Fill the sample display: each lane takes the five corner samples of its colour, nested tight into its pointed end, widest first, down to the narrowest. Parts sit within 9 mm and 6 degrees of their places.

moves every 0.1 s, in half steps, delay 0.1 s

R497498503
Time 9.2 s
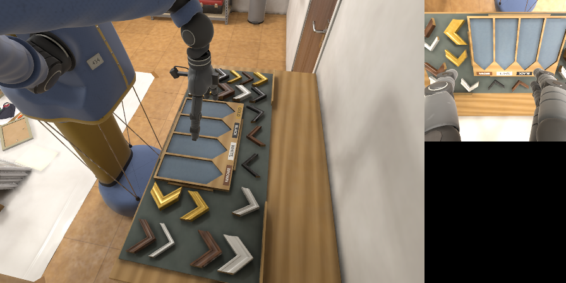C552 R487634386500600499525501597152t500408677i515590678m485590678e400526321

B496502501
B485508503
R497494505 B471516506
B460521508
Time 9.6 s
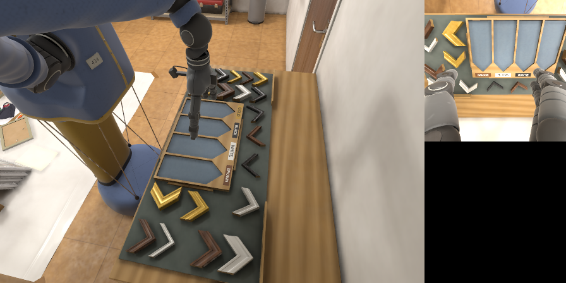C552 R483635391499600500524500597152t500408677i515590678m485590678e396526327

B455524509
B457523509
B465519507
B478512504
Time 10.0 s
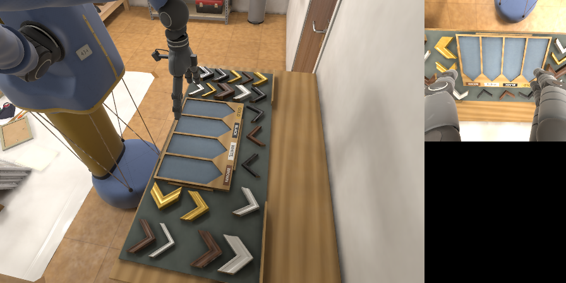C552 R469633410500600499522501598152t500408677i515590678m485590678e386526341

hold
hold
hold
R494494507
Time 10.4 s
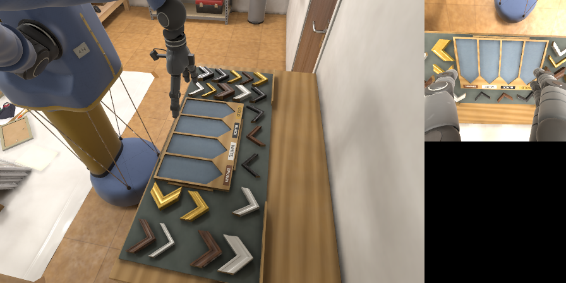C552 R469635410499600500522500598152t500408677i515590678m485590678e384526343

hold
hold
hold
hold
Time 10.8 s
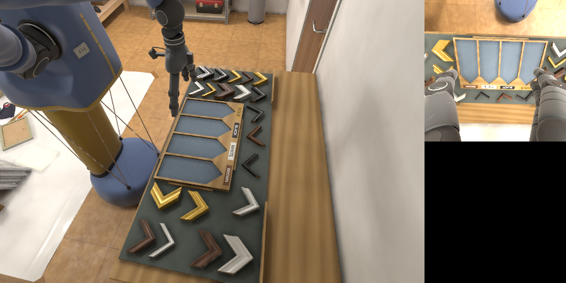C552 R468634411500600499522501598152t500408677i515590678m485590678e384526343

R500496502
R497486503e499494496
R497474505e501482496
R497464503e501470496
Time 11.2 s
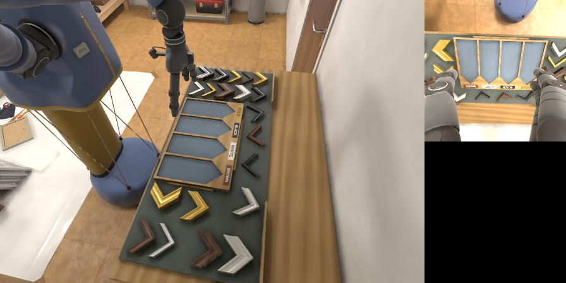C552 R468631411500600500522501598152t500408677i515590678m485590678e384523343

R497454503e500464498
R500444502e496458499
R500448502e499460498
R497456503e501462496
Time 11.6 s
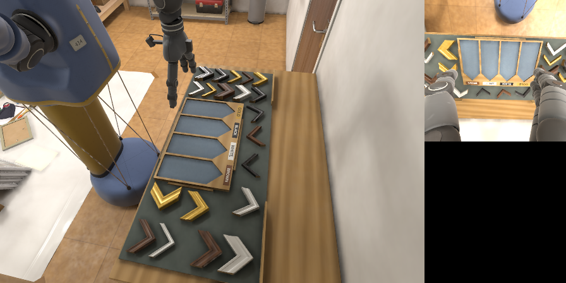C552 R468620411500600500522501598152t500408677i515590678m485590678e383514343

R497458503e503464497
R497456503e501464496
R499454504e501464496
R499456504e501462496
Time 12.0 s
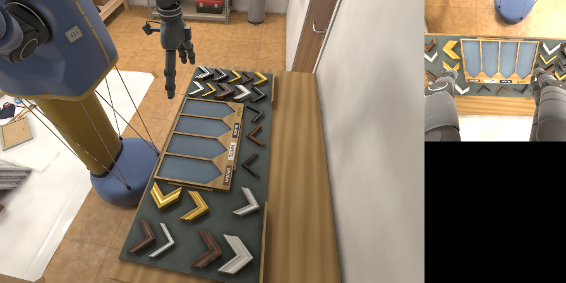C552 R468612411500600500522501598152t500408677i515590678m485590678e383505343

R497456503e501462496
R497456503e501462496
R497456503e501462496
R500456502e501462496
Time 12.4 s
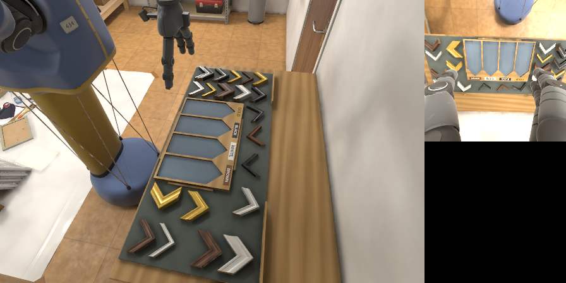C552 R468602411500600499522501598152t500408677i515590678m485590678e383496343

R500454502e501462496
R497454503e501462496
R497458503e501462496
R497466503e503466495
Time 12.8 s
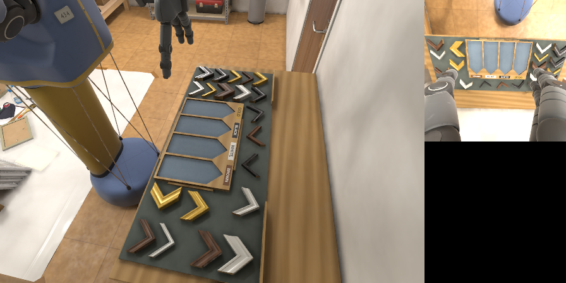C552 R468593411500600499522501598152t500408677i515590678m485590678e383487343

R499478504e503478495
R499490504
hold
hold
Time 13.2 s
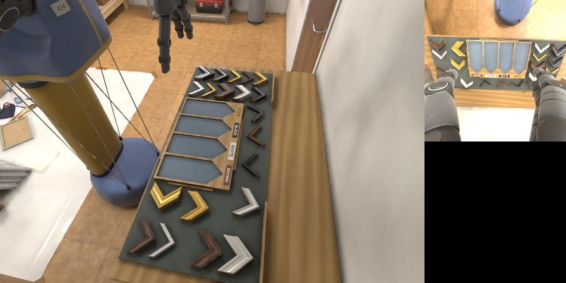C552 R468592411499600500522501598152t500408677i515590678m485590678e384484343

hold
hold
R496500499500502500500t500505500i500495500m500495500
R494506492500504500500t500512500i500488500m500488500
R490516483500510500500
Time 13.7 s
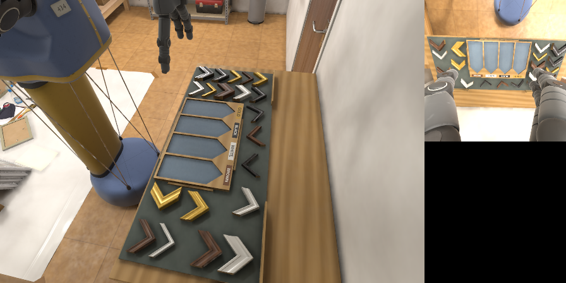C552 R468593410499600500523501597149t500414677i515585679m485585679e383484342

R487524478500514500500t500510499i500490499m500490499
R484532473500514500500t500508499i500489499m500489499
R483540471498514500500t500507500i500489500m500489500
R483544469498516500500t500506500i500488500m500488500e487530468
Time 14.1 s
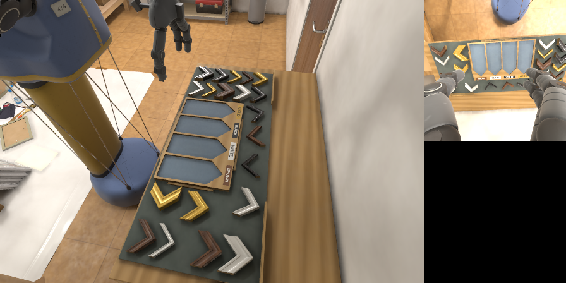C552 R465600404499600500533501594122t500426676i515570678m485570678e382490337

R483546469500516500500t500506500i500487500m500487500e487532468
R483546469500516500500t500507500i500488500m500488500e486536466
R483546469500516500500t500508500i500488500m500488500e485538467
R483546469500516500500t500509500i500488500m500488500e485536469
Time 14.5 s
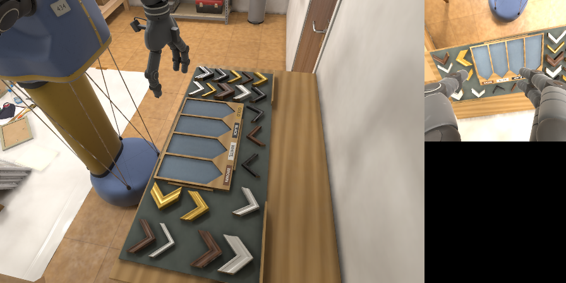C552 R462611396499600500544500590100t500433677i515556678m485556678e379496331

R483546469499514498500t500509500i500488500m500488500
R483546469499516498500t500509500i500488500m500488500
R483546469500516500500t500509500i500488500m500488500
R483546469500516500500t500509500i500488500m500488500
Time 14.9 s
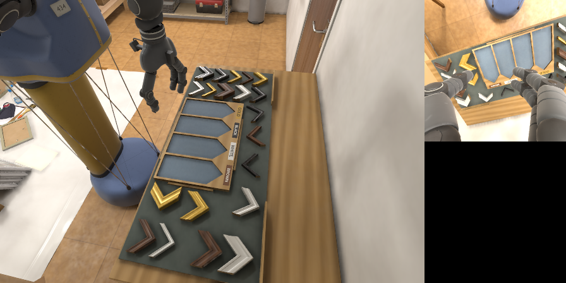C552 R459623388500600500555500583072t500446677i515540678m485540678e376504325

R485546469500516500500t500511500i500488500m500488500e485534476
R485544469498516500500t500512500i500495500m500495500
R483544469498514500500t500512500i500495500m500495500
R483546469500514500500t500512500
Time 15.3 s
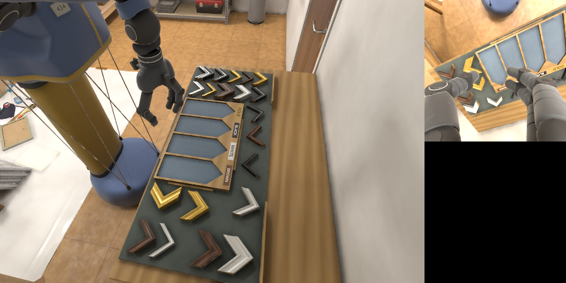C552 R456632381499600500564501577052t500458677i515532678m485532678e373511320

R484546467500516498500t500501500i500499500m500499500
R484546467500516498500t500507499i500493499m500493499e481560470
R483546469498516500500t500504500i500499500m500499500e480566466
R483546469498516500500e478554472
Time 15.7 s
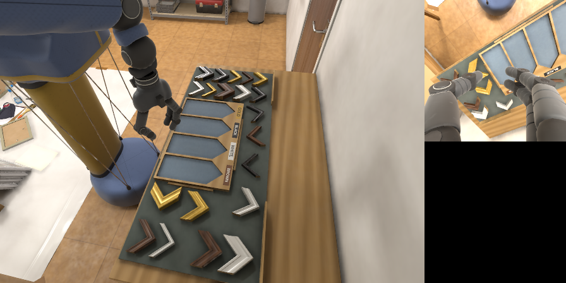C552 R452644373500600500573500568040t500466676i515528678m485528678e369522314

R483546469498516500500t500503500i500500499m500500499
R483546469500516500500i500502500m500502500
R485544469500516500500
R483546469500514500500
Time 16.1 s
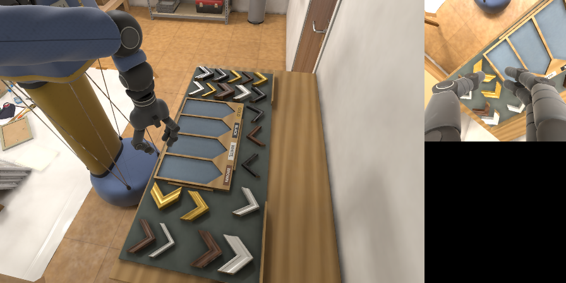C552 R449654366499600500581500559040t500468676i515530678m485530678e365530310

R484546467499512498500e469558476
R482546467499508498500e470560478
R484546467498504500500
R485546469
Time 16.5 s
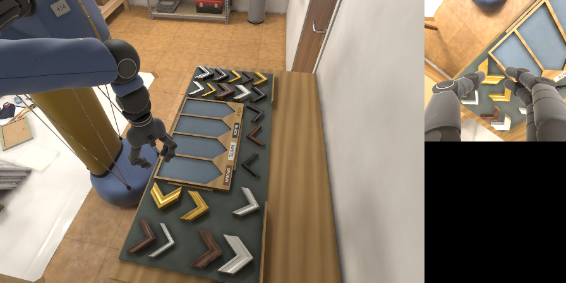C552 R447663359500600500583500555040t500468676i515530678m485530678e360540306

R483546469e473546485
R483546469e466556481
R482548467
R484546471e474542487
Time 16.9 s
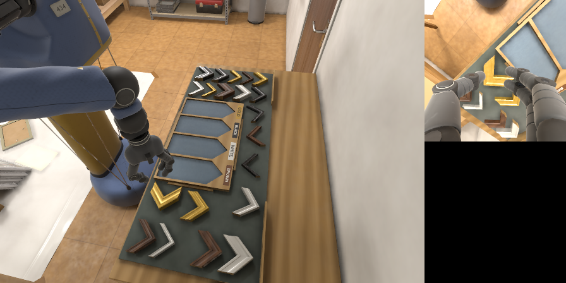C552 R443676351500600500583500555040t500468676i515530678m485530678e355549303

R487542476e478544490
R492538484e484536492
R492532490e491526496
R495522495e498512500
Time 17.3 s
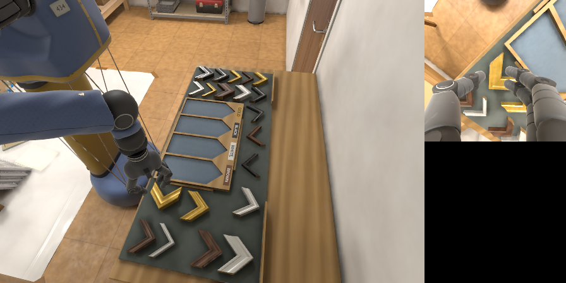C552 R441684347500600500583500555040t500468676i515530678m485530678e353556302

R496516499
R498508500
R498504501
hold
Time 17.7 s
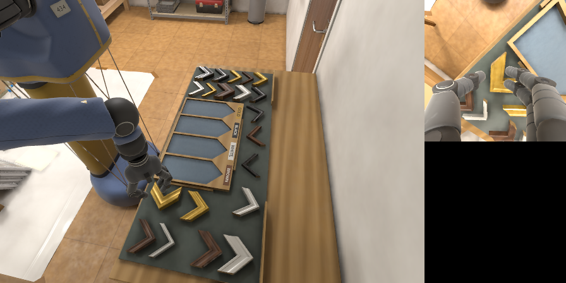C552 R441687347500600500583500555040t500468676i515530678m485530678e353557302

hold
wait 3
R499494506
hold
hold
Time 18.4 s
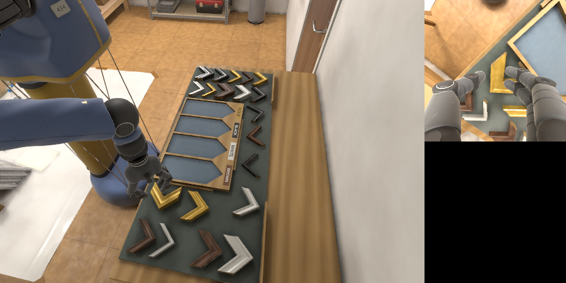C552 R441686347500600500583500555040t500468676i515530678m485530678e353557302

R497496503
hold
hold
R501506504
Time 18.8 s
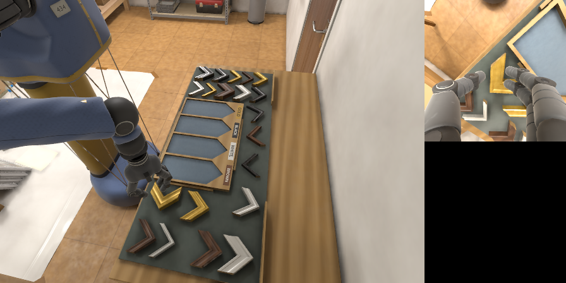C552 R441686347500600500583500555040t500468676i515530678m485530678e352557302

R502520507e506528500
R502528507e506534500
R499528504e504522499
R500520502
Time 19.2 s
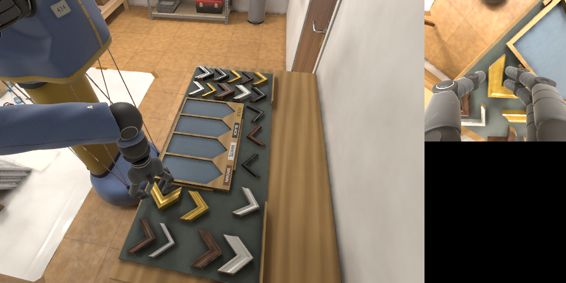C552 R442692348500600500583501555040t500468676i515530678m485530678e354561302

R500512502
hold
R500498502
hold
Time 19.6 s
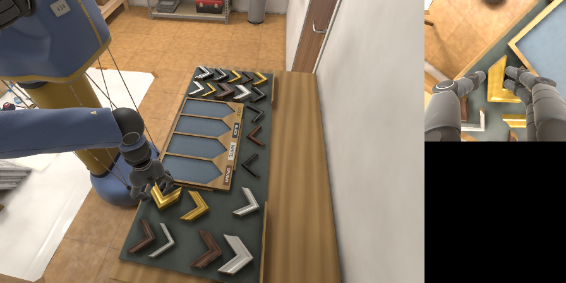C552 R442694348500600500583500555040t500468676i515530678m485530678e355562302

R500498502500502500500
hold
R497496503
R497498503
hold
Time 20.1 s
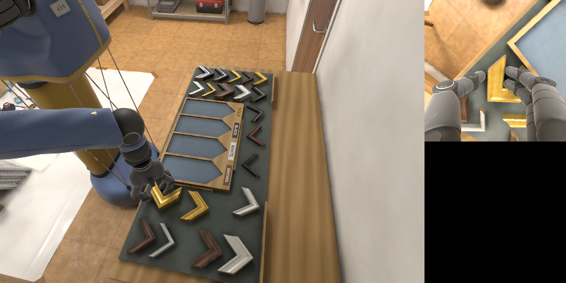C552 R442694348500600500584500554040t500468676i515530678m485530678e355562302

R500500502
R500502502
R500502502
R500496502
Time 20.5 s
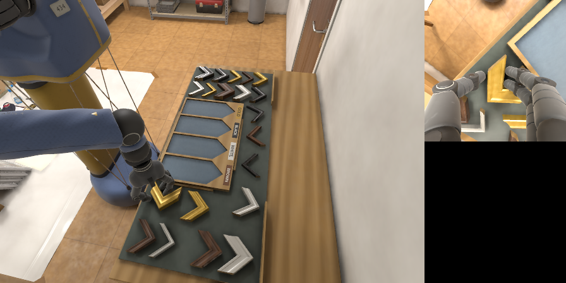C552 R442695348500600500584500554040t500468676i515530678m485530678e355562302

R497496503
hold
hold
hold
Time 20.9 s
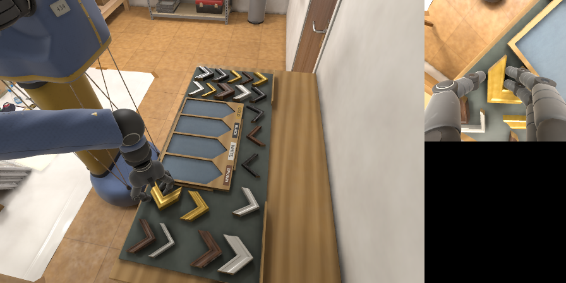C552 R442695348500600500584500554040t500468676i515530678m485530678e355562302

hold
hold
R500494502
R500492502
hold
R497496503
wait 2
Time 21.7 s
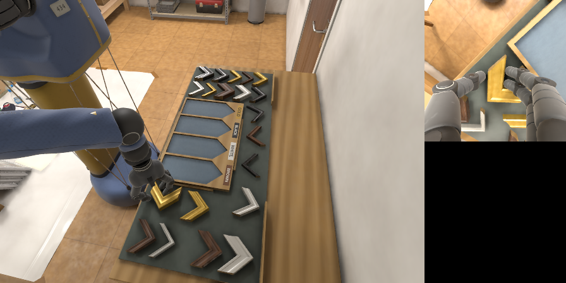C552 R442694348500600500584500554040t500468676i515530678m485530678e355562302

Rt500504500i500497500m500497500
Ri500496500m500496500
Rt500504500
Rt500504500i500496500m500496500
Rt500504500i500496500m500500501
Rt500499500i500501500
Rt500505498i500497499m500496499
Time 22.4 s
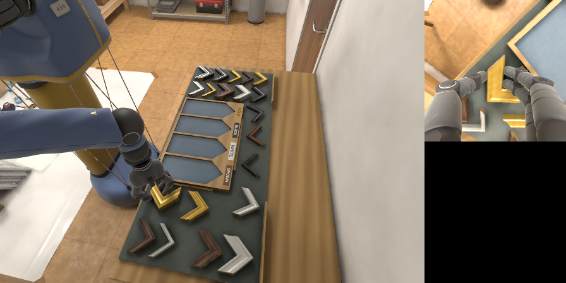C552 R442694348500600500584500554031t500473676i515526678m485527678e355562302

Rt500510496i500493497m500491497
R500494502t500515495i500489497m500488496
R500484502
R499470504
R502452509500496500500i500489497
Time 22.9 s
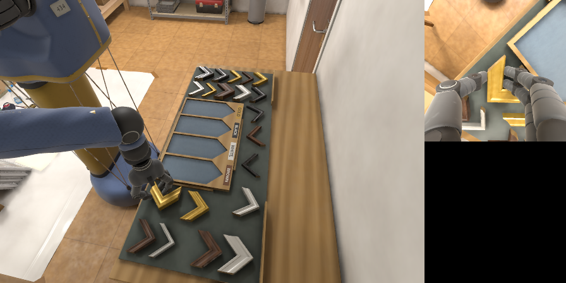C552 R442690348500600500584500555029t500474676i515526678m485526678e354561302

R508442518500492500500
R518452535500484500500
R532470555500476500500e552480513
R542486572500468500500e577480521
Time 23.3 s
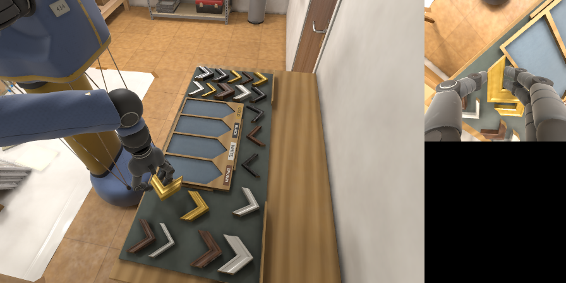C552 R446682355500600500577500564029t500474676i515525677m485526678e359558303

R549494582500464500500
R551498585500464500500
R549496584500464500500
R548494586500464500500e588488536
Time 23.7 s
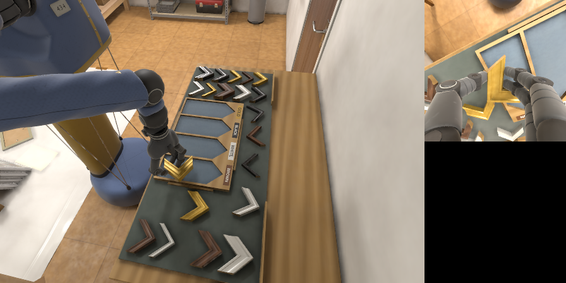C552 R457682372500600500558500582029t500474676i515525677m485526678e378555309

R548496586500464498500e587488540
R550496587500464498500e586492544
R549496584500464500500e583494546
R549498584500464500500e579498547
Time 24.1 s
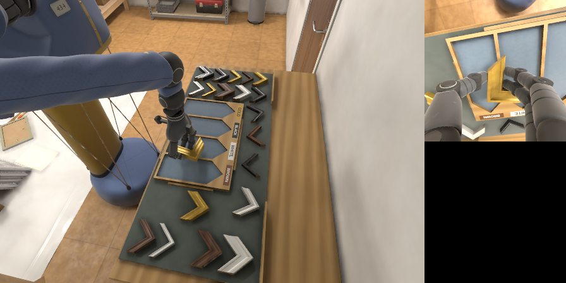C552 R469682392499600500530501595029t500474676i515525677m485526678e398552319

R551496585500464498500e576496550
R549496584500464498500e577496556
R548494586500464498500e576496560
R548494586500464500500
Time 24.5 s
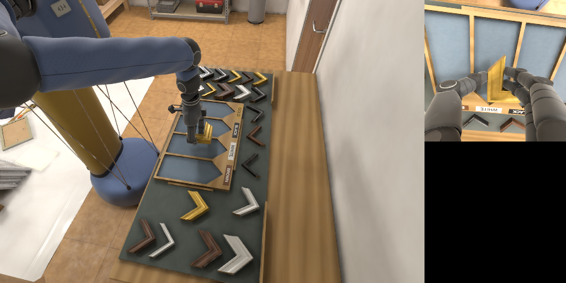C552 R478682408500600500507500600029t500474676i515525677m485526678e416550332

R549496584500464500500
R551498585500464498500
R551498585500464498500e564496567
R549496584500464498500e561492571
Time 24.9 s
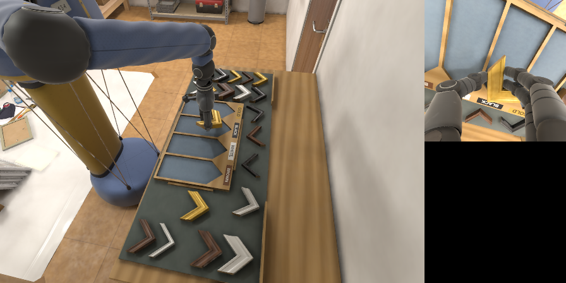C552 R489682426500600500480500598029t500474676i515525677m485526678e431550347

R547494584500464498500
R543496577500464500500
R537498565500464500500
R527500548500470498500
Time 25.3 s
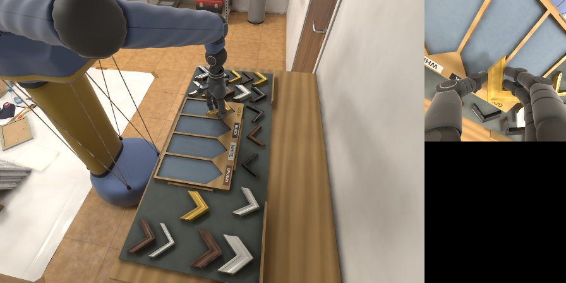C552 R499682442499600499455500589029t500474676i515525677m485526678e442549362

R516502533500476498500
R509506521500484498500
R505510514e509506513
R500508506
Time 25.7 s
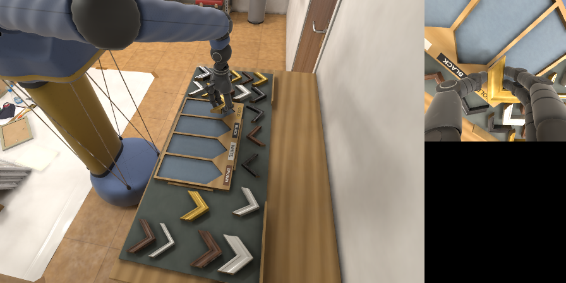C552 R502684447500600500444500583029t500474676i515525677m485526678e445549367

R501504504
hold
hold
R498496501
hold
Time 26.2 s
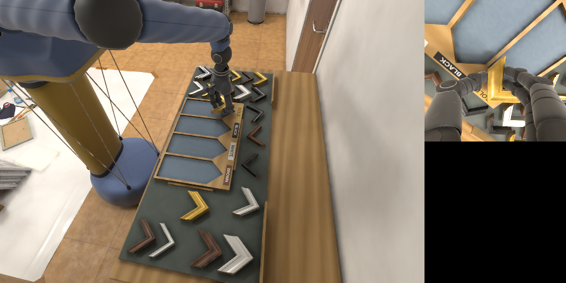C552 R502685447500600500444500583029t500474676i515525677m485526678e446549367

hold
hold
R499506504496500501500
R499516506493500502500
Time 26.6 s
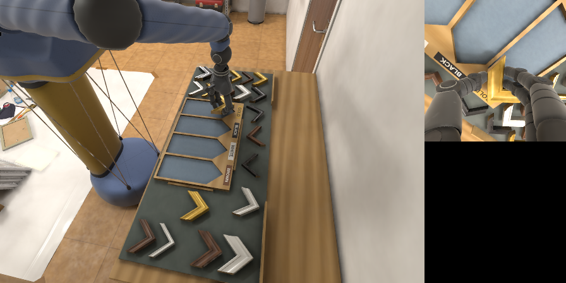C552 R502686447500600498444501583029t500474676i515525677m485526678e446550368

R499520506494500500500
R499516504494500500500
R499510506
R498506508
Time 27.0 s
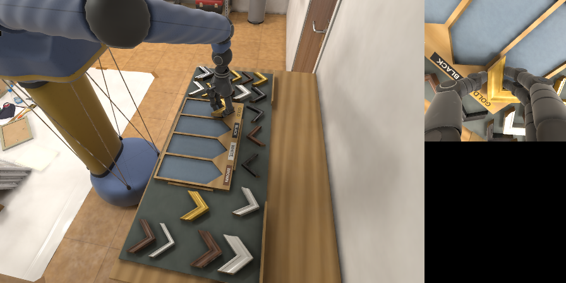C552 R502690448499600495444504583029t500474676i515525677m485526678e449552372

R499506504502500499500
R498508501504500499500
hold
hold
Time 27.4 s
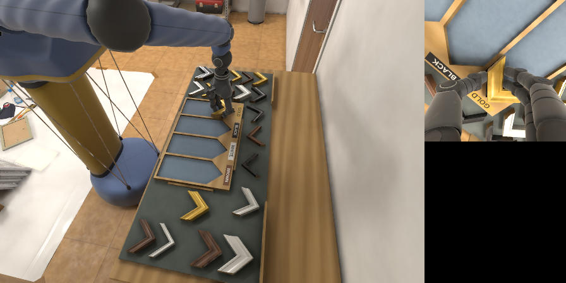C552 R502691448499600497444502583029t500474676i515525677m485526678e448553371

R500498502
hold
Rt500509497i500491497m500492498
R500496502502500499500t500503499i500497499m500497499
R500494502503500497500t500499500i500501500m500501500
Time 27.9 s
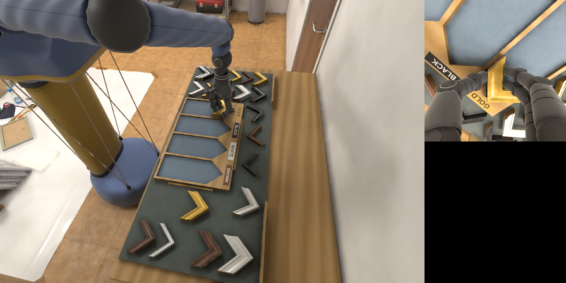C552 R502691448500600498444502583030t500473676i515526677m485526678e448553370

R502494500500500494500t500498500i500502500m500502500
R506494500495500495500t500498500i500503500m500503500
R508496500495500497500
R508498500
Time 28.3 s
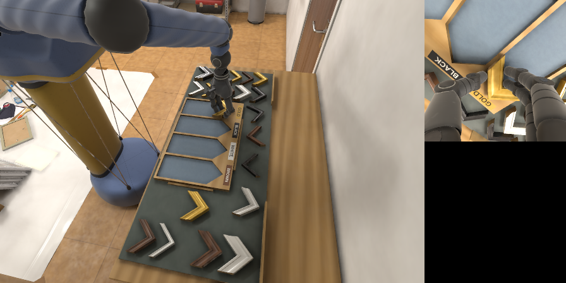C552 R504691448503600496444505583035t500471676i515528678m485529678e448553371

R504500499
hold
R500498502
hold
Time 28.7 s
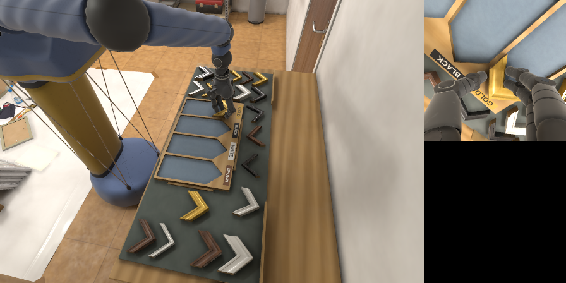C552 R504691447503600496444505583037t500471676i515530678m485530678e448553371

Ri500498500
R499494504
R497486503
R495476503m500499500
R495468503e496478499
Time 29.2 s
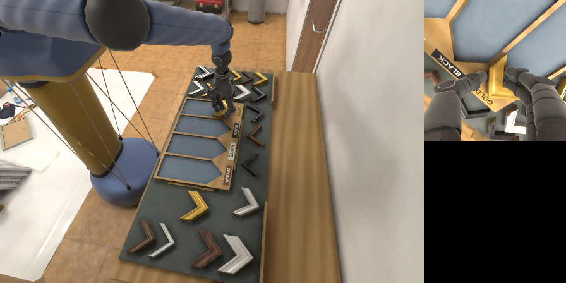C552 R504688447503600496444506583036t500471676i515529678m485530678e448551371

R494468509t500499500i500501500
R493468519502500500500t500498500
R485474542m500501500
R478480565503500503500
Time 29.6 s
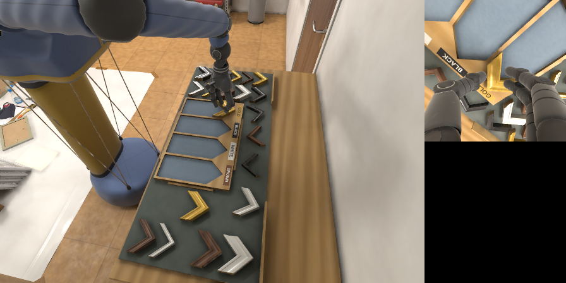C552 R502683451503600497444505583037t500470676i515529678m485529678e448547372

R472488586503500505500
R468492593503500505500t500499501e526508546
R467494601503498503500e528508554
R467496599e527508556
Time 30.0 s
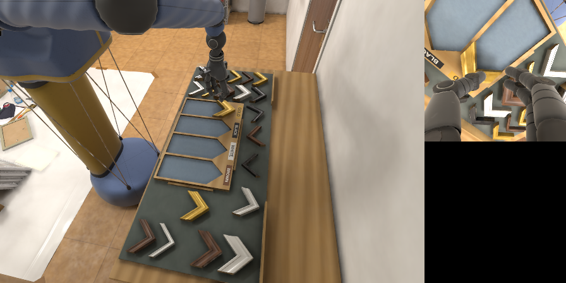C552 R495681473500600499443501582039t500468677i515530678m485530678e453548382

R465498598502500500500e528512563
R465498600
R465498600
R465498600
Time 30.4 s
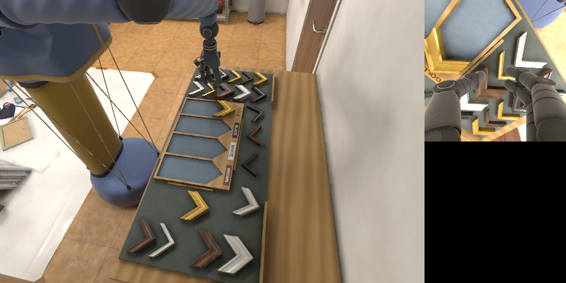C552 R488681491500600500444501583039t500468677i515530678m485530678e459550397

R467498599
R467500597e521510580
R469498589
R472498578
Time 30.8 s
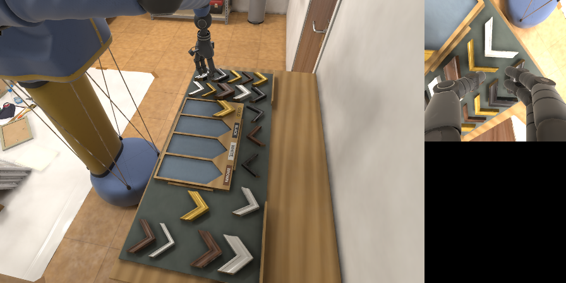C552 R482681511500600500444501583039t500468677i515530678m485530678e464552413

R480504557
R486510538
R492518523
R495524513
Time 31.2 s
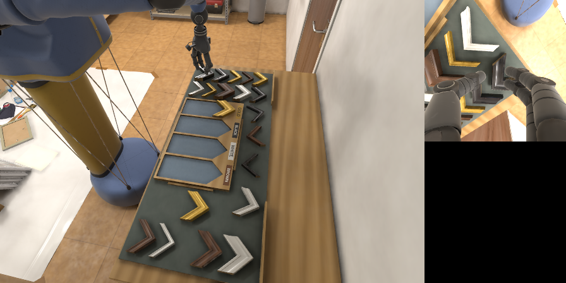C552 R479683520500600500444500583039t500468677i515530678m485530678e465555421

R496522507
R497514503
R498506501
hold
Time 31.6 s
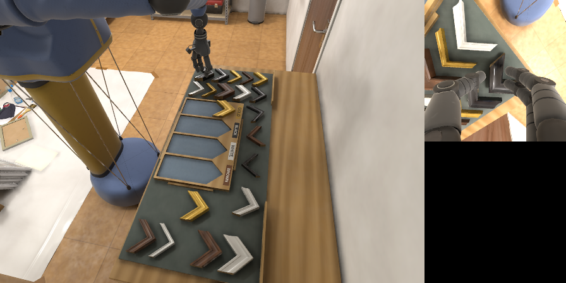C552 R478687521500600500444500583039t500468677i515530678m485530678e466558422

hold
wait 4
R498500501
hold
hold
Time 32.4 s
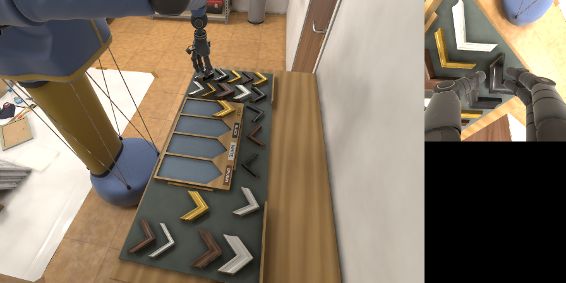C552 R478687521500600500444500583039t500468677i515530678m485530678e466558422

hold
R497510503
R495522505500498500500e502512509
R497526505
R500522502
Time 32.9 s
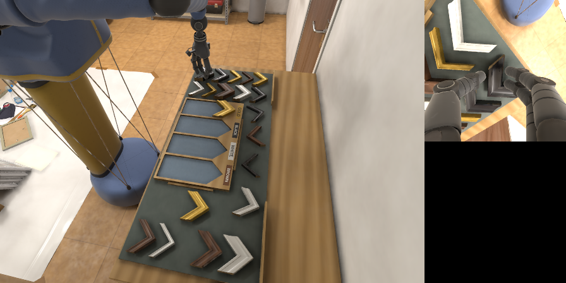C552 R478691521500600500443500582039t500468677i515530678m485530678e466560423

R498518500
R500510502
hold
hold
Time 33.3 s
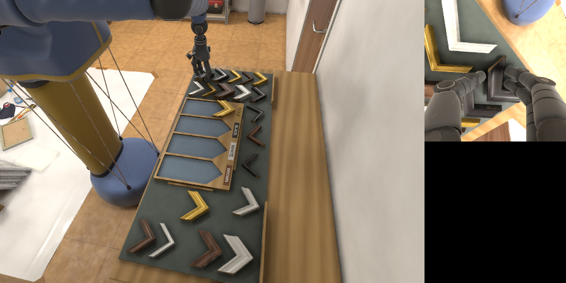C552 R478694521500600500443500582039t500468677i515530678m485530678e466562423

R498498501
hold
Rt500505500i500496500m500496500
Rt500506500i500495500m500495500
Rt500506500m500495500
Rt500506500i500495500m500495500
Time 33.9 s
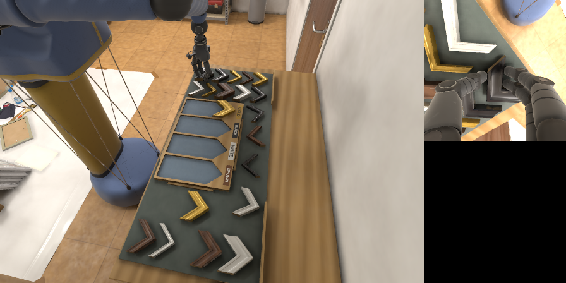C552 R478694521500600500443500582031t500473678i515526678m485526678e466562423

Rt500504499i500498500m500498500
Rt500509497i500494498m500494498
Rt500514494i500490496m500490496
Rt500515494i500488496m500489496
R498496501t500516494i500488496m500488496
R498486501t500515495
R500472502
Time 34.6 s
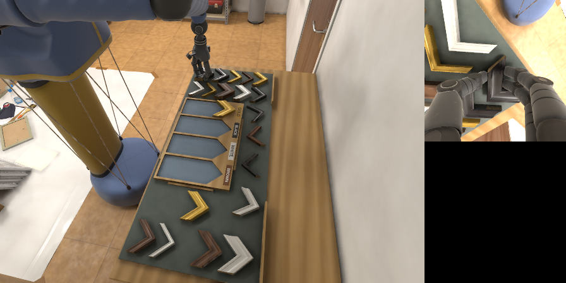C552 R478693521500600500443500582029t500475676i515526678m485526678e466561423

R501452496
R502442484
R506452460
R510472436e487478437
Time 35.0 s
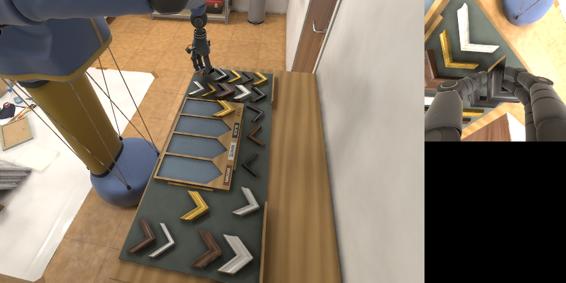C552 R479683515501600500443500582029t500475676i515526678m485526678e465555418

R514488413e482480423
R517494401500502502500
R517496397
R518498395
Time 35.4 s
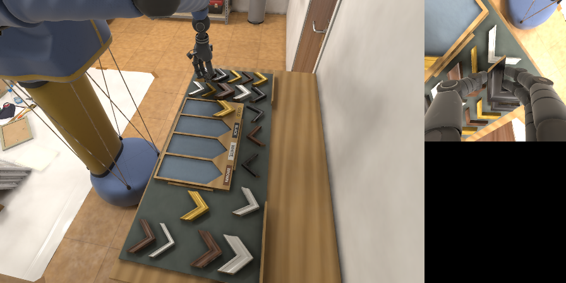C552 R483682494500600500443500582029t500475676i515526678m485526678e460551400

R517498397
R517498399e467490418
R517498399e466488423
R517498399e464494423
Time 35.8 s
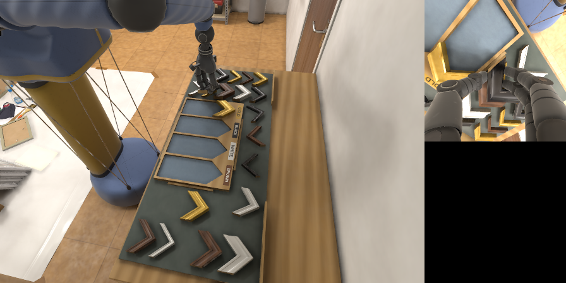C552 R487682471500600500443500582029t500475676i515526678m485526678e453549381

R517496399e461496424
R520496396e459496426
R517498397e458498430
R517498399e458496436
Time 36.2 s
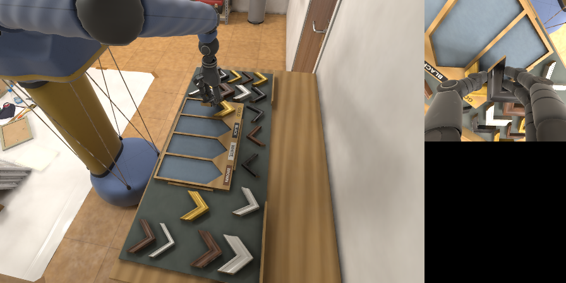C552 R492682449500600500443499583029t500475676i515526678m485526678e444548365

R517496399e458498438
R517496401e459500442
R516496411e463498451
R513498423499500498500e468500461
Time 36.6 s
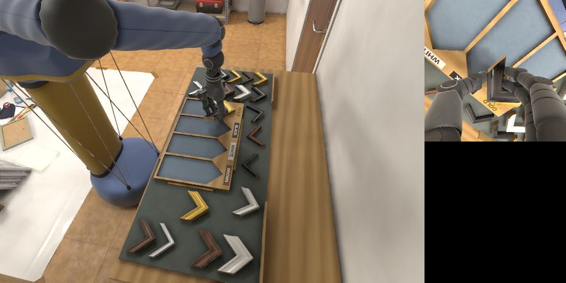C552 R496682428500600500443499582029t500475676i515526678m485526678e435547353

R510500443e476502471
R506502460e486506482
R503506480e492506490
R500510490
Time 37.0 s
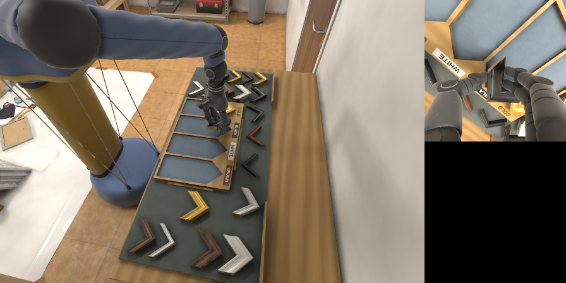C552 R497683420500600500443500582029t500475676i515526678m485526678e431547348

R499510498
R498504500
hold
hold
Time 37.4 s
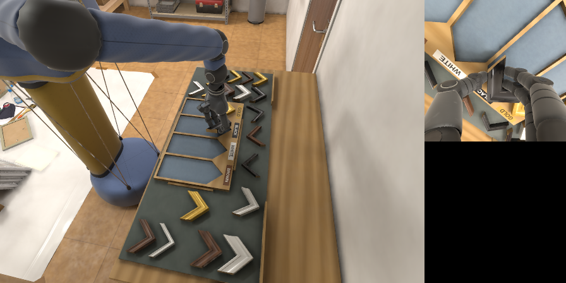C552 R497685420500600500443500582029t500475676i515526678m485526678e431548348

hold
hold
hold
R499496504
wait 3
R498506501498500501500
R496516499494500500500
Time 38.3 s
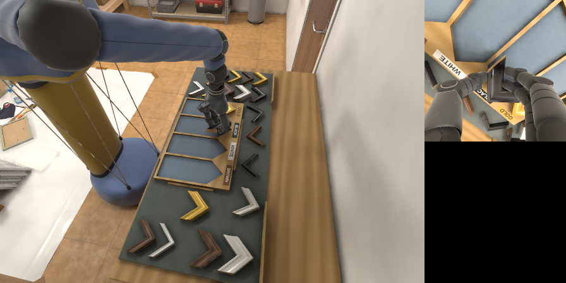C552 R497686420500600499443501582029t500475676i515526678m485526678e432548349

R496520501494500500500
R497516503496500501500
R499510506
R498504508
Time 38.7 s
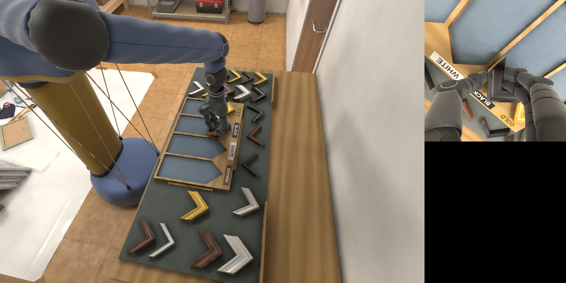C552 R497690420499600496443503582029t500475676i515526678m485526678e434550351

R499504506502500499500
R497506503504500499500
R498506501
hold
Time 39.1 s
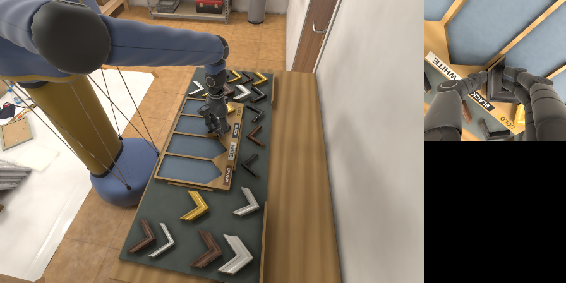C552 R497691420500600498444502582029t500475676i515525678m485525678e434551350

hold
R499498504500500498500t500508498i500494499m500494499
R501496504501498496500t500501500i500500501m500499500
R505496503499498496500t500499500i500502500m500501500
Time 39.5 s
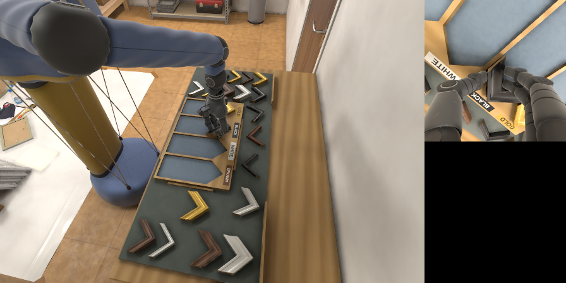C552 R497691420501600498443502582029t500474677i515526678m485526678e433551350

R510494502495500495500t500497500i500503500m500503500
R510496500t500497499i500503499m500503499
R510498500
R504498499m500502500
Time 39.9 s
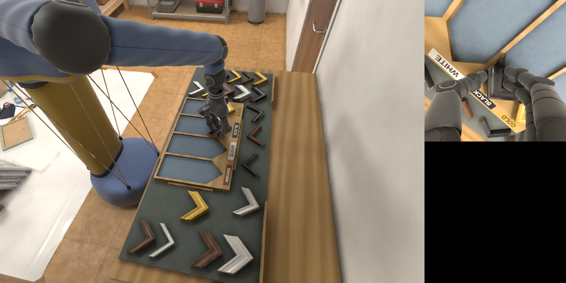C552 R499691420503600496443505582037t500470676i515530678m485530678e434551351

Ri500501500m500501500
hold
R501498502
R501496502i500499500m500499500
R499492504
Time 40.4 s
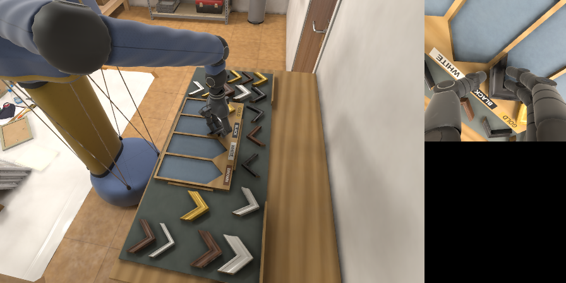C552 R499691419503600496443505582039t500470676i515531678m485531678e434551351

R497486503
R497476503m500499500
R497468503e496480499
R498466510t500499500i500499500m500499500
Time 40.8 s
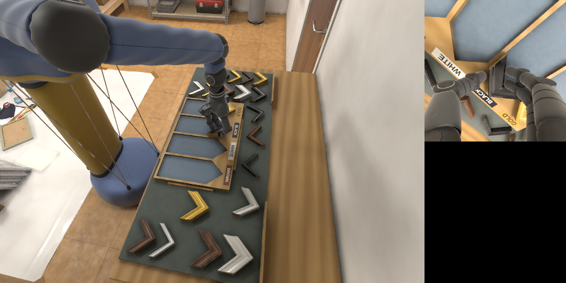C552 R499688420504600496443505582038t500470676i515530678m485530678e433548350

R497468520500500502500
R500474541501500502500
R503480561503500503500
R506488582503500503500m500501500
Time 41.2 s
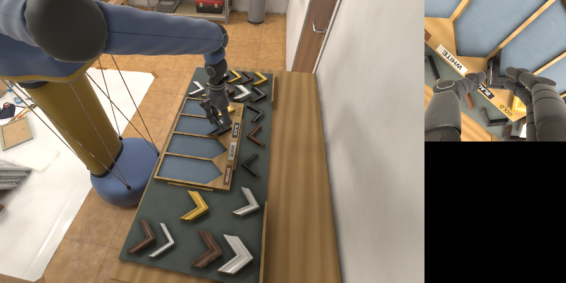C552 R499682425503600497443504582038t500469676i515530678m485529678e436546354

R507492595503502503500i500501500e542506556
R506494598503502503500e543506560
R506496598e541510560
R506496598502500500500e540514562
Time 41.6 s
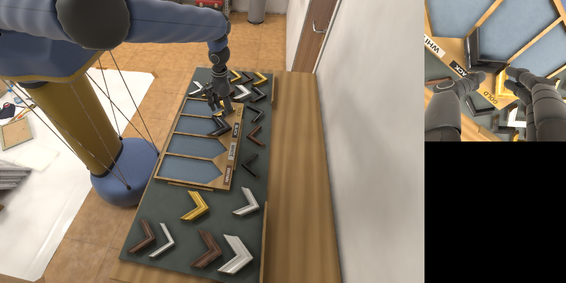C552 R501681447500600499444501583039t500469676i515530678m485530678e445547367

R506498598e541512568
R506498598
R506498598
R504498590
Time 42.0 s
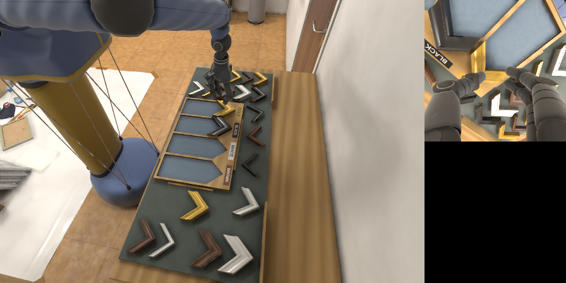C552 R502681468500600500444500583039t500469676i515530678m485530678e453549382

R504498575
R502502556
R500508539e514508534
R500518523
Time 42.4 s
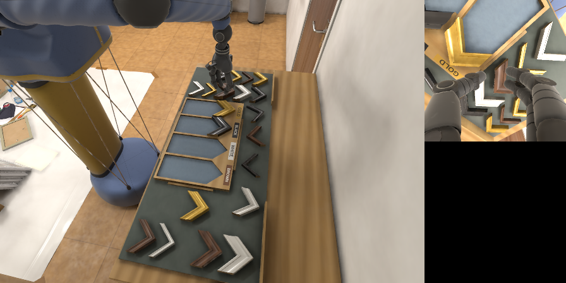C552 R503682481500600499444500583039t500469676i515530678m485530678e458551392

R500524515
R498522508
R499514504
hold
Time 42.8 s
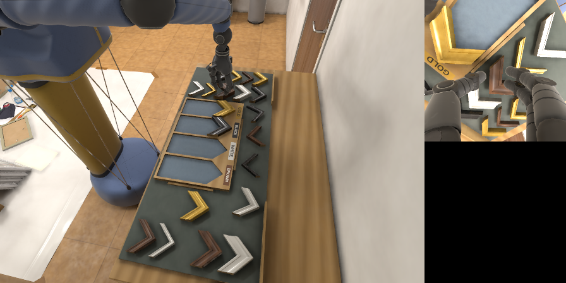C552 R504687482500600500444500583039t500469676i515530678m485530678e459554394

hold
hold
R500502506500498500500
R504506509
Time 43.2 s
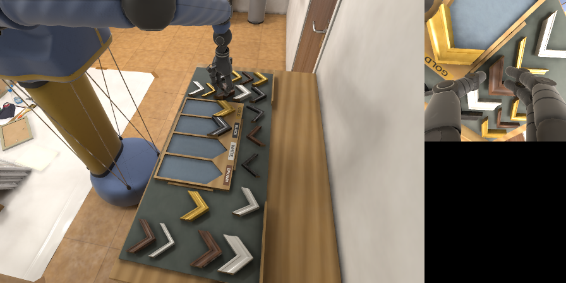C552 R504687483500600500443500582039t500469676i515530678m485530678e459554395

R504512507
R501516504
R499520504500498500500
R497522503
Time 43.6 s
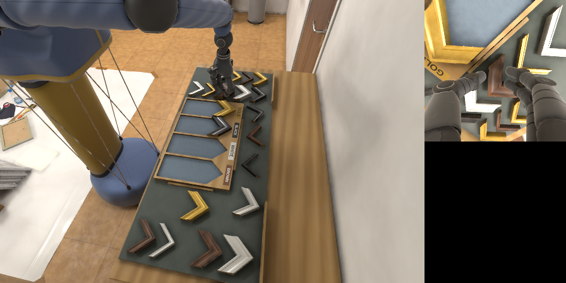C552 R504691483500600500443500582039t500469676i515530678m485530678e460557396

R498518501
R500510502
hold
hold
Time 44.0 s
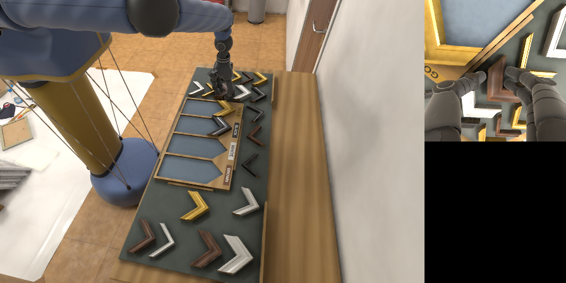C552 R504694483500600500442500582039t500469676i515530678m485530678e460559396

hold
R498498501t500504500i500496500m500496500
hold
Ri500496500
Rt500504500i500496500m500496500
Rt500499500i500501500m500496500
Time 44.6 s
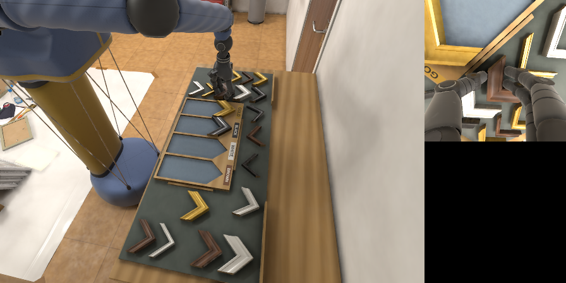C552 R504694483500600500442500582032t500472676i515527678m485526678e460559396

Rt500502500i500498500m500499500
Rt500508497i500494498m500495498
Rt500514495i500490497m500492497
R499492504t500514495i500490497m500490497
R497480503i500489497m500490497
R496462499t500513496
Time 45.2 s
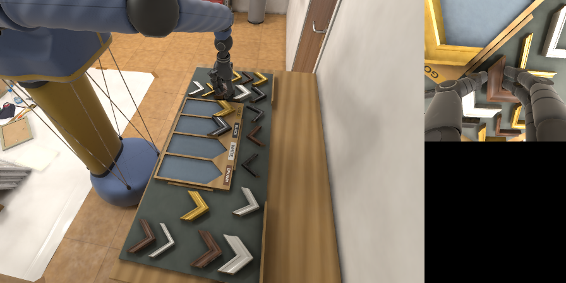C552 R504692484500600500442500582029t500474676i515526678m485526677e460558396

R496444491e491462485
R495444470
R491460444
R487480419500502500500
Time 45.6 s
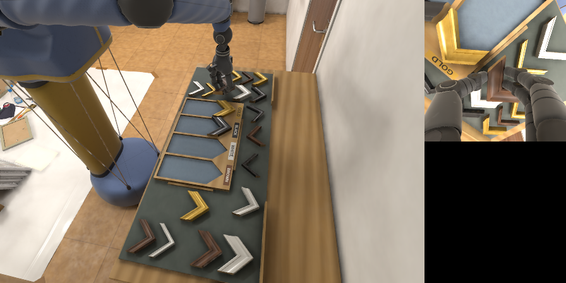C552 R503683477500600500442500582029t500474676i515526678m485526677e456550389

R484492401
R481498394e459490418
R480498392
R482496392
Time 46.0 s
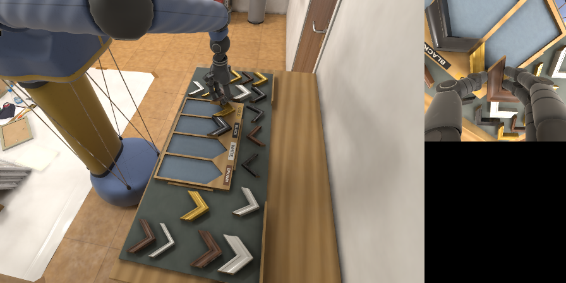C552 R500682451501600500443500582029t500474676i515526678m485526677e447548371

R482496392
R482498392e449496425
R482498390e446492429
R484496393e443496430
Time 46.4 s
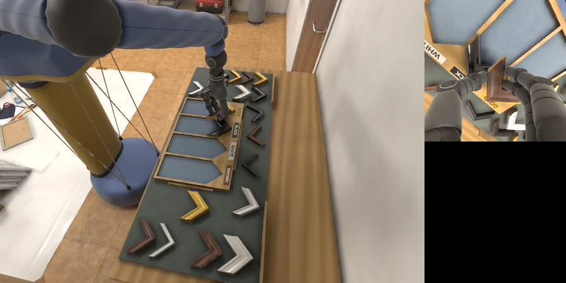C552 R496682427500600500443500582029t500474676i515526678m485526677e436546354

R482496392e441498432
R482496392e442502436
R480498392e441502440
R482498390e440500444
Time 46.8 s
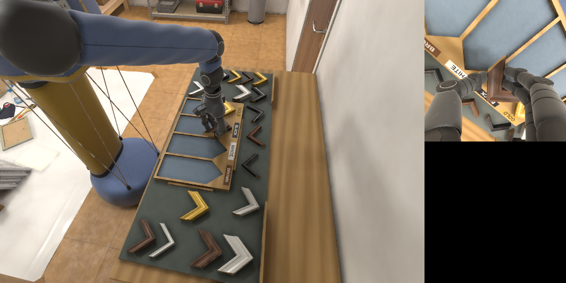C552 R493682404500600500443500582029t500474676i515526678m485526677e422546339

R482496390e437498445
R482496392
R482496392
R482498399
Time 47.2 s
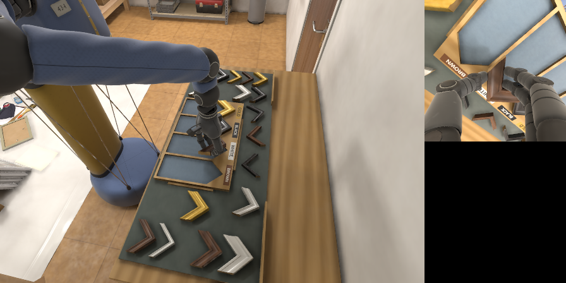C552 R489682380500600500443500582029t500474676i515526678m485526677e408546327

R485498412
R489498429e460522469
R490498450e469526476
R493504469e481520485
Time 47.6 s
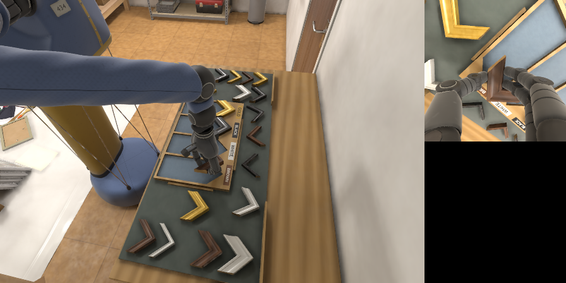C552 R487682366500600501443500582029t500474676i515526678m485526677e399549320

R496508484e495516495
R498508493
R498506500
hold
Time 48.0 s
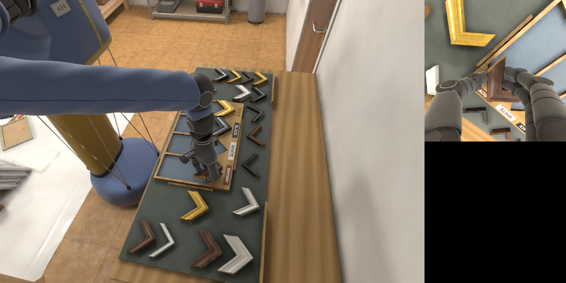C552 R487685363500600500443500582029t500474676i515526678m485526677e398551320

hold
hold
R494506500496500501500
R490516498491500502500
R492518500
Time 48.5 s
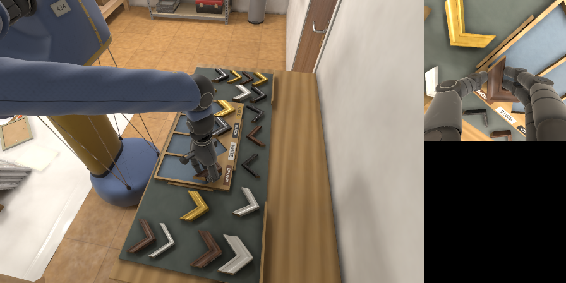C552 R486687363500600497443502582029t500474676i515526678m485526677e400551320

R495516503496500501500
R499510506
R500504508
R499504506502500499500
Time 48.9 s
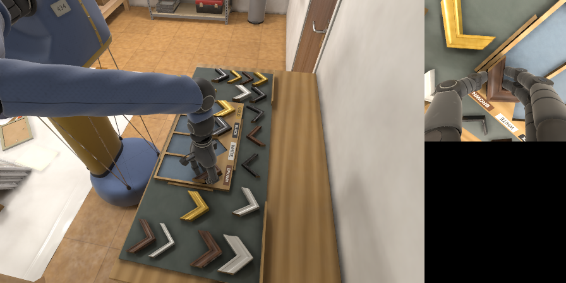C552 R486690364499600495443503582029t500474676i515526677m485525677e401553321

R498506501504500499500
R498504500
hold
R499498504500500498500
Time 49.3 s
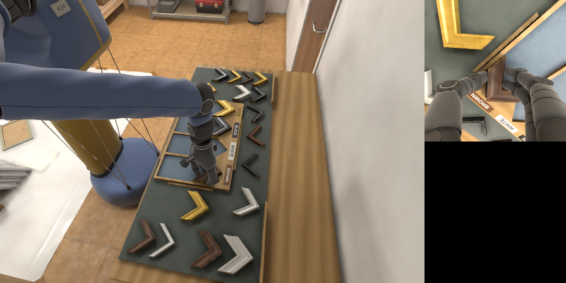C552 R486691363499600497443502582029t500474676i515526678m485525677e401554321

hold
hold
R498496501t500510497i500492498m500492498
R500494502502500499500t500503499i500497499m500497499
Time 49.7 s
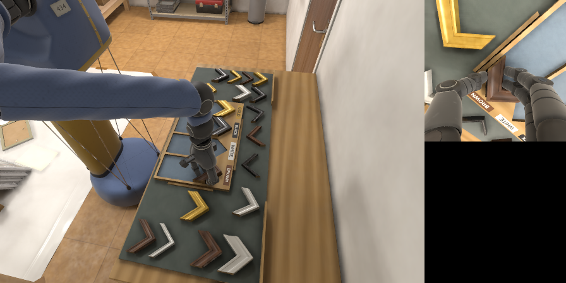C552 R486691363500600498443502582029t500474676i515526678m485526677e400554320

R503494503499500496500t500499500i500501500m500501500
R508494502495500495500t500498500i500502500m500502500
R510494500t500498500i500503500m500503500
R511496499i500502500
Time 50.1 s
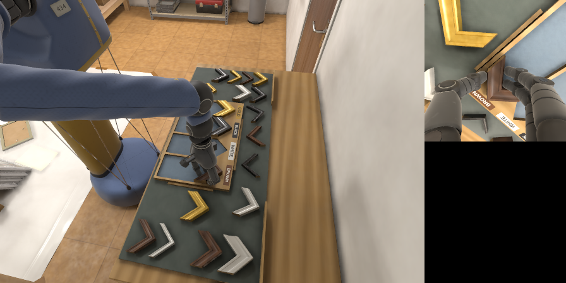C552 R488691363503600496443505582034t500472676i515528678m485528678e400554320

R506498500t500499500
hold
hold
R497492503
R497486503
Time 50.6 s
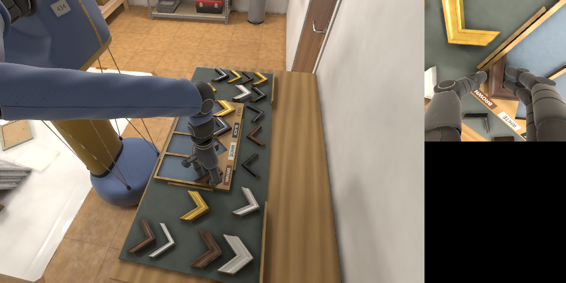C552 R488691363503600496443505582036t500471676i515530678m485530678e400554320

R497476503e496488499
R497468503
R499466498t500499500
R500470485t500498500i500501500
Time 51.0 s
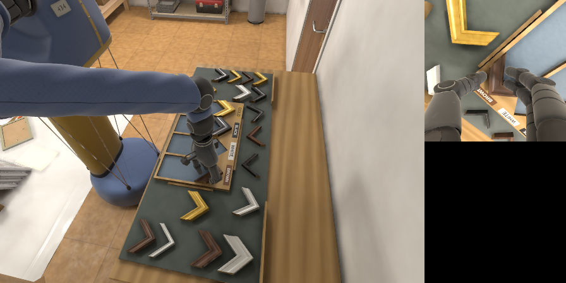C552 R488686363503600496443505582036t500471676i515529678m485530678e399551320

R507474463502500500500
R515478440503502503500m500501500
R520486419503502503500e493498496
R523490409503500503500
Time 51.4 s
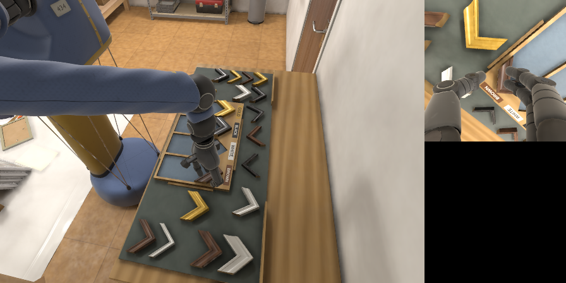C552 R491681353502600498444503583039t500469676i515530678m485530678e396549319

R522494404
R522496404502500500500
R522496404
R524496405e514530503
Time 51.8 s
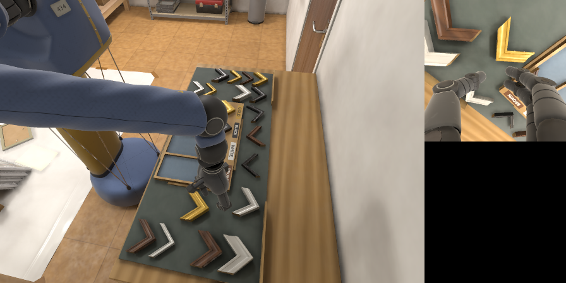C552 R496681332500600501443499582039t500469676i515530678m485530678e396551318

R524496405
R522498404
R524494405
R523494407
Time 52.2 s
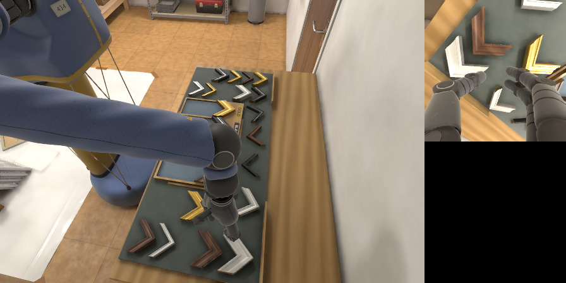C552 R502681311500600501443499582039t500469676i515530678m485530678e399555320

R519496414
R516498428
R511500447
R507506465
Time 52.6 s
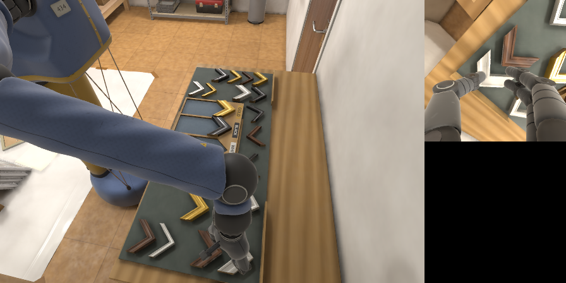C552 R507681292500600501443499582039t500469676i515530678m485530678e406558324

R503518480
R500524490
R500520498
R500512502
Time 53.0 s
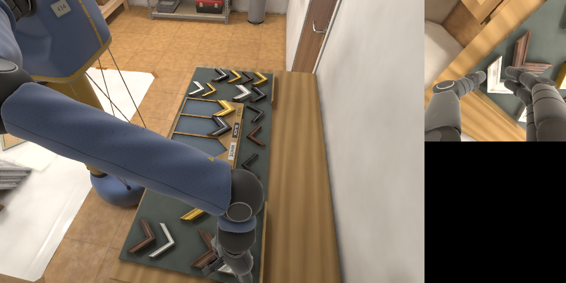C552 R507686289500600501443500583039t500469676i515530678m485530678e408562325

R499502504498500500500
hold
hold
R497496503
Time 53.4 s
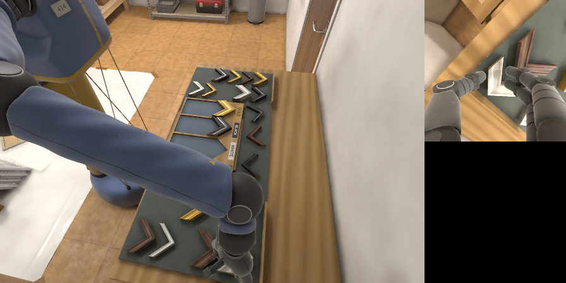C552 R508687289500600500443500582039t500469676i515530678m485530678e408562325

hold
R507500506
R514504510
R512510509
R503514505
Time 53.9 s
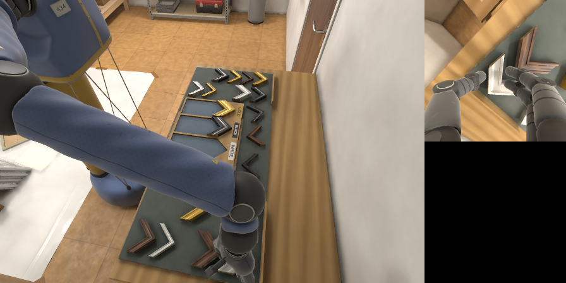C552 R510688290500600500443500582039t500469676i515530678m485530678e411563327

R497520503500502500500
R497522503
R497516503
R499508504
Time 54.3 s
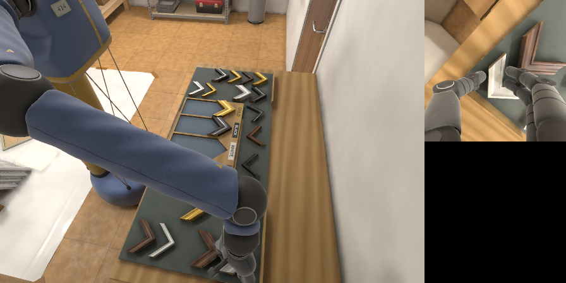C552 R510693290500600500444500583039t500469676i515530678m485530678e412567328

hold
hold
hold
hold
hold
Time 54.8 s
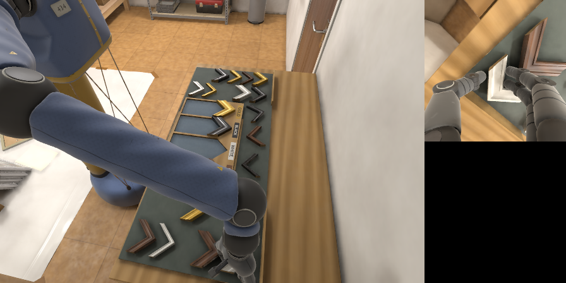C552 R510694290500600500444500583039t500469676i515530678m485530678e412567328

R496496501
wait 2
R497494503
hold
Rt500503500i500496500m500497500
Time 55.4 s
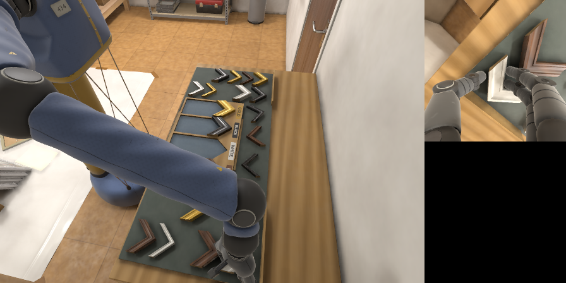C552 R510694290500600500444500583039t500469676i515530678m485530678e412567328

Rt500504500i500495500m500496500
hold
Rt500504500i500495500m500496500
Rt500499500i500499500m500496500
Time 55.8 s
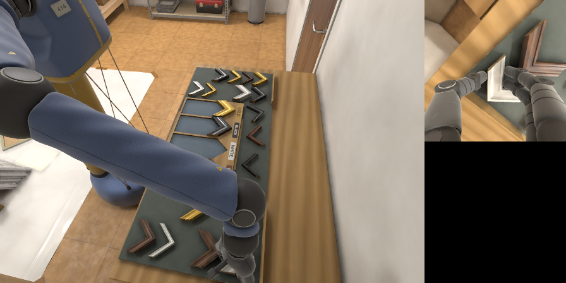C552 R510694290500600500444500583032t500472676i515526678m485526678e412567328

Rt500502499i500498499m500498499
Rt500508498i500494498m500495499
Rt500514495i500490497m500492497
R497494503t500514495i500490497m500491497
R497484503t500514496i500489497m500490497
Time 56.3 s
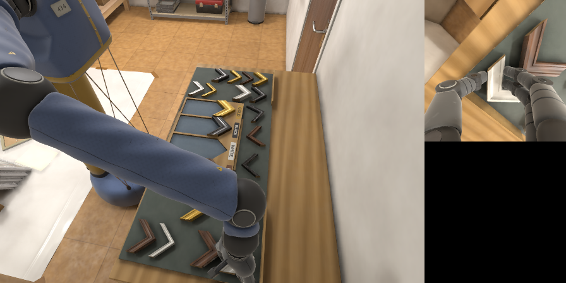C552 R510694290500600500444500583029t500474675i515525678m485526677e412567328

R499470506t500513496
R497450512
R495440521
R489450545
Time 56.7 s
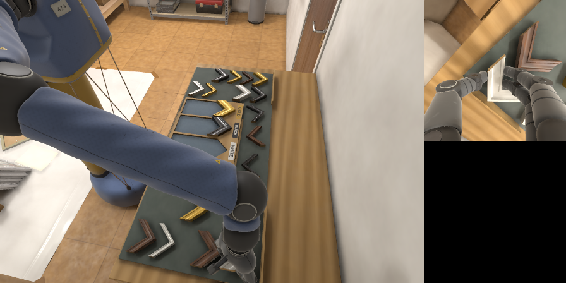C552 R510685292501600500444500583029t500474676i515525678m485526677e409561326

R485470568
R482486590500498502500
R483494601
R483498609
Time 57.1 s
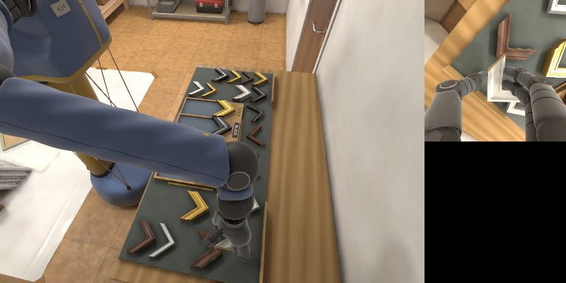C552 R507682309500600499443501582029t500474676i515525678m485526677e403557322

R481496609e495498497
R479496608e498496500
R479496608
R481496609
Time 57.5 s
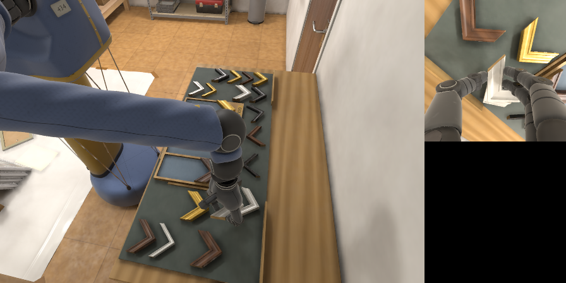C552 R502682334500600499444501583029t500474676i515525678m485526677e400556320

R482496607
R481498609e513502507
R481498609e518502511
R481496609e518502511
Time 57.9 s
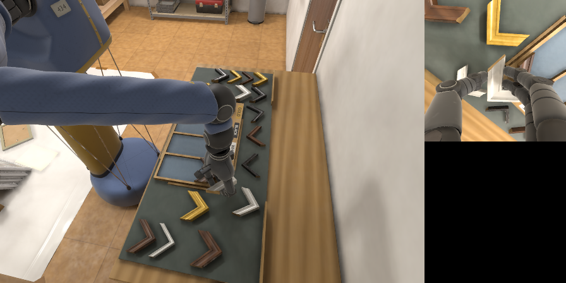C552 R499682354500600499443501582029t500474676i515525678m485526677e402555321

R482496607e523508514
R482496607e527506517
R482496605e530506520
R482498597e528504519
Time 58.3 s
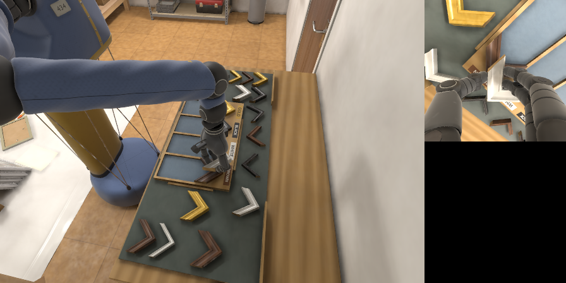C552 R494682379500600499444501583029t500474676i515525678m485526677e407556325

R483498582e525508516
R488500563e519506513
R491502543502500500500
R494506525
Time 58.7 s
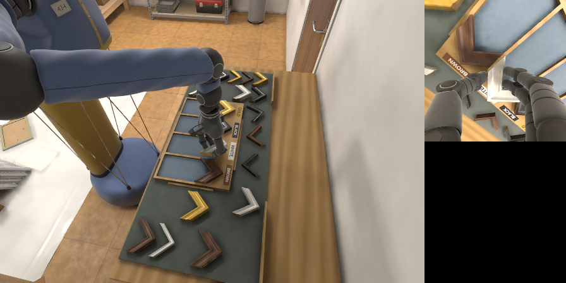C552 R492683391500600499444501583029t500474676i515525678m485526677e412556328

R497508514
R498508508
R499504506
hold
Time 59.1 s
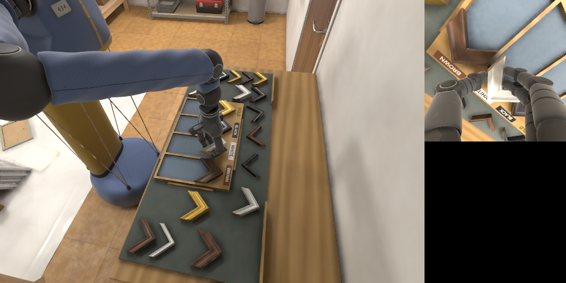C552 R492685392500600500443500582029t500474676i515525678m485526677e413558329

hold
hold
R498506500496500501500
R498516500494500500500
R498518501494500500500
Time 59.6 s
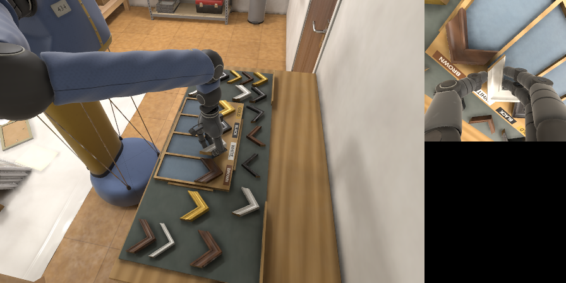C552 R492687392499600498443502582029t500474676i515525678m485526677e414558330

R497516503494500500500
R498510508
R500504510
R499504506502500499500
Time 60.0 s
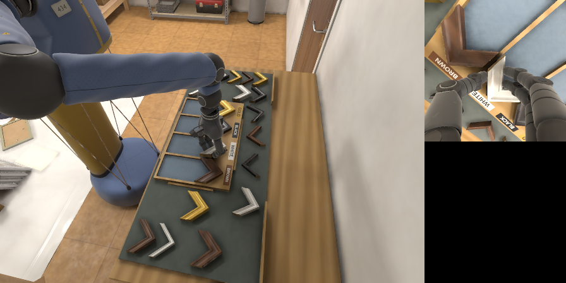C552 R492690392499600495443504582029t500474676i515525678m485526677e417560332

R500506502504500499500
R500504502504500499500
R500500502
hold
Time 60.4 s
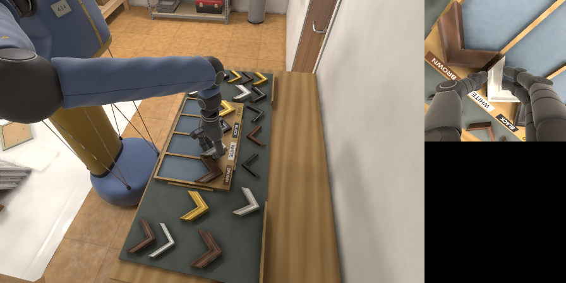C552 R492691392500600497443502582029t500474676i515525678m485526677e415561331

hold
R497496503500500498500t500507498i500495499m500495499
R499494504501500496500t500501500i500499500m500500501
R501494502499500496500t500499500i500502500m500502500
R506494500495500495500t500498500i500503500m500503500
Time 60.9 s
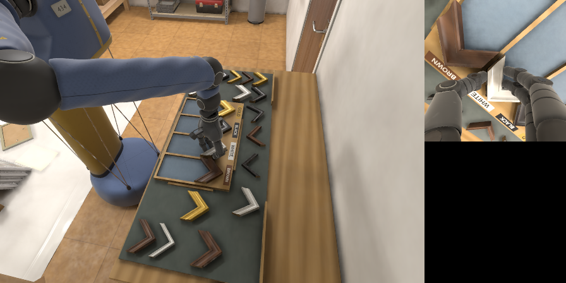C552 R492691392502600498443503582032t500472676i515526678m485527678e414561330

R509496498t500498499
R509498498
Rt500499500
hold
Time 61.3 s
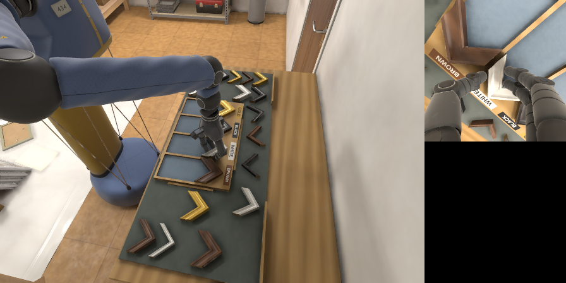C552 R494691391503600496443505582036t500471676i515529678m485529678e415561330

Rm500500499
hold
R500496502i500499499
R498492501
R497486503m500499500
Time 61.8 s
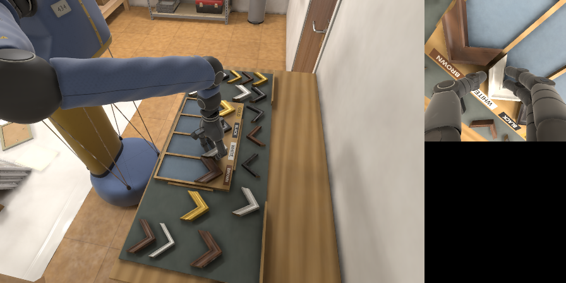C552 R494691391503600496443505582037t500470676i515529678m485530677e415561330

R495476503e498486500
R496468501
R495466495t500499500i500501500
R496470483i500501501m500501501
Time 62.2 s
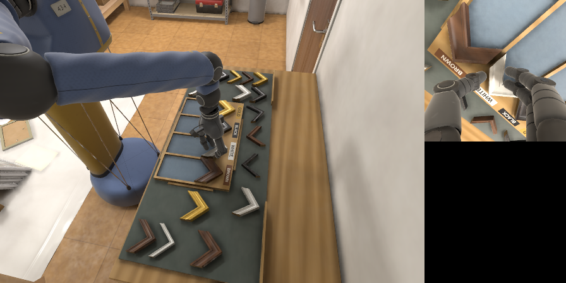C552 R493686391503600496443505582036t500470676i515529677m485529677e413557329

R497474456501500502500
R495478431503500503500t500499501
R492486409505500503500e451500465
R489492394e451500467
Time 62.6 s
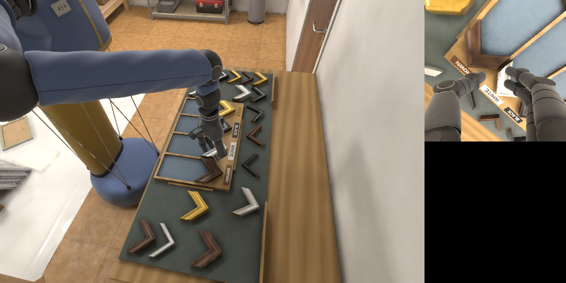C552 R493681379502600498443503582039t500469677i515530678m485530678e405555323

R491494388503502503500e452502469
R493496389e455506472
R492494391e459506475
R490496390e462504478
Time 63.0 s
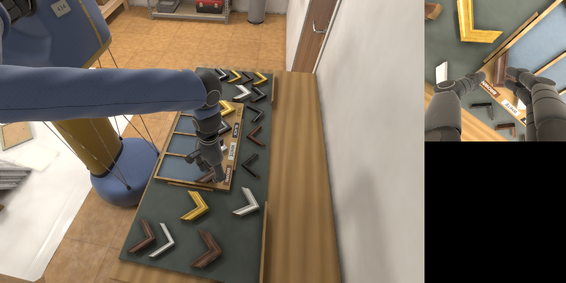C552 R491681355500600500444500583039t500469677i515530678m485530678e395555317

R488496390e466504481
R491496388e471506484
R490498390e476506488
R490498390e484504492
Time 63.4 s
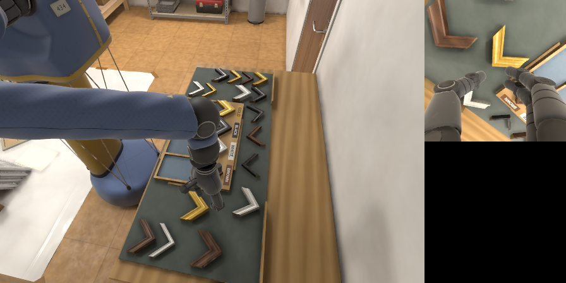C552 R490681328500600501444499583039t500469677i515530678m485530678e387556313

R490496390e491504496
R492494391
R492496401
R492496418
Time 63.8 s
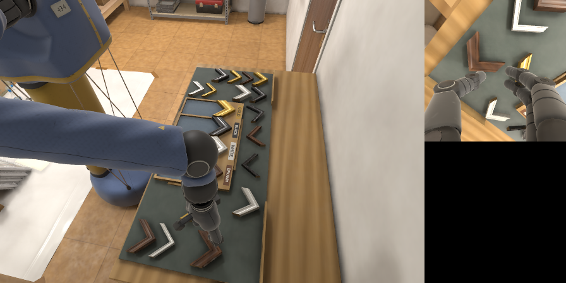C552 R488681307500600501444499583039t500469677i515530678m485530678e385556312

R493502438
R496506460
R497516479
R497522489
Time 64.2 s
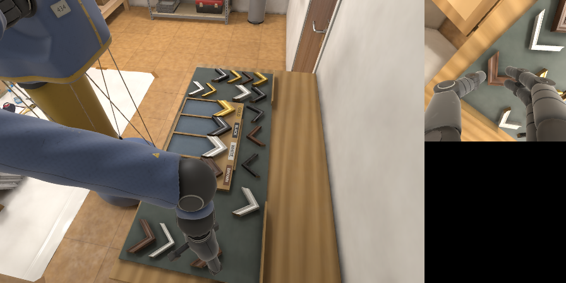C552 R488682294500600500444500583039t500469677i515530678m485530678e385558312

R497520495
R500512502
R499504504
hold
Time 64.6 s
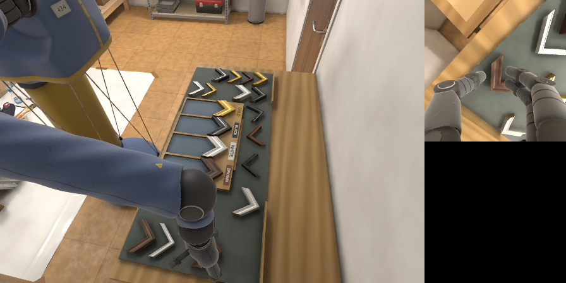C552 R488687293500600500444500583039t500469677i515530678m485530678e386560312

hold
R500508506500498500500t500502500i500499500m500499500
R504522509t500507498i500495499m500495499e522510510
R504528509t500503499i500498500m500499500e524514510
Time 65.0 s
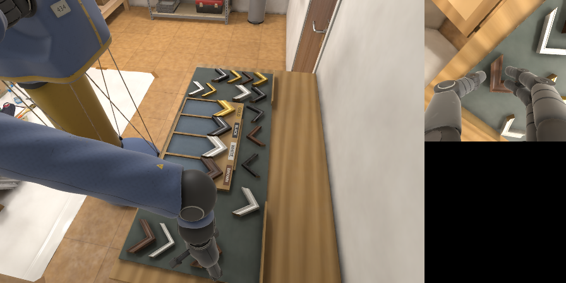C552 R488690294500600500443500582036t500471677i515529678m485529678e387561313

R501524504t500507498i500494499m500494499
R498516501t500499500i500499500m500499500
R498508501t500498501
R497500503t500497501
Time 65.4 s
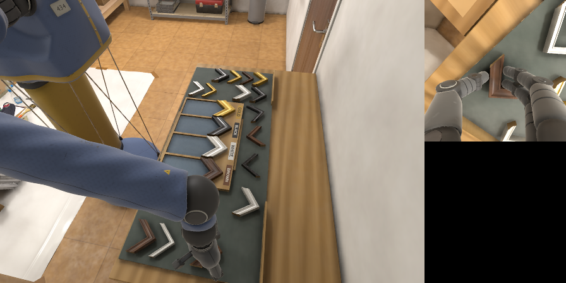C552 R488694294500600500443500582031t500473676i515525678m485526678e389563313

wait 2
R500496502i500501500
Rt500504500i500497500m500497500
Ri500496500m500496500
Rt500504500
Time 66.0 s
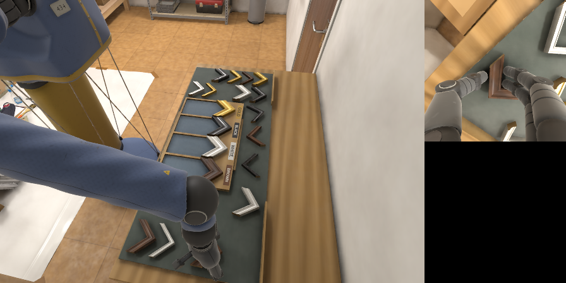C552 R488695294500600500443500582027t500475676i515524678m485524678e388563313

Rt500504500i500496500m500496500
Rt500500501i500501500m500501500
Rt500505498i500497499m500497499
Rt500510496i500493498m500493498
Rt500514495i500489497m500490497
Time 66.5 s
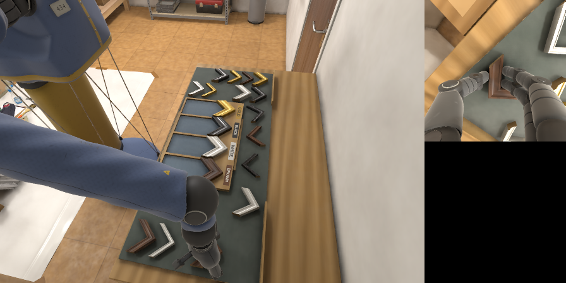C552 R488695294500600500443500582023t500477676i515522678m485523678e388563313

R499494504
R497484503m500490497
R497470503i500490497
R496450509
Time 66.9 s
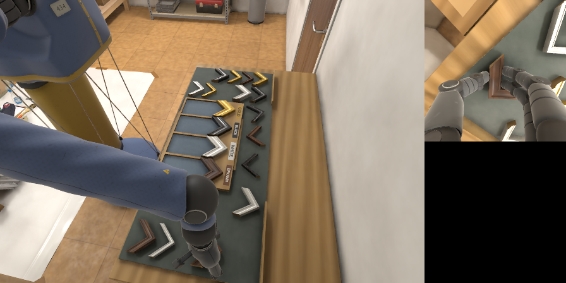C552 R488691294500600500443500582022t500478676i515522678m485522678e388561313

R493440519
R490450541
R482470564
R479486583
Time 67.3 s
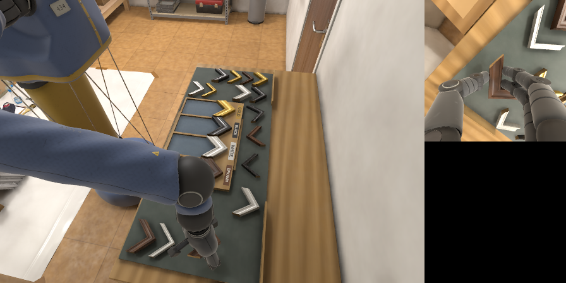C552 R486683302500600499443501582022t500478676i515522678m485522678e383557311

R474494597e487500495
R473498600e489500495
R473498600e496498499
R473496600
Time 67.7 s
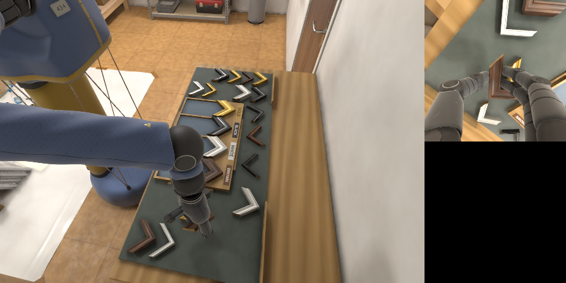C552 R481682322500600499443501582022t500478676i515522678m485522678e379556309

R473496600
R473496598
R473498598
R473498598e515504506
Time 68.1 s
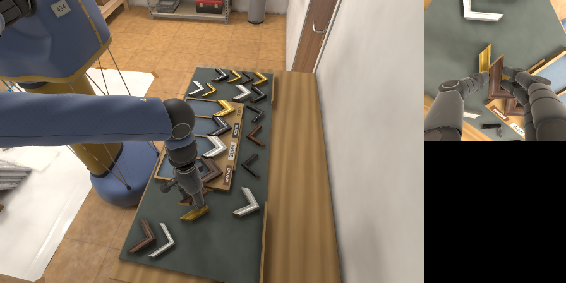C552 R475682343500600499443501582022t500478676i515522678m485522678e379557309

R473498598e517500506
R477496591e517500506
R481496578e515502506
R485498558e515506506
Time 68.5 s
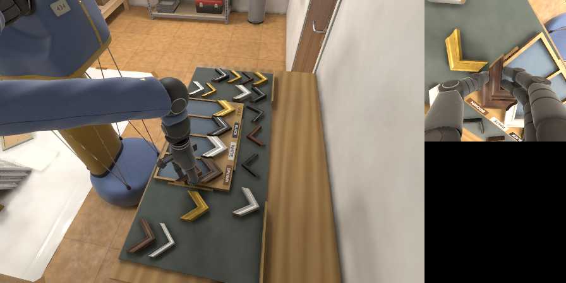C552 R470683363500600499443501582022t500478676i515522678m485522678e382556311

R488502540e513506505
R492508525
R495512513
R498508508
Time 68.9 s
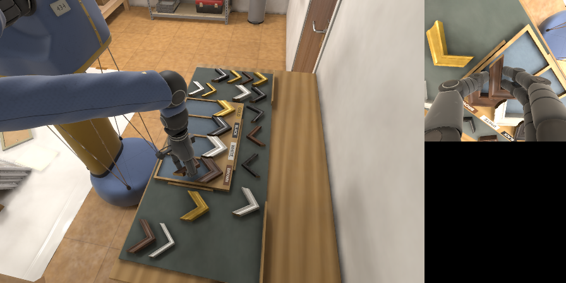C552 R468685368500600500443500582022t500478676i515522678m485522678e385557312

R499502504
hold
hold
R498506500496502499500
R498516500494502500500
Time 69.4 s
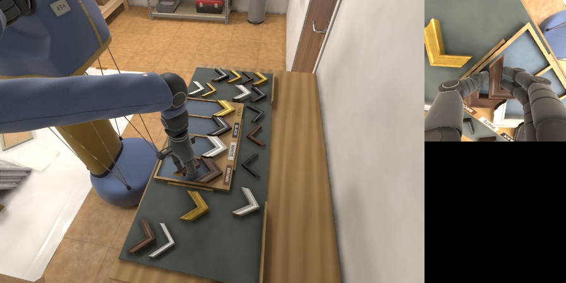C552 R468686367500600499444501583022t500478676i515522678m485522678e385558312

R498520501493500502500
R500516502494500500500
R499510506
R498504510
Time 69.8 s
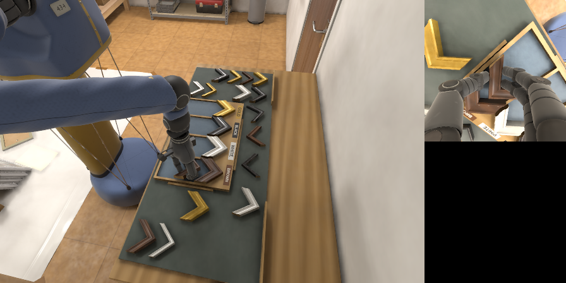C552 R468690367499600495444504583022t500478676i515522678m485522678e389559313

R499504506504500499500
R500508500507500498500
R498506500
R498500501502500499500
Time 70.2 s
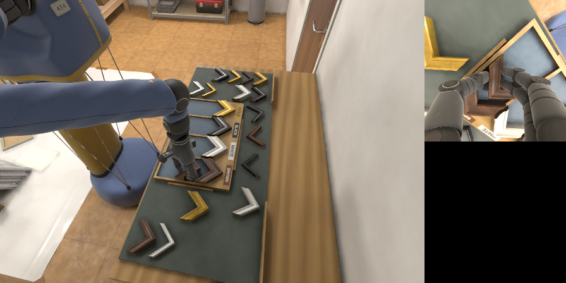C552 R468692368500600498444502583022t500478676i515522678m485522678e387561313

hold
hold
Rt500506498i500495499m500495499
R497496503497500497500t500501500i500499500m500499500
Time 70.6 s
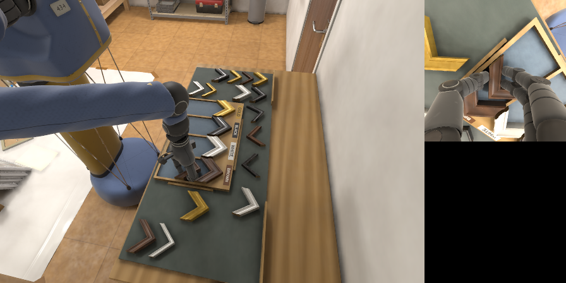C552 R468692368501600499444501583022t500477676i515522678m485522678e386561312

R495492503488500491500t500498500i500501500m500501500
R493490502477500484500t500497500i500503500m500503500
R497488503470500480500i500503500m500503500e516492508
R503490505466500479500e533492516
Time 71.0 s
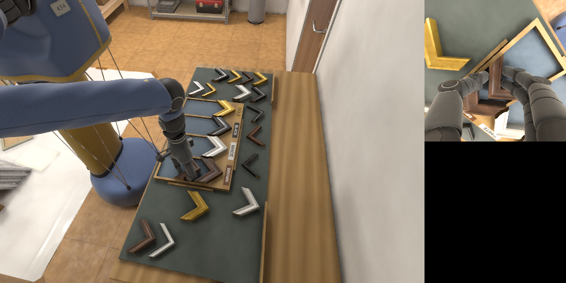C552 R468691367511598485445519581028t500474677i515525678m485525678e388560313

R516490504471500483500t500499500e544492523
R526492502477500486500
R533494498486500490500
R534496496495500497500
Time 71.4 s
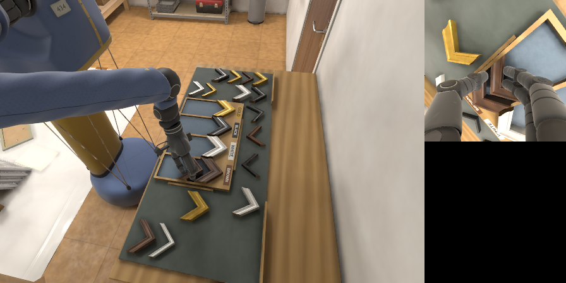C552 R474689367521593469448537577030t500473677i515526678m485526678e396558318

R526496496
R516496502
R507496504
hold
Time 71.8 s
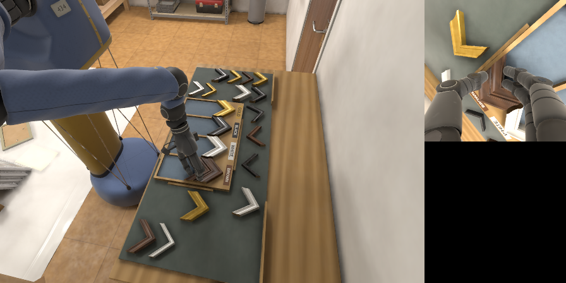C552 R478690366521593469448537577030t500473677i515526678m485526678e399558319

hold
R493494502i500500499m500499499
R489490503
R486480505
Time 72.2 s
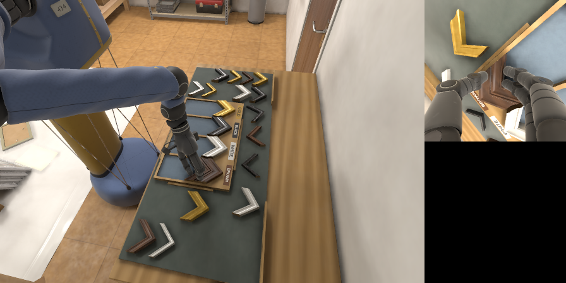C552 R477689366521593469448537577030t500473677i515526678m485525677e398558319

R489470503t500499500
R495464497502500500500i500500501m500501501
R498464485505500503500e474486487
R499470456510500509500e447488472
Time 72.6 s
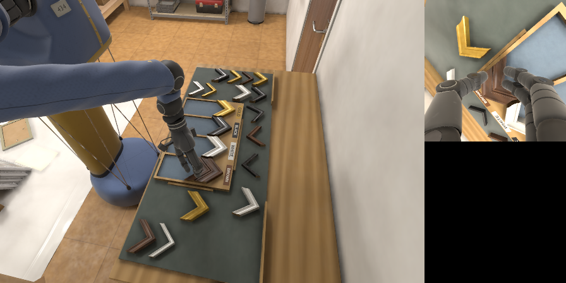C552 R476682364520594472447535578031t500473677i515526678m485526678e394555317

R500476426517500513500e430494466
R502484402521500514500
R502488391525500515500
R503492398525500516500
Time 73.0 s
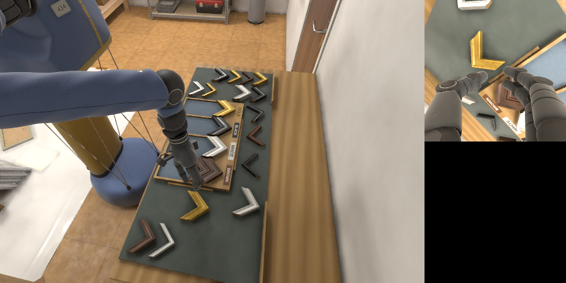C552 R476679346510598485445518581031t500472677i515526678m485526678e379555310

R503496412523500516500e478506490
R502504435517500513500e495508497
R501510455513500507500e506510501
R498522475505500503500i500501500
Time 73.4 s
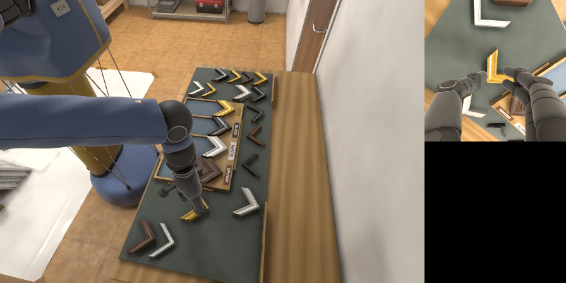C552 R477681330500600500444500583031t500472677i515526678m485526678e376556308

R497530487
R499526498
R500514500
R500504502
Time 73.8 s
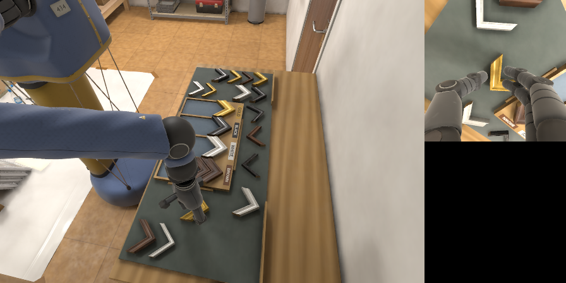C552 R477687328500600500444500583032t500472677i515527678m485526678e377558308

hold
R497498503500500500500
hold
R499498504
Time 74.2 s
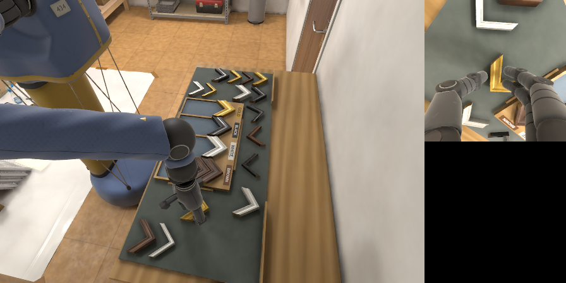C552 R477687329500600500444500583032t500472677i515527678m485526678e377559308

R502508507
R504520509
R502528507
R501524504
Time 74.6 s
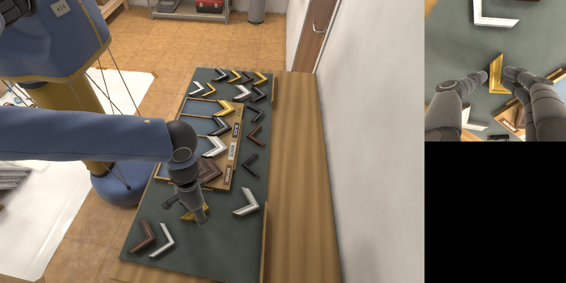C552 R478692330500600500444500583032t500472677i515527678m485526678e379561309

R497518503
R497508503
R498502501
hold
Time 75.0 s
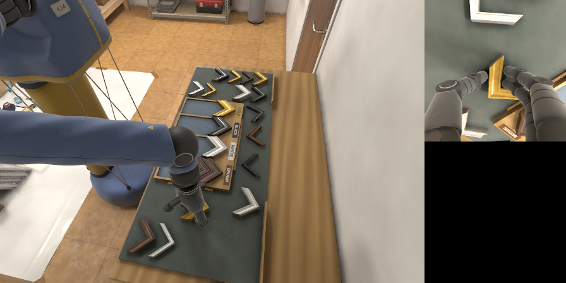C552 R477695330500600500444500583032t500472677i515527678m485526678e380562309

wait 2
Rt500505500i500494500m500495500
hold
Rt500505500i500494500m500495500
Rt500501500i500499500m500499500
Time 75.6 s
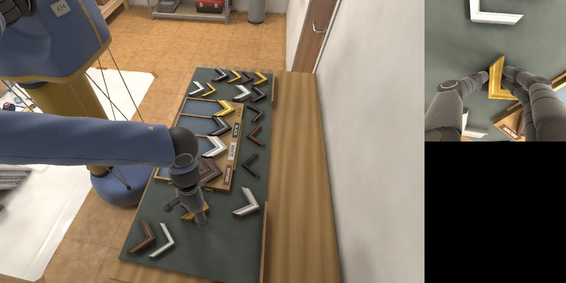C552 R477695330500600500444500583025t500476677i515523679m485523678e380562309

Rt500505498i500495498m500496498
Rt500510496i500492497m500492497
Rt500514495i500489496m500489497
Rm500490497
R499488504i500489496
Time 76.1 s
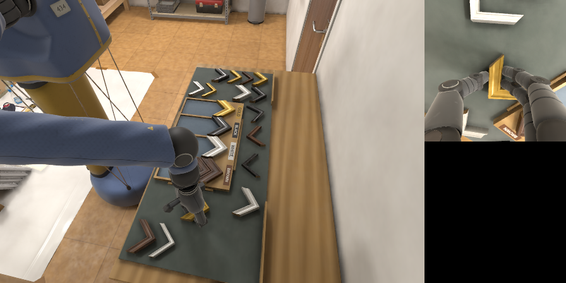C552 R477695330500600500444500583022t500477676i515522678m485522678e380562309

R499478504t500513495
R498460508
R499444514e500474502
R500444535e503476503
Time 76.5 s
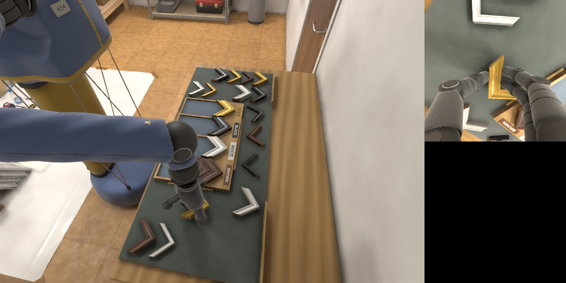C552 R477688331500600500444500583022t500477676i515522678m485522678e378559309

R503460561e518486509
R505480586
R507492605
R506496615
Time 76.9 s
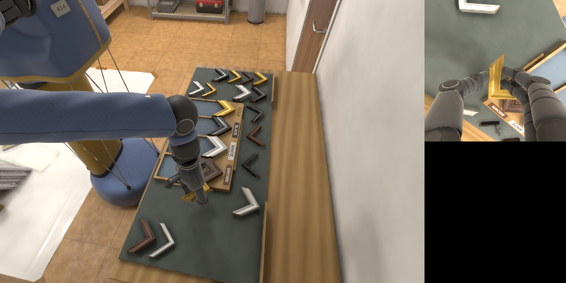C552 R479682350500600500444501583022t500477676i515522678m485522678e383556311

R506496617e550500523
R506496615e557496529
R506496615
R506498617
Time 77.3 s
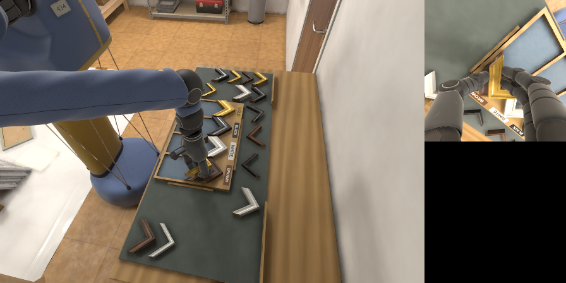C552 R480682375500600499444501583022t500477676i515522678m485522678e395556317

R506498617
R508496615e564502541
R504498614e564500543
R506496617e566504548
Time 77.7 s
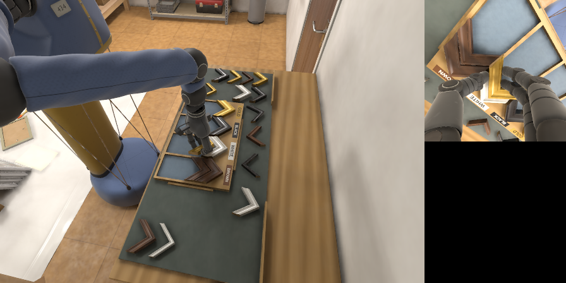C552 R481683396500600499444501583022t500477676i515522678m485522678e409556326

R506496617e567508552
R506496615e565508553
R506498615e566512558
R507496613e565508562
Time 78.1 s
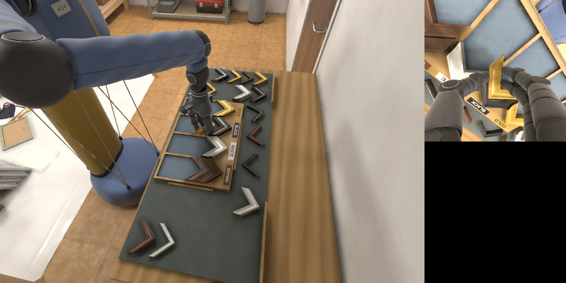C552 R483682424500600500444500583022t500477676i515522678m485522678e424557339

R506496615e564508565
R504498608e558510564
R505498596e551510560
R503498577e539508549
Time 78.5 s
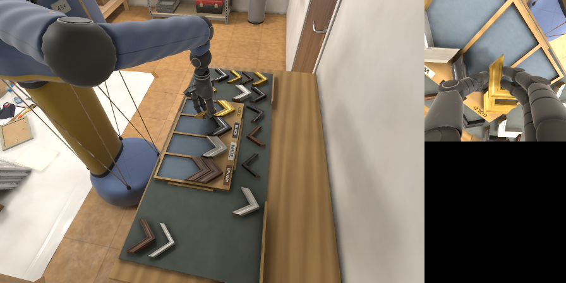C552 R484683445500600499444500583022t500477676i515522678m485522678e437558353

R502500556
R501504535
R499510522
R497510512
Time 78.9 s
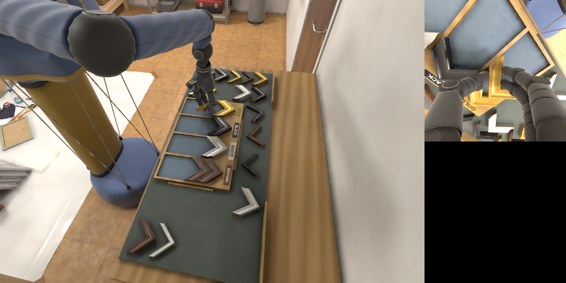C552 R485684452500600500444500583022t500477676i515522678m485522678e442560360

R499508506
hold
hold
hold
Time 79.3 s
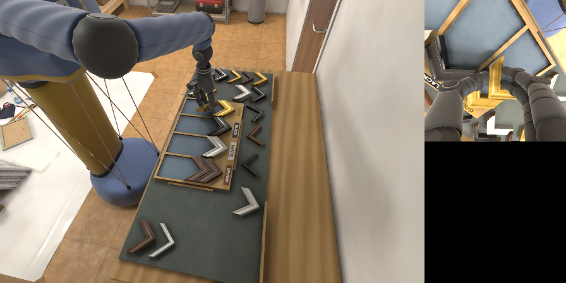C552 R485685452500600500444500583022t500477676i515522678m485522678e442561360

R498508501496500501500
R497516503491500502500
R497520505e516502527
R499516504496500501500e512488519
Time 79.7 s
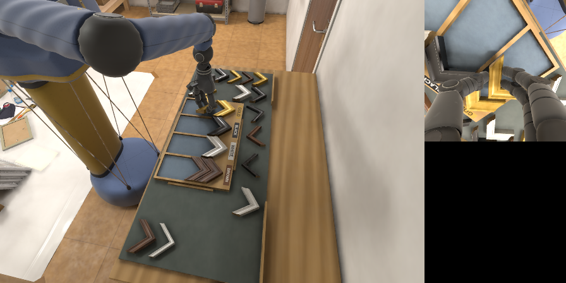C552 R484689452499600496444503583022t500477676i515522678m485522678e445561364

R499508506e511484521
R498502508e507484512
R497508503505500497500e494502490
R498510500509500496500e483516471
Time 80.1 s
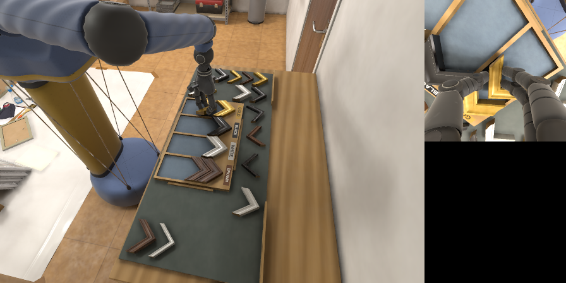C552 R484691453500600497444502583022t500477676i515521678m485522678e446558366

R498510500509500498500e484518473
hold
hold
R497498503
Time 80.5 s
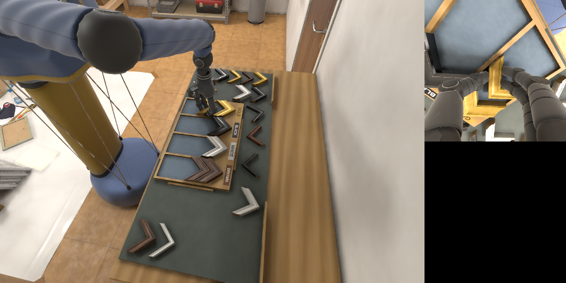C552 R485692452500600500444500583022t500477676i515521678m485522678e444560363

Rt500510497i500493498m500492498
R497496503498500500500t500503499i500497499m500497499
R497496505495500497500t500499500i500501500m500501500
R495494503486500490500t500498500i500502500m500502500
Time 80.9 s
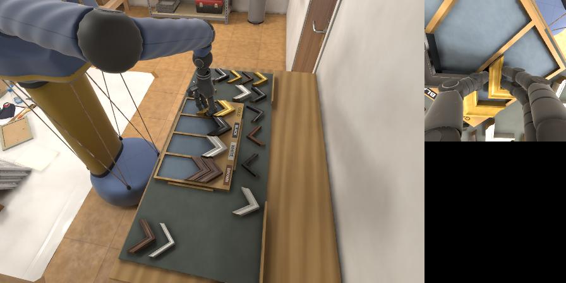C552 R484692453501600499444502583024t500476676i515522678m485522678e445559364

R494490500475500484500t500497500i500503500m500504500
R497488503468500480500e543462583
R503490505466500479500i500502500e550440612
R514490503472502481500e543452608
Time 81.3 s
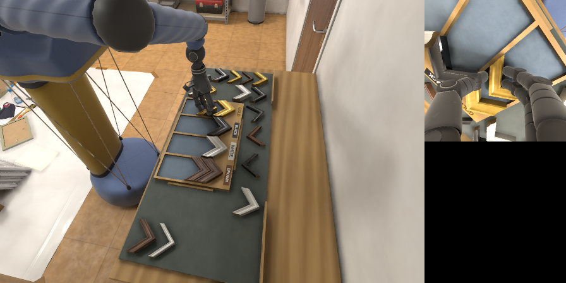C552 R484691452514597479445525580030t500473676i515525678m485526678e453551380

R524490502477502484500e530476578
R534494496487500493500e516494543
R534496494
R528496497498500500500
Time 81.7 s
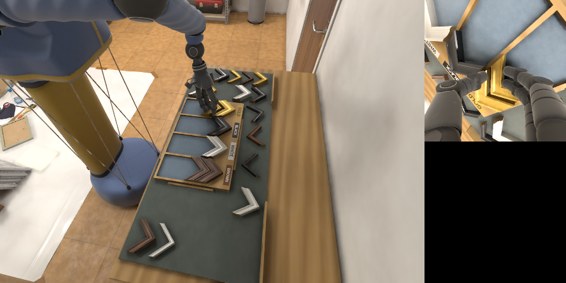C552 R491690451521593469448537577031t500473677i515526678m485526678e456547391

R516496500
R507498504
hold
hold
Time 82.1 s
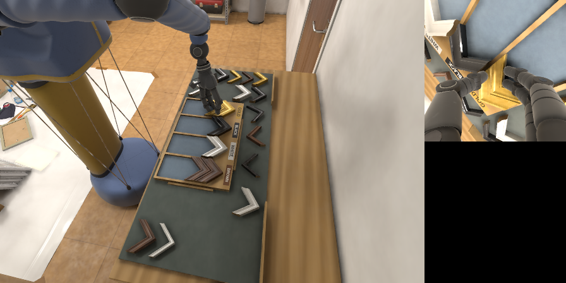C552 R494690451521593469448538577031t500473677i515527678m485527678e457547391

hold
R495494503
R488490505i500499499
R486480505
R488472505e496464507
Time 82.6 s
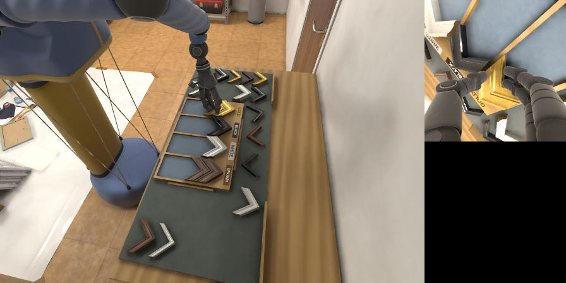C552 R492689451521593469448537577031t500473677i515526678m485527678e457546391

R495466511502500500500i500501501e496444517
R499464522505500503500t500499500i500501501e495454513
R504468540510500509500
R509476562517500513500
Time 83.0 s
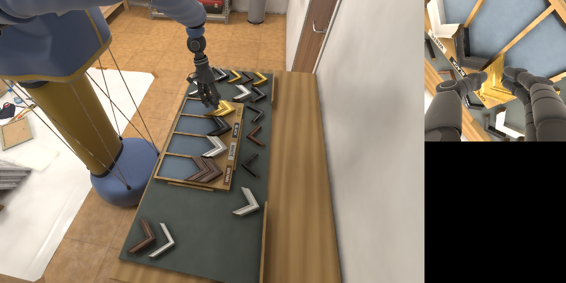C552 R491682454520594471447535578032t500473677i515527678m485526678e456536394

R515484582523500516500
R516490593525500516500e507522506
R514494600525500516500
R514496602525500515500
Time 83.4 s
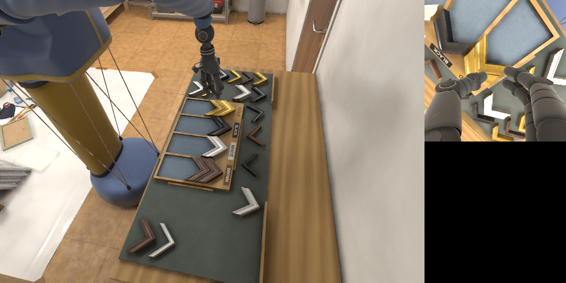C552 R495679475507599489444513582032t500472677i515527678m485526678e457540396

R514498602520500511500
R514498602515500508500e520528550
R513498604509500504500e522520567
R512498602
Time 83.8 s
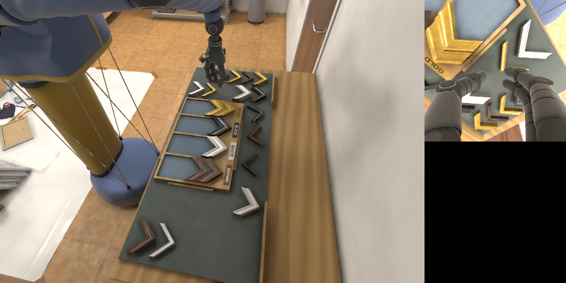C552 R498679497500600499444501583032t500472677i515527678m485526678e461545406

R510500593
R509500579
R506504557
R502510540
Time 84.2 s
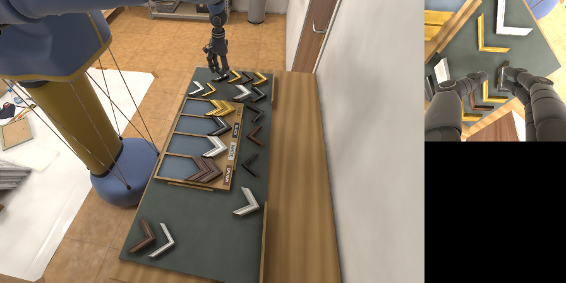C552 R500680514500600500444500583032t500472677i515527678m485526678e464549420

R502522525
R500532515e505524520
R499528506e503520511
R500516502e502510509
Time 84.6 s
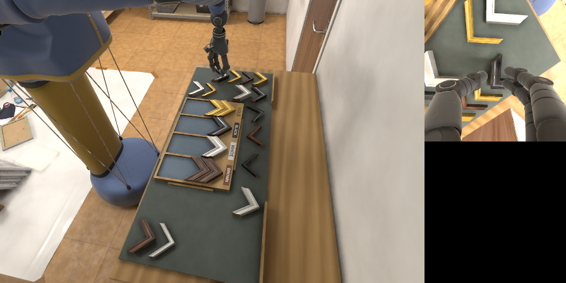C552 R500686517500600500444500583032t500472677i515527678m485526678e465552424

R498506501e501506504
Re500508498
R498498501
hold
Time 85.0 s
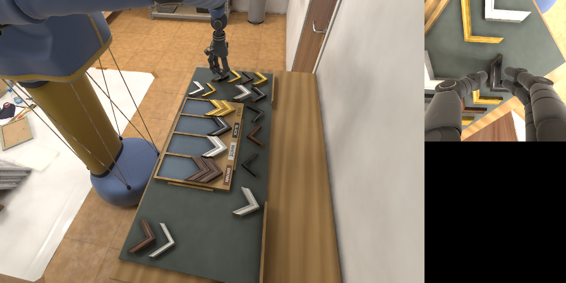C552 R500687517500600500444500583032t500472677i515527678m485526678e465553424

hold
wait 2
R500500502
hold
hold
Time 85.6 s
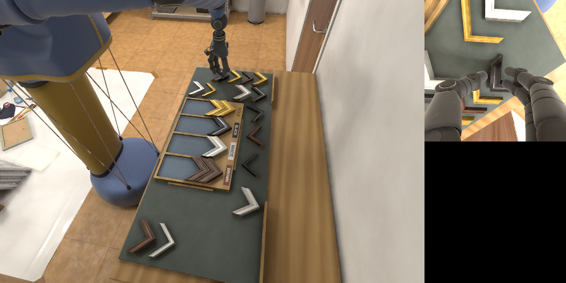C552 R500687517500600500444500583032t500472677i515527678m485526678e465553424

hold
R501510504
R502524507500498500500
R502530507
R501526502
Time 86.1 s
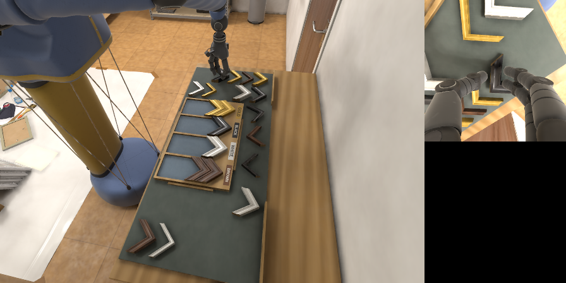C552 R501691518500600500443500582032t500472677i515527678m485526678e466557426

R498518501
R498510501
R498504501
hold
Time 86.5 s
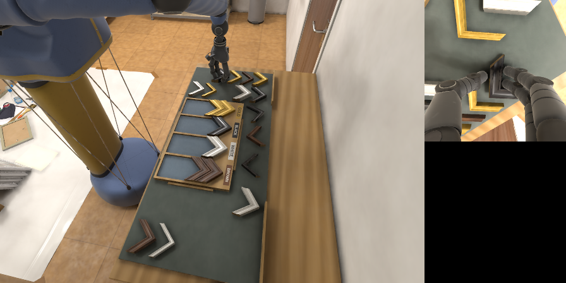C552 R501695518500600500443500582032t500472677i515527678m485526678e466559426

hold
Rt500504500i500495500m500496500
Rt500505500m500495500
Rt500505500i500494500m500495500
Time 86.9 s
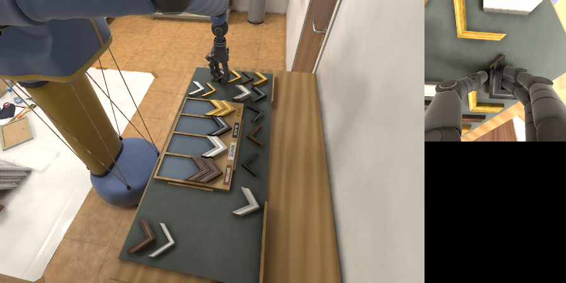C552 R501695518500600500443500582027t500475677i515524678m485524678e466559426

Rt500505500i500494500m500495500
Rt500502499i500498499m500498499
Rt500507497i500494498m500494498
Rt500512495i500491496m500491496
Rt500514495i500490496m500490496
R498496501i500489496
R497486503i500490497m500490497
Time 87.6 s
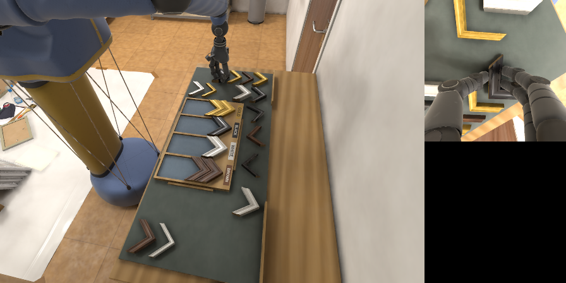C552 R501694518500600500443500582022t500477676i515521678m485522678e466559426

R498472501
R497452495
R494442482e494460482
R490450458
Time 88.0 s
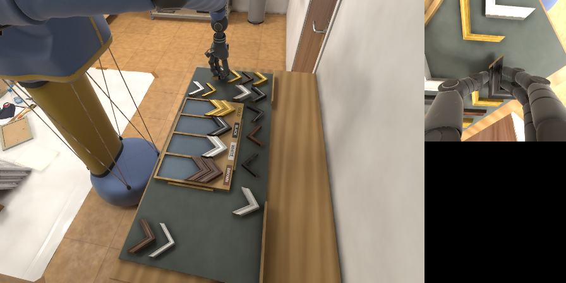C552 R500685515501600500443500582022t500477676i515521678m485522678e465553423

R482470434
R477488412
R474496399e478486408
R473498394
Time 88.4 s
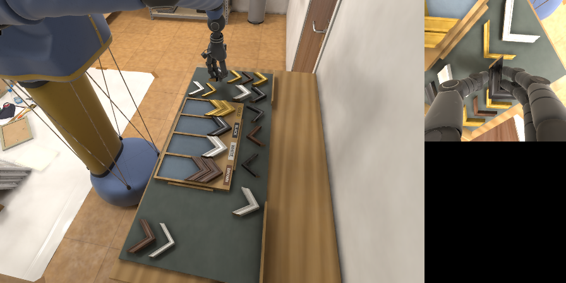C552 R496683498501600501443500582022t500477676i515521678m485522678e461548406

R473496394
R471498394
R471498394e462492406
R473498394e460488414
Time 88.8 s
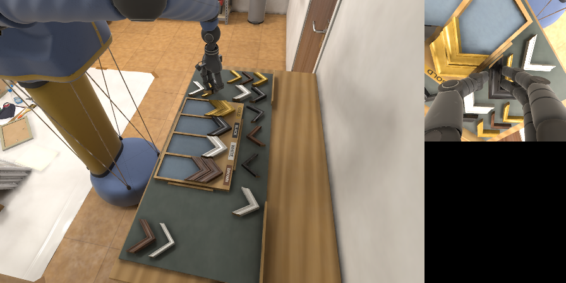C552 R490683472501600501443500582022t500477676i515521678m485522678e454546384

R473498394
R473498394
R473498392e449494417
R473498392
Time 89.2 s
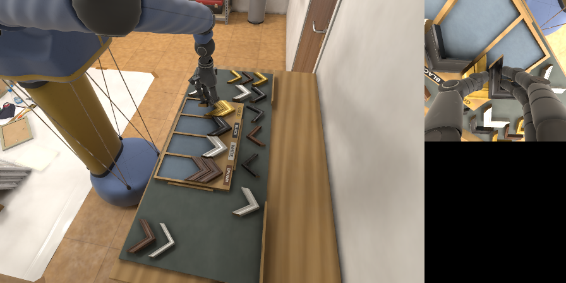C552 R486683451500600501443500582022t500477676i515521678m485522678e443543365

R474496399
R476496407
R479498420e452496443
R484500442
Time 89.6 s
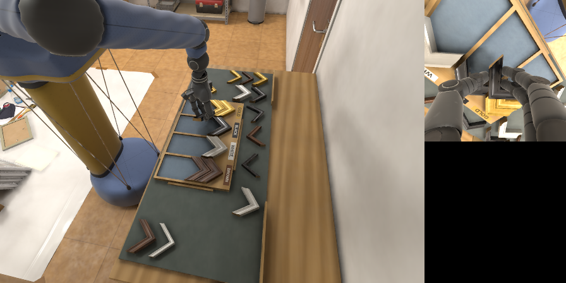C552 R481683430500600501443500582022t500477676i515521678m485522678e431542349

R489502462
R493508478
R497510489
R497508495
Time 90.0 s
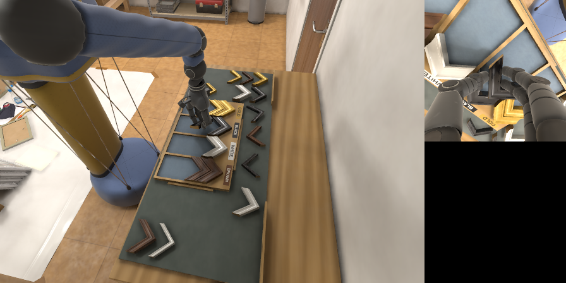C552 R479685424500600501443500582022t500477676i515521678m485522678e428543345

R498504500498500500500
hold
hold
hold
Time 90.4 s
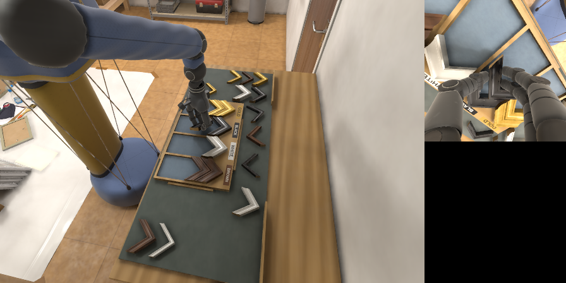C552 R479685424500600500443500582022t500477676i515521678m485522678e428544345

hold
R496508501496502501500
R494516500493502502500
R496520501493502502500
R500516502494500500500
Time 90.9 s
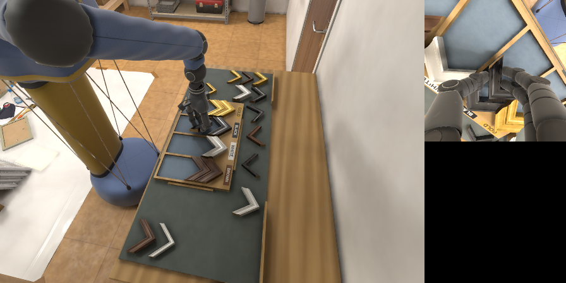C552 R479689423499600496444502583022t500477676i515521678m485522678e431545348

R499510506
R498504510
R499506506504500499500
R498510500509500498500
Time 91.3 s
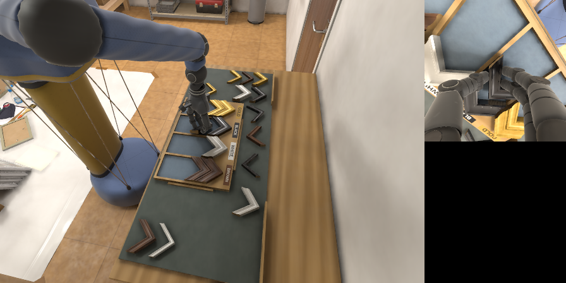C552 R479692424499600497444502583022t500477676i515521678m485522678e432547349

R499506498507500498500
hold
hold
R499498504
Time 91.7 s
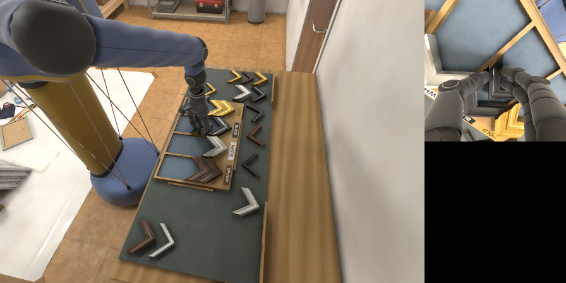C552 R479692424500600499444501583022t500477676i515521678m485522678e430548346

Rt500510497i500492498m500492498
R497498503t500503499i500497499m500497499
R495496503497500497500t500499500i500501500m500501500
R493494502486502490500t500498500i500502500m500502500
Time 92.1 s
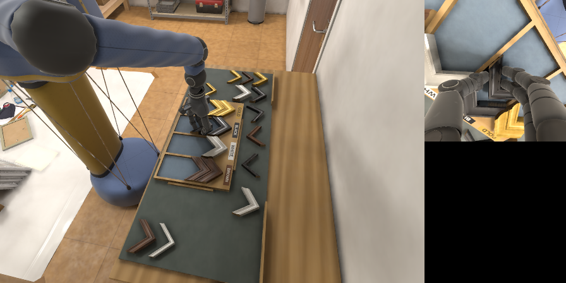C552 R479692424501600498444502583024t500477676i515522678m485523678e430548346

R493490502475502484500t500497500i500503500m500503500e529494534
R497490503470500480500t500497500m500503500e541494551
R503490505468500480500t500497500i500502500
R516490504470500480500t500499500i500502500m500501500
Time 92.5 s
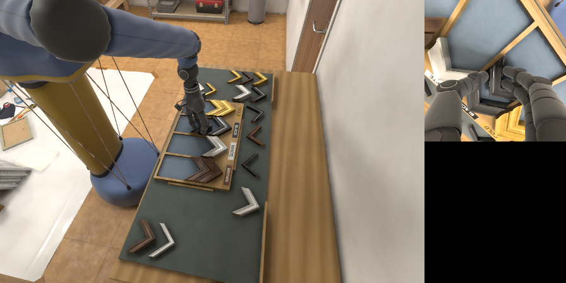C552 R479690423516596477447528580031t500473676i515526679m485526678e438546357

R526492502477500484500
R533496498485500492500
R534496496
R528496497
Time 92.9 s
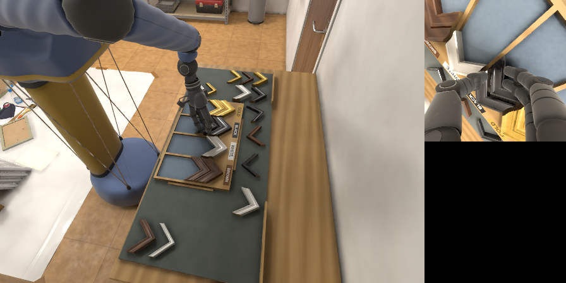C552 R486690423521593469448537577031t500473676i515527679m485526678e444545366

R516496500
R507496504
hold
hold
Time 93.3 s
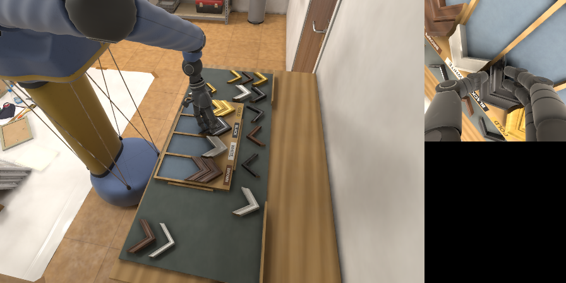C552 R488690423521593469448537577032t500473676i515527679m485527678e444545366

hold
R493494502
R489490503m500498499
R486480505
R488472505m500499500e493482494
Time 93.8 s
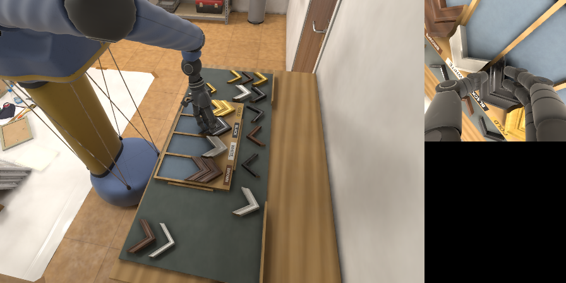C552 R487689423521593469448538577031t500473676i515527679m485526678e444544366

R498466510502500500500t500499500m500501500e491478494
R508464516505500503500e491480494
R524470535510500509500m500501500
R540476555517500513500
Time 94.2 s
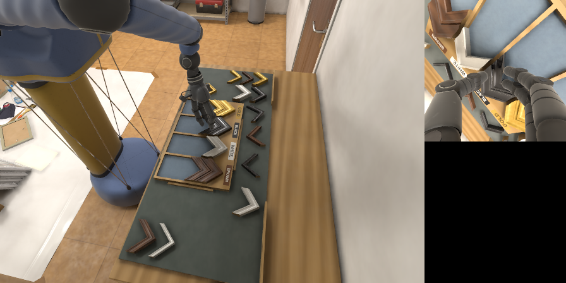C552 R488682425519594471448535578032t500472676i515527679m485526678e443539366

R554484571521500514500
R562490582525500515500e515520516
R563494586525500516500
R563494586525498515500
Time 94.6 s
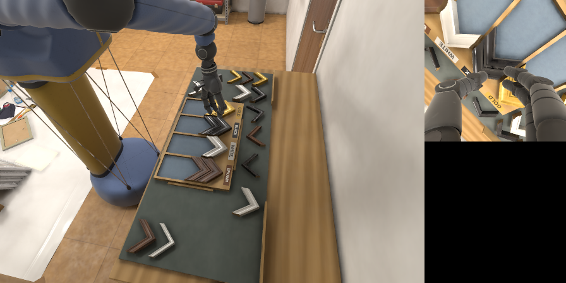C552 R501680443507599488445513582032t500472676i515527679m485526678e446542371

R563496586520498511500
R563498588515500508500e536526561
R562498590509500504500e542520581
R560498589
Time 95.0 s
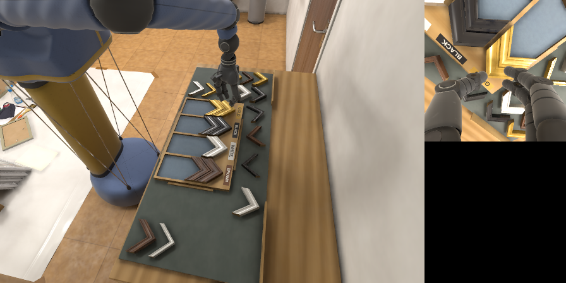C552 R513679459500600499444501583032t500472676i515527679m485526678e454547384

R554498580
R547496567
R533504549
R522512534
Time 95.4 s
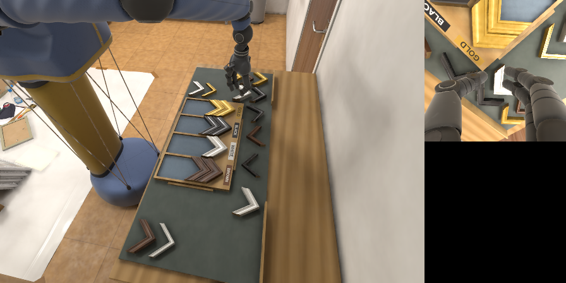C552 R524680475499600500444499583032t500472676i515527679m485526678e460550399

R511524521
R505530514
R502526507e506516516
R500518502e504512509
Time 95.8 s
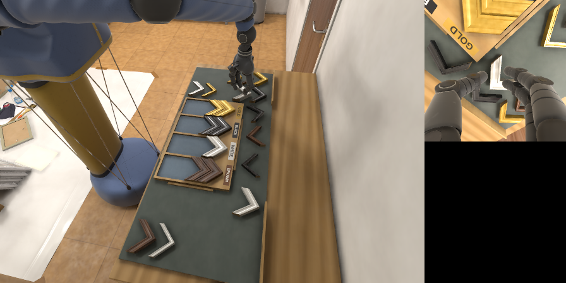C552 R527686479499600500444500583032t500472676i515527679m485526678e462554403

hold
hold
hold
hold
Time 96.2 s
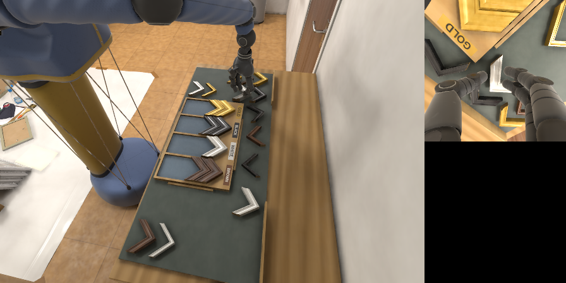C552 R527687479500600500444500583032t500472676i515527679m485526678e462555403

R502502507
R506506510
R504512507
R501518504
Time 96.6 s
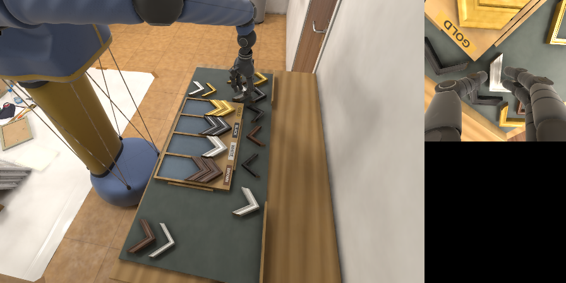C552 R528689480500600500444500583032t500472676i515527679m485526678e462556404

R497524503
R497524503
R498518501
R500510502
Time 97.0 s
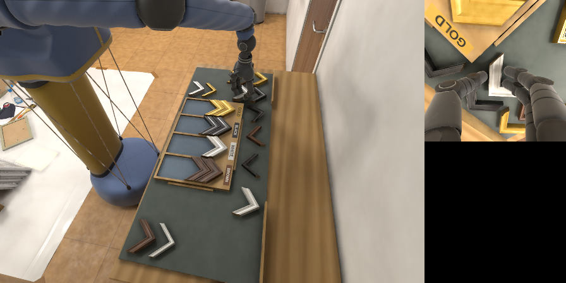C552 R528694480500600500443500582032t500472676i515527679m485526678e463560405

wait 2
R498498501
hold
Rt500503500i500495499m500497500
Rt500504500i500494499m500496500
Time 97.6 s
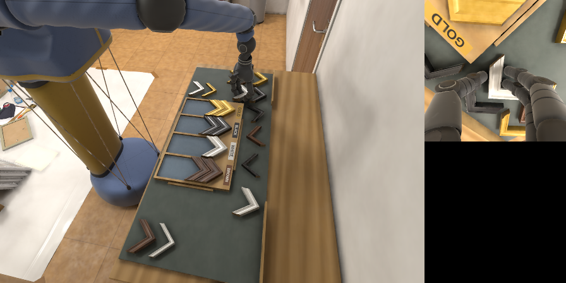C552 R528695480500600500444500583031t500473676i515526678m485526678e463560405

Rt500504500m500496500
Rt500504500i500495500m500496500
Rt500499500i500501500m500496500
Rt500502500i500499500m500499500
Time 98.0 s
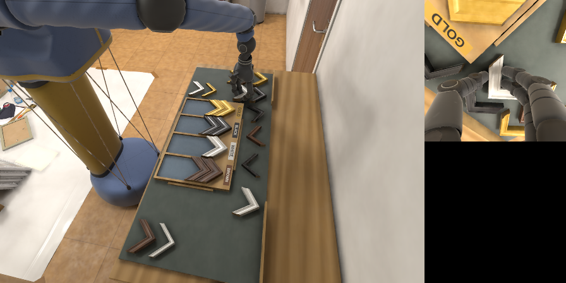C552 R528695480500600500444500583025t500475677i515522678m485523678e463560405

Rt500507497i500495498m500496498
Rt500513495i500491497m500493497
R498496501t500514495i500490497m500491497
R498484501i500490497m500491497
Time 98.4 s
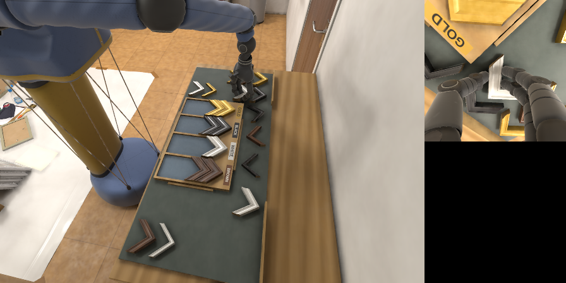C552 R528695480500600500444500583022t500477676i515522678m485522677e463560405

R498470501t500512496
R495452497m500490497
R487444486
R474452465e484466457
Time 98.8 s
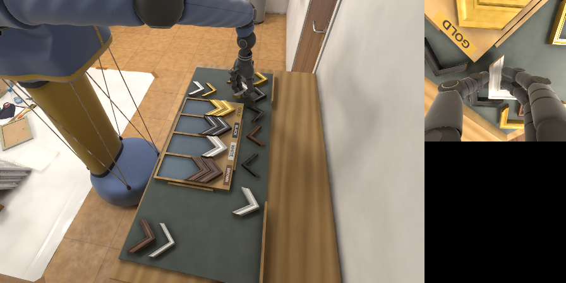C552 R526685478501600500444500583022t500477676i515522678m485522677e461555402

R459470442e478476439
R445488422e470486420
R440494411e462490406
R437498406e456494402
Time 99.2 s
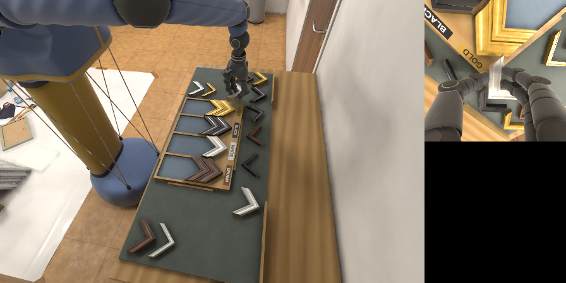C552 R516683463501600500444500583022t500477676i515522678m485522678e454549384

R435498405e453492408
R435498405
R435496405
R437498406
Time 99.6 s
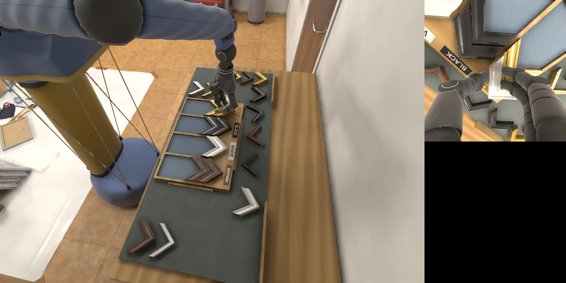C552 R503682442501600500444500583022t500477676i515522678m485522678e443547363

R437498406e440494419
R437498406e435492420
R436496408e431496421
R435498407e427500422
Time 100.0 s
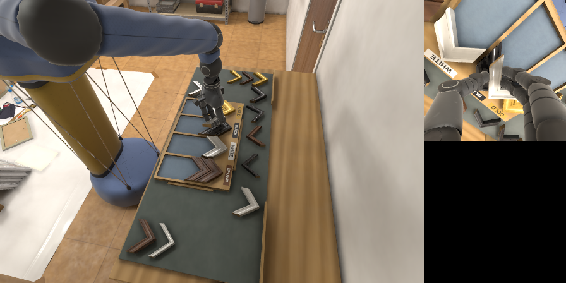C552 R488683418500600500444500583022t500477676i515522678m485522678e428546345

R436498408e424500425
R445496416e428500435
R452498428e437502447
R464500448
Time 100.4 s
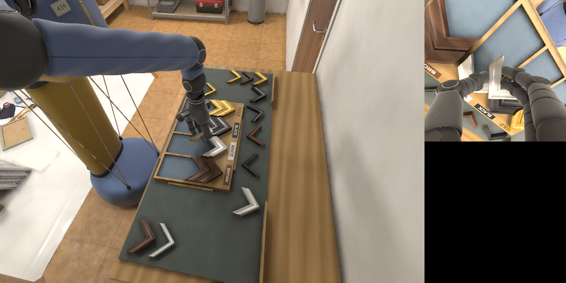C552 R477683400500600501444500583022t500477676i515522678m485522678e412545331

R473504467
R484508482
R492510492
R497508497
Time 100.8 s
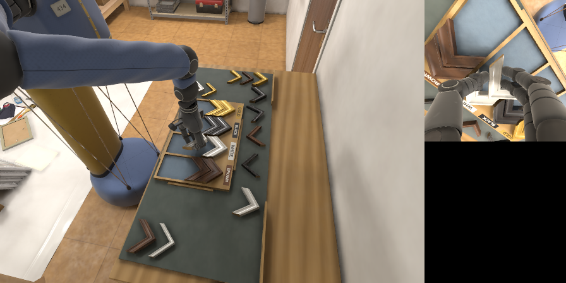C552 R474685397500600500443500582022t500477676i515522678m485522678e408547327

R498504500
hold
hold
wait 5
R498506500496500501500
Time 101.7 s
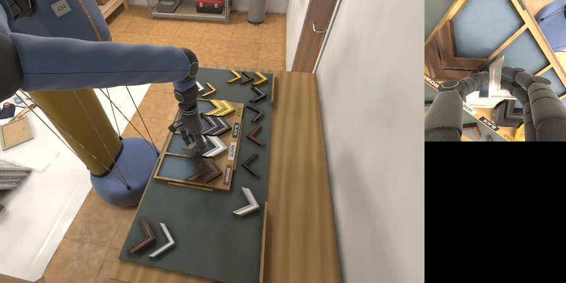C552 R474686396500600500444500583022t500477676i515522678m485522678e408547327

R497514497492500500500e513524505
R498518500492500500500e512534503
R498516501494500500500e510532502
R499510506
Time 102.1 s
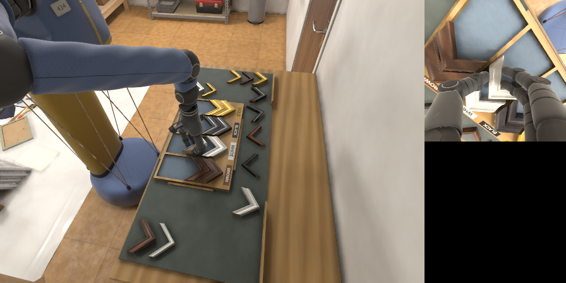C552 R474690395499600495444503582022t500477676i515522678m485522678e411552328

R500504508
R499506506504500499500
R498510501509500498500
R496508499
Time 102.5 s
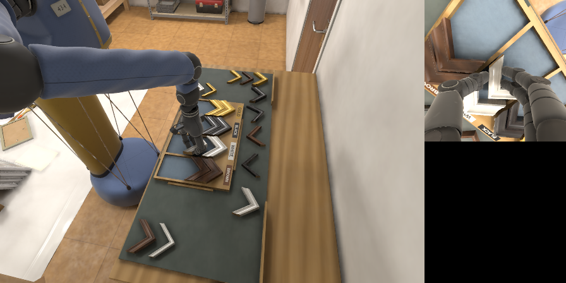C552 R474691396499600497444502583022t500477676i515521678m485522677e409554327

R498502500504500499500
R500496502
hold
hold
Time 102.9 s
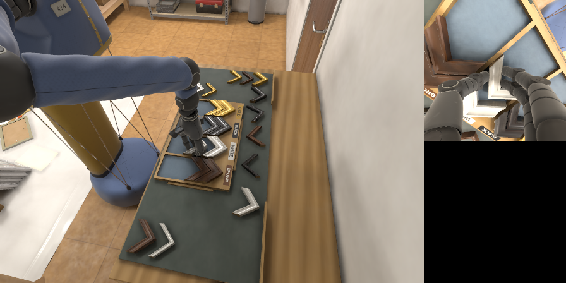C552 R474692396500600500444500583022t500477676i515522678m485522678e408555326

hold
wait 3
R497496503498500500500t500506498i500495498m500495498
R497496503495500497500t500501500i500499500m500499500
R495492503486500490500t500498500i500502500m500502500
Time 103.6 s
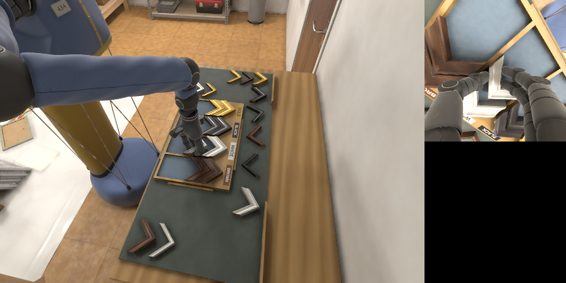C552 R474692396500600499444501583023t500477676i515522678m485522678e409555326

R493490502475500484500t500497500i500503500m500503500
R496490501468500478500
R501490502468500480500
R514490503471500483500i500501500
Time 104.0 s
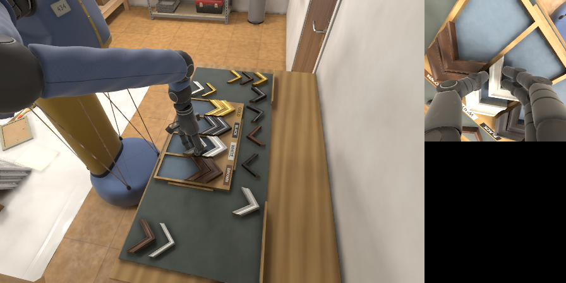C552 R474690395515597479445526580029t500474676i515525678m485525678e415552332

R526492504477500486500
R533496500486500490500e533494531
R534496496
R528496497
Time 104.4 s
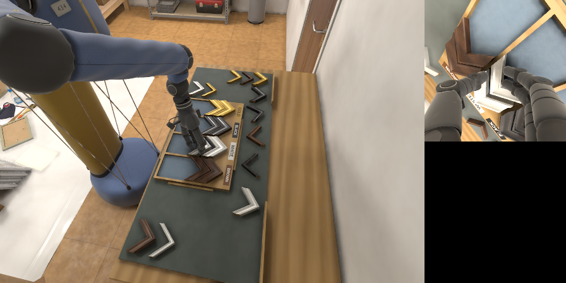C552 R480690394521593469448538577029t500474676i515526678m485525678e423550339

R516496500
R508496502
hold
hold
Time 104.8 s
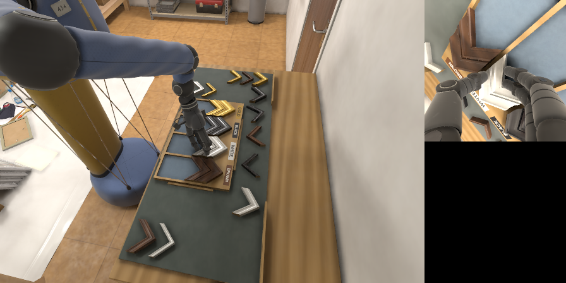C552 R483689394521593469448538576031t500474676i515527678m485527678e424551339

hold
R495494503t500499501i500499500m500499500
R488490505t500503499i500497499m500497499
R486480505t500508498i500493498m500494498
R489470503t500509497i500493498m500493498
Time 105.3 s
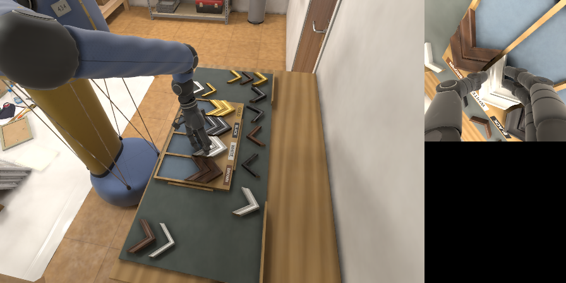C552 R482689394521593469448538576028t500475676i515525678m485525677e423550339

R490464498501500502500t500508498i500494499m500494499
R489466487505500503500t500495502i500502502m500502502
R480470464513502507500i500504502
R469476441517500513500e409494428
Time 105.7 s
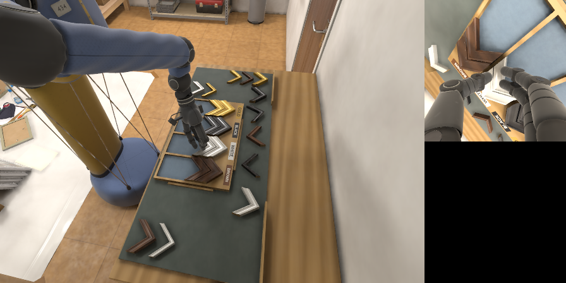C552 R479681391519594473447533578022t500478676i515522678m485522678e415546332

R460484420521500516500e388498418
R454490410525500516500e376510418
R453494408525500516500
R455496408523500516500
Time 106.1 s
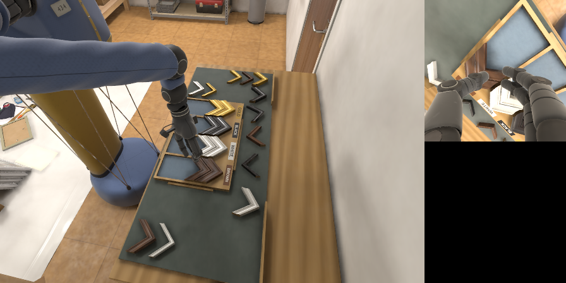C552 R470679372508599489444513582026t500475677i515524678m485524678e391547316

R455498408519500513500
R455496408514500510500e411514461
R451496409e417508469
R451496409e419512471
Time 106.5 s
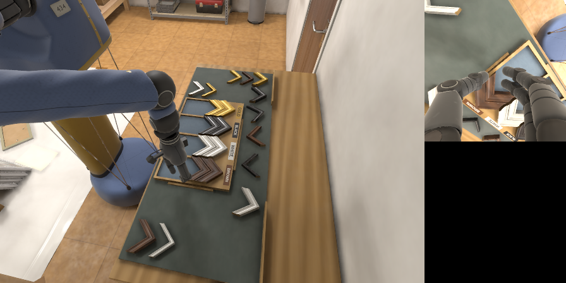C552 R460679352500600500443500582026t500475677i515524678m485524678e371550307

R451498409e418518473
R452496410e425514479
R452498410e426516482
R452498412e428520484
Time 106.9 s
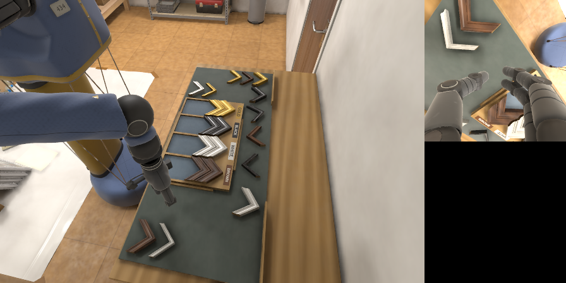C552 R450679332500600500443500582026t500475677i515524678m485524678e353553302

R452498412e431518487
R452496412e436516490
R456496421e446516493
R463498433e458514496
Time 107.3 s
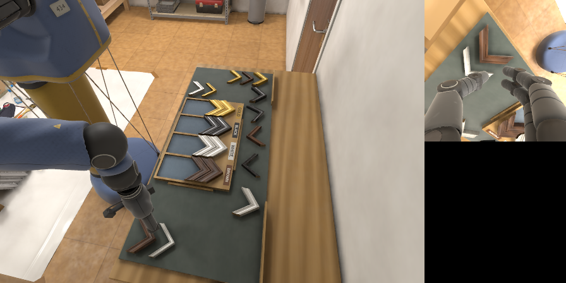C552 R442679315500600500444500583026t500475677i515524678m485524678e338557300

R473504450
R482510467
R488520481
R492530490e502522499
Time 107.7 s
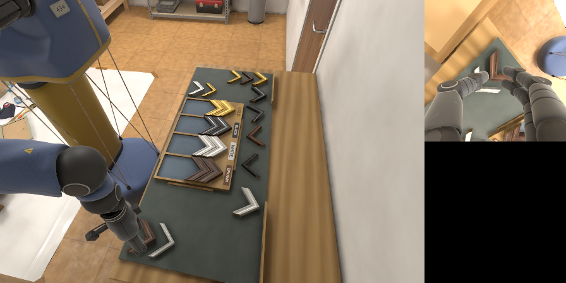C552 R437682304500600500444500583026t500475677i515524678m485524678e334559299

R497526497e502520499
R498516501
R500504502
hold
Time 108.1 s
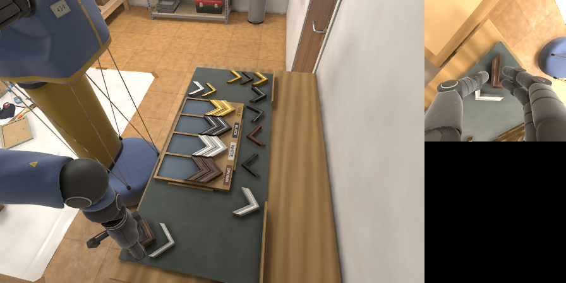C552 R436687304500600500444500583026t500475677i515524678m485524678e334562299

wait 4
R499496504
hold
R499496504
hold
hold
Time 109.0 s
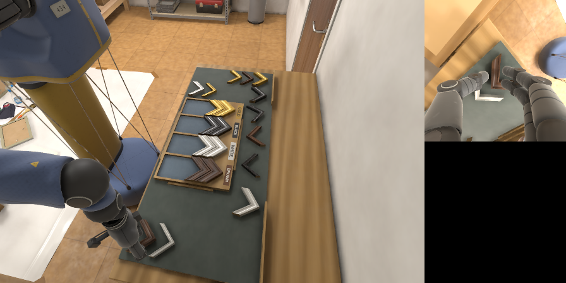C552 R436687304500600500444500583026t500475677i515524678m485524678e334562299

R501510504
R504524507500502500500
R503530505
R500526502
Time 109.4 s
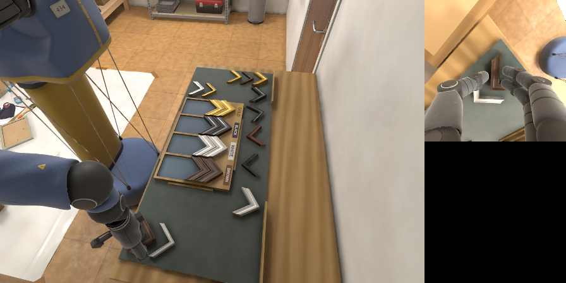C552 R437692304500600500444500583026t500475677i515524678m485524678e337562299

R498518501e502522499
R497510503
hold
hold
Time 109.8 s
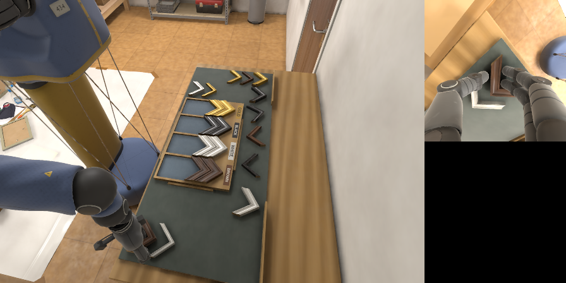C552 R437695304500600500444500583026t500475677i515523678m485523678e337565299

Rt500504500i500496500m500496500
Rt500505500i500495500m500495500
hold
Rt500505500i500495500m500494500
Rt500505500i500495500m500494500
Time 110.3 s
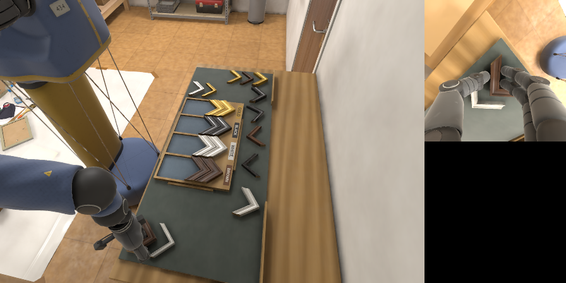C552 R437695304500600500444500583020t500478677i515520678m485521678e337565299

Rt500501500i500499500
Rt500504499i500498499m500497499
Rt500508496i500495497m500494497
Rt500513495i500491497m500491496
Rt500513495i500491497
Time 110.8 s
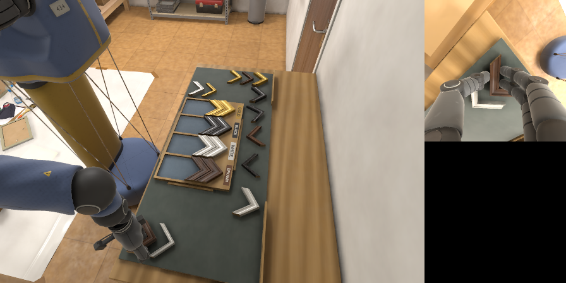C552 R437695304500600500444500583017t500479676i515518678m485518678e337565299

R497498503
R497488503
R499472504
R501452511
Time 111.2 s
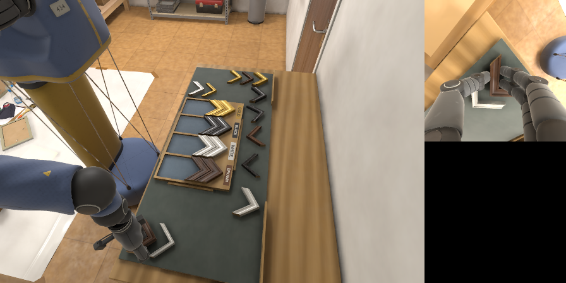C552 R437691304500600500444500583016t500480676i515518678m485519678e336565299

R505440522
R514450543
R523470565
R532488586e550488504
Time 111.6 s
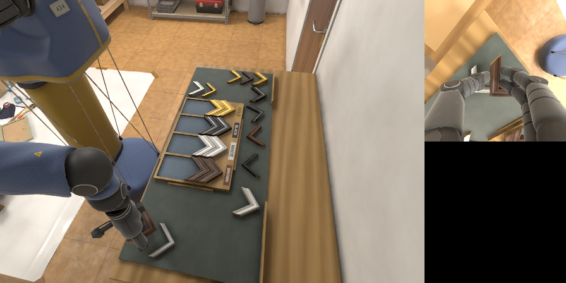C552 R441683315500600499444501583016t500480676i515518678m485519678e337563299

R537494598502498500500e560486507
R538496602e564490508
R534496601e565492510
R534496603e569492513
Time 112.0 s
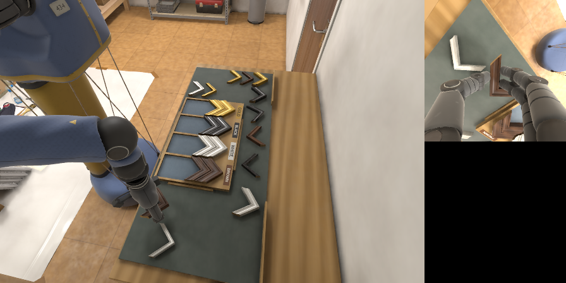C552 R448683333500600500444500583016t500480676i515518678m485519678e351560301

R536496604e572494516
R538494604e576494519
R536496602
R532498593
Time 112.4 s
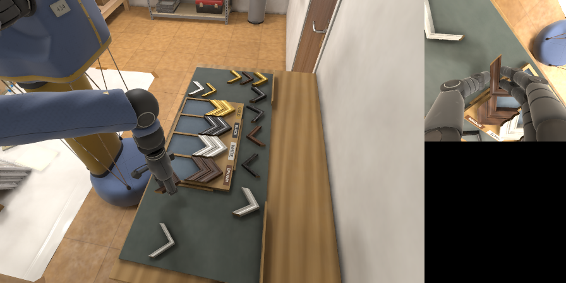C552 R457683358500600500444500583016t500480676i515518678m485519678e367558305

R526498577
R518498558
R512500542e532498512
R506506524500500500500
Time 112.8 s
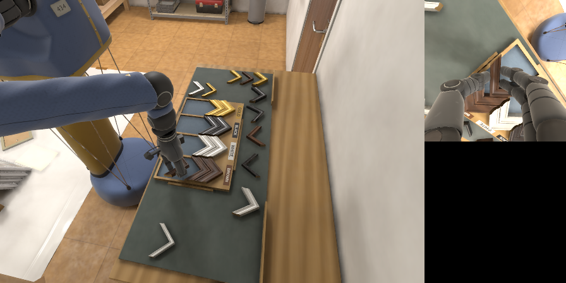C552 R461684369500600500444500583016t500480676i515518678m485519678e378558309

R504510516
R500510508
R499504504
hold
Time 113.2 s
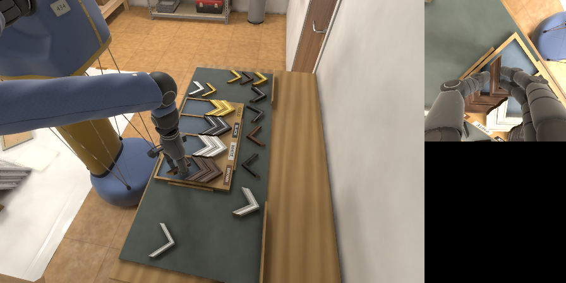C552 R461686370500600500444500583016t500480676i515518678m485519678e381558310

hold
hold
R498506500496502501500
R496516499494502500500
R498520501494502500500
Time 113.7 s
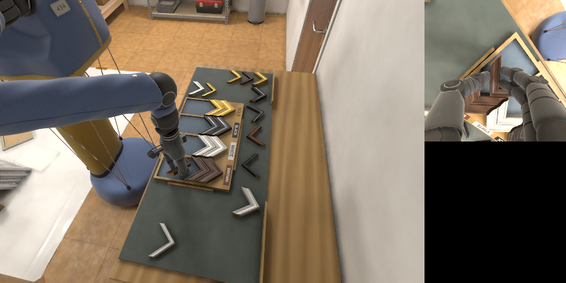C552 R461688369500600498444502583016t500480676i515518678m485519678e382559310

R498516501494502500500
R499510506
R498504508
R499506506504500499500
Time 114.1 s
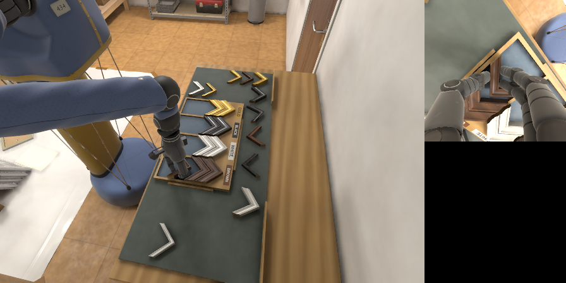C552 R461691370499600495445504583016t500480676i515518678m485519678e385560312

R498510500511500499500
R498506500509500498500
hold
hold
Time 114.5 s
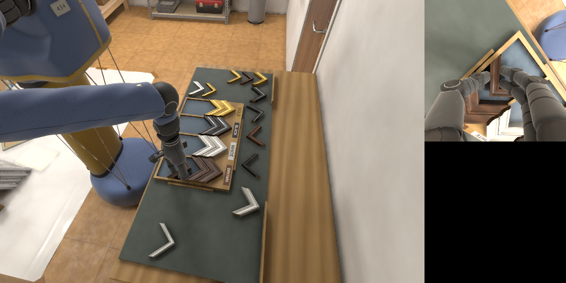C552 R461693370500600500445500584016t500480676i515518678m485518678e382562310

hold
R497498503498500500500t500506498i500495499m500496499
R497496505495500497500t500501500i500500501m500499500
R495494503486500490500t500498500i500502500m500502500
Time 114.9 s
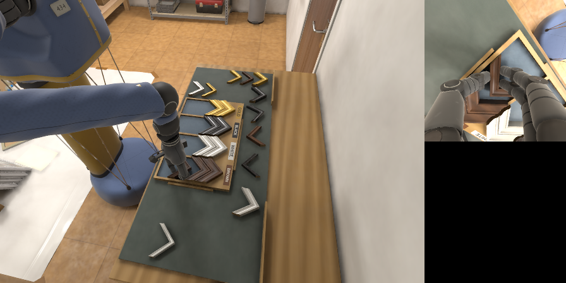C552 R461693370500600499445501584017t500479677i515518678m485519678e382562310

R495492503475500484500t500498500i500503500m500503500
R497490503470500480500t500497499i500504499m500504499e526490513
R503490505468500480500m500503500e539494518
R514490503471500483500i500503500e544496521
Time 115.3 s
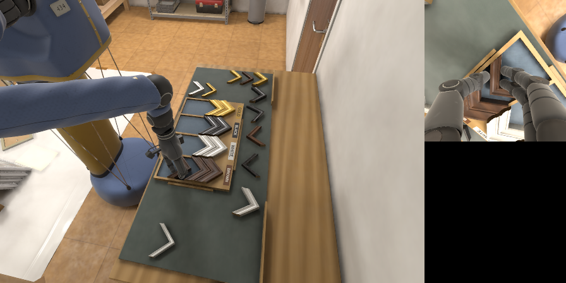C552 R461692369512598482446522582023t500476676i515521678m485522678e387560313

R524494502477500486500
R533496498485500492500
R536494497
R528494497
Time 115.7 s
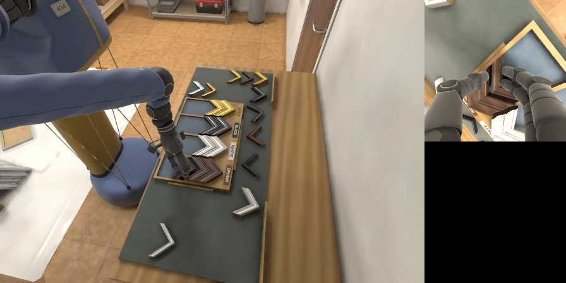C552 R468691368520593469449537577026t500475676i515523678m485523678e395559317

R516496500
R508496502
hold
hold
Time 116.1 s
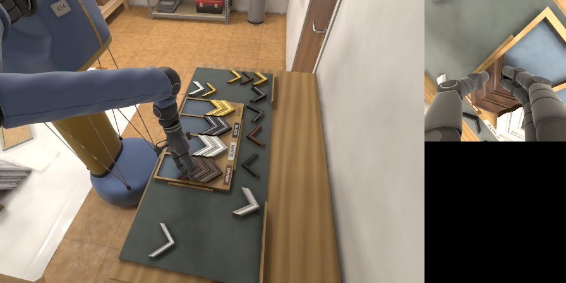C552 R470690368520593469449537577027t500475676i515524678m485524678e396560318

hold
R495494505
R488490505
R486480505m500499499
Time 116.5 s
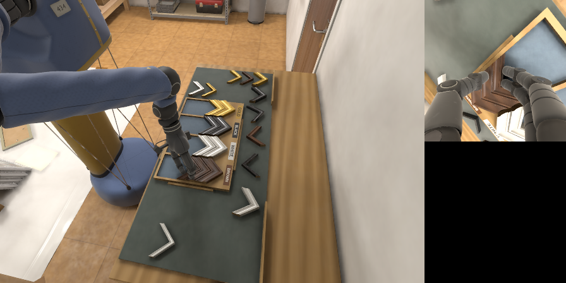C552 R469689368520593469449537577026t500475676i515524678m485524678e396559317

R489470503
R498466501502502500500
R510466494503504503500m500501501e489484495
R532470479511506507500m500501501e487486495
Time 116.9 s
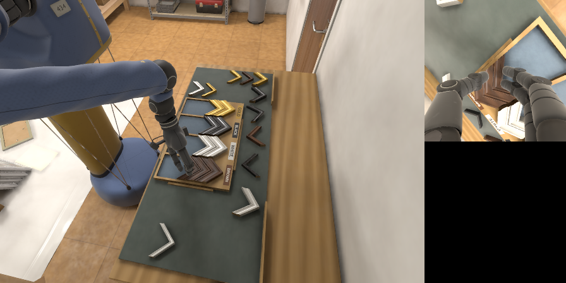C552 R470683367519594471450535579026t500475676i515524678m485524678e393556316

R552474466516508510500e484492492
R567484453520510511500e493502496
R579488448524512512500e507502504
R582492444524512512500
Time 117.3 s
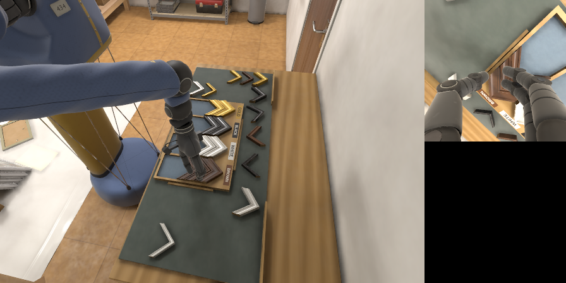C552 R483681359509598482453520586027t500475676i515524678m485524678e393555316

R584492445524512510500
R580496444520510509500
R580496444517510506500
R580496446510506502500e555508534
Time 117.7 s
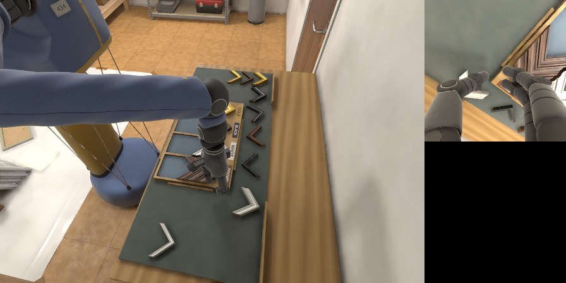C552 R503680345500600500460500592027t500475676i515524678m485524678e401557321

R577496447504502501500
R572494452
R559496461
R542502471
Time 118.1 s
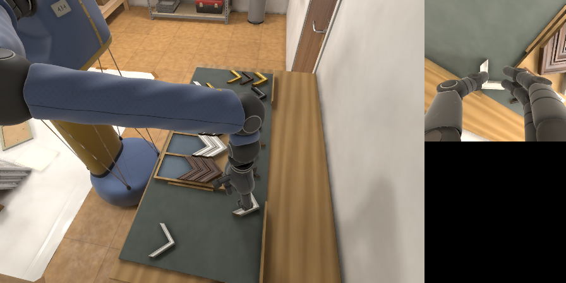C552 R518680335499600501460498592027t500475676i515524678m485524678e413558329

R528508480
R516518487
R507524496
R502522500
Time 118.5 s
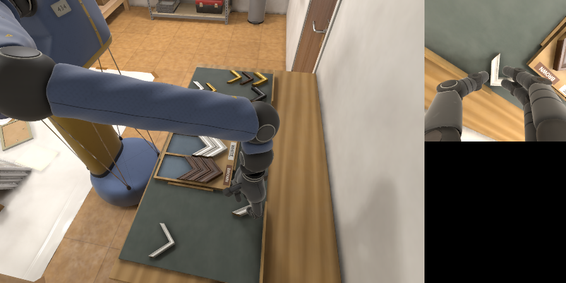C552 R521685333499600500460499592027t500475676i515524678m485524678e417561332

R500514502
hold
hold
hold
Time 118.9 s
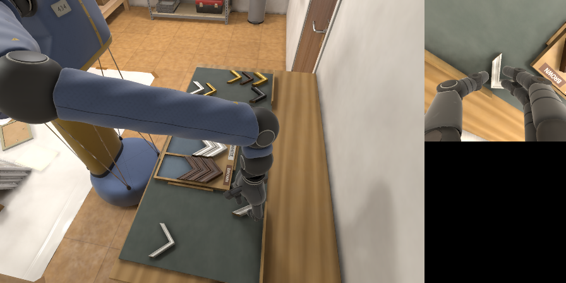C552 R521687333500600500460500592027t500475676i515524678m485524678e417562332

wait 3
R496496501
hold
R497496503
hold
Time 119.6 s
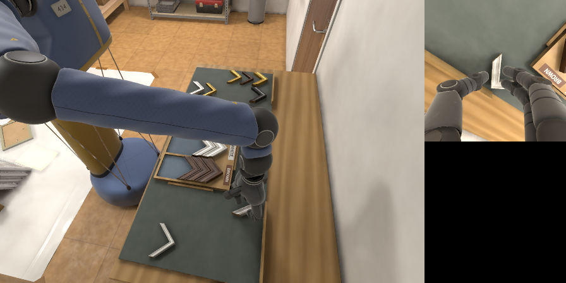C552 R521687333500600500460500592027t500475676i515524678m485524678e417562332

R499500504
R499512504
R499524506
R499528504
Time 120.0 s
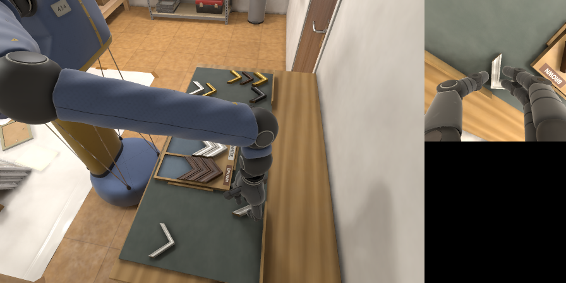C552 R521690333500600500460500592027t500475676i515524678m485524678e418564333

R500526502
R498518501
R497510503
hold
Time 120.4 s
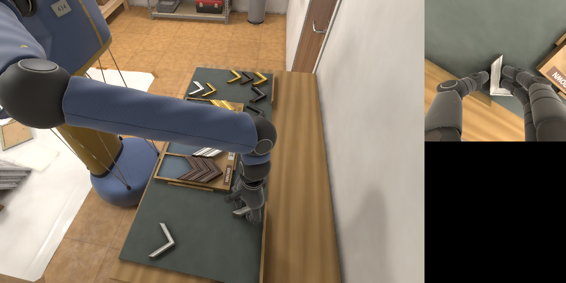C552 R521695333500600500460500592027t500475676i515524678m485524678e418567333

hold
hold
Rt500503501i500496500m500495500
Rt500504501i500495500
Ri500495500m500494500
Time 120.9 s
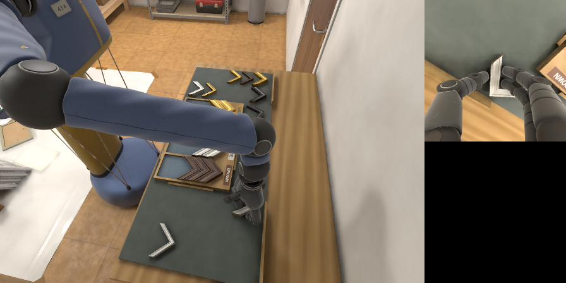C552 R521695333500600500460500592024t500476677i515522678m485522678e418567333

Rt500506500i500495500m500494500
Rt500502500i500495500m500494500
Rt500503499i500499499m500498499
Rt500507497i500496498m500496498
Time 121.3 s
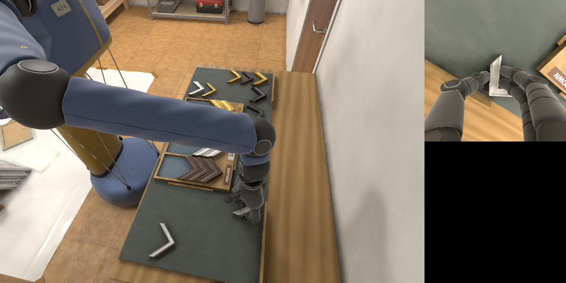C552 R521695333500600500460500592018t500478678i515518678m485518679e418567333

Rt500512495i500493497m500493496
Rt500514495i500491497m500491497
R499486504t500513495m500491497
R497470503e505488503
R494450509i500491497e497474495
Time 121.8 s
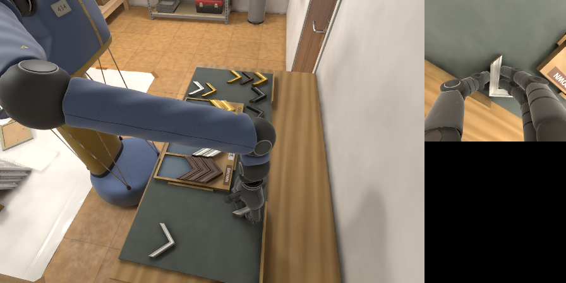C552 R521693333500600500460500592016t500480677i515518678m485518678e418565333

R485440517500498500500e491470494
R468450537500490500500
R453470556500484500500
R438486573500482500500
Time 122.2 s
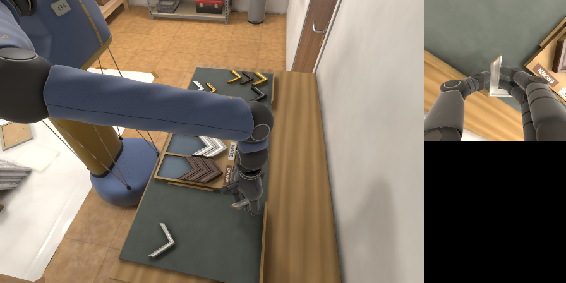C552 R517684339500600500456500590016t500480676i515518678m485518678e412559328

R432496584502482500500
R426498589501484502500
R426496591501488502500e475498484
R428496589e479496486
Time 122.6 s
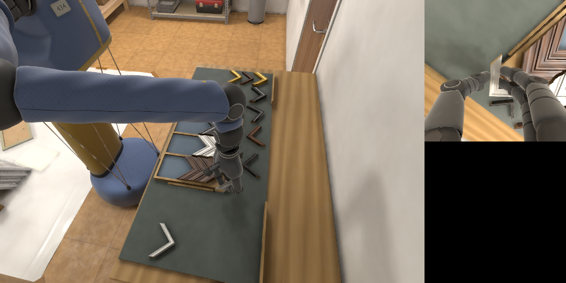C552 R502683356500600499445501584016t500480676i515518678m485518678e404557322

R428498589502498500500e479498486
R426498589
R426498591
R428498589
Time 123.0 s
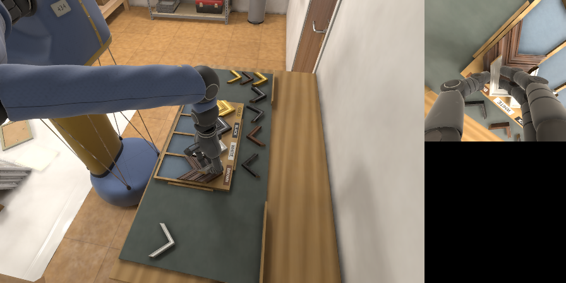C552 R485683376501600500444501583016t500480676i515518678m485518678e399557320

R429498587
R435498579e503504503
R444498568
R458500553t500511496m500490496
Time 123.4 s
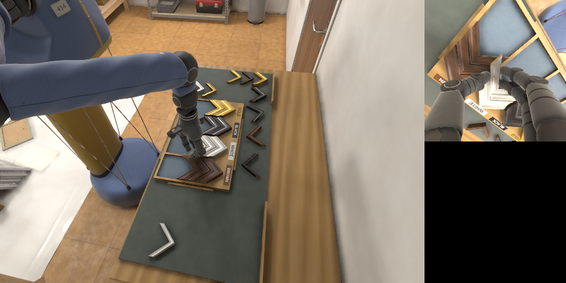C552 R471683392501600500444501583016t500480676i515518678m485518678e400557320

R470504536
R483508520
R491510512
R494508507
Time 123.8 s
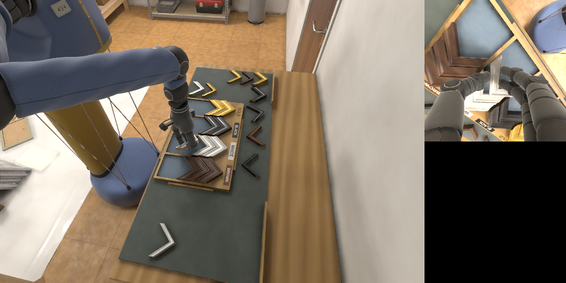C552 R467685397501600500444500583016t500480676i515518678m485518678e401559320

R497506505
hold
hold
hold
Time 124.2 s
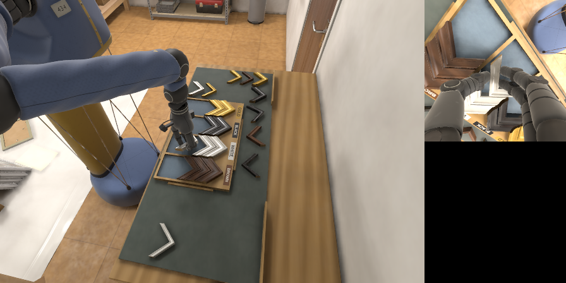C552 R466686398500600500444500583016t500480676i515518678m485518678e401560320

R498506501496498501500
R498516501491498502500
R499520504491500502500
R499516504
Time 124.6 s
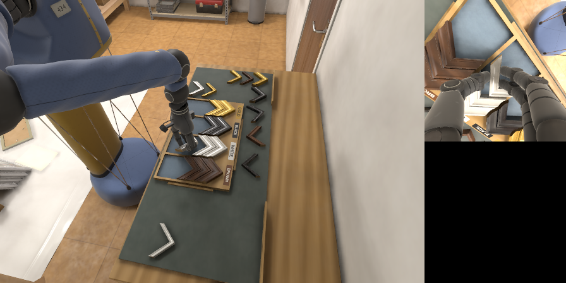C552 R466689398499600496443503582016t500480676i515518678m485518678e405561323

R499510506
R498504508
R497506503504500499500
R498510501509500498500
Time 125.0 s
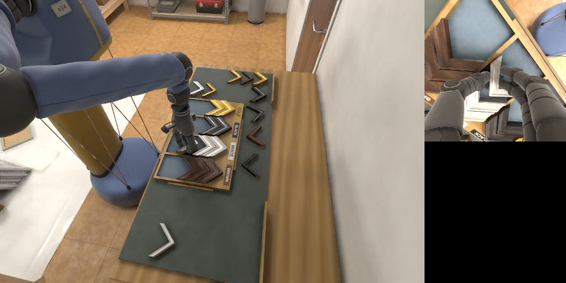C552 R466692398499600497444502583016t500479677i515518678m485518678e405562323

R498508500507500498500
hold
hold
hold
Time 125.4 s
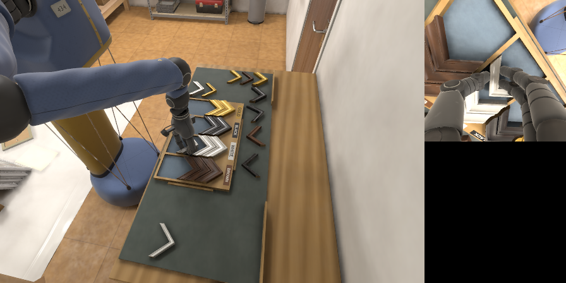C552 R466693398500600500443500582016t500479677i515518678m485518678e403564321

hold
R497498503t500506498i500496498m500495498
R497496505495500497500t500499500i500499500m500499500e505496503
R495494503484500490500t500499500i500502500m500502500e516488510
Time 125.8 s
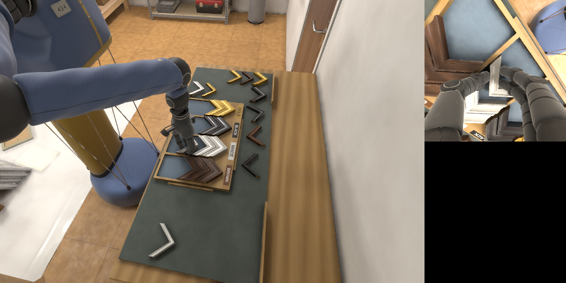C552 R466693398502600497444504582018t500477677i515518678m485518678e403563322

R493492502475500484500t500498500i500503500m500503500
R497490503470500480500t500497500i500504500m500504500
R503490505468500478500m500503500
R516490504472500481500t500499500e565474553
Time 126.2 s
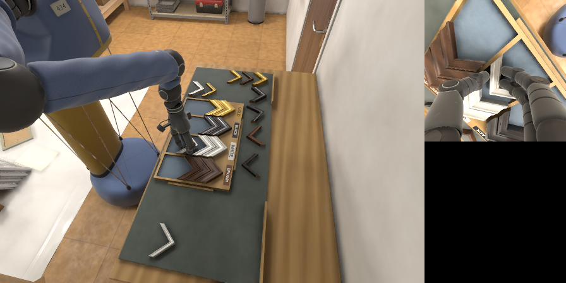C552 R466691398515597479445525580024t500475677i515522678m485522678e412561328

R526492502477500486500i500502500m500502500e566458558
R533492498485500492500e545472542
R534494496e520490519
R526496496
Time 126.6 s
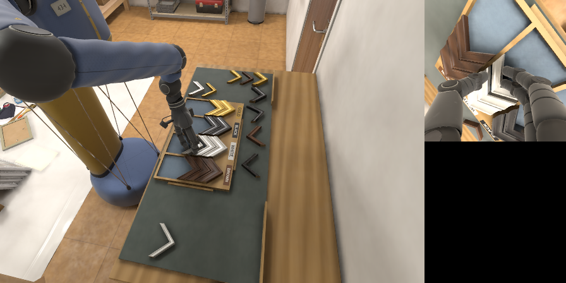C552 R474690396521593469447538576026t500475677i515523678m485523678e422554337

R516496500
R508498502
hold
hold
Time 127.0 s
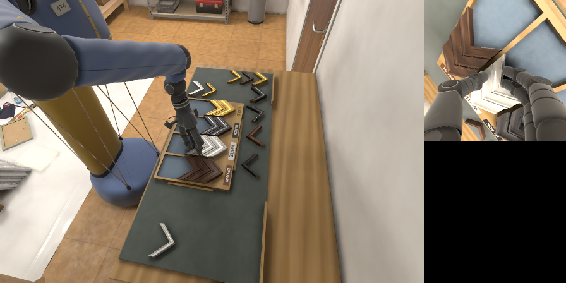C552 R475690396521593469447537576027t500475677i515524678m485524678e422554337

hold
R493494504i500499500
R488490505m500499500
R486480505
R488470505
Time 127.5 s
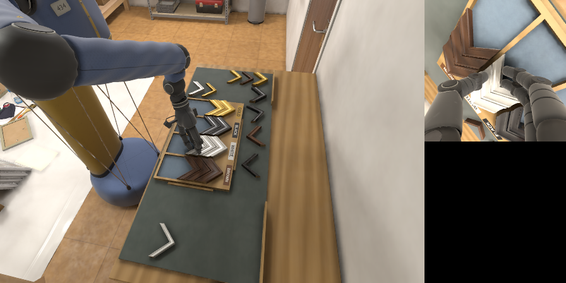C552 R474689397521593469447537576026t500475677i515523678m485523678e422553337

R498464510502502500500
R510466519505502503500
R527470540510500509500i500501500m500501500
R545476561516500512500e515492514
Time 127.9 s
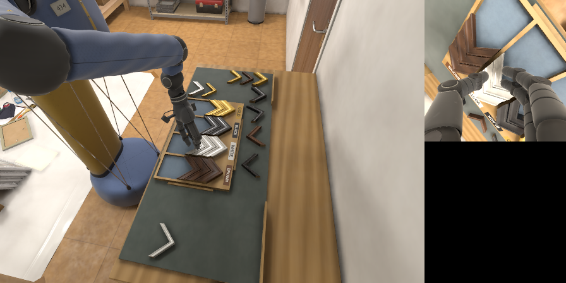C552 R475683399520594472447534578026t500475677i515523678m485523678e422550337

R559484577521500514500e528502528
R565490586525500516500e535510533
R568492591527500517500e538518536
R568496591525500515500e541526541
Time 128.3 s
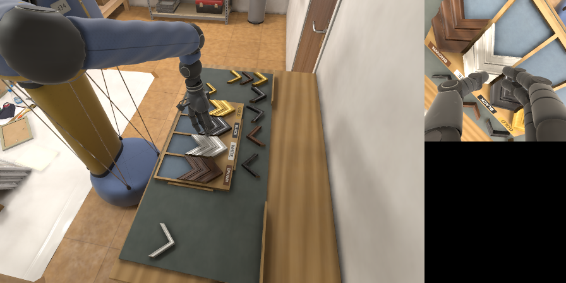C552 R489680419507599489444513582027t500475677i515524678m485524678e430550345

R570496592520500511500e547524551
R569496594515500508500e554522563
R566496597e558516574
R564498597e559510585
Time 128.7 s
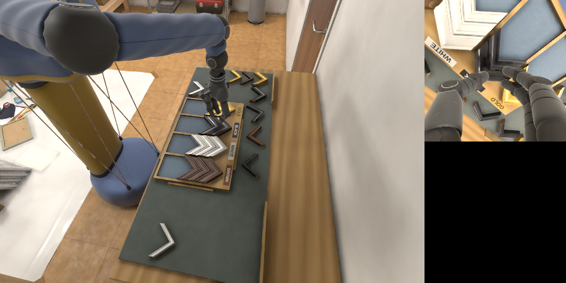C552 R504680439500600499444500583027t500475677i515524678m485524678e441554360

R564498597
R567496595
R567498595
R565498593
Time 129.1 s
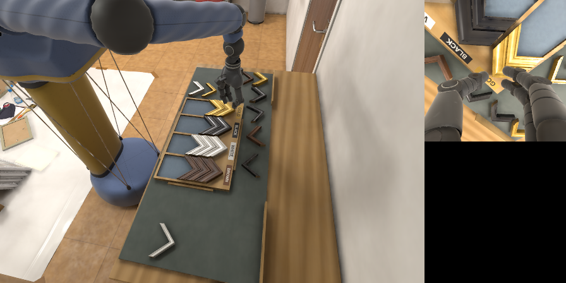C552 R516680457500600500444500583027t500475677i515524678m485524678e453556380

R565496595500500498500e543510601
R565496595e539510607
R567496595e537512616
R567498595
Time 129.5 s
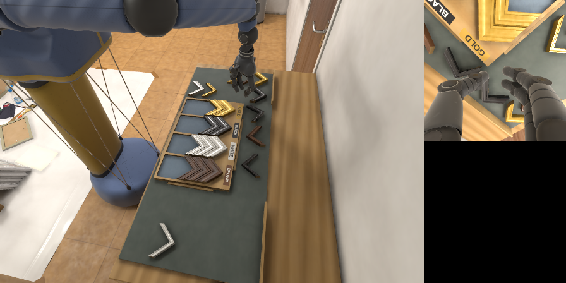C552 R533680479499600500444500583027t500475677i515524678m485524678e462558404

R567498595
R565498593
R557498584
R548498572
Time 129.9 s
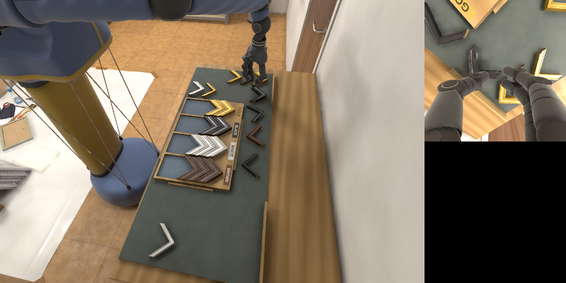C552 R546680499499600500444499583027t500475677i515524678m485524678e467562430

R536504552
R524510537
R514520520
R508526510
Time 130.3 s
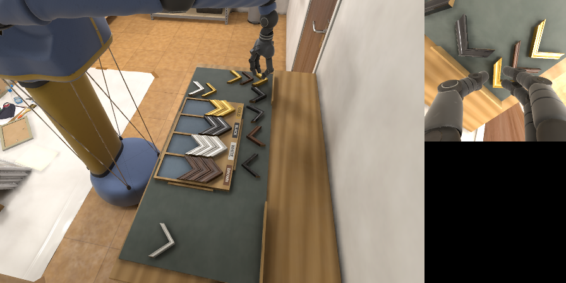C552 R553683508500600500444500583027t500475677i515524678m485524678e467566445

R501522502
R498514501
R498506501
hold
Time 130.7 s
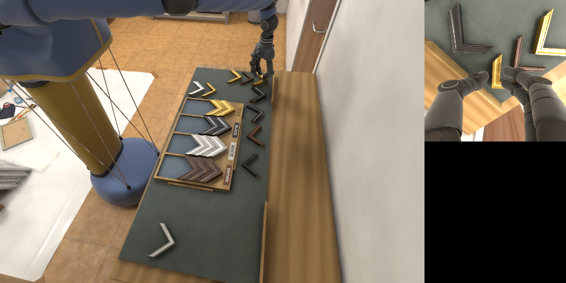C552 R553687508500600500444500583027t500475677i515524678m485524678e467569447

hold
hold
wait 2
R496498499
R497498497
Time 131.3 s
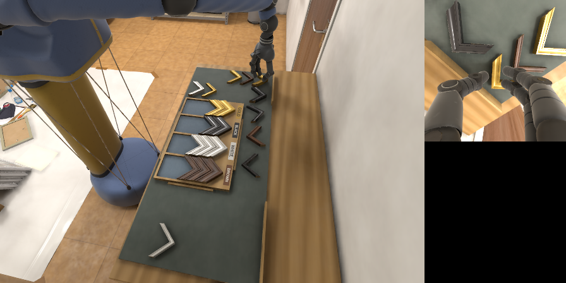C552 R553687508500600500444500583027t500475677i515524678m485524678e467569446

hold
hold
hold
R500512506
R502526509
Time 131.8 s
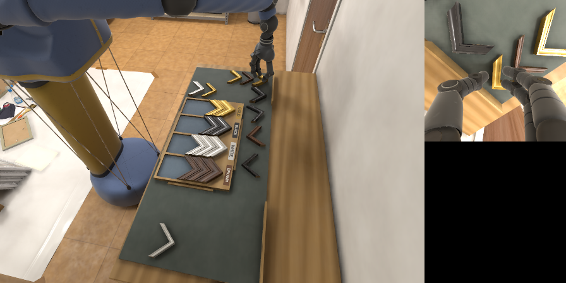C552 R554688508500600500444500583027t500475677i515524678m485524678e467570447

R500532508
R499528504500500500500
R496520501
R496510499
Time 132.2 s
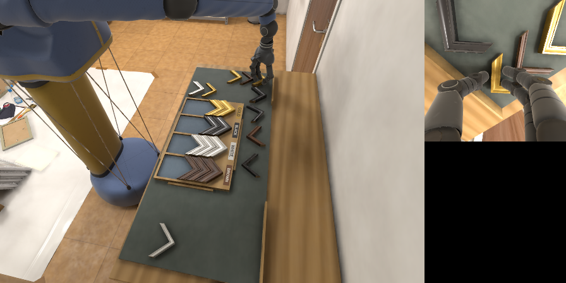C552 R554694509500600500444500583027t500475677i515524678m485524678e467575450

hold
R498500500
hold
Rt500499500
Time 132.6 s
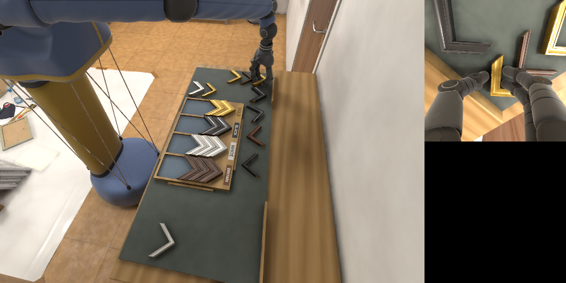C552 R554695509500600500444500583026t500476677i515524678m485524678e466575450

Rt500504500i500496500m500496500
Rt500505500i500495500m500495500
Rm500495500
Rt500506500i500495500m500495500
Rt500501500i500495500m500495500
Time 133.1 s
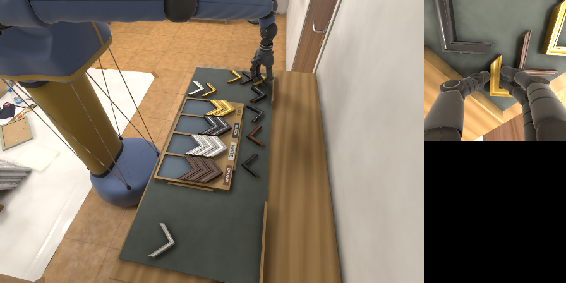C552 R554695509500600500444501583019t500478678i515519679m485519679e466575450

Rt500502500i500499500m500499500
Rt500506497i500497498m500496498
Rt500512495i500494497m500494497
R496498501t500515494i500492496m500491496
R496488501t500513495i500492497
R496472501
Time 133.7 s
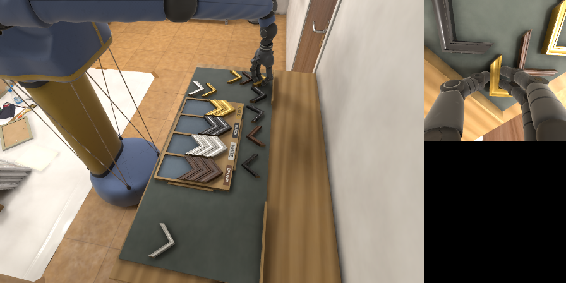C552 R554695509500600500444500583016t500480676i515518678m485518678e467574450

R490452498i500491497e502470492
R482440491e504460474
R461452476e503462439
R440470460
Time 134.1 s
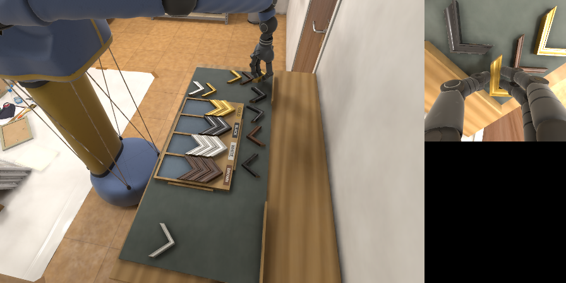C552 R550684506501600500444501583016t500480676i515518678m485518678e467565440

R422488448
R414494441
R408498438e485476395
R408498440e482462409
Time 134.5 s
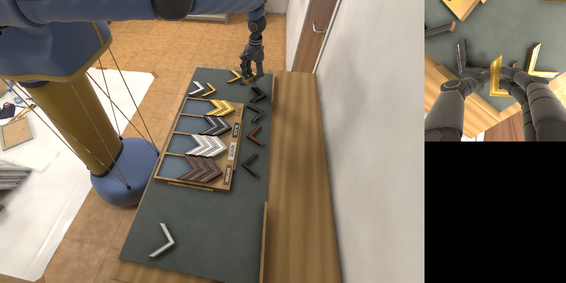C552 R533683494501600500444501583016t500480676i515518678m485518678e465560415

R406498439e479470412
R405500441
R408500440
R408500438
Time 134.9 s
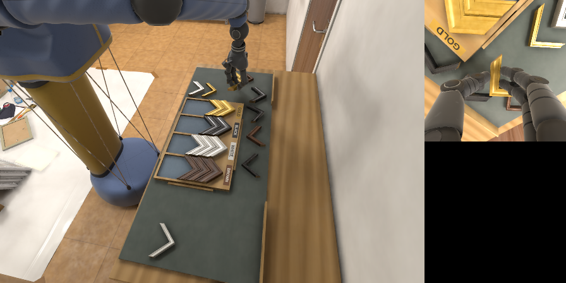C552 R514683481501600500444501583016t500480676i515518678m485518678e459554395

R408500440
R407500442e465494419
R407500442e462494420
R409498442e461498424
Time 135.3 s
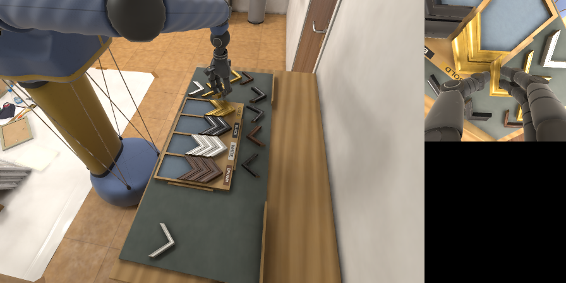C552 R495683467501600500444501583016t500480676i515518678m485518678e451553376

R419498447e463500433
R429500453e467500444
R447502466
R465504477
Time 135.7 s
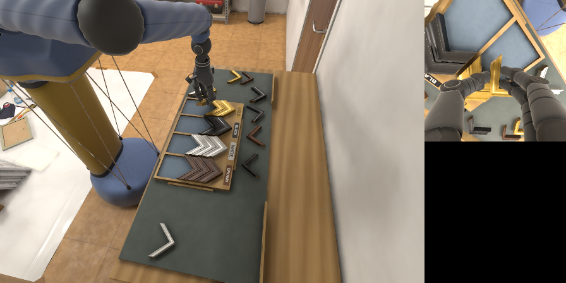C552 R480683456501600500444500583016t500480676i515518678m485518678e444552364

R480508489500498502500
R487512495
R492510500
R496504501
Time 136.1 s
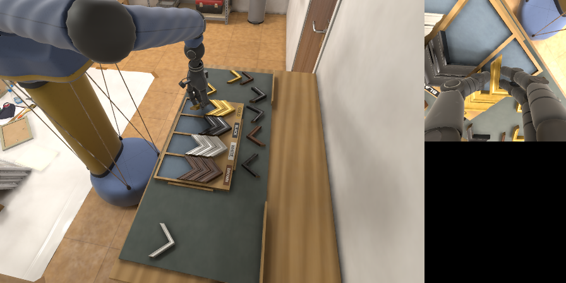C552 R477686454500600500443500582016t500480676i515518678m485518678e443554362

R500500502
hold
hold
hold
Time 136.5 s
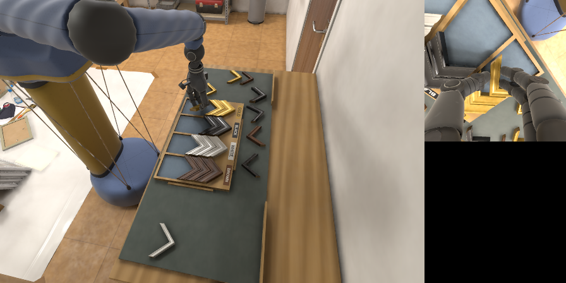C552 R477686454500600500443500582016t500480676i515518678m485518678e443554362

hold
hold
R499498504
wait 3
R495508503496502501500
R496516501491502502500
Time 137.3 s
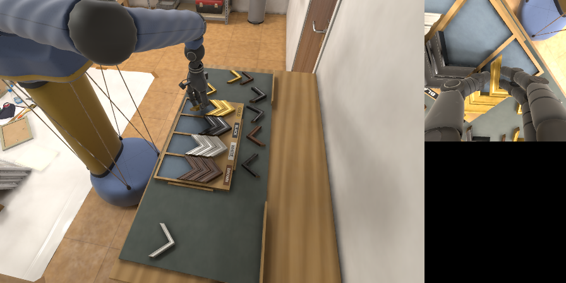C552 R477686454500600500443500582016t500480676i515518678m485518678e444555363

R498520501
R499516504494500500500
R499512506
R500506508500500500500
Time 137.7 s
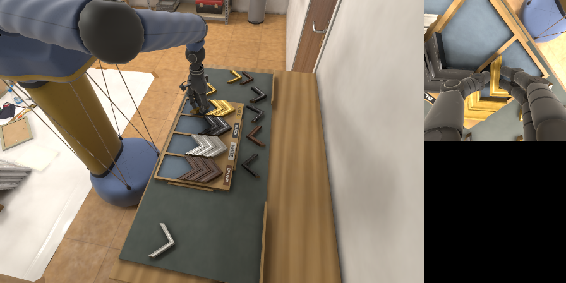C552 R477691455499600495444504583016t500480676i515518678m485518678e446556367

R499506504507500498500
R498508501509500496500
R498506501507500498500
hold
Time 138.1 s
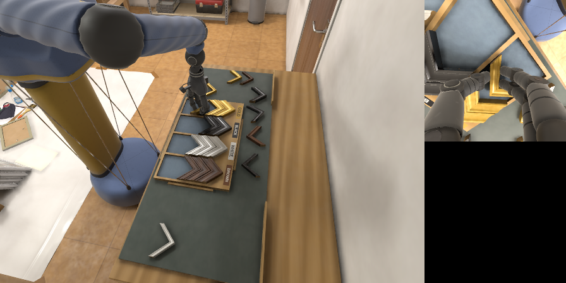C552 R477693454500600499444501583016t500480676i515518677m485518678e444559363

hold
hold
R497498505t500506498i500496499m500495499
R497498505497500497500t500501500i500500501m500499500
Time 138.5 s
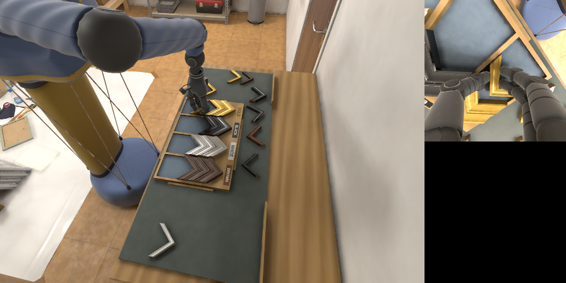C552 R477693455500600499444500583016t500479676i515518677m485518678e444559363

R495494505486500490500t500499500i500502500m500502500
R495492503475500484500t500498500i500503500m500503500e535474565
R497490503468500480500t500497499i500503499m500504499
R501490502467500477500m500503500
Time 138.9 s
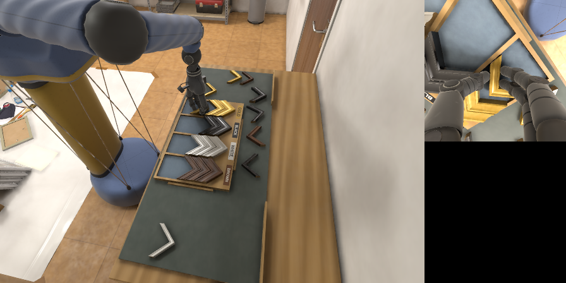C552 R476692454508599488444515582021t500477677i515520678m485521678e451554375

R514492503470500480500i500502500e544466604
R525492500477500486500e535452599
R534492496485500492500e519464563
R534494494e505488520
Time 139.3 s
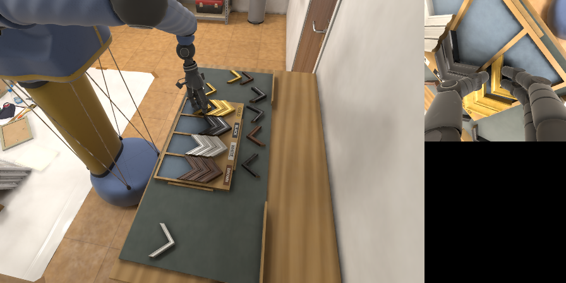C552 R480691454520593470448536577025t500475676i515522678m485523678e457546393

R528496497
R517498498
hold
hold
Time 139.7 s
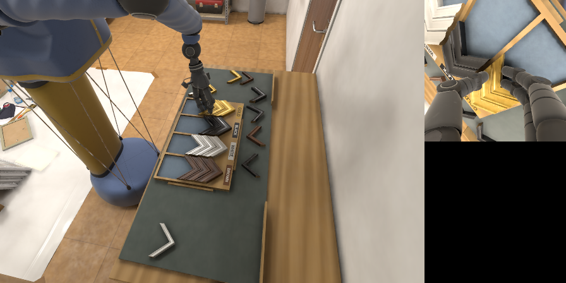C552 R486691453521593469448537577026t500475676i515523678m485523678e457546393

hold
hold
R495494505
R488490505
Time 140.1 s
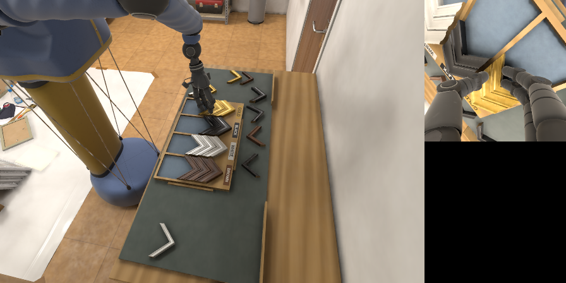C552 R486691453521593469448537577026t500475676i515523678m485523678e457546393

R486480505
R490472506e496466507
R500466506502502500500e493460502
R512464509505500503500i500501500e489470487
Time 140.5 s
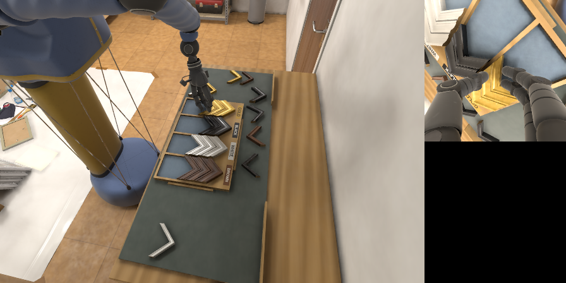C552 R484686454521593469448537577026t500475676i515523678m485523678e457540395

R538468514511500507500m500501500e485486467
R564476518517500513500e486502464
R584486525523500516500e490518465
R594490530525500516500e496528474
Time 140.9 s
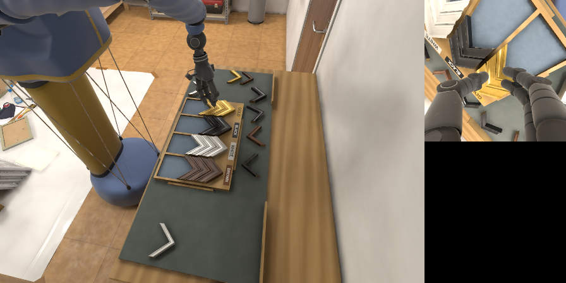C552 R496681458513597480445524580026t500475676i515524678m485524678e454539389

R599494533525500515500e502530490
R599494533524500512500
R598496535520498511500
R598498535515498508500
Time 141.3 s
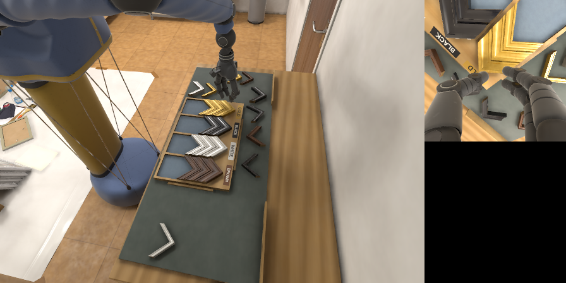C552 R515680464503600495444506583027t500475676i515524678m485524678e456545390

R598498535508500502500
R594498536
R584496533500500498500e525518581
R573498529
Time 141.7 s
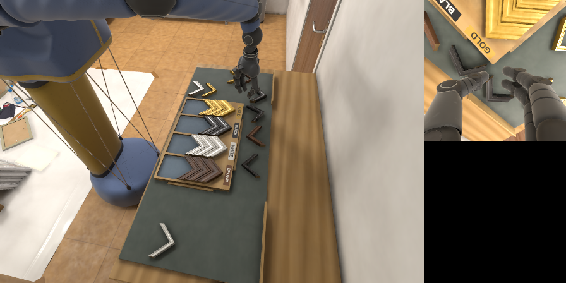C552 R535680471499600500444499583027t500475676i515524678m485524678e462550405

R554502522
R535510515
R520520509
R511526507
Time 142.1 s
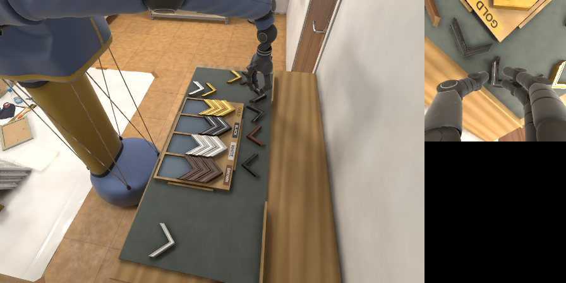C552 R547683475499600500444499583027t500475676i515524678m485524678e464554415

R503522503
R500514502
R498506501
hold
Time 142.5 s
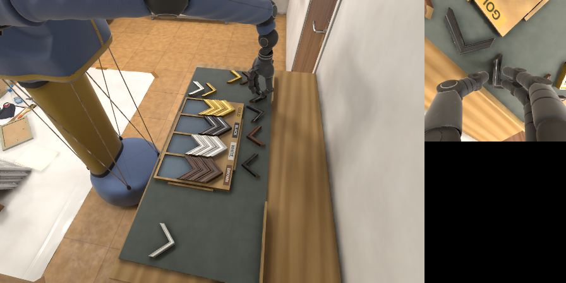C552 R548687476500600500444500583027t500475676i515524678m485524678e465556416

hold
hold
R498510508
R497526512
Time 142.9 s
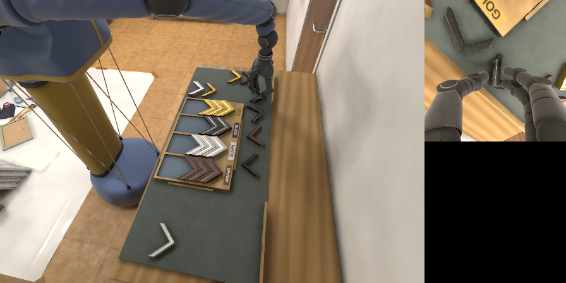C552 R547688476500600500444500583027t500475676i515524678m485524678e465557416

R496532509
R499528504
R498520501
R498512501
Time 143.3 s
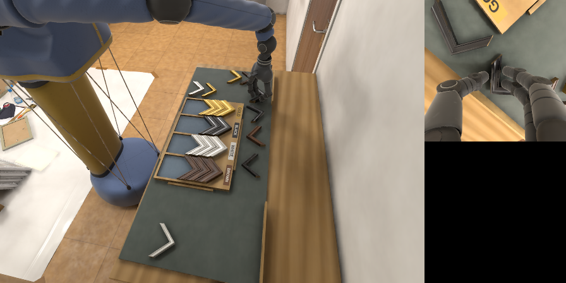C552 R547695477500600500444500583027t500475676i515524678m485524678e465562418

hold
R497498503
hold
hold
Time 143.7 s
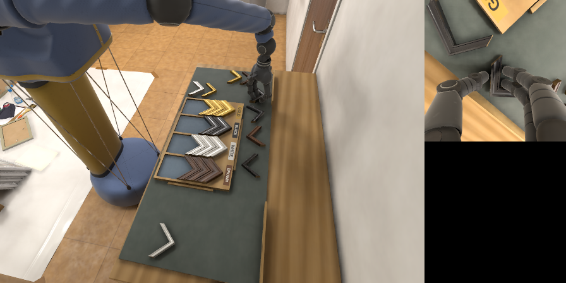C552 R547695477500600500444500583027t500475676i515524678m485524678e465562418

Rt500503500i500496500m500496500
Rt500504500m500495500
Ri500496500
Rt500504500i500496500m500495500
Rt500499500i500496500m500499500
Rt500499500i500500501
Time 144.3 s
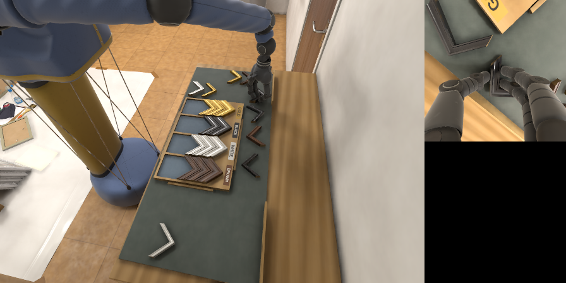C552 R547695477500600500444500583019t500479676i515520678m485520678e465562418

Rt500504499i500498499m500497499
Rt500510497i500495498m500493498
R498496501t500512496i500492497m500491497
R498486501i500492497
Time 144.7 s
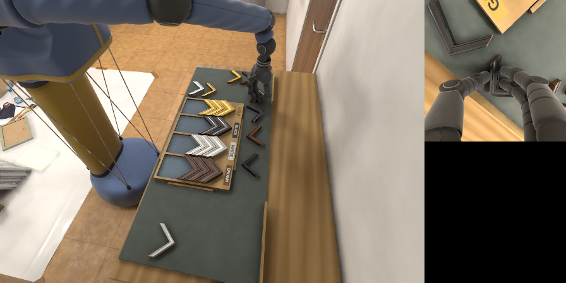C552 R547695477500600500444500583017t500480676i515519678m485519678e465562417

R498470501t500511496i500491497m500491497
R492452500e497468495
R483442494
R464452479
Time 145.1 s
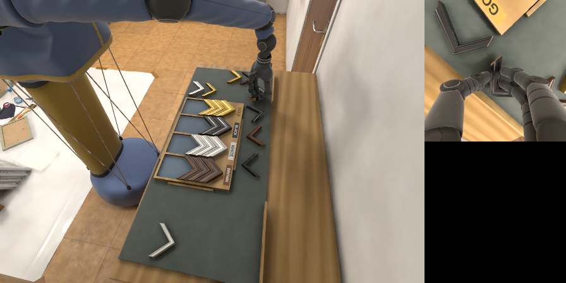C552 R546686476500600500444500583016t500480676i515519678m485519678e464555414

R443472463
R423488452
R415494446
R411498445
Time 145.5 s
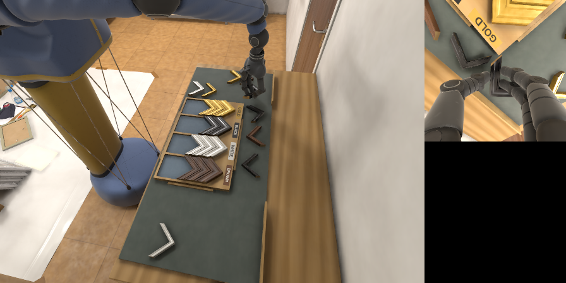C552 R531683466501600500444501583016t500480676i515519678m485519678e459549396

R411498445e466486415
R409498444
R409498444
R409500444
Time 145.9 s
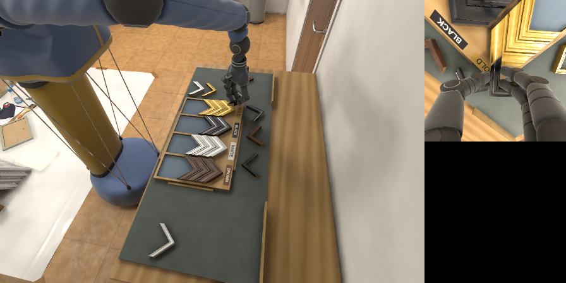C552 R515683455501600500444501583016t500480676i515519678m485519678e450546377

R411498445e457496423
R411498445e454492427
R411498445e452494428
R411498445e448498427
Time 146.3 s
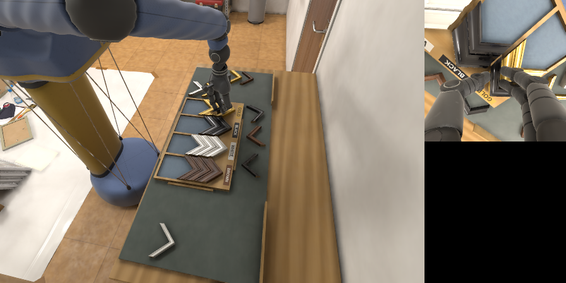C552 R493683441501600500444500583016t500480676i515519678m485519678e440544360

R413498445e447496431
R419500451
R432498460
R450500471
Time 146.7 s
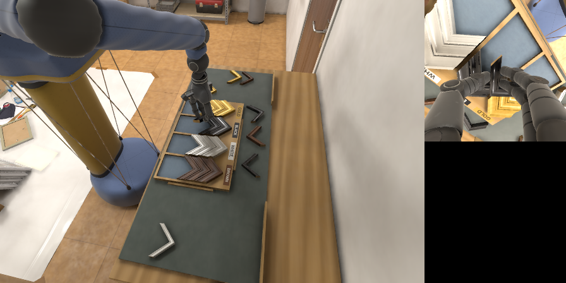C552 R477683430501600500444500583016t500480676i515519678m485519678e429543347

R464504479
R478508488
R489510495
R494508500
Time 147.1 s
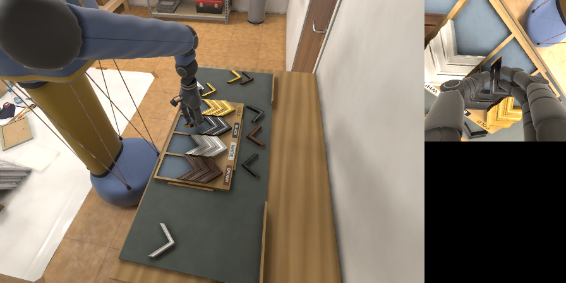C552 R472685426500600500444500583016t500480676i515519678m485519678e426545343

R498504501
hold
hold
hold
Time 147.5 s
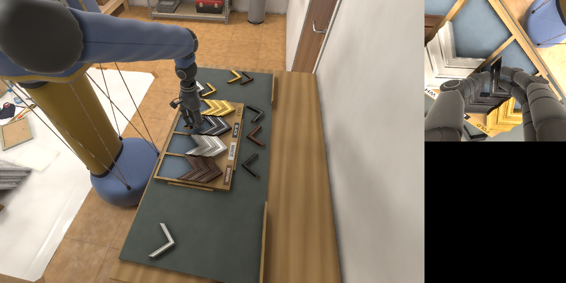C552 R471686426500600500444500583016t500480676i515519678m485519678e426545343

R498508500496500501500
R499516498492500500500
R498520500492500500500
R498516501e515504516
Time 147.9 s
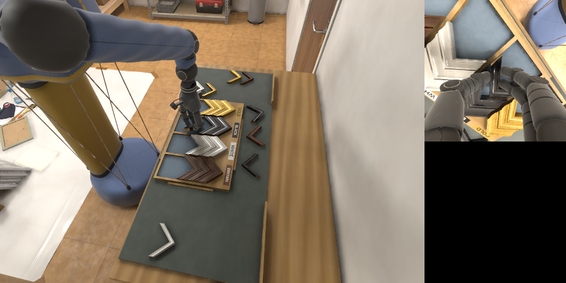C552 R471689425499600496444503583016t500480676i515519678m485519678e429547346

R499510506e511504513
R500504508e504510501
R499508504504500499500e491520485
R498512500509500498500e478522472
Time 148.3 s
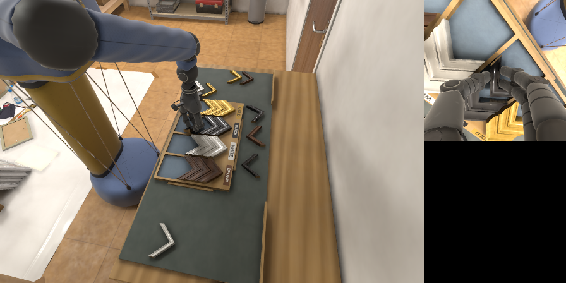C552 R472691426499600496444503583016t500480676i515519678m485519678e430548346

R496508499509502498500e479516476
R498500501e489508487
hold
hold
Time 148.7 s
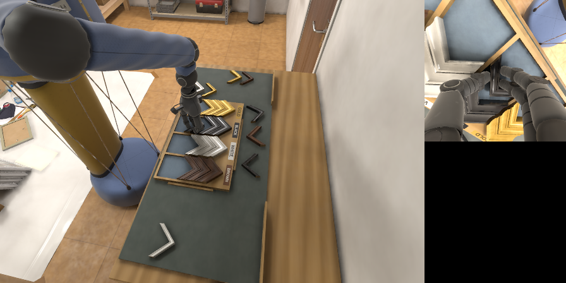C552 R471693426500600500444500583016t500480676i515518678m485519678e428549344

R497498503498500500500t500508498i500493498m500493498
R497496503495500497500t500503499i500498499m500498499
R495494503484500490500t500499500i500501500m500501500
R493490502475500484500t500498500i500502500m500502500
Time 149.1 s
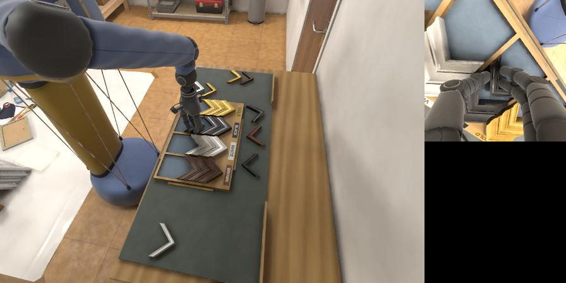C552 R471692425505600493444509583019t500478677i515520678m485520678e430548346

R497490505470500480500t500497499i500503500m500504500
R503490505466500479500i500503500m500503500
R514492503469500482500m500503500
R526492502477500486500
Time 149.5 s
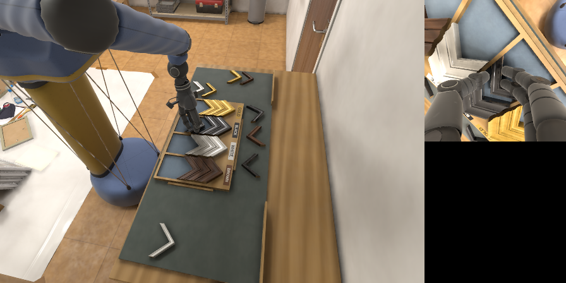C552 R473691425517595475447531579024t500476676i515523678m485523678e441545361

R533494498486500490500i500501500
R536496497e512498519
R526498496498500500500e503498505
R516496500
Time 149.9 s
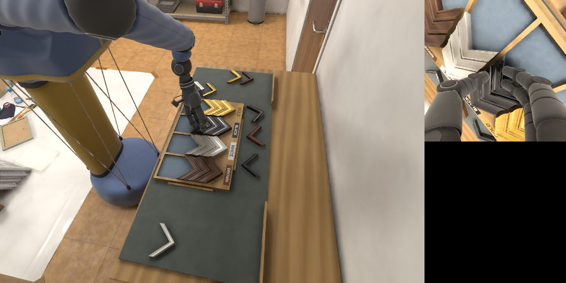C552 R480690424521593469448537577026t500476676i515524678m485524678e445544367

hold
R503496503
R501498502
Ri500498499
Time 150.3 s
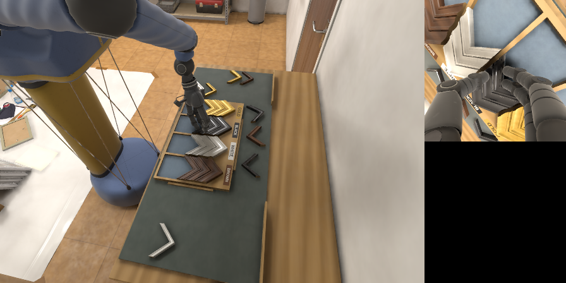C552 R481690424521593469448537577027t500476676i515524678m485525678e445544368

R499498504t500501501i500499500
R493494504t500501500i500497499m500497499
R489490503t500505499i500494498m500494498
R486480505t500509497i500490497m500490497
R490472506t500509497
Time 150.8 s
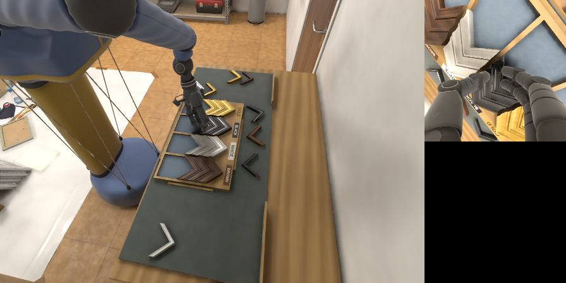C552 R479689425521593469448538577017t500480675i515519677m485520677e444542367

R500466506502498500500t500497502i500502502m500502502
R513466507503496503500m500505502
R536470513509492506500
R563476520512488509500e484492480
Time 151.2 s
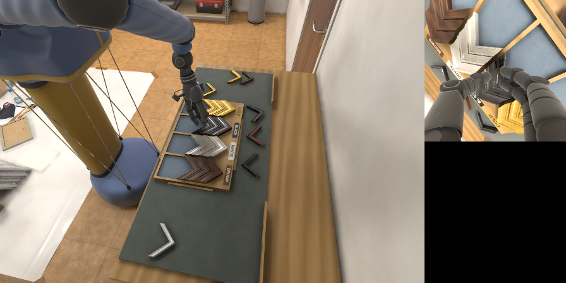C552 R483682426520594473445534576020t500478677i515520678m485521678e442539365

R585482523516484512500i500501500e491498487
R596488530517482515500
R599492531519482515500
R599496531519480515500
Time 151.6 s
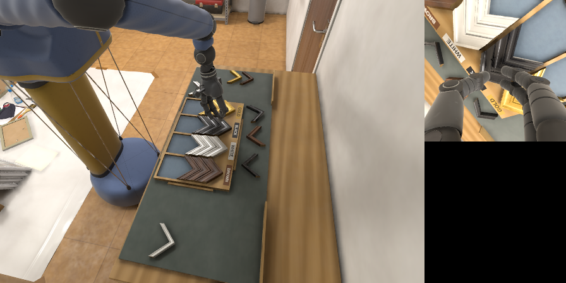C552 R502680432512598486433518572022t500477677i515521678m485521678e442540365

R600496529517480515500e525524531
R599498531515482514500e533522548
R599496533512488511500e538522561
R597496533509492506500e541528568
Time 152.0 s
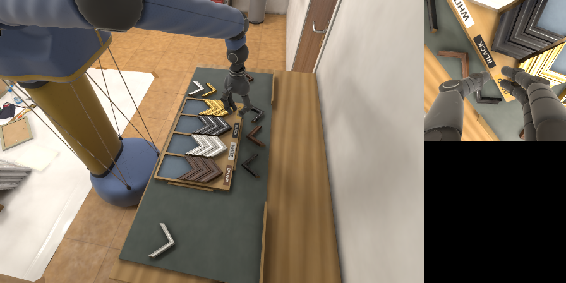C552 R523680439501600498423502564022t500477677i515521678m485521678e449544375

R587498530505494503500e538526569
R574498525e533520566
R553502517
R536510513
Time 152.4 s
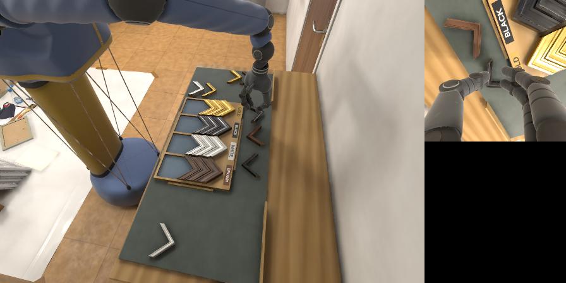C552 R541681444499600500422499562022t500477677i515521678m485521678e456547389

R520520509
R511528505
R503524503
R500514502
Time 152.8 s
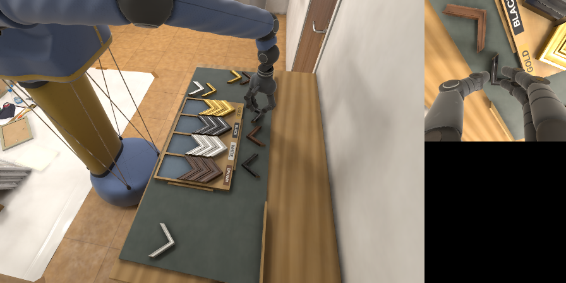C552 R543686445499600500422499562022t500477677i515521678m485521678e458552392

R497504503
hold
hold
hold
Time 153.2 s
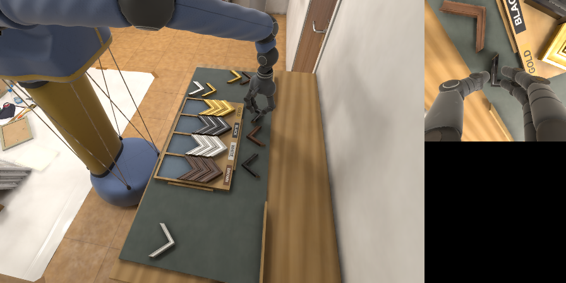C552 R543687445500600500422500562022t500477677i515521678m485521678e458552392

R501512502
R503526505
R501534504498498500500
R499528504
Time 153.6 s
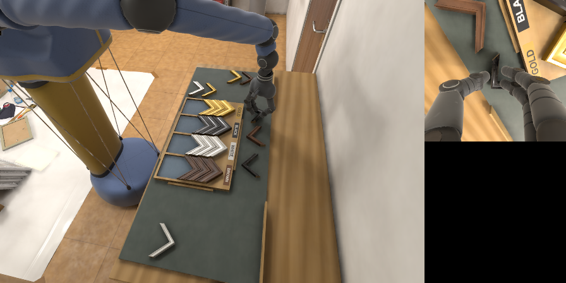C552 R544693446500600500421500561022t500477677i515521678m485521678e459556394

R498520501
R498510501
R498502501
R498500501
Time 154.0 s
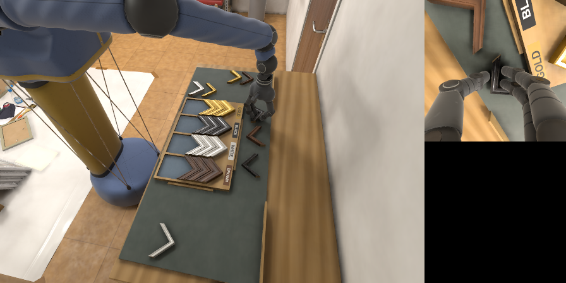C552 R544695446500600500421500561022t500477677i515521678m485521678e459558394

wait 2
Rt500505500i500495500m500495500
hold
Rt500506500
Rt500506500i500494500m500495500
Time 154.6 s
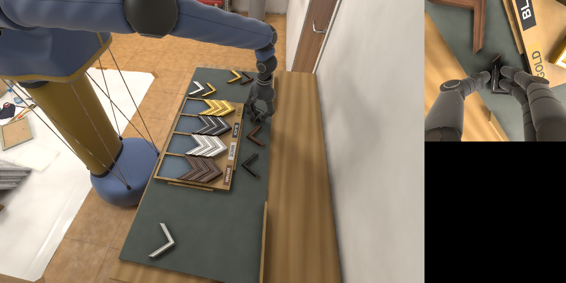C552 R544695445500600499421501561016t500479677i515518678m485518678e459558394

Rt500507499i500495500m500495500
Rt500503499i500499500m500499500
Rt500507497i500497498m500498498
Rt500510495i500495497m500495497
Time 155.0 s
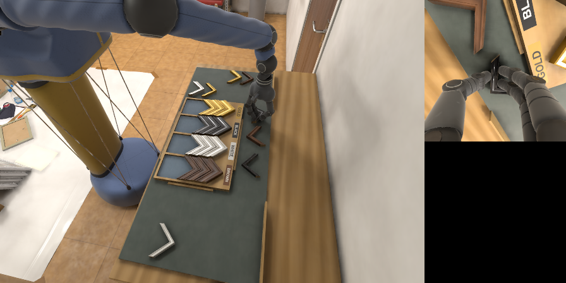C552 R544695445500600499421501561013t500481677i515516678m485516678e459558394

Rt500512495i500493497m500493497
R497500503
R497492503i500493497
R497482503
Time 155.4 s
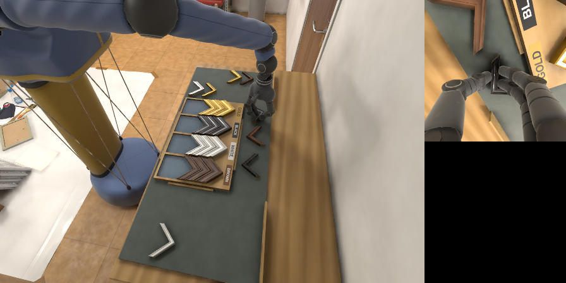C552 R544694446500600499421500561011t500482676i515516678m485516678e459558394

R493462502500502500500
R487444501500504500500
R470444497500510500500e486464474
R445462488500518500500
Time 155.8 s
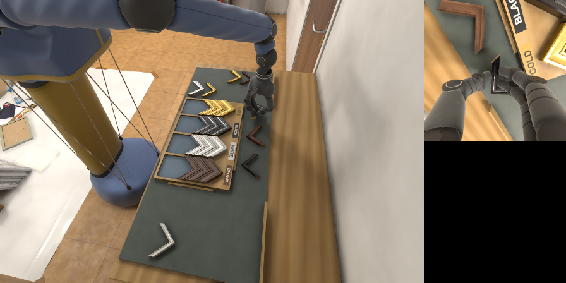C552 R540684445501600499425501566011t500482676i515516678m485516678e457551390

R421480484502524500500
R404492480501528502500
R398496479500526502500
R396498480500524502500e460498428
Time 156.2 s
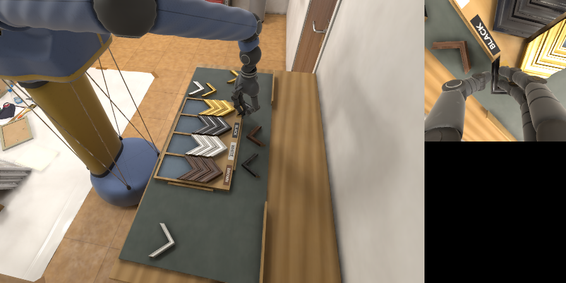C552 R520683440501600500438501579011t500482676i515516678m485516678e449549373

R395498482501518502500e459498432
R393498482501510502500e459502434
R394500480e458502438
R394500478e457498442
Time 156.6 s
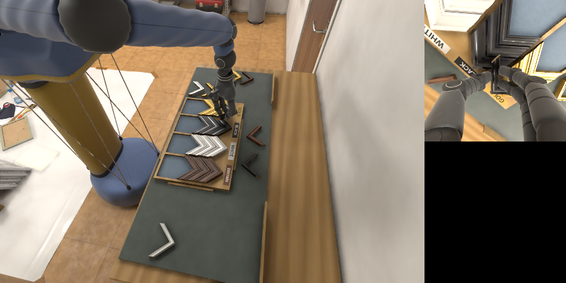C552 R500683436501600500444501583011t500482676i515516678m485516678e439547358

R394500478
R396496480
R400498481
R413498484e463500460
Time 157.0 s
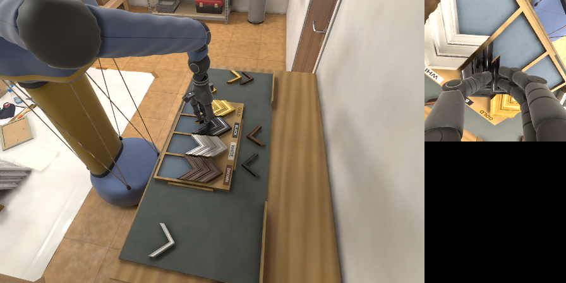C552 R476683430501600500444500583011t500482676i515516678m485516678e429547346

R429500488
R451502492
R467506494
R480510497
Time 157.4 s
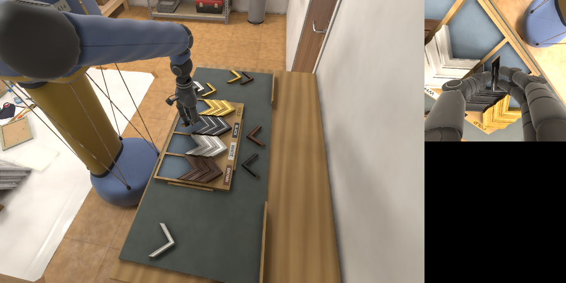C552 R467684428501600500444500583011t500482676i515516678m485516678e424547341

R490510500
R495508503
hold
hold
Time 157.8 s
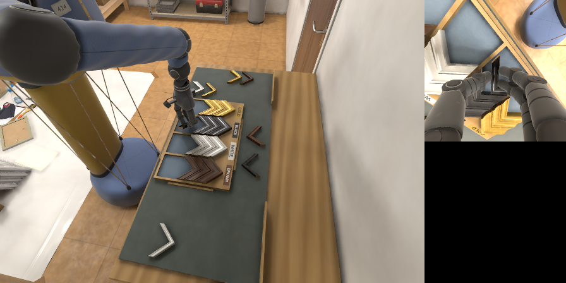C552 R465686427500600500444500583011t500482676i515516678m485516678e424549340

R500498502
hold
hold
R498506501496500501500
R496514501491500502500
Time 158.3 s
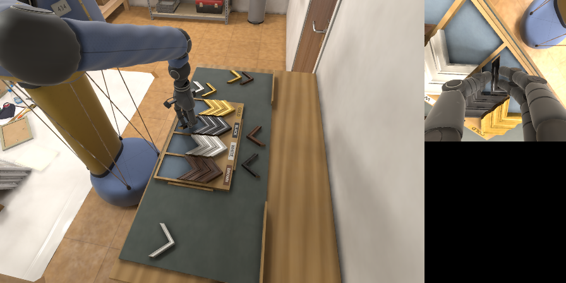C552 R465687427500600499444501583011t500482676i515516678m485516678e425549341

R497518503492502500500
R499516504494502500500
R499510506
R498506508500500500500
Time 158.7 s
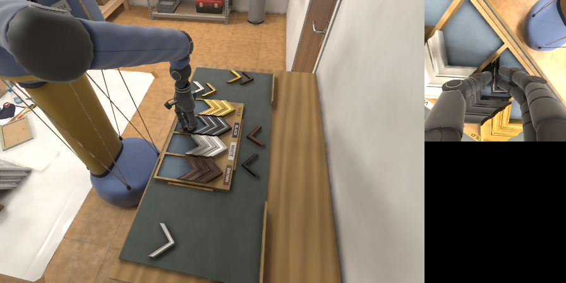C552 R465691427499600495444504583011t500482676i515516678m485516678e429551345

R497508505505500497500
R498510500509500496500
R498506500509500498500
hold
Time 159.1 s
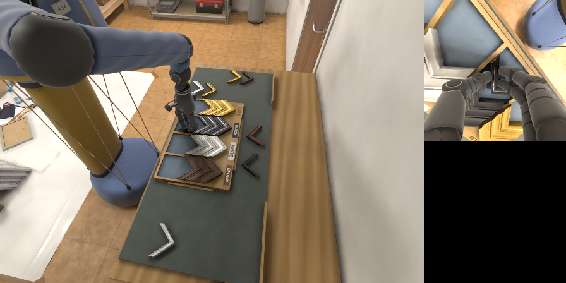C552 R465693427500600499444501583011t500482676i515516678m485516678e426554341

hold
R499498506498500500500t500507498i500494498m500494498
R497498505495500497500t500502499i500498499m500498499
R495496503486500490500t500499500i500501500m500501500e524486529
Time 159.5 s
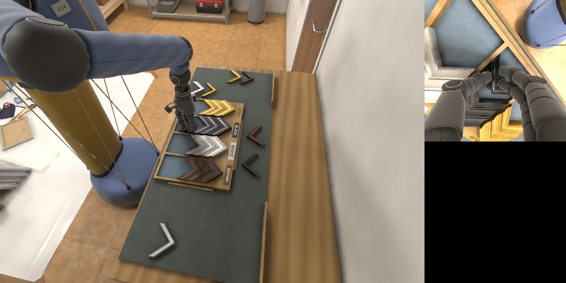C552 R465693428501600499444501583012t500482677i515516678m485516678e427554342

R494492500475500484500t500498500i500503500m500503500
R498490501468500480500t500497499i500504500m500504500
R503492505466500479500
R514494503469500482500t500498500i500502500
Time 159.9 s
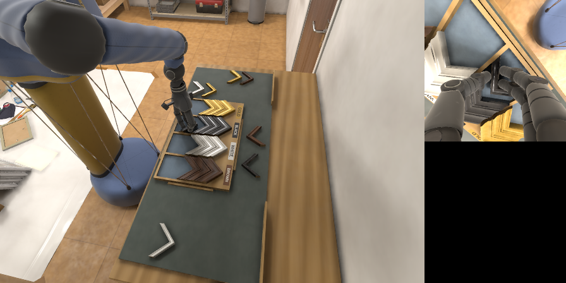C552 R465692427513598482446522581018t500479676i515519678m485519678e438549356

R524494502477500486500
R533494498486500490500
R534494494
R528496495i500501500
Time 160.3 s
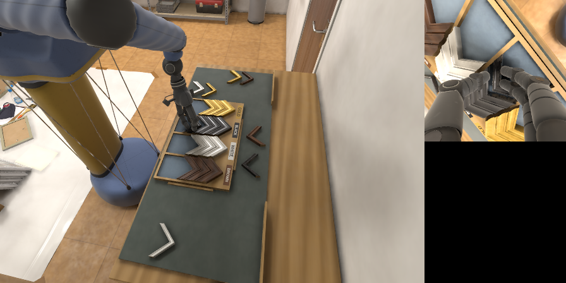C552 R472691426521593469448538577020t500477677i515520678m485520678e444548366

R516496500
R507498504
hold
hold
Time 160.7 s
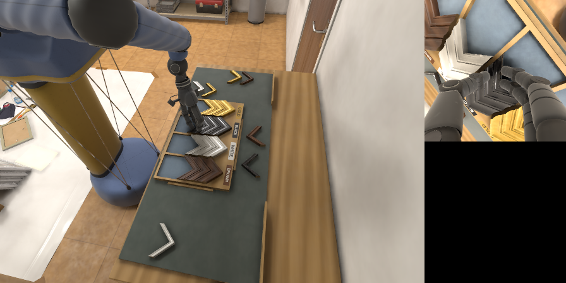C552 R475691426521593469448538577021t500477677i515521678m485521678e445548366

hold
R493494502
R489490503
R486480505e497486497
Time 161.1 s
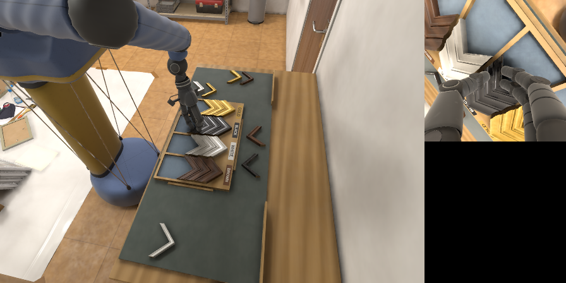C552 R474690426521593469448538577021t500477677i515521678m485521678e444548366

R488472505e495478497
R495466511501500502500m500500501
R504466517505500503500
R520468536511500507500
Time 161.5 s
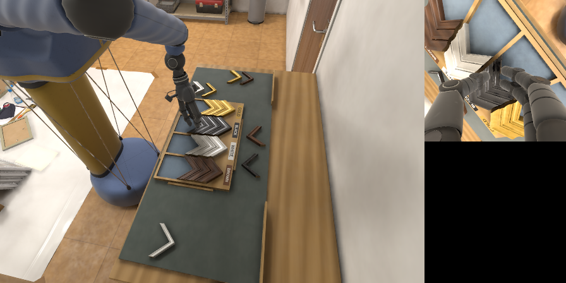C552 R474683429520594471448535578021t500477677i515521678m485521678e443543365

R533476558517500513500
R543484577523500516500e502508500
R548490586525500516500e507516504
R551494591525500516500e514524512
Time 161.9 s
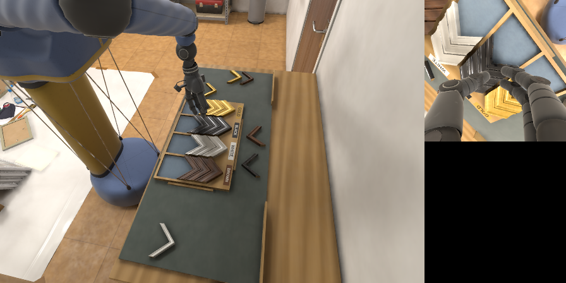C552 R483681445509599486445516582021t500477677i515521678m485521679e444543366

R549496591525500515500e516528518
R549498591520498511500
R549498591515498508500
R549498593509500504500
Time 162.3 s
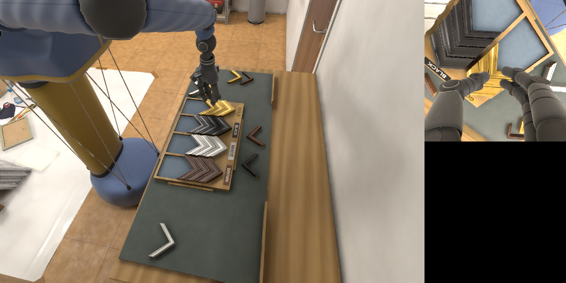C552 R493681465500600499444501583021t500477677i515521678m485521679e450548375

R547498592
R548496595e539510584
R547498594e537510590
R547498592e533510591
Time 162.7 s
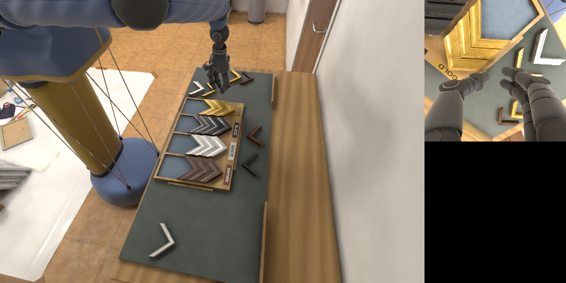C552 R504681485499600500444500583021t500477677i515521678m485521679e458550393

R547498592
R549496593
R548498590
R541498582
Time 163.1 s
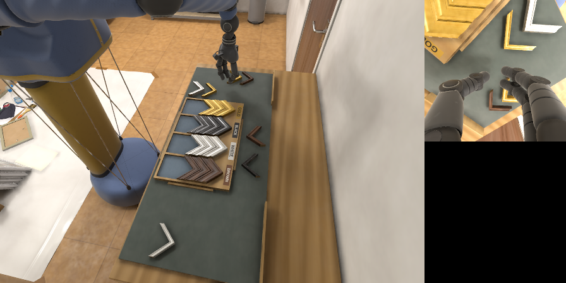C552 R514681504499600500444500583021t500477677i515521678m485521679e464553413

R534498570e514510578
R526502554
R517510537
R509520521
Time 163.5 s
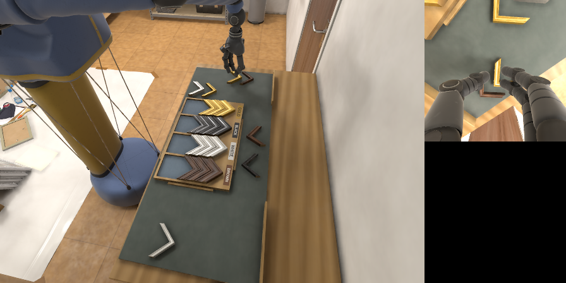C552 R519683514500600500444500583021t500477677i515521678m485521679e466555426

R505524512
R503520505
R499514504
hold
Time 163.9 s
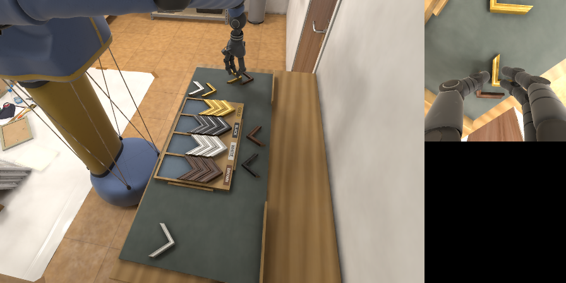C552 R520687515500600500444500583021t500477677i515521678m485521679e466559429

hold
R498498500
hold
hold
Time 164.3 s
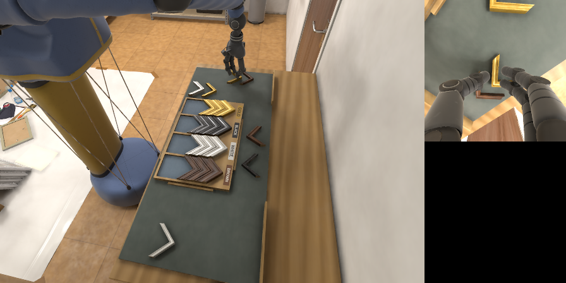C552 R520687515500600500444500583021t500477677i515521678m485521679e466559428

hold
R498498501
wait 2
R501512502
R503526505
R503532505
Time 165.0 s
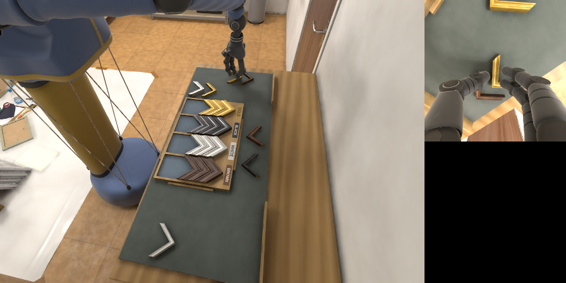C552 R521691515500600500444500583021t500477677i515521678m485521679e467561429

R501528504
R497522503
R498512501
hold
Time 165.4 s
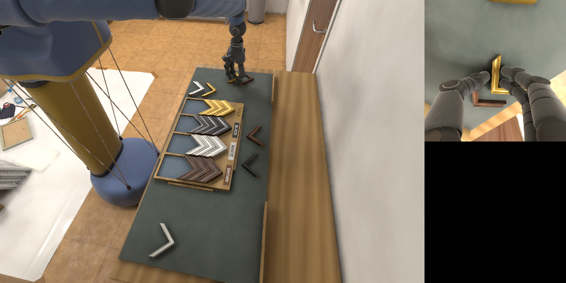C552 R521695515500600500444500583021t500477677i515521678m485521679e467565430

R500500502m500501500
hold
Rm500501499
Rt500504500i500497500m500495499
Rt500505500i500496500m500495500
R497500503t500505500i500496500
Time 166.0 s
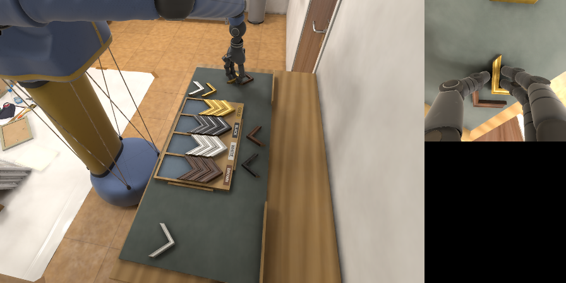C552 R521695515500600500444500583017t500479677i515519678m485518678e467565430

Rt500506499i500496500m500496500
Rt500506499i500496500m500495500
Rt500501500i500496501m500499500
Rt500503499i500499500m500498499
Rt500507497i500497498m500496498
Rt500511495i500495497m500493497
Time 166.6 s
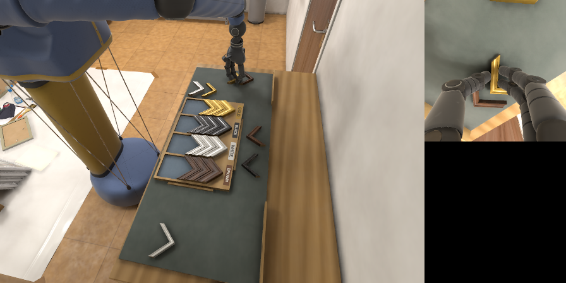C552 R521695515500600500444501583014t500480677i515516679m485516678e467564430

Rt500512495i500494497
R497498503t500511496
R497486503m500493498
R497472503t500510497e500480502
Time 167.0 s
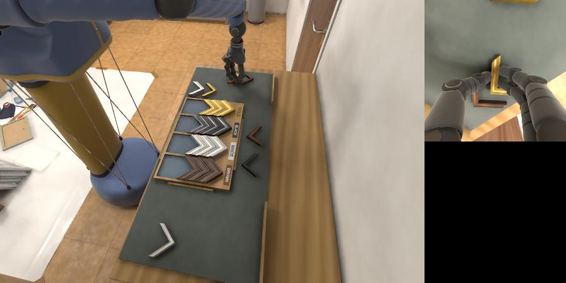C552 R521693515500600500444500583011t500482676i515516678m485516678e467564430

R494452499i500493498e498468491
R486442488e497468481
R472452470e494474457
R454472451e491478438
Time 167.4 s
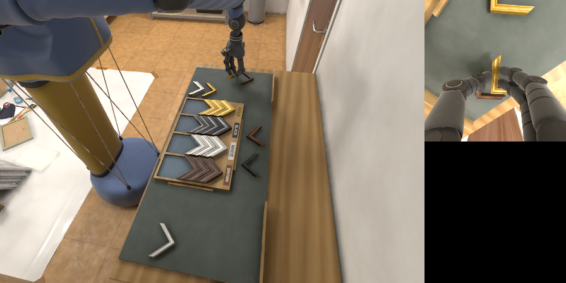C552 R518685512501600500444500583011t500482676i515516678m485516678e466557424

R442488436
R436494426
R433498423
R431498423
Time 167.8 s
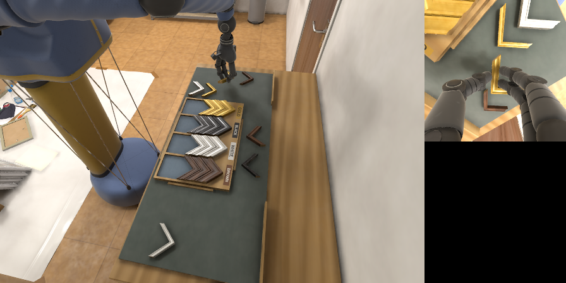C552 R503683495501600500444500583011t500483676i515516678m485516678e462554405

R432500425e475496418
R432500425e472492421
R432498425e468492416
R432498425e465496417
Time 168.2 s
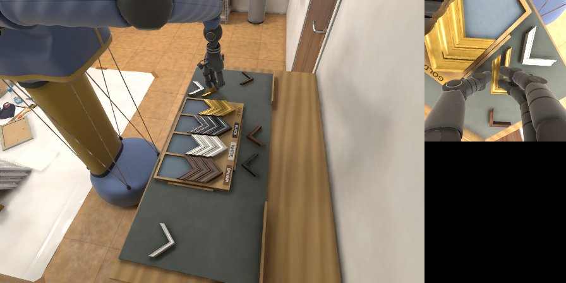C552 R489683478501600500444500583011t500483676i515516678m485516678e456552387

R433498423e463498419
R432498425e460500420
R438498433e462496431
R448500444
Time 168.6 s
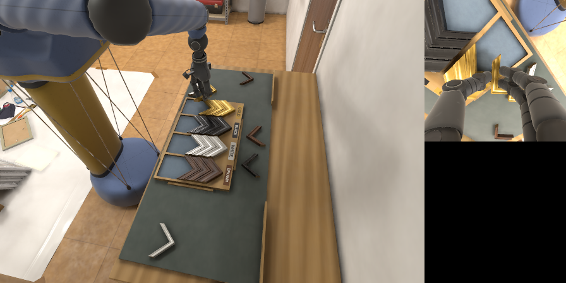C552 R477683464501600500444500583011t500483676i515516678m485516678e447550370

R461502459
R472504472
R483508485
R491510494
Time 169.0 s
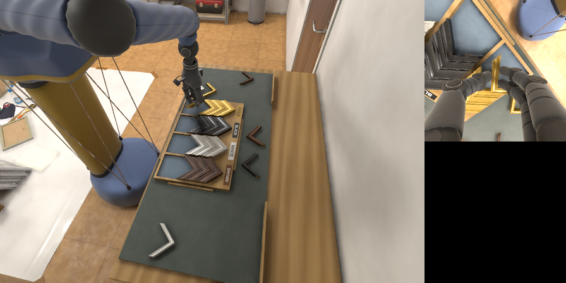C552 R471685456500600500444500583011t500483676i515516678m485516678e443551363

R494508499
R498506501
R498502501
hold
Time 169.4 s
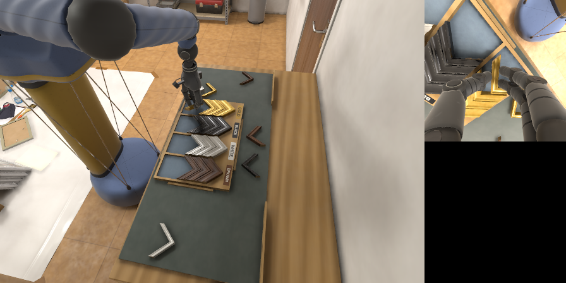C552 R471686456500600500444500583011t500483676i515516678m485516678e443552363

hold
Rt500508497i500492497m500491497
hold
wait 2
R499496504
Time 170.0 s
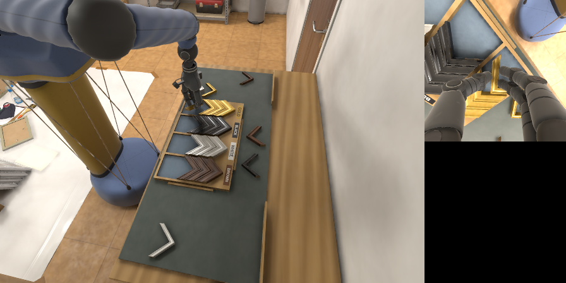C552 R471686456500600500444500583011t500482677i515516678m485516678e443552362

hold
hold
hold
R498508501496500501500
R498518500491500502500
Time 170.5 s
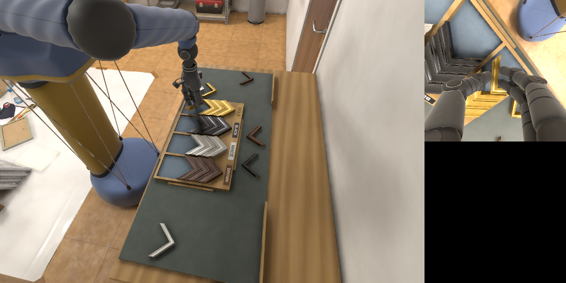C552 R471687456500600499444501583011t500482677i515516678m485516678e444552364

R498520501
R500516502494500500500
R499510504
R498504508500500500500
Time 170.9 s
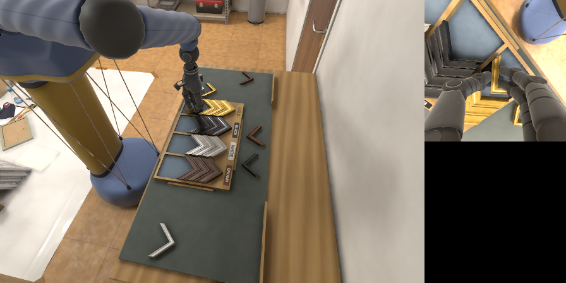C552 R471691456499600495444504583011t500482677i515516678m485516678e447554368

R497506505507500498500
R498510500509500496500
R498508500507500498500
hold
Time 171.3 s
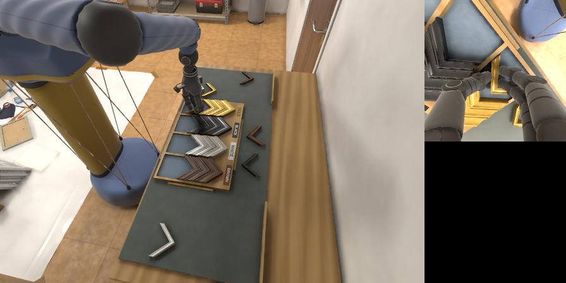C552 R471693456500600499444501583011t500482677i515516678m485515678e444557364

hold
Rt500507498i500495498m500494498
R497498505497500497500t500502499i500498499m500498499
R493496504486500490500t500499500i500501500m500501500
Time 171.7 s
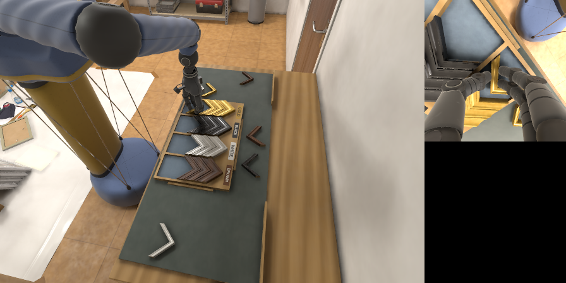C552 R470693456502600498444503583013t500480677i515516678m485515678e445557364

R493492502475500484500t500498500i500503500m500502500e537474567
R497490503468500480500t500497499i500504500m500504500e548470595
R503492505466500479500i500504500m500504500e552472612
R516492504470500480500t500498500m500504500e546464614
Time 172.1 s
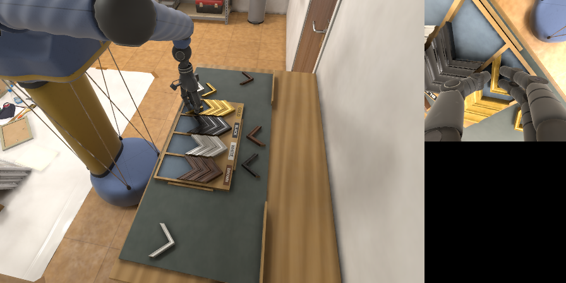C552 R471692456514597479445525580019t500478676i515519678m485519678e454551382

R526492502477500484500e533454605
R533494498485500492500e517468562
R534494494e505486522
R528496495e500500500
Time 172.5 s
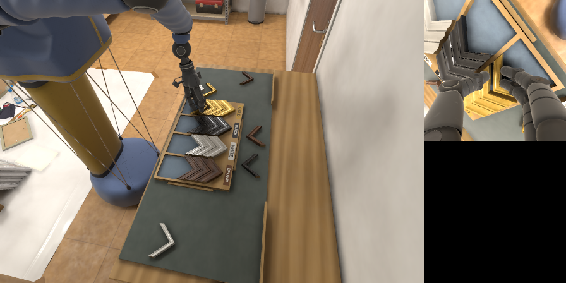C552 R477691455521593469448537576022t500477677i515521678m485521678e458544396

R519496499
hold
R501496504500500498500
hold
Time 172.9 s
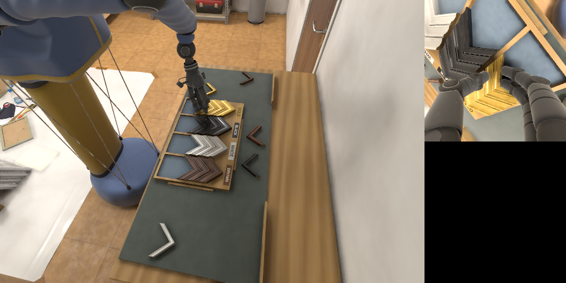C552 R480691454521593469448537577022t500477677i515521678m485521678e458544396

hold
R493496504
R488492505
R486480505
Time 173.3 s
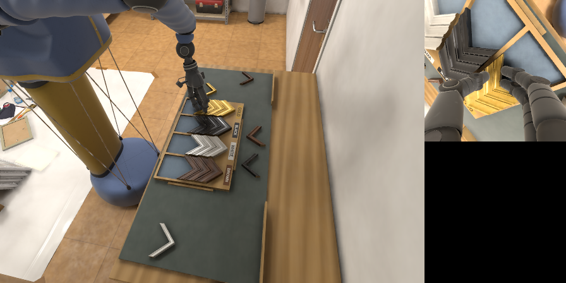C552 R479690455521593469448537577022t500477677i515521678m485521678e458544396

R488470505
R491466512501500502500
R493466521503500503500
R491470545511500507500
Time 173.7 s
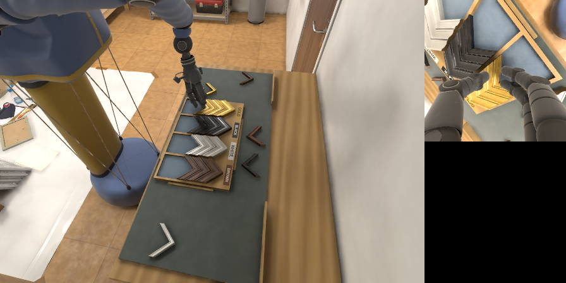C552 R477684457521593470447536577022t500477677i515521678m485521678e457540395

R486476571517500513500e497498495
R483486591521500516500e502508500
R481490602525500516500e504520501
R481496600527500517500
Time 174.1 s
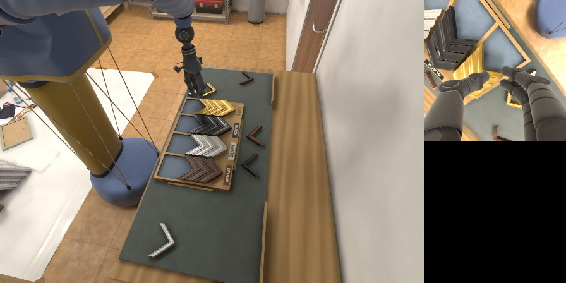C552 R474681475511598484445519581022t500477677i515521678m485521678e457540396

R485498585525500516500
R486504563519500513500
R491510545516500510500
R495520528
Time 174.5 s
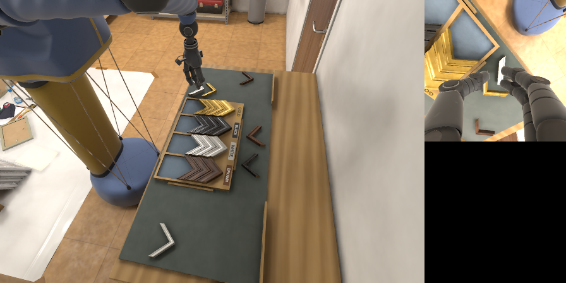C552 R471682490500600499444501583022t500477677i515521678m485521678e458547394

R496526517
R498522510
R497514503
R498506501
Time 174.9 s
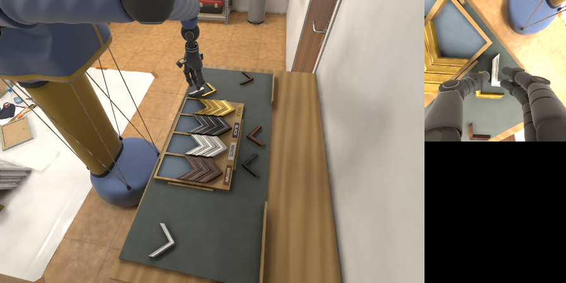C552 R470687491500600500444500583022t500477677i515521678m485521678e459551395

hold
hold
R500512502
R501528502
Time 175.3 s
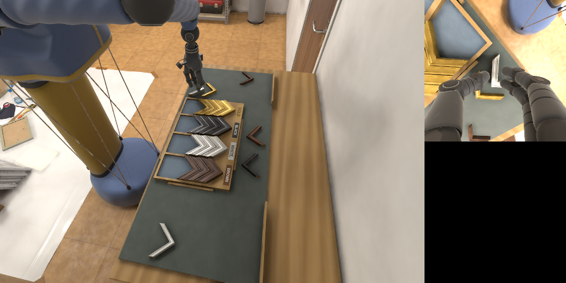C552 R470688491500600500444500583022t500477677i515521678m485521678e459552395

R501534502e504522501
R498530501
R497520503
R497510503
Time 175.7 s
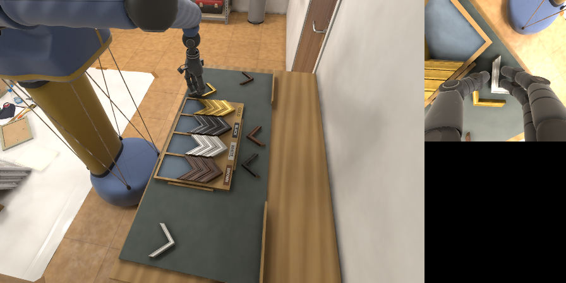C552 R471695491500600500444500583022t500477677i515521678m485521678e460557397

R500502502
hold
hold
Rt500506500i500496500m500495500
hold
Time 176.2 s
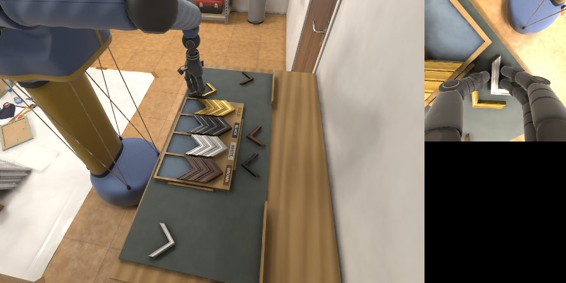C552 R471695491500600500444500583021t500477677i515520678m485521678e460557397

Ri500496500m500494500
R497502503t500507499i500495500m500494499
Rt500504499m500494499
Rt500502499i500501500m500499500
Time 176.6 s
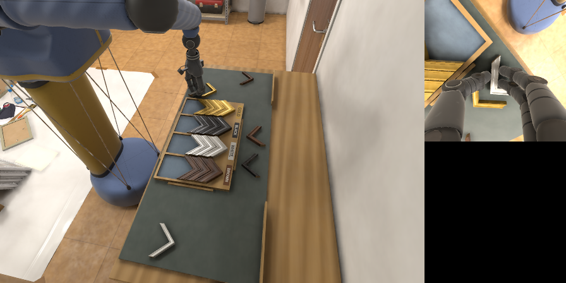C552 R471695491501600499444501583013t500480677i515516678m485515678e460557397

Rt500506498i500498499m500497499
Rt500510496i500496498m500495498
Rt500513495i500493497m500493497
hold
R497494503t500511496
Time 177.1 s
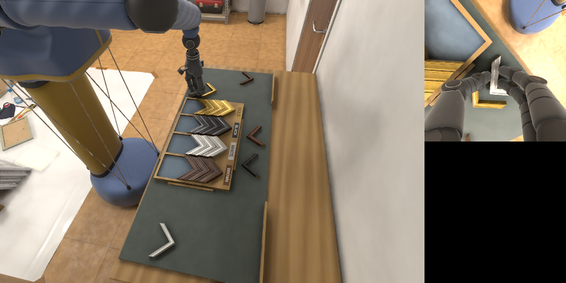C552 R471695491501600499444501583012t500481677i515516677m485515678e460557397

R497482503
R499464498m500493497
R498444491
R494444474e483462463
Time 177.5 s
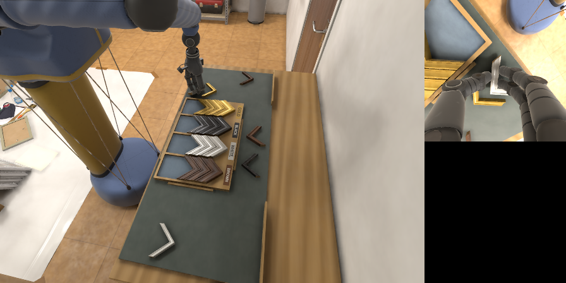C552 R471690491500600500444501583011t500482676i515516677m485515678e459552394

R490464448e475468444
R488482423e466480421
R486492406e459492409
R486496398e453494406
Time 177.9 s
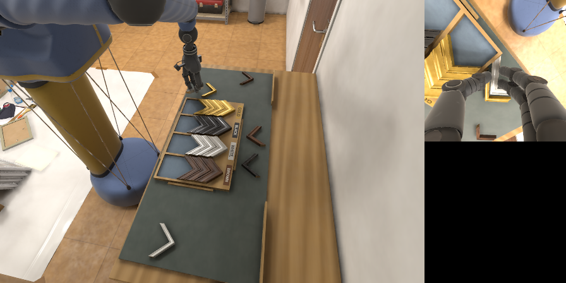C552 R469683475501600500444500583011t500482676i515516677m485515678e452547379

R486498398e449496407
R486498398e445496408
R484498397e440496409
R484498397e436498410
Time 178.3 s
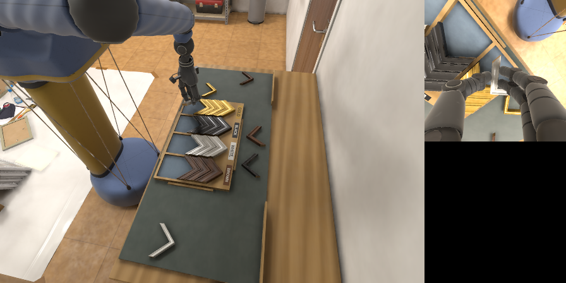C552 R466683452500600500444500583011t500482676i515516677m485515678e440546360

R487498396e434496418
R487498396e430494418
R484498397e425496419
R486498398e424502423
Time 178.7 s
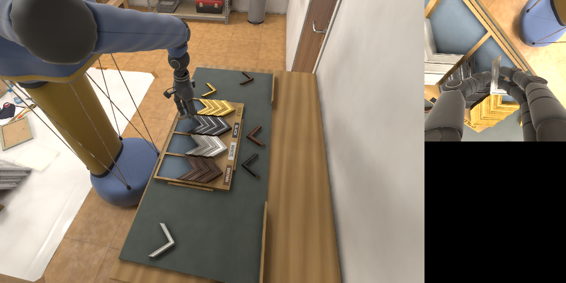C552 R464683432500600500444500583011t500482676i515516677m485515678e425544342

R486498398e420504424
R487498404e424504434
R486498414e425526436
R490498432e435536445
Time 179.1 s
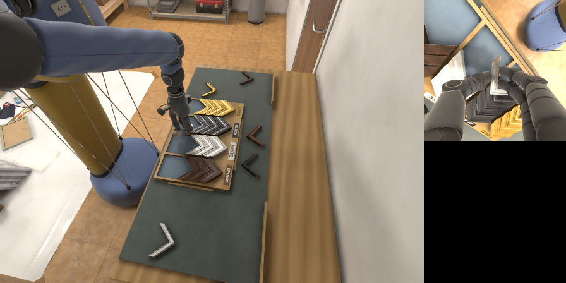C552 R461683408500600500444500583011t500482676i515516677m485515678e409546327

R492502451
R495504470
R498508485
R497510495
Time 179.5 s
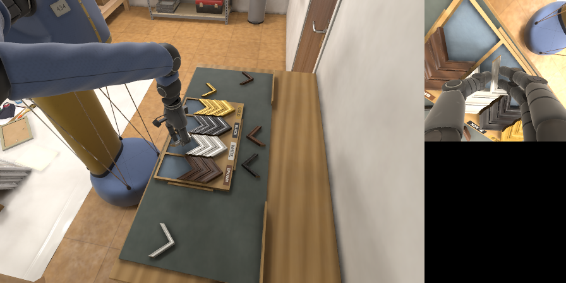C552 R460685400500600500444500583011t500482676i515516677m485515678e402550322

R498508500
hold
hold
hold
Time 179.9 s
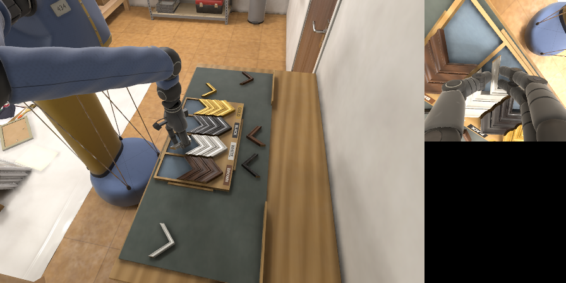C552 R460686399500600500444500583011t500482676i515516677m485515678e402551322

R496506499496500501500
R493516494494500500500
R495520497494500500500
R498516501494500500500
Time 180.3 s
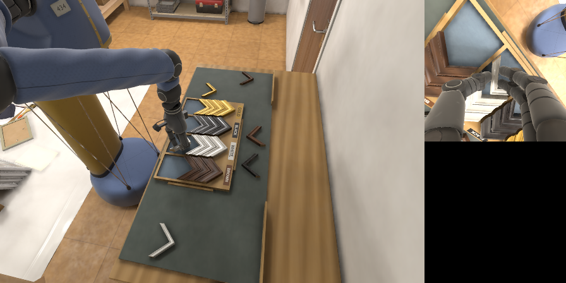C552 R459690398499600496444503583011t500482676i515516677m485515678e404552323

R500508508
R500504510
R499506506504500499500
R498510500511498499500
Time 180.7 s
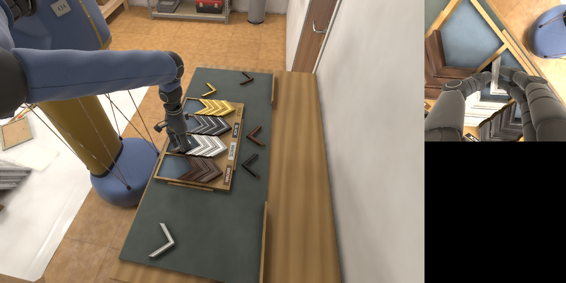C552 R460692399499600496444503583011t500482676i515516677m485516678e406554324

R499508498509500498500
hold
R499498504
hold
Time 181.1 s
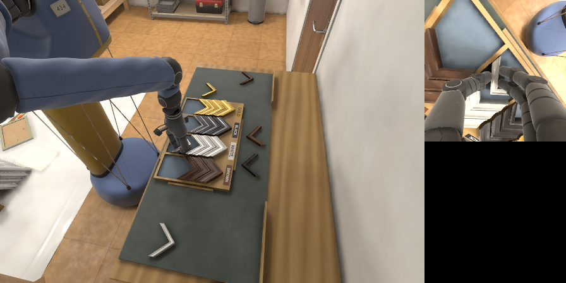C552 R460693399500600500444500583011t500482676i515516677m485515678e403555322

Rt500507498i500494498m500494498
R497498503t500502499i500498499m500498499
R495498503495500497500t500499500i500501500m500501500
R495496503484500490500t500498500i500502500m500502500
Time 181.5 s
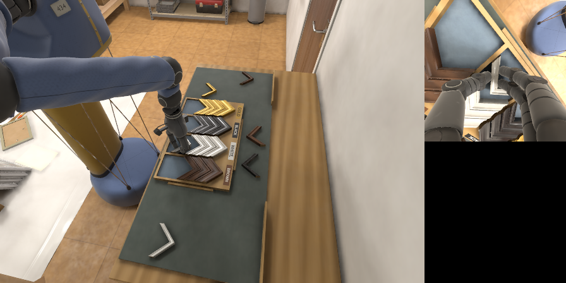C552 R459693399502600497444504582014t500480677i515517678m485516678e403555322

R495492505475500484500t500497500i500503500m500504500e535486525
R499490506470500480500i500503500m500503500e550482537
R503492505468500480500e565486551
R516492504472500481500m500502500
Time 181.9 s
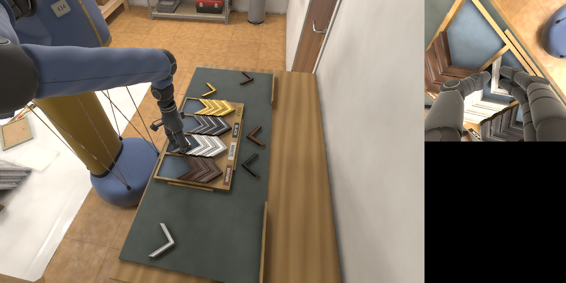C552 R460692399515597479445525580019t500478677i515520678m485519678e414552331

R527494500477500486500
R533494498485500492500
R536494497
R528496497
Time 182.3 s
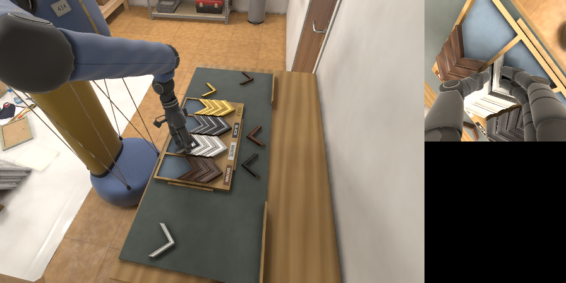C552 R468691398521593469447537577020t500478677i515521678m485521678e422551338

R517496498
R508496502
hold
hold
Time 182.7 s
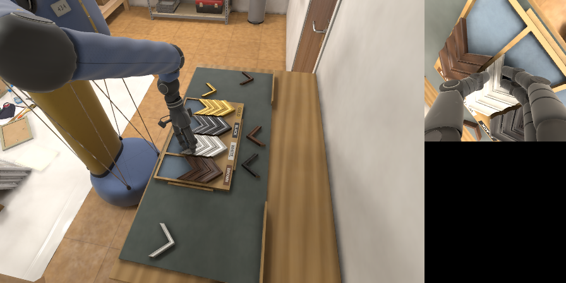C552 R470691398521593469447537576021t500478677i515521678m485522678e423551338

hold
R493496504i500499500
R486490505
R486480505
R488470505t500499500
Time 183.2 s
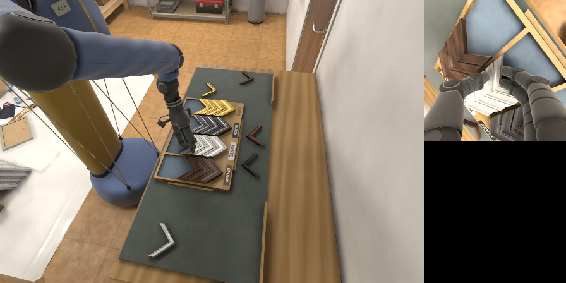C552 R468689398521593469447537576021t500478677i515521678m485521678e422550338

R495466505500502500500i500501500e491478496
R503466505500508500500e498476501
R513470507502518500500e506482510
R522476512503526503500
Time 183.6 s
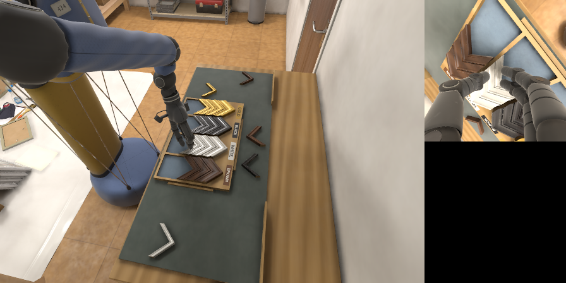C552 R468683398520593469451537579022t500477677i515521678m485521678e422545339

R528486513503532503500e524488527
R532492514503536503500e533470541
R533494515504538501500e530474538
R534494513504538501500e522494526
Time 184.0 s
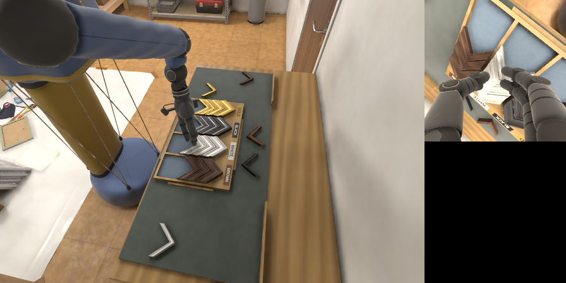C552 R474681400511594468471534589022t500477677i515521678m485521678e429540347

R532496512506538501500
R530496512506538501500
R532498512504536501500
R534496513504536499500
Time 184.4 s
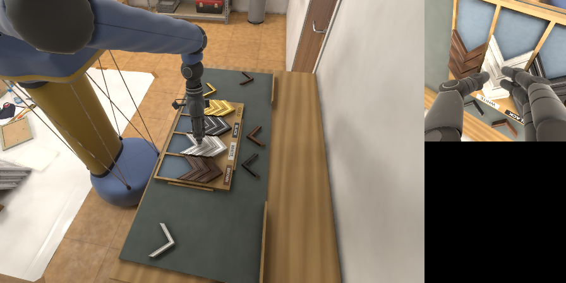C552 R482681403500595470500530595022t500477677i515521678m485521678e433542351

R532498514504538499500e516502518
R530498512504538499500e519482530
R533496515504538499500e518490525
R532494512505536497500e512510511
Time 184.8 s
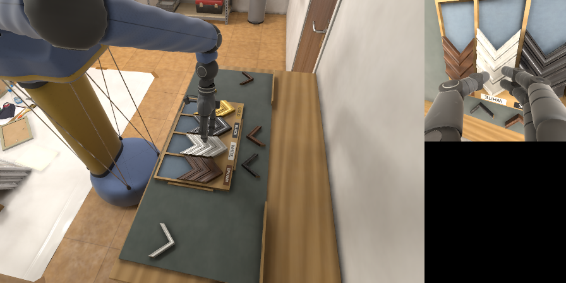C552 R489681406492596474527527592022t500477677i515521678m485521678e437540357

R532496512505536497500e509518506
R532498510505538497500e509520506
R530498512505538497500
R530496512505536497500
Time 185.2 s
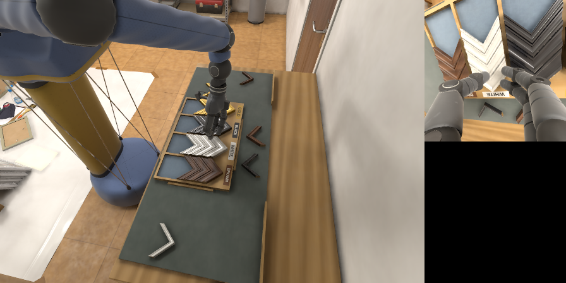C552 R495681408488597480549523584022t500477677i515521678m485521678e438543358

R532496512503536497500
R530496512503538497500
R530498512503538495500
R530496512503538495500e508502510
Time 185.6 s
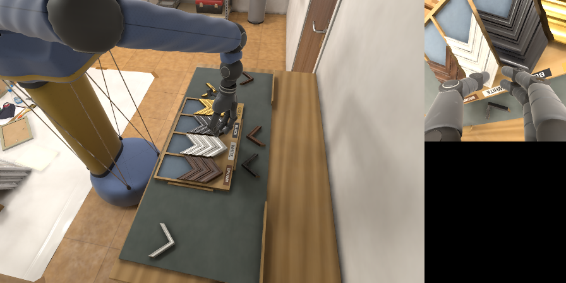C552 R502681410485598486571520568022t500477677i515521678m485521678e440548359

R530498512503538495500e512490519
R532496514503536495500e511500515
R530496514503536495500e509520506
R530496512503538495500e506524501
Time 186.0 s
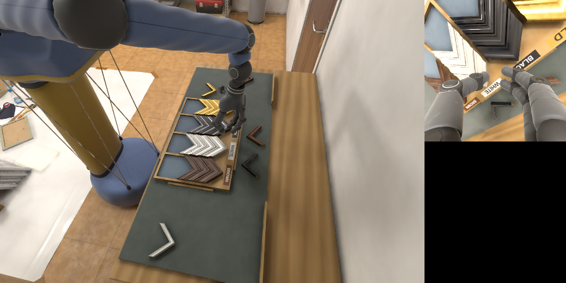C552 R510681413486599493589516543022t500477677i515521678m485521678e441547361

R530498512501538494500
R530498512501536494500
R532496514501536494500
R530496512501538494500
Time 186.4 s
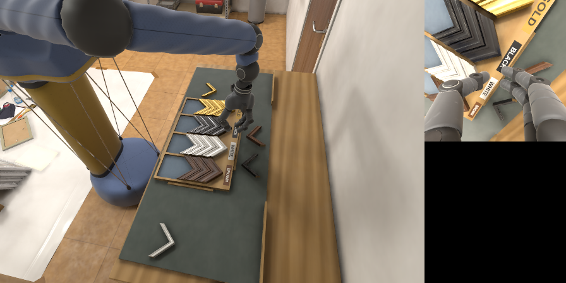C552 R517681415488599498598512517022t500477677i515521678m485521678e442551362

R530498514500538494500
R528498511500538494500
R530496514500536494500e508514510
R530496512500536494500
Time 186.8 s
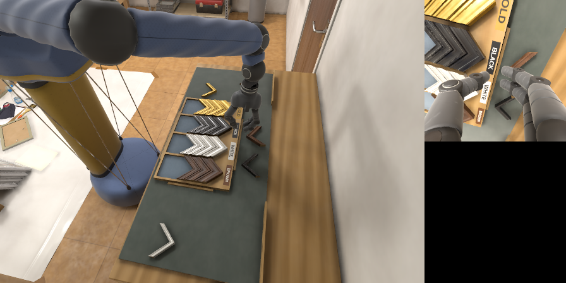C552 R523681417491600501599509492022t500477677i515521678m485521678e443555363

R530496514499538496500
R530496514499538496500
R529498516498536493500
R530498514498538493500
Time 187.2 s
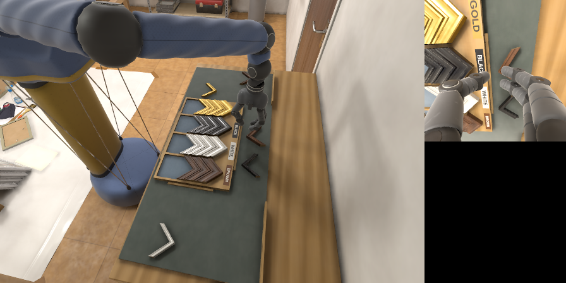C552 R531681420496600502592505462022t500477677i515521678m485521678e445558365

R526496513497538495500
R522498510497536495500e511514515
R516502508497532495500
R511508507497526495500
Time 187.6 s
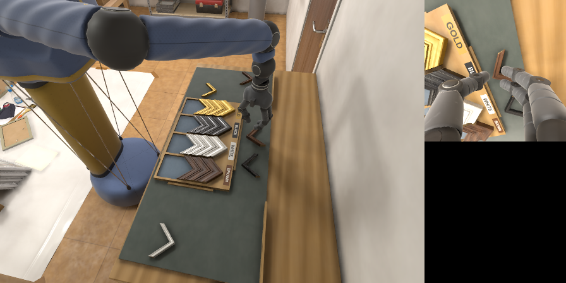C552 R536681422499600501580502441022t500477677i515521678m485521678e447561367

R505518505499516498500e505536505
R501524504e505536503
R500524502500502500500e505532505
R499512504
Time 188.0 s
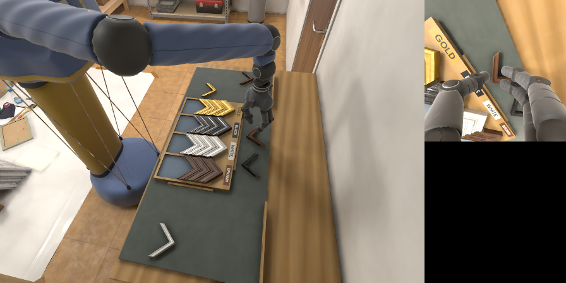C552 R537686422500600500574500433022t500477677i515521678m485521678e448566368

R497506503
hold
hold
hold
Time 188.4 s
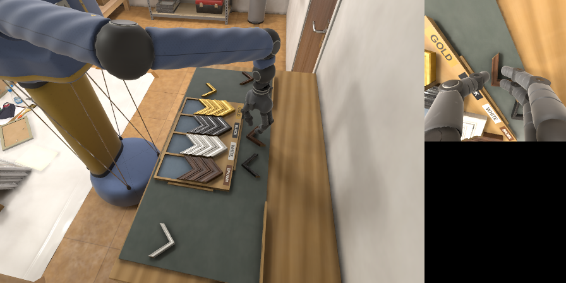C552 R537687422500600500574500433022t500477677i515521678m485521678e448567368

R497512503
R497526505
R497532505
R500528502
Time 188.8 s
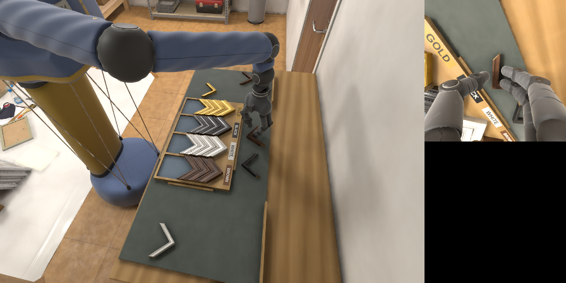C552 R537692423500600500574501433022t500477677i515521678m485521678e448570369

R500518502
R497510503
R497504503
R498500501
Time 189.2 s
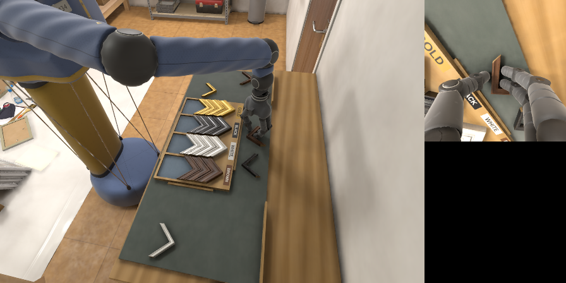C552 R537695423500600500574500433022t500477677i515521678m485521678e448572369

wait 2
Rt500505500i500496500m500496500
hold
Ri500496500m500495500
Rt500506499i500496500m500495500
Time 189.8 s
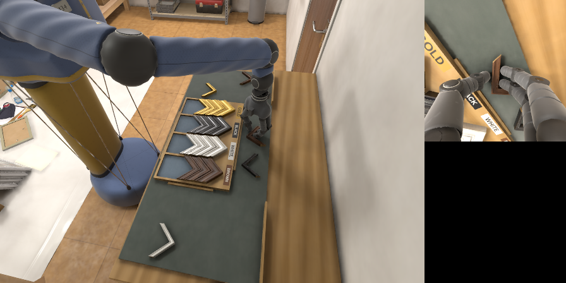C552 R537695423500600501574501433016t500480677i515518678m485518678e448572369

Rt500506500i500496500m500495500
Rt500501500i500495500m500501500
Rt500503498i500499499m500498499
Rt500507497i500497498m500495498
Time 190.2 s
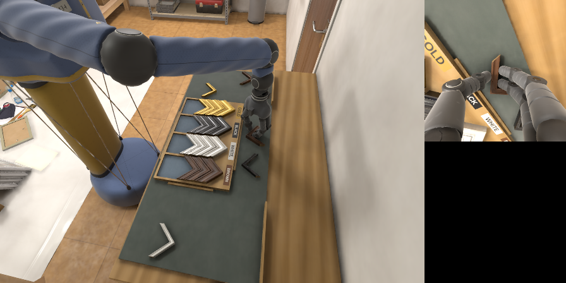C552 R537695423500600501574501433014t500480677i515516678m485517678e448572369

Rt500511495i500495497m500492497
Rt500511496i500494498
R498492501
R498480501
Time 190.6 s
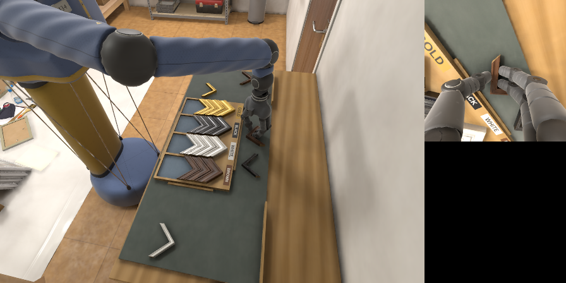C552 R537695423500600500574500433012t500482676i515516678m485515678e448572369

R498462501498498500500
R494444500498496500500t500509497i500493498
R486444497500488500500
R478460490500478500500e488466481
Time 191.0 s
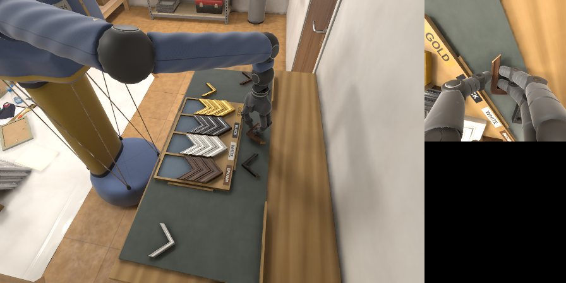C552 R536687422500600500575500434011t500482676i515516678m485516678e447567366

R471480484500470500500e486470480
R466490481500466500500e482484473
R460496480500464502500e479492468
R460498478500462502500e479490470
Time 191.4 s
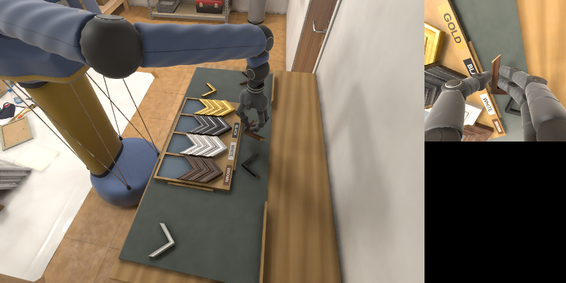C552 R530683418501600500588499453011t500482676i515516678m485516678e442561360

R462498480500462500500
R462496480500462500500
R460494480500462500500
R458498477500462502500
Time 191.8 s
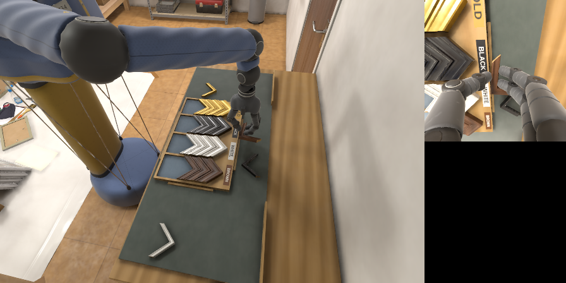C552 R522683413501600500598499480011t500482676i515516678m485516678e437559352

R460498478500464502500
R462496478500464500500e479486476
R462496480500462500500
R460496480500462500500
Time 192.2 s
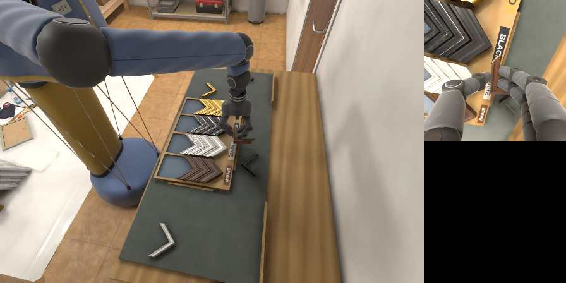C552 R513683407501600500599499511011t500482676i515516678m485516678e431555346

R460500480500464502500
R460498478500464502500
R460496480500462500500
R460496480500462500500e475488477
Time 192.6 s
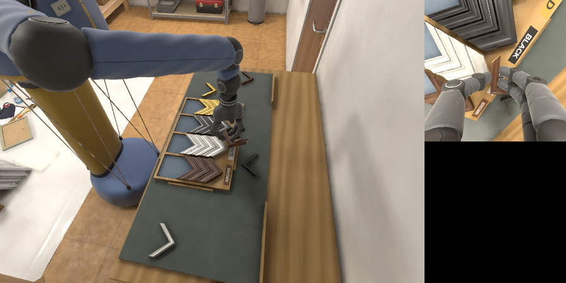C552 R504683402501600500592499538011t500482676i515516678m485516678e425553340

R460498480500464502500e476484480
R462496480500464502500
R460496478500462500500
R460498478500462500500
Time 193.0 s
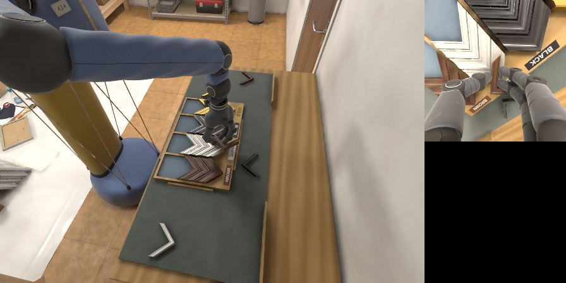C552 R496683397500600500578500562011t500482676i515516678m485516678e419550335

R460498478500464500500
R462496480500464500500
R460496480500462502500e474490481
R460496480500462502500e472486481
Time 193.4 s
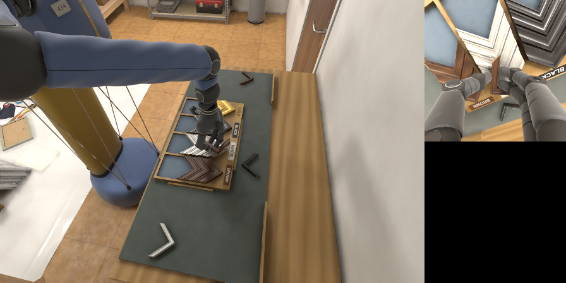C552 R489683393500600500561500579011t500482676i515516678m485516678e412548330

R460498480500464500500
R462498478500464500500
R460498480500462500500
R460496478500462500500
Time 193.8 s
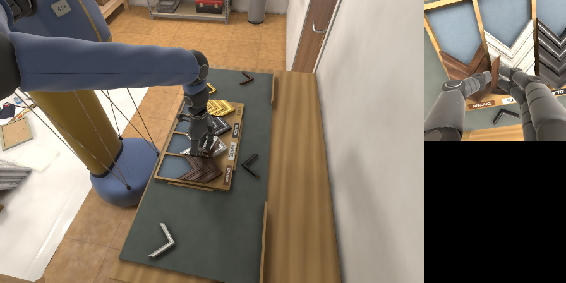C552 R481683387500600500537500593011t500482676i515516678m485516678e405546325

R460496480498462500500e460522469
R462496478498464500500e458526469
R460498480500464502500e461512474
R462498480500462502500e464500479
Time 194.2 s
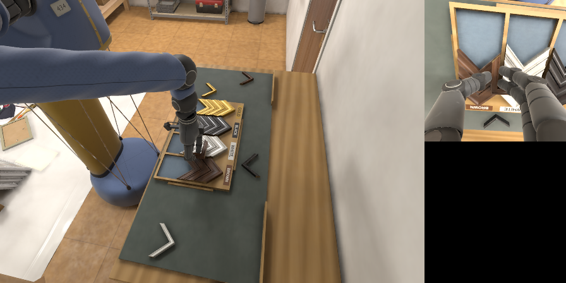C552 R473683382500600500509500600011t500482676i515516678m485516678e396549319

R460498480500462500500
R460498478498464500500e453518472
R460496478498464500500e453530472
R460498478500462502500
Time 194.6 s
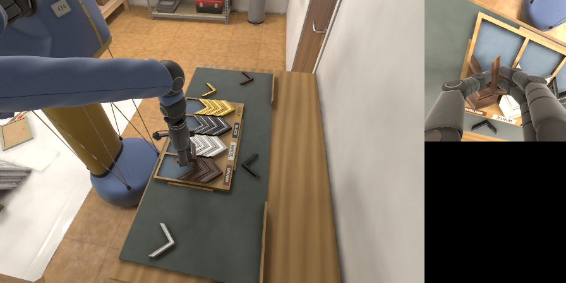C552 R464683377500600500481500598011t500482676i515516678m485516678e387551314

R466498481500462500500
R467498484500464500500
R472498489500466500500
R482500491500470500500
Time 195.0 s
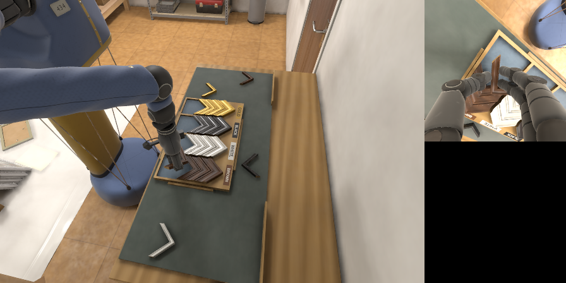C552 R457684372500600500453500588011t500482676i515516678m485516678e379552310

R489504495498478500500
R492508498
R494510500500496500500t500508497i500492497
R498506501
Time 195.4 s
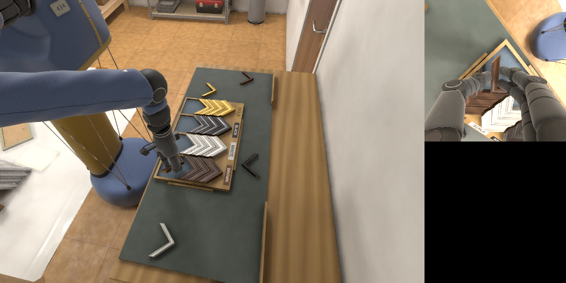C552 R455686371500600500444500583011t500482676i515516678m485516678e378553309

R498502501
hold
hold
hold
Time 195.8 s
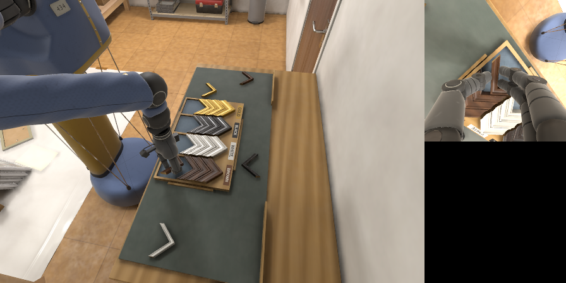C552 R455686371500600500443500582011t500482676i515516678m485516678e378554309

R496506501496500501500e511498505
R494516500491500502500
R495518503491502502500
R497514503
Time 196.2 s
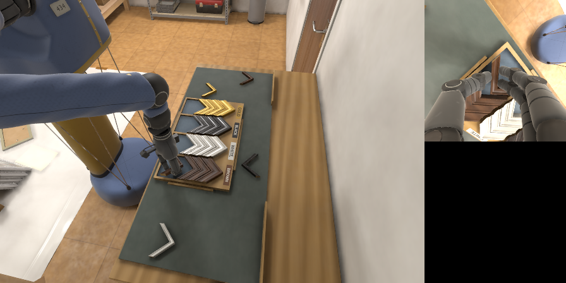C552 R454689371499600496444503583011t500482676i515516678m485516678e382554311

R499508506498500500500
R500504508
R499508506504500499500
R498510500509500498500e469526484
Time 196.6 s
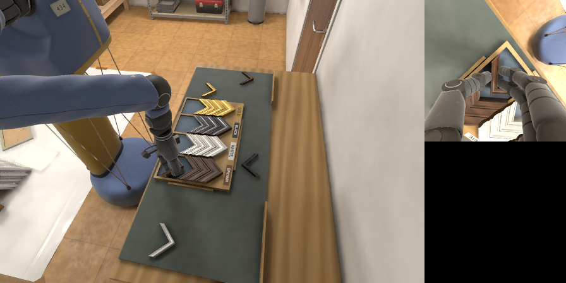C552 R454692371499600496444503583012t500481676i515515677m485515678e382555311

R498506500509500498500e472526487
hold
hold
R499498504498500500500t500507498i500495498m500495498
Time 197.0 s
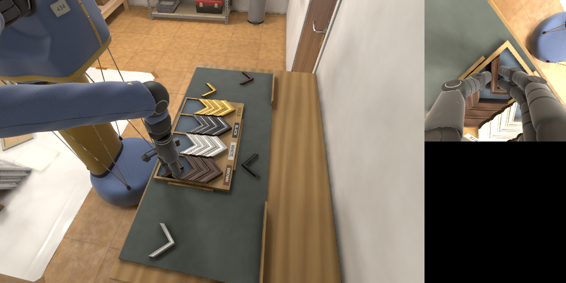C552 R454693371500600500444500583011t500481676i515515677m485515678e379558309

R497498503495500497500t500502499i500498499m500498499
R495494503486500490500t500499500i500501500m500501500
R493492502475500484500t500498500i500502500m500502500
R497490505468500480500t500497500i500504500m500504500
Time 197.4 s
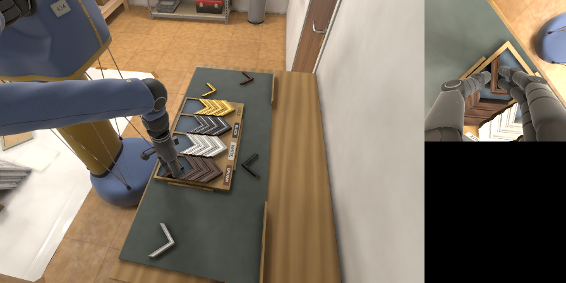C552 R454692371509599487444515582015t500479677i515517678m485517678e381557310

R502492507468500478500i500503500m500503500
R516492504472500481500i500503500m500503500
R526492502477500486500
R533494498485500492500e544492523
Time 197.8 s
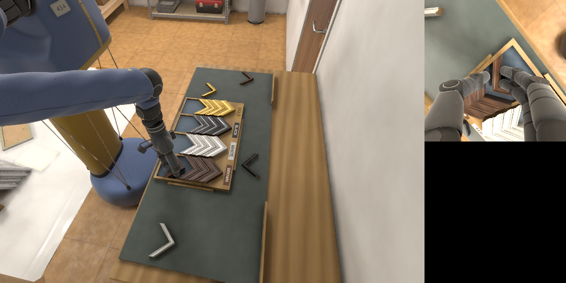C552 R458691371520594471447535577020t500477677i515520678m485520678e391556315

R536496497e522498512
R528496497e509504504
R516496500e502502500
hold
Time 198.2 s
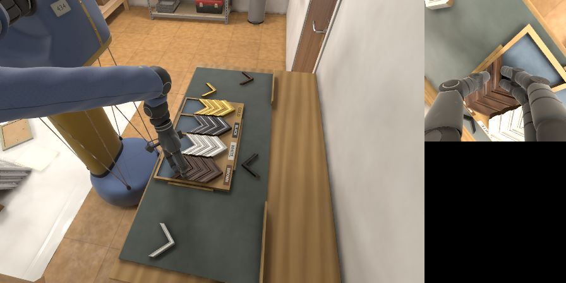C552 R464691370521593469448537577021t500477677i515520678m485520678e395555317

R501496504
hold
hold
R493494502
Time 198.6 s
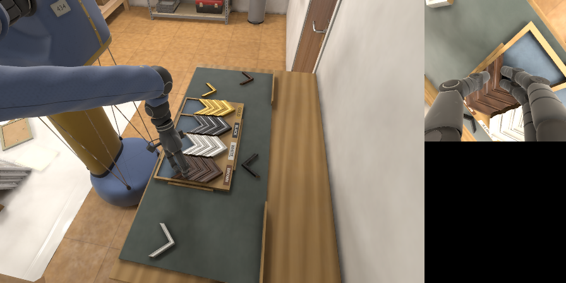C552 R464691370521593469448538577021t500477677i515520678m485520678e396555318

R488490505
R486480505
R489472503i500501500m500501500
R493466502502500500500
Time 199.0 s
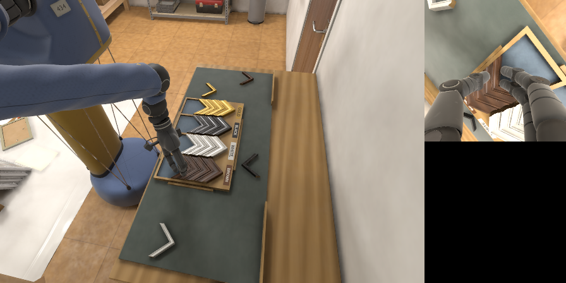C552 R462687370521593469448538577021t500477677i515521678m485521678e394554317

R497464503505500503500
R500468502512500509500
R502474500517500513500
R500484498523500516500
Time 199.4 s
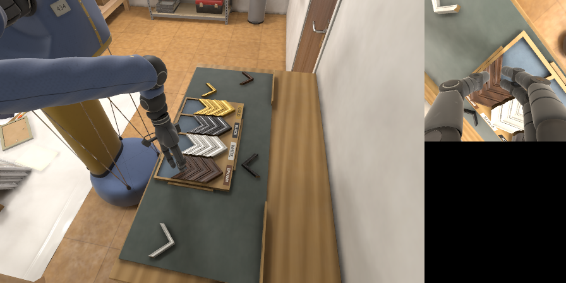C552 R462681370515597478446526580022t500477677i515521678m485521678e388551314

R500490500527500517500e465498485
R502494499527500517500e470502486
R502494499523500516500
R500496500517500513500
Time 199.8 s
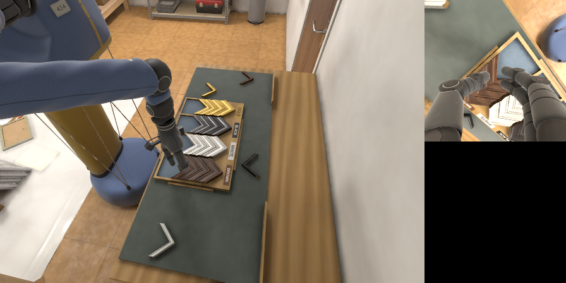C552 R462681370504600494444507582022t500477677i515521678m485521678e382551311

R500496502513500507500
hold
R498496501502500500500
hold
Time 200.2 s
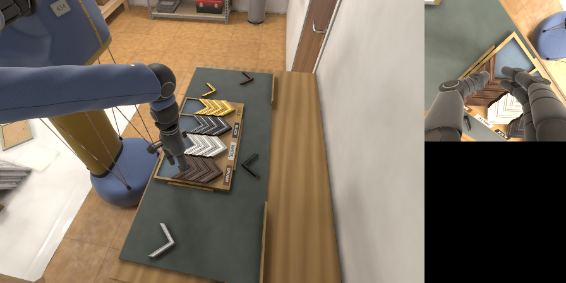C552 R462680370500600500444500583022t500477677i515521678m485521678e381552311

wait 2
Rt500490503i500510503m500510503
Rt500472507i500528506m500529506
Rt500444504i500552504m500552504
Rt500442497i500554498m500554498
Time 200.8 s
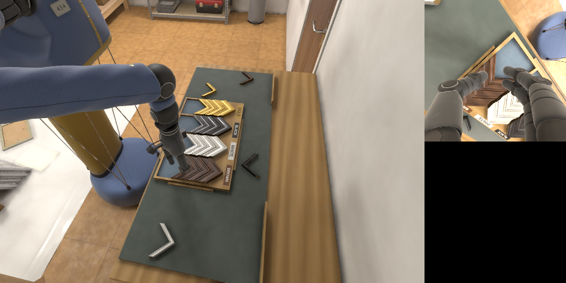C552 R462680370500600500444500583074t500450684i515547684m485547684e381552311

Rt500460494i500539495m500538495
Rt500479493i500524494m500524494
Rt500491497i500512497
Rt500495498
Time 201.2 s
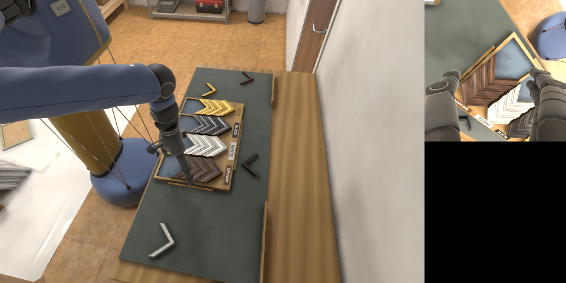C552 R462680370500600500444500583152t500410677i515587679m485587679e381552311

Rt500504500i500496500m500496500
R503498503500506500500t500513500i500488500m500488500
R507498504500512500500i500488500m500488500
R515498508500522500500t500511499i500489499m500489499
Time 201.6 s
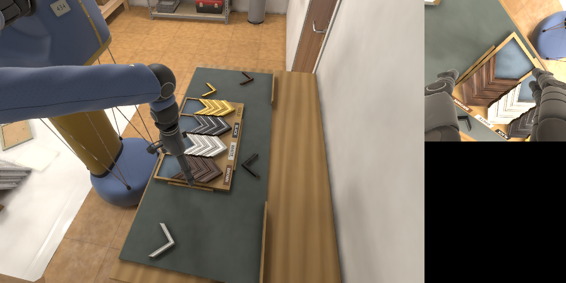C552 R463681370500600500447500585139t500418677i515579678m485579679e382552311

R520496509500530500500t500508500i500489500m500489500
R527496509500536500500t500507500i500489500m500488500
R529496507500538500500t500506500i500488500m500488500
R529496509500538500500t500506500i500488500m500488500e526502513
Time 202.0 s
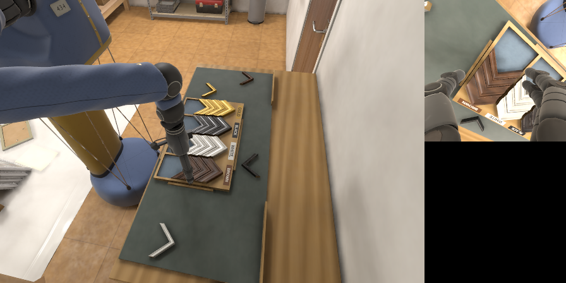C552 R468681371500600500467500594119t500426677i515568678m485568678e386553313

R529498509500538500500t500507500i500488500m500488500
R529496509500538500500t500508500i500488500m500488500
R529496509500538500500t500509500i500488500m500488500
R529498509498538500500t500509500i500488496m500488495
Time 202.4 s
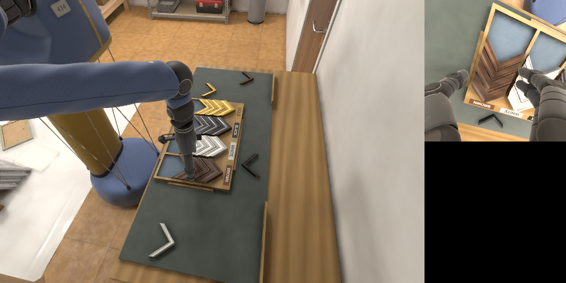C552 R475681373500600500499500600094t500436677i515552678m485552678e392554316

R529496509498538500500t500509500i500488491m500488490
R531496510500538498500t500510500i500487485m500487484e522502512
R529498509500536498500t500510500i500488486m500488487e522506512
R529496509500536500500t500511495i500490490m500489491e524512512
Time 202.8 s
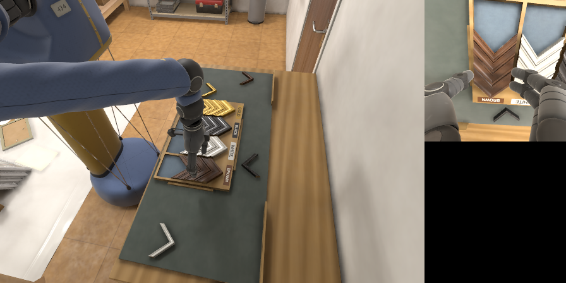C552 R481681374500600500524500597069t500446677i515537667m485537666e397554318

R529496509500538500500t500512490i500490496m500490497e522510512
R531496510500538500500t500512485m500494499
R529496509500538500500t500512486i500495500m500495500
R529496509498538500500t500510491i500495500m500495500
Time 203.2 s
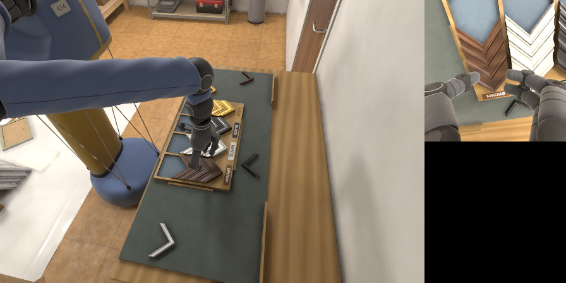C552 R488681376500600500550500587043t500461665i515526660m485526660e402556321

R529498509498538500500t500508496i500495500m500495500
R529498509500538498500t500506499
R529496509500538498500t500505500
R529496507500538500500t500504500i500500499e521506514
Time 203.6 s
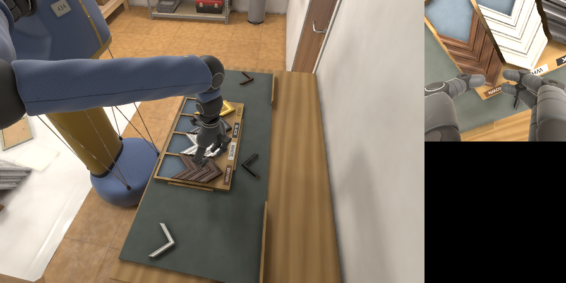C552 R495681378500600500575500566027t500472658i515521660m485521660e406558324

R529496509500538500500t500503499i500499499m500499499e526504519
R529496509500536500500t500503500i500499500m500499500
R530496512498536500500t500501500i500499500e526500519
R529496509498538500500t500503499i500497499m500497499e529482524
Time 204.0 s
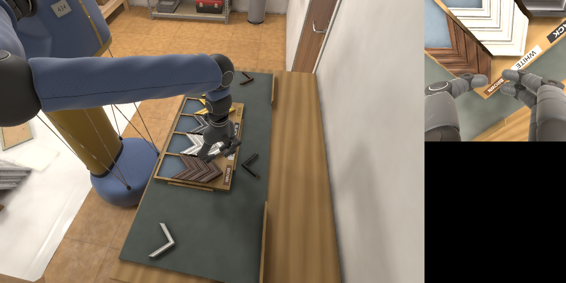C552 R502680379500600500590500543023t500475658i515521660m485520660e412558328

R529498509500538500500t500501500i500499500m500499500e526488521
R529496509500538498500t500502500i500501500m500501500
R531494510500538498500t500501501i500502501
R529498509500538500500
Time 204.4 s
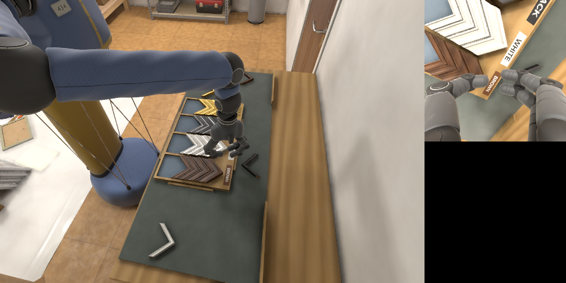C552 R507680381500600500598500519021t500477658i515520659m485520660e417557332

R529498509500538500500
R529496509498538500500e524504520
R529496509498538500500e532484531
R531496510498538500500e528486528
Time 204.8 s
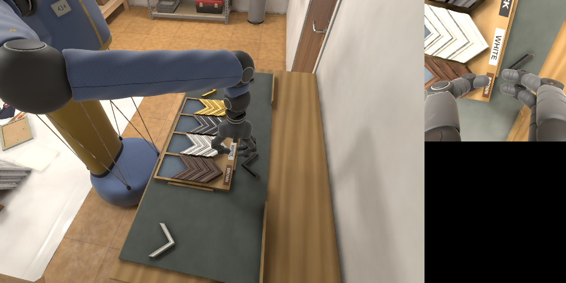C552 R515681382500600500599500487021t500478659i515521660m485521660e422557337

R531496510500538498500
R529496507500538498500
R527498507500538500500
R529498509500538500500
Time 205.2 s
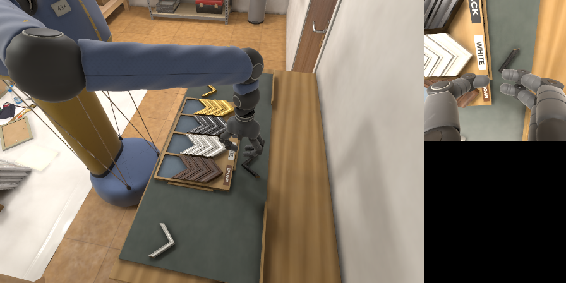C552 R520681383500600500593500463021t500478659i515521660m485521660e426559341

R530496512498538500500
R525496508498538500500e521510522
R520498509500536498500
R515504506500532498500
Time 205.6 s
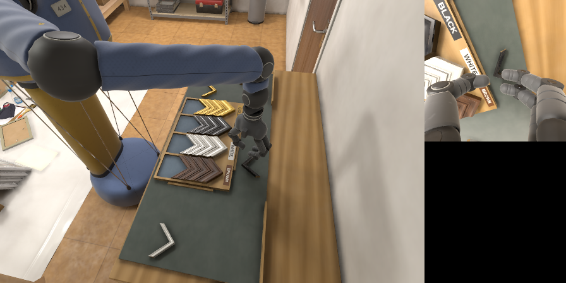C552 R527681385500600500576500436021t500478659i515521660m485521660e430561345

R509518504500526500500
R506536501498516500500
R501548502498508500500
R499540504
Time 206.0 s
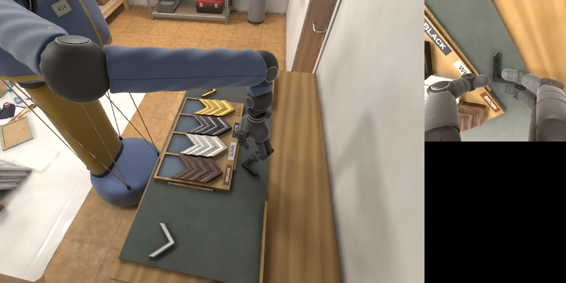C552 R529688385500600500567500426021t500478659i515521660m485521660e432567347

R499524504
R497510503
hold
hold
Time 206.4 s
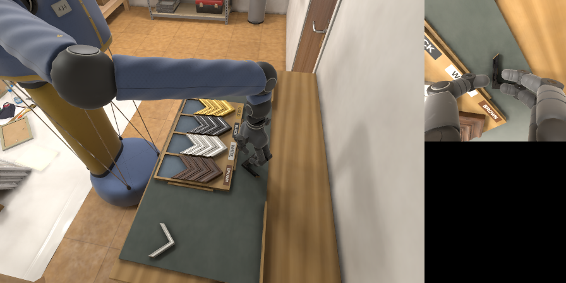C552 R529692385500600500567500426021t500478659i515521660m485521660e433569347

hold
R500510502500498500500
R499524504500496500500e510518511
R497532503e510520511
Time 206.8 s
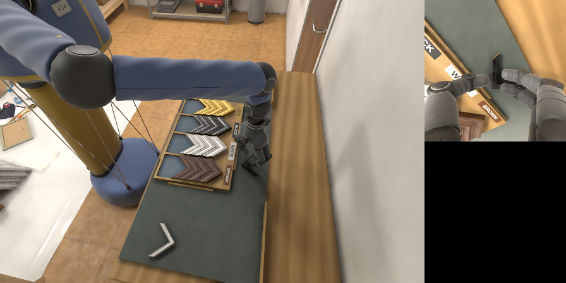C552 R529694385500600500568500426021t500478659i515521660m485521660e433570348

R498528501e506516510
R498520501e506518508
R500510502
hold
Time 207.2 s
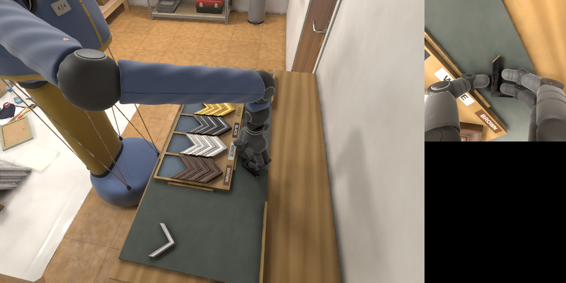C552 R529700386500600500568500427021t500478658i515521660m485521660e434573349

hold
hold
Rt500505500i500495500m500495500
hold
Rt500505500
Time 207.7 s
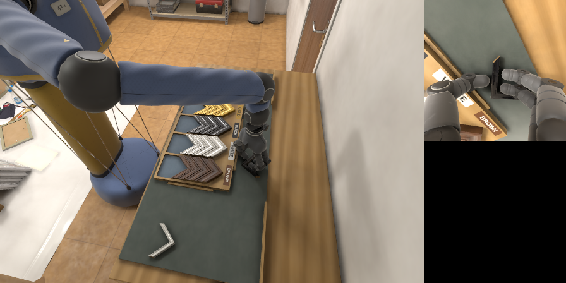C552 R529700386500600500568500427015t500481658i515518660m485518660e434573349

Rt500503500i500495500m500495500
Rt500503500i500495500m500495500
Rt500499500
Rt500500499i500500499m500500499
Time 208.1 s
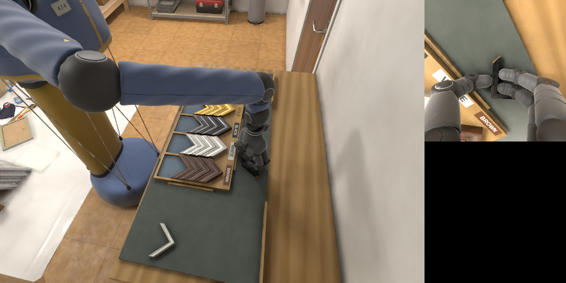C552 R529700385500600500568500427010t500482659i515514660m485514660e434573349

Rt500502498i500499499m500499499
R497498503t500505497i500498498m500498498
Rt500504498
R497490503t500504499i500497499m500497499
R498478501t500504499
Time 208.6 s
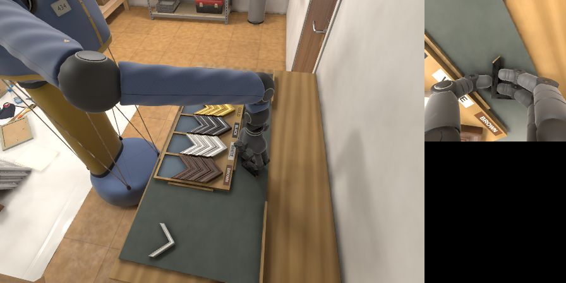C552 R529700386500600500568500427008t500483658i515514659m485514659e434573349

R497460503500498500500
R495444505500496500500i500496499m500496499
R490446508500488500500
R483462512500478500500e495476495
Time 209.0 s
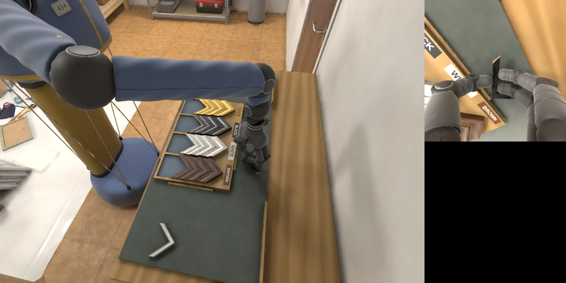C552 R528690386500600500571500430008t500484658i515514660m485514660e432568346

R475480518500470500500e494480492
R470492521500464500500
R470494521500462500500
R466498522500462502500
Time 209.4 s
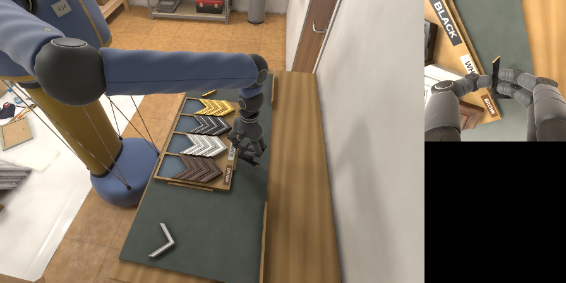C552 R522688390501600500588499453008t500484658i515514660m485514660e430564344

R467496523500462502500
R467496525500460500500e497488497
R467496523500462500500
R467496523500462500500
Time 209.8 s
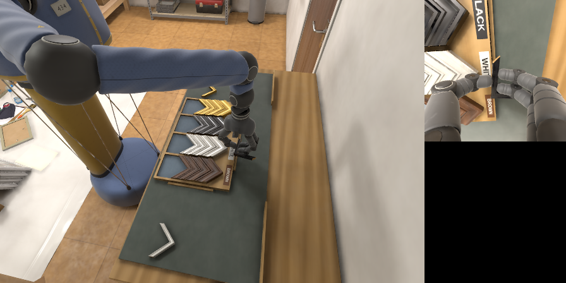C552 R516688394501600500597499477008t500484658i515514660m485514660e428560342

R466500522500462502500
R467498523500462500500
R467498523502462500500
R467496523502462500500e495488497
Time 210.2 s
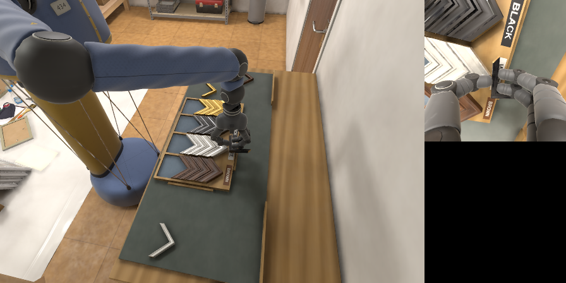C552 R508688399500600500600499509008t500484658i515514660m485514660e426559340

R467496523500462502500
R467496523500462502500
R467496523500462500500
R467498523500462500500
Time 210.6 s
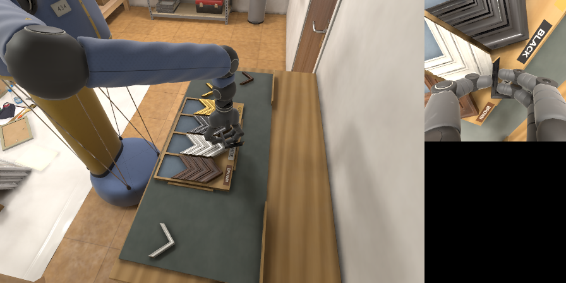C552 R502688403500600500594500533008t500484658i515514660m485514660e425556340

R467498523500462500500
R467496523500462500500e498490500
R467496523500462500500e498488500
R467496523500462502500e497492497
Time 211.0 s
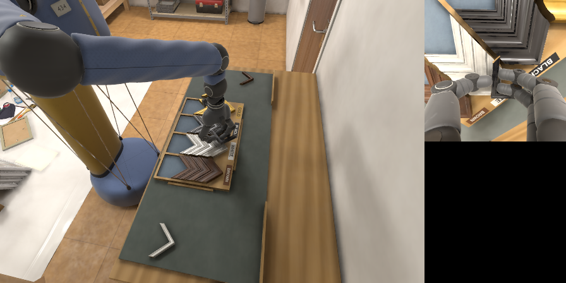C552 R495688407501600500581500559008t500484658i515514660m485514660e424553339

R466498522500462502500e497496497
R467498523500462500500e497494497
R469496523500462500500e501492502
R467496523500462500500e498490500
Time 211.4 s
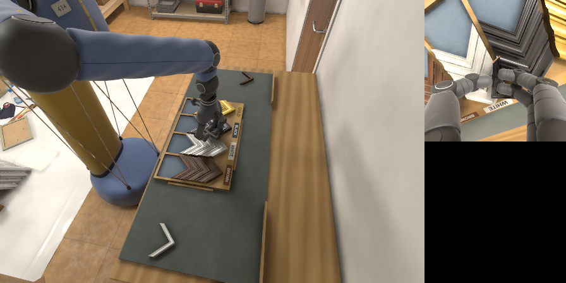C552 R489688411500600500561500579008t500484658i515514660m485514660e424551339

R466498522500462500500
R466498522500462502500
R467496523500462502500
R469496523500460500500i500496498m500496498
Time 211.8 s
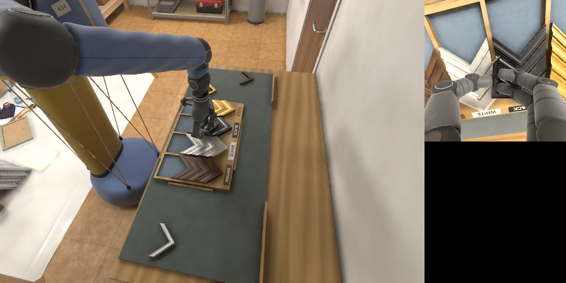C552 R481688416500600500533500595008t500484658i515514660m485514660e424549340

R467498523500460500500
R467498523500462500500e501492502
R467498523500462500500e501488502
R467496523500462500500
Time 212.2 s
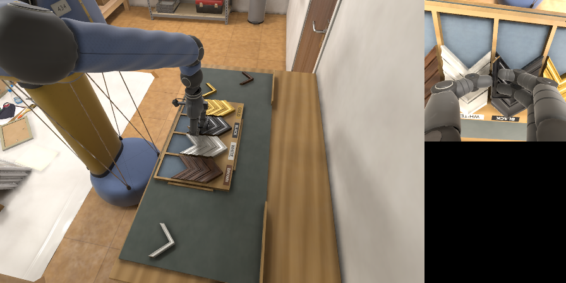C552 R475688420500600500507500600008t500484658i515514660m485514660e424547340

R467498523500462500500
R467498523500462500500
R467498523500462500500
R467498523500462502500
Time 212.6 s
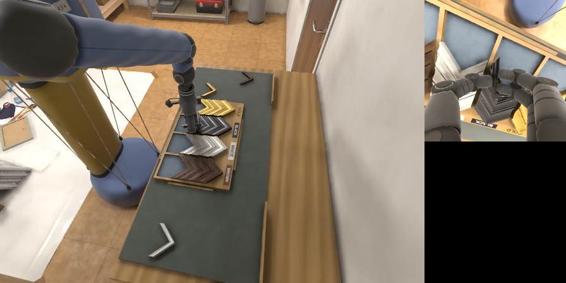C552 R468688424501600500479500598008t500484658i515514660m485514660e425546341

R470498521500462502500e505492505
R472496520500462500500e503490505
R478496515500466500500e501494502
R483500512500470500500e499512496
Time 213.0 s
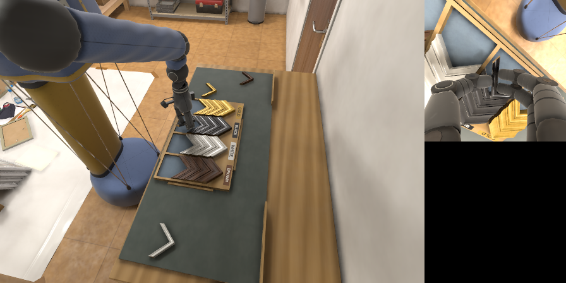C552 R463688428500600500453500588008t500484658i515514660m485514660e426544343

R490506508500478500500e495530488
R493512504500488500500e493538486
R497510503e495532488
R500506502
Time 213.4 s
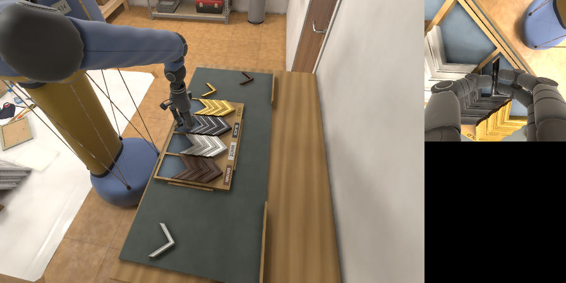C552 R461690428500600500444500583008t500484658i515514660m485514660e426550341

R500502502
R497500503
hold
hold
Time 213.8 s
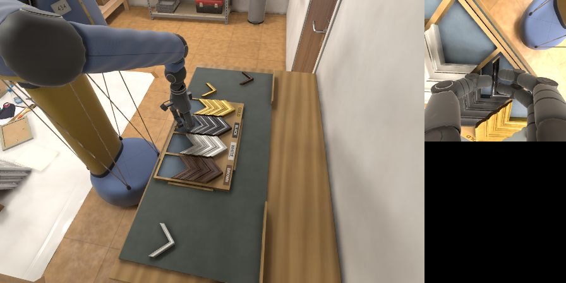C552 R461691429500600500444500583008t500484658i515514660m485514660e426551341

R498498501
hold
R498498501499500498500t500503499m500495497
R496502501494498490500
R494506500489498485500
R493510502489498485500
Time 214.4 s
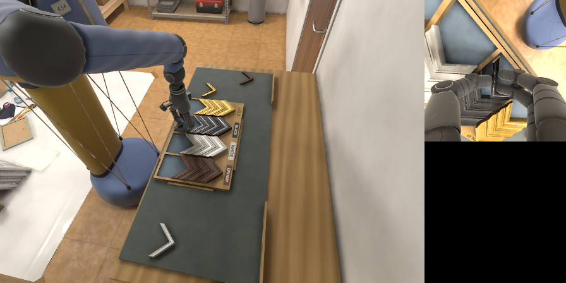C552 R461692428504600498443505582008t500483658i515514660m485513660e427551342

R497514505492498490500
R498512508495500495500
R498506508499500498500
R499506506505500497500
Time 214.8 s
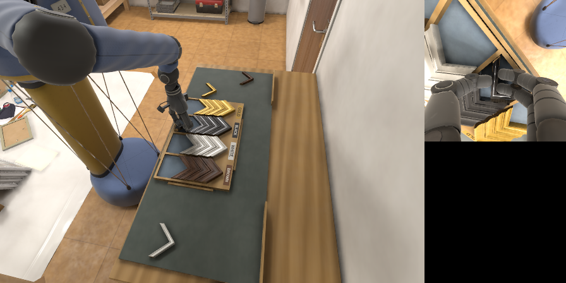C552 R461695429511599493443512581008t500483658i515514660m485513660e429553345

R498510501509500496500
R498506500507500498500
R498502501
hold
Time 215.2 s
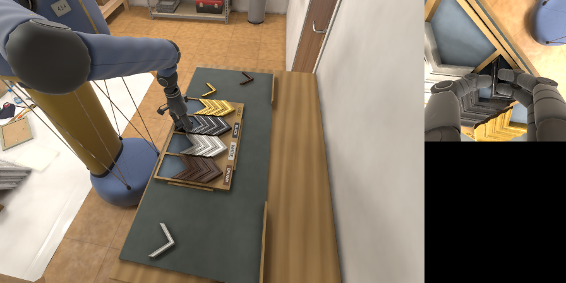C552 R461696429512599498443509582008t500483659i515513660m485513659e426555341

R500500502500500500500
hold
hold
R498498501498500500500t500503499i500497499m500497499
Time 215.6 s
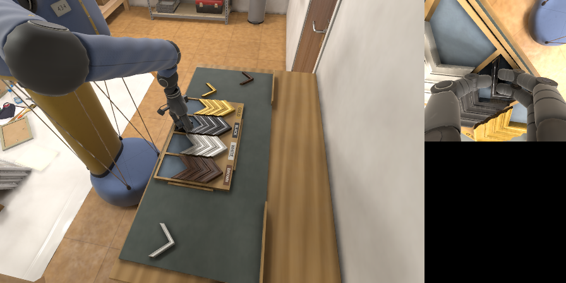C552 R461696429512599498443508582008t500483659i515513660m485513659e426555341

R500496500494500500500t500501500i500499500m500499500
R502496500487500501500t500499500i500501500m500501500
R506496500482502498500t500498500i500502500m500502500
R513496499473502493500t500496499i500504499m500503499e561482571
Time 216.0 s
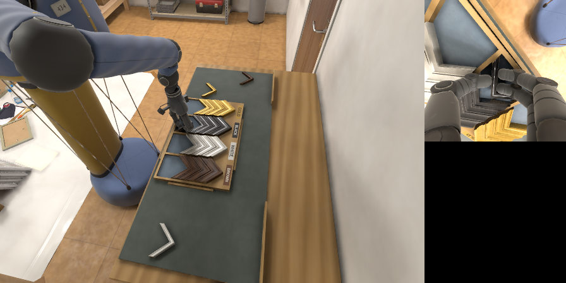C552 R462696428512599491444514581011t500481659i515514660m485514660e431553346

R517496496468502488500t500495500i500505500m500504500e572480592
R525496498470500486500i500506500m500506500
R527494499478500488500t500499500
R528492497
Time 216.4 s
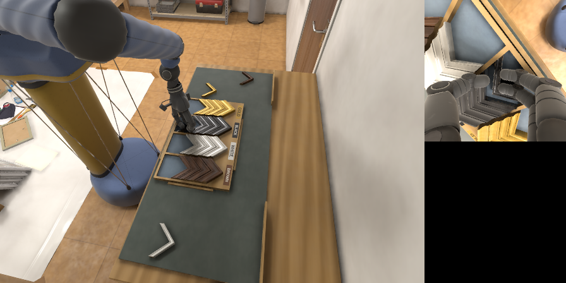C552 R466696427519595474446532577020t500477659i515520660m485519660e443550363

R522496495
R517498496
R515498500
hold
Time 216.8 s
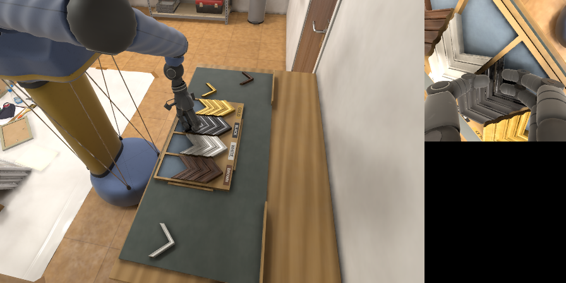C552 R471695425520594471446535577021t500478659i515521660m485521660e444550364

hold
hold
hold
R493494502
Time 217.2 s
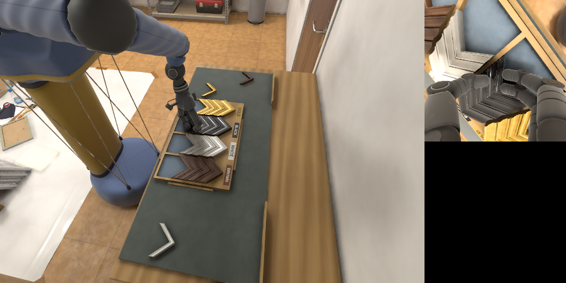C552 R471695426520594471446535576021t500478658i515521660m485521660e444550364

R488490505i500499500
R486480505
R488472505
R495466511
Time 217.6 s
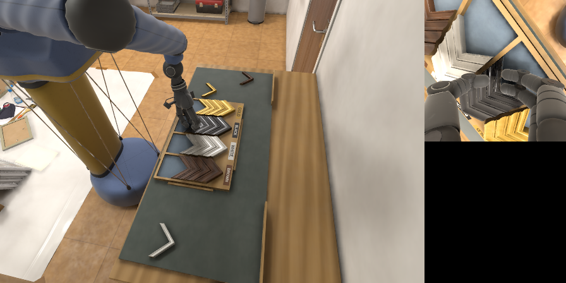C552 R469692426521593471446535577021t500478658i515521660m485521660e443548364

R501466519503500503500
R511470540510500509500e492484492
R518476558517502513500e495492497
R524484578521502516500e500506498
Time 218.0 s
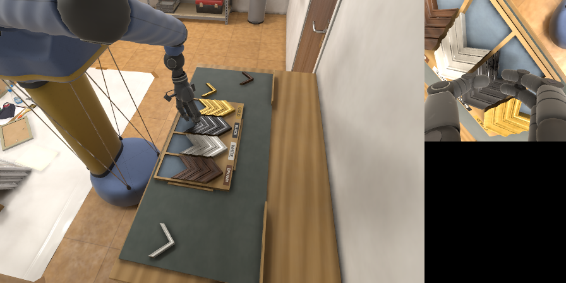C552 R472685436514597479445525580021t500478659i515521660m485521660e443544364

R529490590525500516500e505518503
R528496596525500516500e510524509
R528496596523502514500e515526516
R528496596520502511500
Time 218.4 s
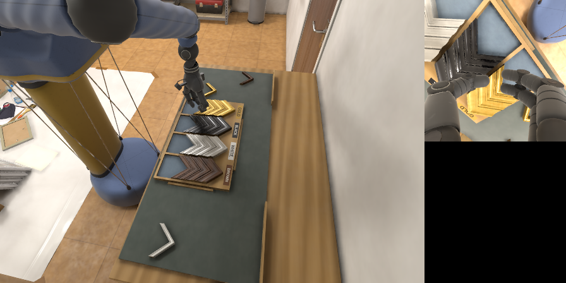C552 R477685453504600494444507582021t500478659i515521660m485521660e446547368

R527496598515500508500
R527498598
R527498598e540510578
R523500588
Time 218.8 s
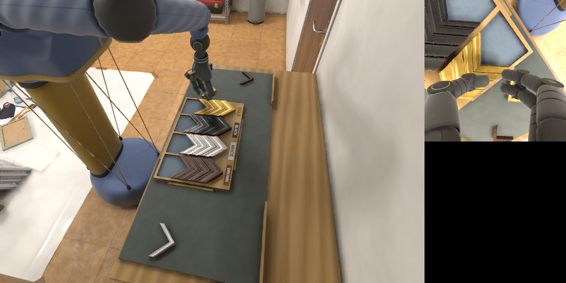C552 R484685477500600500444500583021t500478659i515521660m485521660e453551381

R520498575
R513504555
R509510539
R505520522
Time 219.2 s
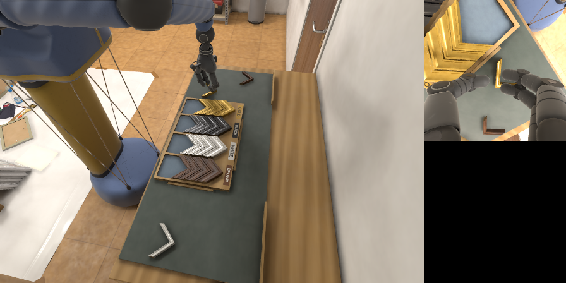C552 R486686486500600500444500583021t500478659i515521660m485521660e458553392

R500528515
R498526508
R499516504
hold
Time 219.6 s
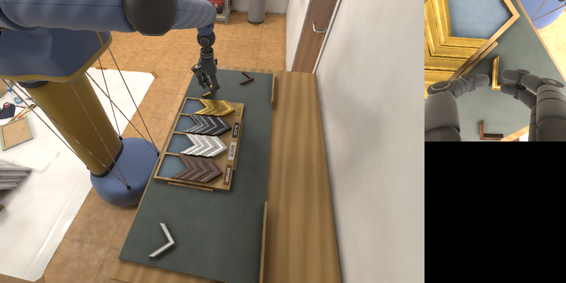C552 R487692488500600500444500583021t500478659i515521660m485521660e459557394

hold
R500498502
hold
hold
hold
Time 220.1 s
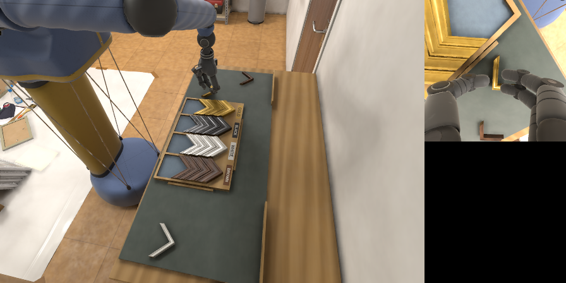C552 R487692488500600500444500583021t500478659i515521660m485521660e459558394

R501512504
R504526507e505518512
R502532507e505520512
R501530504
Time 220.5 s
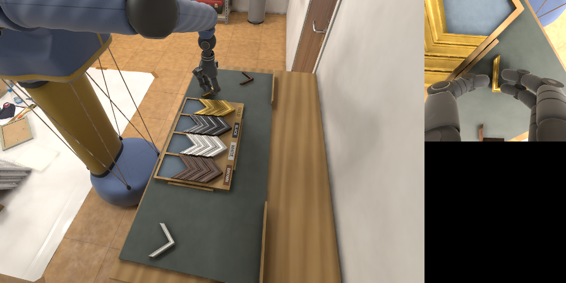C552 R488696489500600500444500583021t500478659i515521660m485521660e460560396

R500522502
R500510500
R498502501
hold
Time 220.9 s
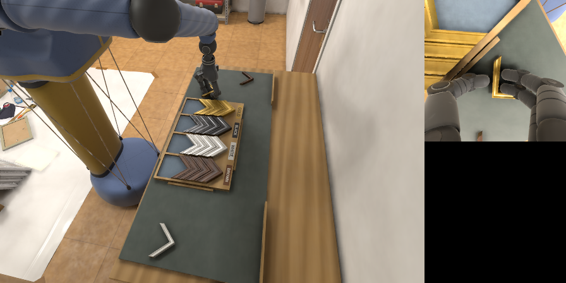C552 R488700489500600500444500583021t500478658i515521660m485521660e460562396

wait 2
R500500502
R500502502
hold
Ri500501501
Rt500499501
Rm500500501
Rt500503501i500497501m500496501
Rt500504500i500496500
Rt500505500i500495500m500495500
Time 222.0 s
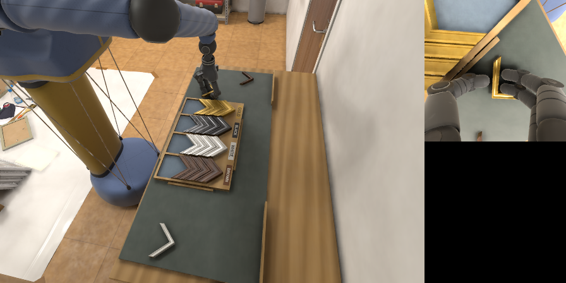C552 R488700489500600500444500583017t500480659i515519660m485519660e460563396

Rt500504500i500495500m500495500
Rt500503500i500495500m500495500
Rt500503500i500495500m500495500
R498502501t500498500i500499500m500498500
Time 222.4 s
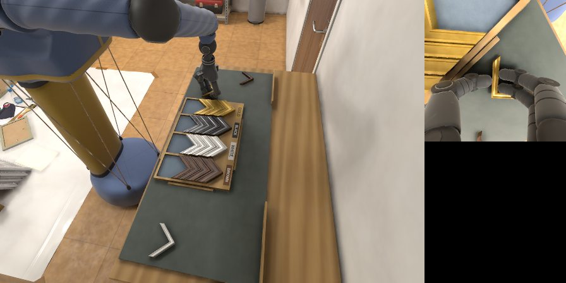C552 R488700489500600500444500583010t500483659i515515660m485515660e460563396

Rt500500499m500499499
Rt500502498i500499499m500498499
Rt500505498i500498499m500497499
R498500501t500504498m500497499
R498488501t500504499i500497499m500496499
R498474500
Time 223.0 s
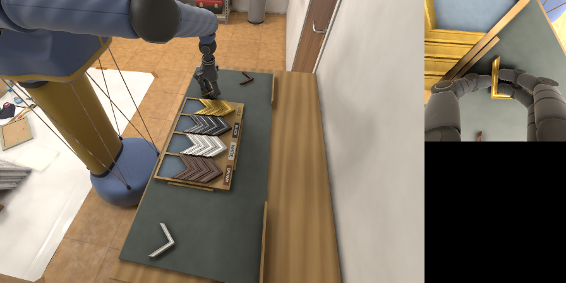C552 R488699489500600500444500583008t500483658i515514660m485514660e460562396

R495454497i500496499
R490442491t500504498
R480452474m500496498e485464467
R468472457
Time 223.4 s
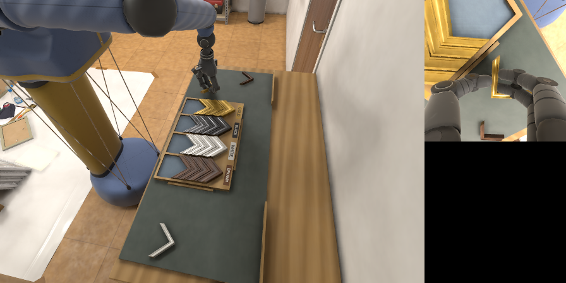C552 R485689484501600500444500583008t500483658i515514660m485514660e458555392

R457486442
R451496434500500502500
R448500429
R449498432e464494429
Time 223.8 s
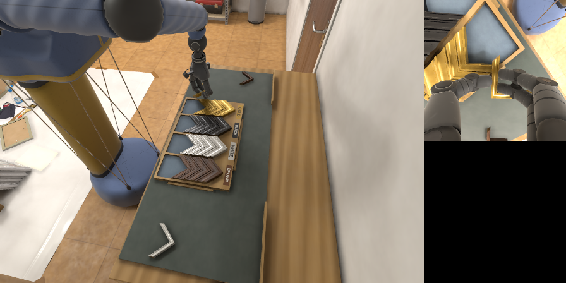C552 R476689472501600500444500583008t500483658i515514660m485514660e452554377

R453498439e466492438
R459498449e468496445
R470500462
R480504474
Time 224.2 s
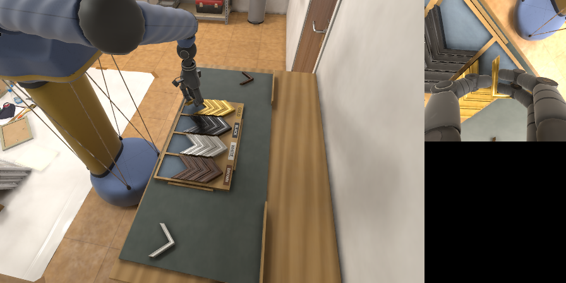C552 R468689460501600500444500583008t500483658i515514660m485514660e445552366

R487508484
R492510492
R496506499
R498504501
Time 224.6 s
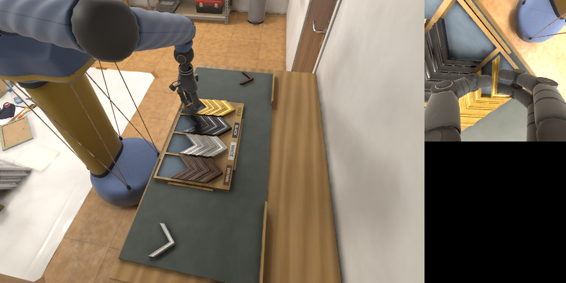C552 R466691457500600500444500583008t500483658i515514660m485514660e444554364

hold
hold
hold
R495502503494500490500
R494506500490500483500
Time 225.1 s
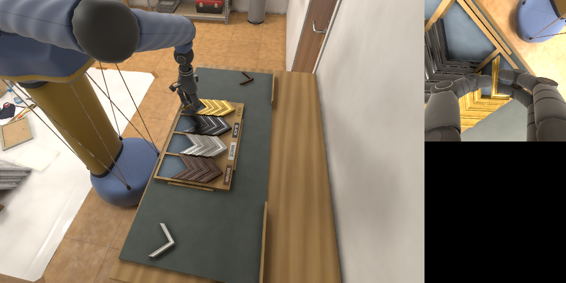C552 R466691457502600499444502583008t500483658i515514660m485514660e445554365

R493512502489500485500
R495514503490500489500
R497510505
R500506508499500498500
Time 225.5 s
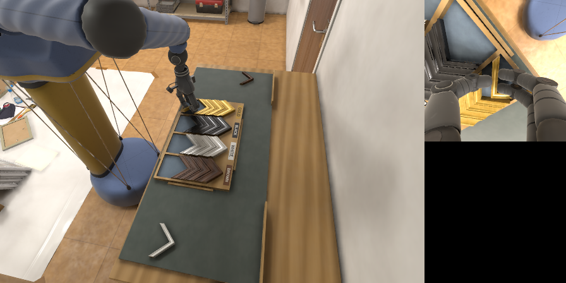C552 R466694457510599493444512582008t500483658i515514660m485514660e448555370

R499508506505500497500
R498512501511500497500
Re482512467
hold
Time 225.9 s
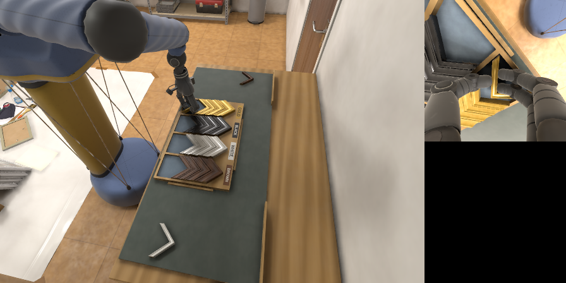C552 R466696457512599498444508583008t500483658i515513660m485514660e445558365

hold
hold
R500498502498500501500t500503499m500497499
R500496500494502500500t500501500i500499500m500499500
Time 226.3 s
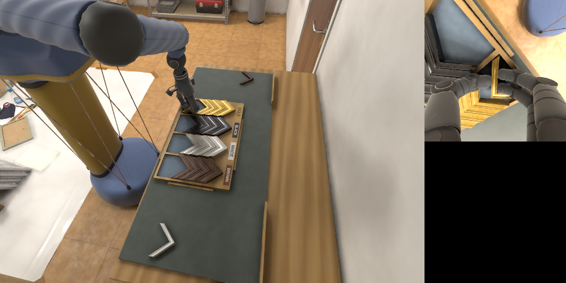C552 R466696457512599498444508583008t500483658i515513660m485514660e446557366

R502496499488502499500t500499500i500501500m500501500
R506496500482500498500t500498500i500502500m500502500
R513496499473500493500t500497499i500503499m500504499
R517496496468502490500t500496500i500505500m500505500
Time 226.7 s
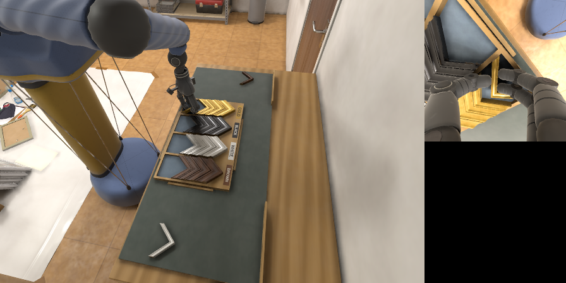C552 R467696456513598485445519581012t500481658i515515660m485516660e452554377

R523496498472502489500t500495500i500507500m500505500e541480599
R527494499478500488500t500498500i500505500m500504500e530468586
R526494496487500493500t500499500e516466558
R524496496e506474526
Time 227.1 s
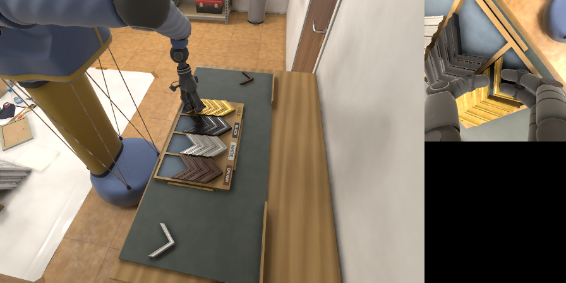C552 R473695455520594471447535577021t500477658i515521660m485521660e458549394

R519496497e500484506
R513500499
hold
hold
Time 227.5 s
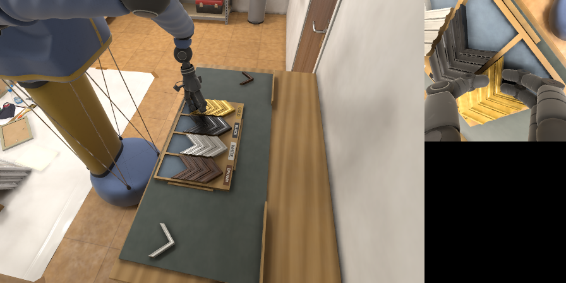C552 R476695454520594471447535577022t500477658i515521660m485521660e458546395

R499496504
hold
hold
R493494504
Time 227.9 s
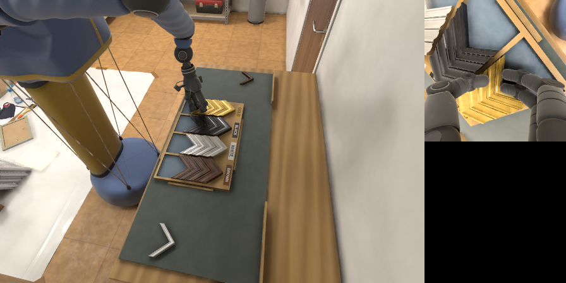C552 R476695454520593470447536577022t500477658i515521660m485521660e458546396

R488490505
R486482505
R490472506
R500466508502500500500
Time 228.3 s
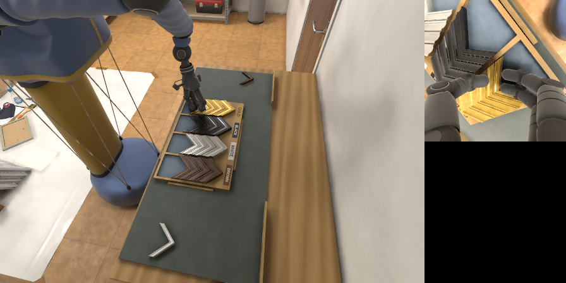C552 R474692455520593471447536577022t500477658i515521660m485521660e458544395

R511466515503500503500
R532470531511500507500
R552476548517500513500e490494475
R570484559521500516500
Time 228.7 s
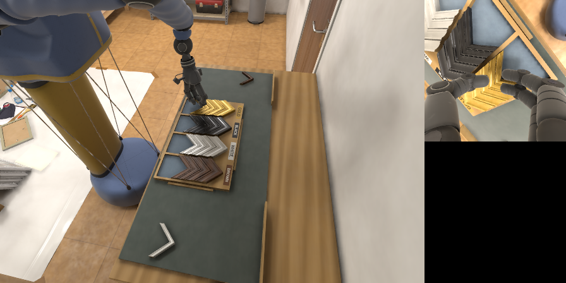C552 R481686461515596477446527580022t500477658i515521660m485521660e456541392

R581490572525500516500
R586494575525500515500
R586496575523500514500e511534513
R584498577518500511500e518532535
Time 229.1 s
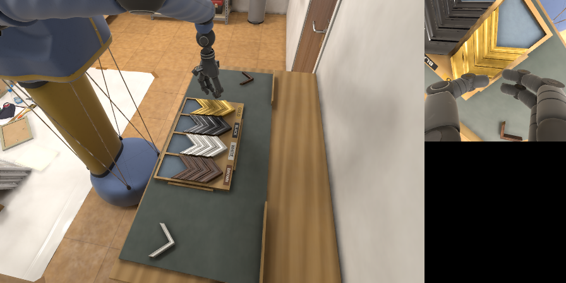C552 R498685476503600494444507583022t500477658i515521660m485521660e458546394

R583498579513500505500e523528557
R581498580508500502500e525524574
R581498578e525522589
R582498576e523524597
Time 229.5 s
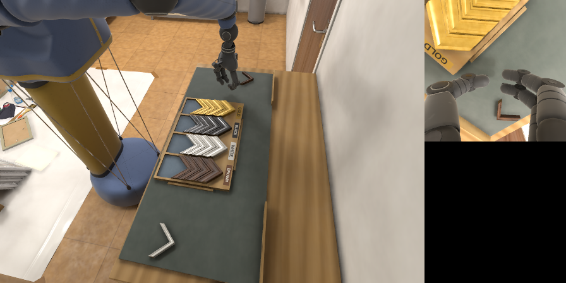C552 R514685491499600500444500583022t500477658i515521660m485521660e463550410

R580498576e520524602
R571500569e516524601
R562500559
R547504545
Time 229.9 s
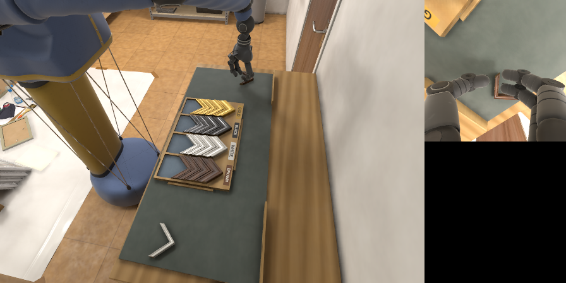C552 R532685508499600500444499583022t500477658i515521660m485521660e466554431

R532510531
R516520518
R508528510
R503524503
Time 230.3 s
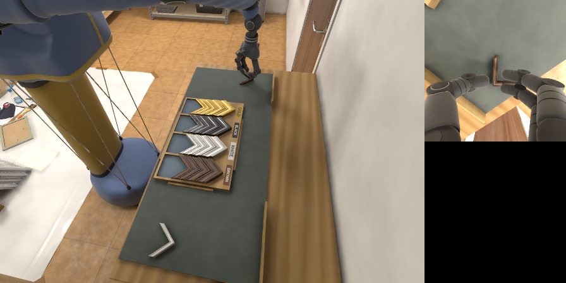C552 R537688512499600500444500583022t500477658i515521660m485521660e467559439

R500516502
R498506501
hold
hold
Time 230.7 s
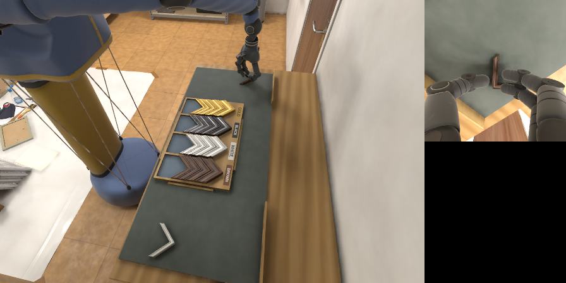C552 R537692513500600500444500583022t500477658i515521660m485521660e467561439

hold
hold
R498498500
hold
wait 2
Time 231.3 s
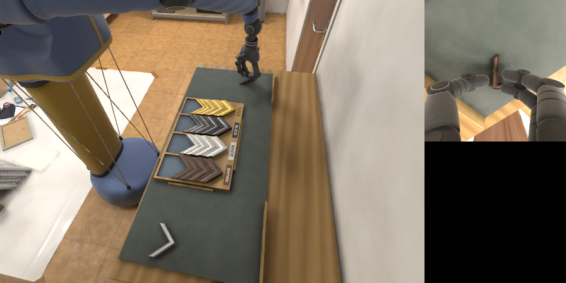C552 R537692512500600500444500583022t500477658i515521660m485521660e467561439

R500512502
R499526504
R499534504
R500530502
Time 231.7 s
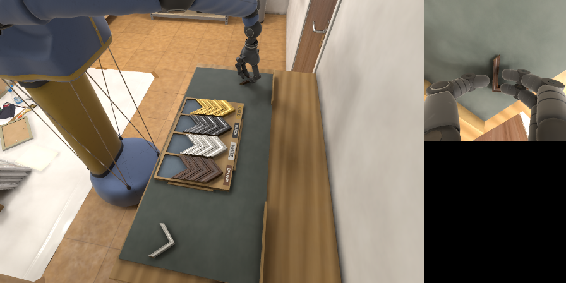C552 R537698513500600500444500583022t500477658i515521660m485521660e467564440

R498522501
R498510500
hold
hold
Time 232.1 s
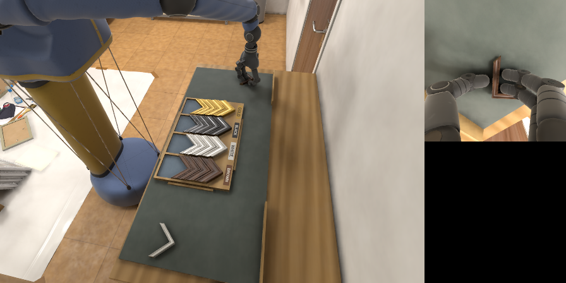C552 R537700512500600500444500583022t500477658i515521660m485521660e467567440

R498498501
hold
hold
R498500501
hold
Rt500500501i500500501
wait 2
Rt500505500i500495500m500495500
R498502501
Ri500495500
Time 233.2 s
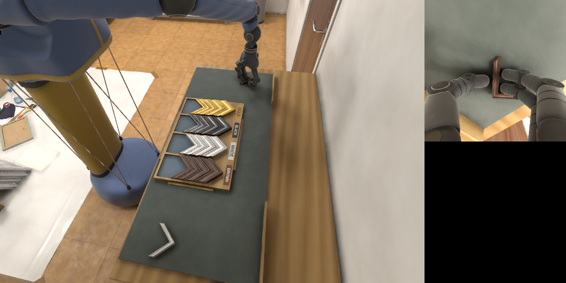C552 R537700512500600500444500583016t500480658i515518660m485518660e467567440

Rt500503500i500495500m500495500
Rt500503500i500495500
Rm500495500
Rt500499500i500500501m500500501
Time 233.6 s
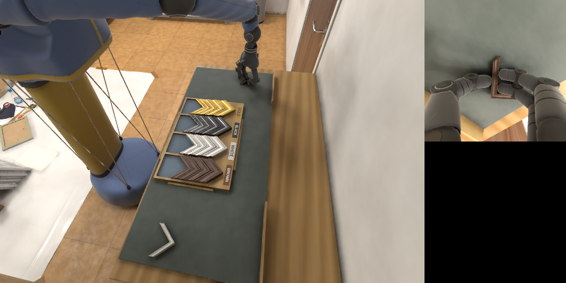C552 R537700513500600500444500583010t500482658i515514660m485514660e467567440

Rt500501499i500499499m500499499
Rt500503498i500498498m500498498
Ri500497498m500497498
R498494501t500504498
R498482501
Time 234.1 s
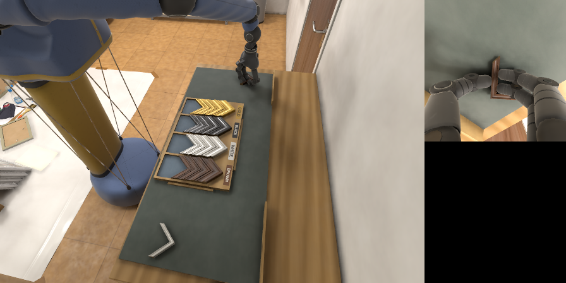C552 R537700513500600500444500583008t500483658i515514659m485514659e467567440

R497462497e500474498
R492444492m500497499
R481444477
R466464454
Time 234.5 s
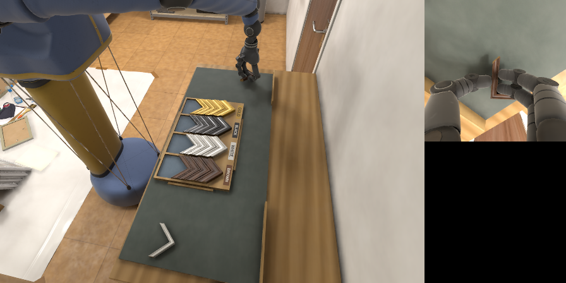C552 R535691510500600500444500583008t500483657i515514659m485514659e467559435

R456478429
R445492414
R442496409e484486401
R440498409e478482400
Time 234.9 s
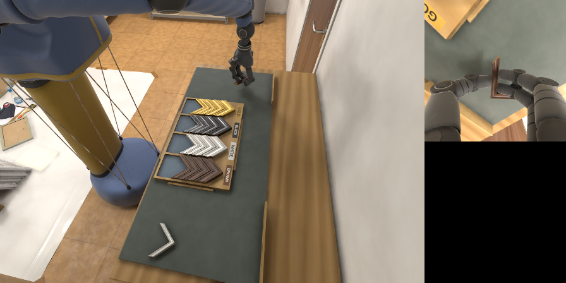C552 R524688490501600500444500583008t500483657i515514659m485514659e464554414

R440498411e475486403
R440496411e472490404
R440498409e469490408
R440500411
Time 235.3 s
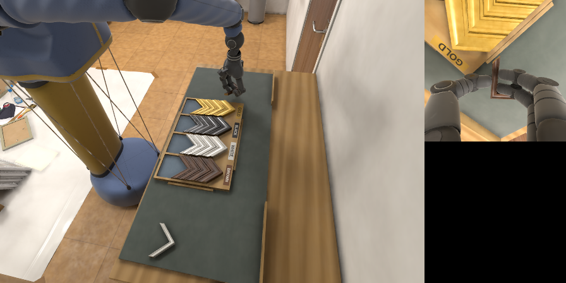C552 R511688470501600500444500583008t500483657i515514659m485514659e458550393

R440500409
R440498411
R440496409e455490415
R440496411e452488418
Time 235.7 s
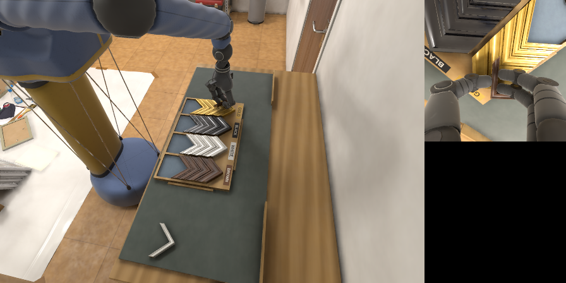C552 R499688450501600500444500583008t500483657i515514659m485514659e448548372

R440498411e449494417
R440500411e444496418
R440498409e441494421
R440496409e435492420
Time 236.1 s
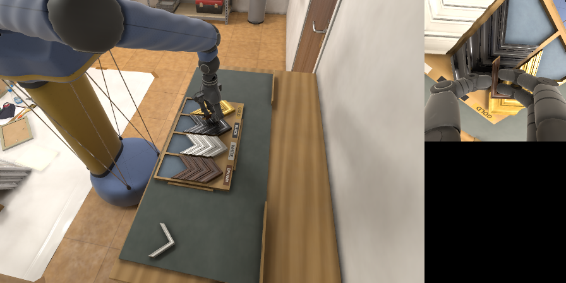C552 R488689433501600500444500583008t500483657i515514659m485514659e436545354

R440496411e435498424
R440498411e430500425
R442498411e427500428
R442498411e423500429
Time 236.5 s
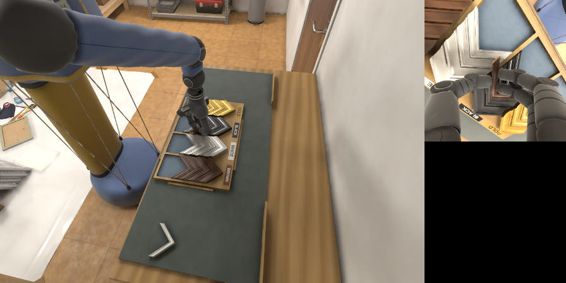C552 R474688410500600500444500583008t500483657i515514659m485514659e421544338

R440498411e420502433
R440498409e414502433
R440498411e411506436
R440498411e408506440
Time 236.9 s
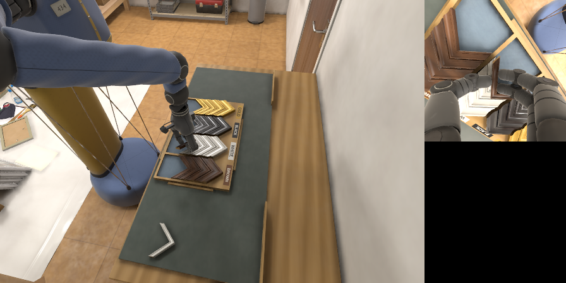C552 R463689393500600500444500583008t500483657i515514659m485514659e402544323

R444496418e405520441
R451498426e403544441
R459500440e414558450
R472502456e436550466
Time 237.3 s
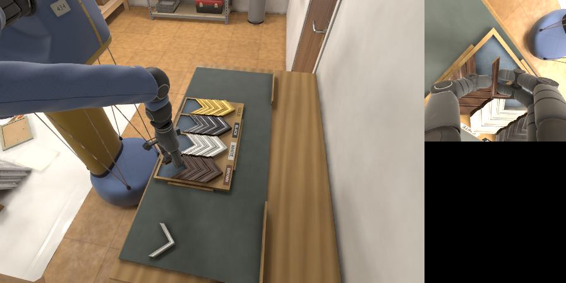C552 R453688376500600501444500583008t500483657i515514659m485514659e382551311

R482504475e462540480
R491506487e478532488
R495508495e485528492
R498506500e493518496
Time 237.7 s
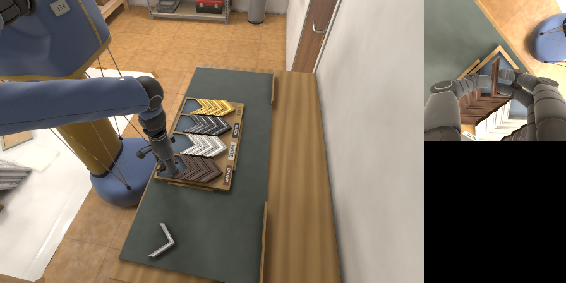C552 R451690372500600500444500583008t500483657i515514659m485514659e376558308

R498502501e495506497
hold
hold
hold
hold
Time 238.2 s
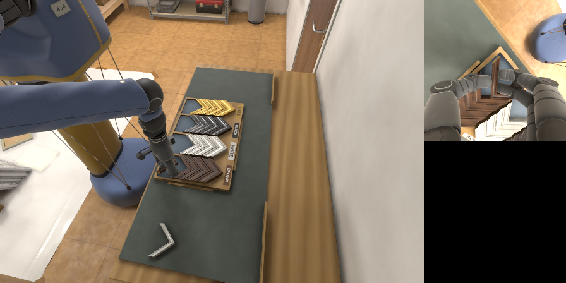C552 R450691372500600500444500583008t500483657i515514659m485514659e376559308

hold
R499496504
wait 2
R499498504
Rt500503499m500496498
R498498501499498498500
R494502500494498490500
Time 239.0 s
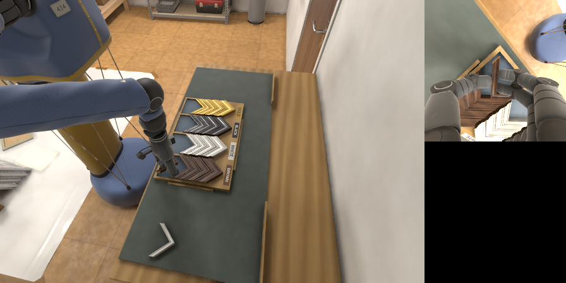C552 R451691372500600500443500582008t500483658i515514659m485513659e376559308

R492506500490498483500
R493510502492498484500
R495512503495500488500
R499510506496500493500
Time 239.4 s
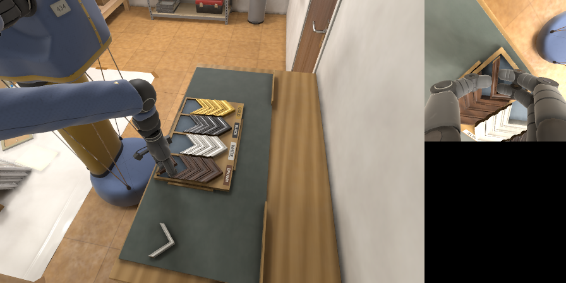C552 R450694372511599494443511582008t500483658i515514659m485513659e372561307

R502506509499500496500
R500506508505500497500
R498510501511500499500
hold
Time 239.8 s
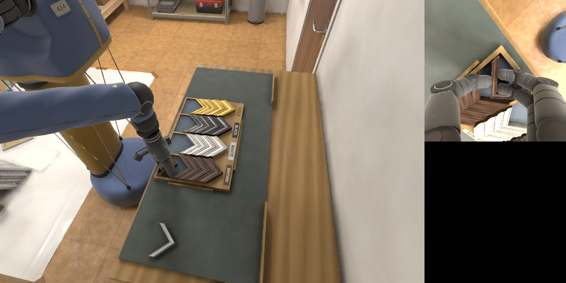C552 R450696373513599496443510582008t500482658i515513659m485513659e370563306

hold
R499500504
hold
Ri500499500m500498499
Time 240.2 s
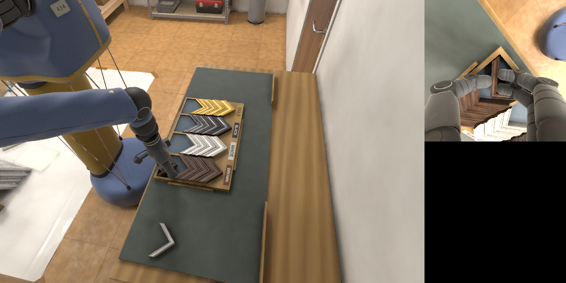C552 R450696373512599499443508582008t500482658i515513659m485513659e369563305

R500498502498500500500t500501500m500499500
R500496500494500500500t500499500i500501500m500501500
R504494501487502501500t500498500i500502500m500502500
R508494500480502497500t500496500i500504500m500503500
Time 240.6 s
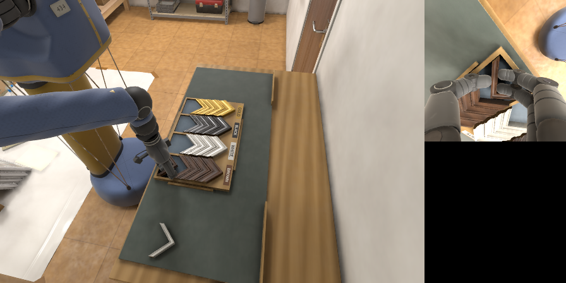C552 R450696372512599495444511582011t500481658i515514659m485514660e373562307

R513496499473502493500t500496500i500504500m500504500e562490524
R517496496468502490500i500504500e577490532
R525496498470500488500i500504501e574494533
R527494499478500490500i500502500m500502500e553498526
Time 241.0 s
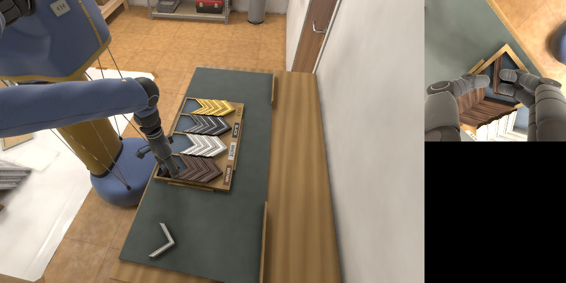C552 R455695371518595475446530578018t500477658i515519659m485518660e387560313

R525494498i500501500m500502500e533500516
R523494498495500497500i500501500m500502500
R519496499
R513496499i500501501m500501500
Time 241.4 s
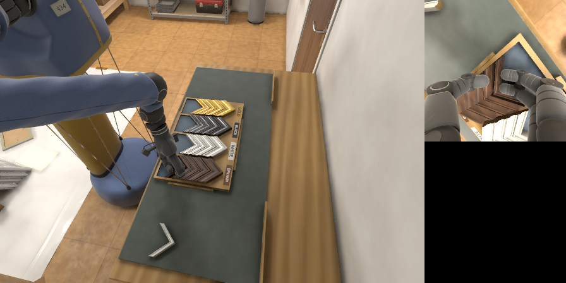C552 R460695370521593470447536576020t500477658i515520659m485520660e392560315

R508496502
hold
hold
hold
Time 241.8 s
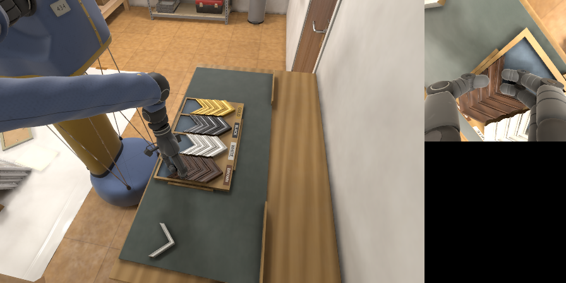C552 R461695369521593470446536576021t500477658i515521660m485520660e393560316

R495494505
R488490505
R486480505
R489472503
R493466496501500502500
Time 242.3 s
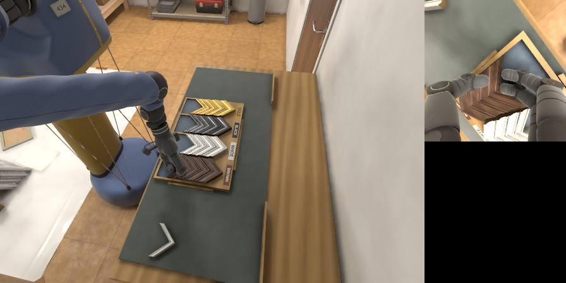C552 R459692370521593470447536576021t500477658i515521660m485520660e391558315

R494466484505500503500m500501500
R496470460513502507500e433488471
R494476435517502513500e412492464
R495482412521500516500e401504461
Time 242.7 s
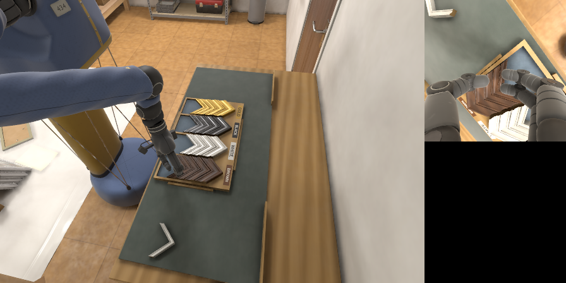C552 R458686364517596476446529579021t500477658i515521660m485521660e378555309

R494490400525500516500e403508466
R493494395525500516500e420510474
R493496395523500514500e442512483
R493496397516502510500e459506490
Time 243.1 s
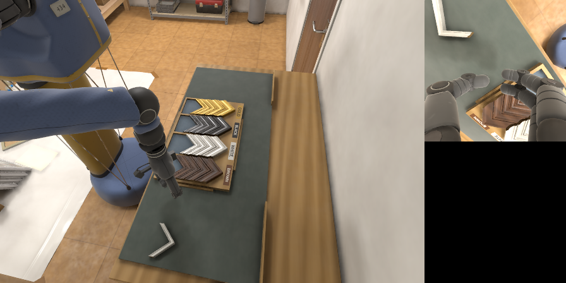C552 R457685340504600495443506582021t500477658i515521660m485521660e362557304

R491496397509502506500
R493494397503500503500
R490496399
R490498409e486504497
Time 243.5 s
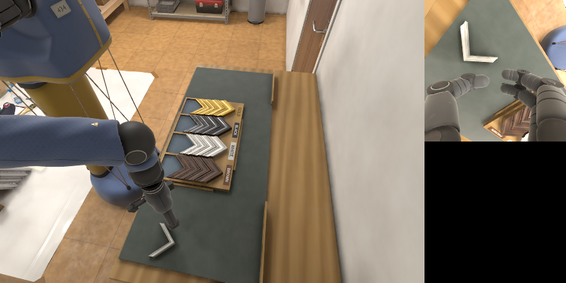C552 R455685317500600501443500583021t500477658i515521660m485521660e354558302

R492498424e492500498
R495502445
R495510462
R497518479
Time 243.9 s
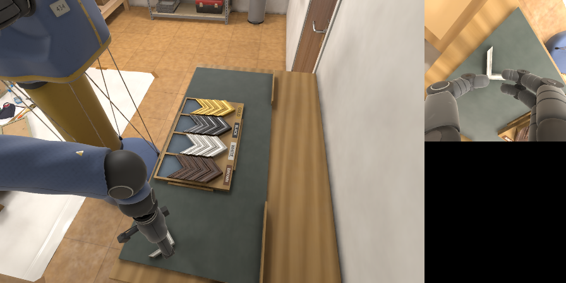C552 R455686304500600500443500582021t500477658i515521660m485521660e353559301

R497524489
R499522498
R498514501
hold
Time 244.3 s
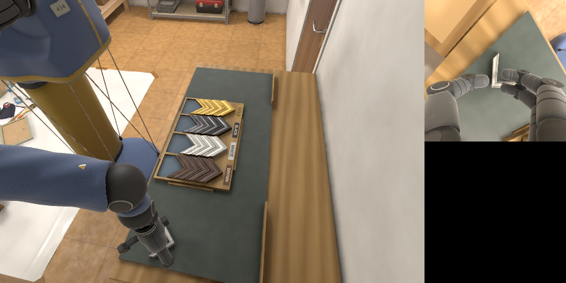C552 R455691302500600500443500582021t500477658i515521660m485521660e354560302

hold
R500496502500500500500
hold
R500500502
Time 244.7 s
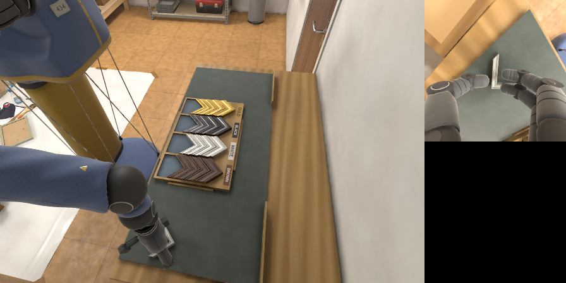C552 R455692302500600500443500582021t500477658i515521660m485521660e354561302

R501510504
R501522504
R501528504
R500528502e508526500
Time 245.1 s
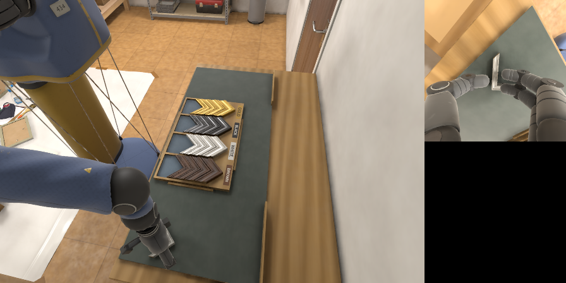C552 R455696302500600500444500583021t500477658i515521660m485521660e356562302

R499518504e504524499
R497510503e506516501
R500502502
hold
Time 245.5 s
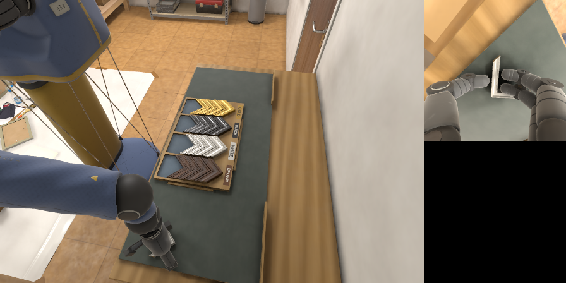C552 R455700302500600500443500582021t500477658i515520660m485521660e356565302

Ri500501501
hold
Rt500504500i500496500m500496500
Rt500505500
Ri500495500m500496500
Rt500504500i500495500m500496500
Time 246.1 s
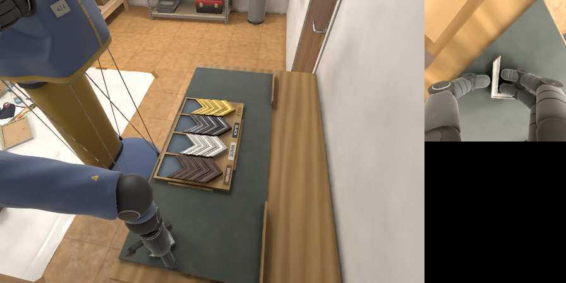C552 R455700302500600500443500582015t500481658i515518660m485518660e356565302

Rm500496501
Rt500503500i500496500m500496500
Rt500498500i500501500m500499500
Rt500500499i500499499
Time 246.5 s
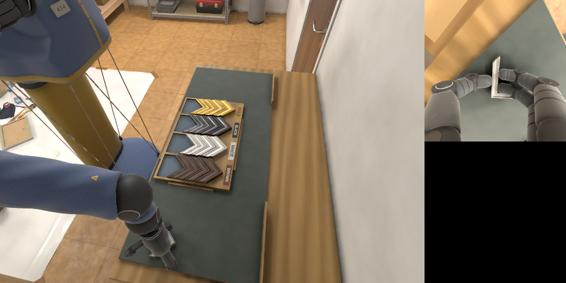C552 R455700302500600500443500582010t500483658i515515659m485515660e356565302

Rt500502499i500498499m500498499
Rt500504498i500497499m500497499
R497494503
R497484503t500504498i500496499m500496499
R499470504
R500452510
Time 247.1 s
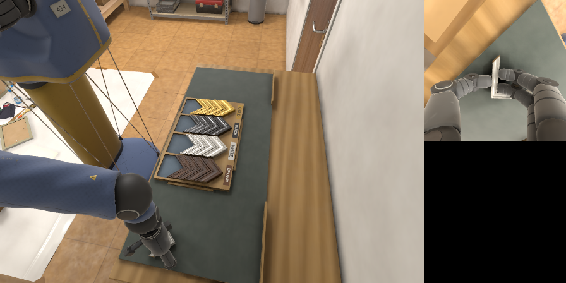C552 R455697302500600500443500582008t500483658i515514660m485514660e355565302

R499442522
R499452547
R500470574
R500488597e523494506
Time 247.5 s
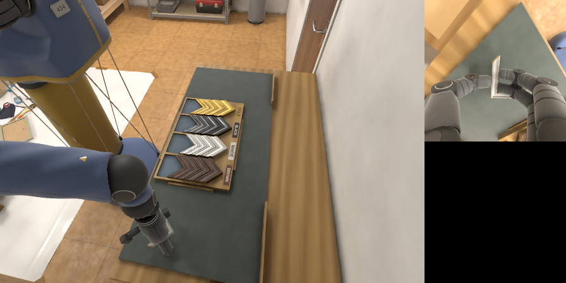C552 R455688314501600500444501583008t500483658i515514660m485514660e353562301

R503494612e528492505
R502496616
R500498615
R500500615
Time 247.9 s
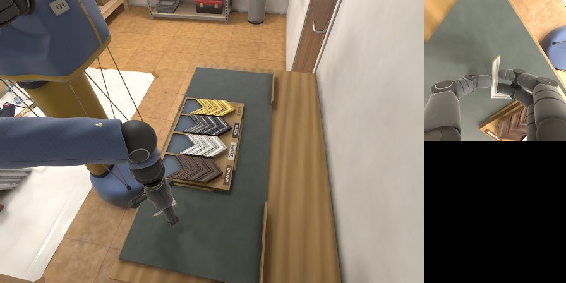C552 R455688335500600499444501583008t500483658i515514660m485514660e359561303

R502494616e543496511
R500496615e552494515
R500496615e557500518
R502496616e559500519
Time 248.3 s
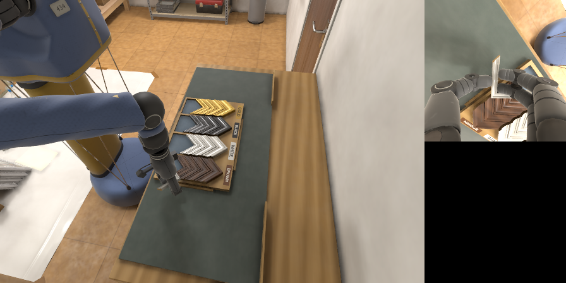C552 R455688359500600499444501583008t500483658i515514660m485514660e370561306

R502498616e563502522
R500498615e569502528
R499498613
R501496603
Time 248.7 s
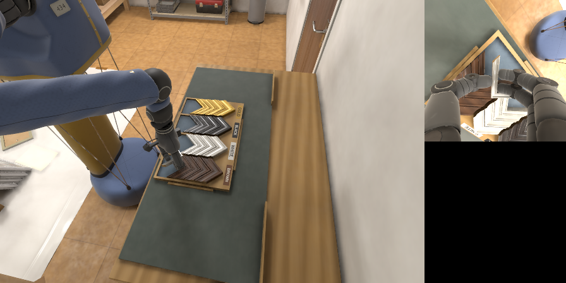C552 R456688384500600499444501583008t500483658i515514660m485514660e386560312

R500498589
R500500566
R497502545e527500515
R497506528e515502508
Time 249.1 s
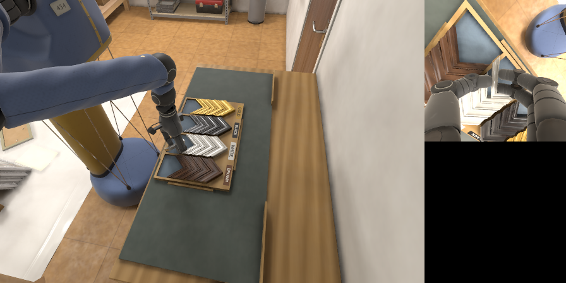C552 R456689398500600499444501583008t500483658i515514660m485514660e397561318

R498510516
R500508508
R501504504
Rt500504499i500496498m500496498
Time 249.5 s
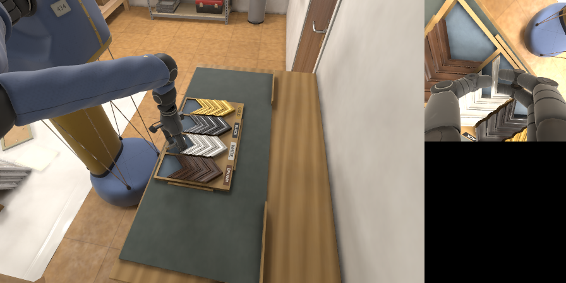C552 R456691400500600500443500583008t500483658i515514660m485514660e399562319

hold
hold
hold
R495502503494500492500
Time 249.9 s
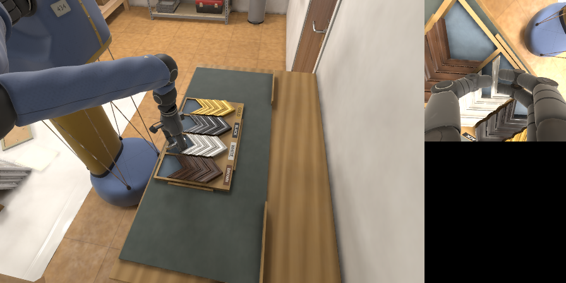C552 R456691400501600500444501583008t500484658i515514660m485514660e399562319

R491508502489500485500
R493512504490498483500
R495514505493498488500
R499510506495500495500
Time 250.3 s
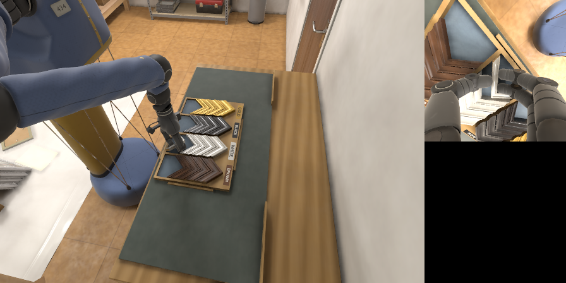C552 R455694400511599493443511582008t500484658i515514660m485514660e399564319

R500506508499500498500
R499508506505500497500
R498510501509500498500
R496506499509500498500
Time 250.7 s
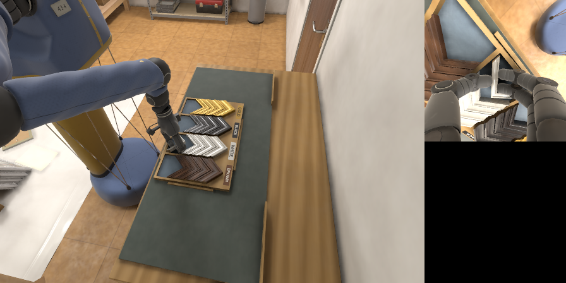C552 R455696401512599496444510582008t500483658i515514660m485514660e397566318

hold
hold
hold
R500498502496500501500t500502499i500498499m500498499
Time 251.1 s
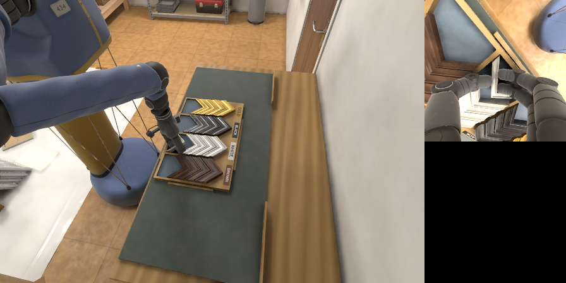C552 R455696401512599498444508582008t500483658i515513659m485514660e395567317

R502496500493500502500t500501500i500501500m500499500
R504496501488502499500t500498500i500502500m500502500
R506496500483502496500t500497500i500503500m500503500
R511496499473502493500t500496500i500504500m500504500e567486544
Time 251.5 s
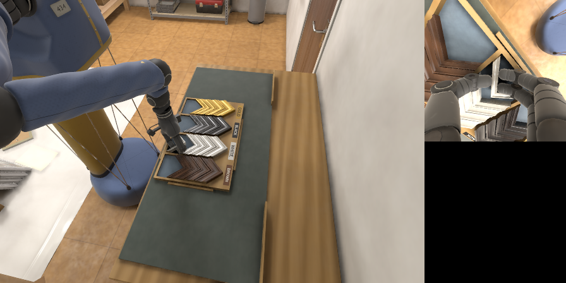C552 R456696400512599491444515582012t500482659i515515659m485516660e402566320

R517496496468502490500t500495500i500505500m500505500e588484561
R525496500470500488500t500497500i500506501e583472564
R525496498478500488500i500503501m500503500e563470553
R526490496e535472532
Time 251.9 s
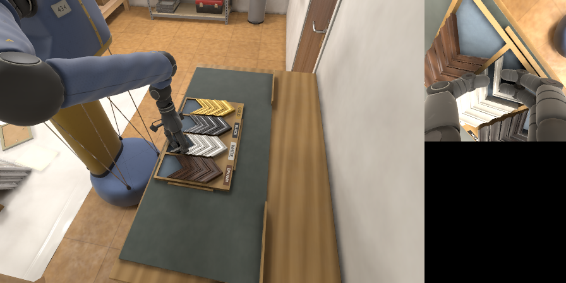C552 R462695398520594472447535577021t500478658i515521660m485520660e417560332

R522496495e518488517
R517500498498500500500
R515496500
R508498502
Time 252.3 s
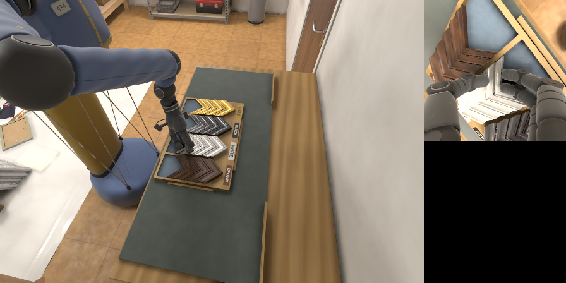C552 R466695398520593471447536577021t500477659i515521660m485521660e420558335

hold
hold
R493494502
R488490505
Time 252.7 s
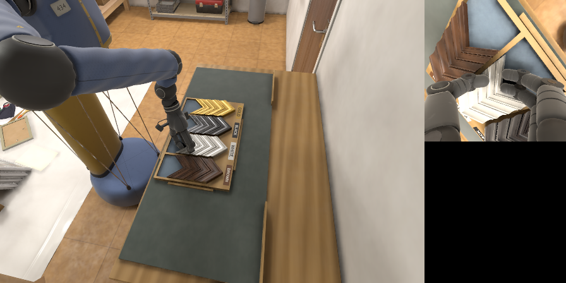C552 R465695398520593471447536577021t500477659i515521660m485521660e420558335

R486480505
R488468505
R493448504501500502500
R495434503505500503500e474446487
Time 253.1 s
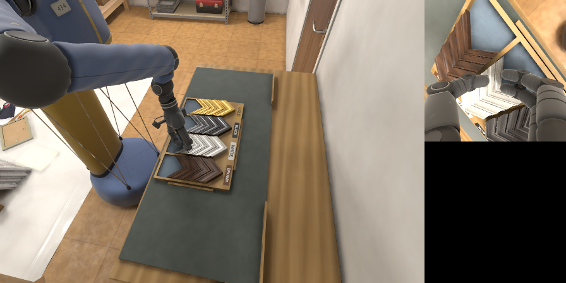C552 R463687398520594472447535577021t500477659i515521660m485521660e418554334

R493436502511500507500e459444475
R491446502517500513500e447464466
R489462501523500516500e438488458
R491474502525500516500e440504458
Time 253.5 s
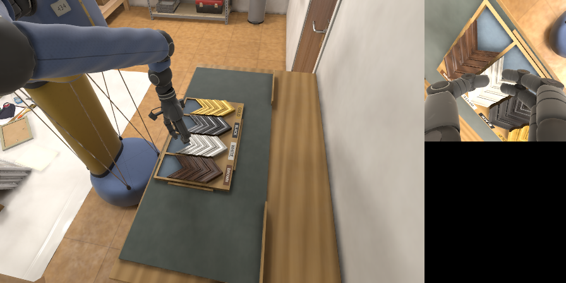C552 R461677398511598484444520581021t500477659i515521660m485521660e408545328

R494486500525500516500
R498492500523502516500
R500496500517502513500
R500498502513500507500
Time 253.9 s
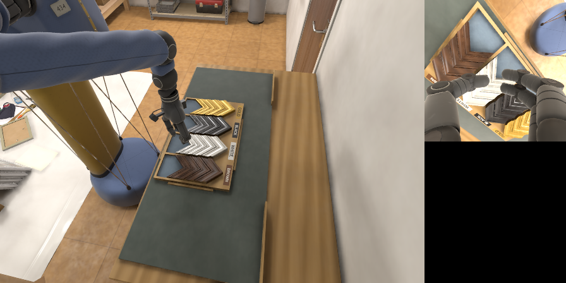C552 R461676398501600498444502583021t500477659i515521660m485521660e400547321

hold
hold
hold
R493486504t500497500i500503500m500504500
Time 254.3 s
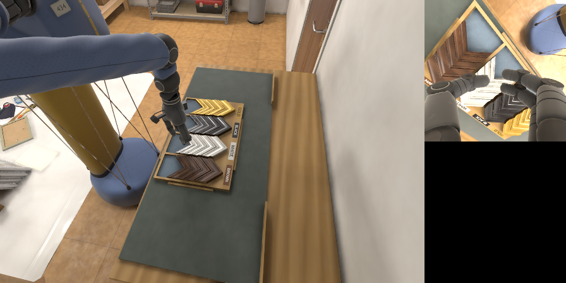C552 R461676398500600500444500583021t500477659i515521660m485521660e398547320

R486472505t500488502i500512500m500512500
R476448506t500484505i500520510m500520510
R469430509t500481514i500524517m500523517e468466488
R471422509t500473516i500527516m500527516e471462493
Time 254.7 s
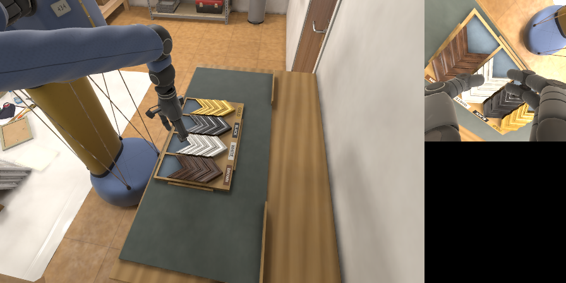C552 R457667399501600500444501583055t500462665i515540670m485540670e394543319

R477424509500500502500t500471512i500527508m500527508e473462493
R486440507t500470505i500525502m500526502
R495462503t500473501i500525500m500527500
R500482502t500474500i500526500m500527500
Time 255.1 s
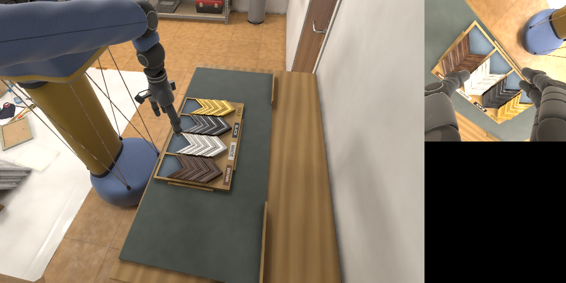C552 R454654400501600500444501583131t500422677i515576678m485577678e390536318

R500492502i500518500
Ri500510500m500509500
Rt500496500i500503500
hold
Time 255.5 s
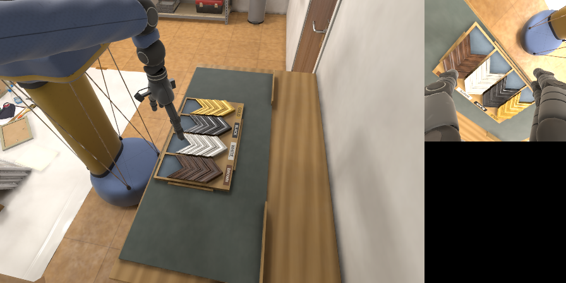C552 R454654400500600500444500583152t500408677i515591678m485591678e390536318

Rt500499500
hold
hold
hold
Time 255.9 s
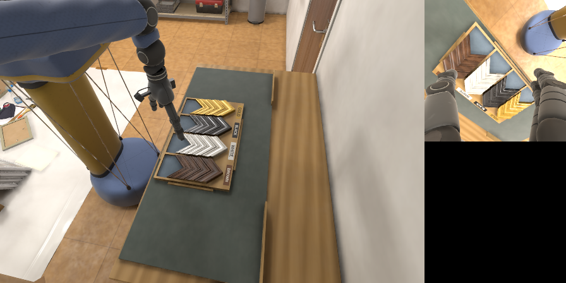C552 R454654400500600500444500583152t500408677i515591678m485591678e390536318

hold
hold
hold
hold
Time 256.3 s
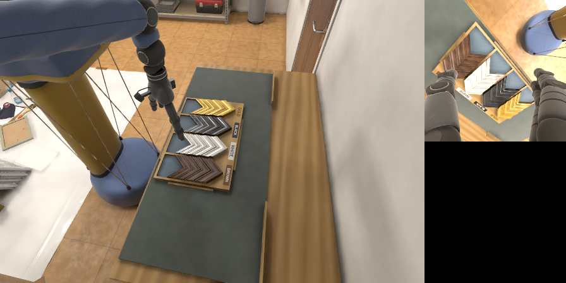C552 R454654400500600500444500583152t500408677i515591678m485591678e390536318

done
